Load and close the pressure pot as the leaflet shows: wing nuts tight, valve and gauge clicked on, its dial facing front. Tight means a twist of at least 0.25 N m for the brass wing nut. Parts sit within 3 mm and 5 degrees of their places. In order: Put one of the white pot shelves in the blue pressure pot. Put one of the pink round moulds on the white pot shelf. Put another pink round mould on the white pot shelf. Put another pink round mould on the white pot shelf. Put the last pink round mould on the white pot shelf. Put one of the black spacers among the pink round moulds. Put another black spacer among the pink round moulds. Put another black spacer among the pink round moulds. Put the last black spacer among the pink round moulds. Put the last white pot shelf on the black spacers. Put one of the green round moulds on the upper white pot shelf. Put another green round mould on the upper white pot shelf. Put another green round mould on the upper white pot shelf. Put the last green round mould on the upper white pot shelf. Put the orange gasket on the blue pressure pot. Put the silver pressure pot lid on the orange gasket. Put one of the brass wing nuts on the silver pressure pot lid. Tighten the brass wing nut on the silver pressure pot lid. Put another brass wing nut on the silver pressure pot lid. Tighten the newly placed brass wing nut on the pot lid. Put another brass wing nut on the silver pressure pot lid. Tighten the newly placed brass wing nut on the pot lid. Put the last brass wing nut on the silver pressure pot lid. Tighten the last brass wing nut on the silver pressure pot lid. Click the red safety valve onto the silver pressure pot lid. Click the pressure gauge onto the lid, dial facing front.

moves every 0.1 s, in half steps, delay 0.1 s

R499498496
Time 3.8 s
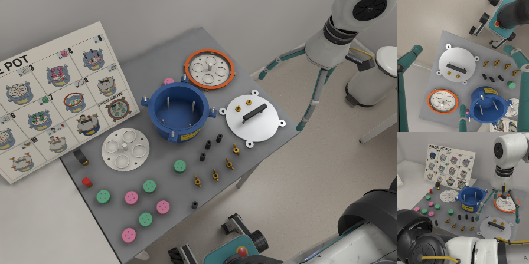C563 R575641350500600500412500453175t500404700i583548700m417548700e662582349

B500501506
B502503521
R496498498 B503505538
B503506547
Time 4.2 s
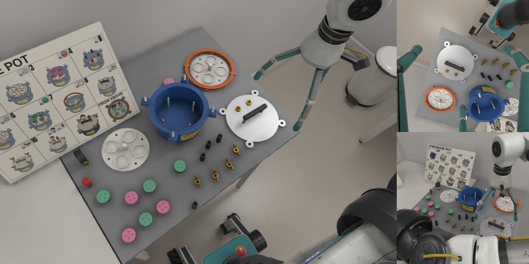C563 R568641350499600500415499448175t500404700i583548700m417548700e654582355

B503506545
B503504533
B501502515
hold
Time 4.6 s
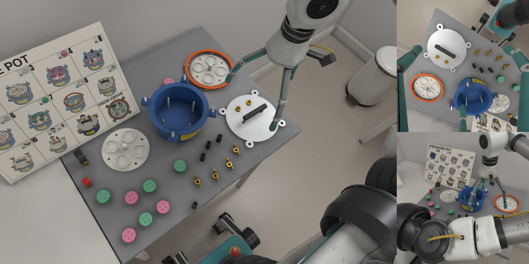C563 R553641349500600500420500440175t500404700i583548700m417548700e640582362

hold
hold
hold
hold
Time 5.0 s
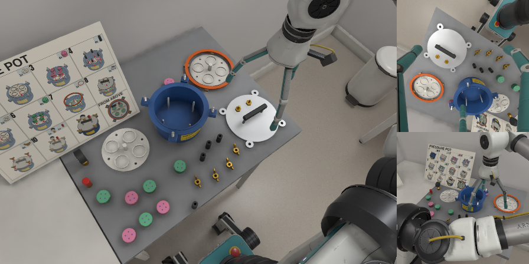C563 R555642350500600500420500440175t500404700i583548700m417548700e641583362

R499494496
R496476495
R488462494
R449478489500496500500
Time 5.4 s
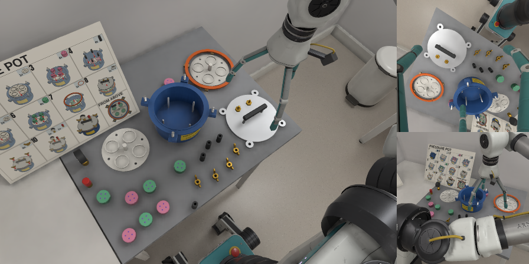C563 R554639349500600500420500440175t500404700i583548700m417548700e640581362

R406508481500492500500
R366540476500488500500
R347556473500486500500t500503500i498499500m502499500e351476535
R341562470500486500500t500508500i493496500m507496500e345484530
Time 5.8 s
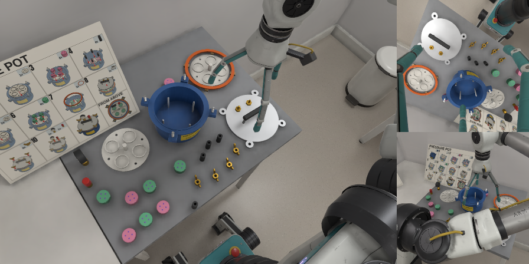C563 R540641347500600500422500437175t500404700i583548700m417548700e629578366

R340562468501486502500t500512500i490494500m510494500
R340564468501486502500t500511500i490494500m510494500
R340564471501486502500t500511500i491495500m509495500
R340564471501486502500t500511500i490495500m510495500
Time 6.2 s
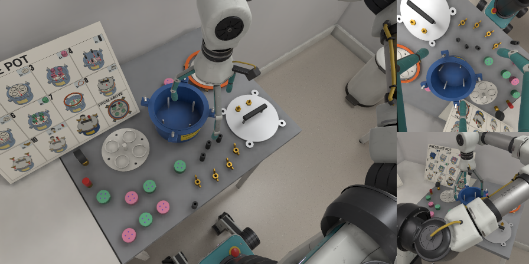C563 R512653342501600500428501430148t500420700i570540700m430540700e595576369

R340564471501486504500t500511500i491495500m509495500
R340566468501486504500t500511500i491494500m509494500
R340566468501486504500t500511500i491494500m509494500
R341564470501486502500t500511500i490494500m510494500
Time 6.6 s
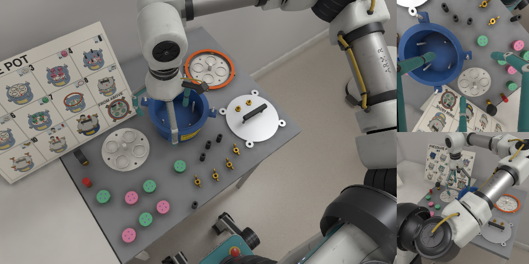C563 R487663337501600499434500425119t500435700i558533700m442533700e570581366

R344566470501486502500t500511500i490495500m510495500
R368580475501488502500t500511500i490495500m510495500
R397594480t500511500i490494500m510494500
R439594489t500512500i490494500m510494500e445554477
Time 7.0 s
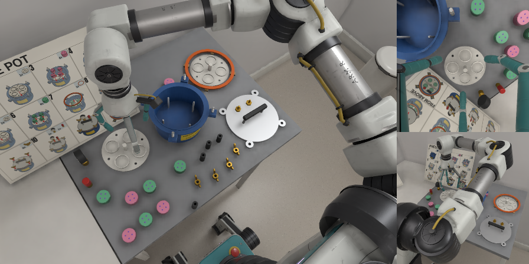C563 R467673333502600499438501421094t500448700i547527700m453527700e553587360

R471580495502498503500t500512500i490494500m510494500
R490552497t500512500i490494500m510494500
Rt500512500i489494500m511494500
Rt500513500i489494500m511494500
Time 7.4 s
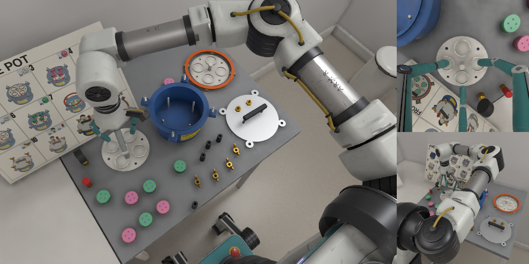C563 R462686332501600500439501420060t500465700i532518700m468518700e545595357

Rt500513500i489494500m511494500
Rt500506500i490494500m510494500
Rt500504500i495497500m505497500
Rt500505499i496497499m504497499
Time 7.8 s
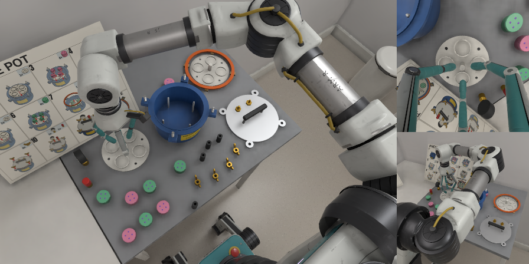C563 R462686332500600500439500420033t500477700i520511700m480512700e545595357

Rt500502500i499499500m501499500
hold
R499496496
Rt500499500
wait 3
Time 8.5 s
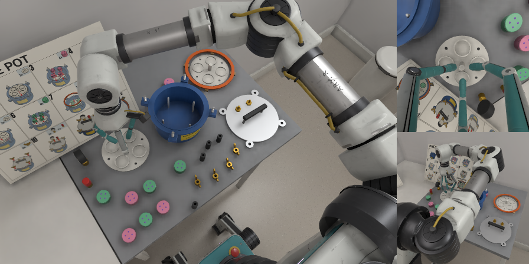C563 R461686332500600500439500420030t500479700i519511700m481511700e545595357

R502508499
R500520500
R501530502
R500534500
R500534497
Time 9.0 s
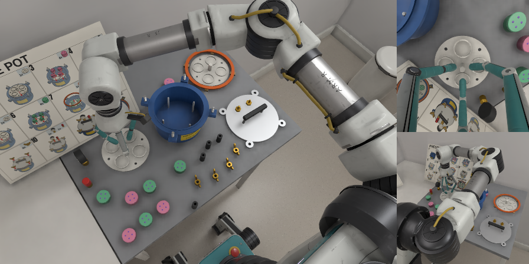C563 R462690333500600500439500420030t500479700i519511700m481511700e545597357

R500530497
R500522497
hold
hold
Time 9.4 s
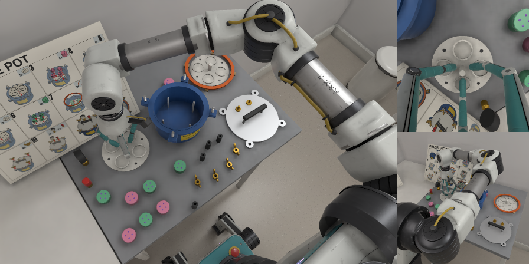C563 R462694333500600500439500420030t500479700i519511700m481511700e545599357

Rt500503500i497498500m503498500
Rt500505500i495497500m505497500
Rt500505500i495497500m505497500
Rt500505500i495497500m505497500
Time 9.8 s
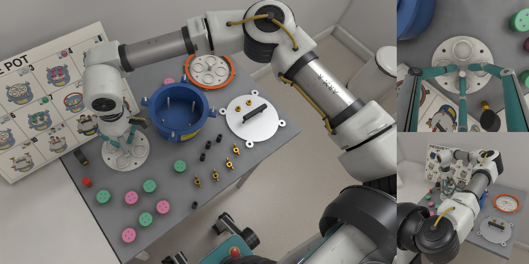C563 R462694333500600500439500420020t500483700i514508700m485508700e545600357

Rt500505500i495497500m505497500
Rt500505500i495497500m505497500
Rt500505500i496498500m504498500
Rt500505498i494497497m507497497
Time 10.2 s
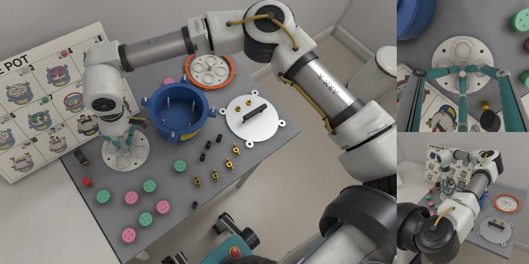C563 R462694333500600500439500420011t500488700i510505700m489506700e545600357

Rt500509496i489494494m512493494
Rt500511495i485491493m516490493
hold
hold
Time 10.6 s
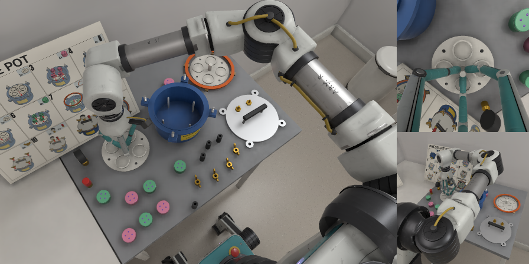C563 R462694333500600500439500420008t500489699i509505699m491505699e545600357

R499476498
R499450498
R499410498
R500380497
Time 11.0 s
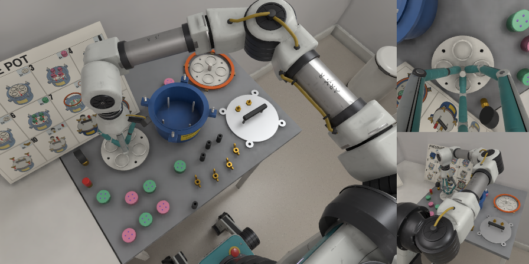C563 R462690333500600500439500420008t500489699i509505699m491505699e545598357

R506358501t500512495i483491493m517490492
R516354508t500514495i481490492m519489491
R549376528t500515494i480489491m520488490
R583408550t500514495
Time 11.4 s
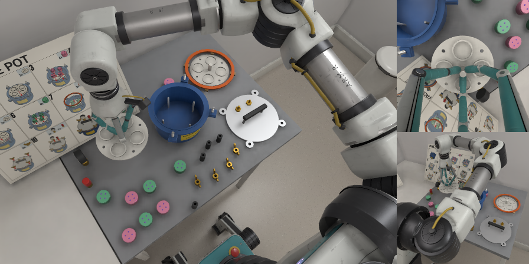C563 R464667334500600501439500420008t500490698i509505699m491506699e550586358

R614446571
R633476583
R642494588e645500553
R641506587499500498500e645506543
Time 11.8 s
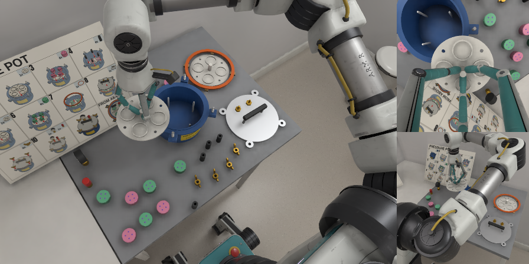C563 R483661347500600501439500420008t500490698i509505699m491505699e570582366

R624518577
R599530561
R563542537
R533546517
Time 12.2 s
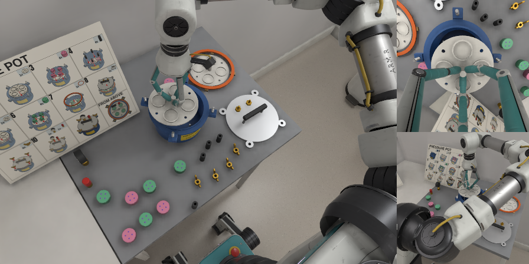C563 R500665358500600500439500420008t500489698i509505699m491505699e587585371

R512536503
R502520499
hold
hold
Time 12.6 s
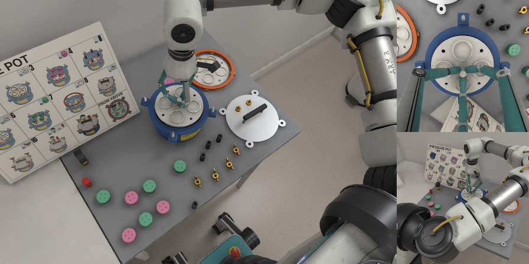C563 R501670359500600500440500420008t500490698i509505699m491505699e588587372

hold
R500508497500502503500
R502518499498504504500
R502532499
R502538499
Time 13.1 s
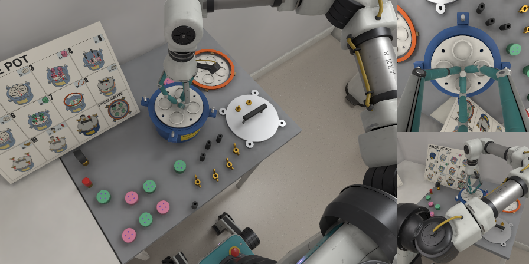C563 R501672359499600499439499421008t500490698i509505699m491505699e589589372

R500538497
R500532497m519487490
R499534498
R499540496498500501500
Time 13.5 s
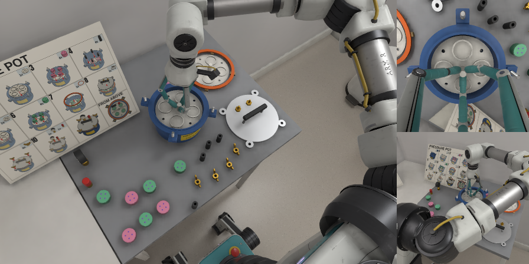C563 R501678360499600499438498421008t500489698i509505699m491505699e589592373

R499552496
R500560497
R499560498501500502500
R500554497t500510497i485492494m515490494e494522502
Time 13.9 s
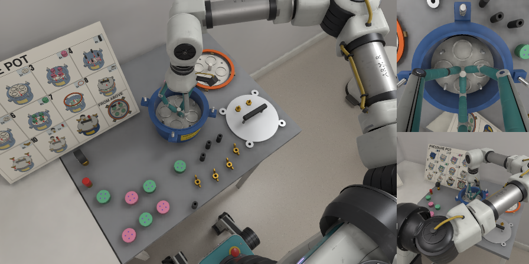C563 R501686359498600498438497422008t500489698i509505699m491505699e589596373

R499536498t500504499i495497498m505497498
R500520497t500499500i501500500m499500500
Ri501501500m499501500
Rt500498500i501501500m499501500
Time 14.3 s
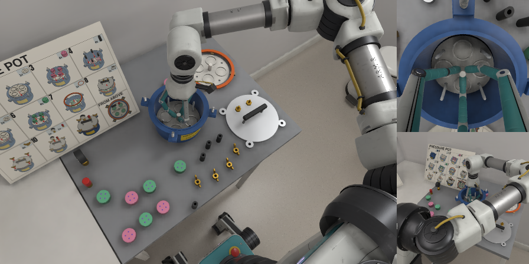C563 R501693359498600499438497421011t500488699i510506699m489506699e588598374

Rt500498500i502501500m498501500
Rt500496500i503502500m497502500
Rt500497500i504502500m497502500
Rt500498500i503502500m497502500
Rt500499500
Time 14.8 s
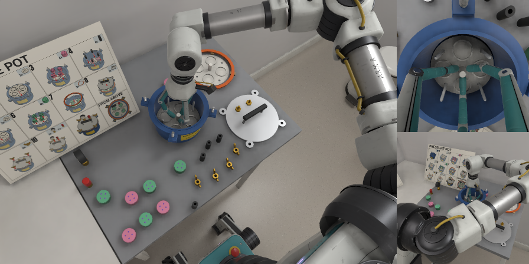C563 R501693359498600499438497421020t500484699i514508699m486508699e588598374

Rt500499500i501501500
hold
Rt500499501
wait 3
R500476497
R500450497
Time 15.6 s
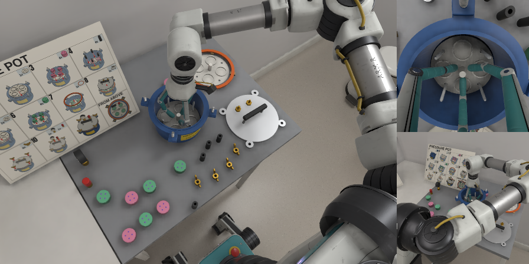C563 R501692359498600499438497421023t500482700i515509699m485509699e588597374

R499412498
R499384496
R496362491
R492362479t500498500i502501500m498501500
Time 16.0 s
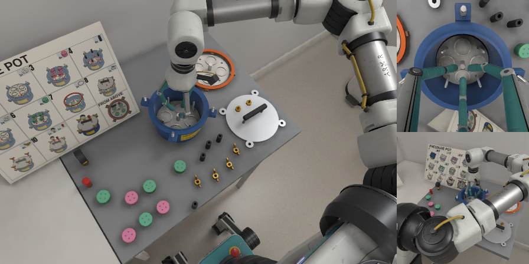C563 R501677359497600499438497422023t500482700i515509699m485509699e590591373

R472392446503490498500t500492500i507504500m493504500
R451436409506478495500t500487500i512507500m488507500e430458480
R435486378508470494500t500488500i511506500m489506500e399474476
R426520363508466494500e378486472
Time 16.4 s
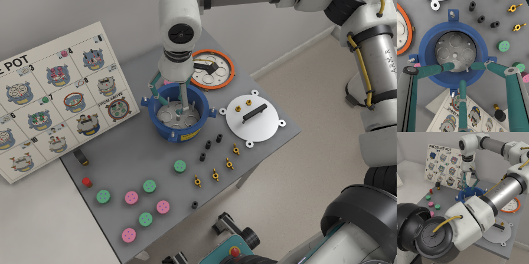C563 R497664351498600500443500418044t500471700i525514699m475514700e586584371

R423540355508466494500i502501500m498501500
R423550355508466494500
R425552354507466492500
R423554352507466492500
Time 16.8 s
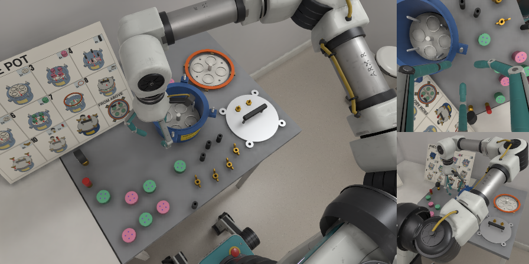C563 R485670330502600505459505409053t500467700i528516699m472516700e566583365

R423554352507464492500
R425556354507466492500
R428556359507466492500
R434556369505470494500
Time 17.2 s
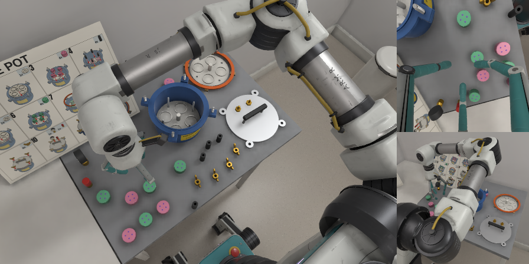C563 R473680305506599510480511403053t500467700i528516699m472516700e538587349

R453556405505478496500
R473556445
R490540477
hold
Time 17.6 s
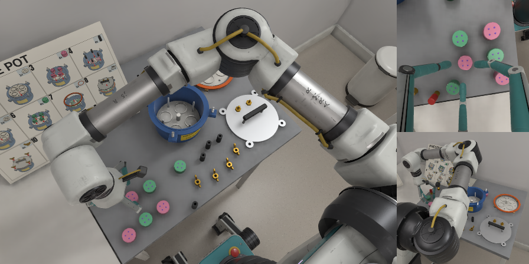C563 R467688293507599513489514402053t500467700i528516699m472516700e528592340

R499508496
hold
hold
hold
R502512499
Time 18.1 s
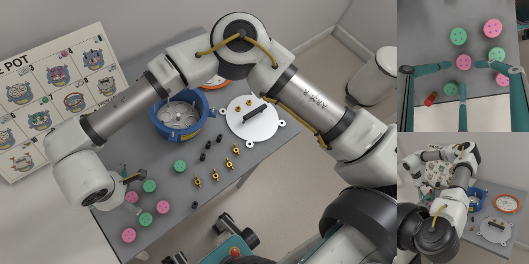C563 R467690293506599513489513401053t500467700i528516699m472516700e527593339

R502524499
R502534499
R500534500
R500524497
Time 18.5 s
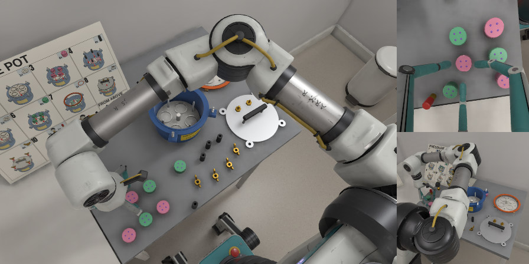C563 R467694293507599513489513401053t500467700i528516699m472516700e526596339

hold
R500504497
Rt500504500i498499500m503499500
Rt500506500i496498500m504497500
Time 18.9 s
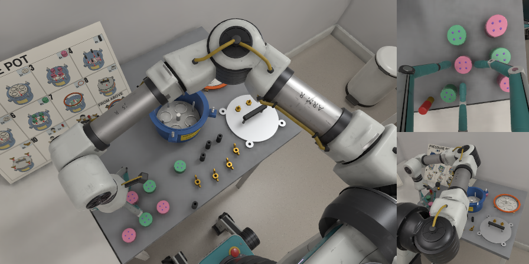C563 R467696293506599513489513401053t500467700i528516699m472516700e526597339

Rt500506500i496498500m504497500
Rt500504500i496498500m504497500
Ri499499500m502499500
Rt500507498i493496498m507496498
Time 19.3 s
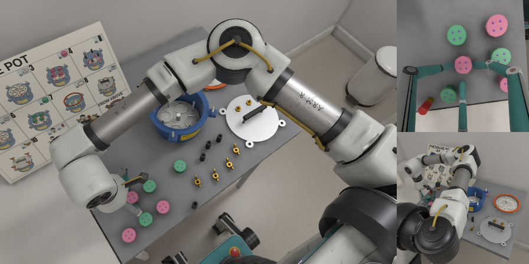C563 R467696293506599513489513401041t500474700i524514699m477513700e526597339

Rm507496498
Ri494496499m505497499
Ri495494499
hold
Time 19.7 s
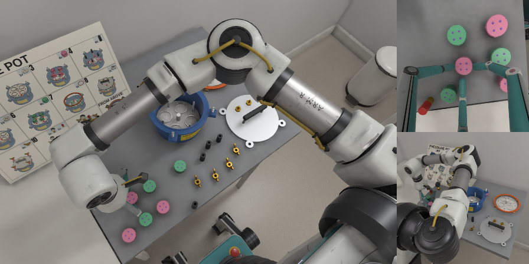C563 R467696293506599513489513401033t500476699i522515699m483509698e526597339

Rt500503500i497494499m499501500
Ri498495499
Rt500502500i499496500m498502501
R500496497t500502500i500497500m497502501
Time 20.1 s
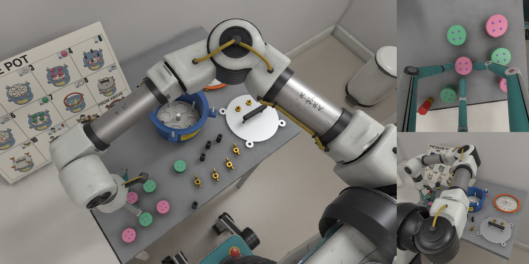C563 R467696293506599513489513401034t500476699i522514699m482510698e526597339

R500478497t500501500
R501454502500498500500
R508424517500494500500
R519408538502488499500i499498499m499501500
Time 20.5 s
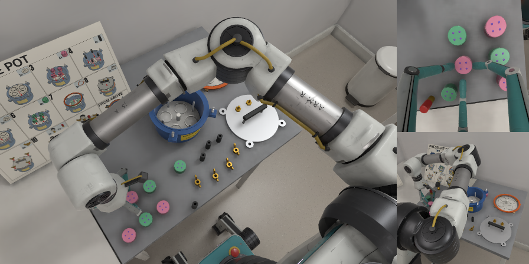C563 R467692293506599513490513401037t500475700i523514700m480512699e527594340

R538412574504480499500
R554426605504472499500
R565440629506466498500
R571448640508462497500t500503499i495496499m503498499e612462575
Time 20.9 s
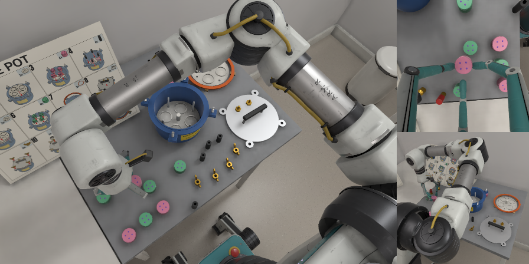C563 R472680305505599515501515401038t500475700i524514699m479513699e539586350

R572450641508460497500t500505499i493495499m504497499e616464570
R572452641509460496500m505497499e621468564
R572452641508462494500i495495499m502499500e622470555
R572452641508462494500t500503499i498495499m499500500e622478548
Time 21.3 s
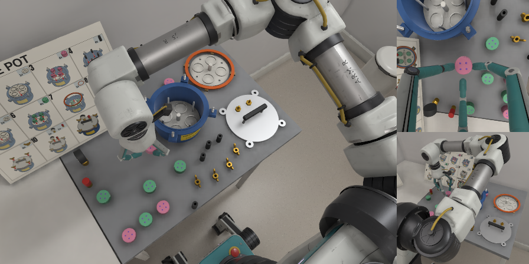C563 R483672328502598519522519404033t500476700i522515699m483510698e558580360

R572452641508462494500m498501501
R572456641510462493500t500502499i499496499m497501500
R570478635510462493500t500502500m498501501
R562510621510464493500i498497499
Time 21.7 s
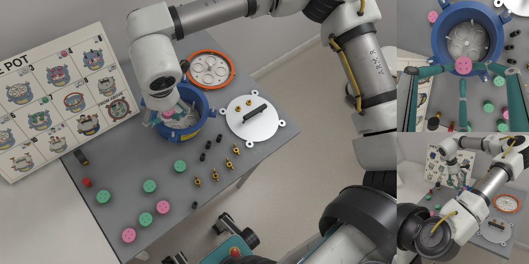C563 R494665351500597524542521412036t500476699i523514700m481511698e577578367

R545558589506474495500t500502500m499501501
R527598552i499498499m499501500e530550520
R513616523i499498500e501556514
R505612506e491554512
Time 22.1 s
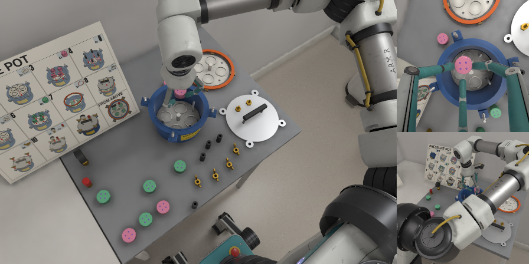C563 R500674366499596526554523419037t500476700i524514699m480512699e584585371

R502594499e489548508
R502574496t500501499e489538506
R500546497
Rt500501500i498498499
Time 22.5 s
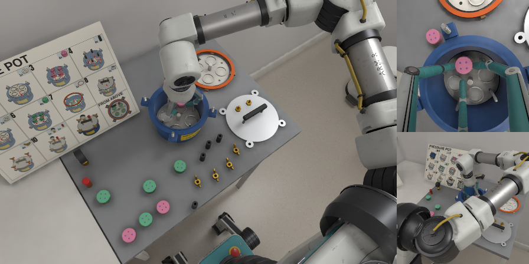C563 R501689367499596527554523419038t500476699i524514700m479512699e582591371

Rt500503500i495496499m502499500
Rt500505499i492495498m505497499
Ri494495498m504498499
Rt500504499i497496499m501499500
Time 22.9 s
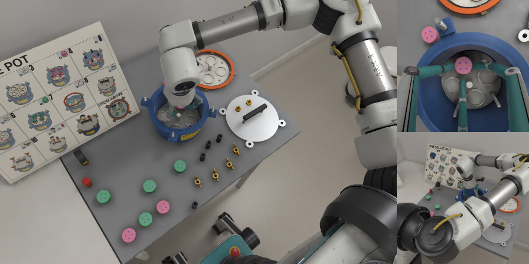C563 R501691367499596527554523419034t500476700i521515699m483510699e581591372

R498498497t500502499i499496499m498501500
R498502497500502497500t500502500m497502501
R496504498499504496500t500501500i499496500
R498508497i499497499
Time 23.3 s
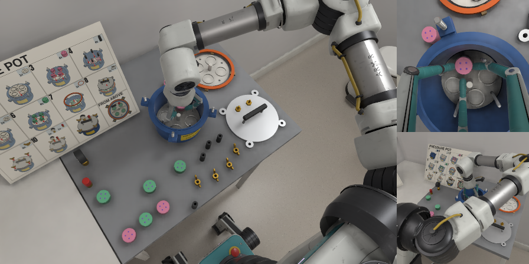C563 R501692366500596527554523419036t500476700i523514699m481511699e580592371

R498510497i499498500
Rt500501500i499500500
Rt500499500i500501500
Ri501501500m499500500
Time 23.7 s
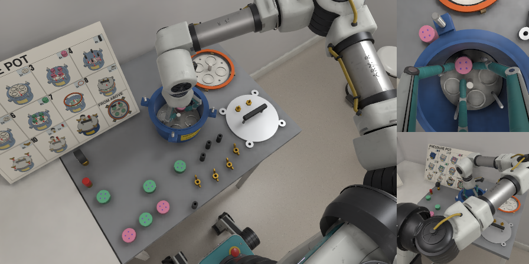C563 R500693366501596526553522418037t500475700i524515700m481511699e579592371

Rt500498500m498501500
Rt500497500i502501500m497502500
Rt500497500m497502500
Rt500497500i501500500m496502500
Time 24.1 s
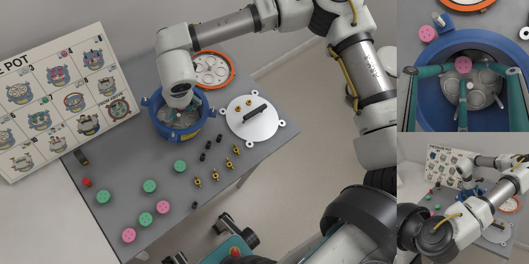C563 R500693366501596526553522418042t500472700i525516700m478513699e579592371

Ri500499500
Rm498501500
hold
hold
R500478497
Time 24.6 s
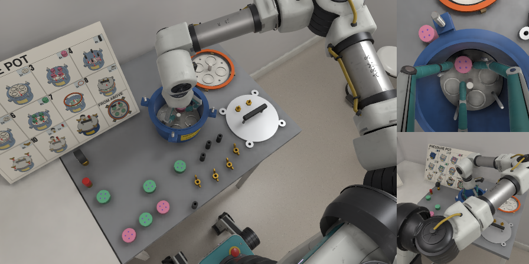C563 R500693366501596526553522418046t500470700i526515700m475514699e579592371

R499454496
R499416496
R499388496
R500368493
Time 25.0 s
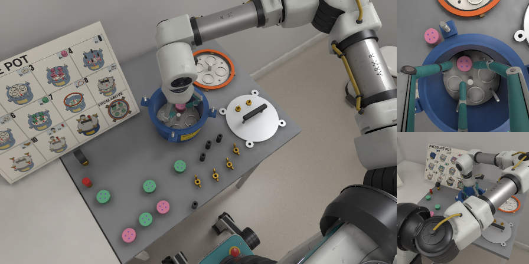C563 R500686366501596526553522418046t500470700i525515700m475514699e580590371

R497362482t500498500i502501500m498501500
R494386449499496498500t500497500i503501500m497502500e501444484
R490418410496490498500e485454484
R486464375494486499500e466474485
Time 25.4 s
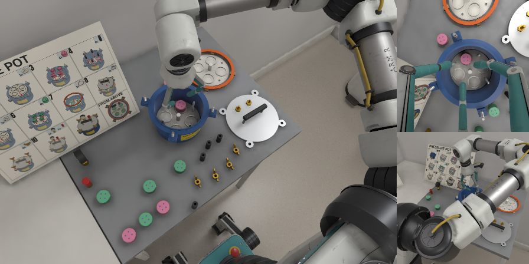C563 R500665361501597526554521419052t500467700i528516700m472516699e582579369

R483502355493484500500e449492486
R483526348493484500500e435502484
R482536343491484502500
R482540340491484502500
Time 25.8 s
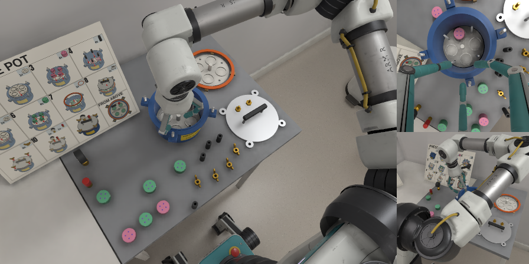C563 R497667338498597523561519423052t500467700i528516700m472516699e573577366

R484540339491484502500
R484542339491484502500
R482540340491484502500
R482540340491484502500
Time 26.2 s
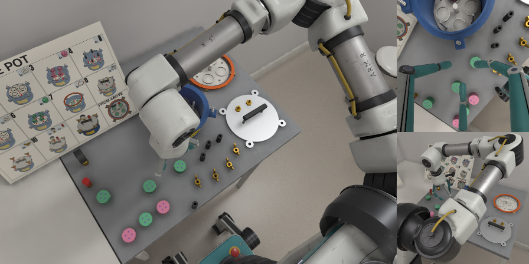C563 R495673316496598519567516428052t500467700i528516700m472516699e562579362

R483544342491484502500e397526447
R485552358491484502500e406526446
R489562380494486502500e416534448
R492564420
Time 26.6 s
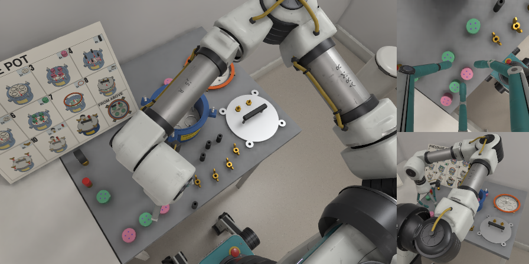C563 R492682290494599514573514434052t500467700i528516700m472516699e542584351

R498562454
R498544481
hold
hold
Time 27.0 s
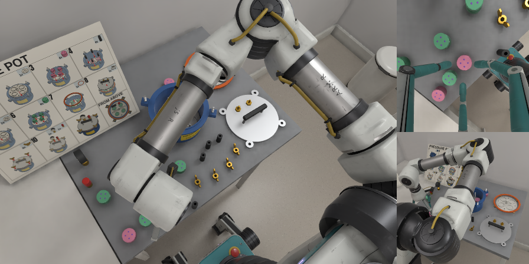C563 R492689284493599513575514435052t500467700i528516700m472516699e537588348

R500502497
hold
hold
R500512497
R500524497
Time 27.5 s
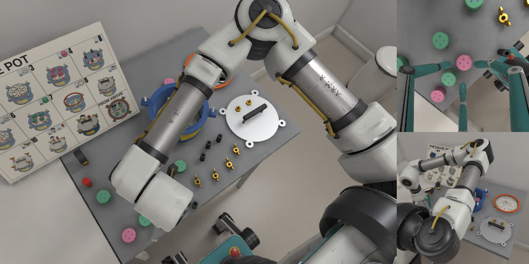C563 R492690284493599513575514435052t500467700i528516700m472516699e537589349

R500534497
R499534498
R499524498
hold
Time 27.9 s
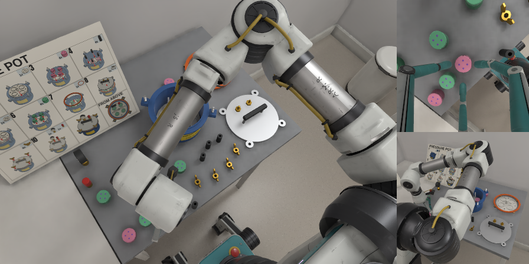C563 R492695284493599513575514435052t500467700i528516700m472516699e536592348

hold
R500500497t500504500i497498500m502499500
Rt500506500i495497500m504498500
Rt500506500
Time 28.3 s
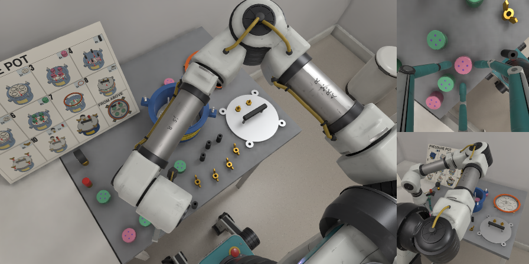C563 R492696284493599513575514435049t500470700i527515700m473516699e535592348

Rt500504500i496498500m504498500
Rt500503499i496498499m503498499
Rt500506498i492495497m507496498
Rt500504499i495496498m504498499
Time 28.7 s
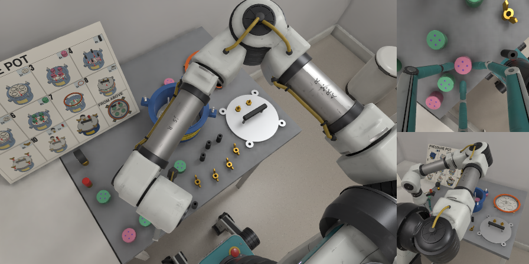C563 R492696284493599513575514435039t500474700i523514700m478513699e536592348

Rt500504499i496495499m502498500
Rt500504499
Rt500505499i497494499
Ri496494499m501500500
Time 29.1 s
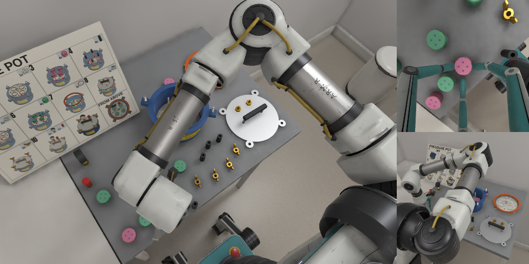C563 R492696284493599513575514435036t500475699i522514699m481511698e535592348

hold
hold
R500476497
R499448498t500504499
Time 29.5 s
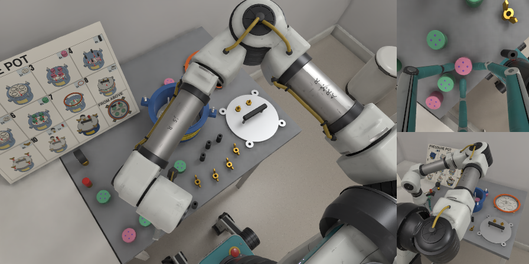C563 R492696284493599513575514435035t500476699i522514700m482511698e536592348

R498408501
R500382507500498500500t500503499i496494498m499500500
R503380533500484500500
R505396564498466501500t500503500i497494499
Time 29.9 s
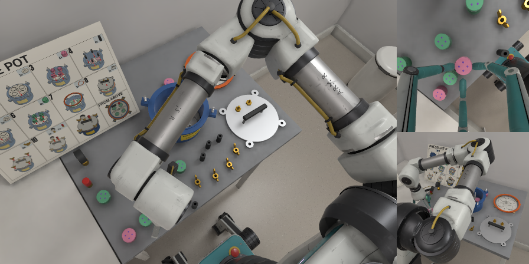C563 R492683285493599513575514435035t500475699i522514699m481511698e541584350

R508422607498444501500t500505499i495493498m501499499
R509444641500428503500m502499499
R512458662501420504500e664518584
R512466669503416508500e667524572
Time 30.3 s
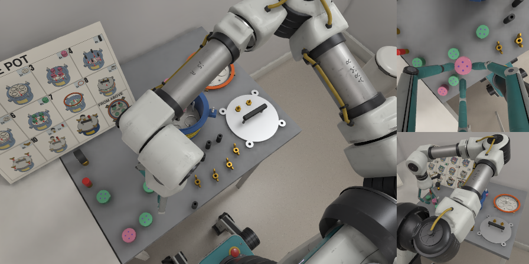C563 R492670302489599509590514460034t500475699i522513699m482510697e561583363

R513466673506414508500
R512468674509412508500
R512468674510412510500
R512474672511414512500
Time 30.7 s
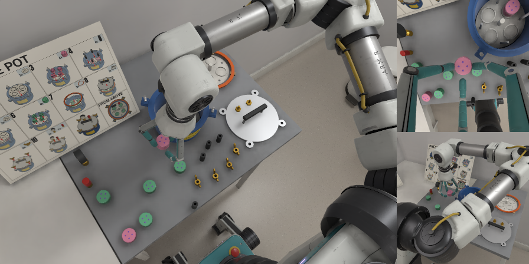C563 R493665329481598504598519504034t500475699i522513699m482510697e585588371

R512490659512418513500
R511516640514426512500
R507562602512446509500
R505602564
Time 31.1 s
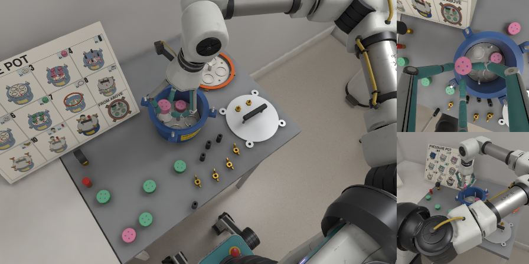C563 R494664351475597500588523542034t500475699i522513699m482510697e598593374

R502622529504486502500e512560506
R500622510e504554505
R501602502
R500578497
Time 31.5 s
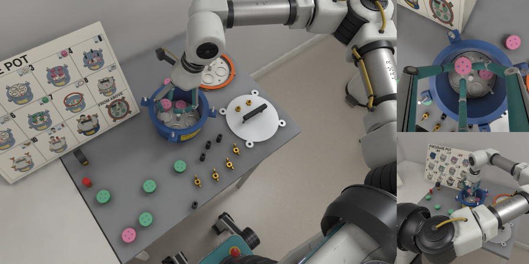C563 R494681359473596499581523554034t500475699i522513699m482510697e601602375

R500548497
hold
R500510497
hold
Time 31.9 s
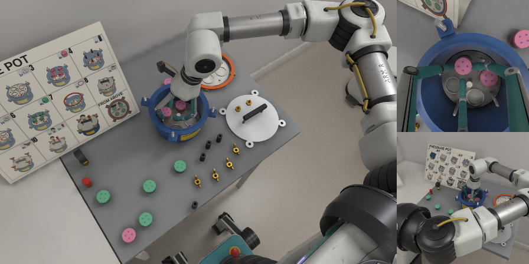C563 R494691359473596499581523554034t500475699i522513699m482510697e600607375

hold
hold
R498500497501502502500
R499504496503504500500
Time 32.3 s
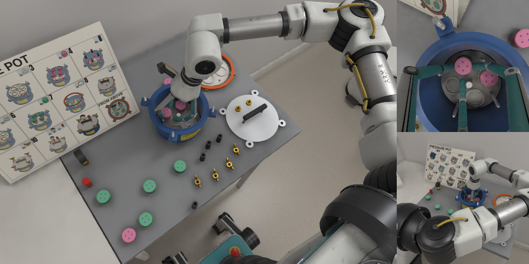C563 R494691359473596499581523554034t500475699i522513699m482510697e600607375

R499508496
R501508494t500504499i496494498
R502506496t500501500i499498500
R500502497501500502500t500499500i501500500m499500500
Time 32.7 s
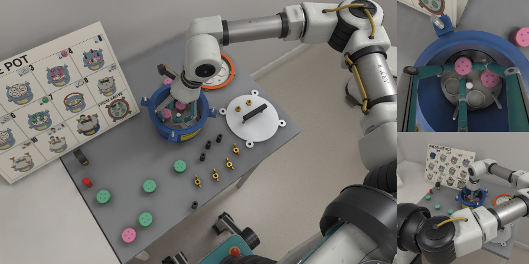C563 R494693359472596501582523553034t500475699i522513699m482510697e600607375

R500500497t500499500i501501500m499501500
Rt500498500i501501500m498501500
Rt500498500i502501500m497502500
Rt500498500
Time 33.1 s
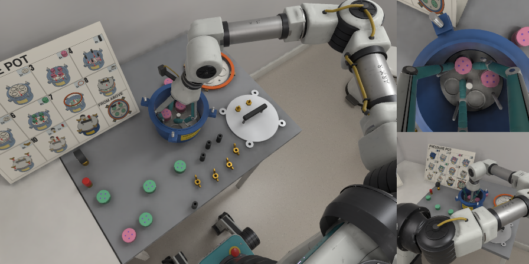C563 R494693359472596501581523553039t500472699i524515700m480511697e601608375

Ri501500500m497502500
Rt500499500m497502501
Rm497502502
Rt500499500m497502502
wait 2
R500474497
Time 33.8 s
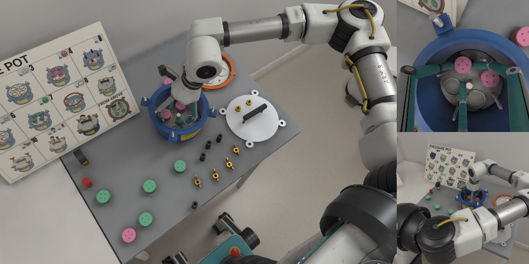C563 R494693359472596501581523553046t500470699i525515700m475514700e601608375

R500448497
R499408498
R499378496e508448497
R496358488e504436495
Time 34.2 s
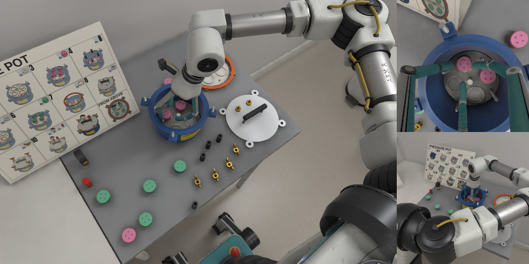C563 R494685359472596501581524553046t500470699i525515700m475515700e601605375

R494356472t500497500i503501500m497502500e495436494
R484390432499494496500e471446495
R475434391500490493500e442456493
R465482358500486490500
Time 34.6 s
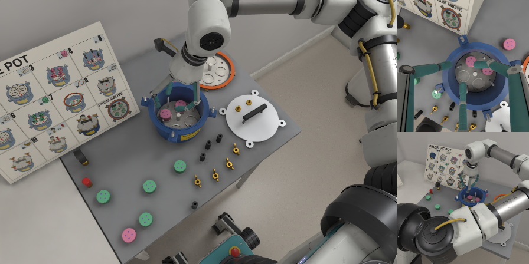C563 R493664351473596500581523555052t500468699i528516700m472516700e598594374

R462510341500484490500
R462530333500484490500
R460538332498484491500
R462540331500484493500
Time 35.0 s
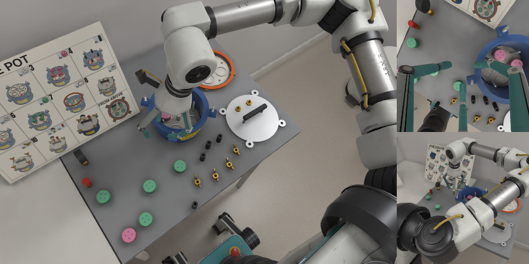C563 R487667326478598498577518561052t500467699i528516700m472516700e580591371

R462538331500484493500e367502460
R462538331498484494500e364504450
R462538331497484492500e361510439
R462540331497484492500e361516429
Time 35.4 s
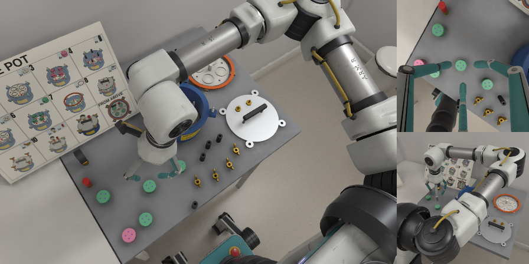C563 R482674300482598496572515568052t500467699i528516700m472516700e558591363

R460540332497484492500e365520421
R464550344498484494500
R469558363498486494500
R480566404
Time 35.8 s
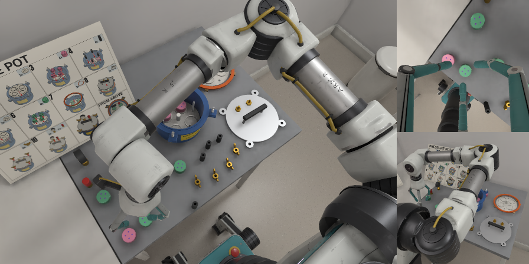C563 R477681275487599494567513573052t500467699i528516700m472516700e537595350

R490564447
R497546477
hold
hold
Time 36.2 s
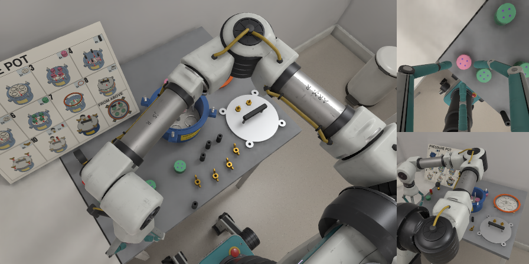C563 R476689269488599493565513575052t500467699i528516700m472516700e532600346

R500502497
hold
hold
R500512500
R500524500
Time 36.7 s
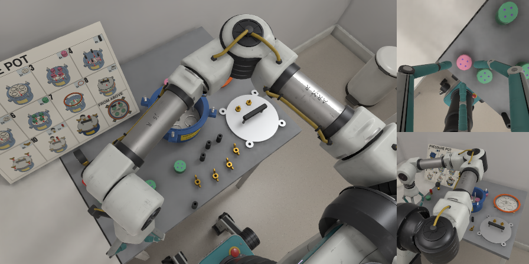C563 R476690269488599493565513575052t500467699i528516700m472516700e532600346

R500534500
R500534497
R500526497
hold
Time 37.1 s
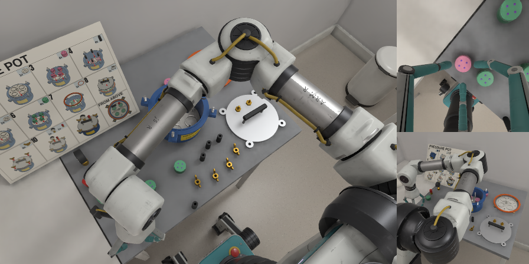C563 R476695269488599493565513575052t500467699i528516700m472516700e532603346

hold
Rt500503500i497499500m503498500
Rt500505500i495497500m504497500
Rt500505500m505497500
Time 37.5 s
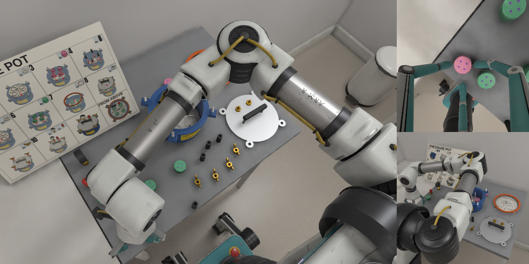C563 R476696269488599493565513575049t500469699i527516700m473515700e531604346

Rt500505500i496498500m504498500
Rt500504499i495497498m506497498
Rt500506499i492495498m507496498
hold
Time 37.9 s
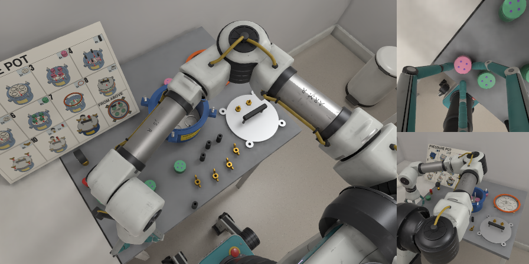C563 R476696269488599493565513575037t500474699i522514699m480512698e531604346

Ri495495499
Ri497494499
Rt500503499i498494499
Ri499495499m498501500
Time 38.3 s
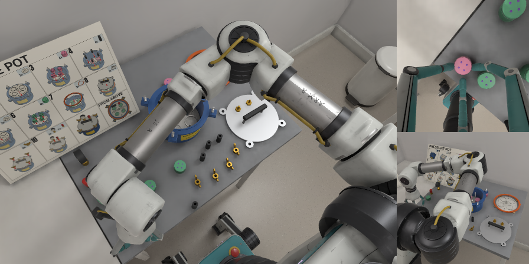C563 R476696269488599493565513575033t500475699i520514699m484509698e531604346

Rt500502500m497501501
Rt500502500i499497500
R499494498t500505499i495494499m502499500
R499478498
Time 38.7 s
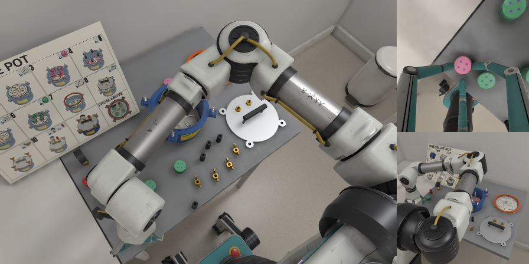C563 R476696269488599493565513575036t500474700i522513699m481510699e531604346

R502458506500496500500i495495499
R512442536500482500500t500503499i496496498m499500500
R525436576497466500500i497496499m498501501
R536434613497450500500t500502500i498496499
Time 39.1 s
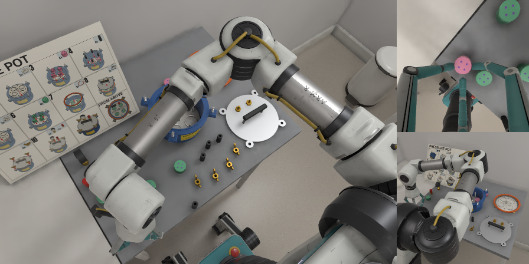C563 R476692270488599493563513576033t500475699i521513700m484509698e533601348

R543434636496440501500t500502500m498501501
R546434643496436501500i499497499m499501500
R547434645496434501500m499501500
R548436647496434501500t500502500m499501500
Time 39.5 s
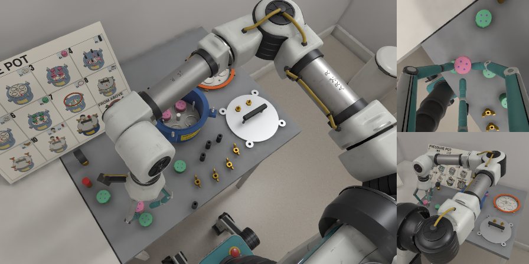C563 R483680292491599487535515592036t500474700i522513700m481511699e556599364

R545434646494434502500i498498500e622498548
R545434646494434502500
R545434646494434505500
R547434648492434506500
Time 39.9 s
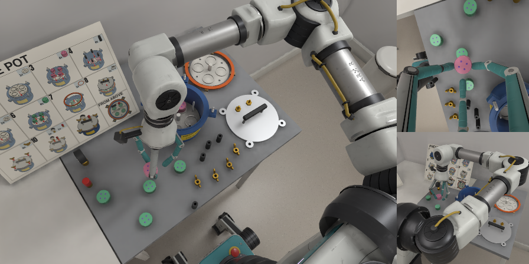C563 R490670316495598481501519598037t500474700i523514700m481511699e574599371

R547436648492432506500
R547442645492428509500
R543456636490428510500
R537502612492444509500
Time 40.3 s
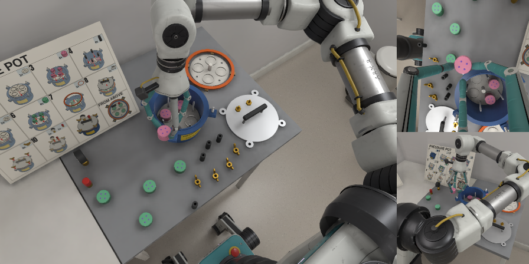C563 R497660339499597476464522591037t500474700i522514700m480511699e585600373

R528554587496464505500e529534505
R517602552e521548504
R509628526e510556503
R503628508e506558501
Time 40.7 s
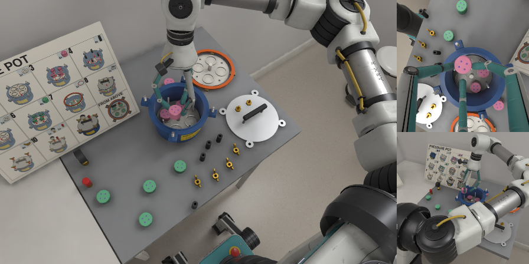C563 R501669352501596472446524581037t500474700i522514700m480511699e589606374

R500616500e504554499
R500594497e502544499
R502572496
R500546497
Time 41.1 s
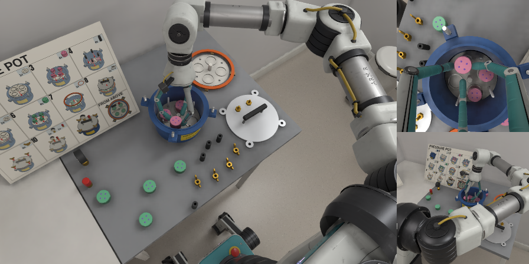C563 R501687353501596473446524581037t500474700i522514700m480511699e589614374

hold
hold
hold
hold
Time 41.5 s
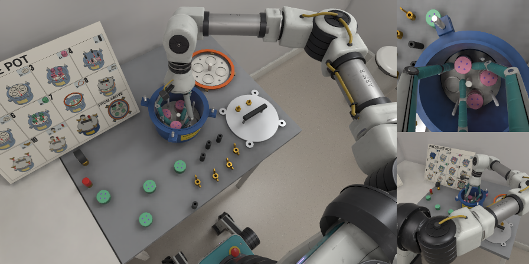C563 R501691353501596473446523581037t500474700i522514700m480511699e589615374

hold
R500502497
R502506496
R502510499
R502510499t500501499i499498499
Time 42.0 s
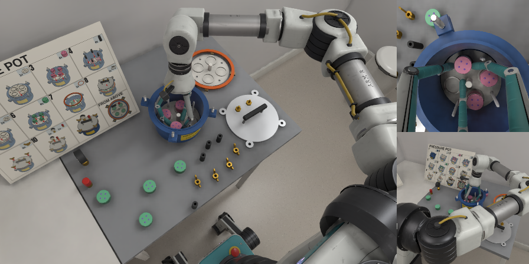C563 R501692353501596473446523581037t500474700i522514700m480511699e589615374

Rt500501500i500499500
Rt500499500i501500500
R499500498i501501500m499501500
Rt500498500i502501500m498501500
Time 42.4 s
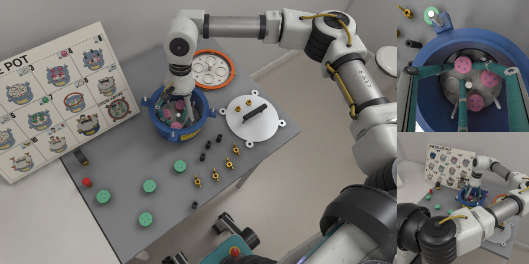C563 R502693353501596473446523581038t500473700i524514700m480511699e590616374

Rt500497500i502501500m497502500
Rt500496500i502501500m497502500
hold
Rt500499500m497501500
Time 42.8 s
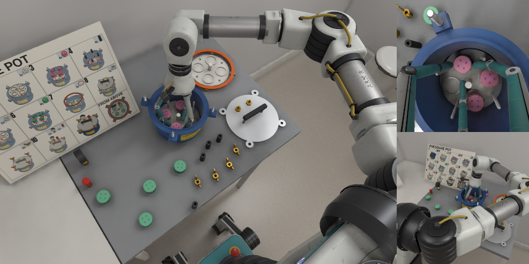C563 R501693353501596473446523581046t500469700i526515700m476514699e589616374

Rt500501500
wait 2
R500476497
R500452497
R499416498i500499500
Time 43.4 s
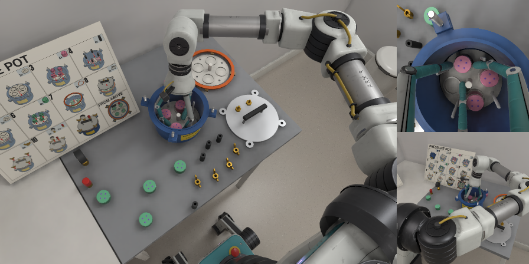C563 R501691353501596473446523581046t500470700i526515700m475514699e590615374

R498390504500502500500
R489382531502512496500
R479394566506524491500t500498500i502501500m498502501
R466424601510536487500t500497500m497502501
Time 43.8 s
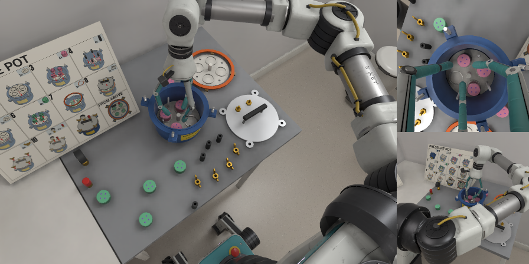C563 R500675358501597474450523584047t500470700i526515700m474514699e588608374

R459452629515546484500m497502500e439456489
R456474644517552482500e425464484
R454486648518554484500
R458510637518552487500
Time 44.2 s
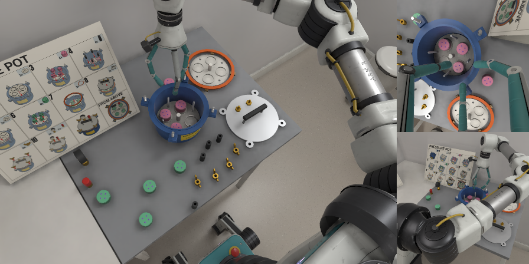C563 R494669376503598479472521594052t500467700i528516700m472516699e581602373

R464540618517544490500
R476578581514532492500
R487606545
R494606519
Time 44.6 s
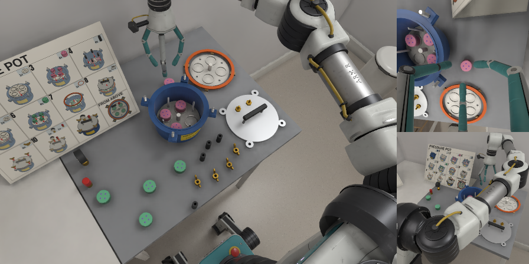C563 R489676394505599485495515599052t500467700i528516700m471516699e568603369

R499586506
R500552500
hold
hold
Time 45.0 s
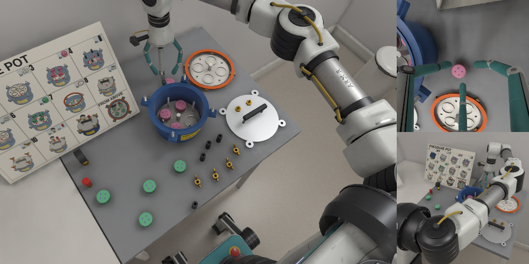C563 R488690396506599487497514599052t500467700i528516700m471516699e566610369

hold
hold
hold
R502512496
R502524496
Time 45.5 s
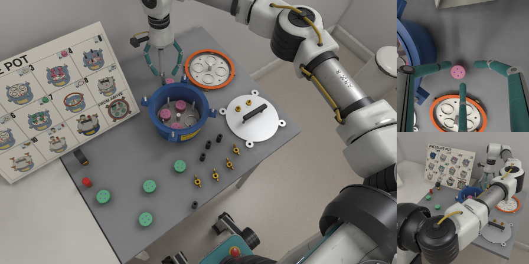C563 R488690396505599487497513599052t500467700i528516700m471516699e566611369

R504534495
R502534496
R502524496
hold
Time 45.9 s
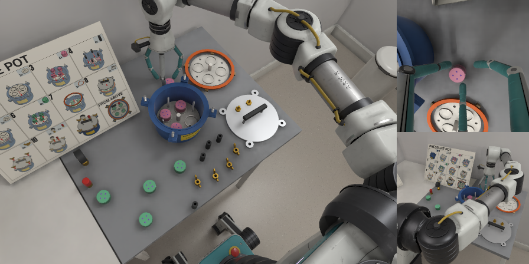C563 R489696396506599487497513599052t500467700i528516700m471516699e566613369

hold
Rt500504499i496498499m502499500
Rt500506499i495497499m504498500
Rt500505500i495497500
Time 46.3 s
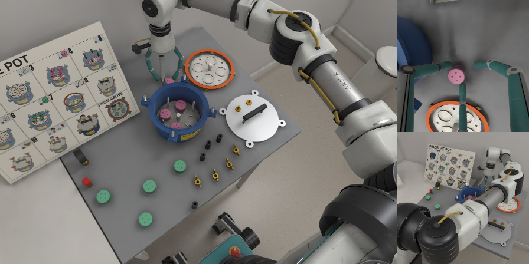C563 R489696396505599487497513599046t500471699i525514699m473515699e566614369

Rt500504500m504498500
Rt500501500i498499500
Rt500505499i493496498m507496498
Rt500505499i493496498m507496498
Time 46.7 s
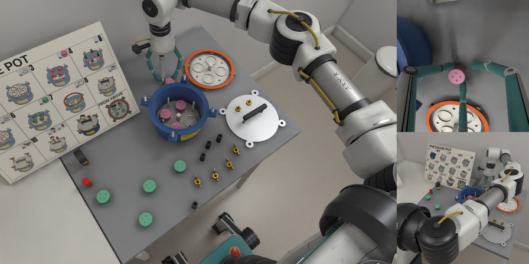C563 R489696396505599487497513599040t500473699i522512699m476514699e566614369

Rt500506499
Rt500506499i497498499m505494499
Rm505493499
Rt500504499i500500501m504493499
Rt500503499i502501501m502494499
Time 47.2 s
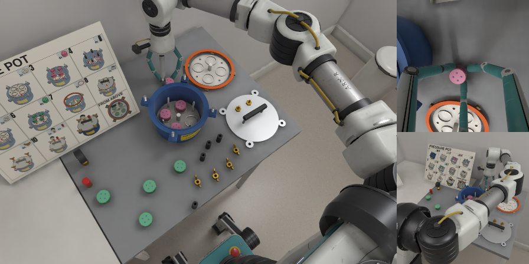C563 R489696396505599487497513599032t500476699i515508698m479515699e566614369

Rt500502500i503502501
R500494497t500501500i503502501m501496500
R500476497m501497500
R500450497
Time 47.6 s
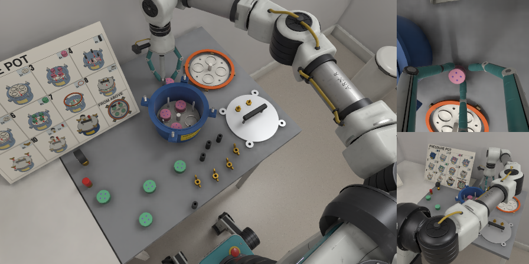C563 R489696396505599487497513599036t500474699i518510699m477514700e566613369

R499412498i501501500m501498499
R499380496
R499358496i501501500
R501352492500498500500t500501500
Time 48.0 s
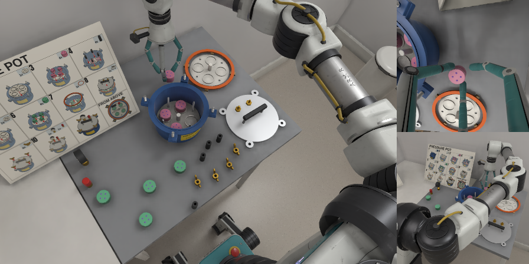C563 R489683396505599487497513599037t500475699i519511699m477514699e567608369

R509366473499488498500t500504499i498499499m505496499
R523392447499476496500t500505499i495497499m507494499
R536448412498458491500t500506499
R549504385496444488500t500504499i498499500m505495499e541492511
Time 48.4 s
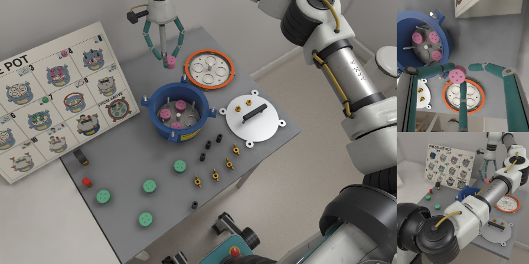C563 R490664392507599488490513599033t500475699i516509698m478514700e569598369

R555548368495436486500t500503499i501501500m503495498
R559568363492432486500i503501501m502495499
R559576360491430484500t500502500i503501501m501496499
R557580369489434486500
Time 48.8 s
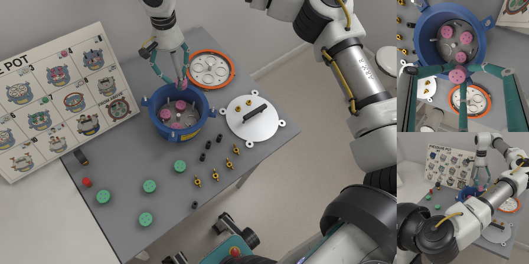C563 R501672370519598490455517587035t500475699i517510699m477514700e577599372

R542586400490450487500t500502500i502501500m501497499
R527590437
R513584468t500502500i501501500m502498500
R505570486
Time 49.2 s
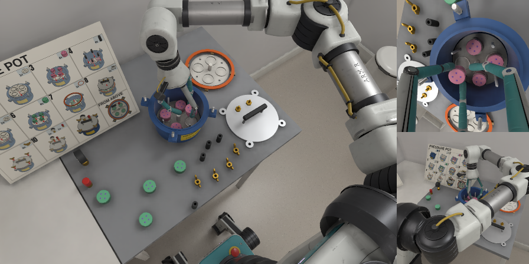C563 R507685358526596492438523575037t500475700i519511699m476514700e577606372

R501546492t500501499
Rm502498499
hold
Ri501501500
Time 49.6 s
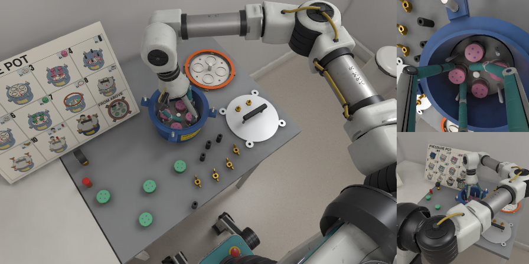C563 R508691357526596491438524575037t500474699i519511699m477514700e576609372

Rt500505499i497498499m506495498
Rt500506499i495497499m507494498
R499498498m507494498
R500500500500498503500m506494498
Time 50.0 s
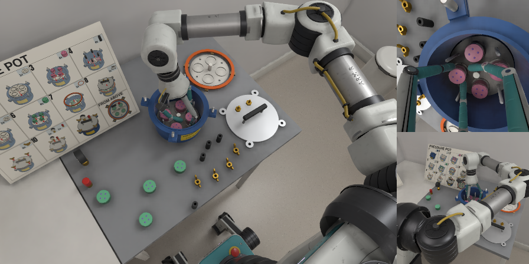C563 R508691357526596491438524575032t500476699i515508698m478514699e576609372

R500504500498496504500t500503500i501501500m504495499
R500508500t500502500i503502500m502495499
R499508498i502501500m501496499
R499506498t500501499i499500500m501499500
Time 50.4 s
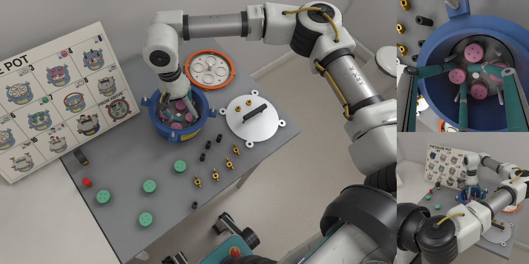C563 R507693357525596491436524573034t500475700i517510698m477514699e577610372

Rt500500499i498499500m500501500
Rt500499500i499500500m500501500
Rt500498500i501501500m499501500
Rt500497500i503501500m498501500
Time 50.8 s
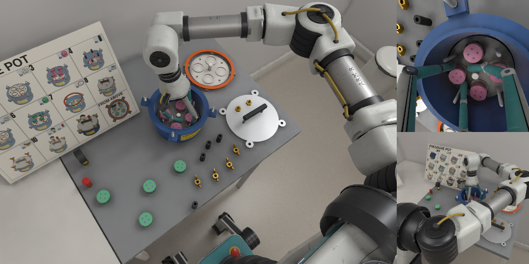C563 R507693358525596491436524573035t500474699i515509698m477515700e577610372

Rt500497500i504502500m497501500
Rm499501500
Ri505503500m500499499
Ri506503501m500499500
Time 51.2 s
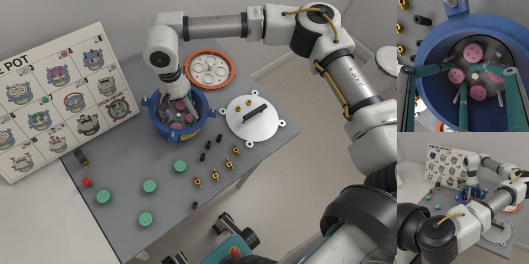C563 R507693358525596491436524573041t500471699i519511698m475516700e577610372

Ri505503501
Ri503502501
Rm500499500
Ri501501500
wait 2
R498476497
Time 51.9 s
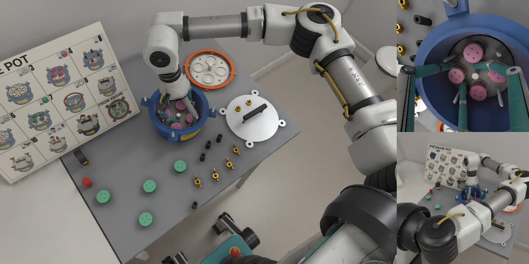C563 R507693358525596491436524573046t500471699i525515699m474515700e577610372

R498452497e503472500
R498414497
R500388493
R503376475500502503500
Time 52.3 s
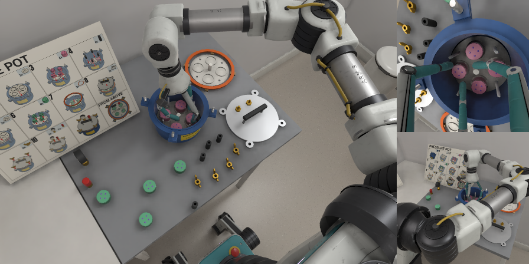C563 R507683357525596491436523573046t500471699i525515699m474515700e578604372

R509382448498506507500t500502500i498499500m503499500
R517420410495518516500t500504500i496498500m504497500
R523462375492530526500t500504500m504497500
R529500353489536531500t500504500i496498500m504497500e582522513
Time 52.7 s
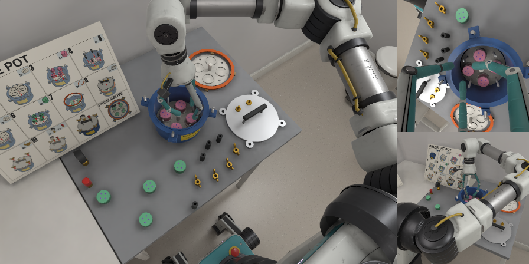C563 R509669346516598488440520578038t500474699i522513699m478512700e584599373

R530518341487538532500t500504500i496498500m504498500e584530512
R530526337484536532500t500501500i499499500m502499500e573536507
R530530334481536532500t500505499i494496498m507496498e566540505
R530532334477536530500t500501500i499499500m501500500e557544502
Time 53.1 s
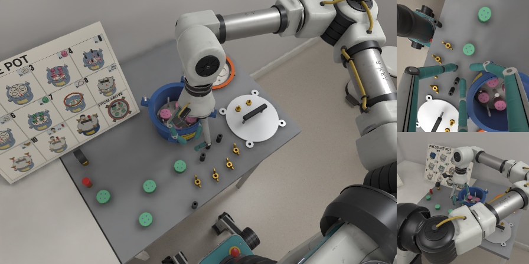C563 R512672325498598481452516586032t500477699i519511699m481511699e593602374

R530534337477534530500t500503499i497498499m504498499
R526544352479530526500t500499501i502501501m497502501
R522554373481526522500
R515560414485518514500
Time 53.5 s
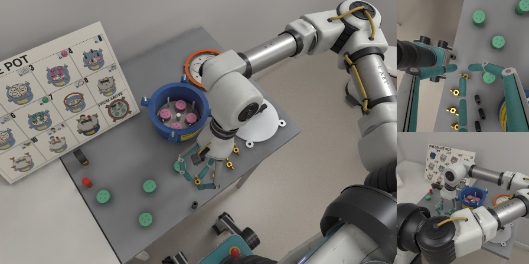C563 R516679298478593472466519592028t500479699i518510699m483510699e599611375

R508558451
R503542478
hold
hold
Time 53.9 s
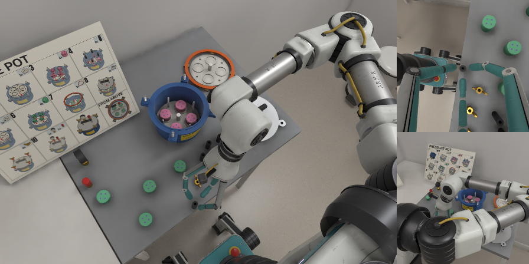C563 R516687292474591469470522593029t500479700i518510699m482510699e600617374

R500502497
hold
hold
R499510498
R499524498
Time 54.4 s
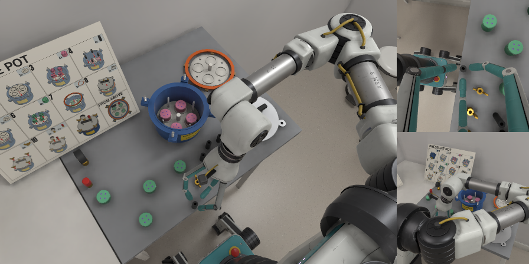C563 R517687292474591469470523593029t500479700i518510699m482510699e600617374

R500534497
R500534497
R500524497
hold
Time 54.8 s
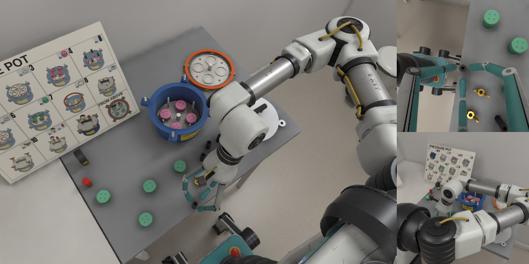C563 R517692292474591469470523593029t500479700i518510699m482510699e600620374

hold
Rt500503500i499499500m502499500
Rt500505500i497498500m504498500
Rt500505500
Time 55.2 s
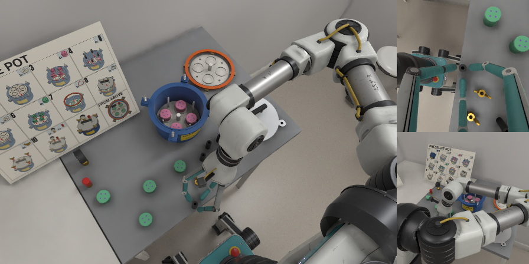C563 R517694292474591469470523593027t500481700i518510699m483510699e600621374

Rt500504500i497498500m504498500
Ri497498500m503498500
Rt500503499m503498499
Rt500506498i493496498m507496498
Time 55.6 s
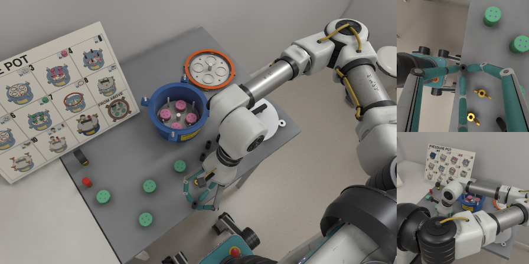C563 R517694292474591469470523593017t500485700i514508699m487507699e600621374

hold
hold
Rt500505499i495495498
Ri495494498
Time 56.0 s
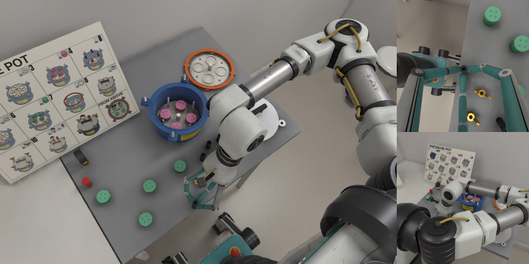C563 R517693292474591469470523593010t500488699i512509699m493504698e600621374

Rt500504499
Rt500503499i497495498m499500500
R500496497t500502500i499496500m498501501
R500478497t500501500m497502501e510484503
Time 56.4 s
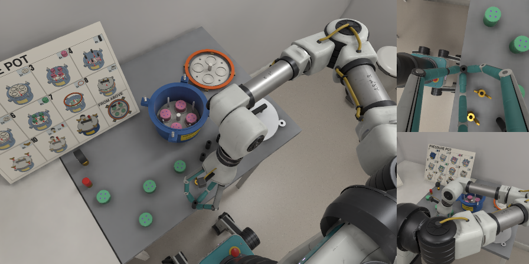C563 R517693292474591469470523593011t500488699i512508699m493504698e600621374

R497454500i499497500m497502501e508472504
R491424514500502500500i499498499e516456505
R482402536500506500500t500501500m498501501e525446503
R470402573500510500500e538448501
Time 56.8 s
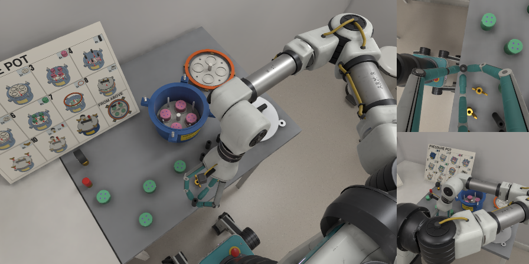C563 R516686293473591469470523593014t500487699i514508700m490506699e600617374

R458410604500514500500e544456499
R450422626500516500500e543466497
R445428637500518500500i499499500
R443430641500518500500
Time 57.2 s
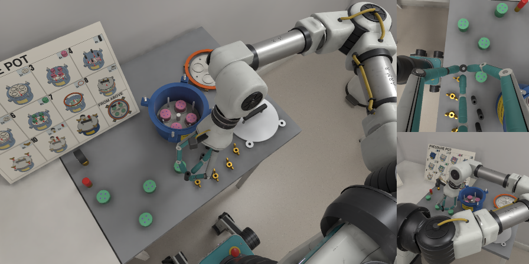C563 R508671312471591471478523595015t500487700i513508699m489506699e607608375

R443430641500520500500
R443430641501520502500
R445434639501520502500e493476500
R446456634501518502500e486482501
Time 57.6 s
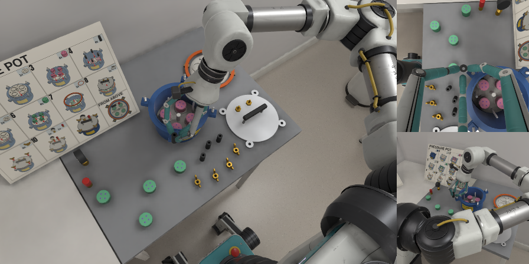C563 R499661335468591474488523597015t500487700i514508700m489506699e607605375

R450486623503518500500
R464540588
R479584551
R493598520
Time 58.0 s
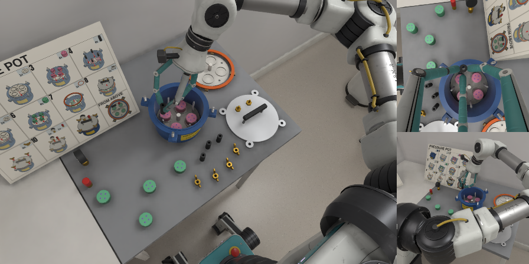C563 R492664351467591477495523597015t500487700i514508700m489506699e604606375

R498584507501502502500
R500552500
hold
hold
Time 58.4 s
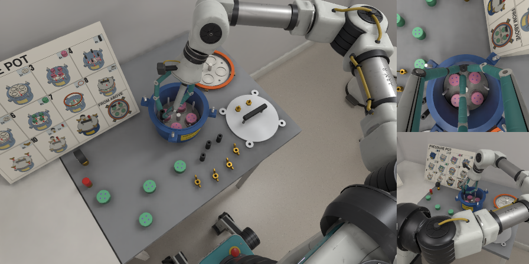C563 R492674352466591477496523597015t500487700i514508700m489506699e605611375

hold
hold
hold
R499504496503496498500
R501508494505492496500
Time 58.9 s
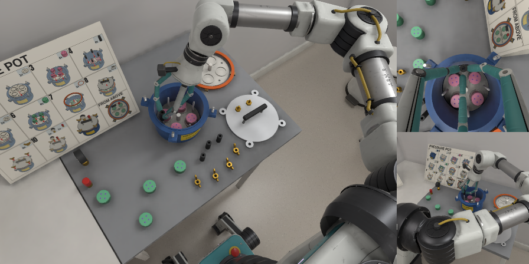C563 R492675352466591478496522597015t500487700i514508700m489506699e605612375

R501514494
R499518496503496498500
R499526496
R498532497502500496500
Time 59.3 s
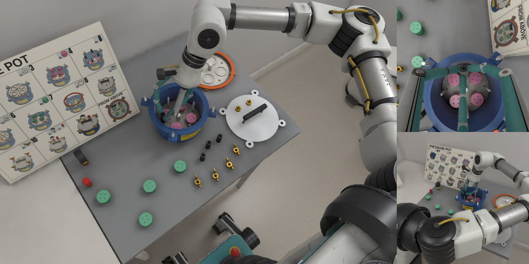C563 R492678352468592478493520598015t500487700i514508700m489506699e604612375

R498544497502500496500
R498552497502500496500
R499554496502500496500e494518499
R500550497t500501500e497514500
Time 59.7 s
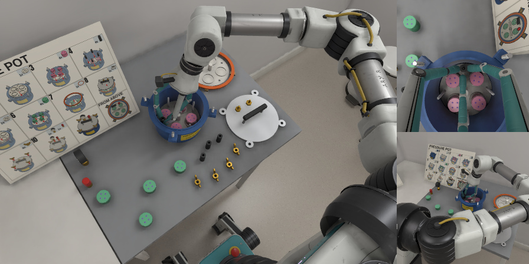C563 R492686352470593479493520598015t500487700i514508700m489506699e602615375

R500534497t500501500i500499500e497508500
Rt500499500i501500500e502508499
Rt500498500i501501500m499501500
Rt500497500i502501500m498501500
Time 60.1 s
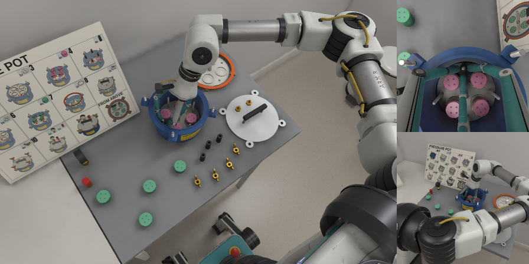C563 R492690352471593479494520598016t500486700i515509700m489506699e601616374

Rt500497500i503502500m497502500
Rt500497500i502501500m496502500
Ri501500500
hold
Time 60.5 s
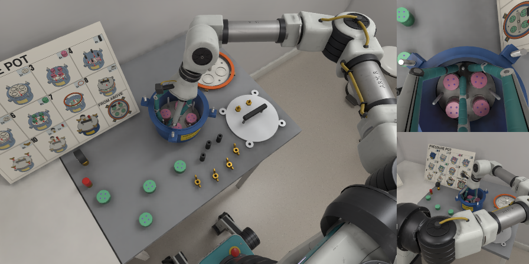C563 R492690352471593479494520598022t500483700i516509700m485508699e602616374

Rt500498500
Ri501500500
hold
Rt500498500
Ri502501500
hold
R499494496
R499476496t500497500
R502452496499502498500
R521432494491516492500
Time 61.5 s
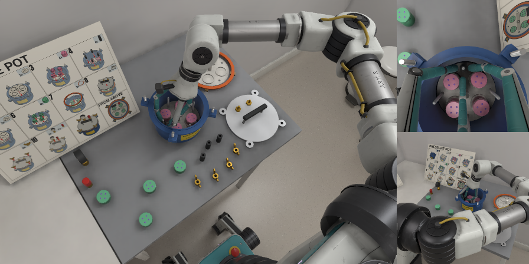C563 R492689352471593479494520598024t500481699i516510699m485509699e602615375

R547420492484532482500t500501500i499498500m502499500
R580420487474554469500t500506499i493496498m507496498
R605422483467572460500i493496498
R621428481464582452500t500503499i497498499m502499499
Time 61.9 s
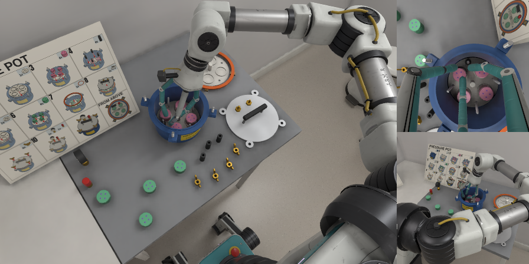C563 R500677351476594476514528595016t500484699i513507698m489506698e608610375

R627430482463588448500t500497500i504502501m495503501e574460489
R623438480465588444500t500494501i507504502m492505502
R614452481468586441500
R600492482476570448500m496502501
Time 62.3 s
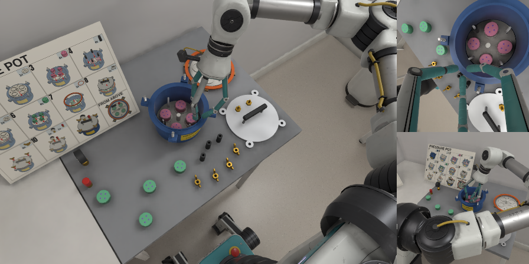C563 R520667348488593466563534570024t500481699i516509699m484509699e619604373

R579536485483552460500
R554584489489530476500
R530612493
R512608496498506494500e509538498
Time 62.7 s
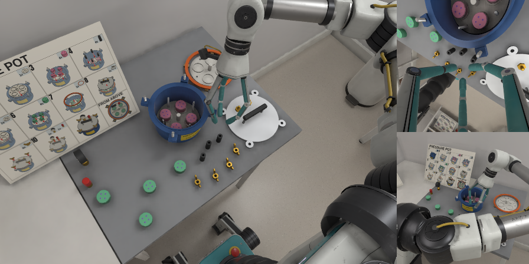C563 R533673346497591459585524546028t500479699i517510700m482510700e625608372

R502590496
R500554497
R499528496
hold
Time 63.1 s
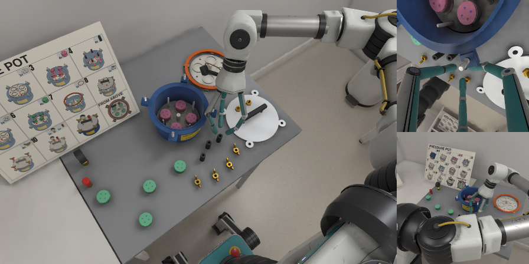C563 R534686346498591459587523545028t500479699i517510700m482510700e624611372

hold
hold
hold
R499510498
R499522498
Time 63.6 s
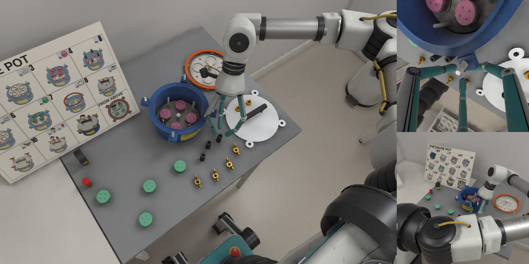C563 R534687345498591459586522545028t500479699i517510700m482510700e624611372

R499532498
R500532497
R500524497
hold
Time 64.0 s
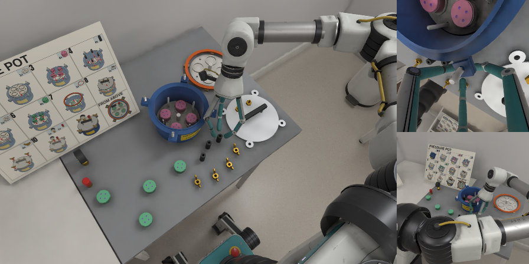C563 R534692345498591459586522545028t500479699i517510700m482510700e624614372

hold
Rt500502500i498499500m503499500
Rt500504500i496498500m505498500
Rt500504500i496497500m505498500
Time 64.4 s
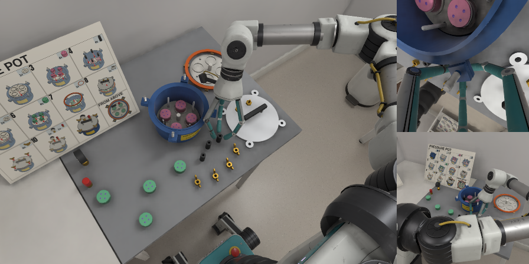C563 R534694345498591459586523545025t500481699i517510700m484510700e624614372

Rt500504500i496498500m503498500
Rt500503499i496498498m504497498
Rt500506498i493496497m508495497
hold
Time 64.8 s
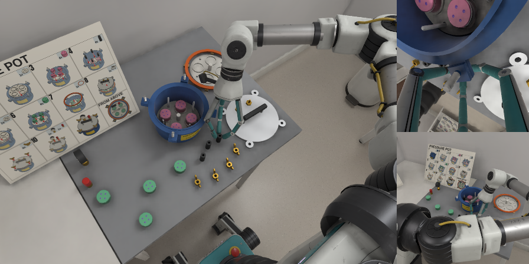C563 R534694346498591459586523545017t500485699i512507699m487508699e624614372

Ri496498499m505495498
hold
hold
R500476497
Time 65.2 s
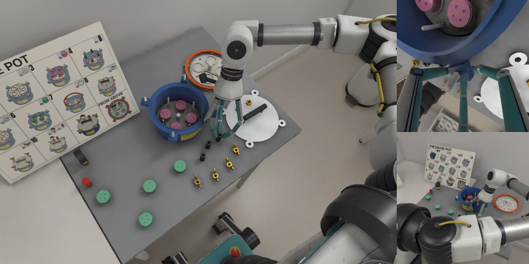C563 R534694346498591459586523545010t500486698i507504697m490508699e624614372

R500450497
R499412498
R496386498500498500500e507456500
R480374500503492500500
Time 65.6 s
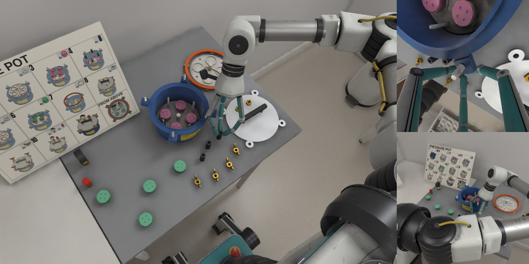C563 R534686346497591459587523545010t500486698i507504697m490508699e624610372

R463380501503480500500m503494498
R438408504504456499500
R420438508504432499500
R402466509503416498500
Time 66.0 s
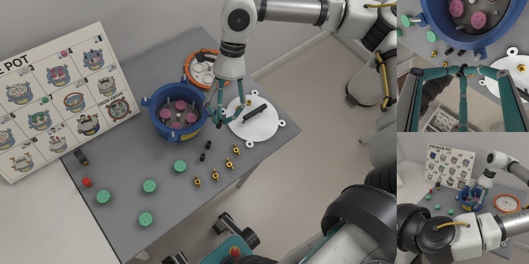C563 R528668347502592461579522557010t500486698i506504697m489507699e612603374

R392488509502408499500e317484503
R394508510499414498500
R409528509496426498500
R440544503496452498500
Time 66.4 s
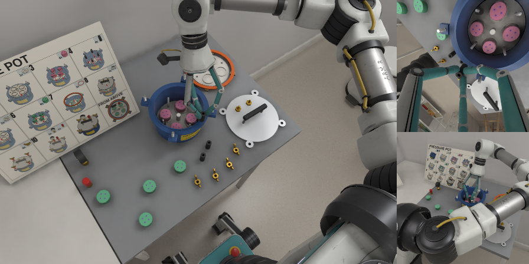C563 R513667349521592466545522587010t500486698i506504697m489507699e585602373

R468550501
R489540498500490500500
R499522498501496502500
hold
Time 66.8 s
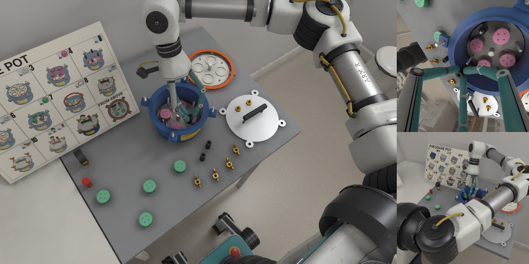C563 R508674350527591468531523592010t500486698i506504697m489507699e578605372

hold
hold
hold
R499504496502496499500
R500510493502494499500
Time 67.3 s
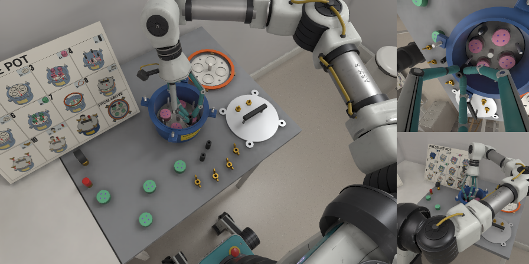C563 R508675350527591469530523593010t500486698i506504697m489507699e578605372

R500516493502494499500
R501520494
R500526497498498501500
R500534497496498505500
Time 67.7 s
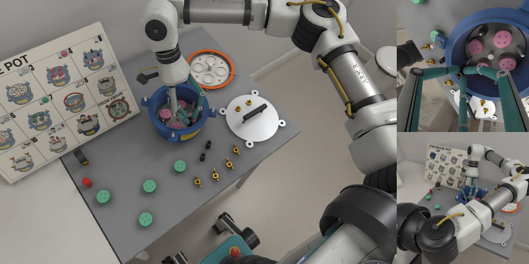C563 R508678349528591470528522593010t500486698i506504697m489507699e577607372

R502544499495500506500
R502554499494500509500
R502556499
R500550497t500503499m503495499
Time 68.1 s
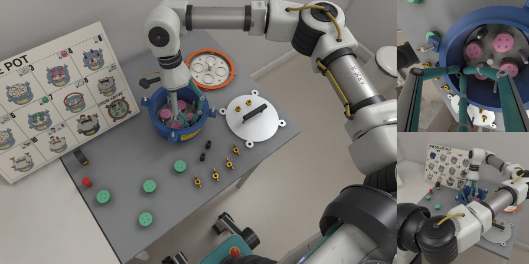C563 R508685349525591468527525593010t500486698i506504697m489507699e580611373

R500532497t500501500m501498500
R500516497t500499500i501500500m500501500
Rt500498500i501501500m499501500
Ri502501500
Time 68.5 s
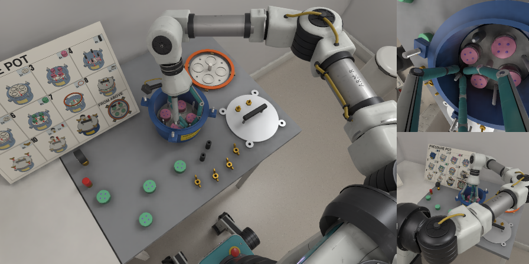C563 R508690349524591467526526593012t500485699i506504697m487508699e580614373

hold
hold
Ri505503501m499501500
Rt500499501i506503502m498501500
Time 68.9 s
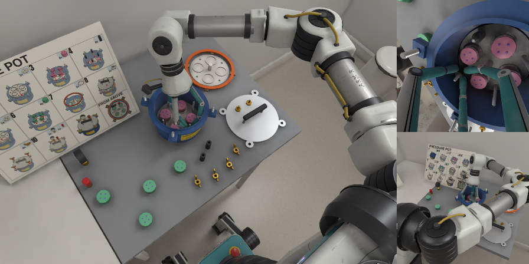C563 R508690349524591467526526593015t500484699i508505697m487508699e580614373

Ri506503502
hold
Ri502501501
hold
R500494497
R500480497
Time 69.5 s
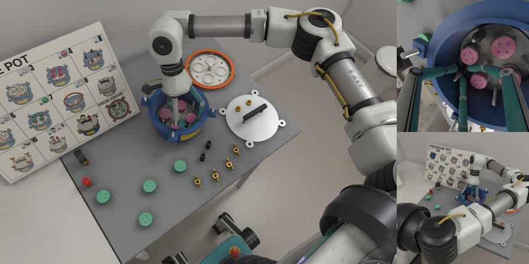C563 R508690349524591467526526593022t500483700i515508699m485509699e580614373

R499458498
R499424496e501462502
R502398493501500502500e510448503
R515392476504502512500
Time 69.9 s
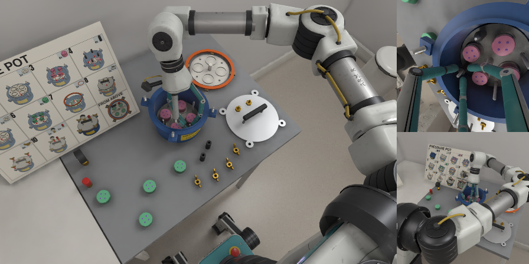C563 R508684349524592467527526593022t500483700i515509700m485509699e581609373

R530408457512508526500t500497500i502502500m498501500
R551446434519514546500i503502500m497501500
R566482415525518563500t500497500
R576508402527522575500
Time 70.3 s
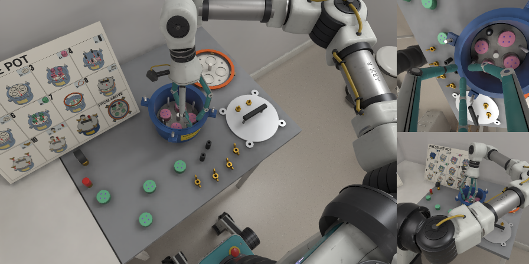C563 R512671344508596473527524593027t500480700i517510700m483510699e599604375

R579526395528522579500
R566548408519518566500e686536457
R547568427512510546500e629536462
R523574455e572538476
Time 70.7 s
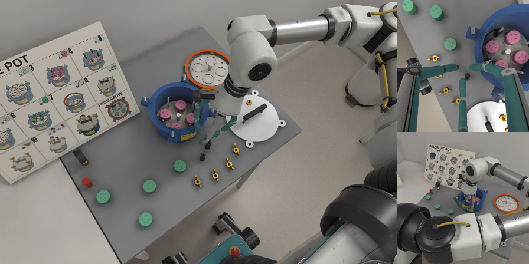C563 R521677331467594489529521593029t500479700i518511700m482510699e629609371

R509568476e536530488
R503546488e517522492
hold
hold
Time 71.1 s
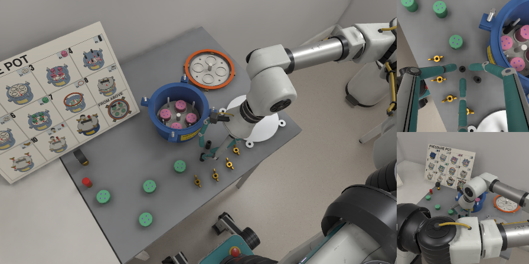C563 R523687327461591490528523593029t500479700i518511700m482510699e632613369

hold
hold
hold
R499512496
R499524496
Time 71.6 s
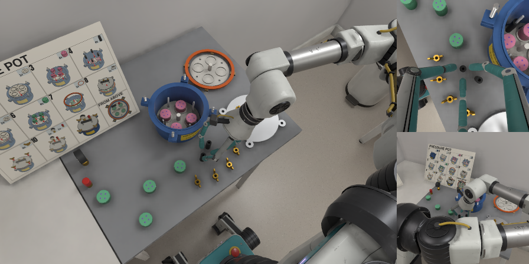C563 R523687327461591490528522593029t500479700i518511700m482510699e632613369

R499534496
R499534498
R500524497
R500514497
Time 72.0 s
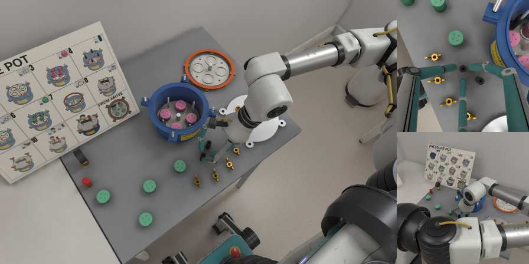C563 R523692327461591490528523593029t500479700i518511700m482510699e632615369

hold
Rt500503500i497498500m502499500
Rt500505500i496497500m504498500
Rt500505500i496497500m504498500
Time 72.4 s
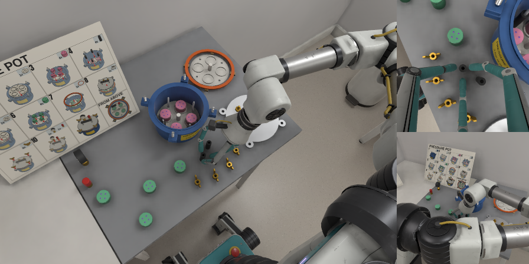C563 R523694327461591490528523593026t500481700i517510700m483510699e632616369

Rt500504500i496498500m504498500
Rt500504499i495497499m505497499
Rt500506498i492496497m507496497
hold
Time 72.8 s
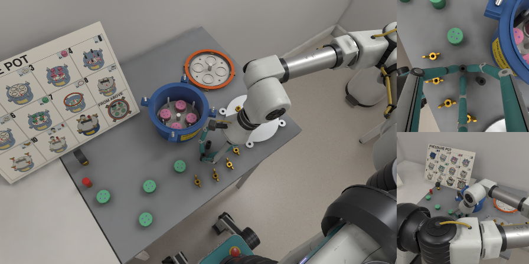C563 R523694327461591490528523593015t500486699i512508700m489506699e632616369

Rt500506499i494495498m504498499
Rt500505499i497494499
Ri497493499
Ri498493498m499500500
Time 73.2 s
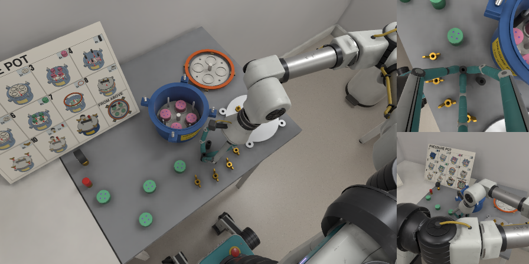C563 R523694327461591490528523593010t500487699i510508699m493504697e632616369

Rt500503499i499494499m498501501
Rt500502499i499495499m497501501
R500494497i500497499m497502501
R500478497t500502500i499498500m497502501
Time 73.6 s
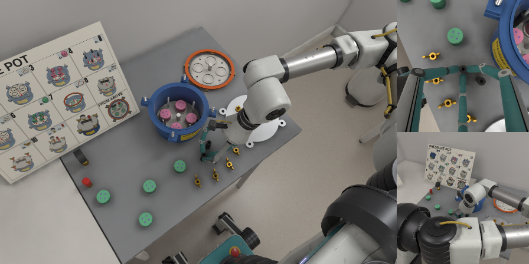C563 R523694327461591490528523593012t500486699i512507699m491505698e632616369

R499454498t500504499i496495499m501500500
R498420497t500505499i494494498m503498499
R496392498m504498499
R490376510t500504499i496495498m501499500e504450499
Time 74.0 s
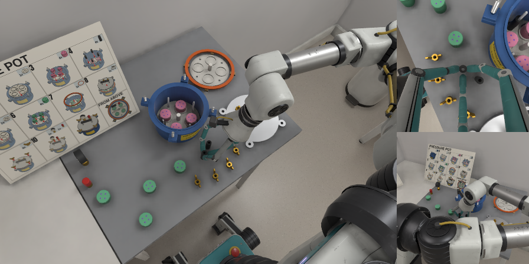C563 R523688327461591490528523593012t500486699i512507700m491505698e632614369

R481380524500506500500t500503499i498496499m499501501e498450501
R467406540499530496500m498501501e470450507
R457438550499556488500t500502499i499497499m498501500
R442468566499578486500m498501500
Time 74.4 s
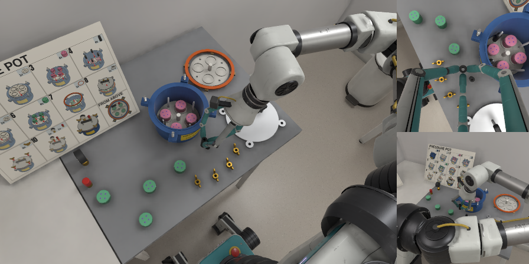C563 R520669332461592493535522591012t500486699i512508700m492505699e628604371

R432490582500588487500
R426500594502594493500t500502500
R422504599505596496500t500505499i494494498m503498499e406480516
R422506599507596502500i493494497m504498498e404478510
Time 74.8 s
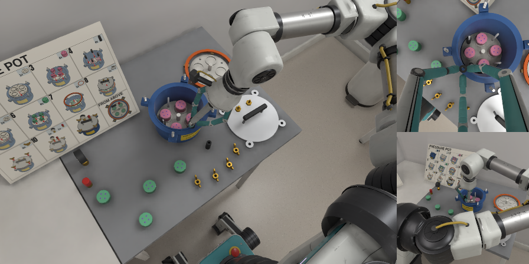C563 R510668346468594509574519565014t500486699i512508700m490506698e613600374

R422508599509594506500i494494498m503498499
R424510595510590510500t500504499i497495499m500500501
R434514585510580510500t500503499i499495499m498501501
R455528559509556508500t500502499i499496499m497502501
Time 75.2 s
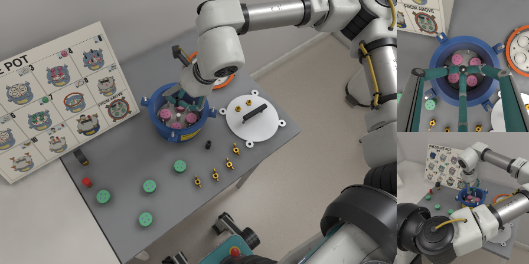C563 R499669361474593525594519527010t500487699i511508700m493504698e601598374

R474538532
R490532513i498497499m498501501
R497518502
R499506498501502502500
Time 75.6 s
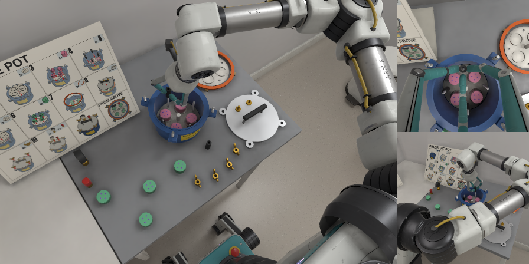C563 R494674369478591534597522505014t500486699i512508700m490506699e593600374

R499502496
Rt500502500
hold
hold
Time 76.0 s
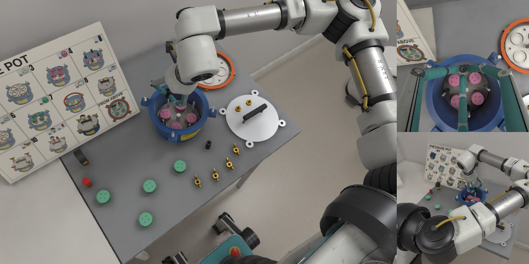C563 R494675369478591534597523504014t500486699i512508700m490506699e593600374

R498502497500504497500i499498499m499500500
R498506497501506494500
R498512497500506493500
R498518497
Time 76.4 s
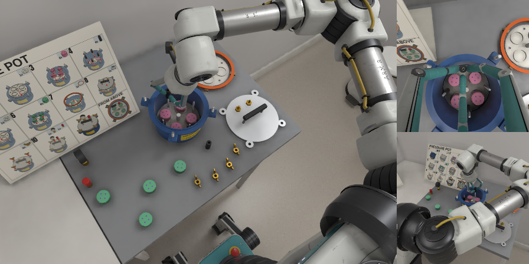C563 R493676369480592535598521502015t500486700i513508700m489506699e591601374

R499526498497502500500
R500532500495502504500
R503544500490502507500
R503552500489500508500
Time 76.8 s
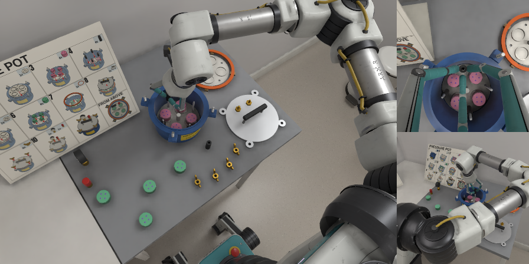C563 R493679369481592534598520501015t500486700i513508699m489506699e590602374

R502556499490500507500
R500550500t500501500i499498500
R500534497i500499500
Rt500499500i501500500
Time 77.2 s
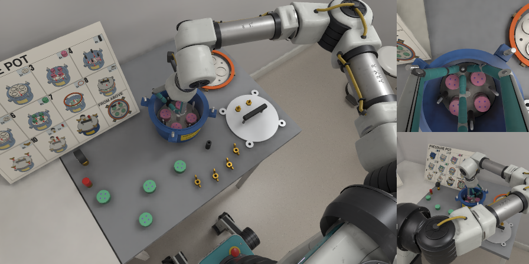C563 R493689369477593529597524499015t500486700i513508700m489506699e594609375

Rt500499500i501501500m499501500
Rt500498500i502501500m498501500
Rt500497500i502501500m497502500
Rm497502500
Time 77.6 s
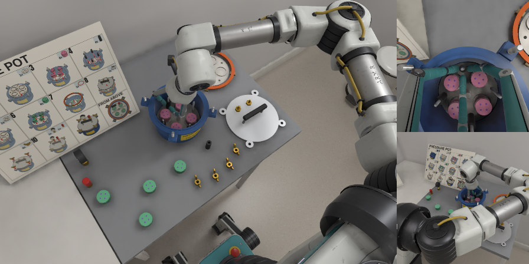C563 R493690369477593529597524499019t500484700i515509700m487507699e594609375

hold
hold
R499498498
Rt500499499
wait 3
R499476498t500498501
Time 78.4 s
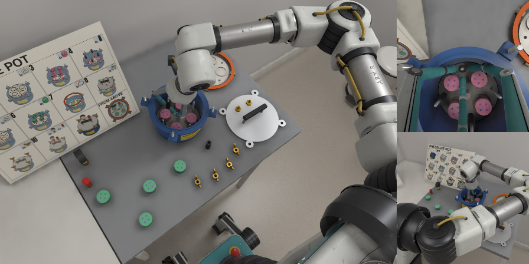C563 R494690369477593529597524499022t500483699i515509700m485509699e594609375

R502452493e504474499
R523430470500506497500t500498501e513460500
R548420441500514497500e520454500
R574424409503522498500t500501500e519454498
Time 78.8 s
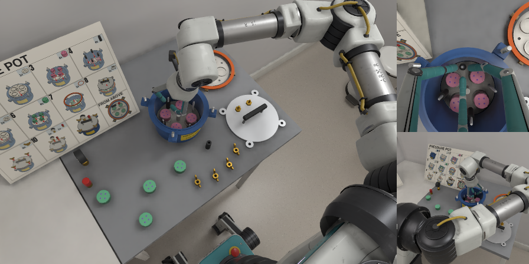C563 R496682366478593529597524497024t500481700i515509700m485509699e595604375

R592430390505526496500t500498500i503501500m497502500
R602438380506528495500
R604444376506530495500
R602466380508530497500
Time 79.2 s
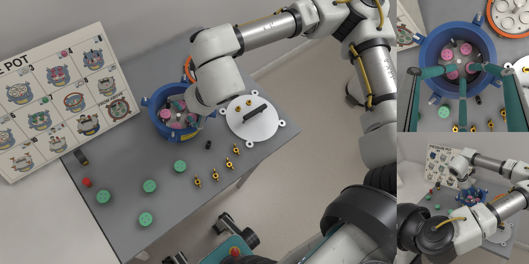C563 R512672349483592535596523484029t500479700i518510700m482510699e596598374

R595496388508528497500e458484494
R571546418505520496500
R543586450
R519600476500506497500
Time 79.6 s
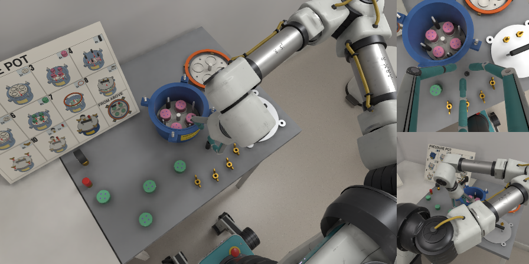C563 R525676336489591539593523473029t500479700i518510700m482510699e590598374

R507586490
R502556493
hold
hold
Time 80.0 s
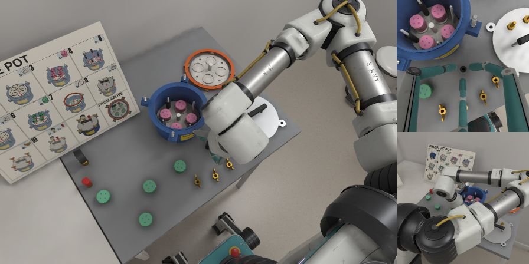C563 R526687335490591539593523472029t500479700i518510700m482510699e587605374

hold
hold
hold
R500510497
R500522497
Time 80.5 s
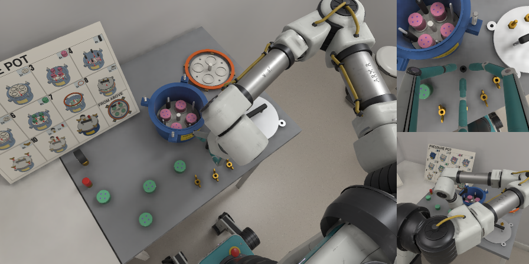C563 R526688335490591539593523472029t500479700i518510700m482510699e587606374

R500532497
R500534497
R499524496
R499514496
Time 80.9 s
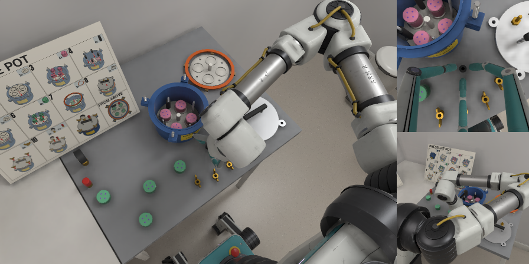C563 R526693335490591539593522472029t500479700i518510700m482510699e587609374

hold
Rt500504500i497498500m502499501
Rt500506500i495497500m504498501
Rt500506500i495497500m504497500
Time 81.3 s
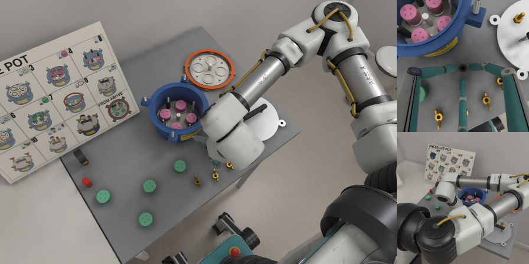C563 R526694335490591539593523472026t500481700i517509700m483510700e587610374

Rt500503499i497499499m503498499
Rt500507498i492496497m509495497
Rt500501500i498499500m502499500
Rt500503499i497497499m502499499
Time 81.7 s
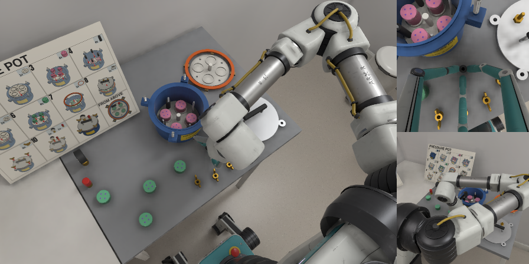C563 R526694335490591539593523472013t500487699i512508699m491505698e587610374

Rt500504499i495494498m503499499
Ri495495498m503498499
Ri495495498m503498499
hold
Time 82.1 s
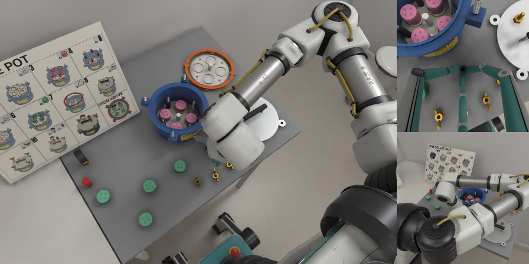C563 R526694335490591539593523472011t500487699i511508699m493504697e587610374

R500494497t500502499i498496499m498501500
R500478497t500501499i499496499m497502501e508480501
R499456498i499497499m496502501
R499422498t500504499i496496498m501500500
R497394500t500505499i495495498m503499499
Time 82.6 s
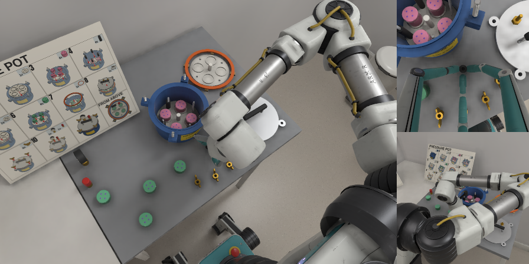C563 R526690335490591539593523472014t500486699i512507699m490506698e587606374

R493378510500502500500m503498499
R487380525499508498500i495494498
R479406538494530499500m501499500e519452496
R473438548490556500500e505466496
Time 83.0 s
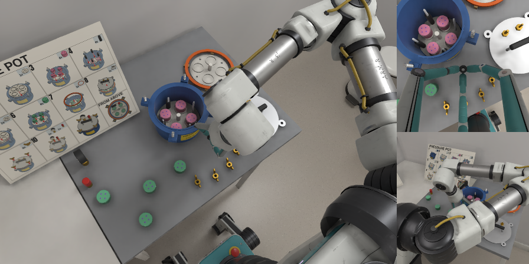C563 R525672337491592539593522470011t500487699i512508699m493504697e590596374

R466468558488578501500e492468496
R461486567490588500500e479480496
R457498575494592499500e470474493
R456504581498594497500i496495498m499501500e457476490
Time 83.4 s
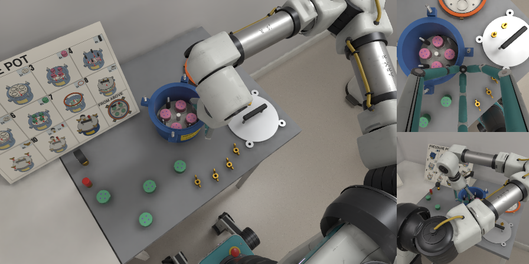C563 R520667346506594534573519435010t500487699i512508699m493504697e587592373

R454508585502594496500t500503499e448478487
R454508585506592495500e440474483
R456512581511588494500t500504499i496494498e437482483
R462516572512578493500i495494498m501499500
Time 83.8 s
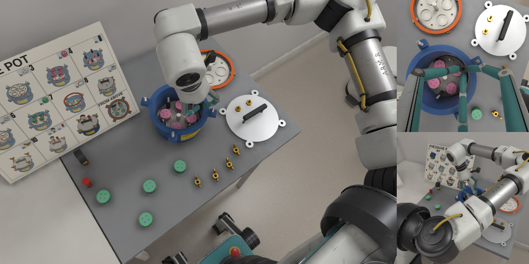C563 R514669359524593526532518407011t500487699i512508699m493504697e578588370

R473528551511554494500t500505499
R486536528508530497500
R494530509
R498518501t500503499i497495499m499501501
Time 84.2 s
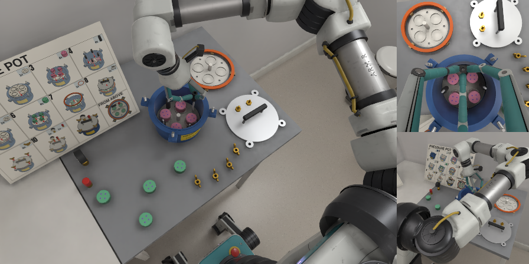C563 R511672367534591522506522403010t500487699i512508699m493504697e572589369

Rt500502499i498496499m497502501
Ri499496499m497502501
Rt500501499i499497499
Rt500503500i497496499
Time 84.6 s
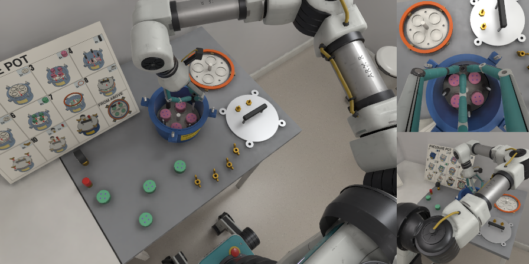C563 R511675367534591523504523403013t500487699i513507699m491505698e571590369

R500498497t500504499i493495498m503498499
R500500497497506500500t500505499
R502504499497512500500
R500510500496514498500t500504499i497495498m499500500
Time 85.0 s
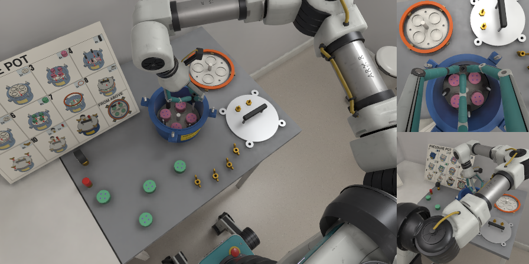C563 R511675367534591522504523403011t500487699i511508699m493504698e571590369

R500516500t500503499i498495499m498501501
R500522497500506500500t500502499i499496499m497502501
R500530497504502502500
R502544496509500506500i498497499
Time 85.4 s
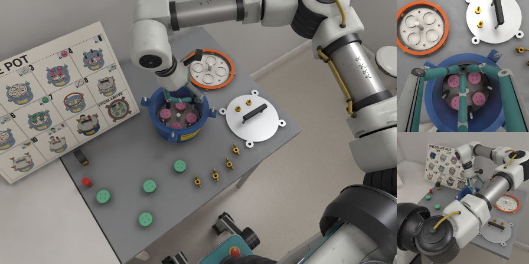C563 R511677367536591519498521402012t500487699i512507700m491505698e570592369

R502556496512500506500i497497499
R501560494510500507500t500505499i493495498m503498499
R501554494t500504499i495496498
R499538496t500501500i499498500m501500500
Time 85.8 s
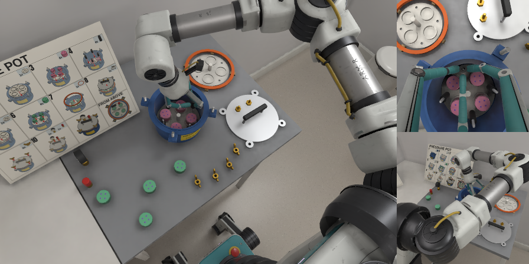C563 R511685367534591523497525403013t500487699i512508700m491505698e570596369

R500520497t500499500i501500500m497502501
Rt500498500i502501500m496502501
Rt500498500i502501500m496502501
Rt500498500i503501500m497502500
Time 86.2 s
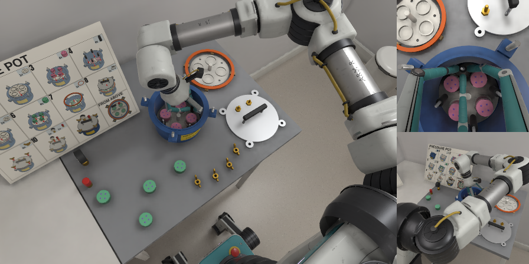C563 R511690367533591524497527404016t500485699i513508700m490506699e570598370

Rm497502500
Rt500499500i501500500m497502500
Rt500499500
hold
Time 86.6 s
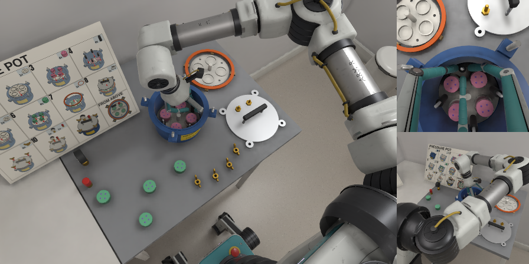C563 R511690367532591524497527404022t500483699i516509700m486508699e570598370

hold
R500474497
R499448498m499500501
R500408500
R504384509
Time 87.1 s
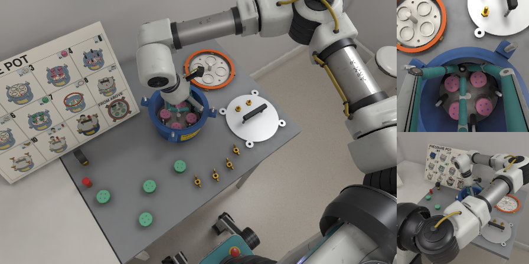C563 R511686367532592524497526404023t500482699i516509700m485509699e571595370

R521392547493500508500
R538422589486498518500t500497500i502501500m498501500
R556466631479498526500t500496500i503502500m497502500e634504524
R565498652476496531500e641524521
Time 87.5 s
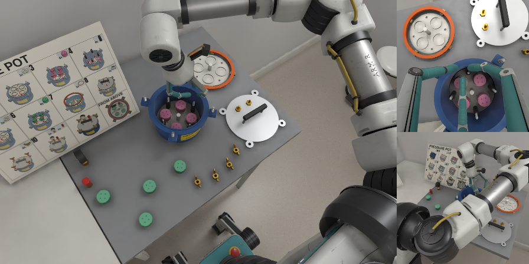C563 R513672375527594520496522403025t500481699i516510700m483509700e584590372

R569518661477496533500
R569528661477496533500
R566540651479496531500
R557552632483496528500
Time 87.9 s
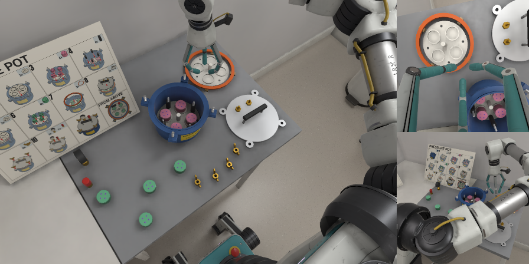C563 R522675400511599507495507400030t500479699i519511700m481511700e603596374

R540560590490498520500
R522560549
R508544517
R502524503501500502500
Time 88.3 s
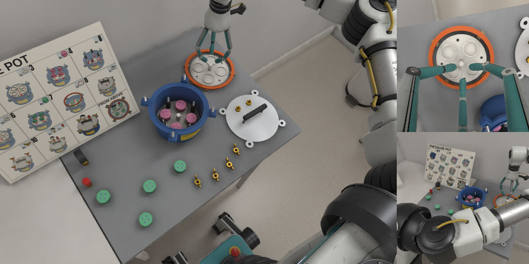C563 R528684414501600500496500400030t500479699i519511700m481511700e607603374

hold
hold
hold
hold
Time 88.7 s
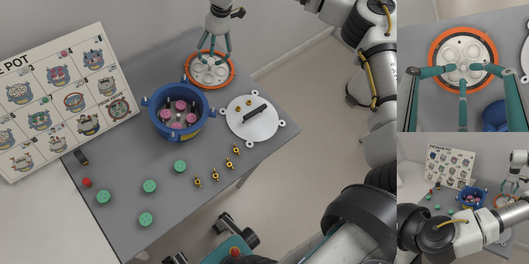C563 R528686414500600500496500400030t500479699i519511700m481511700e608604374

R499508496
R499518496
R499528496
R500532497
R500532497
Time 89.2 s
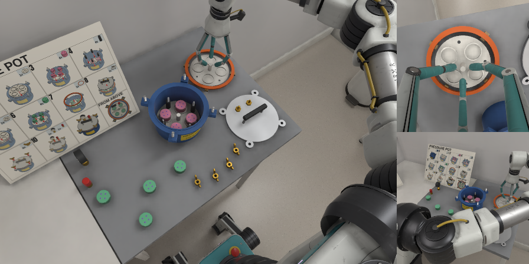C563 R528689414500600500496500400030t500479699i519511700m481511700e607606375

R500528497
R500520497
hold
hold
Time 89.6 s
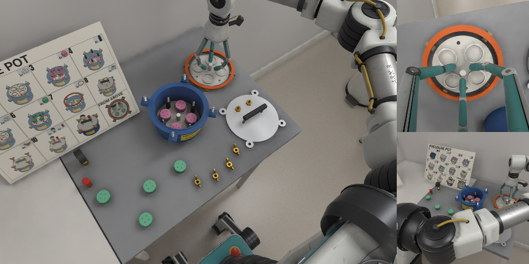C563 R528694414500600500496500400030t500479699i519511700m481511700e607607375

Rt500503500i497498500m503498500
Rt500505500i495497500m505497500
Rt500505500i495497500m505497500
Rt500505500i495497500m505497500
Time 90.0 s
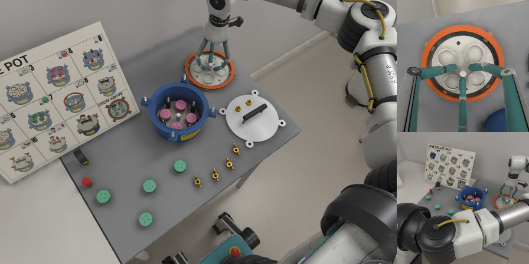C563 R528694414500600500496500400024t500481699i516509700m484509700e607607375

Rt500505500i495497500m505497500
Rt500505500i495497500m505497500
Rt500505500i496497500m504498500
Rt500504498i494496497m506497497
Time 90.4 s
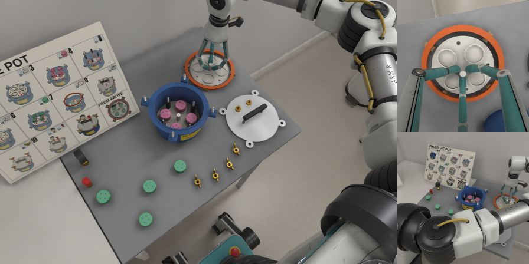C563 R528694414500600500496500400011t500488700i510506701m490506700e607607375

Rt500509496i486492494m514492494
Rt500515494i479488490m521488490
Rt500516494
Rt500515494
hold
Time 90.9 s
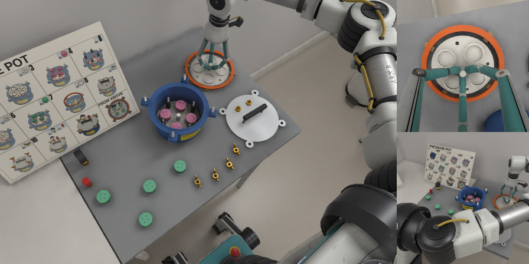C563 R528694414500600500496500400008t500490698i509505699m491505699e607607375

hold
R499474498t500514495i479488490
R499448498
R498410497
R499380496e503450498
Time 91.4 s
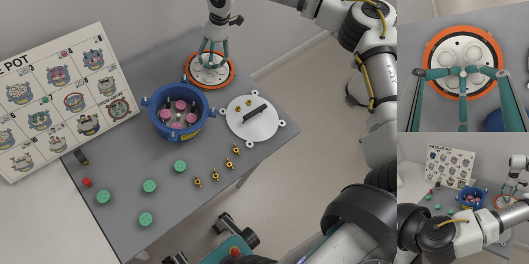C563 R528692414500600500496500400008t500490698i509505699m491505699e607606375

R497360490e504438495
R492354479
R475376447
R455404411
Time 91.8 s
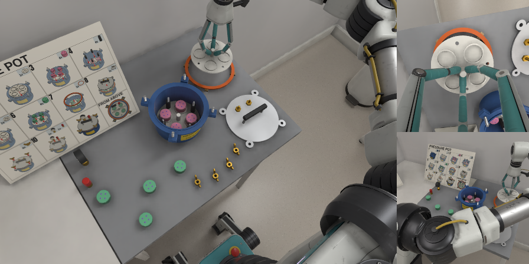C563 R527670413500600501496500400008t500490698i509505699m491505699e608595374

R437444377
R428472359
R424492347
R423500345
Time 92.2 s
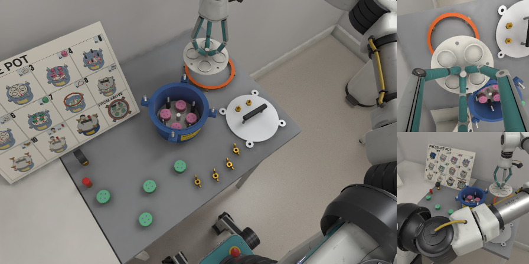C563 R518661395500600501496501400008t500490698i509505699m491505699e604592373

R422502344e442490499
R424506347
R435516364
R447530390
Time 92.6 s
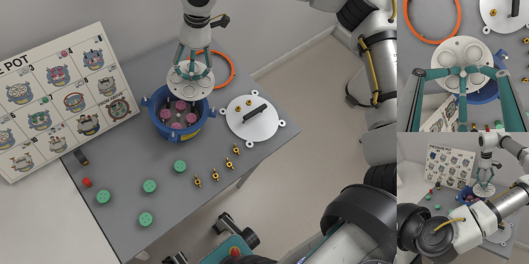C563 R506662371500600501496501400008t500490698i509505699m491505699e594590373

R467542430
R484546462
R495536484
hold
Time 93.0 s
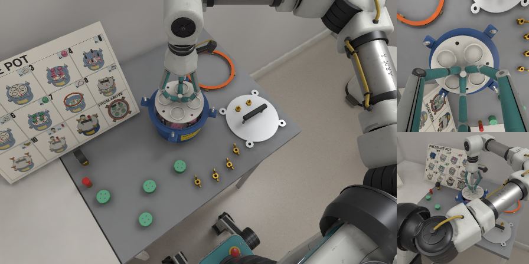C563 R501668360500600501496501400008t500490698i509505699m491505699e589593373

R499506496498500501500
hold
hold
R499506498496504501500
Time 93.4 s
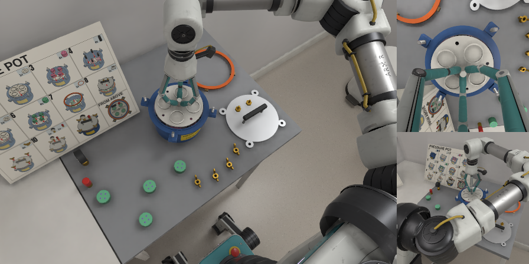C563 R501670359500600500496500400008t500490698i509505699m491505699e589593373

R500514500493508500500t500513495m521488490
R500530500
R500540500496504501500
R500540497
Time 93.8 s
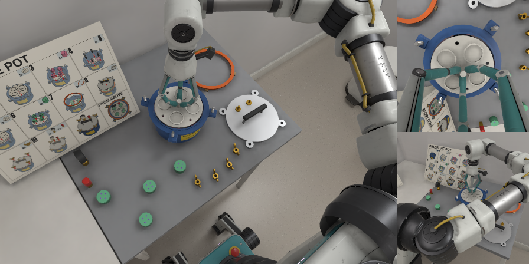C563 R501672360500600497493497400008t500489698i509505699m491505699e589595373

R500536497
R500534497
R500536497t500510497i484492493m515491493
R500528497t500503499i494497498m505497498
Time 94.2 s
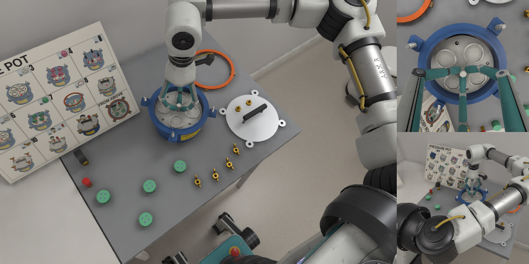C563 R501680360499600496493496400008t500489698i509505699m491505699e589599374

Rt500499500i501500500m499500500
Rt500499500i501501500m499501500
Rt500499500i502501500m499501500
Rt500498500i502501500m499501500
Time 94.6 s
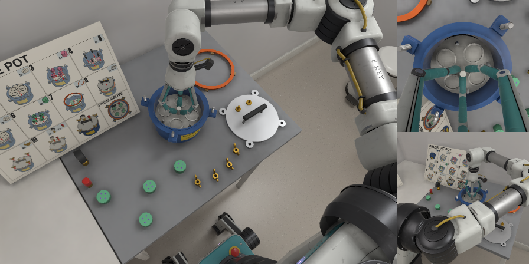C563 R501683360499600496493496400013t500487699i511506700m489506700e589600374

Rt500495500i505503500m495503500
Rt500495500
hold
hold
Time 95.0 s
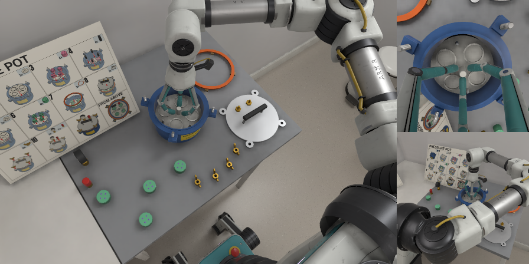C563 R501683360499600496493496400024t500482700i516509700m484509700e589600374

Rt500500501
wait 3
R500478497
R500456497
R498420497e505462496
R496396491e501452494
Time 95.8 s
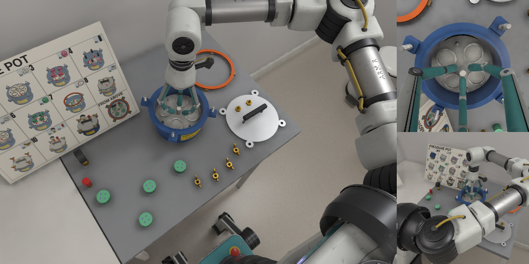C563 R501679360499600496493496400024t500482700i516509700m484509700e590598374

R487396462500500503500e497448492
R474416429498500507500t500498500i502501500m498501500
R463456395498500511500t500492500i507504500m493504500
R452494373497500512500t500487500i511506500m489507500
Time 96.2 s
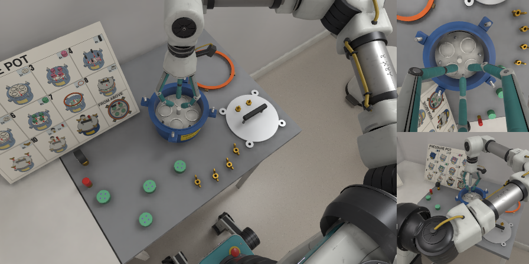C563 R499665354497600496493495400026t500481700i517510700m483510700e588591373

R449522360496500515500t500488500i510506500m490506500
R446534355496500515500
R446538353495500516500
R447540350495500516500
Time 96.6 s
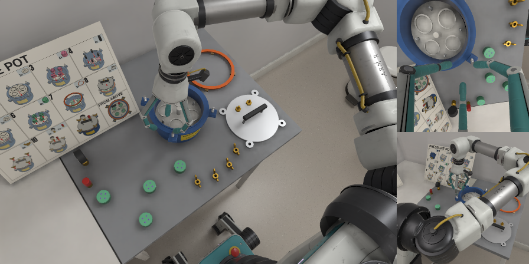C563 R492667335490599495493494400052t500467700i528516700m472516700e581592372

R446540353495500516500
R449544356495500516500
R458562381495500514500e429530479
R470580415497500510500e445538484
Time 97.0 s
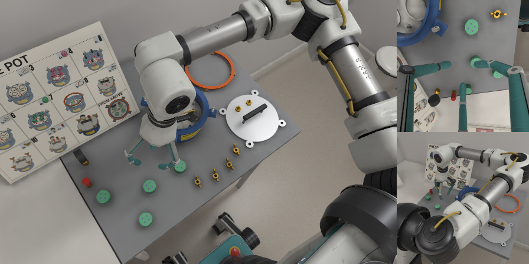C563 R482674310481598492494491401053t500467700i528517700m472516700e565596367

R484584449
R493572475
R497546490500500503500
hold
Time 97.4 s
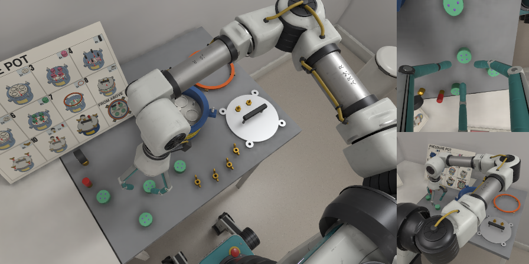C563 R479687301478597491494490401053t500467700i528517700m472516700e560602366

R500508497
hold
hold
hold
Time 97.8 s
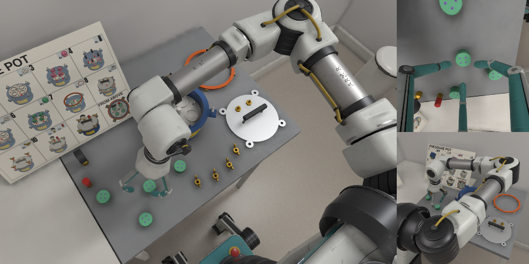C563 R479689301478597491494489401053t500467700i528517700m472516700e560602366

R499512498
R498524497
R498534497
R498534497
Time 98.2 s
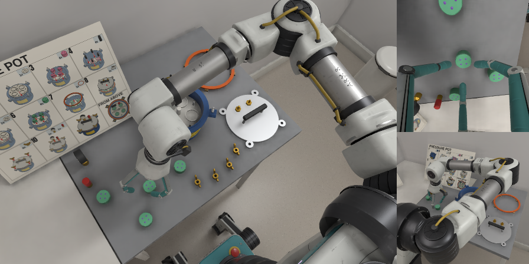C563 R479691301478597491494489401053t500467700i528517700m472516700e560603366

R500524497
hold
hold
Rt500504500i497498500m503498500
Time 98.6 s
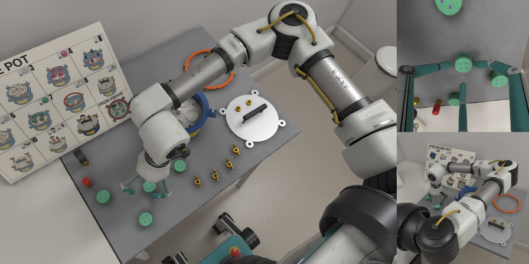C563 R479695301478597491494489401053t500467700i528517700m472516700e560606366

Rt500506500i495497500m505497500
Rt500506500
Rt500503499i497498499m503498499
Rt500507498i492495498m508495498
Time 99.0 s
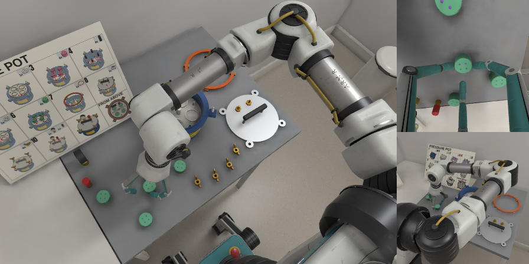C563 R479695301478597491494489401041t500473700i524514700m477513700e560606366

Ri492495498
hold
Rt500505499i495494498m503499499
hold
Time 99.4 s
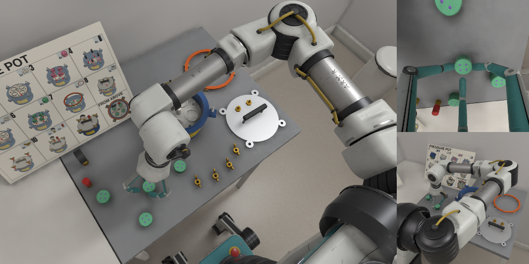C563 R479695301478597491494489401032t500475699i521514699m484509697e560606366

Rt500504500i497494499m499501501
Rt500503500i498494499m498501501
Rm498501501
Rt500502499i499496499m498501500
R499496498m497501500
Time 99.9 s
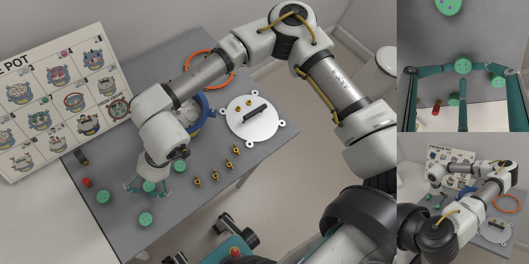C563 R479695301478597491494489401034t500475700i522513699m483510698e560606366

R499476498t500501500i499497500m497501501
R499452498t500503499i496496499m501500500
R500414497t500505499i493495498m504498499
R500382497t500506499e517436502
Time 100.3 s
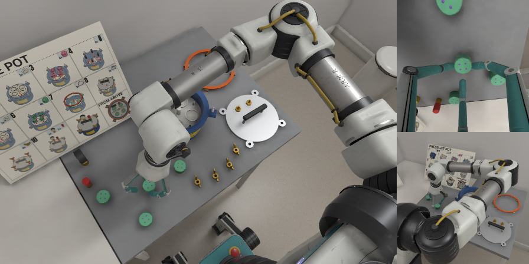C563 R479691301478597491494489401036t500474699i523513700m481511699e560603366

R501360504t500506499i493494498m503498499e520426500
R506356515502498499500t500505499i495494499m501499500e528426501
R519382551503486498500t500503499i497494499m499501500e554446512
R530414590505474496500i498495499m497502501e577472522
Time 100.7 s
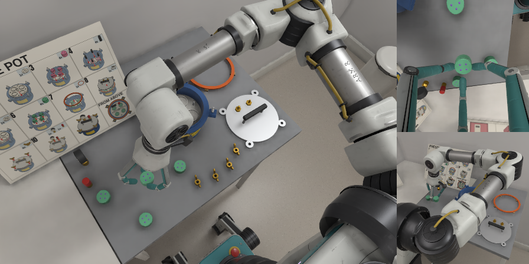C563 R479673302477597491494490401032t500475699i521514699m485509698e562594366

R543454626508464497500t500502500
R550484645509460496500t500502500i498497499m497501501
R554502655511458494500
R556510656511458494500i499497499m498501500
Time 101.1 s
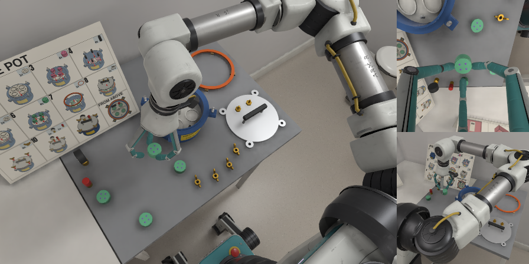C563 R486663322481598491513494401036t500474700i522513700m481511699e580593371

R557514658511458494500t500502499
R557514658511458494500i498498500
R554516657511456494500t500504499i494496499m503498500
R552520649509456496500t500505499i492495498m505497499
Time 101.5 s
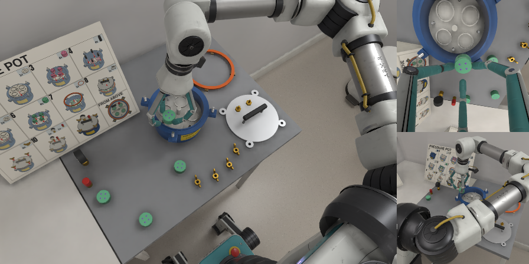C563 R494665348485599492535498406037t500475699i523514700m480511699e593597374

R541542614506466495500t500506499i492494498
R527564572t500505499i494494498e522530503
R514572535t500504500i497494499m499501501
R504564512t500503500i498495499m498502501
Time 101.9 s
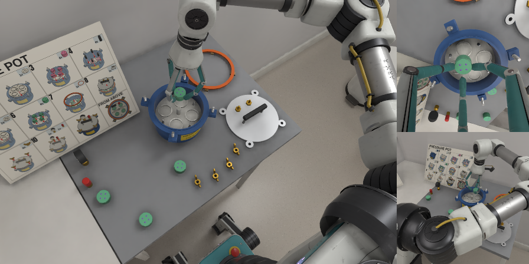C563 R500673366489599493550499413032t500475699i521514699m485509698e597601375

R501544502t500502500i499495500m497502501
Ri499496499
Ri499497499m498501500
Rt500502499m498501500
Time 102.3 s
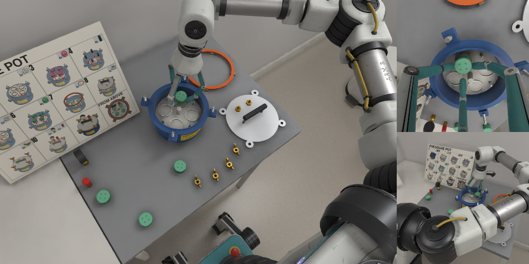C563 R501680367489599493551500414036t500475700i523513700m482511699e598603375

hold
hold
R499502496503500500500t500503500i494496499m502499500
R501506494504500502500t500505499i492494498m505497499
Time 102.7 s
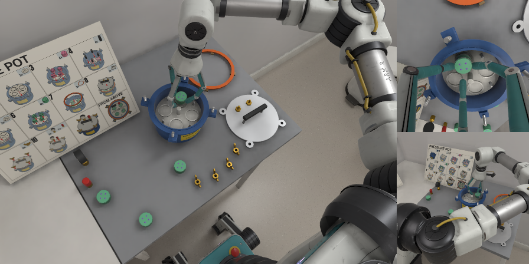C563 R501680367489599493551500414037t500475699i523513700m480512699e598603375

R500510493t500506499i492494498
R501510494t500504499i496496499m502499500
Rt500501500i499498500m498501501
Rt500499500i501500500m496502501
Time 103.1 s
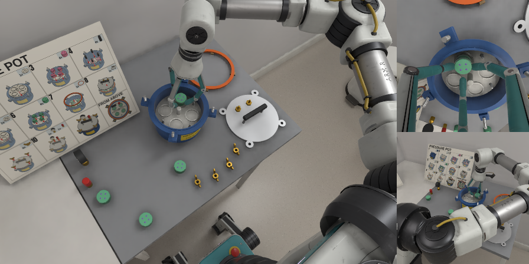C563 R501682367488599495551502414033t500475699i521514700m484509698e598604375

Rt500498500i502500500m496502500
Rt500498500i502501500m496502500
Rt500497500i503501500m497502500
Rt500496500i504502500m496502500
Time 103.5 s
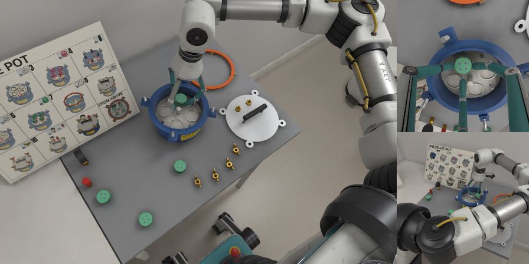C563 R501682366488599495551502414039t500473700i523515700m480512699e598604375

Rt500497500i502501500m496502500
Rt500499500i501500500m496502500
hold
hold
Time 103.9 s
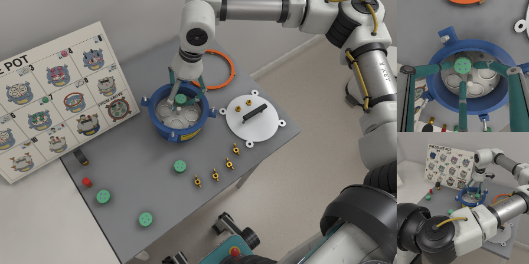C563 R501682366488599495551502414047t500469700i526516700m475514699e598604375

hold
R499478496
R498458491
R499438466497494500500
R502430433496486498500
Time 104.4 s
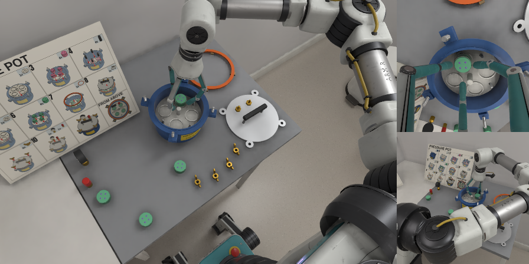C563 R501678366488599495551502414048t500469700i526516700m474515699e598602375

R502436396493478498500
R500446367489472498500t500498500i502501500m497502501
R502456350488470497500e470484497
R503462345485468496500
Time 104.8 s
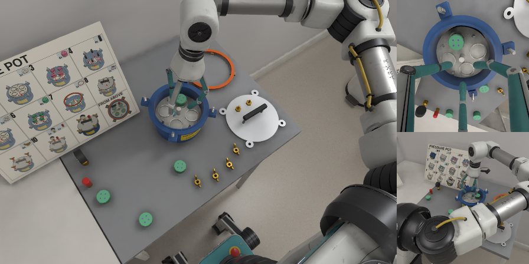C563 R501669350489599490560498420050t500468700i527516700m473516700e595599374

R503466342483464498500
R503480345483464500500
R504520369486470501500
R504564399
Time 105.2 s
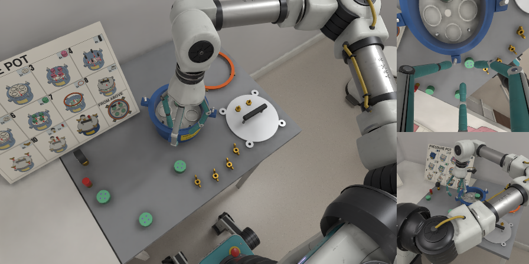C563 R502665325493598480574492433053t500467700i528517700m471516700e588599374

R503602438494490499500
R500618467e491560502
R501608484
R500584493
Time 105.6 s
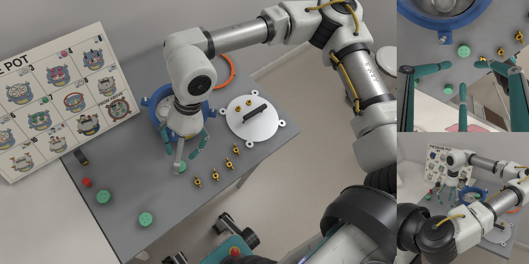C563 R503680316495597477578489438053t500467700i528517700m471516700e585607374

R499552496
R500526497
hold
hold
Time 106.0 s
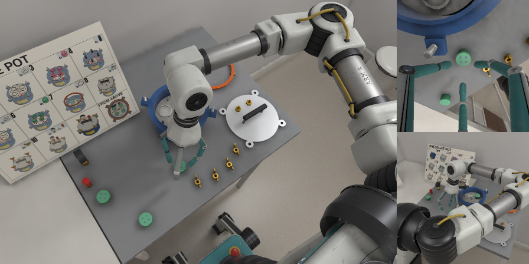C563 R503688315495597477578489438053t500467700i528517700m471516700e584611374

hold
hold
R500510497
R500524497
R500534497
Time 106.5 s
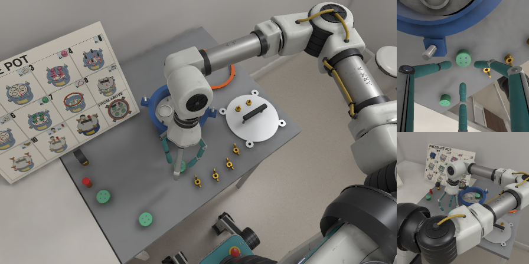C563 R503689315495597477578489438053t500467700i528517700m471516700e585611374

R500534497
R500524497
hold
hold
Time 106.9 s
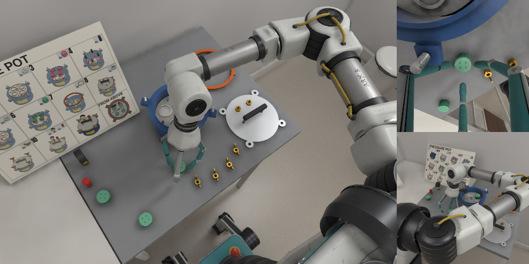C563 R503694315495597477578489438053t500467700i528517700m471516700e584614373

Rt500503500i497498500m503498500
Rt500506500i495497500m505497500
Ri495497500m505497500
Rt500502499i498498499m502499499
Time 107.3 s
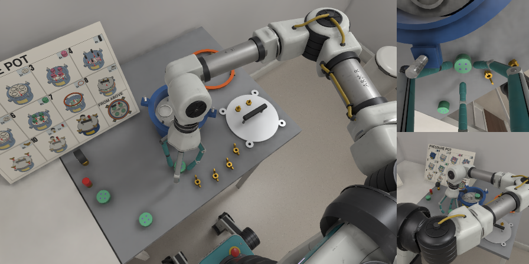C563 R503695315495597477578489438044t500472700i524515700m475514700e584614373

Rt500506499i492495498m508495498
Rt500507499m508495498
Rt500506499
Rt500506498i495494498m503498499
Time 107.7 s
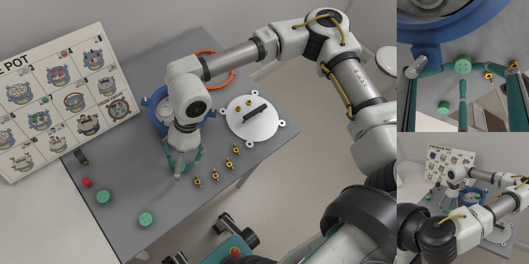C563 R503695315495597477578489438033t500475699i520514699m483509698e584614373

Rt500504499i497494499m500501500
Rt500502500i498494500m498501501
Ri499495499m497502501
Rt500502500i499496499m497502501
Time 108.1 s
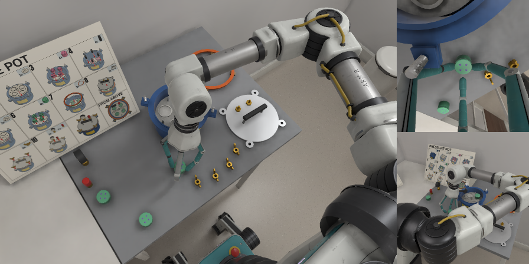C563 R503695315495597477578489438034t500475699i521514700m483510698e584614373

hold
R499494498t500502500i499497500m498501501
R499478498
R499452498t500501499i498498499
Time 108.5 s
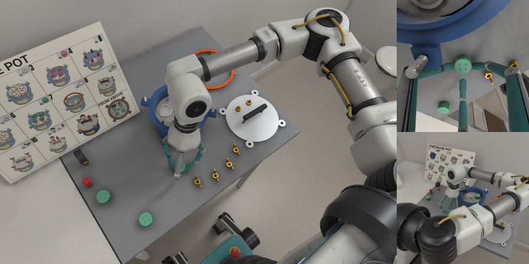C563 R503695315495597477578489438037t500474700i523513700m481511699e584614373

R499416496i498498499
R500386497
R498364501t500503499i496497499m501499499e508432501
R497360510500496500500t500506499i493495498m504497498e506430498
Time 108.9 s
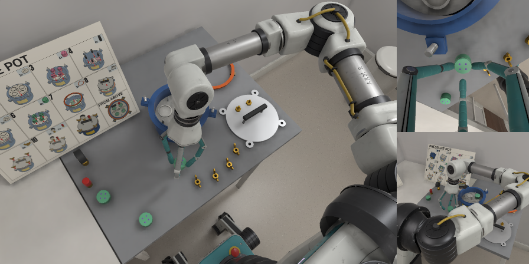C563 R503682315495597477578490438037t500474699i522513699m480511699e585606374

R493378530503480500500m505497498
R489406551505460504500i494494498
R482442576508434507500m501500500
R478470594510416510500t500503500i497494499m499501501
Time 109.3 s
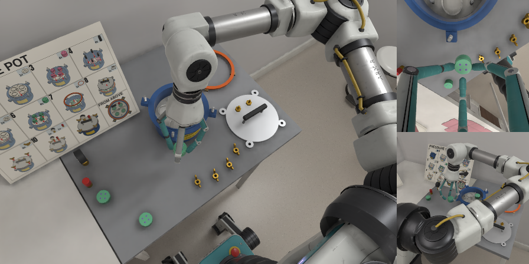C563 R502664321496597478585492448032t500475699i521514699m485508697e585599373

R475490609512404509500i498495499m497502501
R474500618512400509500t500502500i499496500m497502501
R475504622510398507500m497502501
R475508622510400507500t500502499
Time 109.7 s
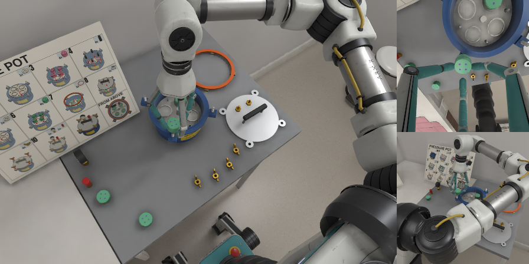C563 R498662338501598482600498495035t500475700i522513700m482510699e582600373

R477520613506406505500i498497499m498501500
R480534596505420504500t500501499
R485558564504444502500t500501500i498498499e486520498
R493576533t500504499i495495498m503498499
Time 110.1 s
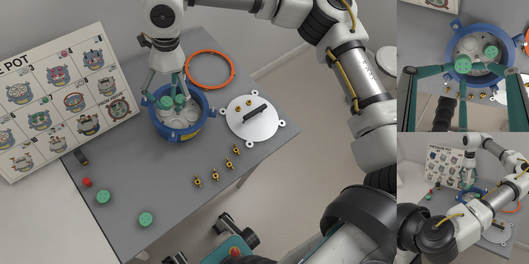C563 R494666356506599487591500542037t500474699i522513700m480512699e578602372

R497578512t500506499i493495498m505497499
R500568503i493494498
R502544499
R500524497t500504499i497494499m499500500
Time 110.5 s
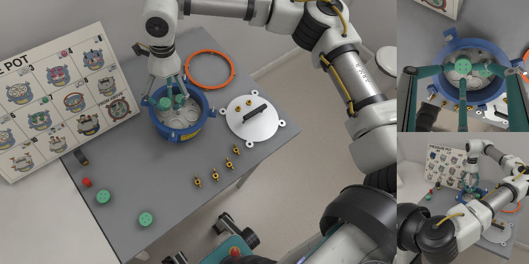C563 R494678359507599488586500551032t500475699i520514699m484509698e578606372

R500506497501500502500t500503499i498495499m498501500
Rt500502500i499495500m497502501
Ri499496500
Rt500502500m498501501
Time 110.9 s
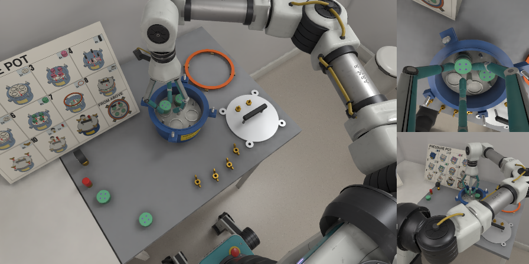C563 R494680359506599489586500551034t500475699i521513700m483510698e578607372

R499498496i498498499m498501500
R499502496t500501499
R499506496
R499510496
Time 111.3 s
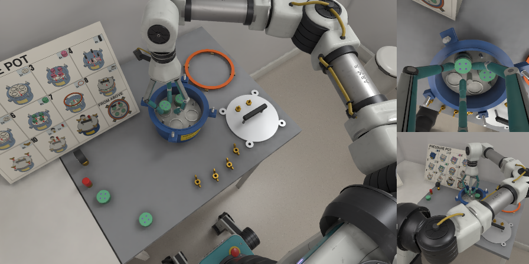C563 R494680359506599489586500551037t500474699i522513700m480511699e578607372

R502512496t500503500i497497499m501499500
Rt500501500i499499500m501500500
Rt500499500i501500500m499500500
Rt500498500i502501500m498501500
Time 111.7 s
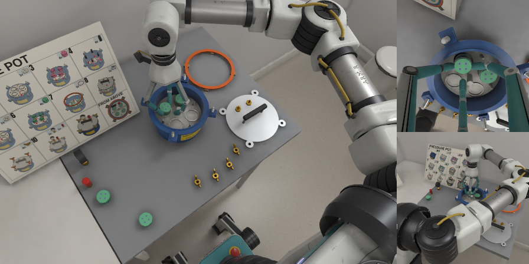C563 R494682359506599489586500551037t500473699i522514700m481511699e578608372

Rt500498500i502501500m497502500
Rt500498500i502501500m497502500
Rt500497500i502501500
Rt500498500i502501500
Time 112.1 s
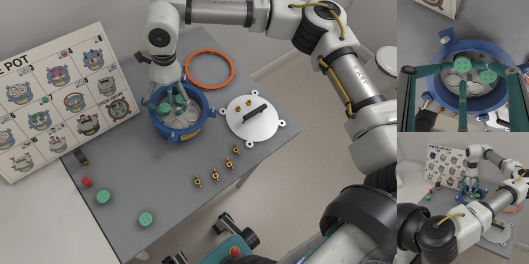C563 R494682359506599489586500551043t500471699i525515700m477513699e579608372

Rm498501500
Rm497502501
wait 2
R499478498
R499456496
R498420491
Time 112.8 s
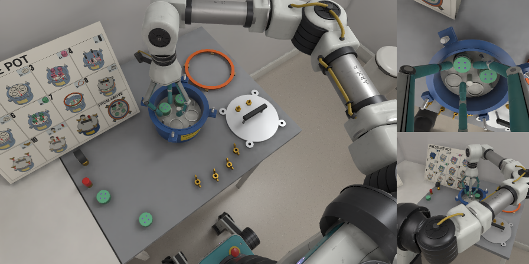C563 R494681359506599489586500551048t500469699i526515700m474515700e579607372

R496400478
R491414442500494497500
R486446398501486494500t500498500i502501500m498501500
R480482364501480492500
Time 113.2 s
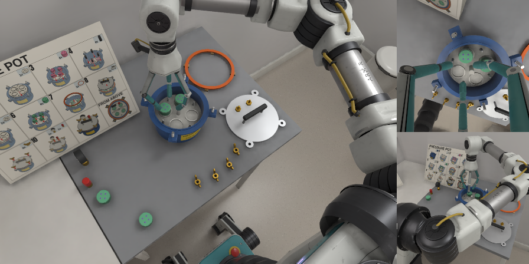C563 R493668355507599489586500552048t500469699i526515700m474515700e576601372

R477504347501480492500m498501500
R478516341501480492500
R478520338501480492500
R478522338501478492500e408504462
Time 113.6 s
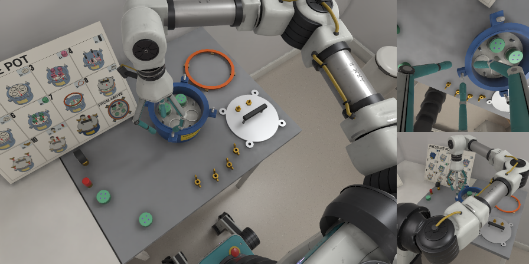C563 R491668332512599491579496561052t500468699i528516700m472516700e564601367

R477522337500478493500
R478524338498480491500
R478524338498480491500
R478524338498480491500
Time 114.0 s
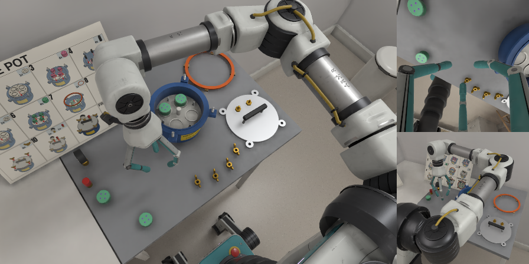C563 R488672307518598493572492569052t500468699i528516700m472516700e547602359

R479526343498480491500
R484548369498484494500
R488572404499488496500
R494580442
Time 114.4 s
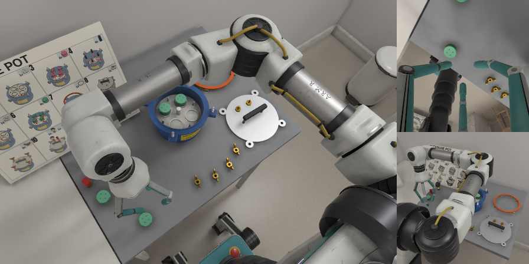C563 R485678284523597495564489576052t500468699i528516700m472516700e533606348

R497568472
R500546487
hold
hold
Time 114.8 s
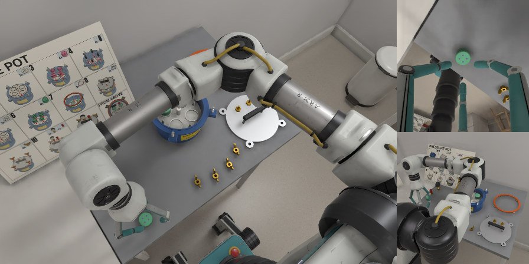C563 R485687279524597495562489578052t500468699i528516700m472516700e531611345

hold
hold
hold
R502510499
R502524499
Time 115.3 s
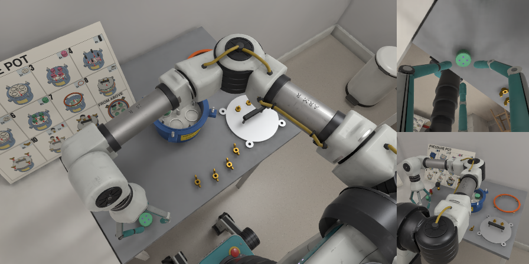C563 R485689279523597495562489578052t500468699i528516700m472516700e531612345

R502534499
R500534500
R500524497
R500514497
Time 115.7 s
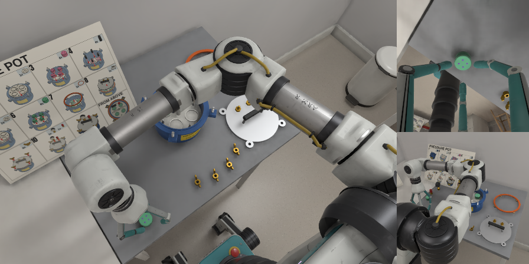C563 R485694279523597495562489578052t500468699i528516700m472516700e531615345

hold
Rt500502500i497498500m503498500
Rt500505500i495497500m505497500
hold
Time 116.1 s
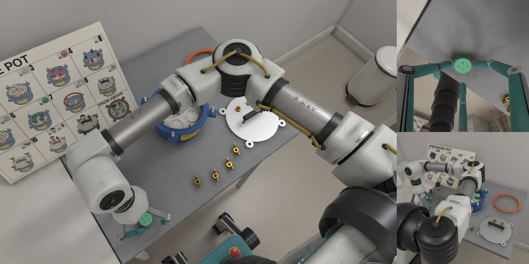C563 R485695279523597495562489578049t500469699i526515700m473515700e531615345

Rt500505500i496498500m504498500
Ri496497499m504498499
Rt500506499i492495498m508495498
Rt500504499i494496498m505497498
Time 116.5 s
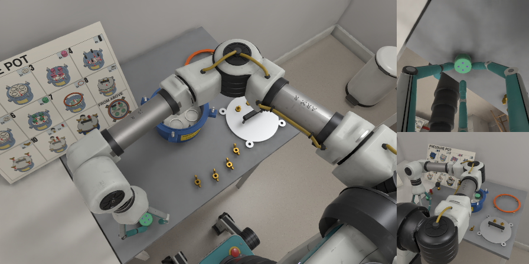C563 R485695279523597495562489578038t500474699i522513700m479512699e531615345

Rt500505499i495496499m504498499
Rt500504499i496495499
Rt500503499i497495499m500500501
Ri498495499m498501501
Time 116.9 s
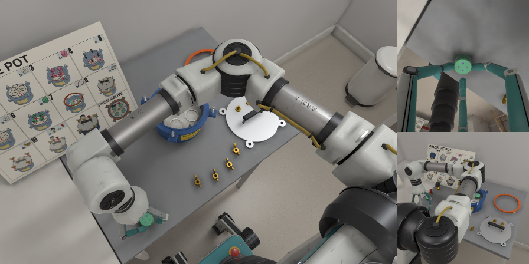C563 R485695279523597495562489578033t500475699i520514699m484509698e531615345

Rt500502500i499495500
Rt500502500i499496499m498501500
R500494497t500501500i499497499m498501500
R500476500
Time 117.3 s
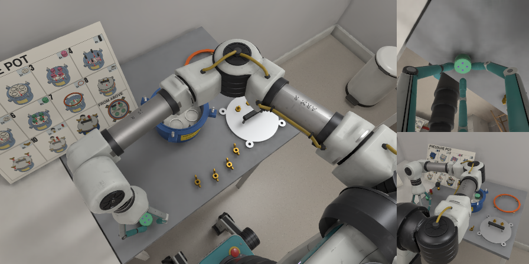C563 R485695279523597495562489578035t500474699i522513700m482511699e531615345

R502456506500496500500
R510438540497480502500t500505499i495496499m503498500
R521430577495462506500i494495498m504498499
R529426614493444508500t500506498m504498499
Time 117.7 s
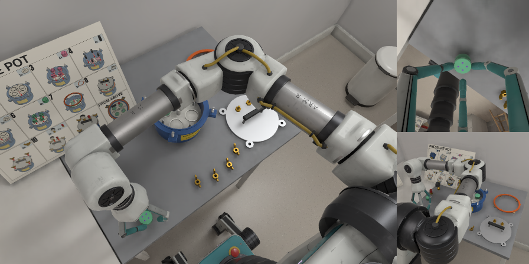C563 R486690281523597495560490579036t500474699i522513699m481511699e532612347

R536426633493434508500t500504499i496495499m501499500
R537424642493430508500t500503499i497495499m499501500
R537424645493428508500t500502500i498495500m497501501
R538424647493428508500t500501500i499496500m497502501
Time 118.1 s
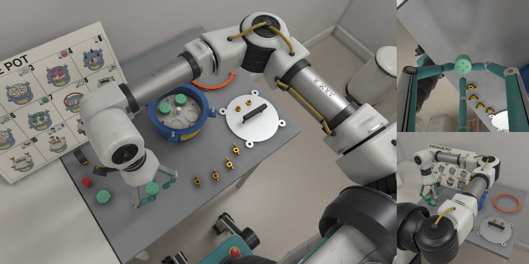C563 R490679300520598498532495595032t500475699i521513700m484509698e545605357

R538424647495428506500
R538424647496428505500i498497499m498501500
R537426645498426504500i498498499e597446532
R536430641498422504500t500501500e597438525
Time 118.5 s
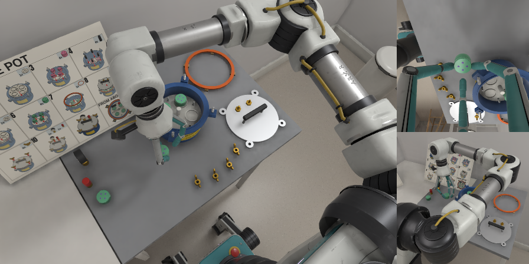C563 R496666327515599502489500599036t500474699i522513700m481511699e565598368

R535446632500420503500e587450519
R528496607500440503500t500503500i496496499m502499500e570486517
R520552580500464500500t500505499i495496499m503498500
R511592547
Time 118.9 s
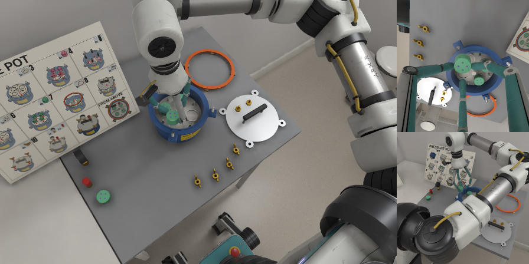C563 R500660348511599506453500588036t500474700i521513700m481511699e577593371

R504604522t500503499i497496499m501500500
R502592506m499501500
R502572499i498496499
R500546497t500502500m498501500
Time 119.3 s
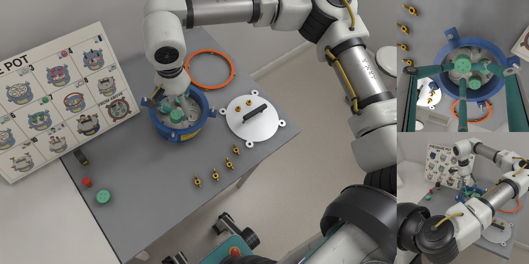C563 R501675352512599506450501586034t500474699i521513700m483510699e578601372

Ri499497499
R499508496
Rt500502499
Rm499500500
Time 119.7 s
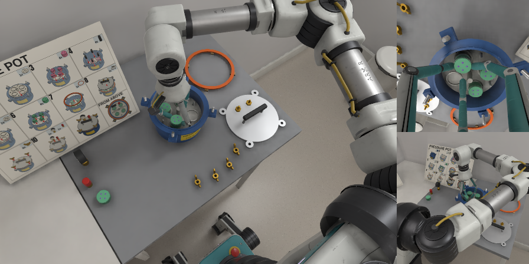C563 R501680352512599506450500586036t500474700i522513700m481511699e578602372

hold
Ri497497499m501500500
R500502497t500505499i493495498m504498499
R500506497t500506499i492494498m505497499
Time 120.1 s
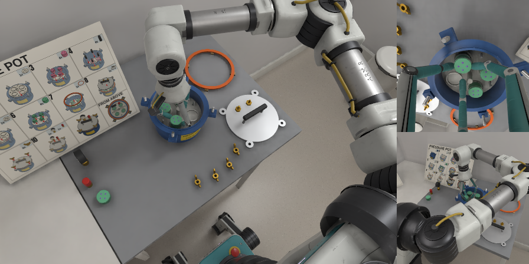C563 R501680352512599506450500586036t500474699i522513700m481511699e578602372

R500508500i493494498
R500510500t500504499i497496499m501499500
Rt500501500i500498500m499501500
Rt500499500i501500500m497502500
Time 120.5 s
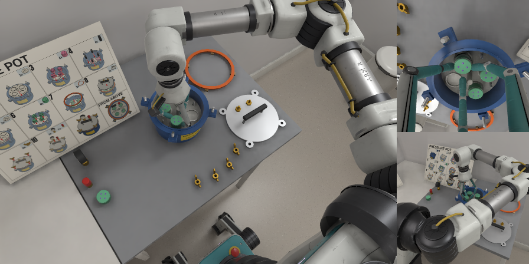C563 R501682352511599506450500586031t500475699i520514699m485508698e578603372

Rt500498500i502500500m497502500
Rt500498500i502500500m497502501
Rt500497500i502501500m497502501
Rt500496500i503502500m496502500
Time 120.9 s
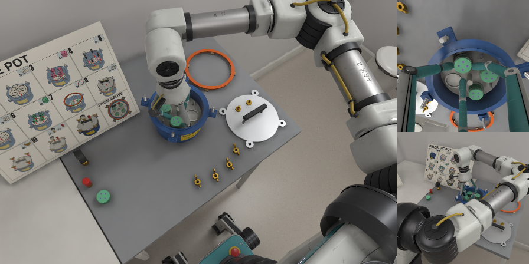C563 R501682353511599506450500586037t500472699i522514700m482510698e578603372

Rt500497500
Rt500499500i502501500m495503500
Rt500501500
Ri501499500m496502501
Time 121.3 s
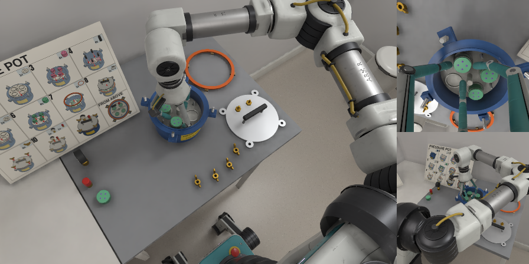C563 R501682353511599506450500586046t500469699i525516700m477513699e578603372

hold
hold
R499476498
R498450497
R492414489
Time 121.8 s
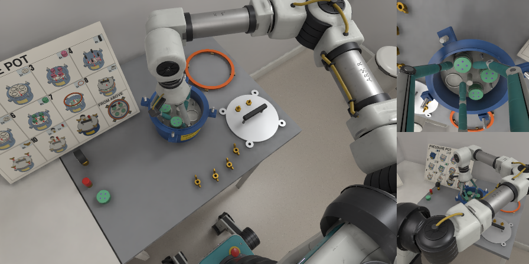C563 R501681353512599506450500586047t500470699i526515700m474515699e578603372

R479398476500500503500
R453420445499498508500
R423460415496496515500t500497500i503501500m497502500
R402498391494494519500e427508480
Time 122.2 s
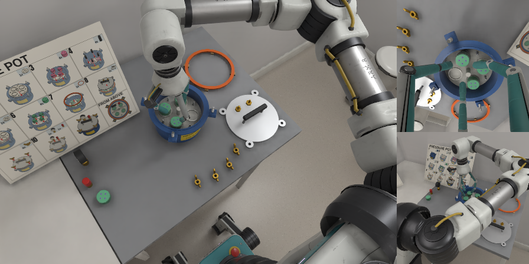C563 R497667348509599506449499586047t500470699i526515700m474515699e574597370

R392520381494494522500t500498500e415518474
R389528376494494522500e411522469
R389532373494494522500e411526465
R389532373493494523500
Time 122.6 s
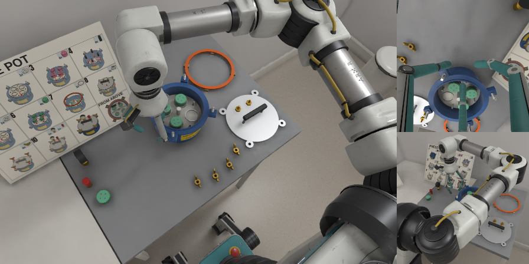C563 R482670332499600503447497585053t500467699i529516700m471517699e563598367

R387532375493496523500
R387532375494496525500
R390536375495496524500
R399544386497494522500
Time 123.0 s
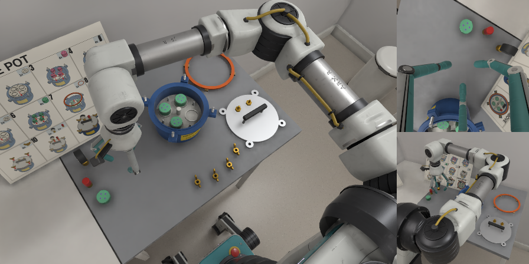C563 R462676310486599499445493583053t500467699i529516700m471517699e545604357

R412554401496496518500
R441562432498496514500
R468560461
R488544484
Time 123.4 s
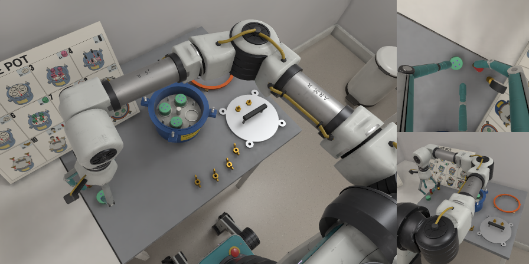C563 R449683296478598497444490582053t500467699i529516700m471517699e537608351

R497524492500500503500
hold
hold
hold
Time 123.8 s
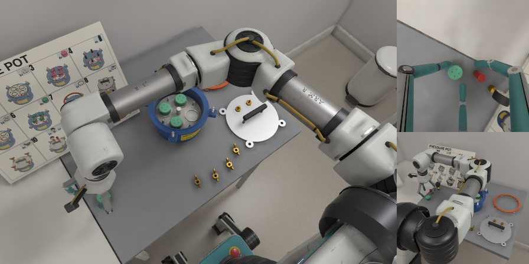C563 R448688294476597497444489582053t500467699i529516700m471517699e536612350

hold
R500512500
R500524500
R500534500
R500534497
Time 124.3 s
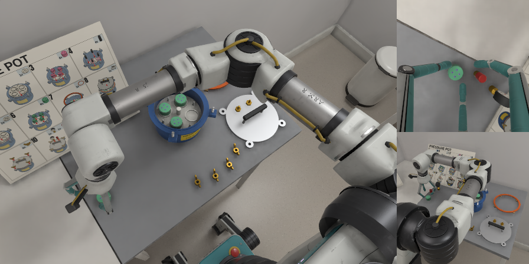C563 R448691295476597497444489582053t500467699i529516700m471517699e536613350

R500524497
R500514497
hold
Rt500503500i497499500m502499500
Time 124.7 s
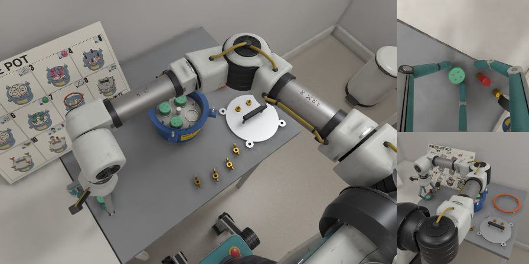C563 R448695295476597497444489582053t500467699i529516700m471517699e536615350

Rt500505500i495498500m504498500
Rt500505500i495497500
Rt500505500i496497500m504498500
Rt500501500i499499500m500499500
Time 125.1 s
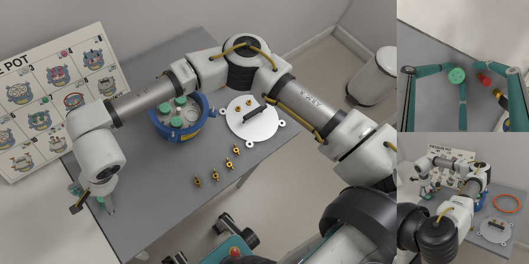C563 R448695295476597497444489582044t500472699i524514700m474515699e536615350

Rt500505499i493497498m506497499
Rt500506498i492496497m507496498
Ri493496498m507496498
Rt500505499m506494498
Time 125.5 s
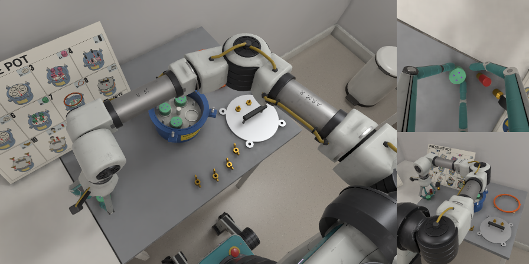C563 R448695295476597497444489582035t500475699i518510698m478514699e536615350

hold
Rm505493499
Ri499500500
hold
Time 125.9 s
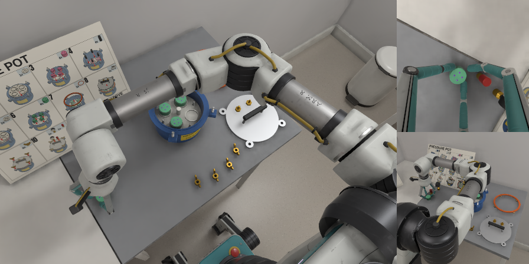C563 R448695295476597497444489582032t500476699i515508697m478514699e536615350

R500494497t500502500i502501501m502495499
R500478497i503502501m501495499
R504456502t500501500i504502501m500496499
R523434520499498498500m501498500
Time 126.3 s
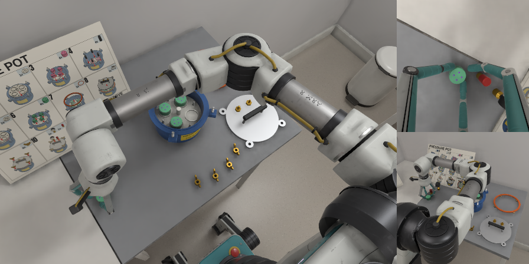C563 R448694295476597497444489582034t500475699i516509698m477513699e536615350

R547422545499496496500
R573422573498494494500t500504499i498499499m506496498
R594428594498494494500t500505499i496498499m507495498
R604434604498492494500m507495498
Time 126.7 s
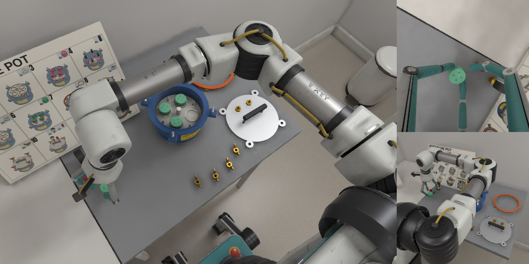C563 R453684301478597496443490581036t500475699i518510698m477513700e542609355

R609436611500492493500t500506499i497498500
R610438610498492491500t500504499i500500501m504495499
R610438610498492491500t500503500i502501501m502495500
R610440610498492491500t500502500i503502501m501495500
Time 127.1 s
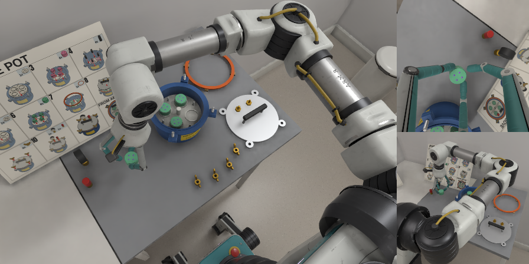C563 R472673320481598494439493579032t500476699i514509698m478514699e566604369

R608440609498492491500i503502500m501496499
R610440610500490490500t500501499i503501500m502497499e618476523
R609440611499490488500i502501500m503498499e616476517
R608444609497490490500m502498499e614480511
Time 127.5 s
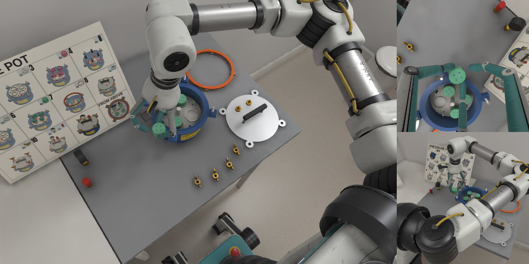C563 R489664338485599493435496576036t500475699i518510699m476513700e585601373

R604460604498492491500t500503500i499499500m505497499
R584510584498494494500t500505499i496498499m507495498
R561562557i495497499
R533598530i497499499
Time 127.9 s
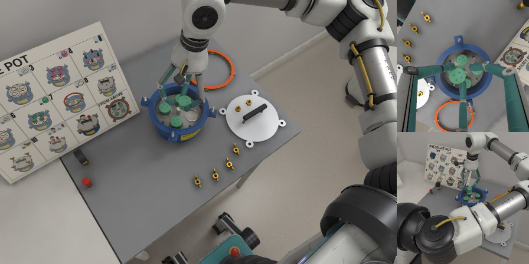C563 R505660354489599491431500573033t500475699i516509698m478514699e600602375

R514604512t500503500i500500501m503495499
R505590504i502501501m502495499
R502572499502500499500t500502500i503502501
R500546497m501497499
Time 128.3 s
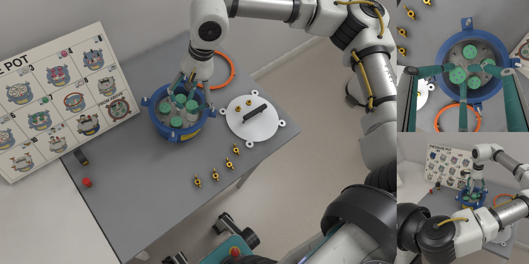C563 R508675357490599490431501573033t500475700i516509699m477514699e602609375

Rt500502499i502501500
Ri502501500
Rm502498500
R500498497t500501500
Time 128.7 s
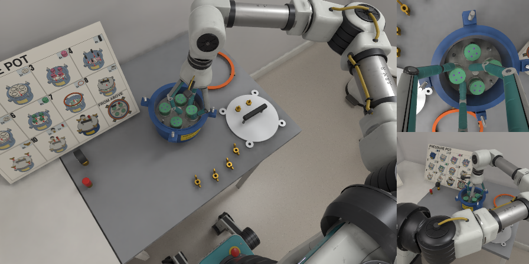C563 R508680357491599491431500573036t500475699i518511699m477514699e602610375

Rt500504499i497498499m506495499
R500498497t500505499i495497499m508494498
R502500496i497498499m506495498
R502504496t500504499m503495498
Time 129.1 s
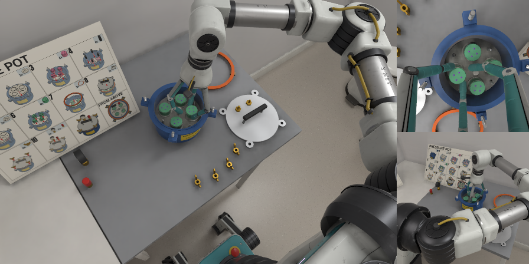C563 R508680357491599491431500573032t500475699i515509698m478514699e603610375

R502508496t500503500i502501501m502496499
R498510497t500502500i502501501m501497500
Rt500501500i501500500m501499500
Rt500499500i499499499m501500500
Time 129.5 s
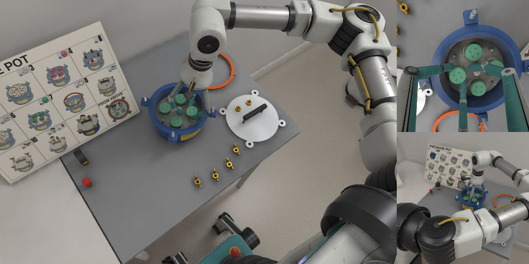C563 R508681357491599491431500573034t500475700i516509699m477514700e603611375

Ri500500499m500501500
Rt500498500i501501500m499501500
R500498497t500497499i503502500m498501499
Rt500496500i506504501m496502500
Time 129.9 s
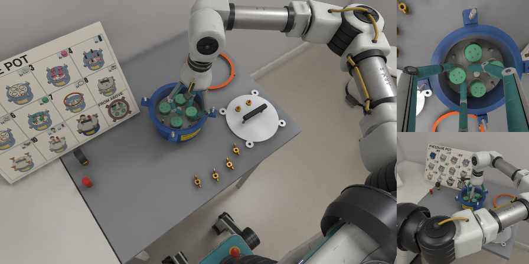C563 R508682357491599491431500573036t500473700i516509698m476515700e602611375

Rt500497500i508505501m497500500
Ri507504501m499499500
hold
Ri502501501
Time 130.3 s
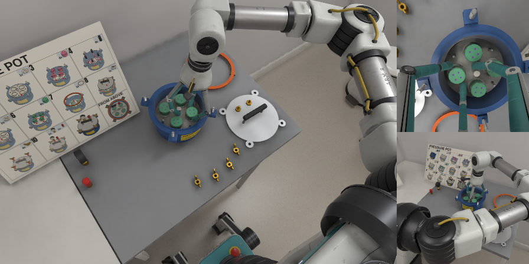C563 R508682357491599491431500573047t500470699i525514699m473516699e603611375

hold
hold
R500476497
R502456503e506476501
R511440532500510497500
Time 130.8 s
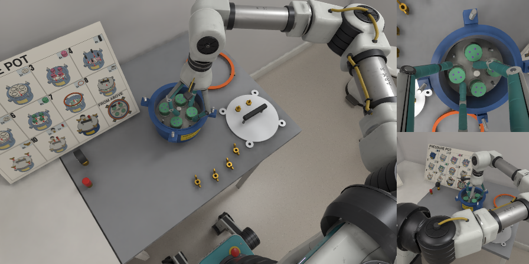C563 R508680357491599491431500573048t500470699i526515700m474515699e603610375

R525440566501522494500
R538452607504534492500
R549466631503542490500
R554476647504548489500
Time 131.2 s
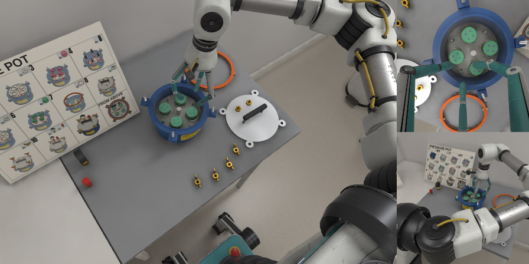C563 R513672371493599493443502582048t500470699i526515700m474515699e607605375

R557482652504550489500
R557484655507552490500
R559488654507550490500
R554506645508548491500
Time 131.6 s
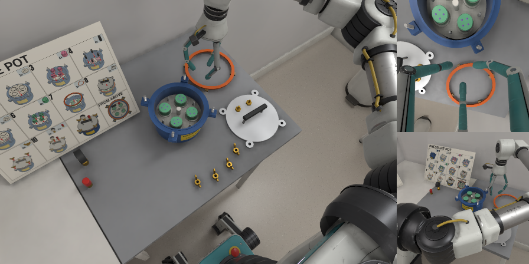C563 R521670396497600496467503594048t500470699i526515700m474515699e609604374

R548534627507542492500
R534574587506530495500e496522501
R520604550
R510604520
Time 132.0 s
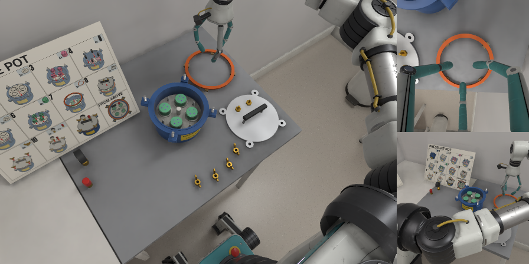C563 R527679413500600499485501599048t500470699i526515700m474515699e608606375

R504586505
R502554499
hold
hold
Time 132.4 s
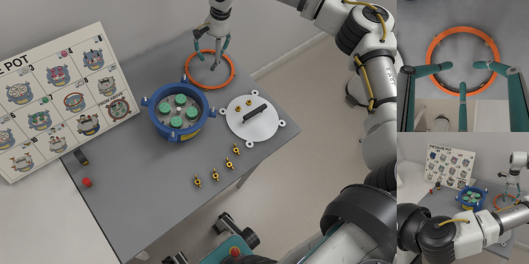C563 R528690414500600500486500599048t500470699i526515700m474515699e608611375

hold
hold
hold
Rt500495501i505503501m496502501
Rt500471502i525514502m475514502
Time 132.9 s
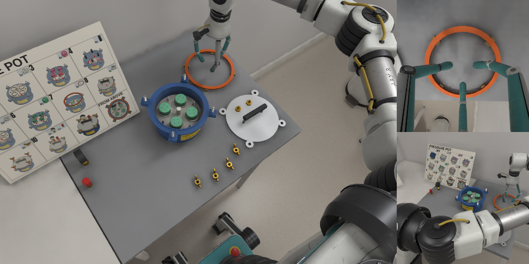C563 R528690414500600500486500599049t500469700i527516700m473516699e608611375

Rt500438497i554531496m446531497
Rt500427487i568539485m432539485
Rt500439481i555532480m445532480
hold
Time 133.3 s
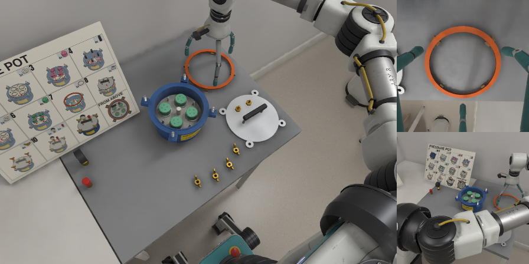C563 R528690414500600500486500599175t500388689i597556689m403556689e608611375

hold
hold
hold
R499502498t500507503i494497503m506497503
R499506498500502500500t500513506i489494507m511494507
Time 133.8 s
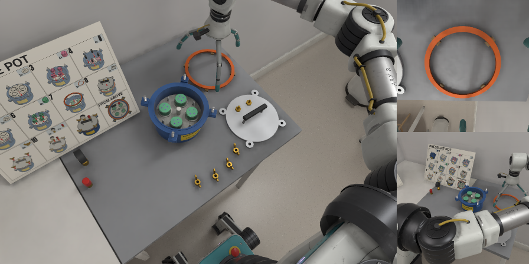C563 R528690414500600500486500599175t500377684i606562683m393562683e608611375

R500512497t500513507i489494508m511494508
R500512497502504499500t500510507i491494508m509495508
R500514497t500507505i494496505m506496505
R500516497t500501500i498499501m502498501
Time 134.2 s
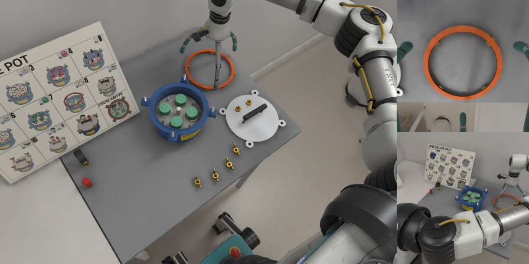C563 R528693414500600500488500599175t500392693i594554692m406555692e608612375

R500518497t500502501i498499501m503498502
R500518497500500500500m502499501
R500518497
R500518497
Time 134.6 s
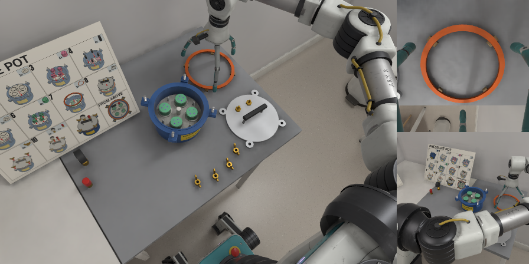C563 R528696414500600500488500599175t500394694i592553693m409553694e608613374

Rt500502502i498499502m502499502
Rt500501500i499500500m500500501
R499500498t500501501i499500501
Rt500502501i499499501m501499501
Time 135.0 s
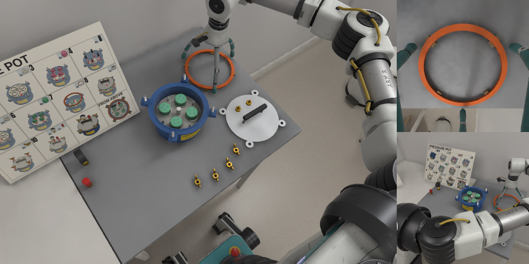C563 R528698414500600500488500599175t500395694i591553694m409552695e608614374

hold
Rt500503502i497498502m505497503
Rt500508504i493496504m509495504
Rt500499500i499500500m501500500
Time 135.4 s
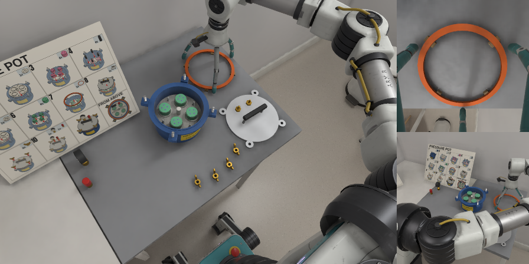C563 R528698414500600500488500599175t500398696i589551696m412550697e608614374

Rt500500499i499499501m501500501
Rt500501500i498499501m501499501
Rt500504502i497498502
Rt500498500i500500501m501500501
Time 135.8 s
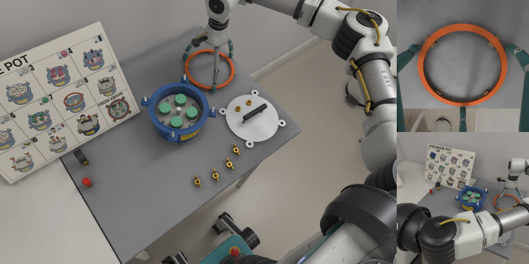C563 R528698414500600500488500599175t500402698i584549698m416548699e607614374

Rt500502502i498499502m504498501
Rt500503501i497498501
Rt500505502i495497501
Rt500502501i498499501
Rm502499501
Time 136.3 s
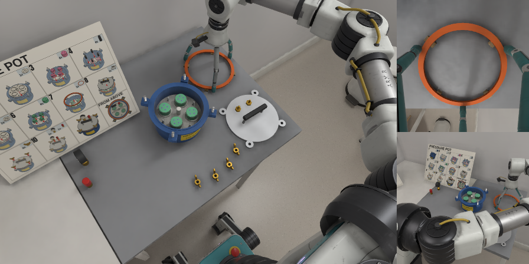C563 R528698414500600500488500599175t500404700i583548700m419547700e607614374

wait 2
R500478497
R500454497
R500422497
R499396496
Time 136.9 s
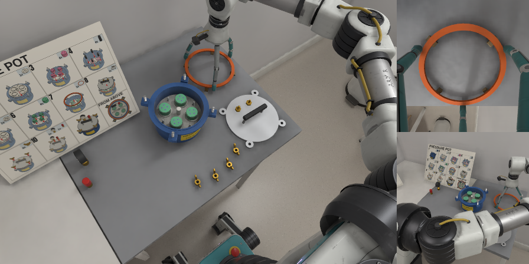C563 R528693414500600500488500599175t500404700i583548700m419547700e608612375

R499380496
R496374491
R489378476
R478392454
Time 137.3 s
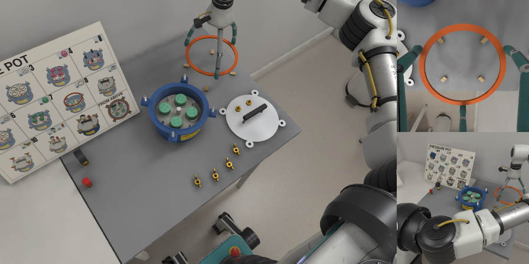C563 R527674414500600500488500599175t500404700i582548700m420547700e608605374

R464422427
R454452407e483480500
R446478393e480486500
R444494387
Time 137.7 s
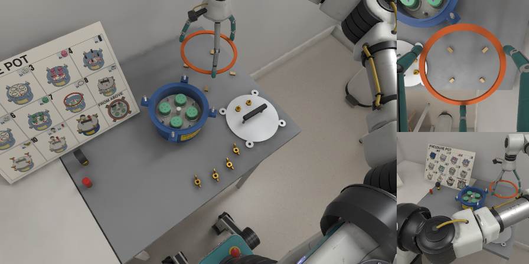C563 R522665401500600501488499599175t500404700i583548700m420547700e606600374

R442502383
R442504383
R442504383
R442504383
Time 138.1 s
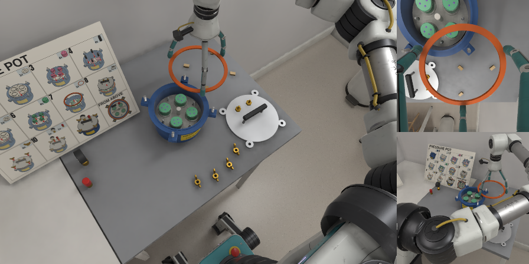C563 R513666383500600501488499599175t500404700i582548700m420547700e601600375

R442504383
R443508385
R451518399
R461532419
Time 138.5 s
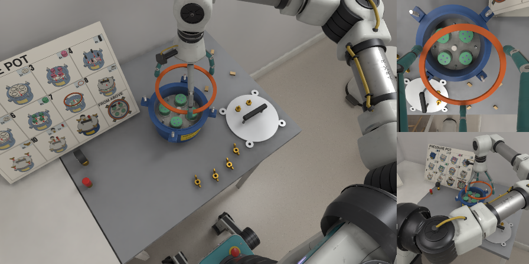C563 R505667368500600501488499599175t500404700i582548700m420547700e594600374

R476542448
R487546472
R496534488
R498518494
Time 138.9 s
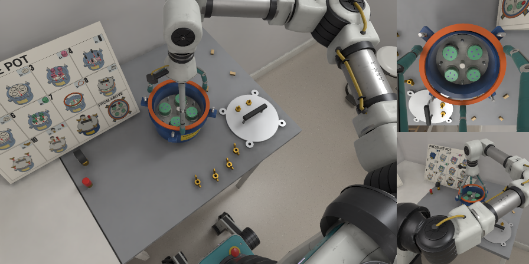C563 R501674360500600500488500599175t500404700i582548700m420547700e589604374

R499506496
hold
hold
hold
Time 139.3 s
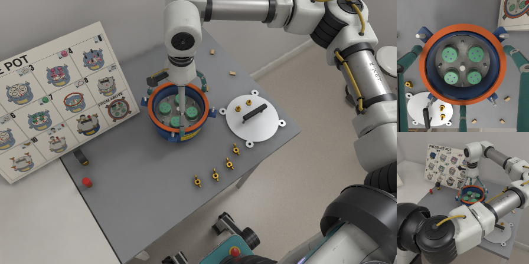C563 R501675360500600500488500599175t500404700i582548700m420547700e589604374

R500504497e506498501
R502510499
Rt500499499i500500499m499500499
Rt500497498i503501498m496502498
R500500497t500496498i504502498m494503498
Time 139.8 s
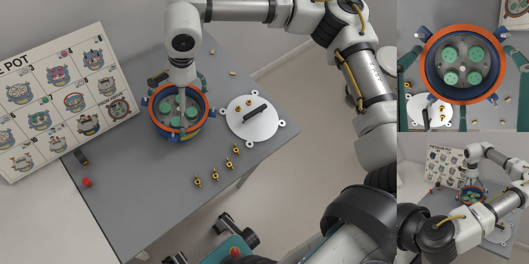C563 R501677360500600500488500599175t500403699i582548700m419547699e589604374

Ri504502498m495503498
hold
hold
hold
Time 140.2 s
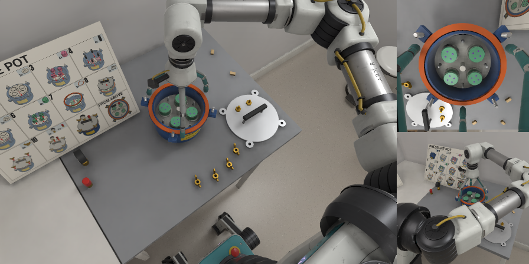C563 R501677360500600500488500599175t500400698i587550697m413550697e589604374

R498500497
Rt500503501i498499501m501499501
Rt500504502i496498502m503498502
R498500497t500504502
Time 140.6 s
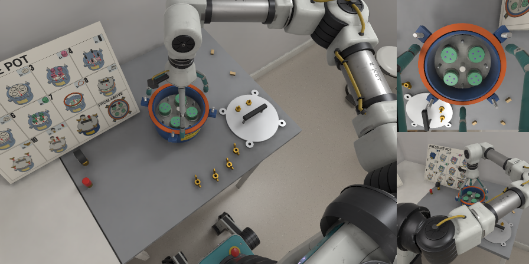C563 R501677360500600500488500599175t500402698i586549698m414550698e589604374

Rt500499500i499500500m501500500
Rt500499499
Rt500502501i499500501m501499501
Rt500503501i499499501
Rt500502501m502499501
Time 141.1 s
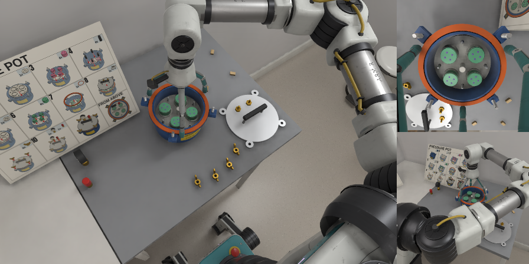C563 R501677360500600500488500599175t500404699i583548699m416548699e589605374

Ri498498501m501500500
hold
Ri498499501
hold
Rt500501500i499500500
Rt500499500i501500500m499500500
Rt500498499i502501499m499501499
Rt500498499i502501499m498501499
Rt500497498i503502498m497502498
Ri503502498
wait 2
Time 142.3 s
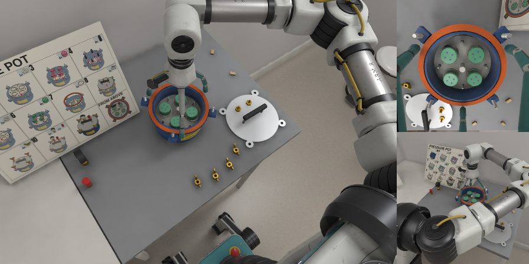C563 R501677360500600500488500599175t500399697i587550697m413550697e589605374

hold
R500476497
R505456496500498500500
R527446499500494500500
R557452502500486500500
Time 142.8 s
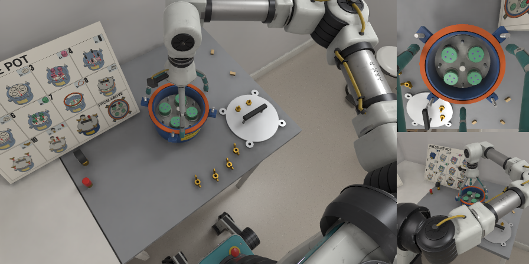C563 R501674360500600500487500599175t500399697i587550697m413551697e590603374

R588470506500480500500
R606488508500476500500t500502501i498499501m502499501
R616502507500474500500t500508503i493496503m507496503
R619508508500474500500t500511502i490494502m510494502
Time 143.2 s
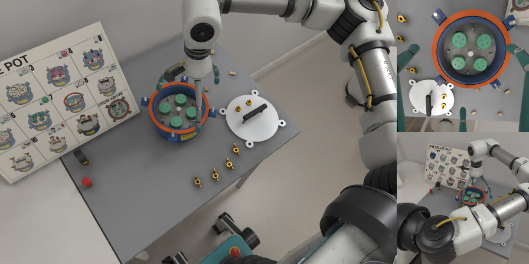C563 R514669361499600500477500597175t500401698i586550698m414550697e605602375

R620510507499472498500t500509501
R620510507499472498500t500510500i491495500m508495500
R622512508500472497500t500512500i490494500m510494500e624506469
R622512508500472497500t500512500i490494500m511494500
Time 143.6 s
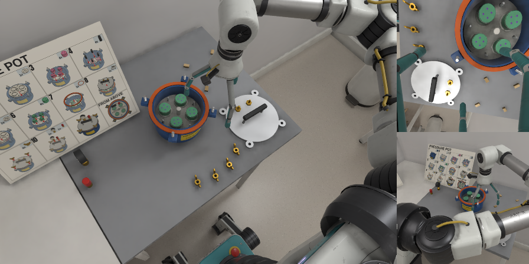C563 R533671363499600500463500593157t500415700i573542700m426543699e624604372

R622510508500472497500t500512500i490494500m511494500
R619512508499474498500t500512500i490494500m511494500
R610524507500476500500t500512500i489494500m511493500
R595536506500478500500t500512500i490494500m511493500
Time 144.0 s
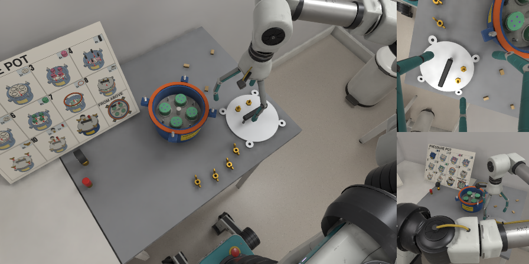C563 R552674365500600500450500586124t500432699i560534699m441534699e643605365

R565550503t500512500i489494500m511494500
R536554501t500512500i489494500m511494500
R513540498t500512500i489494500m511494500
Rt500512500i490494500m511494500
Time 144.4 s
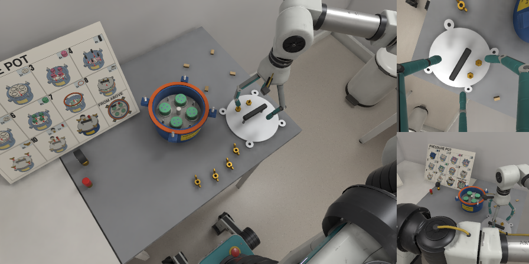C563 R562680366499600500443500582096t500446699i547527699m453527699e651608360

R500508497t500512500i490494500m510494500
Rt500512500i490494500m510494500
Rt500512500i490494500m510494500
Rt500512500i490494500m510494500
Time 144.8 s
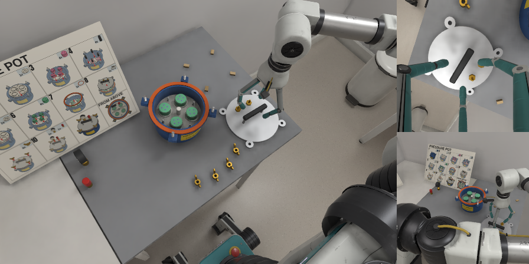C563 R563683366500600500443500582061t500464700i533519699m468519699e651608360

Rt500505500i496498500m504498500
Rt500503500i496498500m504498500
Rt500502500m501499500
Rt500501500i499500500m500500501
Rt500501500i498499500m501499500
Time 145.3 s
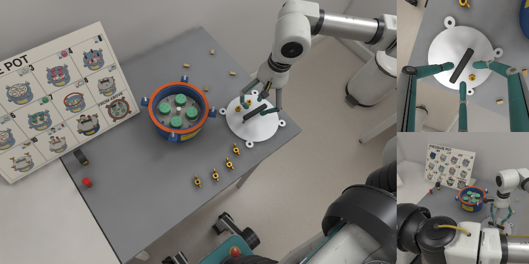C563 R563683366500600500443500582041t500474700i524514699m476514699e651608360

Rt500501500m502499500
Rt500499500
Rt500499500
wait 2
R500506497
R500518497
R500528497
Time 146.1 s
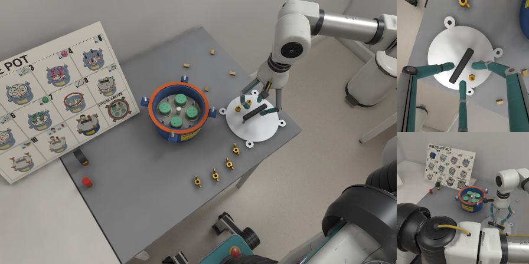C563 R563684366500600500443500582041t500473700i523514699m477513699e651609360

R500532497
R499526496
hold
hold
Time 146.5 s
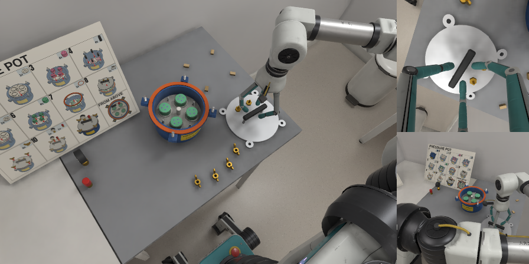C563 R563689366500600500443500582041t500473700i523514699m477513699e651610360

Rt500501500i499499500m501500500
R500498497t500507500i494497500m506497500
Rt500512500i490494500m510494500
Rt500511500i490494500m510494500
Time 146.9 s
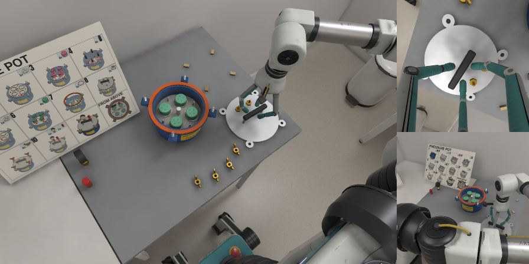C563 R563689366500600500443500582028t500480700i518511700m482510700e651610360

Rt500506498i492495497m508495497
Rt500517493i480488491m520488491
Rt500529487i468479482m532479482
Rt500533485i469477482m531477482
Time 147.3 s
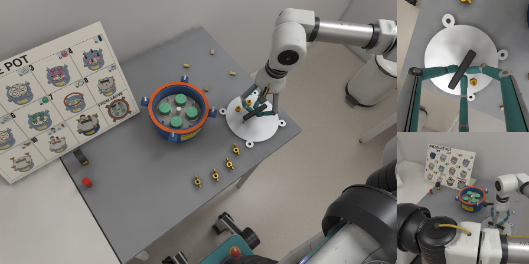C563 R563690366500600500443500582009t500484698i505507696m496507696e651610360

Rt500535484i474476484m526476484
Ri475476484m525476484
Rt500533486i476475485m524475485
Ri476474485m523474485
hold
Ri478474484m523473484
hold
Rt500534485i479473485m521473485
R500482497
R500460497
R498424497i480473485m520473485
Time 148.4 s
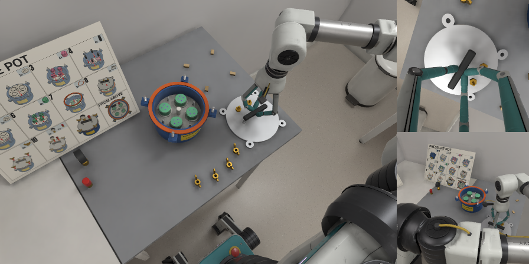C563 R563688366500600500443500582008t500484698i504506696m496506696e652610360

R498390497i481473486m519473486e503468498
R495364496
R492352496i482473486m518473486
R468360494
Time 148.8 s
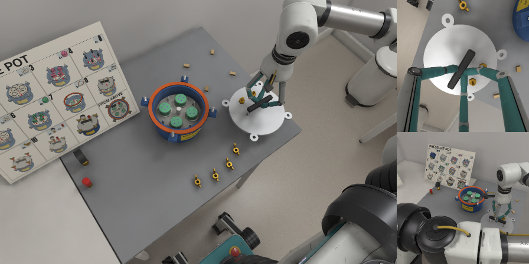C563 R563670366499600500443499582008t500483698i504505696m496505696e651605360

R438378491499498498500t500536484i484473486m517473486
R406410488
R380440488i485472487m516472487e381468552
R365466484502498499500e372474549
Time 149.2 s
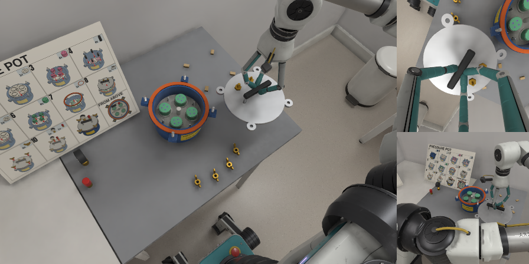C563 R551655365500600500442500582007t500482698i504505696m496505696e637599367

R360478483t500537484i486472487m514472487e369474542
R357484483500496500500e365480534
R357484483i487472488m513472488e364480525
R355484484
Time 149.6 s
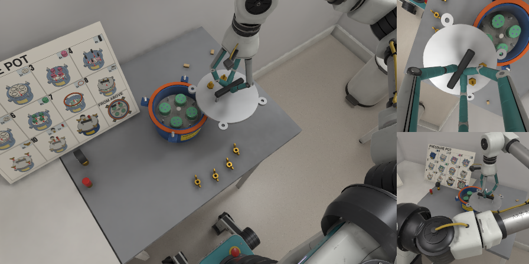C563 R529653363501600500441501581007t500482698i505504696m496504696e615595373

R358484485501498502500t500536485i469481481m530481481
R364490485
R376500486501498502500
R408518487501498502500
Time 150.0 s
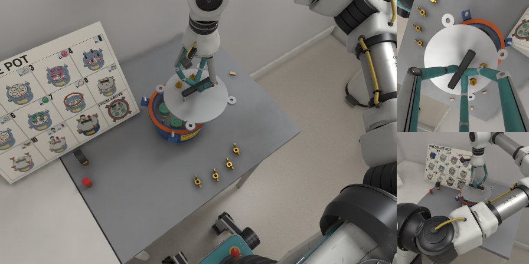C563 R510652361501600500440501580008t500484698i504506696m496506696e598594374

R446532491t500534486
R478530494
R495518496
Rm530478481
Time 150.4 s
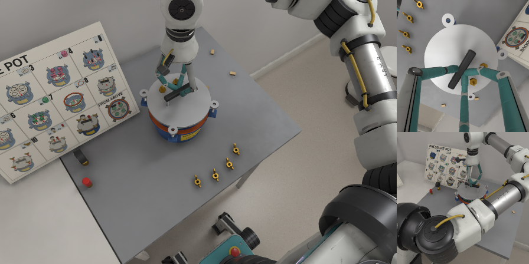C563 R500658360500600500440500580008t500484698i504507696m497507696e587596373

hold
hold
hold
R502500496
R502508496501500502500
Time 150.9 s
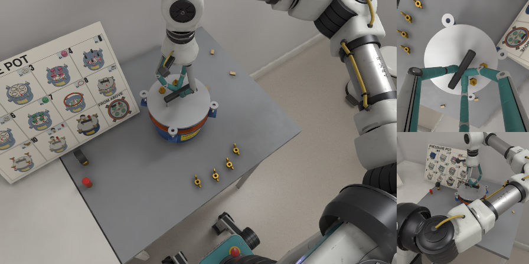C563 R500658360500600500440500580008t500484698i504507696m497507696e588596373

R502518496
R500522497
R500528497
R500532497t500526490i477483487m523483487
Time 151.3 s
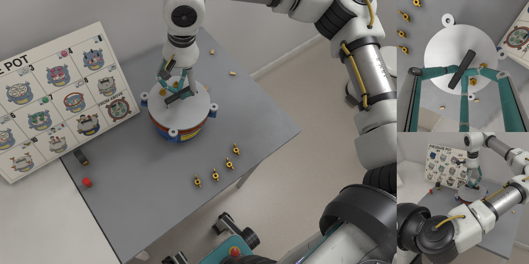C563 R501661360499600500440499580008t500484698i504507696m497507696e588598374

R500526497t500509497i492494496m508494496
Rt500499500i501500500m499500500
R499502496t500499500i501501500m499501500
Rt500499500i501501500m499501500
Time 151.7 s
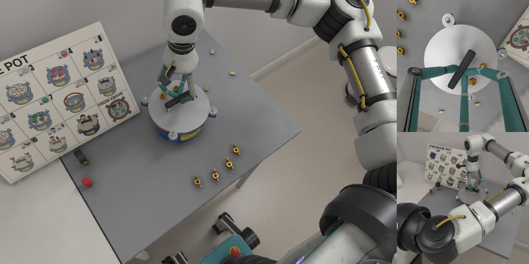C563 R501666361499600500440499580012t500482699i505508697m495508697e589600374

Rt500499500i501500500m499500500
Rt500495500i507502500m493502500
Rt500493500i513504501m487504501
Rt500495501i513503502m487503502
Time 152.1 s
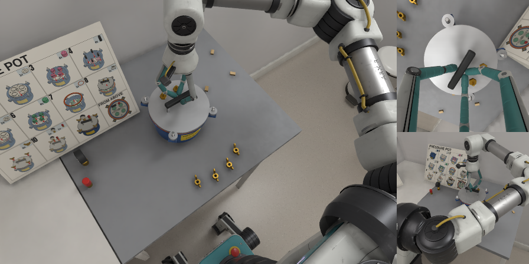C563 R501666360499600500440499580020t500478699i510509697m490509697e589600374

Rt500499501i507502502m493502502
Rt500502500
Rt500502500
Ri500499500m500499500
Ri501499500
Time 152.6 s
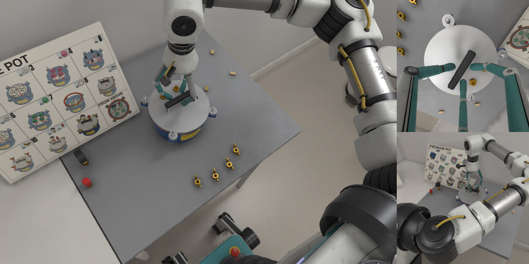C563 R501666360499600500440499580033t500477699i520511699m480512699e589600374

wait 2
R500474497
R505454494502504499500
R532458479502518499500e530476500
R566480458500534500500
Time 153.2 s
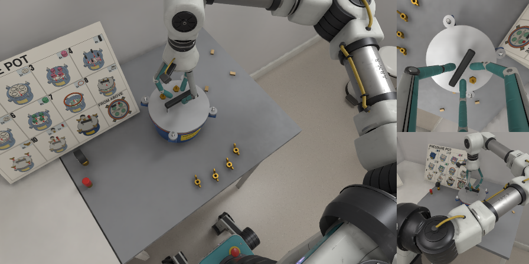C563 R502662360499600501442499581033t500477699i520511699m480511699e589598374

R601514438500552500500
R624540426500564500500
R635558420499570498500t500507498i492496498m508495498
R640564417497574500500t500502500i499500500m501499500
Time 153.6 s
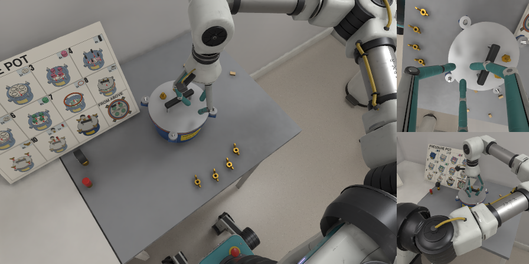C563 R519666350499600501469498595030t500478699i519511699m482510699e604599374

R640566414497574500500t500508498i489494497m510494497e624528484
R637570416497572500500t500497501i503502501m496502501
R616582427499562498500
R588594444498548497500m494504502
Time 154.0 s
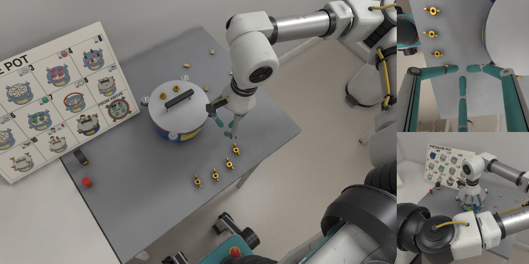C563 R541677338499600501507499600027t500479699i517510699m483509699e623604372

R553594465
R527580479499514498500
R510552490
R502528493500502500500
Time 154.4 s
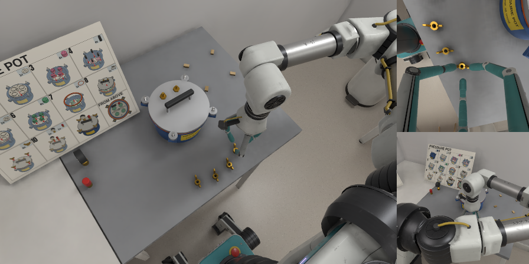C563 R548691334500600500519500598030t500478699i519511699m481511699e627610371

hold
hold
hold
hold
R499510498
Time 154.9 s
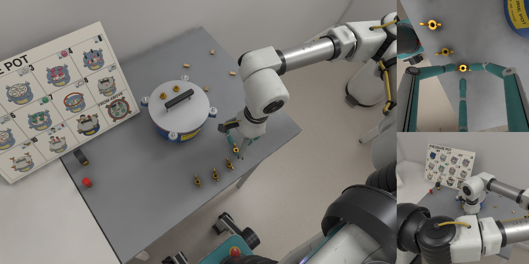C563 R548692334500600500520500598030t500478699i519511699m481511699e627611371

R499522498
R499532498500498500500
R500534497
R500524497
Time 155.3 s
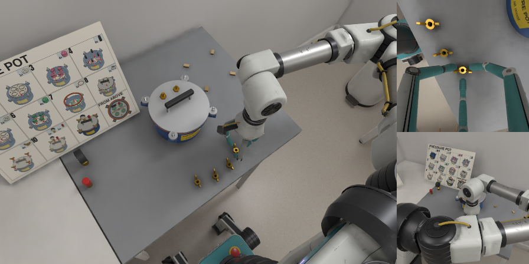C563 R547697334500600500519500598030t500478699i519511699m481511699e627613371

hold
hold
Rt500502500i498499500m502498500
Rt500505500i496498500m504497500
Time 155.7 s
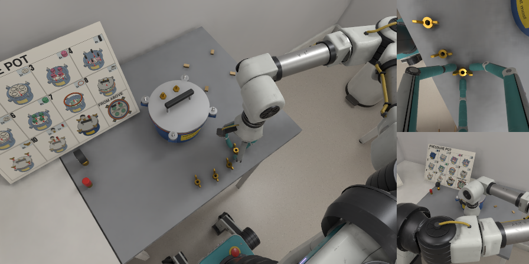C563 R548698334500600500519500598030t500479699i518511699m482511700e627614371

Rm504497500
Rt500505500i496498500m504498500
Rt500505500i496498500m504498500
Ri496498500
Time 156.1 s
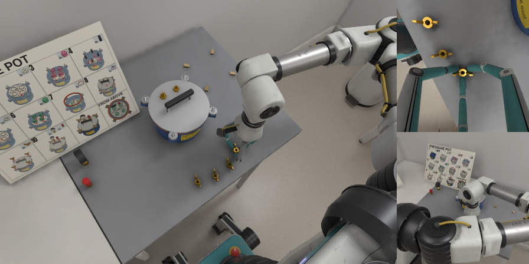C563 R548698334500600500519500598017t500485699i513508699m487507700e627614371

Rt500502499i497498499m504498499
Rt500507498i491495497m511494496
Rt500512496i486492494m517490493
Rt500512496i485492494m517490493
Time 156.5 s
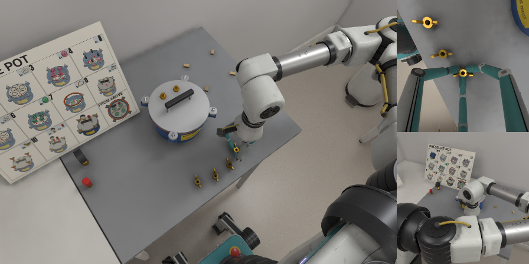C563 R548698334500600500519500598012t500488699i511506699m489507699e627614371

hold
Ri484493494
hold
Rm516490493
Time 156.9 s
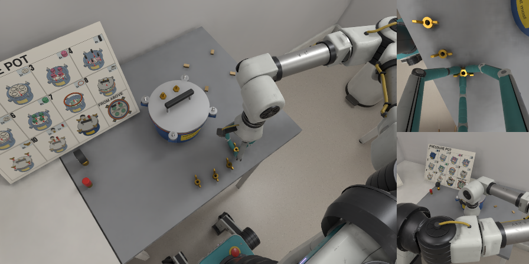C563 R548698334500600500519500598011t500489698i511506699m489506699e627614371

hold
hold
R500480497
R497460500e510476500
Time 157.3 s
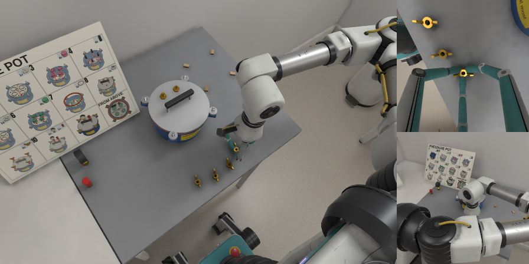C563 R548698334500600500519500598011t500489698i511506699m489506699e627614371

R486430511
R472410526500502500500
R452398546m517491493
R437394563500504500500
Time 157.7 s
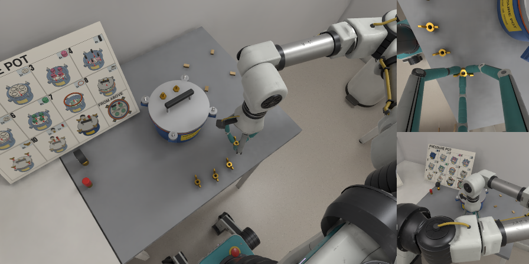C563 R545688337500600500519500598011t500489698i511506699m489506699e627610371

R427394573
R422396576500504500500
R424404575
R431420568e452462506
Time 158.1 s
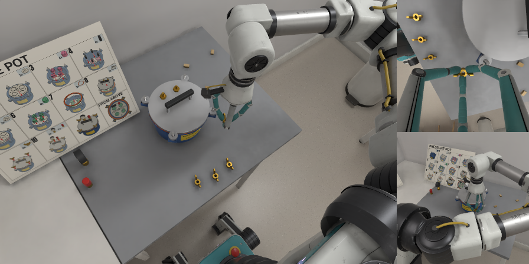C563 R533670350500600499521501598011t500489698i511506699m489506699e618602373

R451460547e468478504
R474496525502502499500
R489514508t500509497i484494494
R497512502
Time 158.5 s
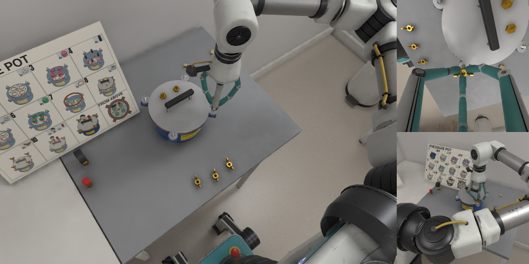C563 R526667356501600499522500598011t500489698i511506699m489506699e613599374

R499504498501500502500
hold
Rm518492493
hold
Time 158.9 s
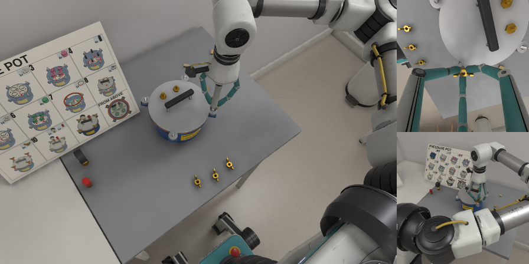C563 R526668356500600500522500598011t500489698i511506699m489506699e613600374

R499500496
R499502496502500499500
R500508493
R500512493
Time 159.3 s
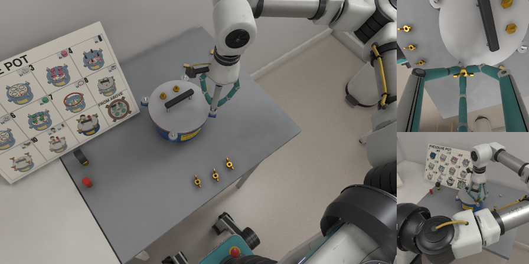C563 R526668356500600500522500598011t500489698i511506699m489506699e613600374

R498514494502500499500
R499516496
R500518497
R500514497
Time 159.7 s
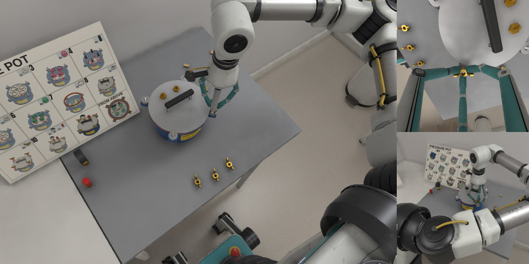C563 R526671356501600501522499598011t500489698i511506699m489506699e612601374

R500508497t500507497i487496495m514493494
Rt500502499i496499498m505498498
Rt500499500i501500500m499500500
Rt500499500i501501500m499501500
Rt500498500i501501500m499501500
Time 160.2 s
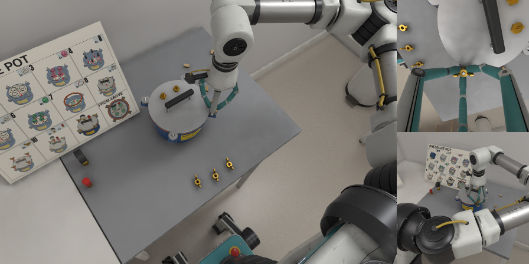C563 R526672355501600501522499598015t500487698i513507699m487508699e612602374

Rt500498500i502502500m498501500
Rt500494500i505503500m495503500
Rt500488501i511507501m490505500
Rt500486501i511506501m489506500
hold
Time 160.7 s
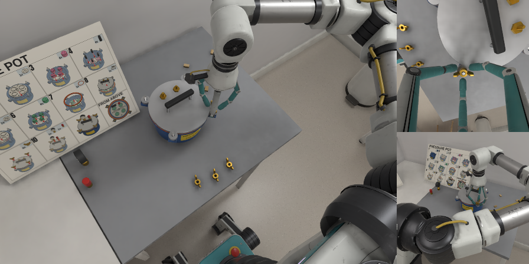C563 R526672356501600501522499597038t500475699i523513699m478513699e612602374

hold
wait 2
R500494500
R498492501498500501500
R492488509
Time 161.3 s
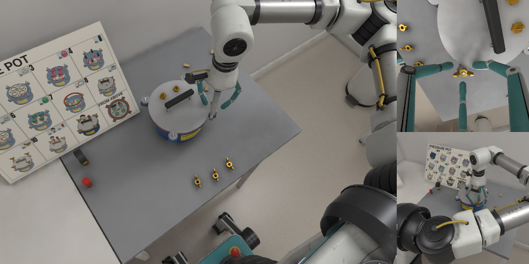C563 R526672356501600501522499598046t500471699i525514700m474515699e612602374

R483488518
R481490527
R483494533
R489496528
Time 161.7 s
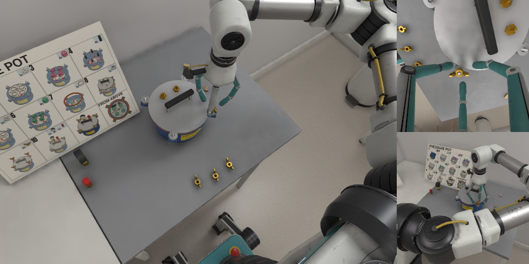C563 R525671358500600500522500598046t500471699i525514700m474515699e611601374

hold
hold
hold
hold
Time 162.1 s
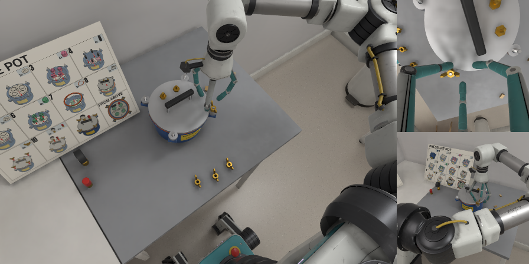C563 R523671362500600500522500598046t500471699i526514700m474515699e611602374

R502498513
R509498528
R521498534
R532498529
R540498513
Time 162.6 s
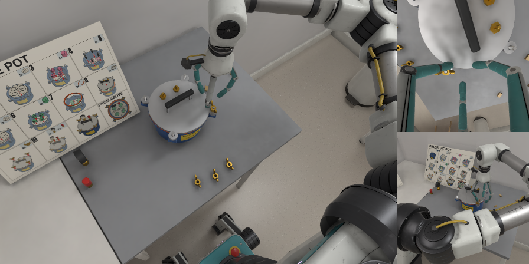C563 R525671366500600500522500597046t500471699i526514700m474515699e614602374

R544498499
R543498480
R535498466
R521500454t500502500
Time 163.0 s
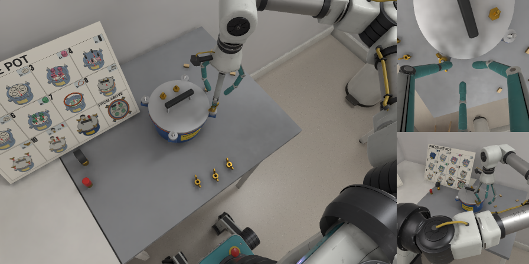C563 R530670367500600500523500597046t500471699i526514700m474515699e620602373

R503498450
R481500454
R465500464t500495501e468494507
R456498481t500494501
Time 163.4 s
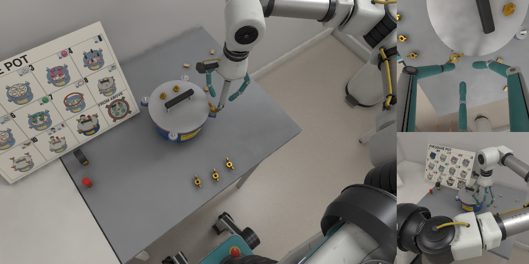C563 R531671360500600500523500597043t500475699i526514700m474515699e618602373

R452498499t500493501
R458498517
R469498531
R487498540
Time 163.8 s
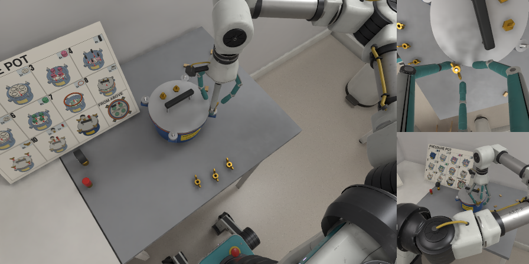C563 R525671360501600500522500598048t500467700i526514700m474515699e612601374

R507498542t500502500
R525498533t500504500
R537498522t500506499
R545498503t500507499
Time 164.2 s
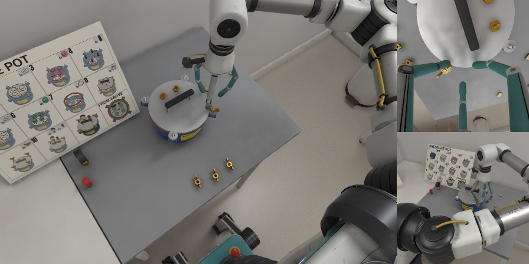C563 R525671367500600500522500598050t500465701i526514700m474515699e615602374

R548498487t500508499
R541498469t500506499
R527498457
R505500451
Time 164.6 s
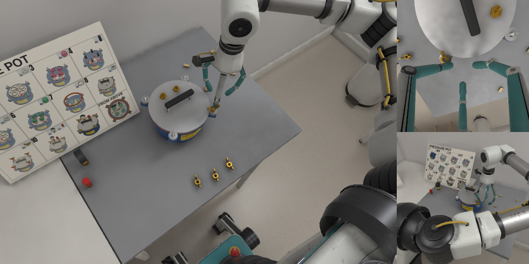C563 R532671366500600500523500597043t500475699i526514700m474515699e621602373

R487500452t500497501
R468500461t500495501
R458500474t500492502
R454498495t500491502e460494507
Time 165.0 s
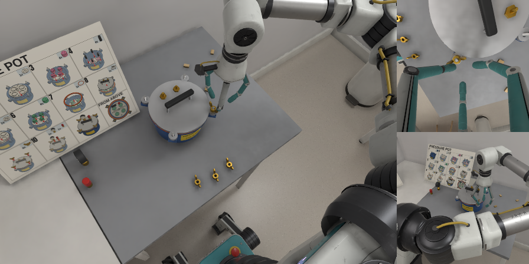C563 R531671360500600500522500597041t500478698i526514700m474515699e618602373

R455498514t500492501
R467498530
R480498540
R501498542t500501500
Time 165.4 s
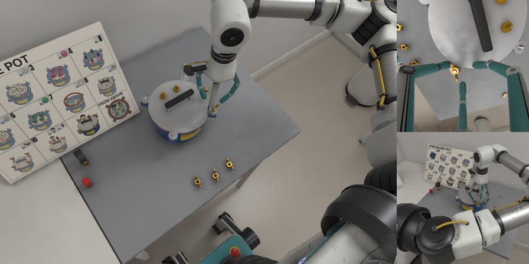C563 R524671361501600500522500598049t500466700i526514700m474515699e611602374

R519498538t500504500
R534498525t500506499
R543498510t500508499
R546498491t500508499
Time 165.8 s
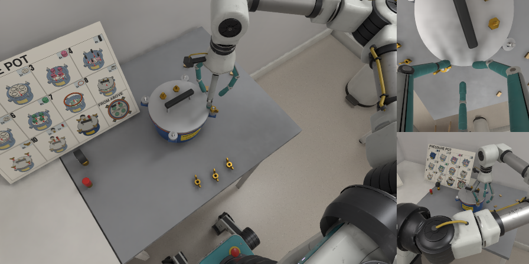C563 R526671367500600500522500597050t500465700i526514700m474515699e616602373

R547498472t500508499
R533498460
R515500454
R492500453t500497500
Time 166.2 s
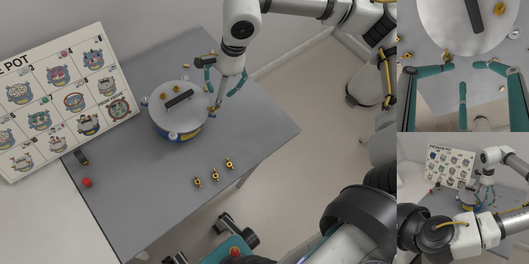C563 R532671364500600500523500597042t500476699i526514700m474515699e621602373

R473500458t500495501
R460500470t500493501
R452498486t500491502
R455498507t500492501
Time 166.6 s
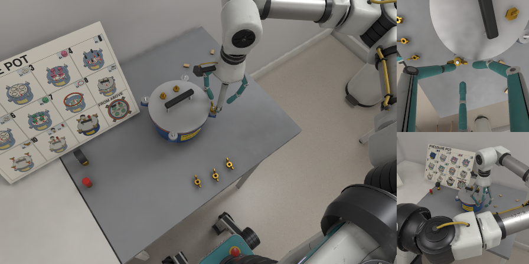C563 R529671359500600500522500598044t500474699i526514700m474515699e615602374

R463498523t500495501e475496504
R478498537
R496498541t500501500
R515498539t500503499
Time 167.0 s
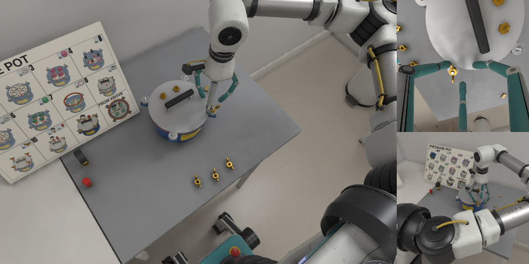C563 R524671363501600500522500598050t500465700i526514700m474515699e611602374

R531498531t500505499
R541498514t500507499
R546498498t500508499
R546498478t500509499
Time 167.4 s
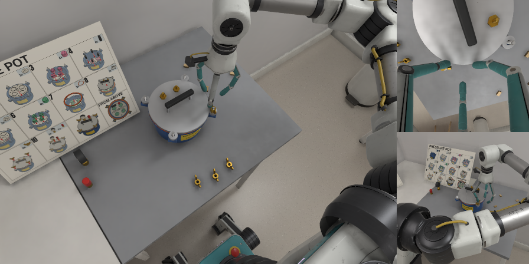C563 R527671368500600500523500597048t500467700i526514700m474515699e617602373

R536498465
R521500454
R498500451t500497500
R479500456t500495501
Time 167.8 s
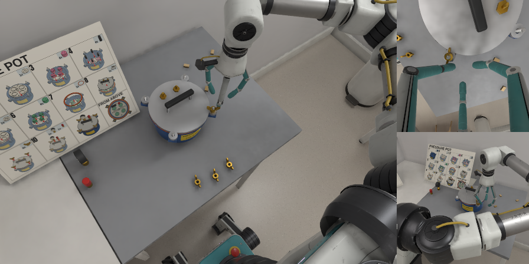C563 R533671363500600500523500597042t500477698i526514700m474515699e620603373

R463498465t500493501
R454498482t500492502
R453498501t500492502
R460498520t500494501e471496505
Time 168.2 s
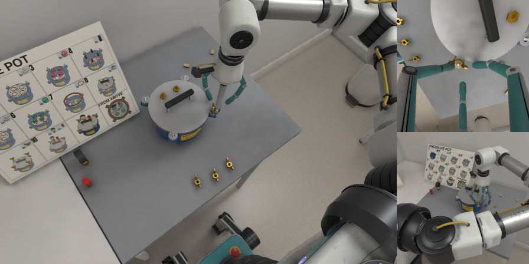C563 R528672359500600500522500598045t500472699i526514700m474515699e614603374

R473498533t500496500
R492498539
R506498538t500502500
R507496522t500505499
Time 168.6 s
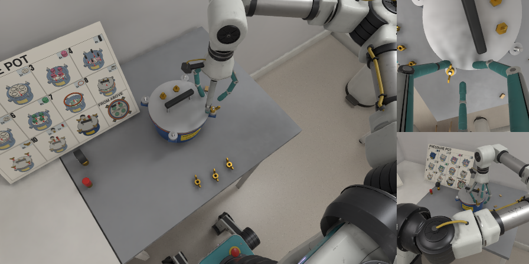C563 R524672364500600500522500598051t500464700i526514700m474515699e612602374

R502490506t500507499
R496478495t500509499
R496466491t500509499
R500468480500498500500t500508499
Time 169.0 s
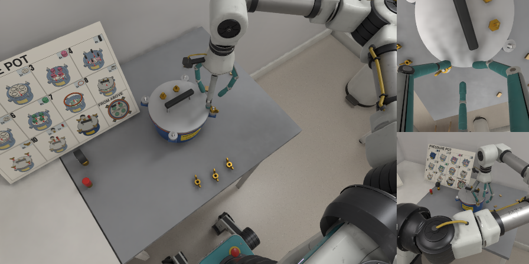C563 R524671366500600500522500597049t500466700i526514700m474515699e613602374

R506478468500494500500t500507499
R509490453500490500500t500502499
R509494443500488500500t500498500
R507496452t500496500
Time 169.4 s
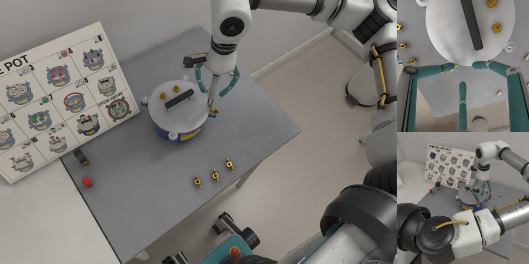C563 R525667361500600500519500598044t500474699i526514700m474515699e613600374

Rt500497501
R502498486
hold
hold
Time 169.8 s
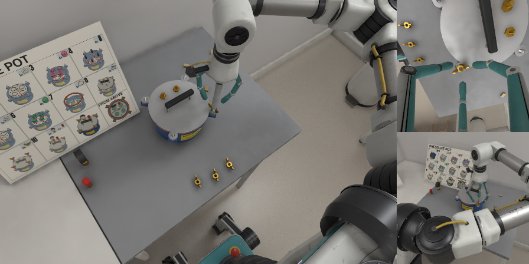C563 R526667357500600500516500599046t500470700i526514700m474515699e613600374

hold
R502498486500496500500
R503498475500494500500t500503500i497499500m502499500
R503498475t500509500i493496500m507496500
Rt500502500i498499500m502499500
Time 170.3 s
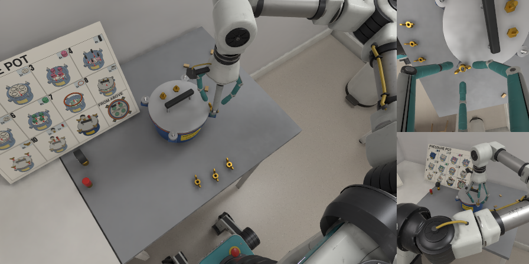C563 R526667355500600500515500599045t500471700i525514700m475515699e613601374

Rt500513496i484491495m516491495
Rt500503500i498499500m502499500
Rt500503501i498499501m502499501
Rt500506498i492495498m508496498
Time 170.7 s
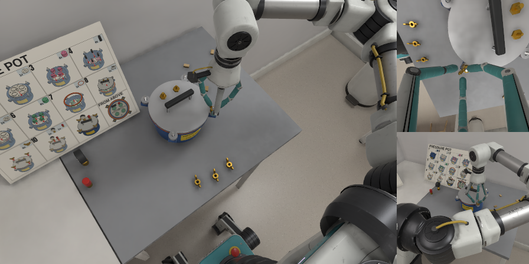C563 R527667354500600500514500599022t500482699i515508698m485509698e613601374

Rt500526490i468481485m532482486
Rt500503499i496498499m503498499
Rt500490504i512508505m489507505
hold
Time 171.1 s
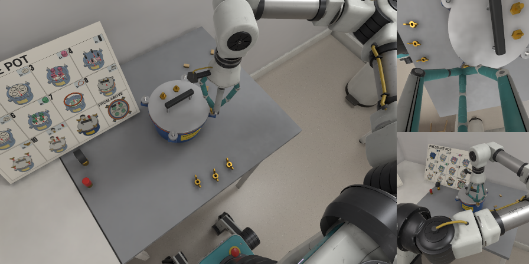C563 R527667354500600500514500599002t500491696i506502696m494503695e613601374

hold
hold
hold
R500506497502494499500
R500514497502490499500
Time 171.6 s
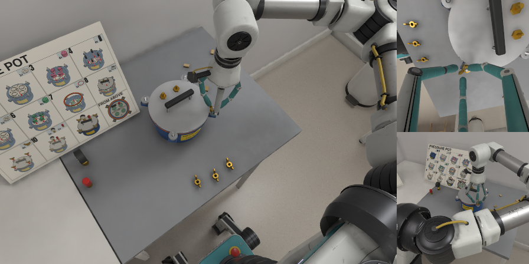C563 R527667354500600500514500599023t500482699i516509699m485509699e613601374

R499522496500494500500
R498522497500510500500e507504500
R496518498500552500500
R492510499501594502500
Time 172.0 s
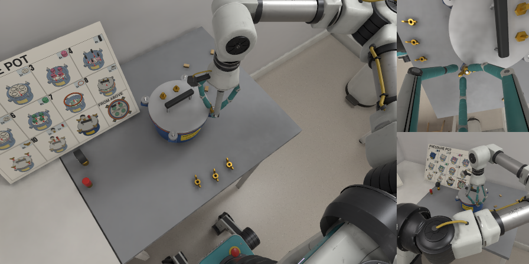C563 R527670354500600500514500599023t500482699i516509699m485509699e612601374

R488504501501626502500
R490502503500640500500
R492500506500646500500i499502500m500499500e497496500
R492500506500648500500e497494500
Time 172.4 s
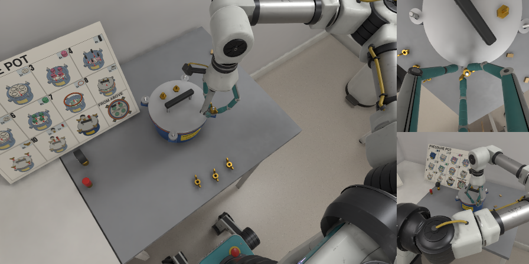C563 R525671354500600500563500578024t500482699i517507699m484510700e612602374

R494498509502650499500i499503501m500498500e500494500
R496498508500650500500i499504501e504496499
R499498508500650500500e506494498
R502498509500646500500i498505500
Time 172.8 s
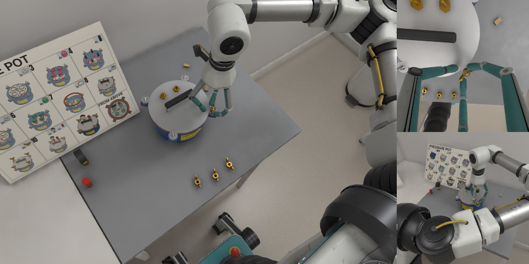C563 R524672356500600500600500499024t500482699i517506699m483511700e611600374

R502498506500620500500i498507500m502496499
R502498503500588500500m502494499
R503498500502562499500i498511501m502492499
R502498499502550499500m503490498
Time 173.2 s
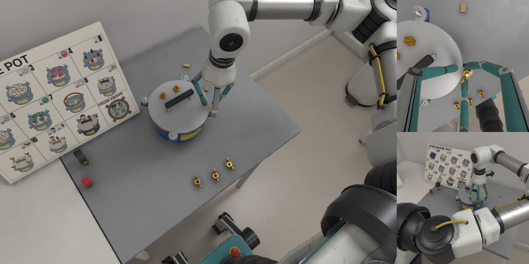C563 R524672357500600500581500441026t500482699i517502699m483515700e612600374

R502498499502542499500i498513501m503488498
R500498497500538500500i498514502m503487498
R500498497501534502500i498516502m503485498
R500498497501534502500i498517501m504484497
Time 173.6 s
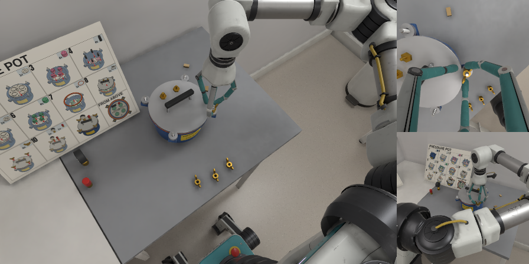C563 R525672358500600500565499424026t500482699i517501699m483516700e612600374

R500498497501532502500i499518502m504482497
R500498497500532500500i499520501m504481496
R500498497500530500500m505480496
R500498497500528500500i499522502m505478496
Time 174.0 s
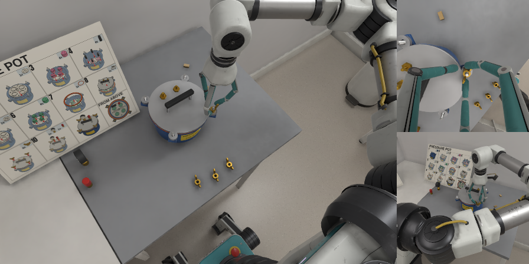C563 R525672358500600500554500416026t500482699i517501699m483517700e612600374

R499498496502520499500i499523502m505477496
Ri499525502m506476495
R496498495503508500500i499526502m506475495
Ri499527502m506473495
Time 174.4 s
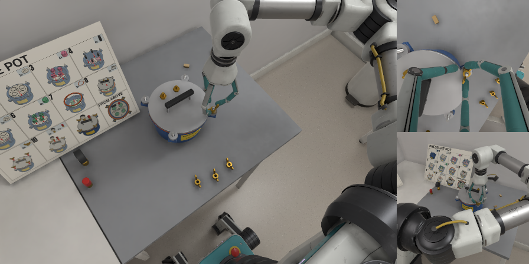C563 R525672358501600500544499410026t500482699i517501699m483517700e612600374

R499498496501504502500i499528502m506472494
Ri499529501m506471493
Ri499530501m507470493
R496498495500496500500i498532501m507469492
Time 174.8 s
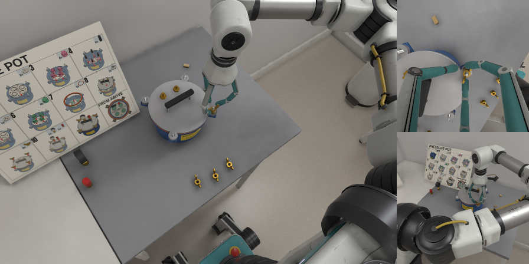C563 R525672358500600500544500410026t500482699i518501699m483516700e612600374

R495498494500460500500i498533501m507468492e500498500
R493498490500418500500m507467492e496500501
R493494490501394502500i497534501m507467491e497498500
R494490489501392502500i496535500m508469491
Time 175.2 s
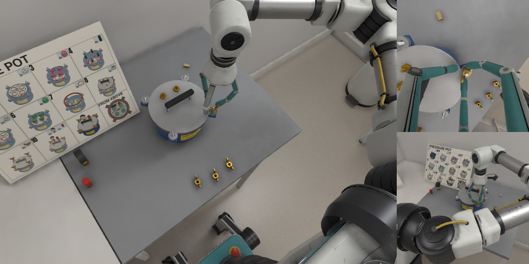C563 R525672357500600499566499425025t500482699i518506699m483510700e611599374

R496472491501422502500i496532500m508471491
R498454491i496528500m509474492
R500438493m510477492
R505438486500492497500i491519498m501510503
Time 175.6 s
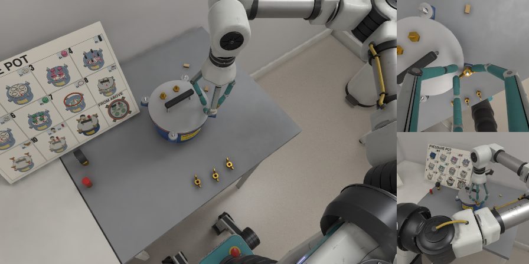C563 R524668357499600500591500458037t500482699i518532701m489483692e611598374

R505462476502476499500i497487500m495523507
R503492458499452498500i500477500m495523506
R507520437500430500500i501479500m496514503
R509536423500414500500t500497500i505486499m496507501
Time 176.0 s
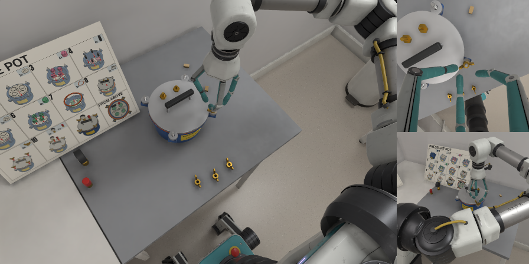C563 R525663353500600500596500472026t500482699i513521700m485505699e610597374

R510544414500406500500t500496500i506493499m496504500e490520503
R511548412500402500500e484518502
R511550412500402500500i502499500m499501500
R511550412500402500500
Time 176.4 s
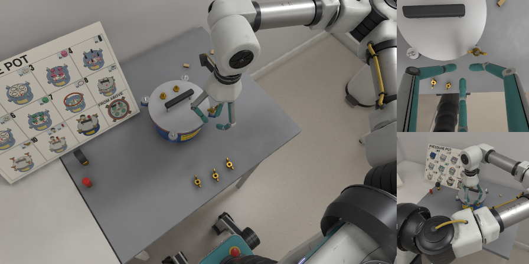C563 R526669342500600500599500516030t500478699i519511699m481510699e608599374

R511550412499402498500
R511550412499400498500
R511550412499400498500
R510550414500402500500e462526503
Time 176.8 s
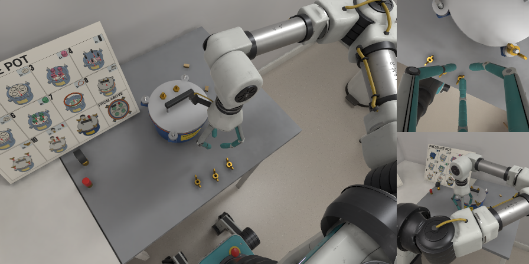C563 R528678327500600501572499569031t500478699i519511699m481511699e601604375

R511550419498408501500e462526499
R508550428498420501500
R506552448500444500500
R504550469500468500500
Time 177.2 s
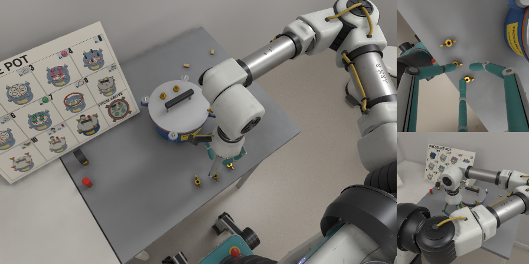C563 R530685316500600501536500593031t500478699i519511699m481511699e595607375

R501536484
R501520494
hold
hold
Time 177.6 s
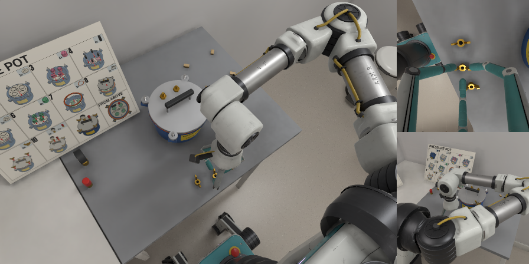C563 R531692313500600500522500597031t500478699i519511699m481511699e592611374

hold
hold
R500510497
R500524497500498500500
R500534497
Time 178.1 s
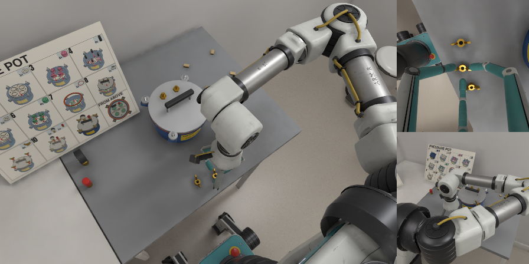C563 R531693313500600500522500597031t500478699i519511699m481511699e593612374

R500534497
R500524497
R500514497
hold
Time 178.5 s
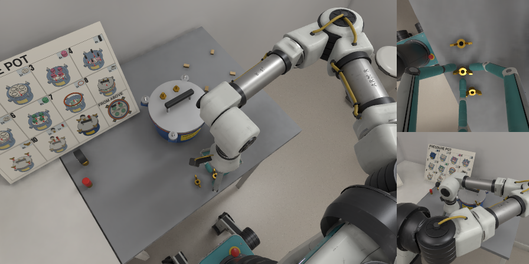C563 R531698313500600500522500598031t500478699i519511699m481511699e593615374

Rt500502500i498499500m502499500
Rt500507500i493496500m504498500
Rt500509500i496498500
Rt500504500i496498500m504498500
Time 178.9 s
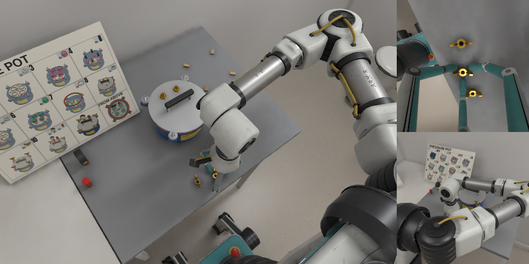C563 R531699313500600500522500598023t500483699i515509699m484509699e593615374

Rt500503500i497498500m504498500
Rm504498500
Rt500503499i497498499m503498499
Rt500508497i491495496m510494496
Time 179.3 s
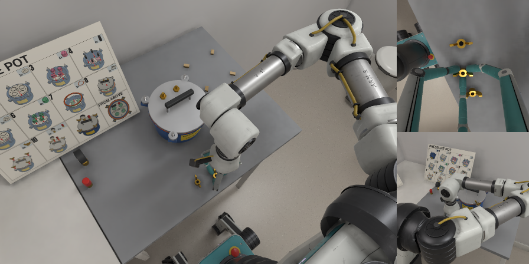C563 R531699313500600500522500598015t500487699i512507699m487508700e593615374

Rt500513495i484491493m516491493
hold
Rm516491494
Rt500510497i484491494
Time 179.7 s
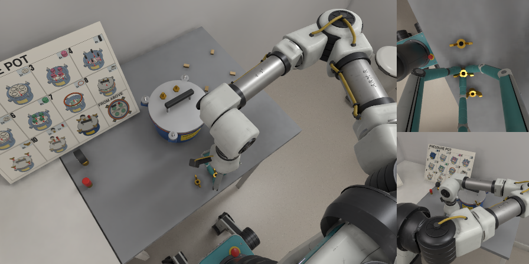C563 R531699313500600500522500598011t500489698i511506698m489507698e593615374

hold
Ri484492494m515492494
hold
hold
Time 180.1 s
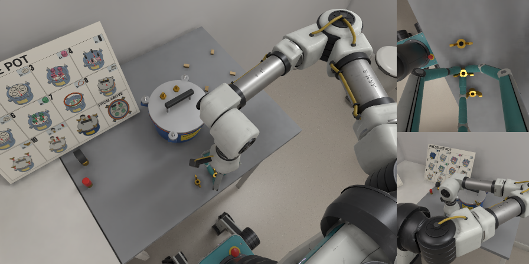C563 R531699313500600500522500598011t500489698i511506699m489506698e593615374

R499478498
R497456500
R488424507500496500500
R474404519500492500500e507442502
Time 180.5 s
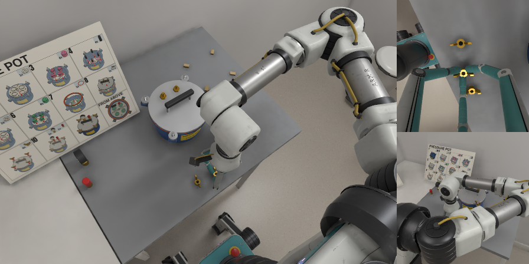C563 R530695313500600500522500598011t500489698i511506699m489506699e593614374

R448400544500482500500
R425410570500474500500
R407420586499466498500
R398426594499464498500
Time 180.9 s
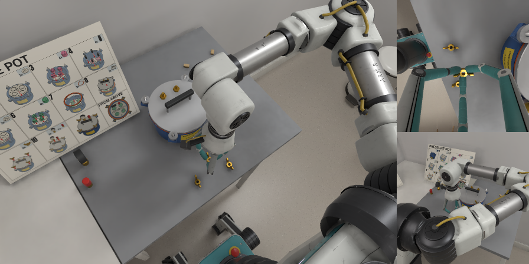C563 R522681320500600500512500599011t500489698i511506699m489506699e592605375

R392426596500462500500
R392426596501462502500
R392428596501462502500e450468490
R394428598501462502500e442464486
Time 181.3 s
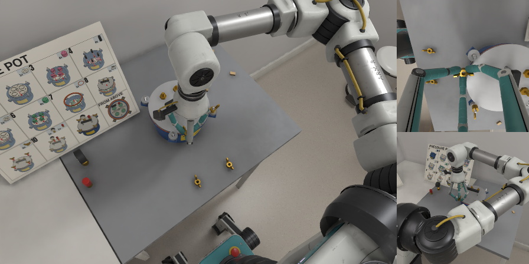C563 R503668338500600499489501599011t500489698i511506699m489506698e584600373

R394428598501462502500
R394428598503462500500
R394434598501462502500
R399452592501462502500
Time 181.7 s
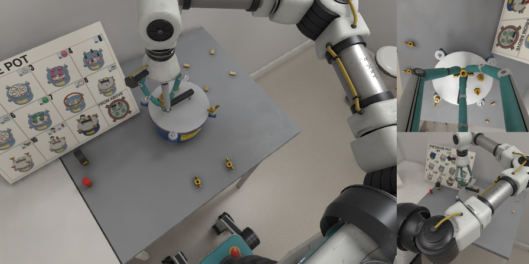C563 R486657353501600499469501595011t500489698i511506699m489507698e573594370

R423502571501472502500
R451554545i483492493m516493494
R477580523
R492574509
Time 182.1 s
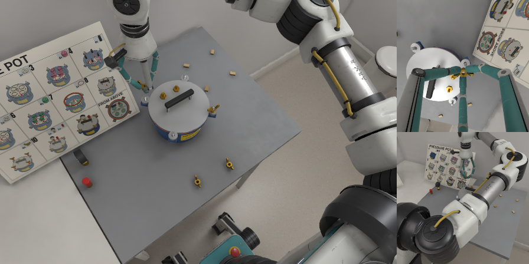C563 R476662363501600499458501591011t500490698i511506699m489507699e565597367

R497548500
hold
hold
hold
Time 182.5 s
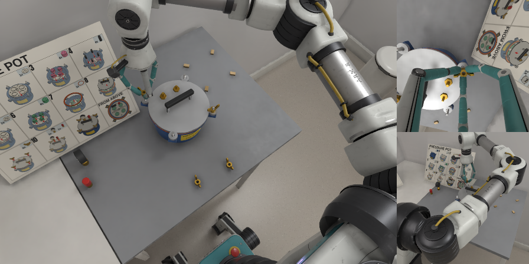C563 R476668363500600500458500591011t500490698i511506699m489507699e565600368

hold
hold
R502502496504500502500
R502506493505500504500
R502510493i482493493
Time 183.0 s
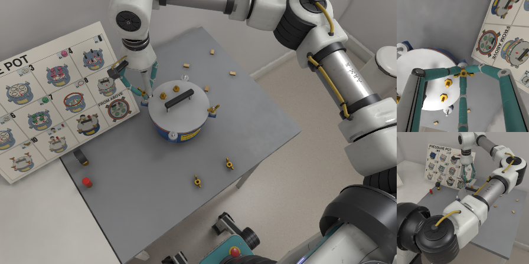C563 R476668363499600501458499591011t500490698i511506699m489507699e565600368

R501514494
R500518497
R500520497
R500514497
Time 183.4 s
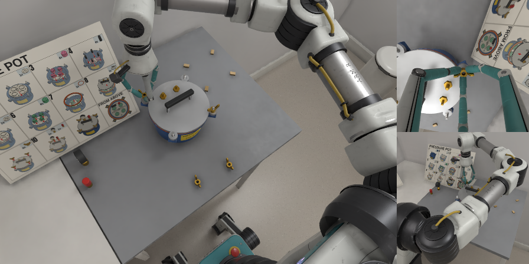C563 R476671363498600502458498591011t500490698i511506699m489507699e566601368

R500508497t500507498i487494495m512494495
Rt500502500i496498499m504498499
Rt500499500i500501500m500501500
Ri501501500m499501500
Rt500498500i501501500m499501500
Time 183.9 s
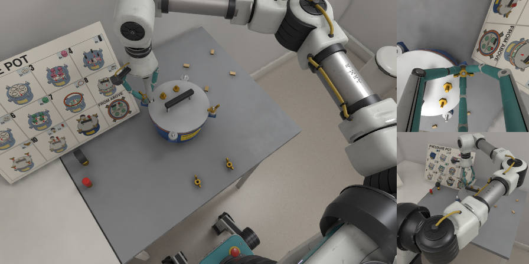C563 R476672363498600502458498591014t500488698i512507699m488508699e566602368

Rt500498500i502501500m498501500
Rt500493500i505503500m495503500
Rt500487500i511507500m490505500
Rt500486501i511507501m490505501
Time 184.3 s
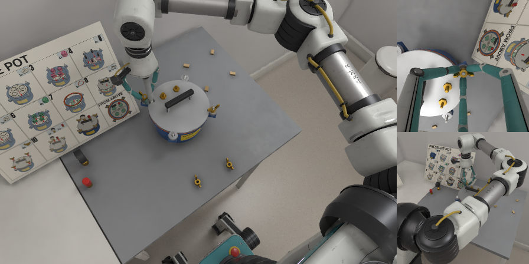C563 R476673363498600502458498591023t500483698i516509699m484510699e566602368

hold
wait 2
Rm499501500
R497494500499500498500
R496490501498500497500
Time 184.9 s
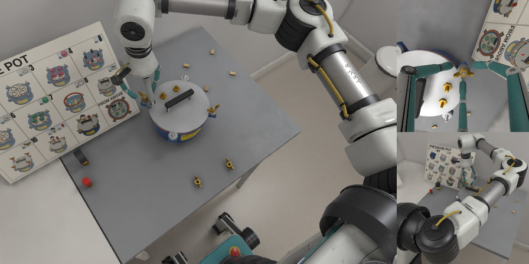C563 R476672363498600502458498591045t500471699i525515700m475515700e566602368

R485486504
R475486504
R467490510499498498500
R464494515
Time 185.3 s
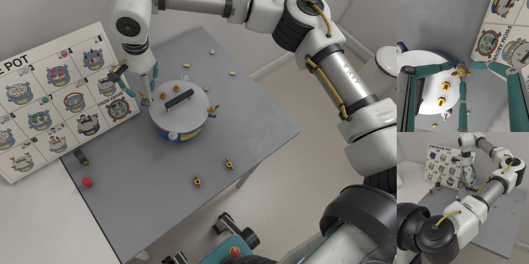C563 R475671363500600500458499591045t500471699i525515700m475515700e564601367

R471496515500500500500
R483498508
hold
hold
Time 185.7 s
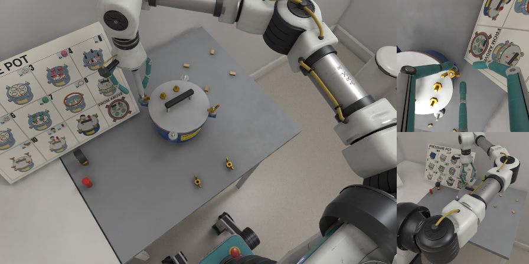C563 R470671366500600500457500590045t500471699i525515700m475515700e559601365

hold
R492498513
R488498527
R492498539
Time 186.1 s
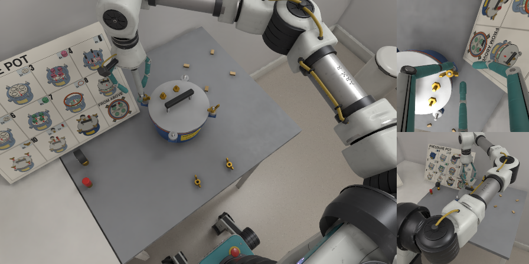C563 R469670367500600500457500590045t500471699i525515700m475515700e559601365

R504498542
R522498536
R536498528
R544498512
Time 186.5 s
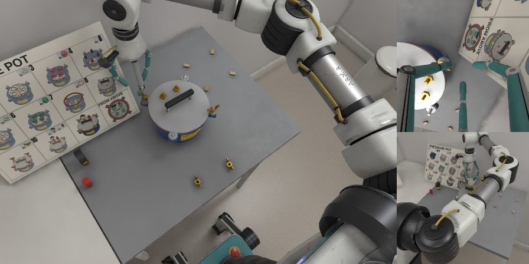C563 R470671373500600500457500590047t500469700i525515700m475515700e558601365

R546498495
R544500479
R532500463
R512500453
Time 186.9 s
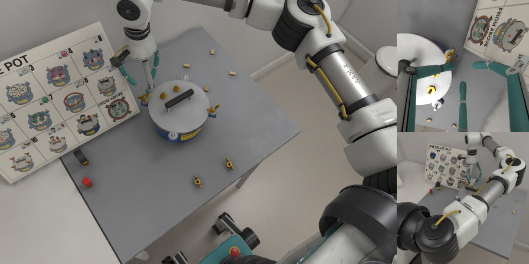C563 R477671372500600500458500591043t500475699i525515700m475515700e566601368

R493500450t500495501
R473498458t500494501
R460498470t500494501
R454498489t500495501
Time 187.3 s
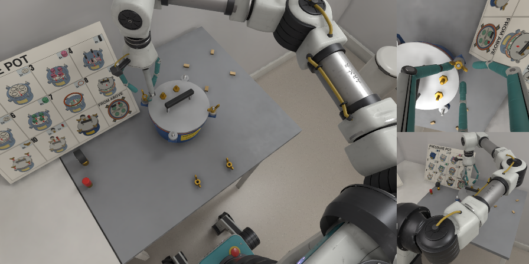C563 R475671366500600500457500590046t500470699i525515700m475515700e564602367

R454498505
R463498523
R477498535t500502500
R496498541t500505500
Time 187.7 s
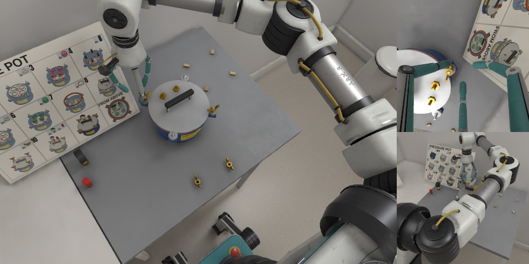C563 R469671368500600500457500590050t500464701i525515700m475515700e558602365

R514498542t500507499
R531498531t500508499
R543498520t500508498
R552498503t500507498
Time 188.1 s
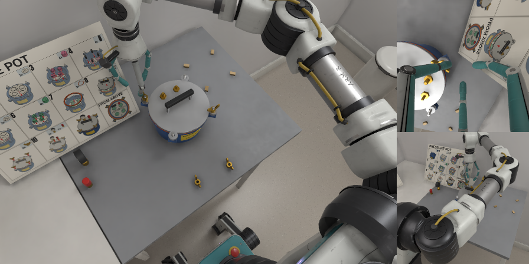C563 R471671373500600500458500591046t500470700i525515700m475515700e561602366

R549498485
R536498468
R518500454t500496501
R495498451t500494502
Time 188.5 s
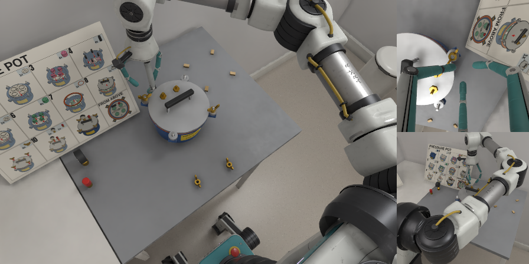C563 R477671371500600500458500591041t500478698i525515700m475515700e567602369

R478498454t500492502
R465498467t500492502
R456498481t500493501
R453498501
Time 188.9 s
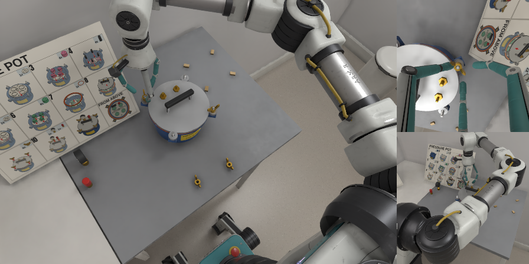C563 R475671366500600500457500590046t500471700i525515700m475515700e564602368

R458498517
R471498532t500501500
R489498541t500504500
R510498543t500506499
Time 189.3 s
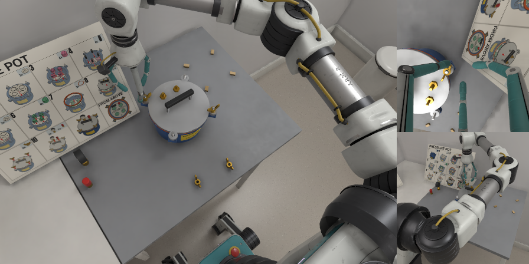C563 R468671369500600500457500590050t500464701i525515700m475515700e557602365

R525498536t500507499
R540498523t500508499
R552498509t500508499
R549498488t500505499
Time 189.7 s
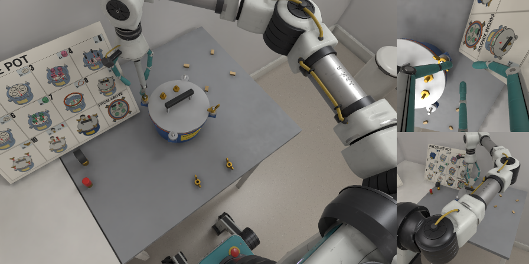C563 R472671373500600500458500591046t500471700i525515700m475515700e562602367

R542500473e538494514
R523500457t500497500e518496507
R503500450t500495501
R483500455t500493501
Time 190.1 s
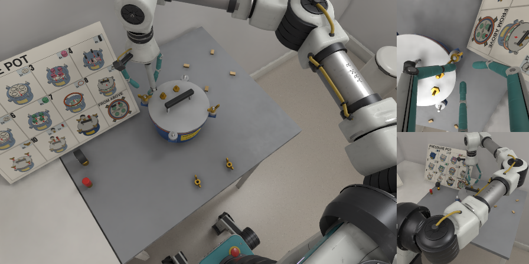C563 R477671370500600500458499591041t500477698i525515700m475515700e567601369

R468498461t500492502
R457498477t500492502
R452498493t500494501
R457498513
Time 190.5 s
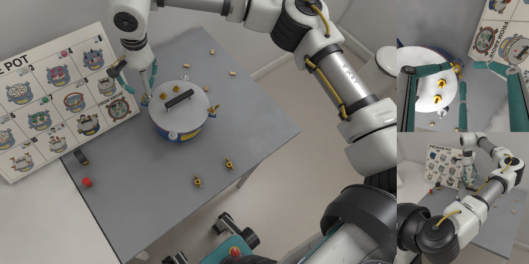C563 R473671366500600500457500590048t500467700i525515700m475515700e561601366

R466498528
R483498538t500503500
R501498542t500505499
R521498537t500507499
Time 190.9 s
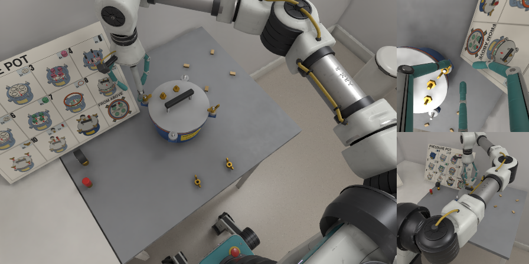C563 R468671371500600500457500590051t500463701i525515700m475515700e557602365

R536498528t500509499
R548498514t500509499
R552498496
R544498479
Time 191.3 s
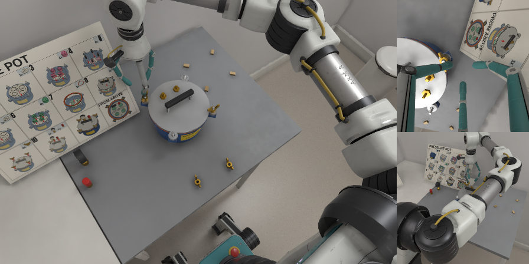C563 R474671374500600500458500591043t500475699i525515700m475515700e564602367

R529500463
R508500451t500496501
R490500450t500494501
R471500459t500493501
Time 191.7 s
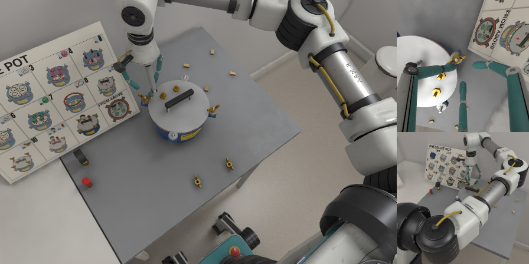C563 R477672369500600500458500591042t500477699i525515700m475515700e566602369

R460498470t500492501
R453498491t500494501
R455498507
R465498524t500499500
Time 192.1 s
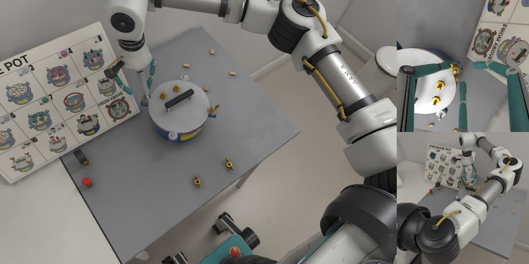C563 R472672366500600500457500590048t500467700i525515700m475515700e562602367

R480498533t500502500
R490496523t500504499
R496490505t500506499
R499478496t500508499
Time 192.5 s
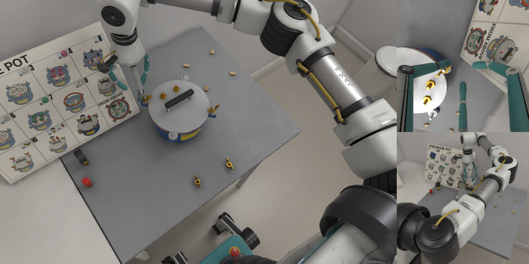C563 R468672370500600500457500590050t500465700i525515700m475515700e557602365

R501464492t500508499
R510468487500496500500t500507499
R522478479500492500500t500506499
R536490468500488500500t500503499
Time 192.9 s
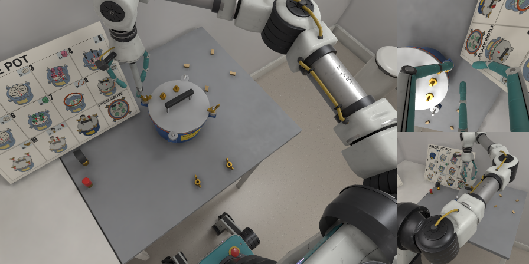C563 R469667368500600500456500590044t500473699i525515700m475515700e559600365

R541494461500486500500t500498500
R533496467
hold
hold
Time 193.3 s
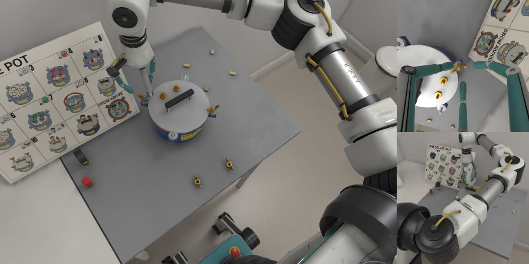C563 R475667364500600500451499587046t500471699i525515700m475515700e564600368

R502498493
hold
hold
R509498488500496500500
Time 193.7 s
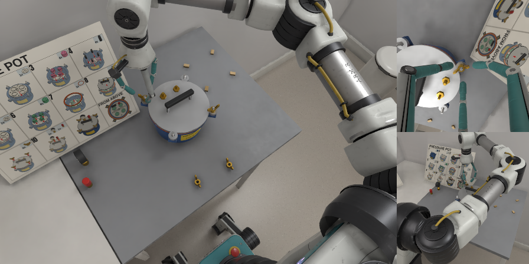C563 R475667363500600500451500587046t500471699i525515700m475515700e564600368

R517498482500494500500t500502501i497498500m503498500
R517496482t500508501i492495500m508495500
R510496487t500504499i494496498m506496498
Rt500520494i476486491m525486491
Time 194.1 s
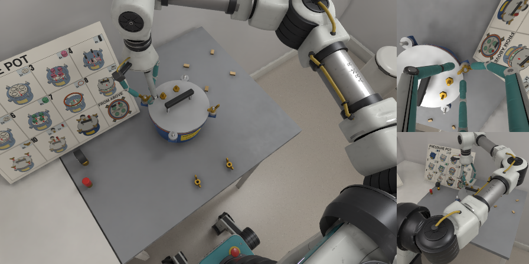C563 R477667361500600500448500586032t500477700i519511699m481511699e566600368

Rt500505500i497498500m503498500
Rt500510498i488493497m512493497
Rt500494503i509505505m490505505
hold
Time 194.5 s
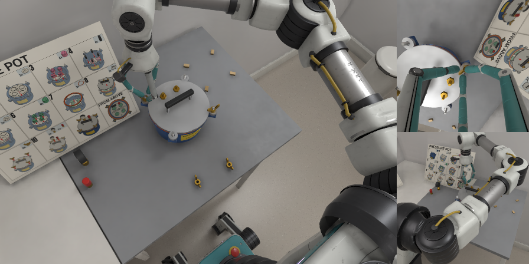C563 R478667361500600500448500586007t500487697i508504697m493504697e566600368

Ri508505503
hold
hold
R500506497500492500500
R502516499500488500500
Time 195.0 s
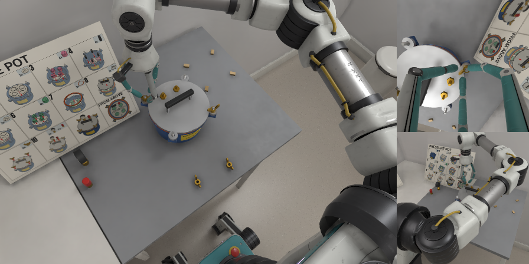C563 R478667361500600500448500586023t500482699i516509700m484509700e566600368

R502522499500492500500
R499524498502508499500
R496518495502550499500
R492512493500594500500
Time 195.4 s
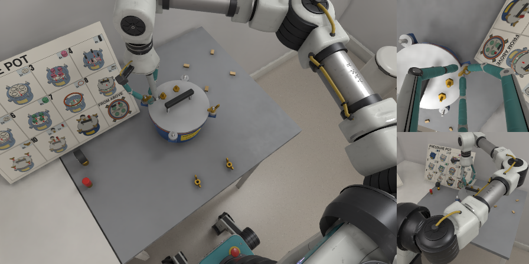C563 R478670361500600500447500585023t500482699i516509700m484509700e566602368

R490506493500626500500e493500498
R489502496500642500500e489494496
R489500498502648499500m501500499
R487498500502650499500i499503500
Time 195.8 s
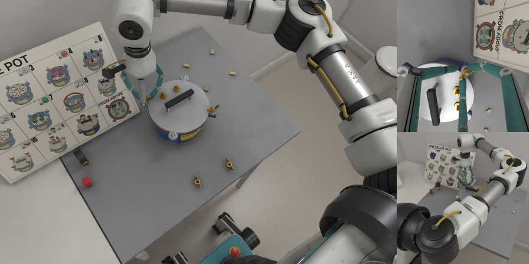C563 R476672361500600500509500600023t500482699i516507699m484509700e565601368

R488498501501650502500i499504500
R491498504501650502500i499505500
R493498508501650502500i499506501m501497499
R495498506500646500500i499507501m502496499
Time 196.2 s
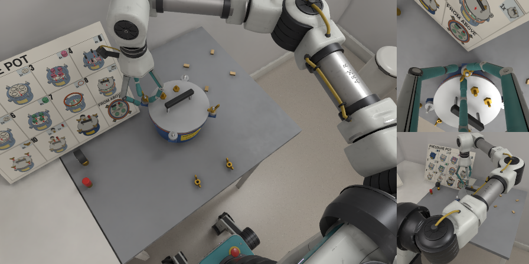C563 R474672361500600500578500562025t500482699i517505699m483512700e563600367

R496498505500620500500i498509501m502495499
R498498504500588500500i498511501m503493499
R501498502500564500500i498512501m503490499
R501498502500550500500i499513501m503488498
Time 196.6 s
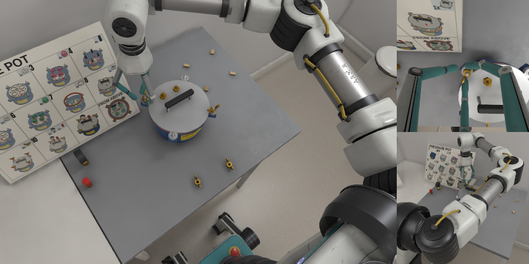C563 R473672363500600500600500506026t500482699i517502699m483516700e563600367

R502498499502542499500i499515501m504487498
R502498499502538499500m504486498
R502498499500536500500i499517502m504484497
R502498499500534500500i499519502m505483497
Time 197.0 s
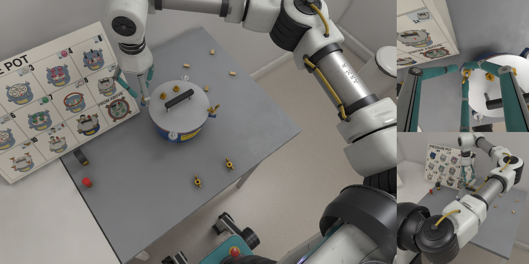C563 R474672363500600500599500483026t500482699i517500698m483517700e563600367

R502498499501532502500i500520502m505481497
R500498497501532502500i500521502m505480496
R500498497501530502500i500522502m506479496
R500498497500528500500i500524502m506477496
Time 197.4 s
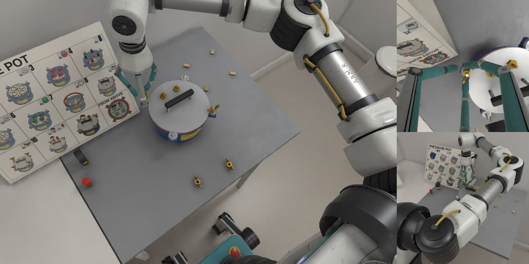C563 R474672364500600500594500467026t500482699i517500698m483517700e563600367

R500498497500520500500i500525502m506476495
Ri500526502m506475495
Ri500528502m507474494
Ri500529502m507472494
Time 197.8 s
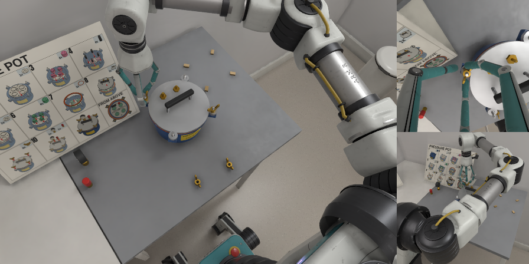C563 R474672364500600500591500458026t500482699i517500698m483517700e563600367

Ri500530502m507471494
Ri500531502m508470493
Ri500532502m508469493
Ri499533502m508468492
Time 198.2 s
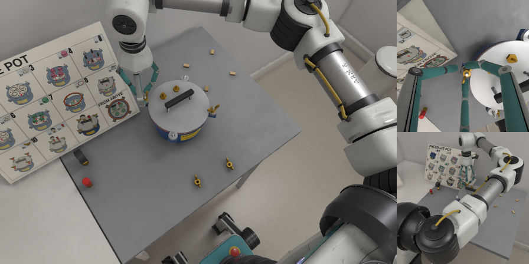C563 R474672364500600499591500459026t500482699i518501699m483516700e563600367

R499498496501488502500i499534502m508467492
R498498491501448502500i499535501m508466491
R499498488501410502500i498536501m508466491
R500496487500390500500i497537500m508466490
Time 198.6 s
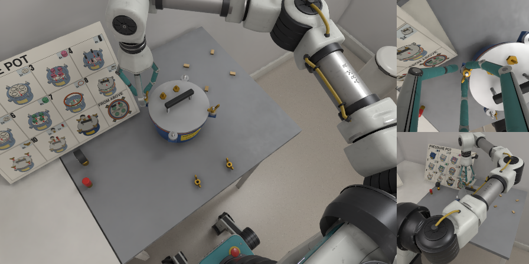C563 R474672363500600500596500473026t500482699i518504699m483512700e563600367

R502486489500400500500i496536500m509468490
R501468492500434500500
R501448492m510474491
R502432496i495524498m511476491
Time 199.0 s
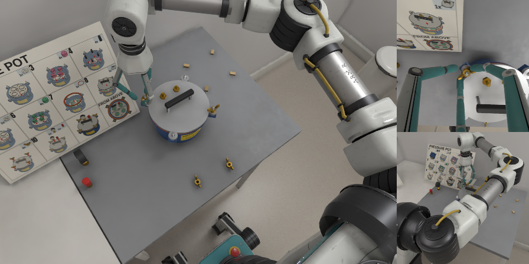C563 R473670362500600500597500523032t500482699i520520702m485487695e563599367

R514438482500490500500i494501498m498517505
R533462455500474500500i499479500m495526508e526478508
R558486421500452500500i500476500m495525507
R579504392500436500500i500482500m496512503
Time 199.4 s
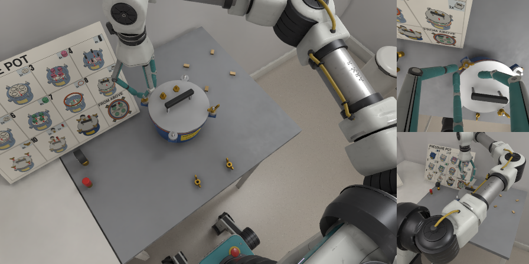C563 R476662359500600500595500532028t500482700i513526700m487502698e566595368

R594514376500426500500t500496500i505490500m495506501
R598520368499420498500
R600522367499418498500t500497500
R601522366499418498500
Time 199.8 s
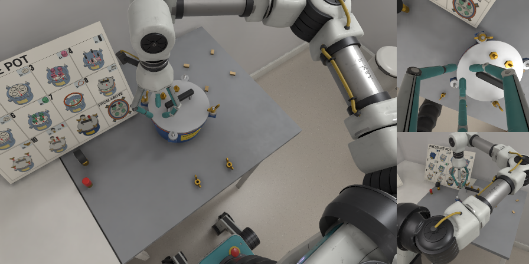C563 R491664341499600501575500566030t500478700i518511700m481510700e575597371

R600522367499418498500
R600522367499416498500e518512504
R593532374499420498500e510514503
R581550391499432498500
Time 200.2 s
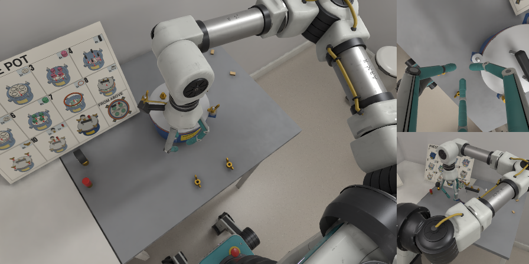C563 R507668321499600501538500592031t500478700i519511700m481510700e579599372

R563576417498450497500
R539602448
R519612473499486498500
R508602487
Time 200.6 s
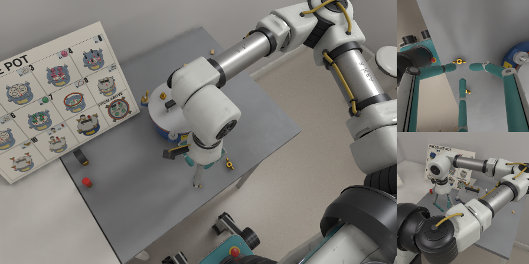C563 R516680309500600500513500599031t500478700i519511700m481510700e577606372

R502576493
R502544496
hold
hold
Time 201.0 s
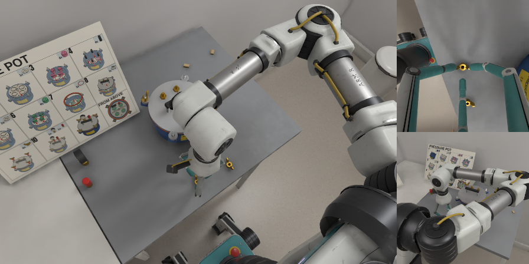C563 R517691308500600500511500599031t500478700i519511700m481510700e577612372

hold
hold
R499512496
R499524496500498500500
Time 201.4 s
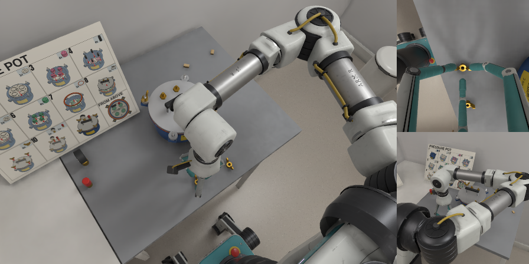C563 R517693308500600500512500599031t500478700i519511700m481510700e577613372

R499534496
R499534498
R499524498
hold
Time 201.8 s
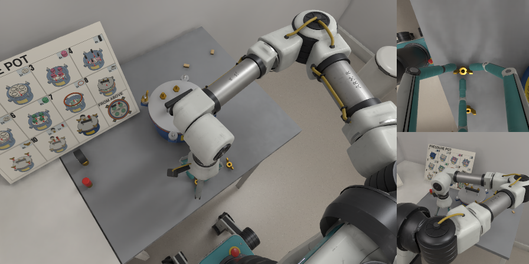C563 R517698308500600500511500599031t500478700i519511700m481510700e577616372

R500504497
Rt500503500i497498500m504499500
R500500497t500505500i495497500m506497500
Rt500505500
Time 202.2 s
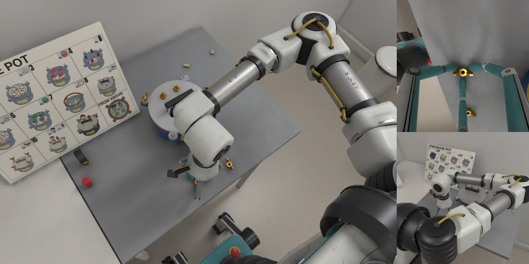C563 R517698308500600500511500599025t500481700i516510700m484510700e577616372

Rt500505500i495497500m505497500
Rt500501500i499499500m501499500
Rt500506498i492495497m508495497
Rt500511496i486492494m514492494
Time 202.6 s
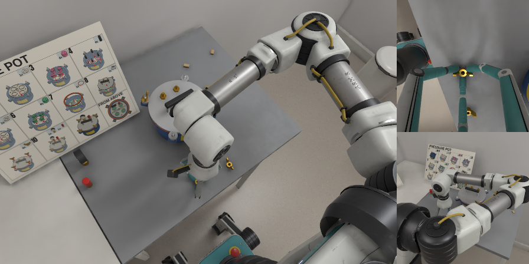C563 R517699308500600500511500599016t500485699i512507699m487507700e577616372

Rt500514495i482490492m518490492
Rt500512496i484492494m518490493
hold
hold
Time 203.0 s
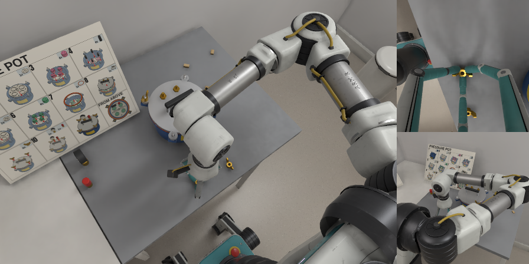C563 R517699308500600500511500599011t500488698i510505698m489507699e577616372

R499480498m516489493
R497458502500498500500
R483432520500494500500
R467414543500488500500
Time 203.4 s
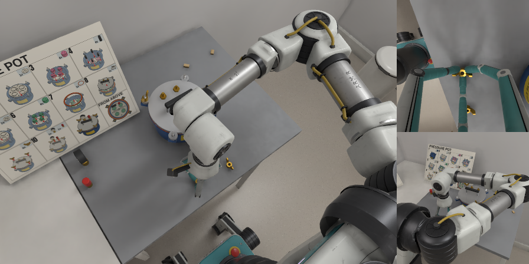C563 R516694308500600500510500600011t500487698i509505698m489506699e578614372

R449402566502482499500e514440505
R440396580502478499500e512438503
R435394587500474500500e507442500
R435394589500474500500
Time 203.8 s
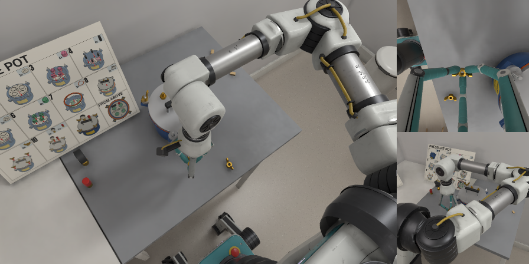C563 R508679320500600500499500600011t500487698i509505698m489506699e579604372

R437402585500476500500
R442416579500478500500
R458458554500484500500
R476496528
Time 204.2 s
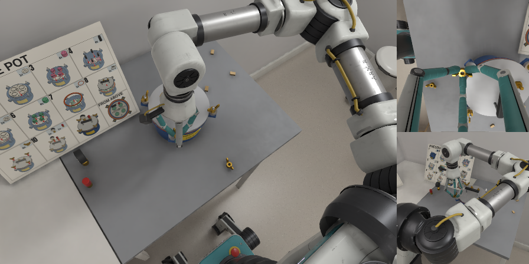C563 R499666333500600499487501599011t500488698i509505698m489506699e578598372

R492516509
R498512501503498500500
R499504498
hold
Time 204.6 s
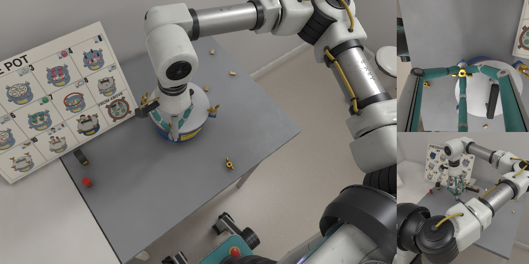C563 R498668334500600500485500599011t500487698i509505698m489506699e577600372

hold
R499504498
R499508498i486492494m516488493
R499512498
R498514497
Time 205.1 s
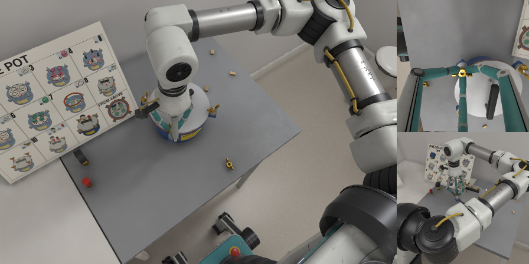C563 R497669334500600500485500599011t500487698i509505698m489506699e577600372

R499518496
R499518496
R500514497
R500508497t500508497i490494496m512491495
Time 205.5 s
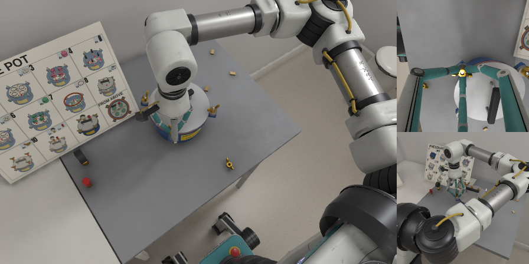C563 R497672334500600500485500599011t500487698i509505698m489506699e577602372

Rt500503499i497498499m504497499
Rt500499500i501500500m499500500
Rt500499500i501501500m499501500
Rt500498500i501501500m499501500
Rt500498500i502501500m499501500
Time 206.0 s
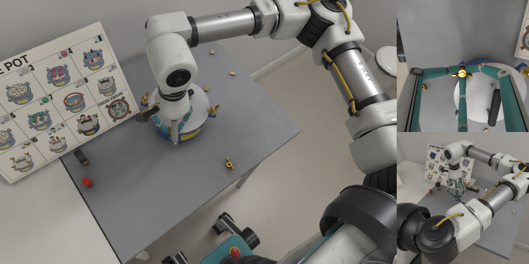C563 R497672334500600500485500599015t500486698i511506699m487507699e577602372

Rt500494500i506504500m495503500
Rt500486501i512507501m490506500
Rt500487501i512507501m489506500
hold
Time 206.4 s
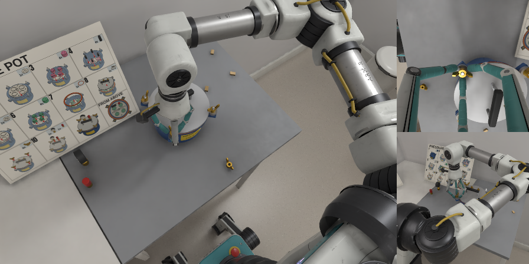C563 R497672334500600500485500599035t500475699i520512699m479512699e577602372

Rt500498500m497502500
hold
hold
R500494497
R499490498
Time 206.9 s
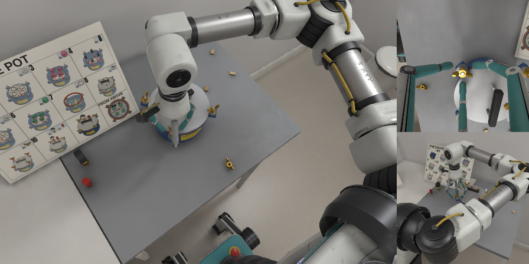C563 R497672334500600500485500599045t500470699i525514699m475514699e577602372

R491488502
R479488508i501500500
R470490517
R469492526
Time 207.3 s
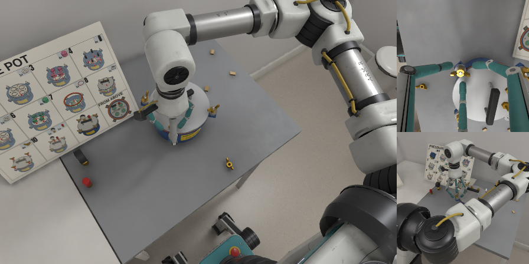C563 R495671336500600500485500599046t500470699i525514699m475514699e576601372

R478496521
hold
R495498504
hold
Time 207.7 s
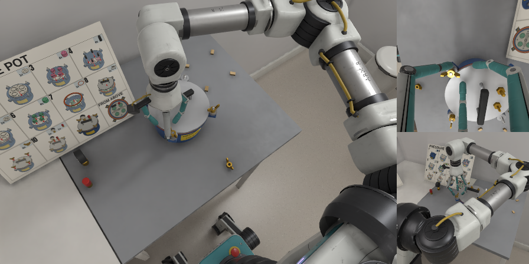C563 R493671339500600500485500599046t500470699i526514699m475514699e575601371

hold
hold
R497498512
R496498528
R505498539
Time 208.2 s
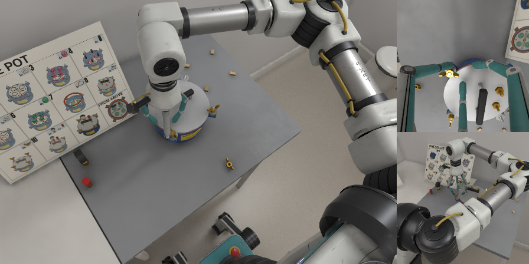C563 R492670340500600500485500599046t500470699i526514699m475514699e575601371

R517498540
R532498529
R541498514
R545500496t500502500
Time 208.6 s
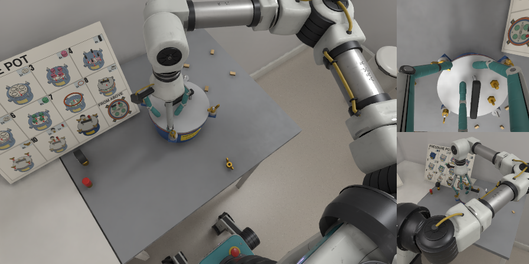C563 R495670346500600500485500599047t500469699i526514699m475514699e580602373

R544500479e538498507
R535500466t500503500e522496503
R519500456
R498500451t500496501
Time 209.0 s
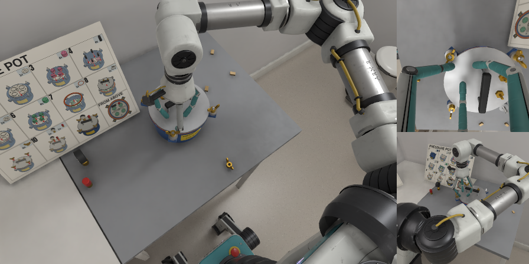C563 R501671343500600500485500599042t500475699i526514699m475514699e584601373

R478500454
R463500465t500493501
R456498481t500493501
R454498502t500494501
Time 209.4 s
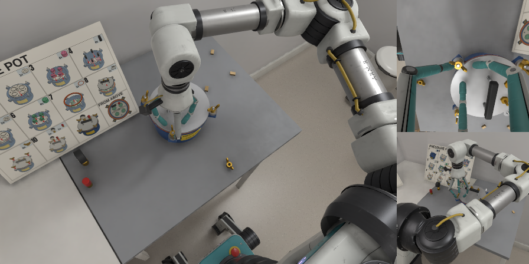C563 R497671338500600500485500599046t500470699i526514699m475514699e578601372

R459498519
R473498533
R490500540t500502500
R510500540t500504499
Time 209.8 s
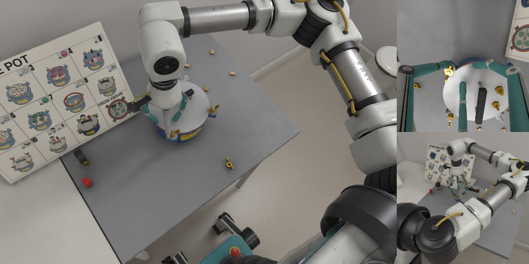C563 R492671341501600500484500599050t500464701i526514699m475514699e575601371

R527500535t500506499
R540498520t500508499
R548498504t500508499
R551498484t500506499
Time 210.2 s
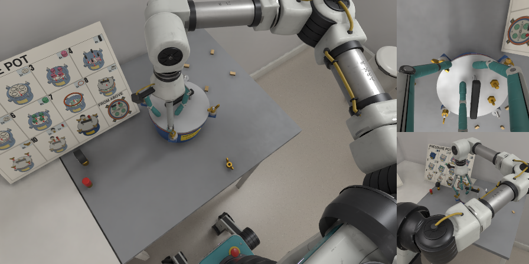C563 R496671346500600500485500599046t500470700i526514699m475515699e581602373

R541498469
R522500456
R503500450t500496501
R482500453t500495501
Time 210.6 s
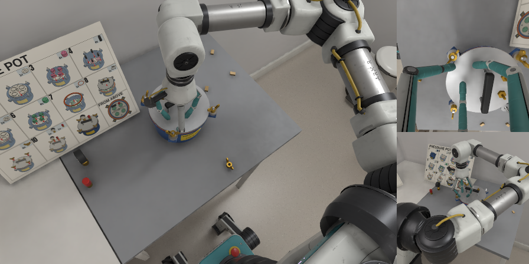C563 R501671342500600500485500599042t500477698i526514699m475515699e584602373

R465500461t500493501
R456500478t500492502
R452498496t500493501e464496492
R456498515t500495501
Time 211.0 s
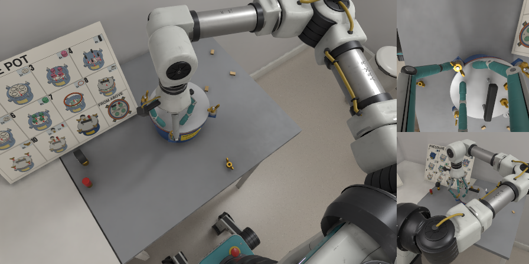C563 R496671338501600500485500599047t500469700i526514699m475515699e577602372

R469498531
R487498540t500502500
R507498542
R525498536t500506499
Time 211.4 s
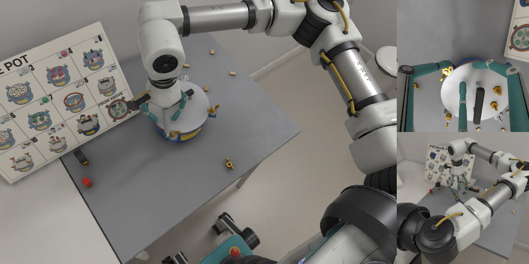C563 R492671343500600500485500599050t500464701i526514699m475515699e576601371

R538500524t500507499
R545500506t500508499
R553500490t500507499
R541498471
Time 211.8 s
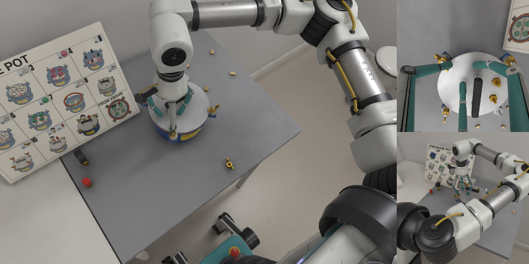C563 R497671345500600500485500599045t500472700i526514699m475515699e582602373

R529500458
R505500451t500496500
R488500451t500494501
R470500460t500493501
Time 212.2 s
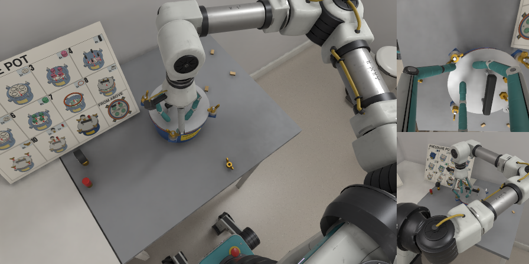C563 R500671340500600500485500599042t500477698i526514699m475515699e583602373

R459498473t500492501
R454498492t500493501
R456498511t500495501
R466498528
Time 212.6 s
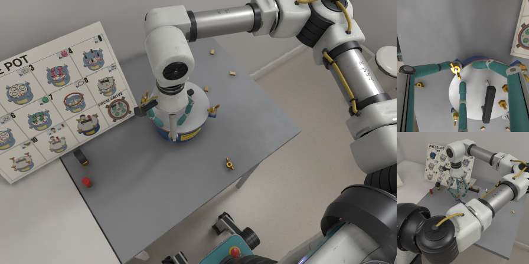C563 R495671338501600500485500599049t500466700i526514699m475515699e576602372

R481498537t500501500
R501498542t500503500
R519498538t500505499
R535500526t500507499
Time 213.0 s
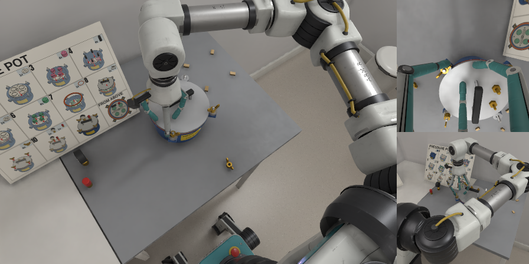C563 R493671344500600500485500599050t500464700i526514699m475515699e577602372

R546500511t500509499e550496510
R552500493t500509499
R546498475t500504499
R531500461
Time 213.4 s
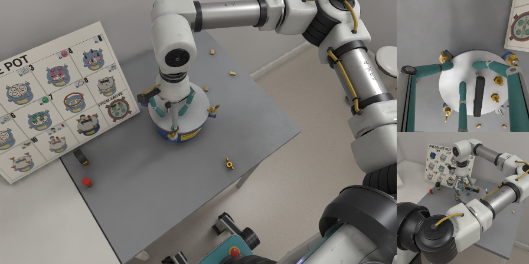C563 R499671345499600500485500599042t500476699i526514699m475515699e584601373

R512500453t500497501
R491500452t500495501
R475500457t500493502
R460500470t500491502
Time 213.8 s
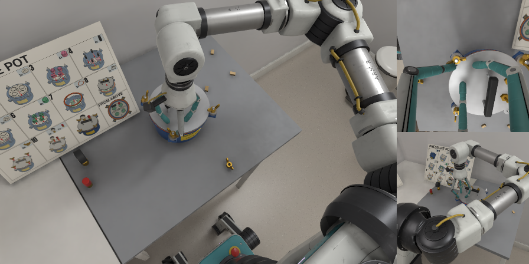C563 R500672339500600500485500599042t500476698i526514699m475515699e581601373

R453498488t500492502
R456498508t500494501
R464498525
R481498534t500500499
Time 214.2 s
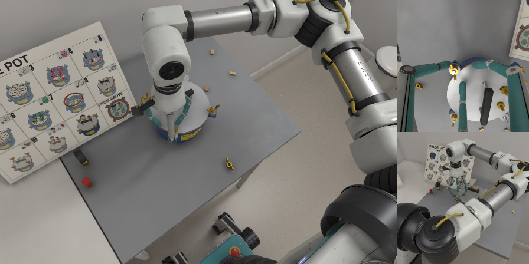C563 R493672339501600500484500599049t500465701i526514699m475515699e575601371

R496498538t500503499
R503496523t500505499
R499492506t500508499
R498478494t500509499
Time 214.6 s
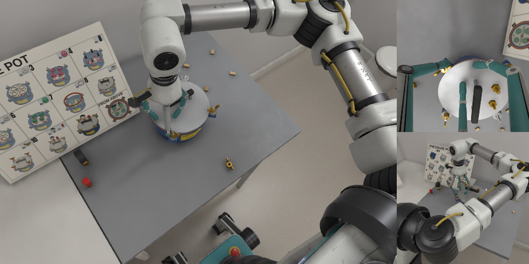C563 R492672343500600500485500599050t500465700i526514699m475515699e576602372

R497466490t500509498
R507468482t500508498
R514478472500502500500
R523490457t500502500
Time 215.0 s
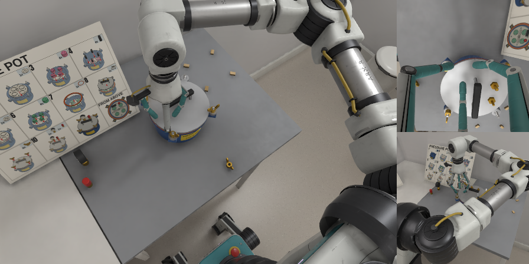C563 R493668342500600500485500599044t500474698i526514699m475515699e576600371

R526494448500504500500t500497501
R522496456
Rt500497501
hold
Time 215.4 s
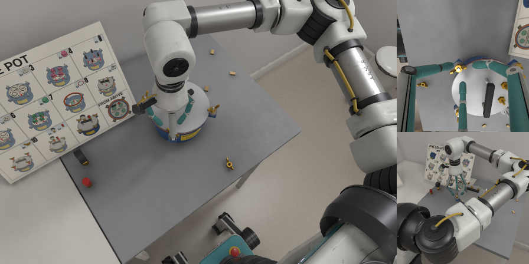C563 R496667335500600500487500599045t500471699i526514699m475515699e577599372

hold
hold
R506498485
R510500477t500503500i497499500m502499500
R510500477t500509500i493496500m507496500
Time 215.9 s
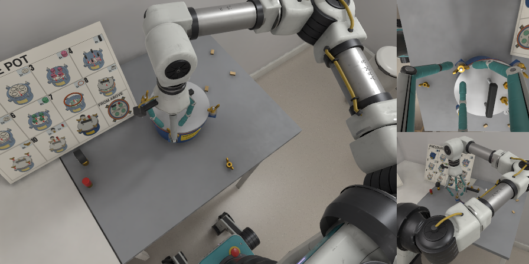C563 R497667334500600500487500599046t500471700i526514699m475515699e577599372

Rt500505499i495497499m505497499
Rt500519494i477487492m524486492
Rt500504500i497499500m502499500
Rt500498501m498501501
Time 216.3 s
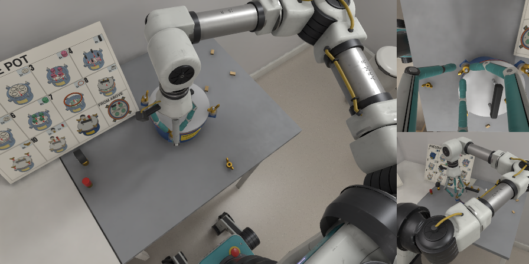C563 R498667332500600500487500599011t500486696i510505695m491505695e577600372

Rt500511497i486492495m514492495
Rt500499501i502501501m499501501
hold
hold
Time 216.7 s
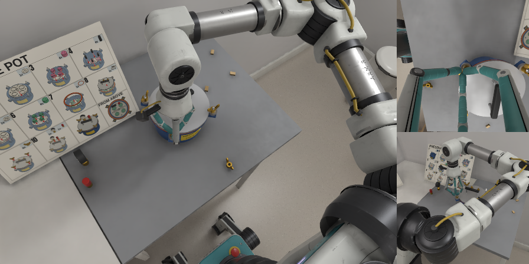C563 R498667332500600500487500599009t500487698i509505697m492505697e577600372

hold
hold
R500504497500496500500m499500501
R500512497500494500500
R500520497500500500500
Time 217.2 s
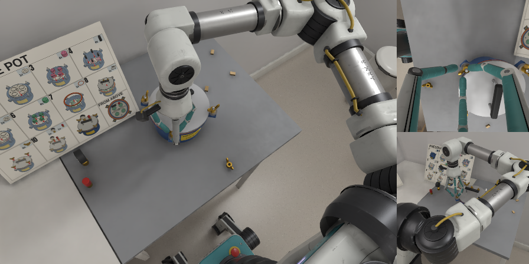C563 R498668332500600500486500599024t500482700i516509699m484509699e577600372

R500524497500514500500
R496518498500552500500e500502500
R492512496500592500500
R489504498500624500500
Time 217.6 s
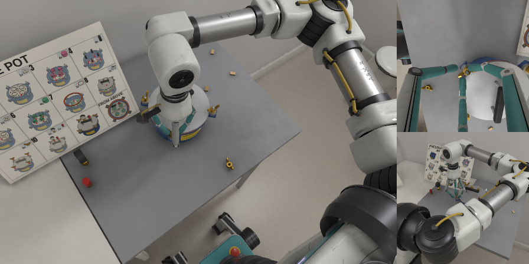C563 R498671332500600500499500600024t500482700i516509699m484509700e577601372

R490502500502640499500
R490500503502646499500
R491500504502648499500i499503501
R492498506501648502500e502490499
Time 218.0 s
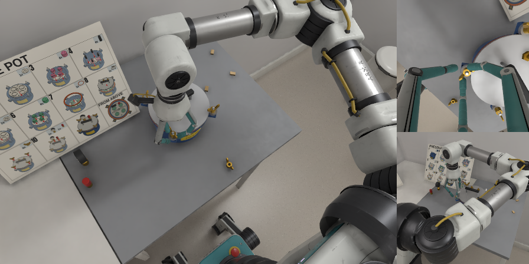C563 R497672332500600500559500581024t500482700i517507699m484509700e576600371

R495498506501648502500e502488499
R496498508501648502500i498504500m501500499
R499500508500644500500i498505500m501499499
R499498506500618500500
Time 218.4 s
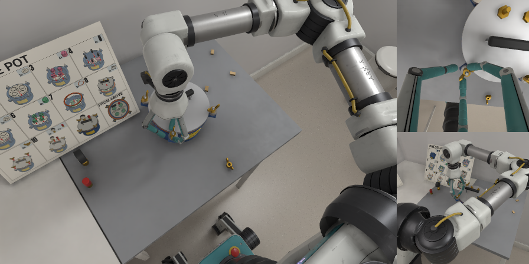C563 R495672334500600500600500505024t500482700i517507700m483511700e576598371

R502498503500588500500m502497499
R503498500500562500500i498509501
R502498499500548500500m503493499
R502498499500542500500i497512501m503492499
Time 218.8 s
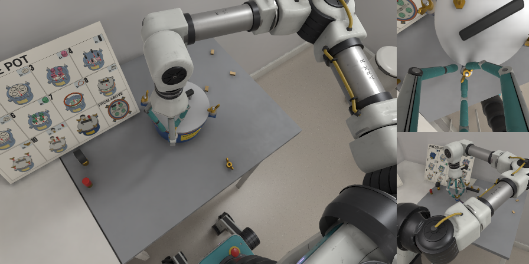C563 R495672335500600500592500461026t500482700i517503699m483514700e576598371

R500498497500538500500i498513501m504490498
R500498497500534500500i498514501m504489498
R500498497500532500500i498516501m504487498
R502498496500532500500i498517501m504486498
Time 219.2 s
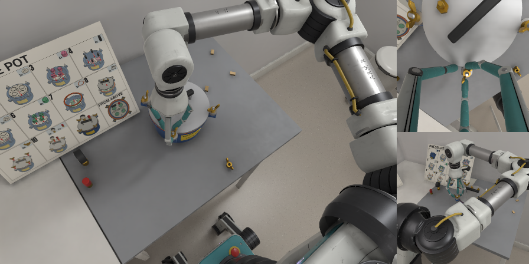C563 R496672336500600500580500441026t500482700i517502699m483516700e577598371

R502498496502530499500i498518501m505484497
R502498496502530499500i498519501m505483497
R499498496501528502500i498521501m506482496
R499498496501520502500i498522501m506480496
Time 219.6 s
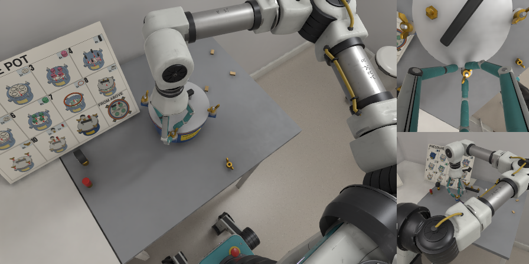C563 R496672336500600500571499430026t500482700i517501699m482516700e577598371

Ri498523502m506479496
Ri498524502m506477496
Ri498525502m507476495
Ri497526501m507475495
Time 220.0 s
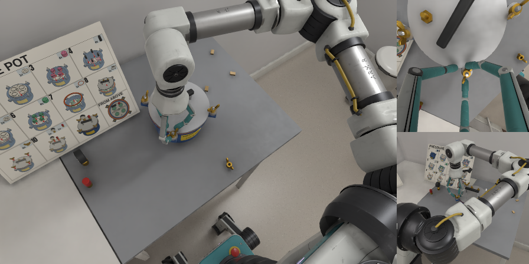C563 R496672336500600500566500425027t500482700i517502699m483516700e577598372

Ri497527501m507474494
R498498494500496500500i497528501m507473494
R498498491500458500500i497529501m508472493e503498500
R496498488500418500500i496530501m508471493
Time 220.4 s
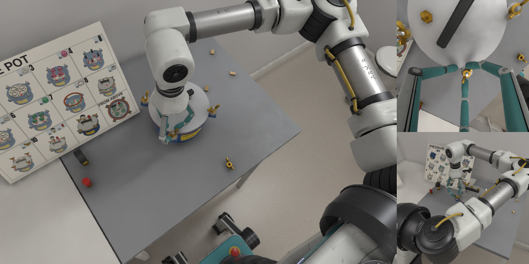C563 R496672336500600500567500426026t500482700i517503699m483515700e577598371

R495494486500392500500i496531500m508471492
R496490485500390500500i496531500m509473492
R496472488501420502500i496529500m510476492
R498454491501454502500
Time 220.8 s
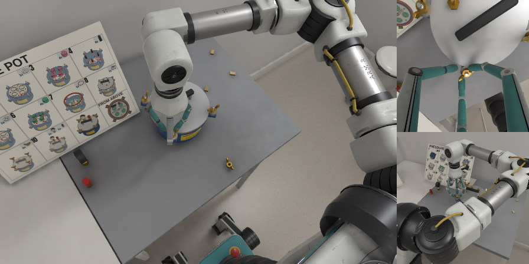C563 R495671335501600500596499471025t500482700i516513700m482505699e576598371

R502436493i496522499
R511432492500488500500i491517497m510494496
R530462487500470500500i498488499m495515505
R552498483500442500500i502478500m492519506
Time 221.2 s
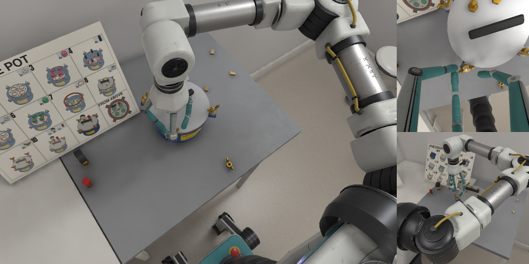C563 R496663334500600500599500485034t500482700i512535699m491488693e577594371

R576530478500418500500i503479500m494518505
R592546473500402500500t500497500i505489500m495511502e571532514
R599554468499396498500e578532514
R601556468500394497500t500497500
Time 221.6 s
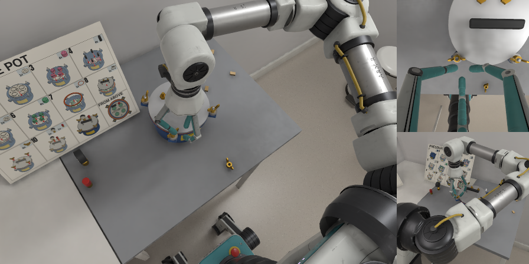C563 R508667331499600500596501527027t500480700i517511699m483509699e587598373

R601558468500394497500m499501500
R600558467500392500500
R600558467500392500500
R600556467499394498500
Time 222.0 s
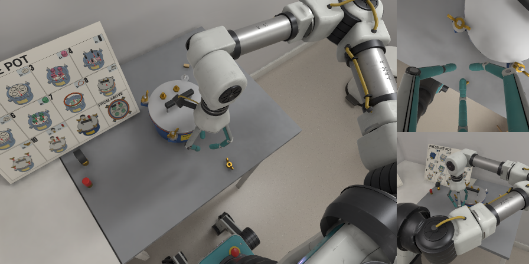C563 R524676327500600500565500576030t500478700i519511700m481511699e600604375

R597556469499398498500
R587556472499406498500e577526492
R563556480499432498500
R536556485
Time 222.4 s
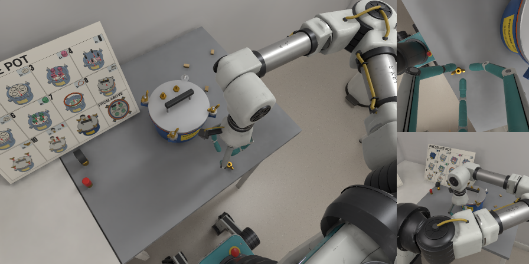C563 R537685323500600500522500597030t500478700i519511700m481511699e609608374

R514542492
hold
hold
hold
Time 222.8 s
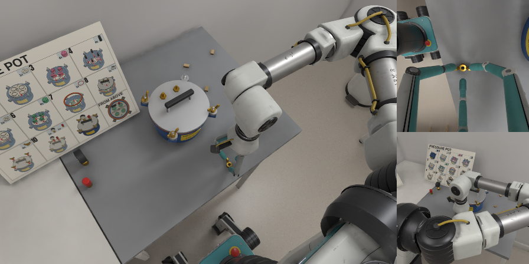C563 R542692322500600500506500600030t500478700i519511700m481511699e612611374

hold
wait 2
R500510497
R502522499501498502500
R502534499
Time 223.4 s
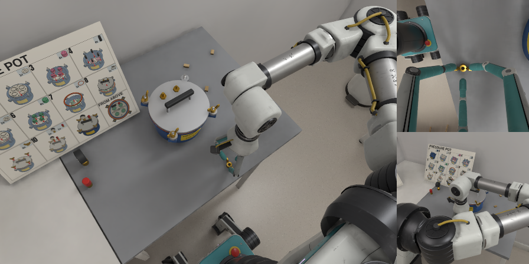C563 R542693322500600500506500600030t500478700i519511700m481511699e612612374

R500534497
R500526497
hold
hold
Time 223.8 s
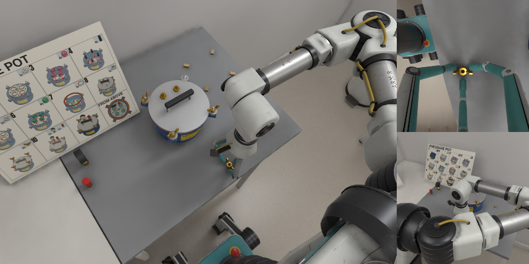C563 R542698322500600500505500600030t500478700i519511700m481511699e612614374

Rt500503500i498498500m502499500
Rt500505500i496497500m504498500
Rt500505500
Rt500505500i495498500m504498500
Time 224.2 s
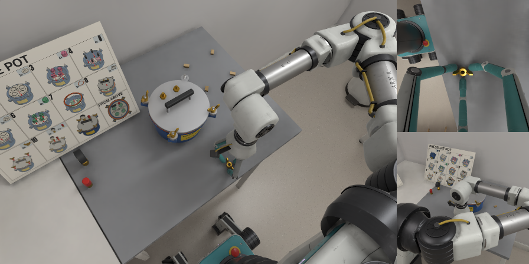C563 R542699322500600500505500600026t500481700i517509700m483510699e613614374

Rt500505500i495498500m504497500
Rt500501500i499500500m501499500
Rt500506498i492496497m508495497
Rt500511496i486492495m514492495
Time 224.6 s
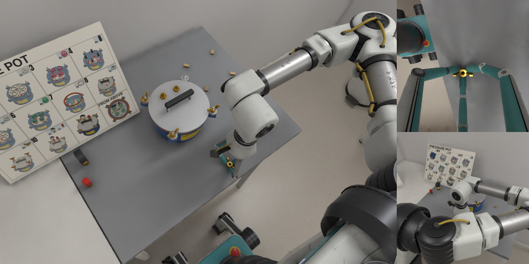C563 R542699322500600500505500600016t500486700i512507700m487508700e613614374

Rt500514495i483490493m517490493
Rm517490493
hold
hold
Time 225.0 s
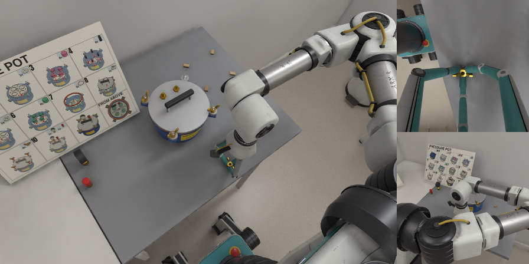C563 R542699322500600500505500600011t500488699i510506699m489507699e613615374

R498476497
R498452497
R499416498
R497388500
R491372512e513434498
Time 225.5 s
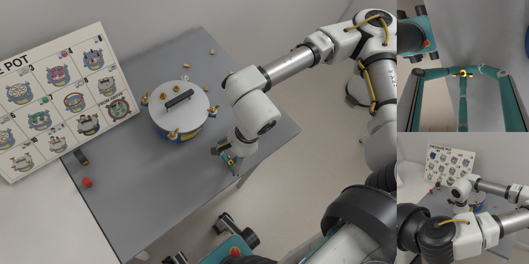C563 R542691322499600500505500600011t500488699i510506699m489507699e613610374

R482370529e511430494
R461388562
R444410592499498498500i485492494m515488493
R431434618
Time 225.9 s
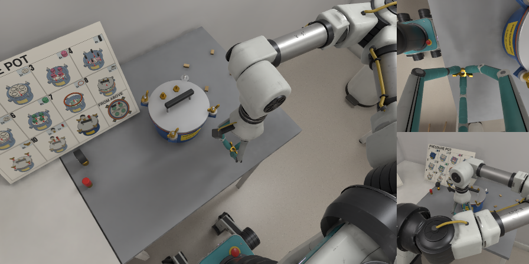C563 R538672328500600500505500600011t500488699i509506698m489507699e614600374

R425450630499496498500
R421458635502496499500
R421462638503496500500e462488503
R421464638503496500500i487491494m517490493e457482503
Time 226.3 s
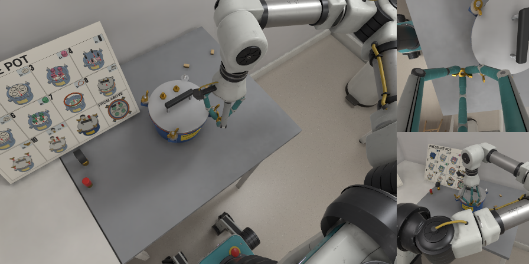C563 R526664348501600499503501600011t500488699i509506698m488506699e609599374

R421464638
R421464638503496500500
R421468635
R433498614
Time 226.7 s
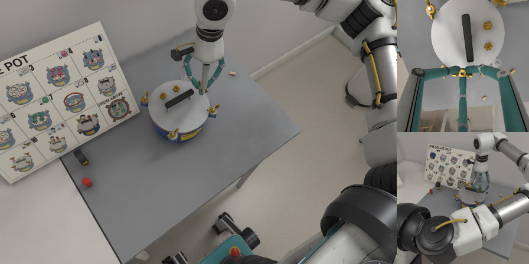C563 R513659370501600499501501600011t500488699i509506698m489507699e599596374

R449532589504498502500
R470556553
R485560526
R493542508501498502500m516488493
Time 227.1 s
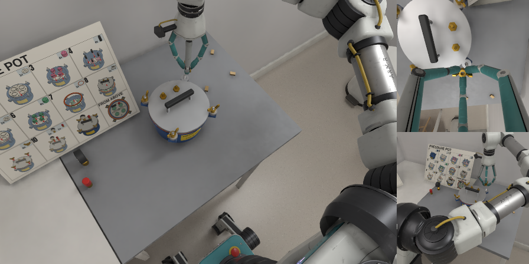C563 R505663384501600500500500600011t500488699i509506698m489507699e593599374

hold
hold
hold
hold
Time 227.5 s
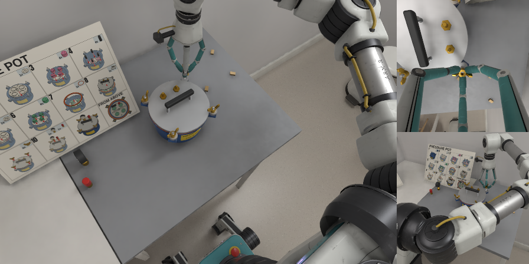C563 R505667385500600500499500600011t500488699i509506698m488506699e593601374

R500498497
hold
R500502497
R498508497
R498512497
R498516497
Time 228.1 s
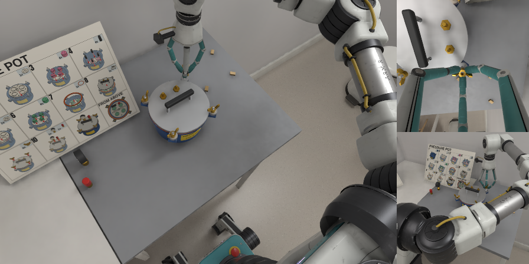C563 R504669385500600500499500600011t500488699i509506698m488506699e593601374

R500518497
R500518497
R500514497i487490494
Rt500509497i491493496m512491495
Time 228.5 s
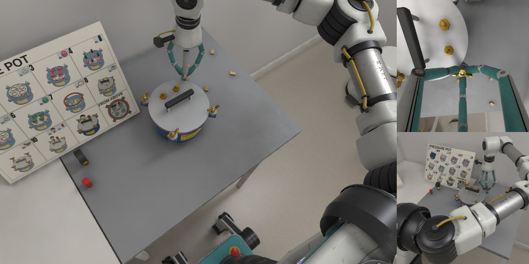C563 R504672385500600500499500600011t500488699i509506698m488506699e593603374

Rt500503499i497498499m504497499
Rt500499500i500501500m499500500
Rt500499500i501501500m499501500
Rt500498500i502501500m499501500
Rt500498500i502501500m499501500
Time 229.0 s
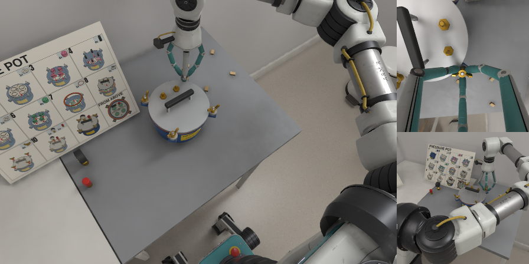C563 R504672385500600500499500600015t500486699i511507699m486508699e593603374

Rt500494500i506503500m495503500
Rt500487500i511506500m491506500
Rt500487500i512507500m490506500
Rt500492501i509505501m493504500
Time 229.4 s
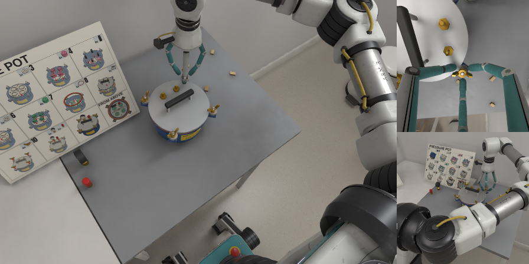C563 R504672385500600500499500600038t500473699i521512699m478513699e593603374

hold
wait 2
R500494497
R502490499
R492486503
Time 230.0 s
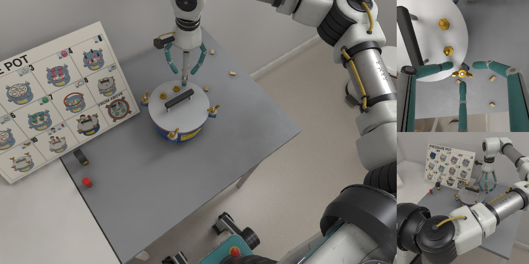C563 R504672385500600500499500600046t500471700i525515700m475515699e593603374

R483486510
R474490522
R475494529
R483496523
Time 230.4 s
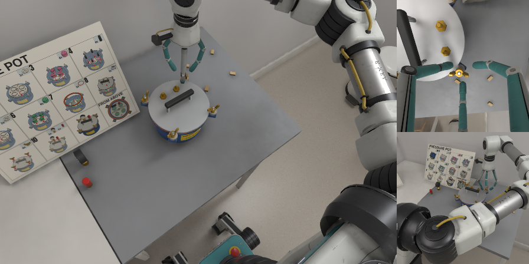C563 R502671387500600500499500600046t500471700i525515700m475515699e589602374

hold
hold
hold
R499498498
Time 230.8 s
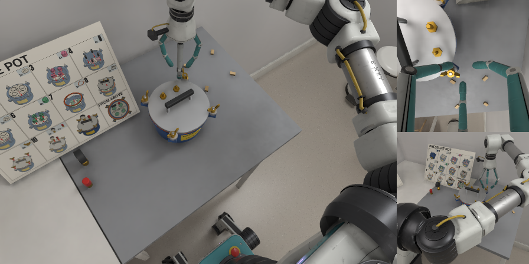C563 R500671390500600500499500600046t500471700i525515700m475515699e588602374

hold
R498498501
R500498513
R502498529
R512498536
R524498535
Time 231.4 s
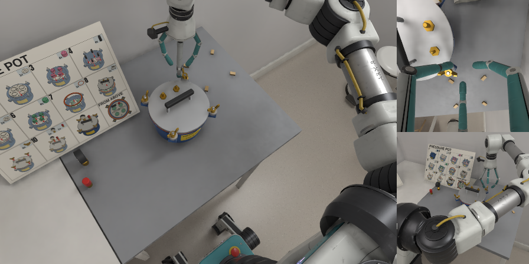C563 R500671393500600500499500600046t500471700i525515700m475515699e588602374

R535498523
R543496507
R546498491t500502499
R542498476
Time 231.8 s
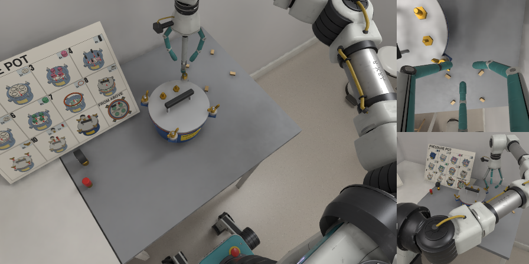C563 R504671396500600500499500600047t500469700i525515700m475515699e591602374

R531498461
R512498453e520496500
R488498451t500496501
R471498459t500495501
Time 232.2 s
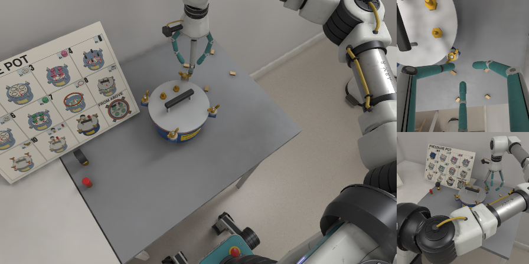C563 R509671392500600500500500600043t500475698i525515700m475515699e597602375

R458498471t500494501
R453498491t500494501
R454498509
R462498526
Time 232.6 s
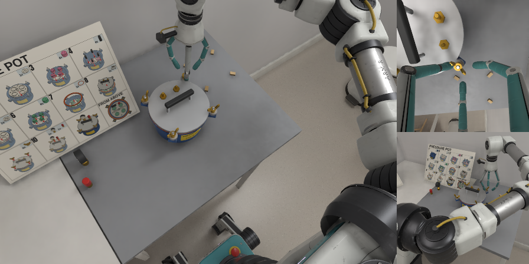C563 R504671388500600500499500600047t500469699i525515700m475515699e591602374

R478498537
R497498542t500502500
R517498540t500504500
R533498530t500506500
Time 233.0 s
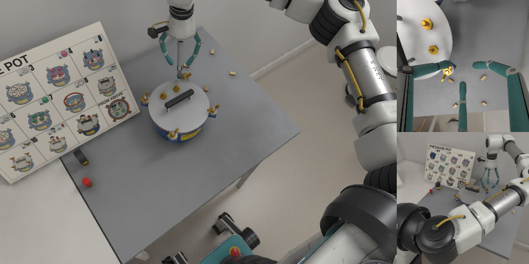C563 R501671393500600499499501600050t500464700i525515700m475515699e588602374

R544498515t500508499
R550498497t500508499
R550498480t500506499
R536498465t500503499
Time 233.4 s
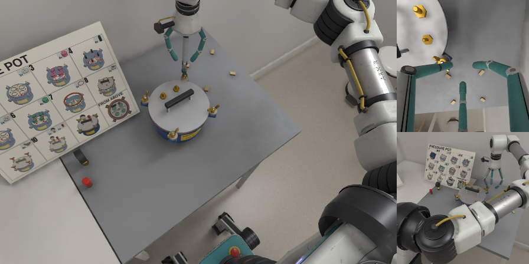C563 R506671396499600500500500600045t500471700i525515700m475515699e594602375

R515498454
R494500449t500496501
R475500457t500494501
R460498467t500493501
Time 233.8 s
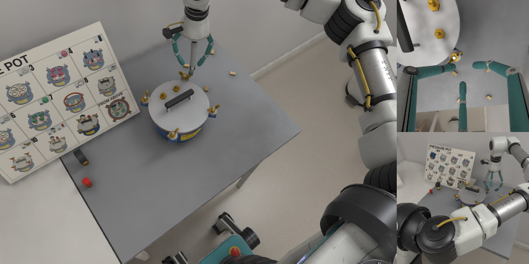C563 R509671390500600500500500600042t500477698i525515700m475515699e596602375

R453498488t500492501
R454498505t500494501
R461498522t500495501
R474498535
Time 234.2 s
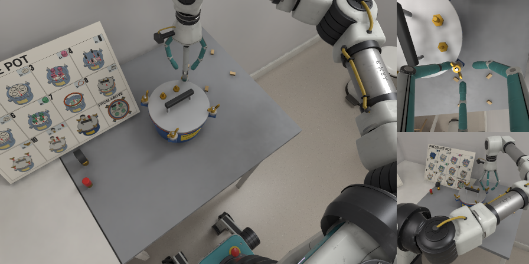C563 R503671389500600500499500600048t500467700i525515700m475515699e589602374

R494498542t500501500
R513498540t500504500
R530498530t500506499
R542498519t500508499
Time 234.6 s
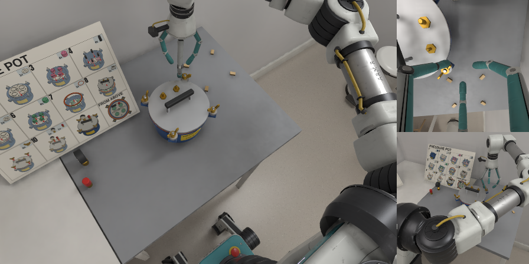C563 R501671395500600499499501600050t500464701i525515700m475515699e589602374

R547498499t500508499
R554498485t500507499
R537498467
R523500457
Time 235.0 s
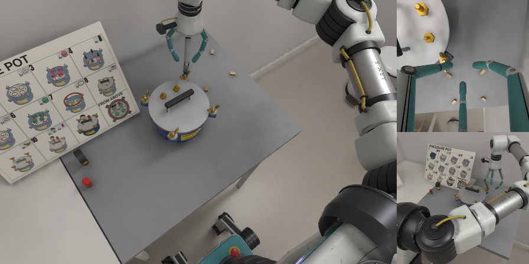C563 R507671395500600500500500600043t500474699i525515700m475515699e596603375

R498500451t500497501
R478500454t500495501e484496499
R463498465t500493501
R453498481t500492501
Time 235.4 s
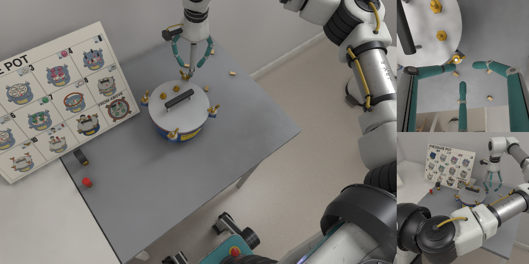C563 R509671390500600500500500600041t500477698i525515700m475515699e596603375

R453498501t500493501
R457498520t500495501
R473496533
R489496541t500501500
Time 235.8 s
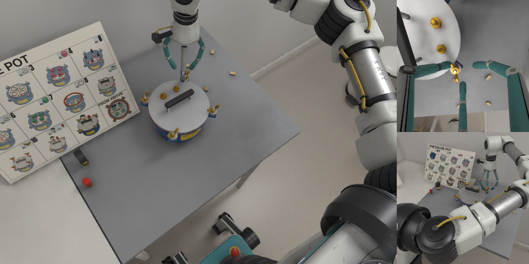C563 R502671389500600500499500600048t500467700i525515700m475515699e590602374

R509498541t500503499
R527498535t500505499
R538498521t500507499
R546498505t500508499
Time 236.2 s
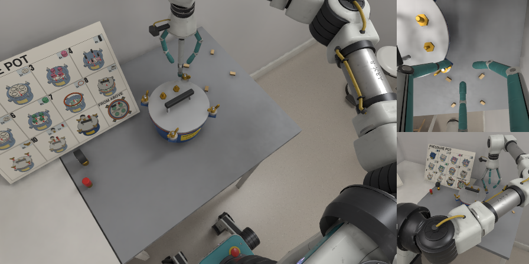C563 R502671396500600500499500600050t500465700i525515700m475515699e590602374

R550498487t500508499
R543498470
R527498459
R505500451t500497500
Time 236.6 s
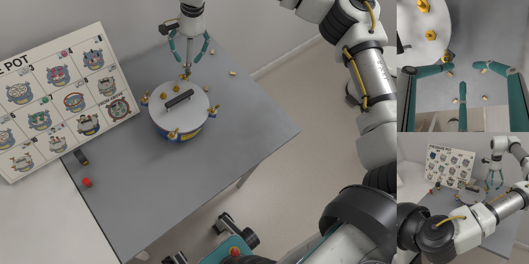C563 R508671395500600500500500600042t500476699i525515700m475515699e597602375

R482500453t500495501
R467500463t500493501
R456498478t500492502
R452498496t500493501
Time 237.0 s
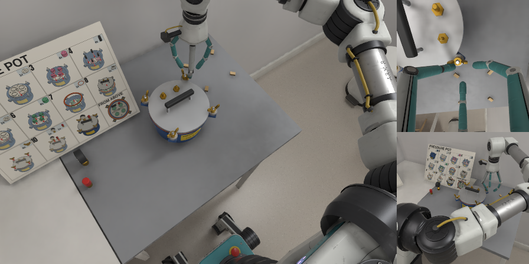C563 R507672389500600500499500600044t500473699i525515700m475515699e594602375

R456498515
R467496530t500498500
R486496538
R503496538t500503500
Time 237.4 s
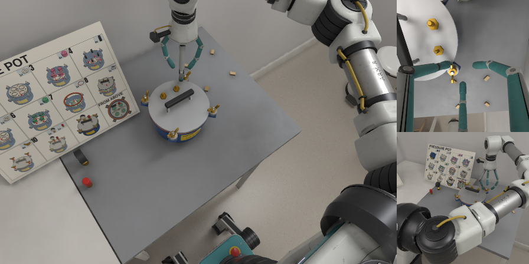C563 R501672390500600499499501600049t500466700i525515700m475515699e589602374

R505496524t500505500
R502490506t500507499
R498478497t500507499
R498466491t500508499
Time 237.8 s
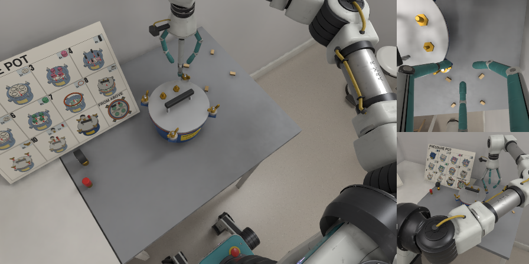C563 R501671394500600500499500600048t500466700i525515700m475515699e588602374

R504468482502502499500t500507499
R511478469502504499500t500506499
R518490454500504500500t500502499
R518494444500506500500t500498500
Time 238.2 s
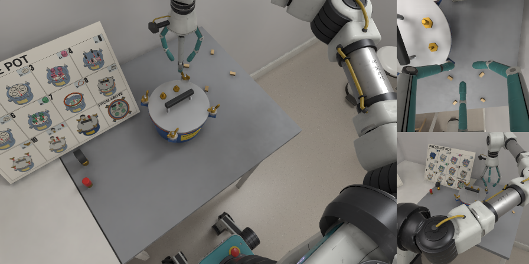C563 R502667392500600500501500600043t500474699i525515700m475515699e590601374

R515496454t500497500
Rt500497501
hold
hold
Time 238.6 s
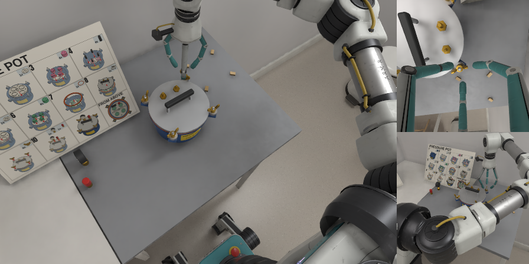C563 R504667386500600500503500600045t500471699i525515700m475515699e592601374

hold
R504498485
R506498475500502500500t500504500i497498500m502499500
R506498475t500509500i493496500m507496500
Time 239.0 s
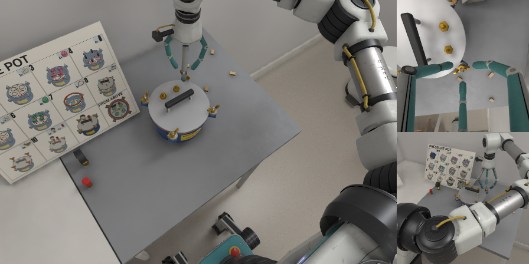C563 R505667384500600500503500600044t500471700i525514700m475514699e593601374

R505496484t500505499i495497499m505497499
Rt500519494i476486492m524486492
Rt500504500i497498500m502499500
Rt500498501i502501501m498501501
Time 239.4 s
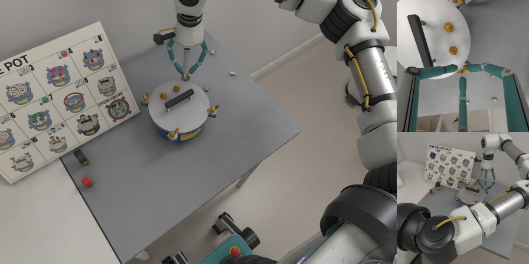C563 R505667383500600500504500600010t500487696i509505696m491505695e594601374

Rt500494503i509505504m492505504
hold
Ri500500501
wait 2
R500506497500496500500e503502500
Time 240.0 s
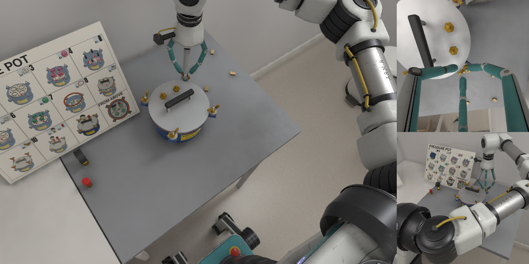C563 R505667382500600500504500600024t500482699i516509700m484509699e594601374

R500516497500494500500e503504500
R500522497500498500500
R499524496500512500500
R496518498500552500500
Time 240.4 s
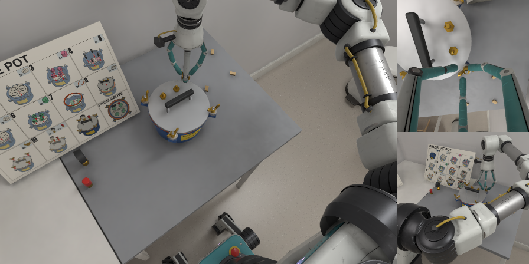C563 R505670382500600500503500600024t500482699i516509700m484509699e594601374

R492510499500592500500
R490504500500624500500
R488502501502640499500
R491500504502646499500m500499500
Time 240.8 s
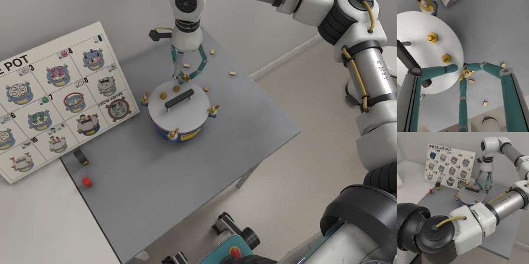C563 R504672383500600500556500583024t500482699i516507700m484510699e592602374

R492500506502648499500i499503500e492496499
R495498506501648502500e497494500
R496498508501648502500i499504500
R499498508501650502500m501498500
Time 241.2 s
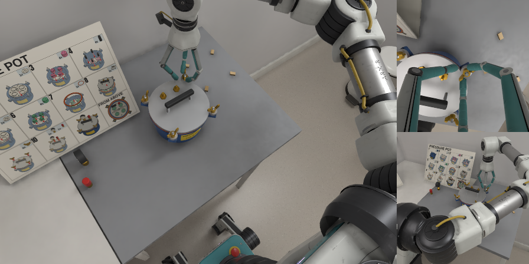C563 R503672384500600500598500518024t500482699i516507699m483510700e591601374

R500498507500644500500i499505500
R501498504500618500500
R501498502500588500500i499507501
R501498502502562499500i498509501m502494499
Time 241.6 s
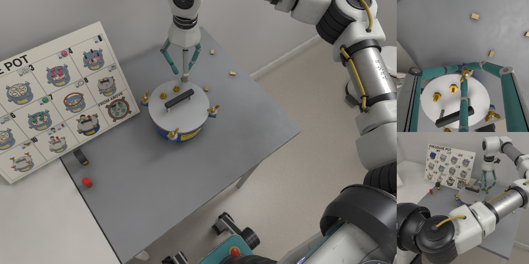C563 R503672386500600500588500453026t500482699i517504699m483514700e591601374

R502498499502550499500m502492499
R502498499502542499500i498512501m502490499
R502498499500538500500i498513501m503489498
R500498497500534500500i498514501m503487498
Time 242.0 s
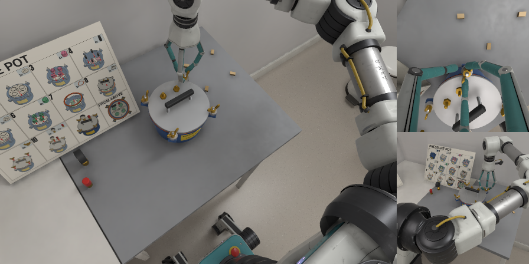C563 R503672386500600500574500433026t500482699i517502699m483516700e591601374

R500498497500532500500i498516501m503486498
R500498497500532500500m503484497
R500498497500530500500i498518501m503483497
R500498497500530500500i497519501m504482497
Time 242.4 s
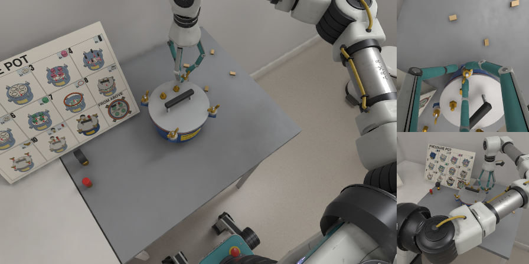C563 R503672387500600500562499421026t500482699i517502699m483516700e591601374

R500498497501528502500i498520501m504480496
R499498496503522500500i498522501m504479496
Ri498523502m505478496
Ri498524502m505477495
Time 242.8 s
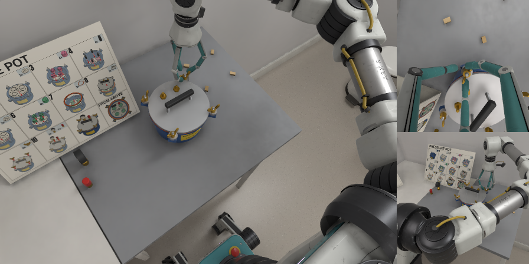C563 R504672387500600500552500415026t500482699i517502698m483516700e592601374

Ri498525502m505475495
R499498496500502500500i497526501m505474494
Ri497527501m505473494
Ri497528501m506472494
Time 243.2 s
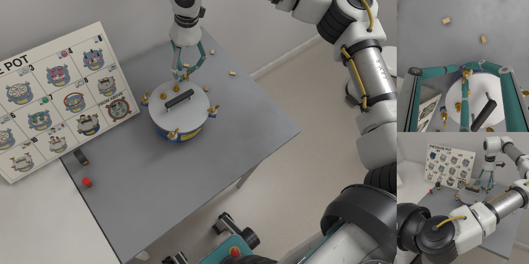C563 R504672387500600500552500415026t500482699i517502699m483516700e592601374

Ri497529501m506471493
R498498494500496500500i497531501m506470493
R495498494501458502500i496532501m507469493
R493496490501418502500i496533501m507468492e500498500
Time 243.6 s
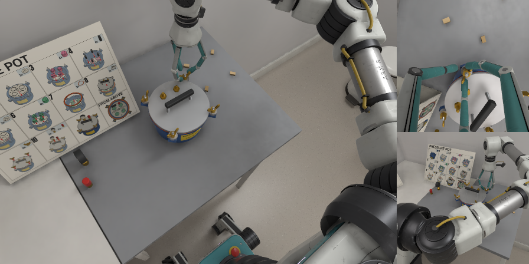C563 R504672387500600499557499418026t500482699i517503699m482514700e592601374

R493494488501392502500i496534501
R493488488500392500500i495533500m508470492
R496472488500422500500
R496452491i496524499m509476492
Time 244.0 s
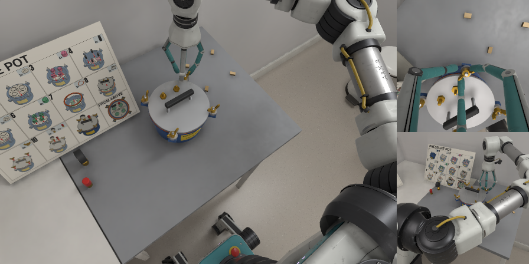C563 R503671386500600500592499460028t500482699i517516701m481502700e591600374

R498434494501482502500i495521498m509478492
R499430486500496500500i489516497m500505501
R476444465502506499500i499486500m496522506
R448466434500516500500i502478500m495524506
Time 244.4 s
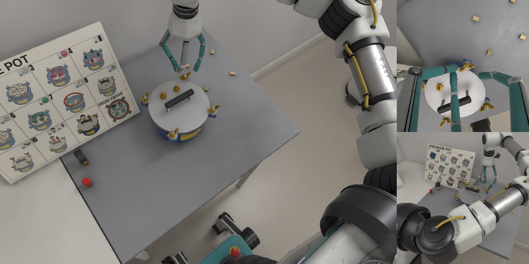C563 R502661384500600500594500467033t500482699i511534699m487493696e590596374

R421490402500524500500i502479500m497516504
R405510381500528500500t500497500i506487500m496508502
R397526370500530500500t500495500i507495500m495505500
R394534367500530500500m496503500e392510474
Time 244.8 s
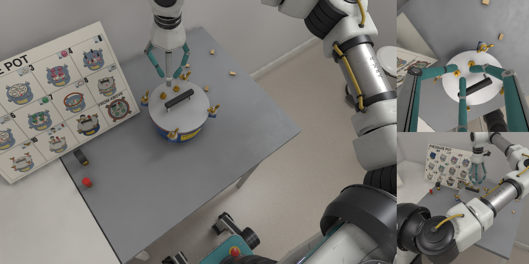C563 R489662368500600500589500454029t500479700i518511700m482510700e577596371

R393538365500532500500e386508466
R393538365500532500500
R392538364500532500500
R392538364500532500500
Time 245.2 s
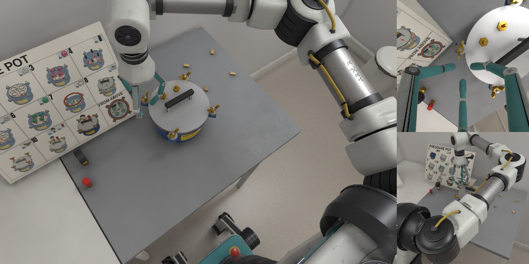C563 R472668347501600500580500440034t500477700i521512699m480512700e559597365

R393536365501532502500
R395536364501532502500
R393538362501530502500
R395538364500530503500
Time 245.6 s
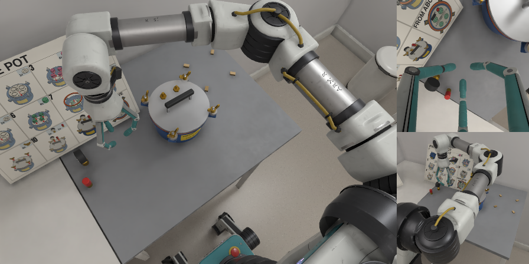C563 R456674326501600500568500427034t500477700i521512699m480512700e540600353

R395538368500530503500
R405540378500528503500
R431546409501522502500
R462550446
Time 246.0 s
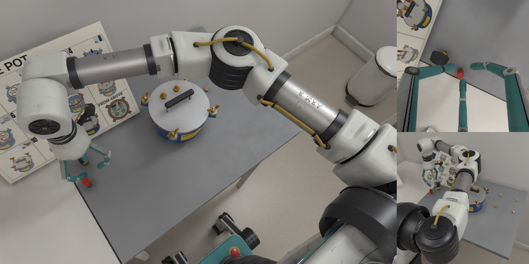C563 R441681307501600500556500417034t500477700i521512699m480512700e524604338

R485538476
hold
R500508497
R500502497
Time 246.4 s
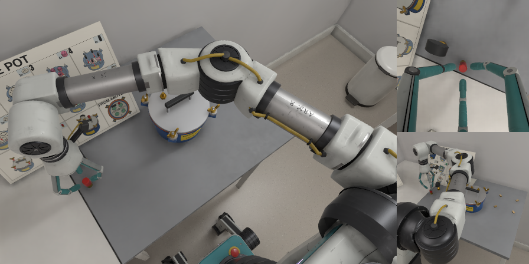C563 R439686304500600500554500416034t500477700i521512699m480512700e522607335

hold
hold
R502510499
R502522499
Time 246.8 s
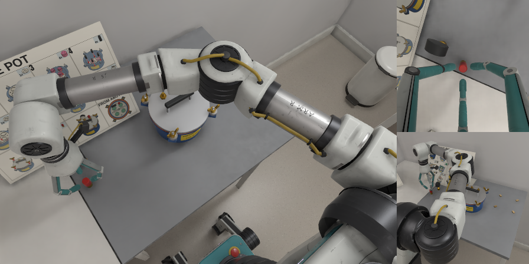C563 R439686304500600500554500416034t500477700i521512699m480512700e522607335

R502532499
R500534500
R500524497
hold
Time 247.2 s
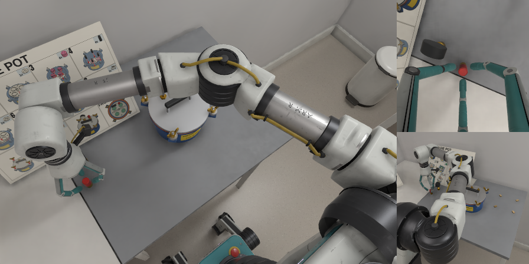C563 R439691304500600500554500416034t500477700i521512699m480512700e522610335

R502504499
Rt500503500i498499500m502499500
Rt500508500i493496500m507496500
Rt500503500i498499500m502499500
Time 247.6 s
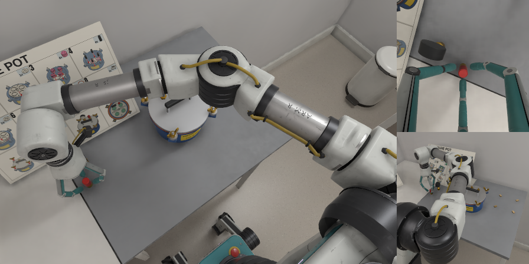C563 R439692304500600500554500416031t500479699i520511699m481511700e522610335

R500498497t500509497i489493496m511493496
Rt500502500i498499500m502499500
Rt500503501i498499501m503498501
Rt500505499i492496498m508496498
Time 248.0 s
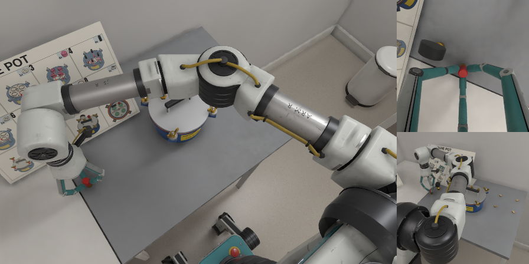C563 R439692304500600500554500416018t500485699i514508699m487508699e522610335

Rt500518493i477487490m524486489
Rt500529486i464479480m536479479
Ri464479480m536479479
Rm536478479
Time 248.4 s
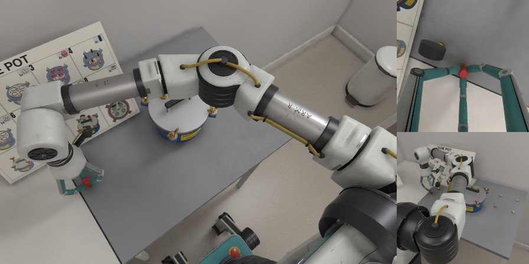C563 R439692304500600500554500416013t500488697i512507698m489507698e522610335

hold
Ri464479480
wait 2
R502478499
R505458504
R527442529
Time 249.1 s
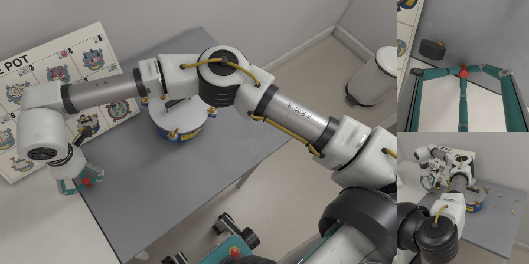C563 R439690304500600500554500416013t500488697i512507698m490507698e522609335

R555436559
R581436587
R596438603
R602438608499500498500
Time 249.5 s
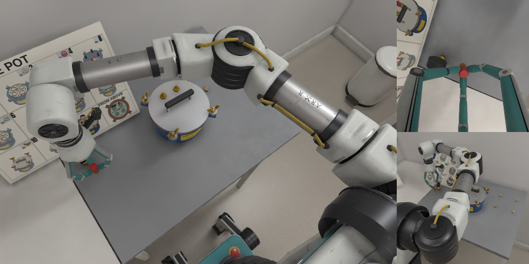C563 R449680316499600501554501416013t500488697i512507698m490507698e533603347

R603438613
R603440613499502498500
R605440612t500525489i464480480m536477478
R603440610
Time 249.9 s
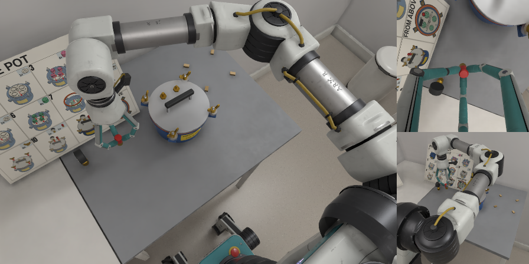C563 R464671334499600500553500415013t500488697i512507698m489507698e550598360

R603440610
R602440611
R602440611
R603440610
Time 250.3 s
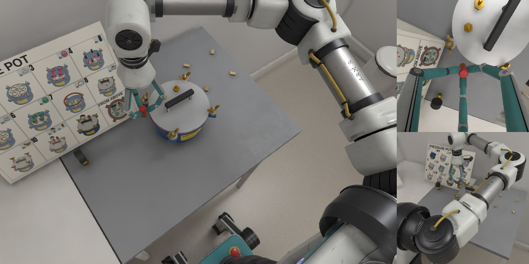C563 R478663350499600500553500415013t500488697i512507698m489507698e564595367

R599442608
R593460600
R580484585e581498514
R556514558500502497500e557506509
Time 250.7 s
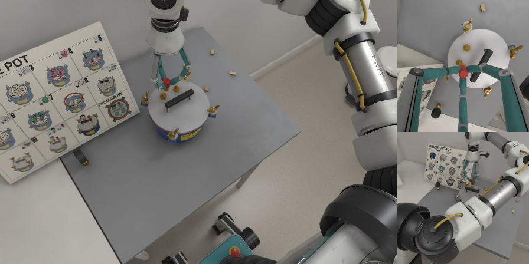C563 R495656369499600500553500415013t500488697i512507698m489507698e584593372

R530532530
R510530510
hold
hold
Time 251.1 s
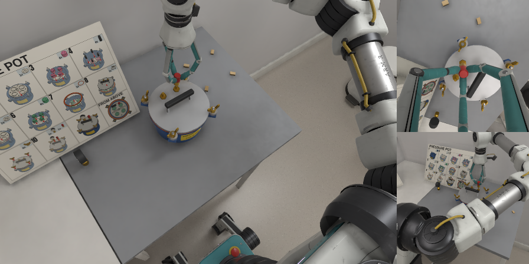C563 R499660373500600500553499415013t500488697i512507698m489507698e587594373

hold
hold
R498502497496500498500i464481481
R495506496494500495500
R496512498494500495500
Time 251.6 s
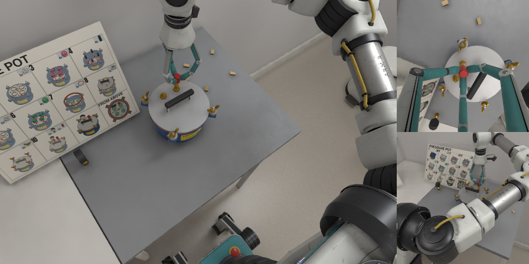C563 R499661373501600499553499415013t500488697i512507698m489507698e586595373

R498514497
R499518496
R500520497
R500522497m537477477
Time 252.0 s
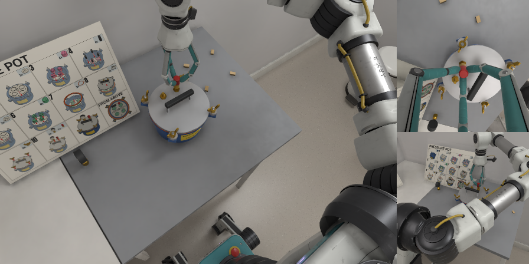C563 R498663373503600497552496415013t500488697i512508698m489507698e585596373

R499524498
R499524498
R500526497
R500530497
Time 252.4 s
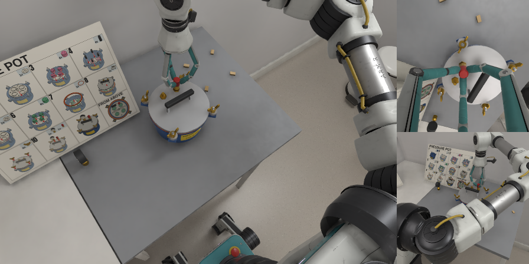C563 R498665373503600497552496415012t500488697i512507698m490507697e585597373

R500534497t500526489i465479481m535479481
hold
hold
hold
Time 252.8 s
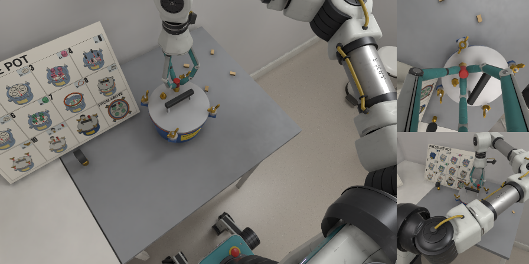C563 R498666373502600497552496415012t500488696i512507697m490507697e585598373

R499516498
R500508497
R500498497
R500492497
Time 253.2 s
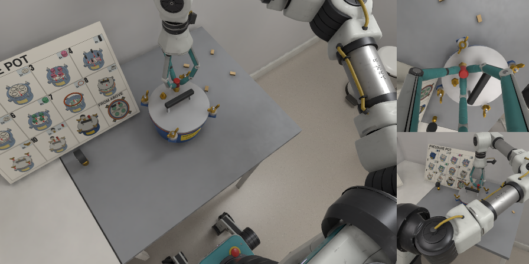C563 R498666373503600497552496415012t500488696i512507698m490507697e585597373

R499492496
R499492496
hold
hold
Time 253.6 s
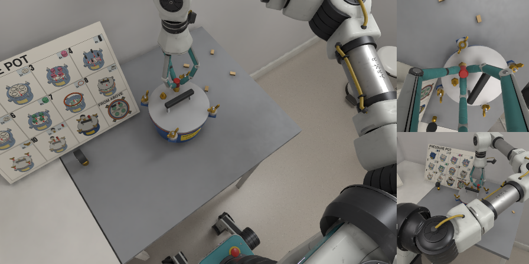C563 R498666373503600496552495415013t500488697i512507698m489507698e585597373

Rt500514495i481489492m519489492
Rt500500499i499500500m501500500
Rt500499500i501500500m499500500
Rt500499500i501501500m499501500
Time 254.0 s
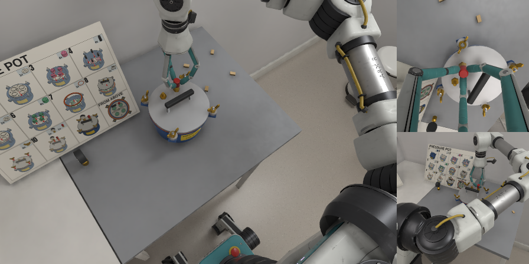C563 R498665373503600496552495415016t500486697i513508699m488508699e585597373

Rt500499500i501501499m499501499
Rt500498500i501501500m498501500
Rt500498500i501501500m498501500
Rt500499500i501500500
R500488497t500498501i502501500m497502500
R500468497t500496502i503501501m496502501
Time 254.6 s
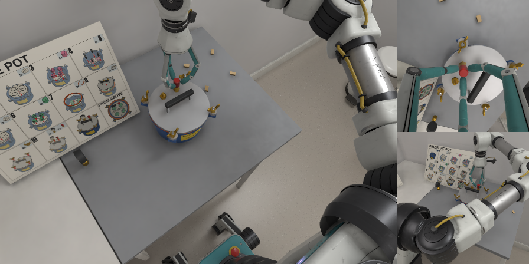C563 R498665373503600497552496415022t500484697i516509698m486509698e585597373

R489454488500490500500t500496502
R465452471498474501500t500497501i502501501m497501501
R436470448500452503500
R406494426500432503500t500498500i501501500
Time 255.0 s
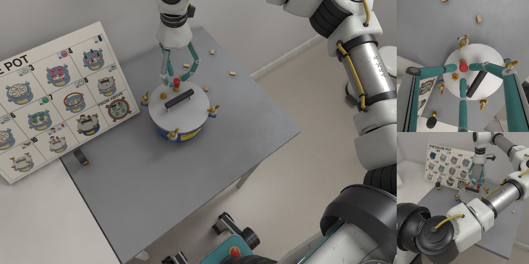C563 R496659371503600496559495419030t500479699i518511699m481511699e581594372

R386514409501416504500t500494500i505503500m495503500
R376526399501408504500t500492500i507504500m494504500
R372530397501404504500
R372532397501404504500
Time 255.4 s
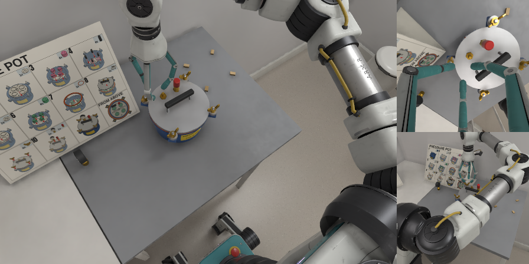C563 R479661358502600497588497452043t500472699i524514700m476514699e563596366

R372532397501402504500m499500500
R372532397501402504500
R372532397501402504500
R372532394501402504500
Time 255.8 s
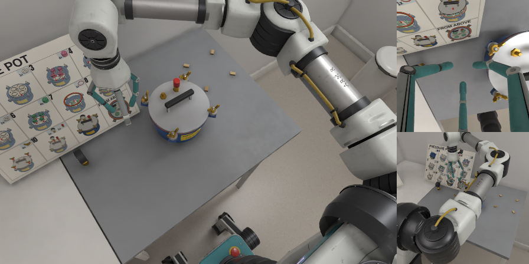C563 R459666342502600498600498503046t500470699i526515700m475515699e543599355

R377534397501406504500
R384534403502410506500
R406538423502428503500
R440546450502454503500
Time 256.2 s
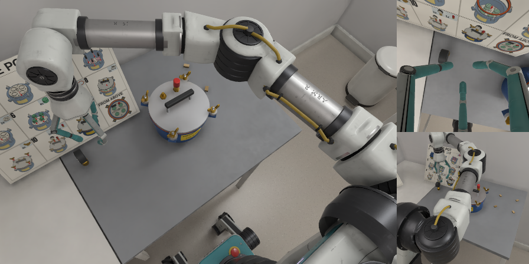C563 R440672326501600499586499551046t500470699i526515700m475515699e525602339

R471542475
R490528490
hold
R500504497
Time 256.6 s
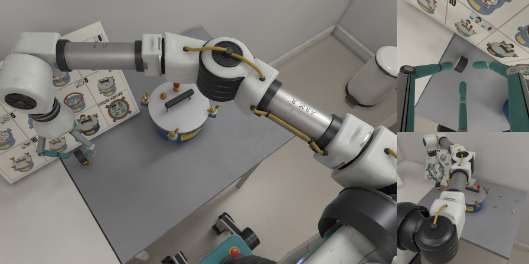C563 R434678322501600500578499563046t500470699i526515700m475515699e522605335

hold
hold
hold
hold
R503510498
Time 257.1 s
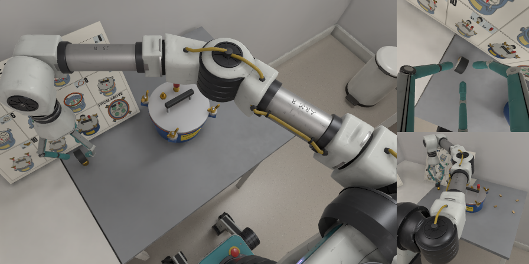C563 R434678322500600500578500563046t500470699i526515700m475515699e522605335

R504520499
R504532499
R502536499
R500536497
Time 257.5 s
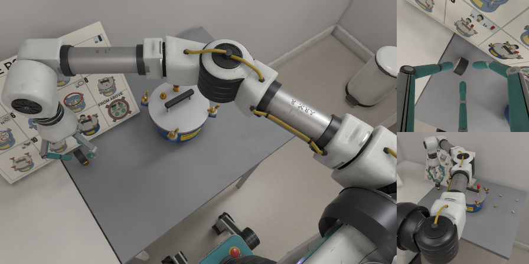C563 R434682322500600500578500563046t500470699i526515700m475515699e523607336

R500532497
R500522497
hold
hold
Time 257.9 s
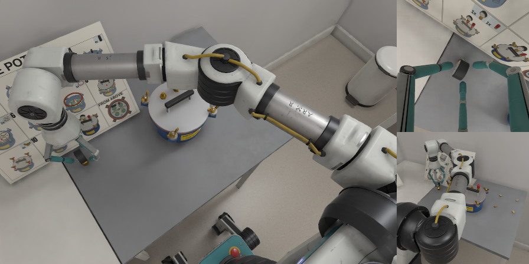C563 R434687322500600500578500563046t500470699i526515700m475515699e523610336

Rt500502500i498499500m502499500
Rt500507500i493496500m507496500
Rt500511500i490494500m510494500
Rt500511500i490494500m510494500
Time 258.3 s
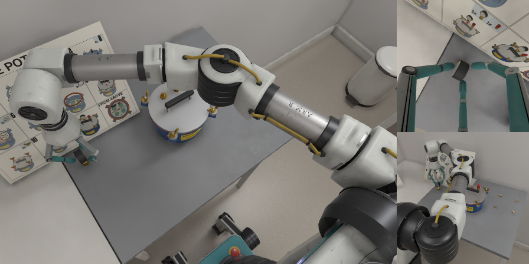C563 R434687322500600500578500563032t500478699i519511700m481511699e523610336

Rt500511500i490494500m509495500
Rt500514495i482489492m518489492
Rt500531485i463477478m537477478
Rt500545475i453468465m548468465
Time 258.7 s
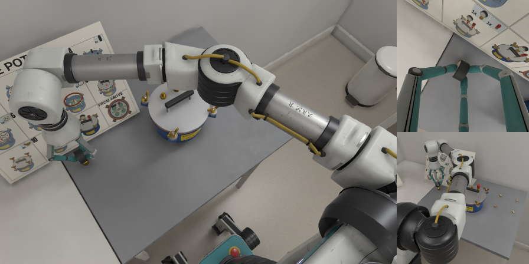C563 R434687322500600500578500563012t500481699i505508696m495508696e523610336

Rt500543478i459471470m541471470
Rt500544479i458469470m542469470
hold
hold
R502474499
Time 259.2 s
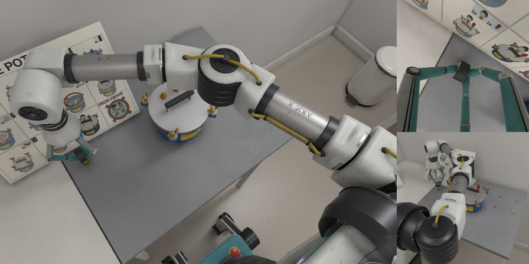C563 R434687322500600500578500563012t500483697i504509695m497510695e523610336

R508452504500496500500
R537432525500474500500
R570426552500446500500
R598424576500422500500
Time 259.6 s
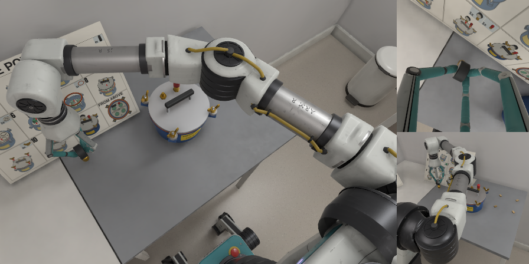C563 R438679325500600500570500571012t500483697i504509695m497510695e527605341

R614422591500410500500
R622420595499404498500
R625418599499400498500
R626420597499400498500
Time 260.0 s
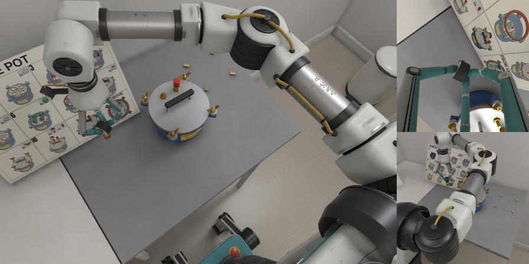C563 R454669338499600501534500594012t500483697i504509695m497510695e540601353

R624420597499398498500
R625420596500398497500
R622424595500400497500
R614438587500408497500
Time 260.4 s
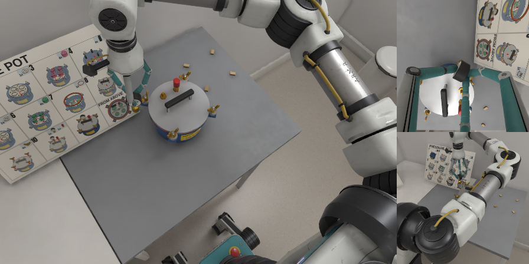C563 R475655357499600500473500596012t500483697i504509695m497510695e564594367

R600464575499420498500
R566498551499444498500
R535526526e538510511
R513532508e516510505
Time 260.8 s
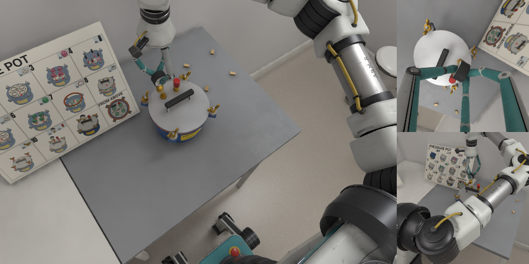C563 R488653367499600499442500581012t500483697i504509695m497510695e576594371

Re507506502
hold
hold
hold
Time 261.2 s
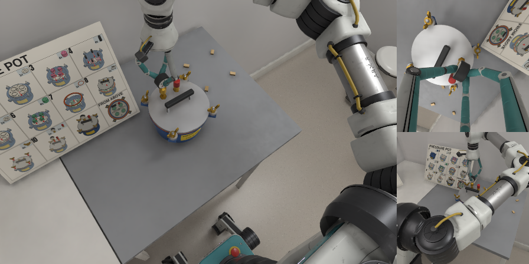C563 R488656367500600499440500580012t500483697i504509695m497510695e577595371

hold
R499502496503500500500
R499506496
R501512494
R501514494
R499518496
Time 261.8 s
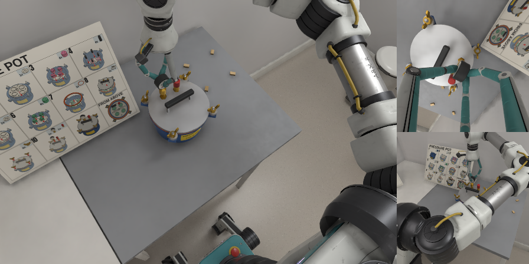C563 R488657367500600501440499580012t500483697i504509695m497510695e577595371

R500520497
R500520497
R500518497
R500516497
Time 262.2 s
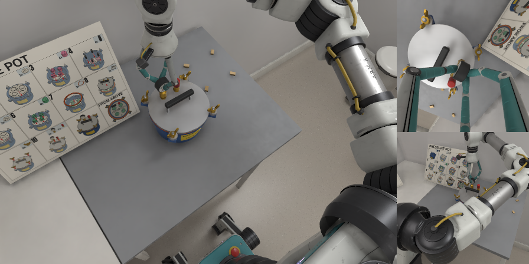C563 R489660367500600500440500580012t500483697i504509695m497510695e577597371

R500518497
R499524498
R499528498
R499528498
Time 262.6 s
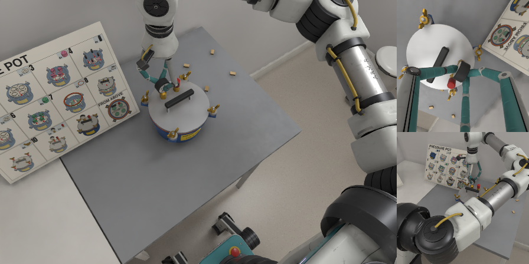C563 R489661367499600501440499580012t500484697i503510695m497510695e577598372

hold
hold
R499516498
R499508498
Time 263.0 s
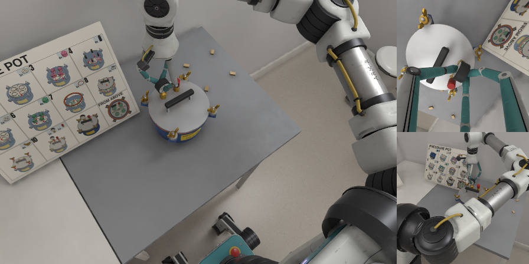C563 R489661367499600501440499580012t500484697i503510695m497510695e577598371

R499498498
R499492498
R499490498
hold
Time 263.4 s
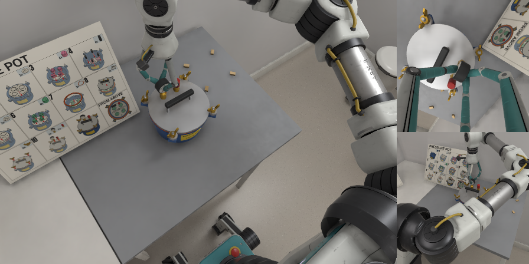C563 R489661367500600500440500580012t500484697i503510695m497510695e577598371

hold
hold
Rt500523492i477483488m522483488
Rt500500499i499500500m500500501
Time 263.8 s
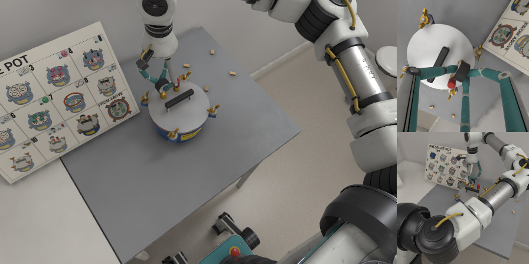C563 R489661367500600500440500580012t500483697i504510696m497510696e577597371

Rt500499500i501500500m499500500
Rt500499500i501501500m499501500
Rt500500499i501501499m499501499
Rt500499499i501501499m499501499
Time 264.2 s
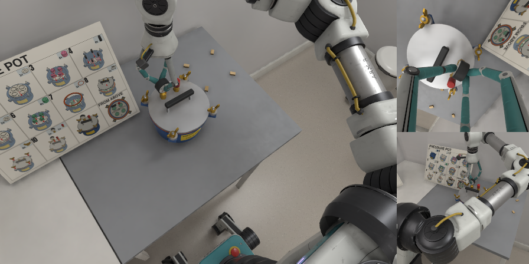C563 R488660367500600501440499580017t500480697i506511697m494511697e577597371

Rt500491501i512504501m487504501
Rt500488502i515503502m485503502
Rt500491502i514502503m486502503
Rt500499501i508500502m493500502
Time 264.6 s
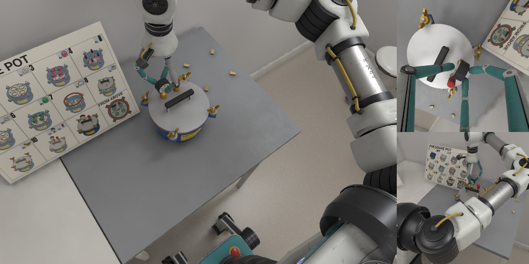C563 R488660367500600501440499580038t500470698i518514698m482514698e577597371

R499490496t500503500m496500501
R499472496t500503501
R501448494
R504424492i501500500
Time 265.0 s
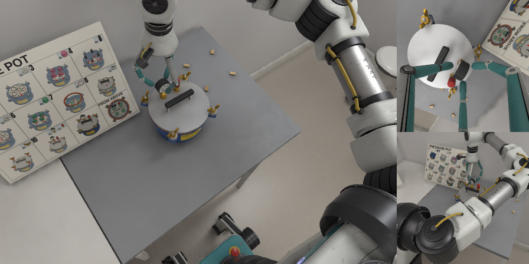C563 R488658367500600501440499580043t500471700i523514699m476514699e577596371

R517412480
R535408463
R556412445
R571416431e556452501
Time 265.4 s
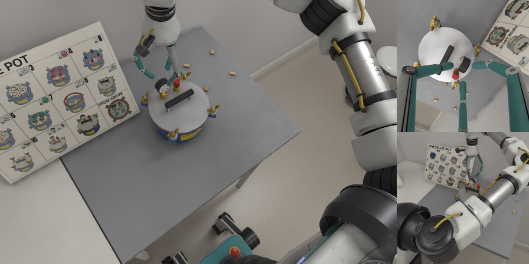C563 R490647365500600501440499580043t500472700i524514699m476514699e578591371

R579422425
R579426422e566444495
R572436430e554450492
R558448444e550450490
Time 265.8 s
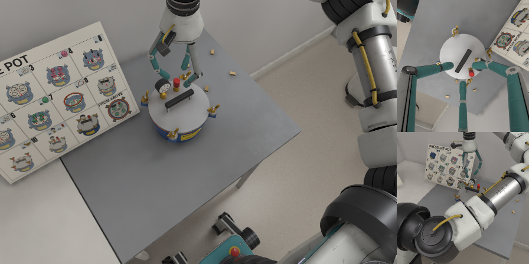C563 R504633353499600501440498580043t500472700i524514699m476514699e589581370

R540464460e536462491
Re522474493
hold
hold
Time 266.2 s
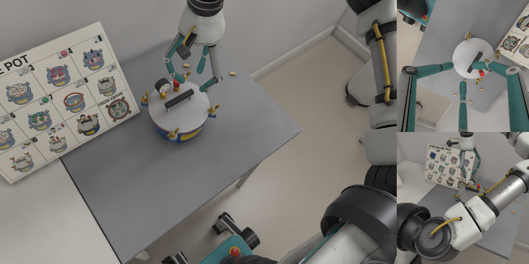C563 R510628347499600501440499580043t500472700i524514699m476514699e594576369

hold
R499496496
hold
hold
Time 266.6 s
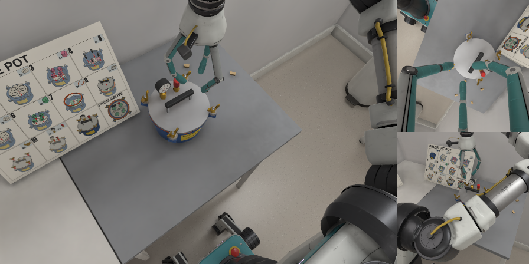C563 R510628347500600501440499580043t500472700i524514699m476514699e594575369

hold
hold
hold
hold
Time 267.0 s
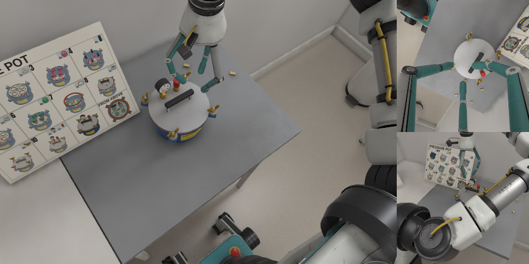C563 R510628347500600501440499580043t500472700i524514699m476514699e594575369

hold
hold
hold
hold
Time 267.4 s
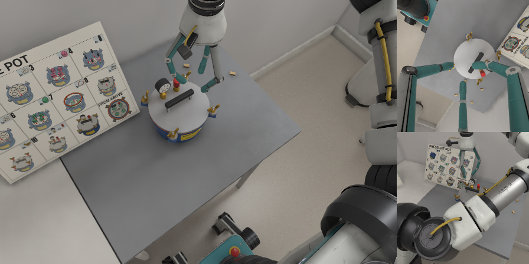C563 R510628347500600501440499580043t500472700i524514699m476514699e594575369

done
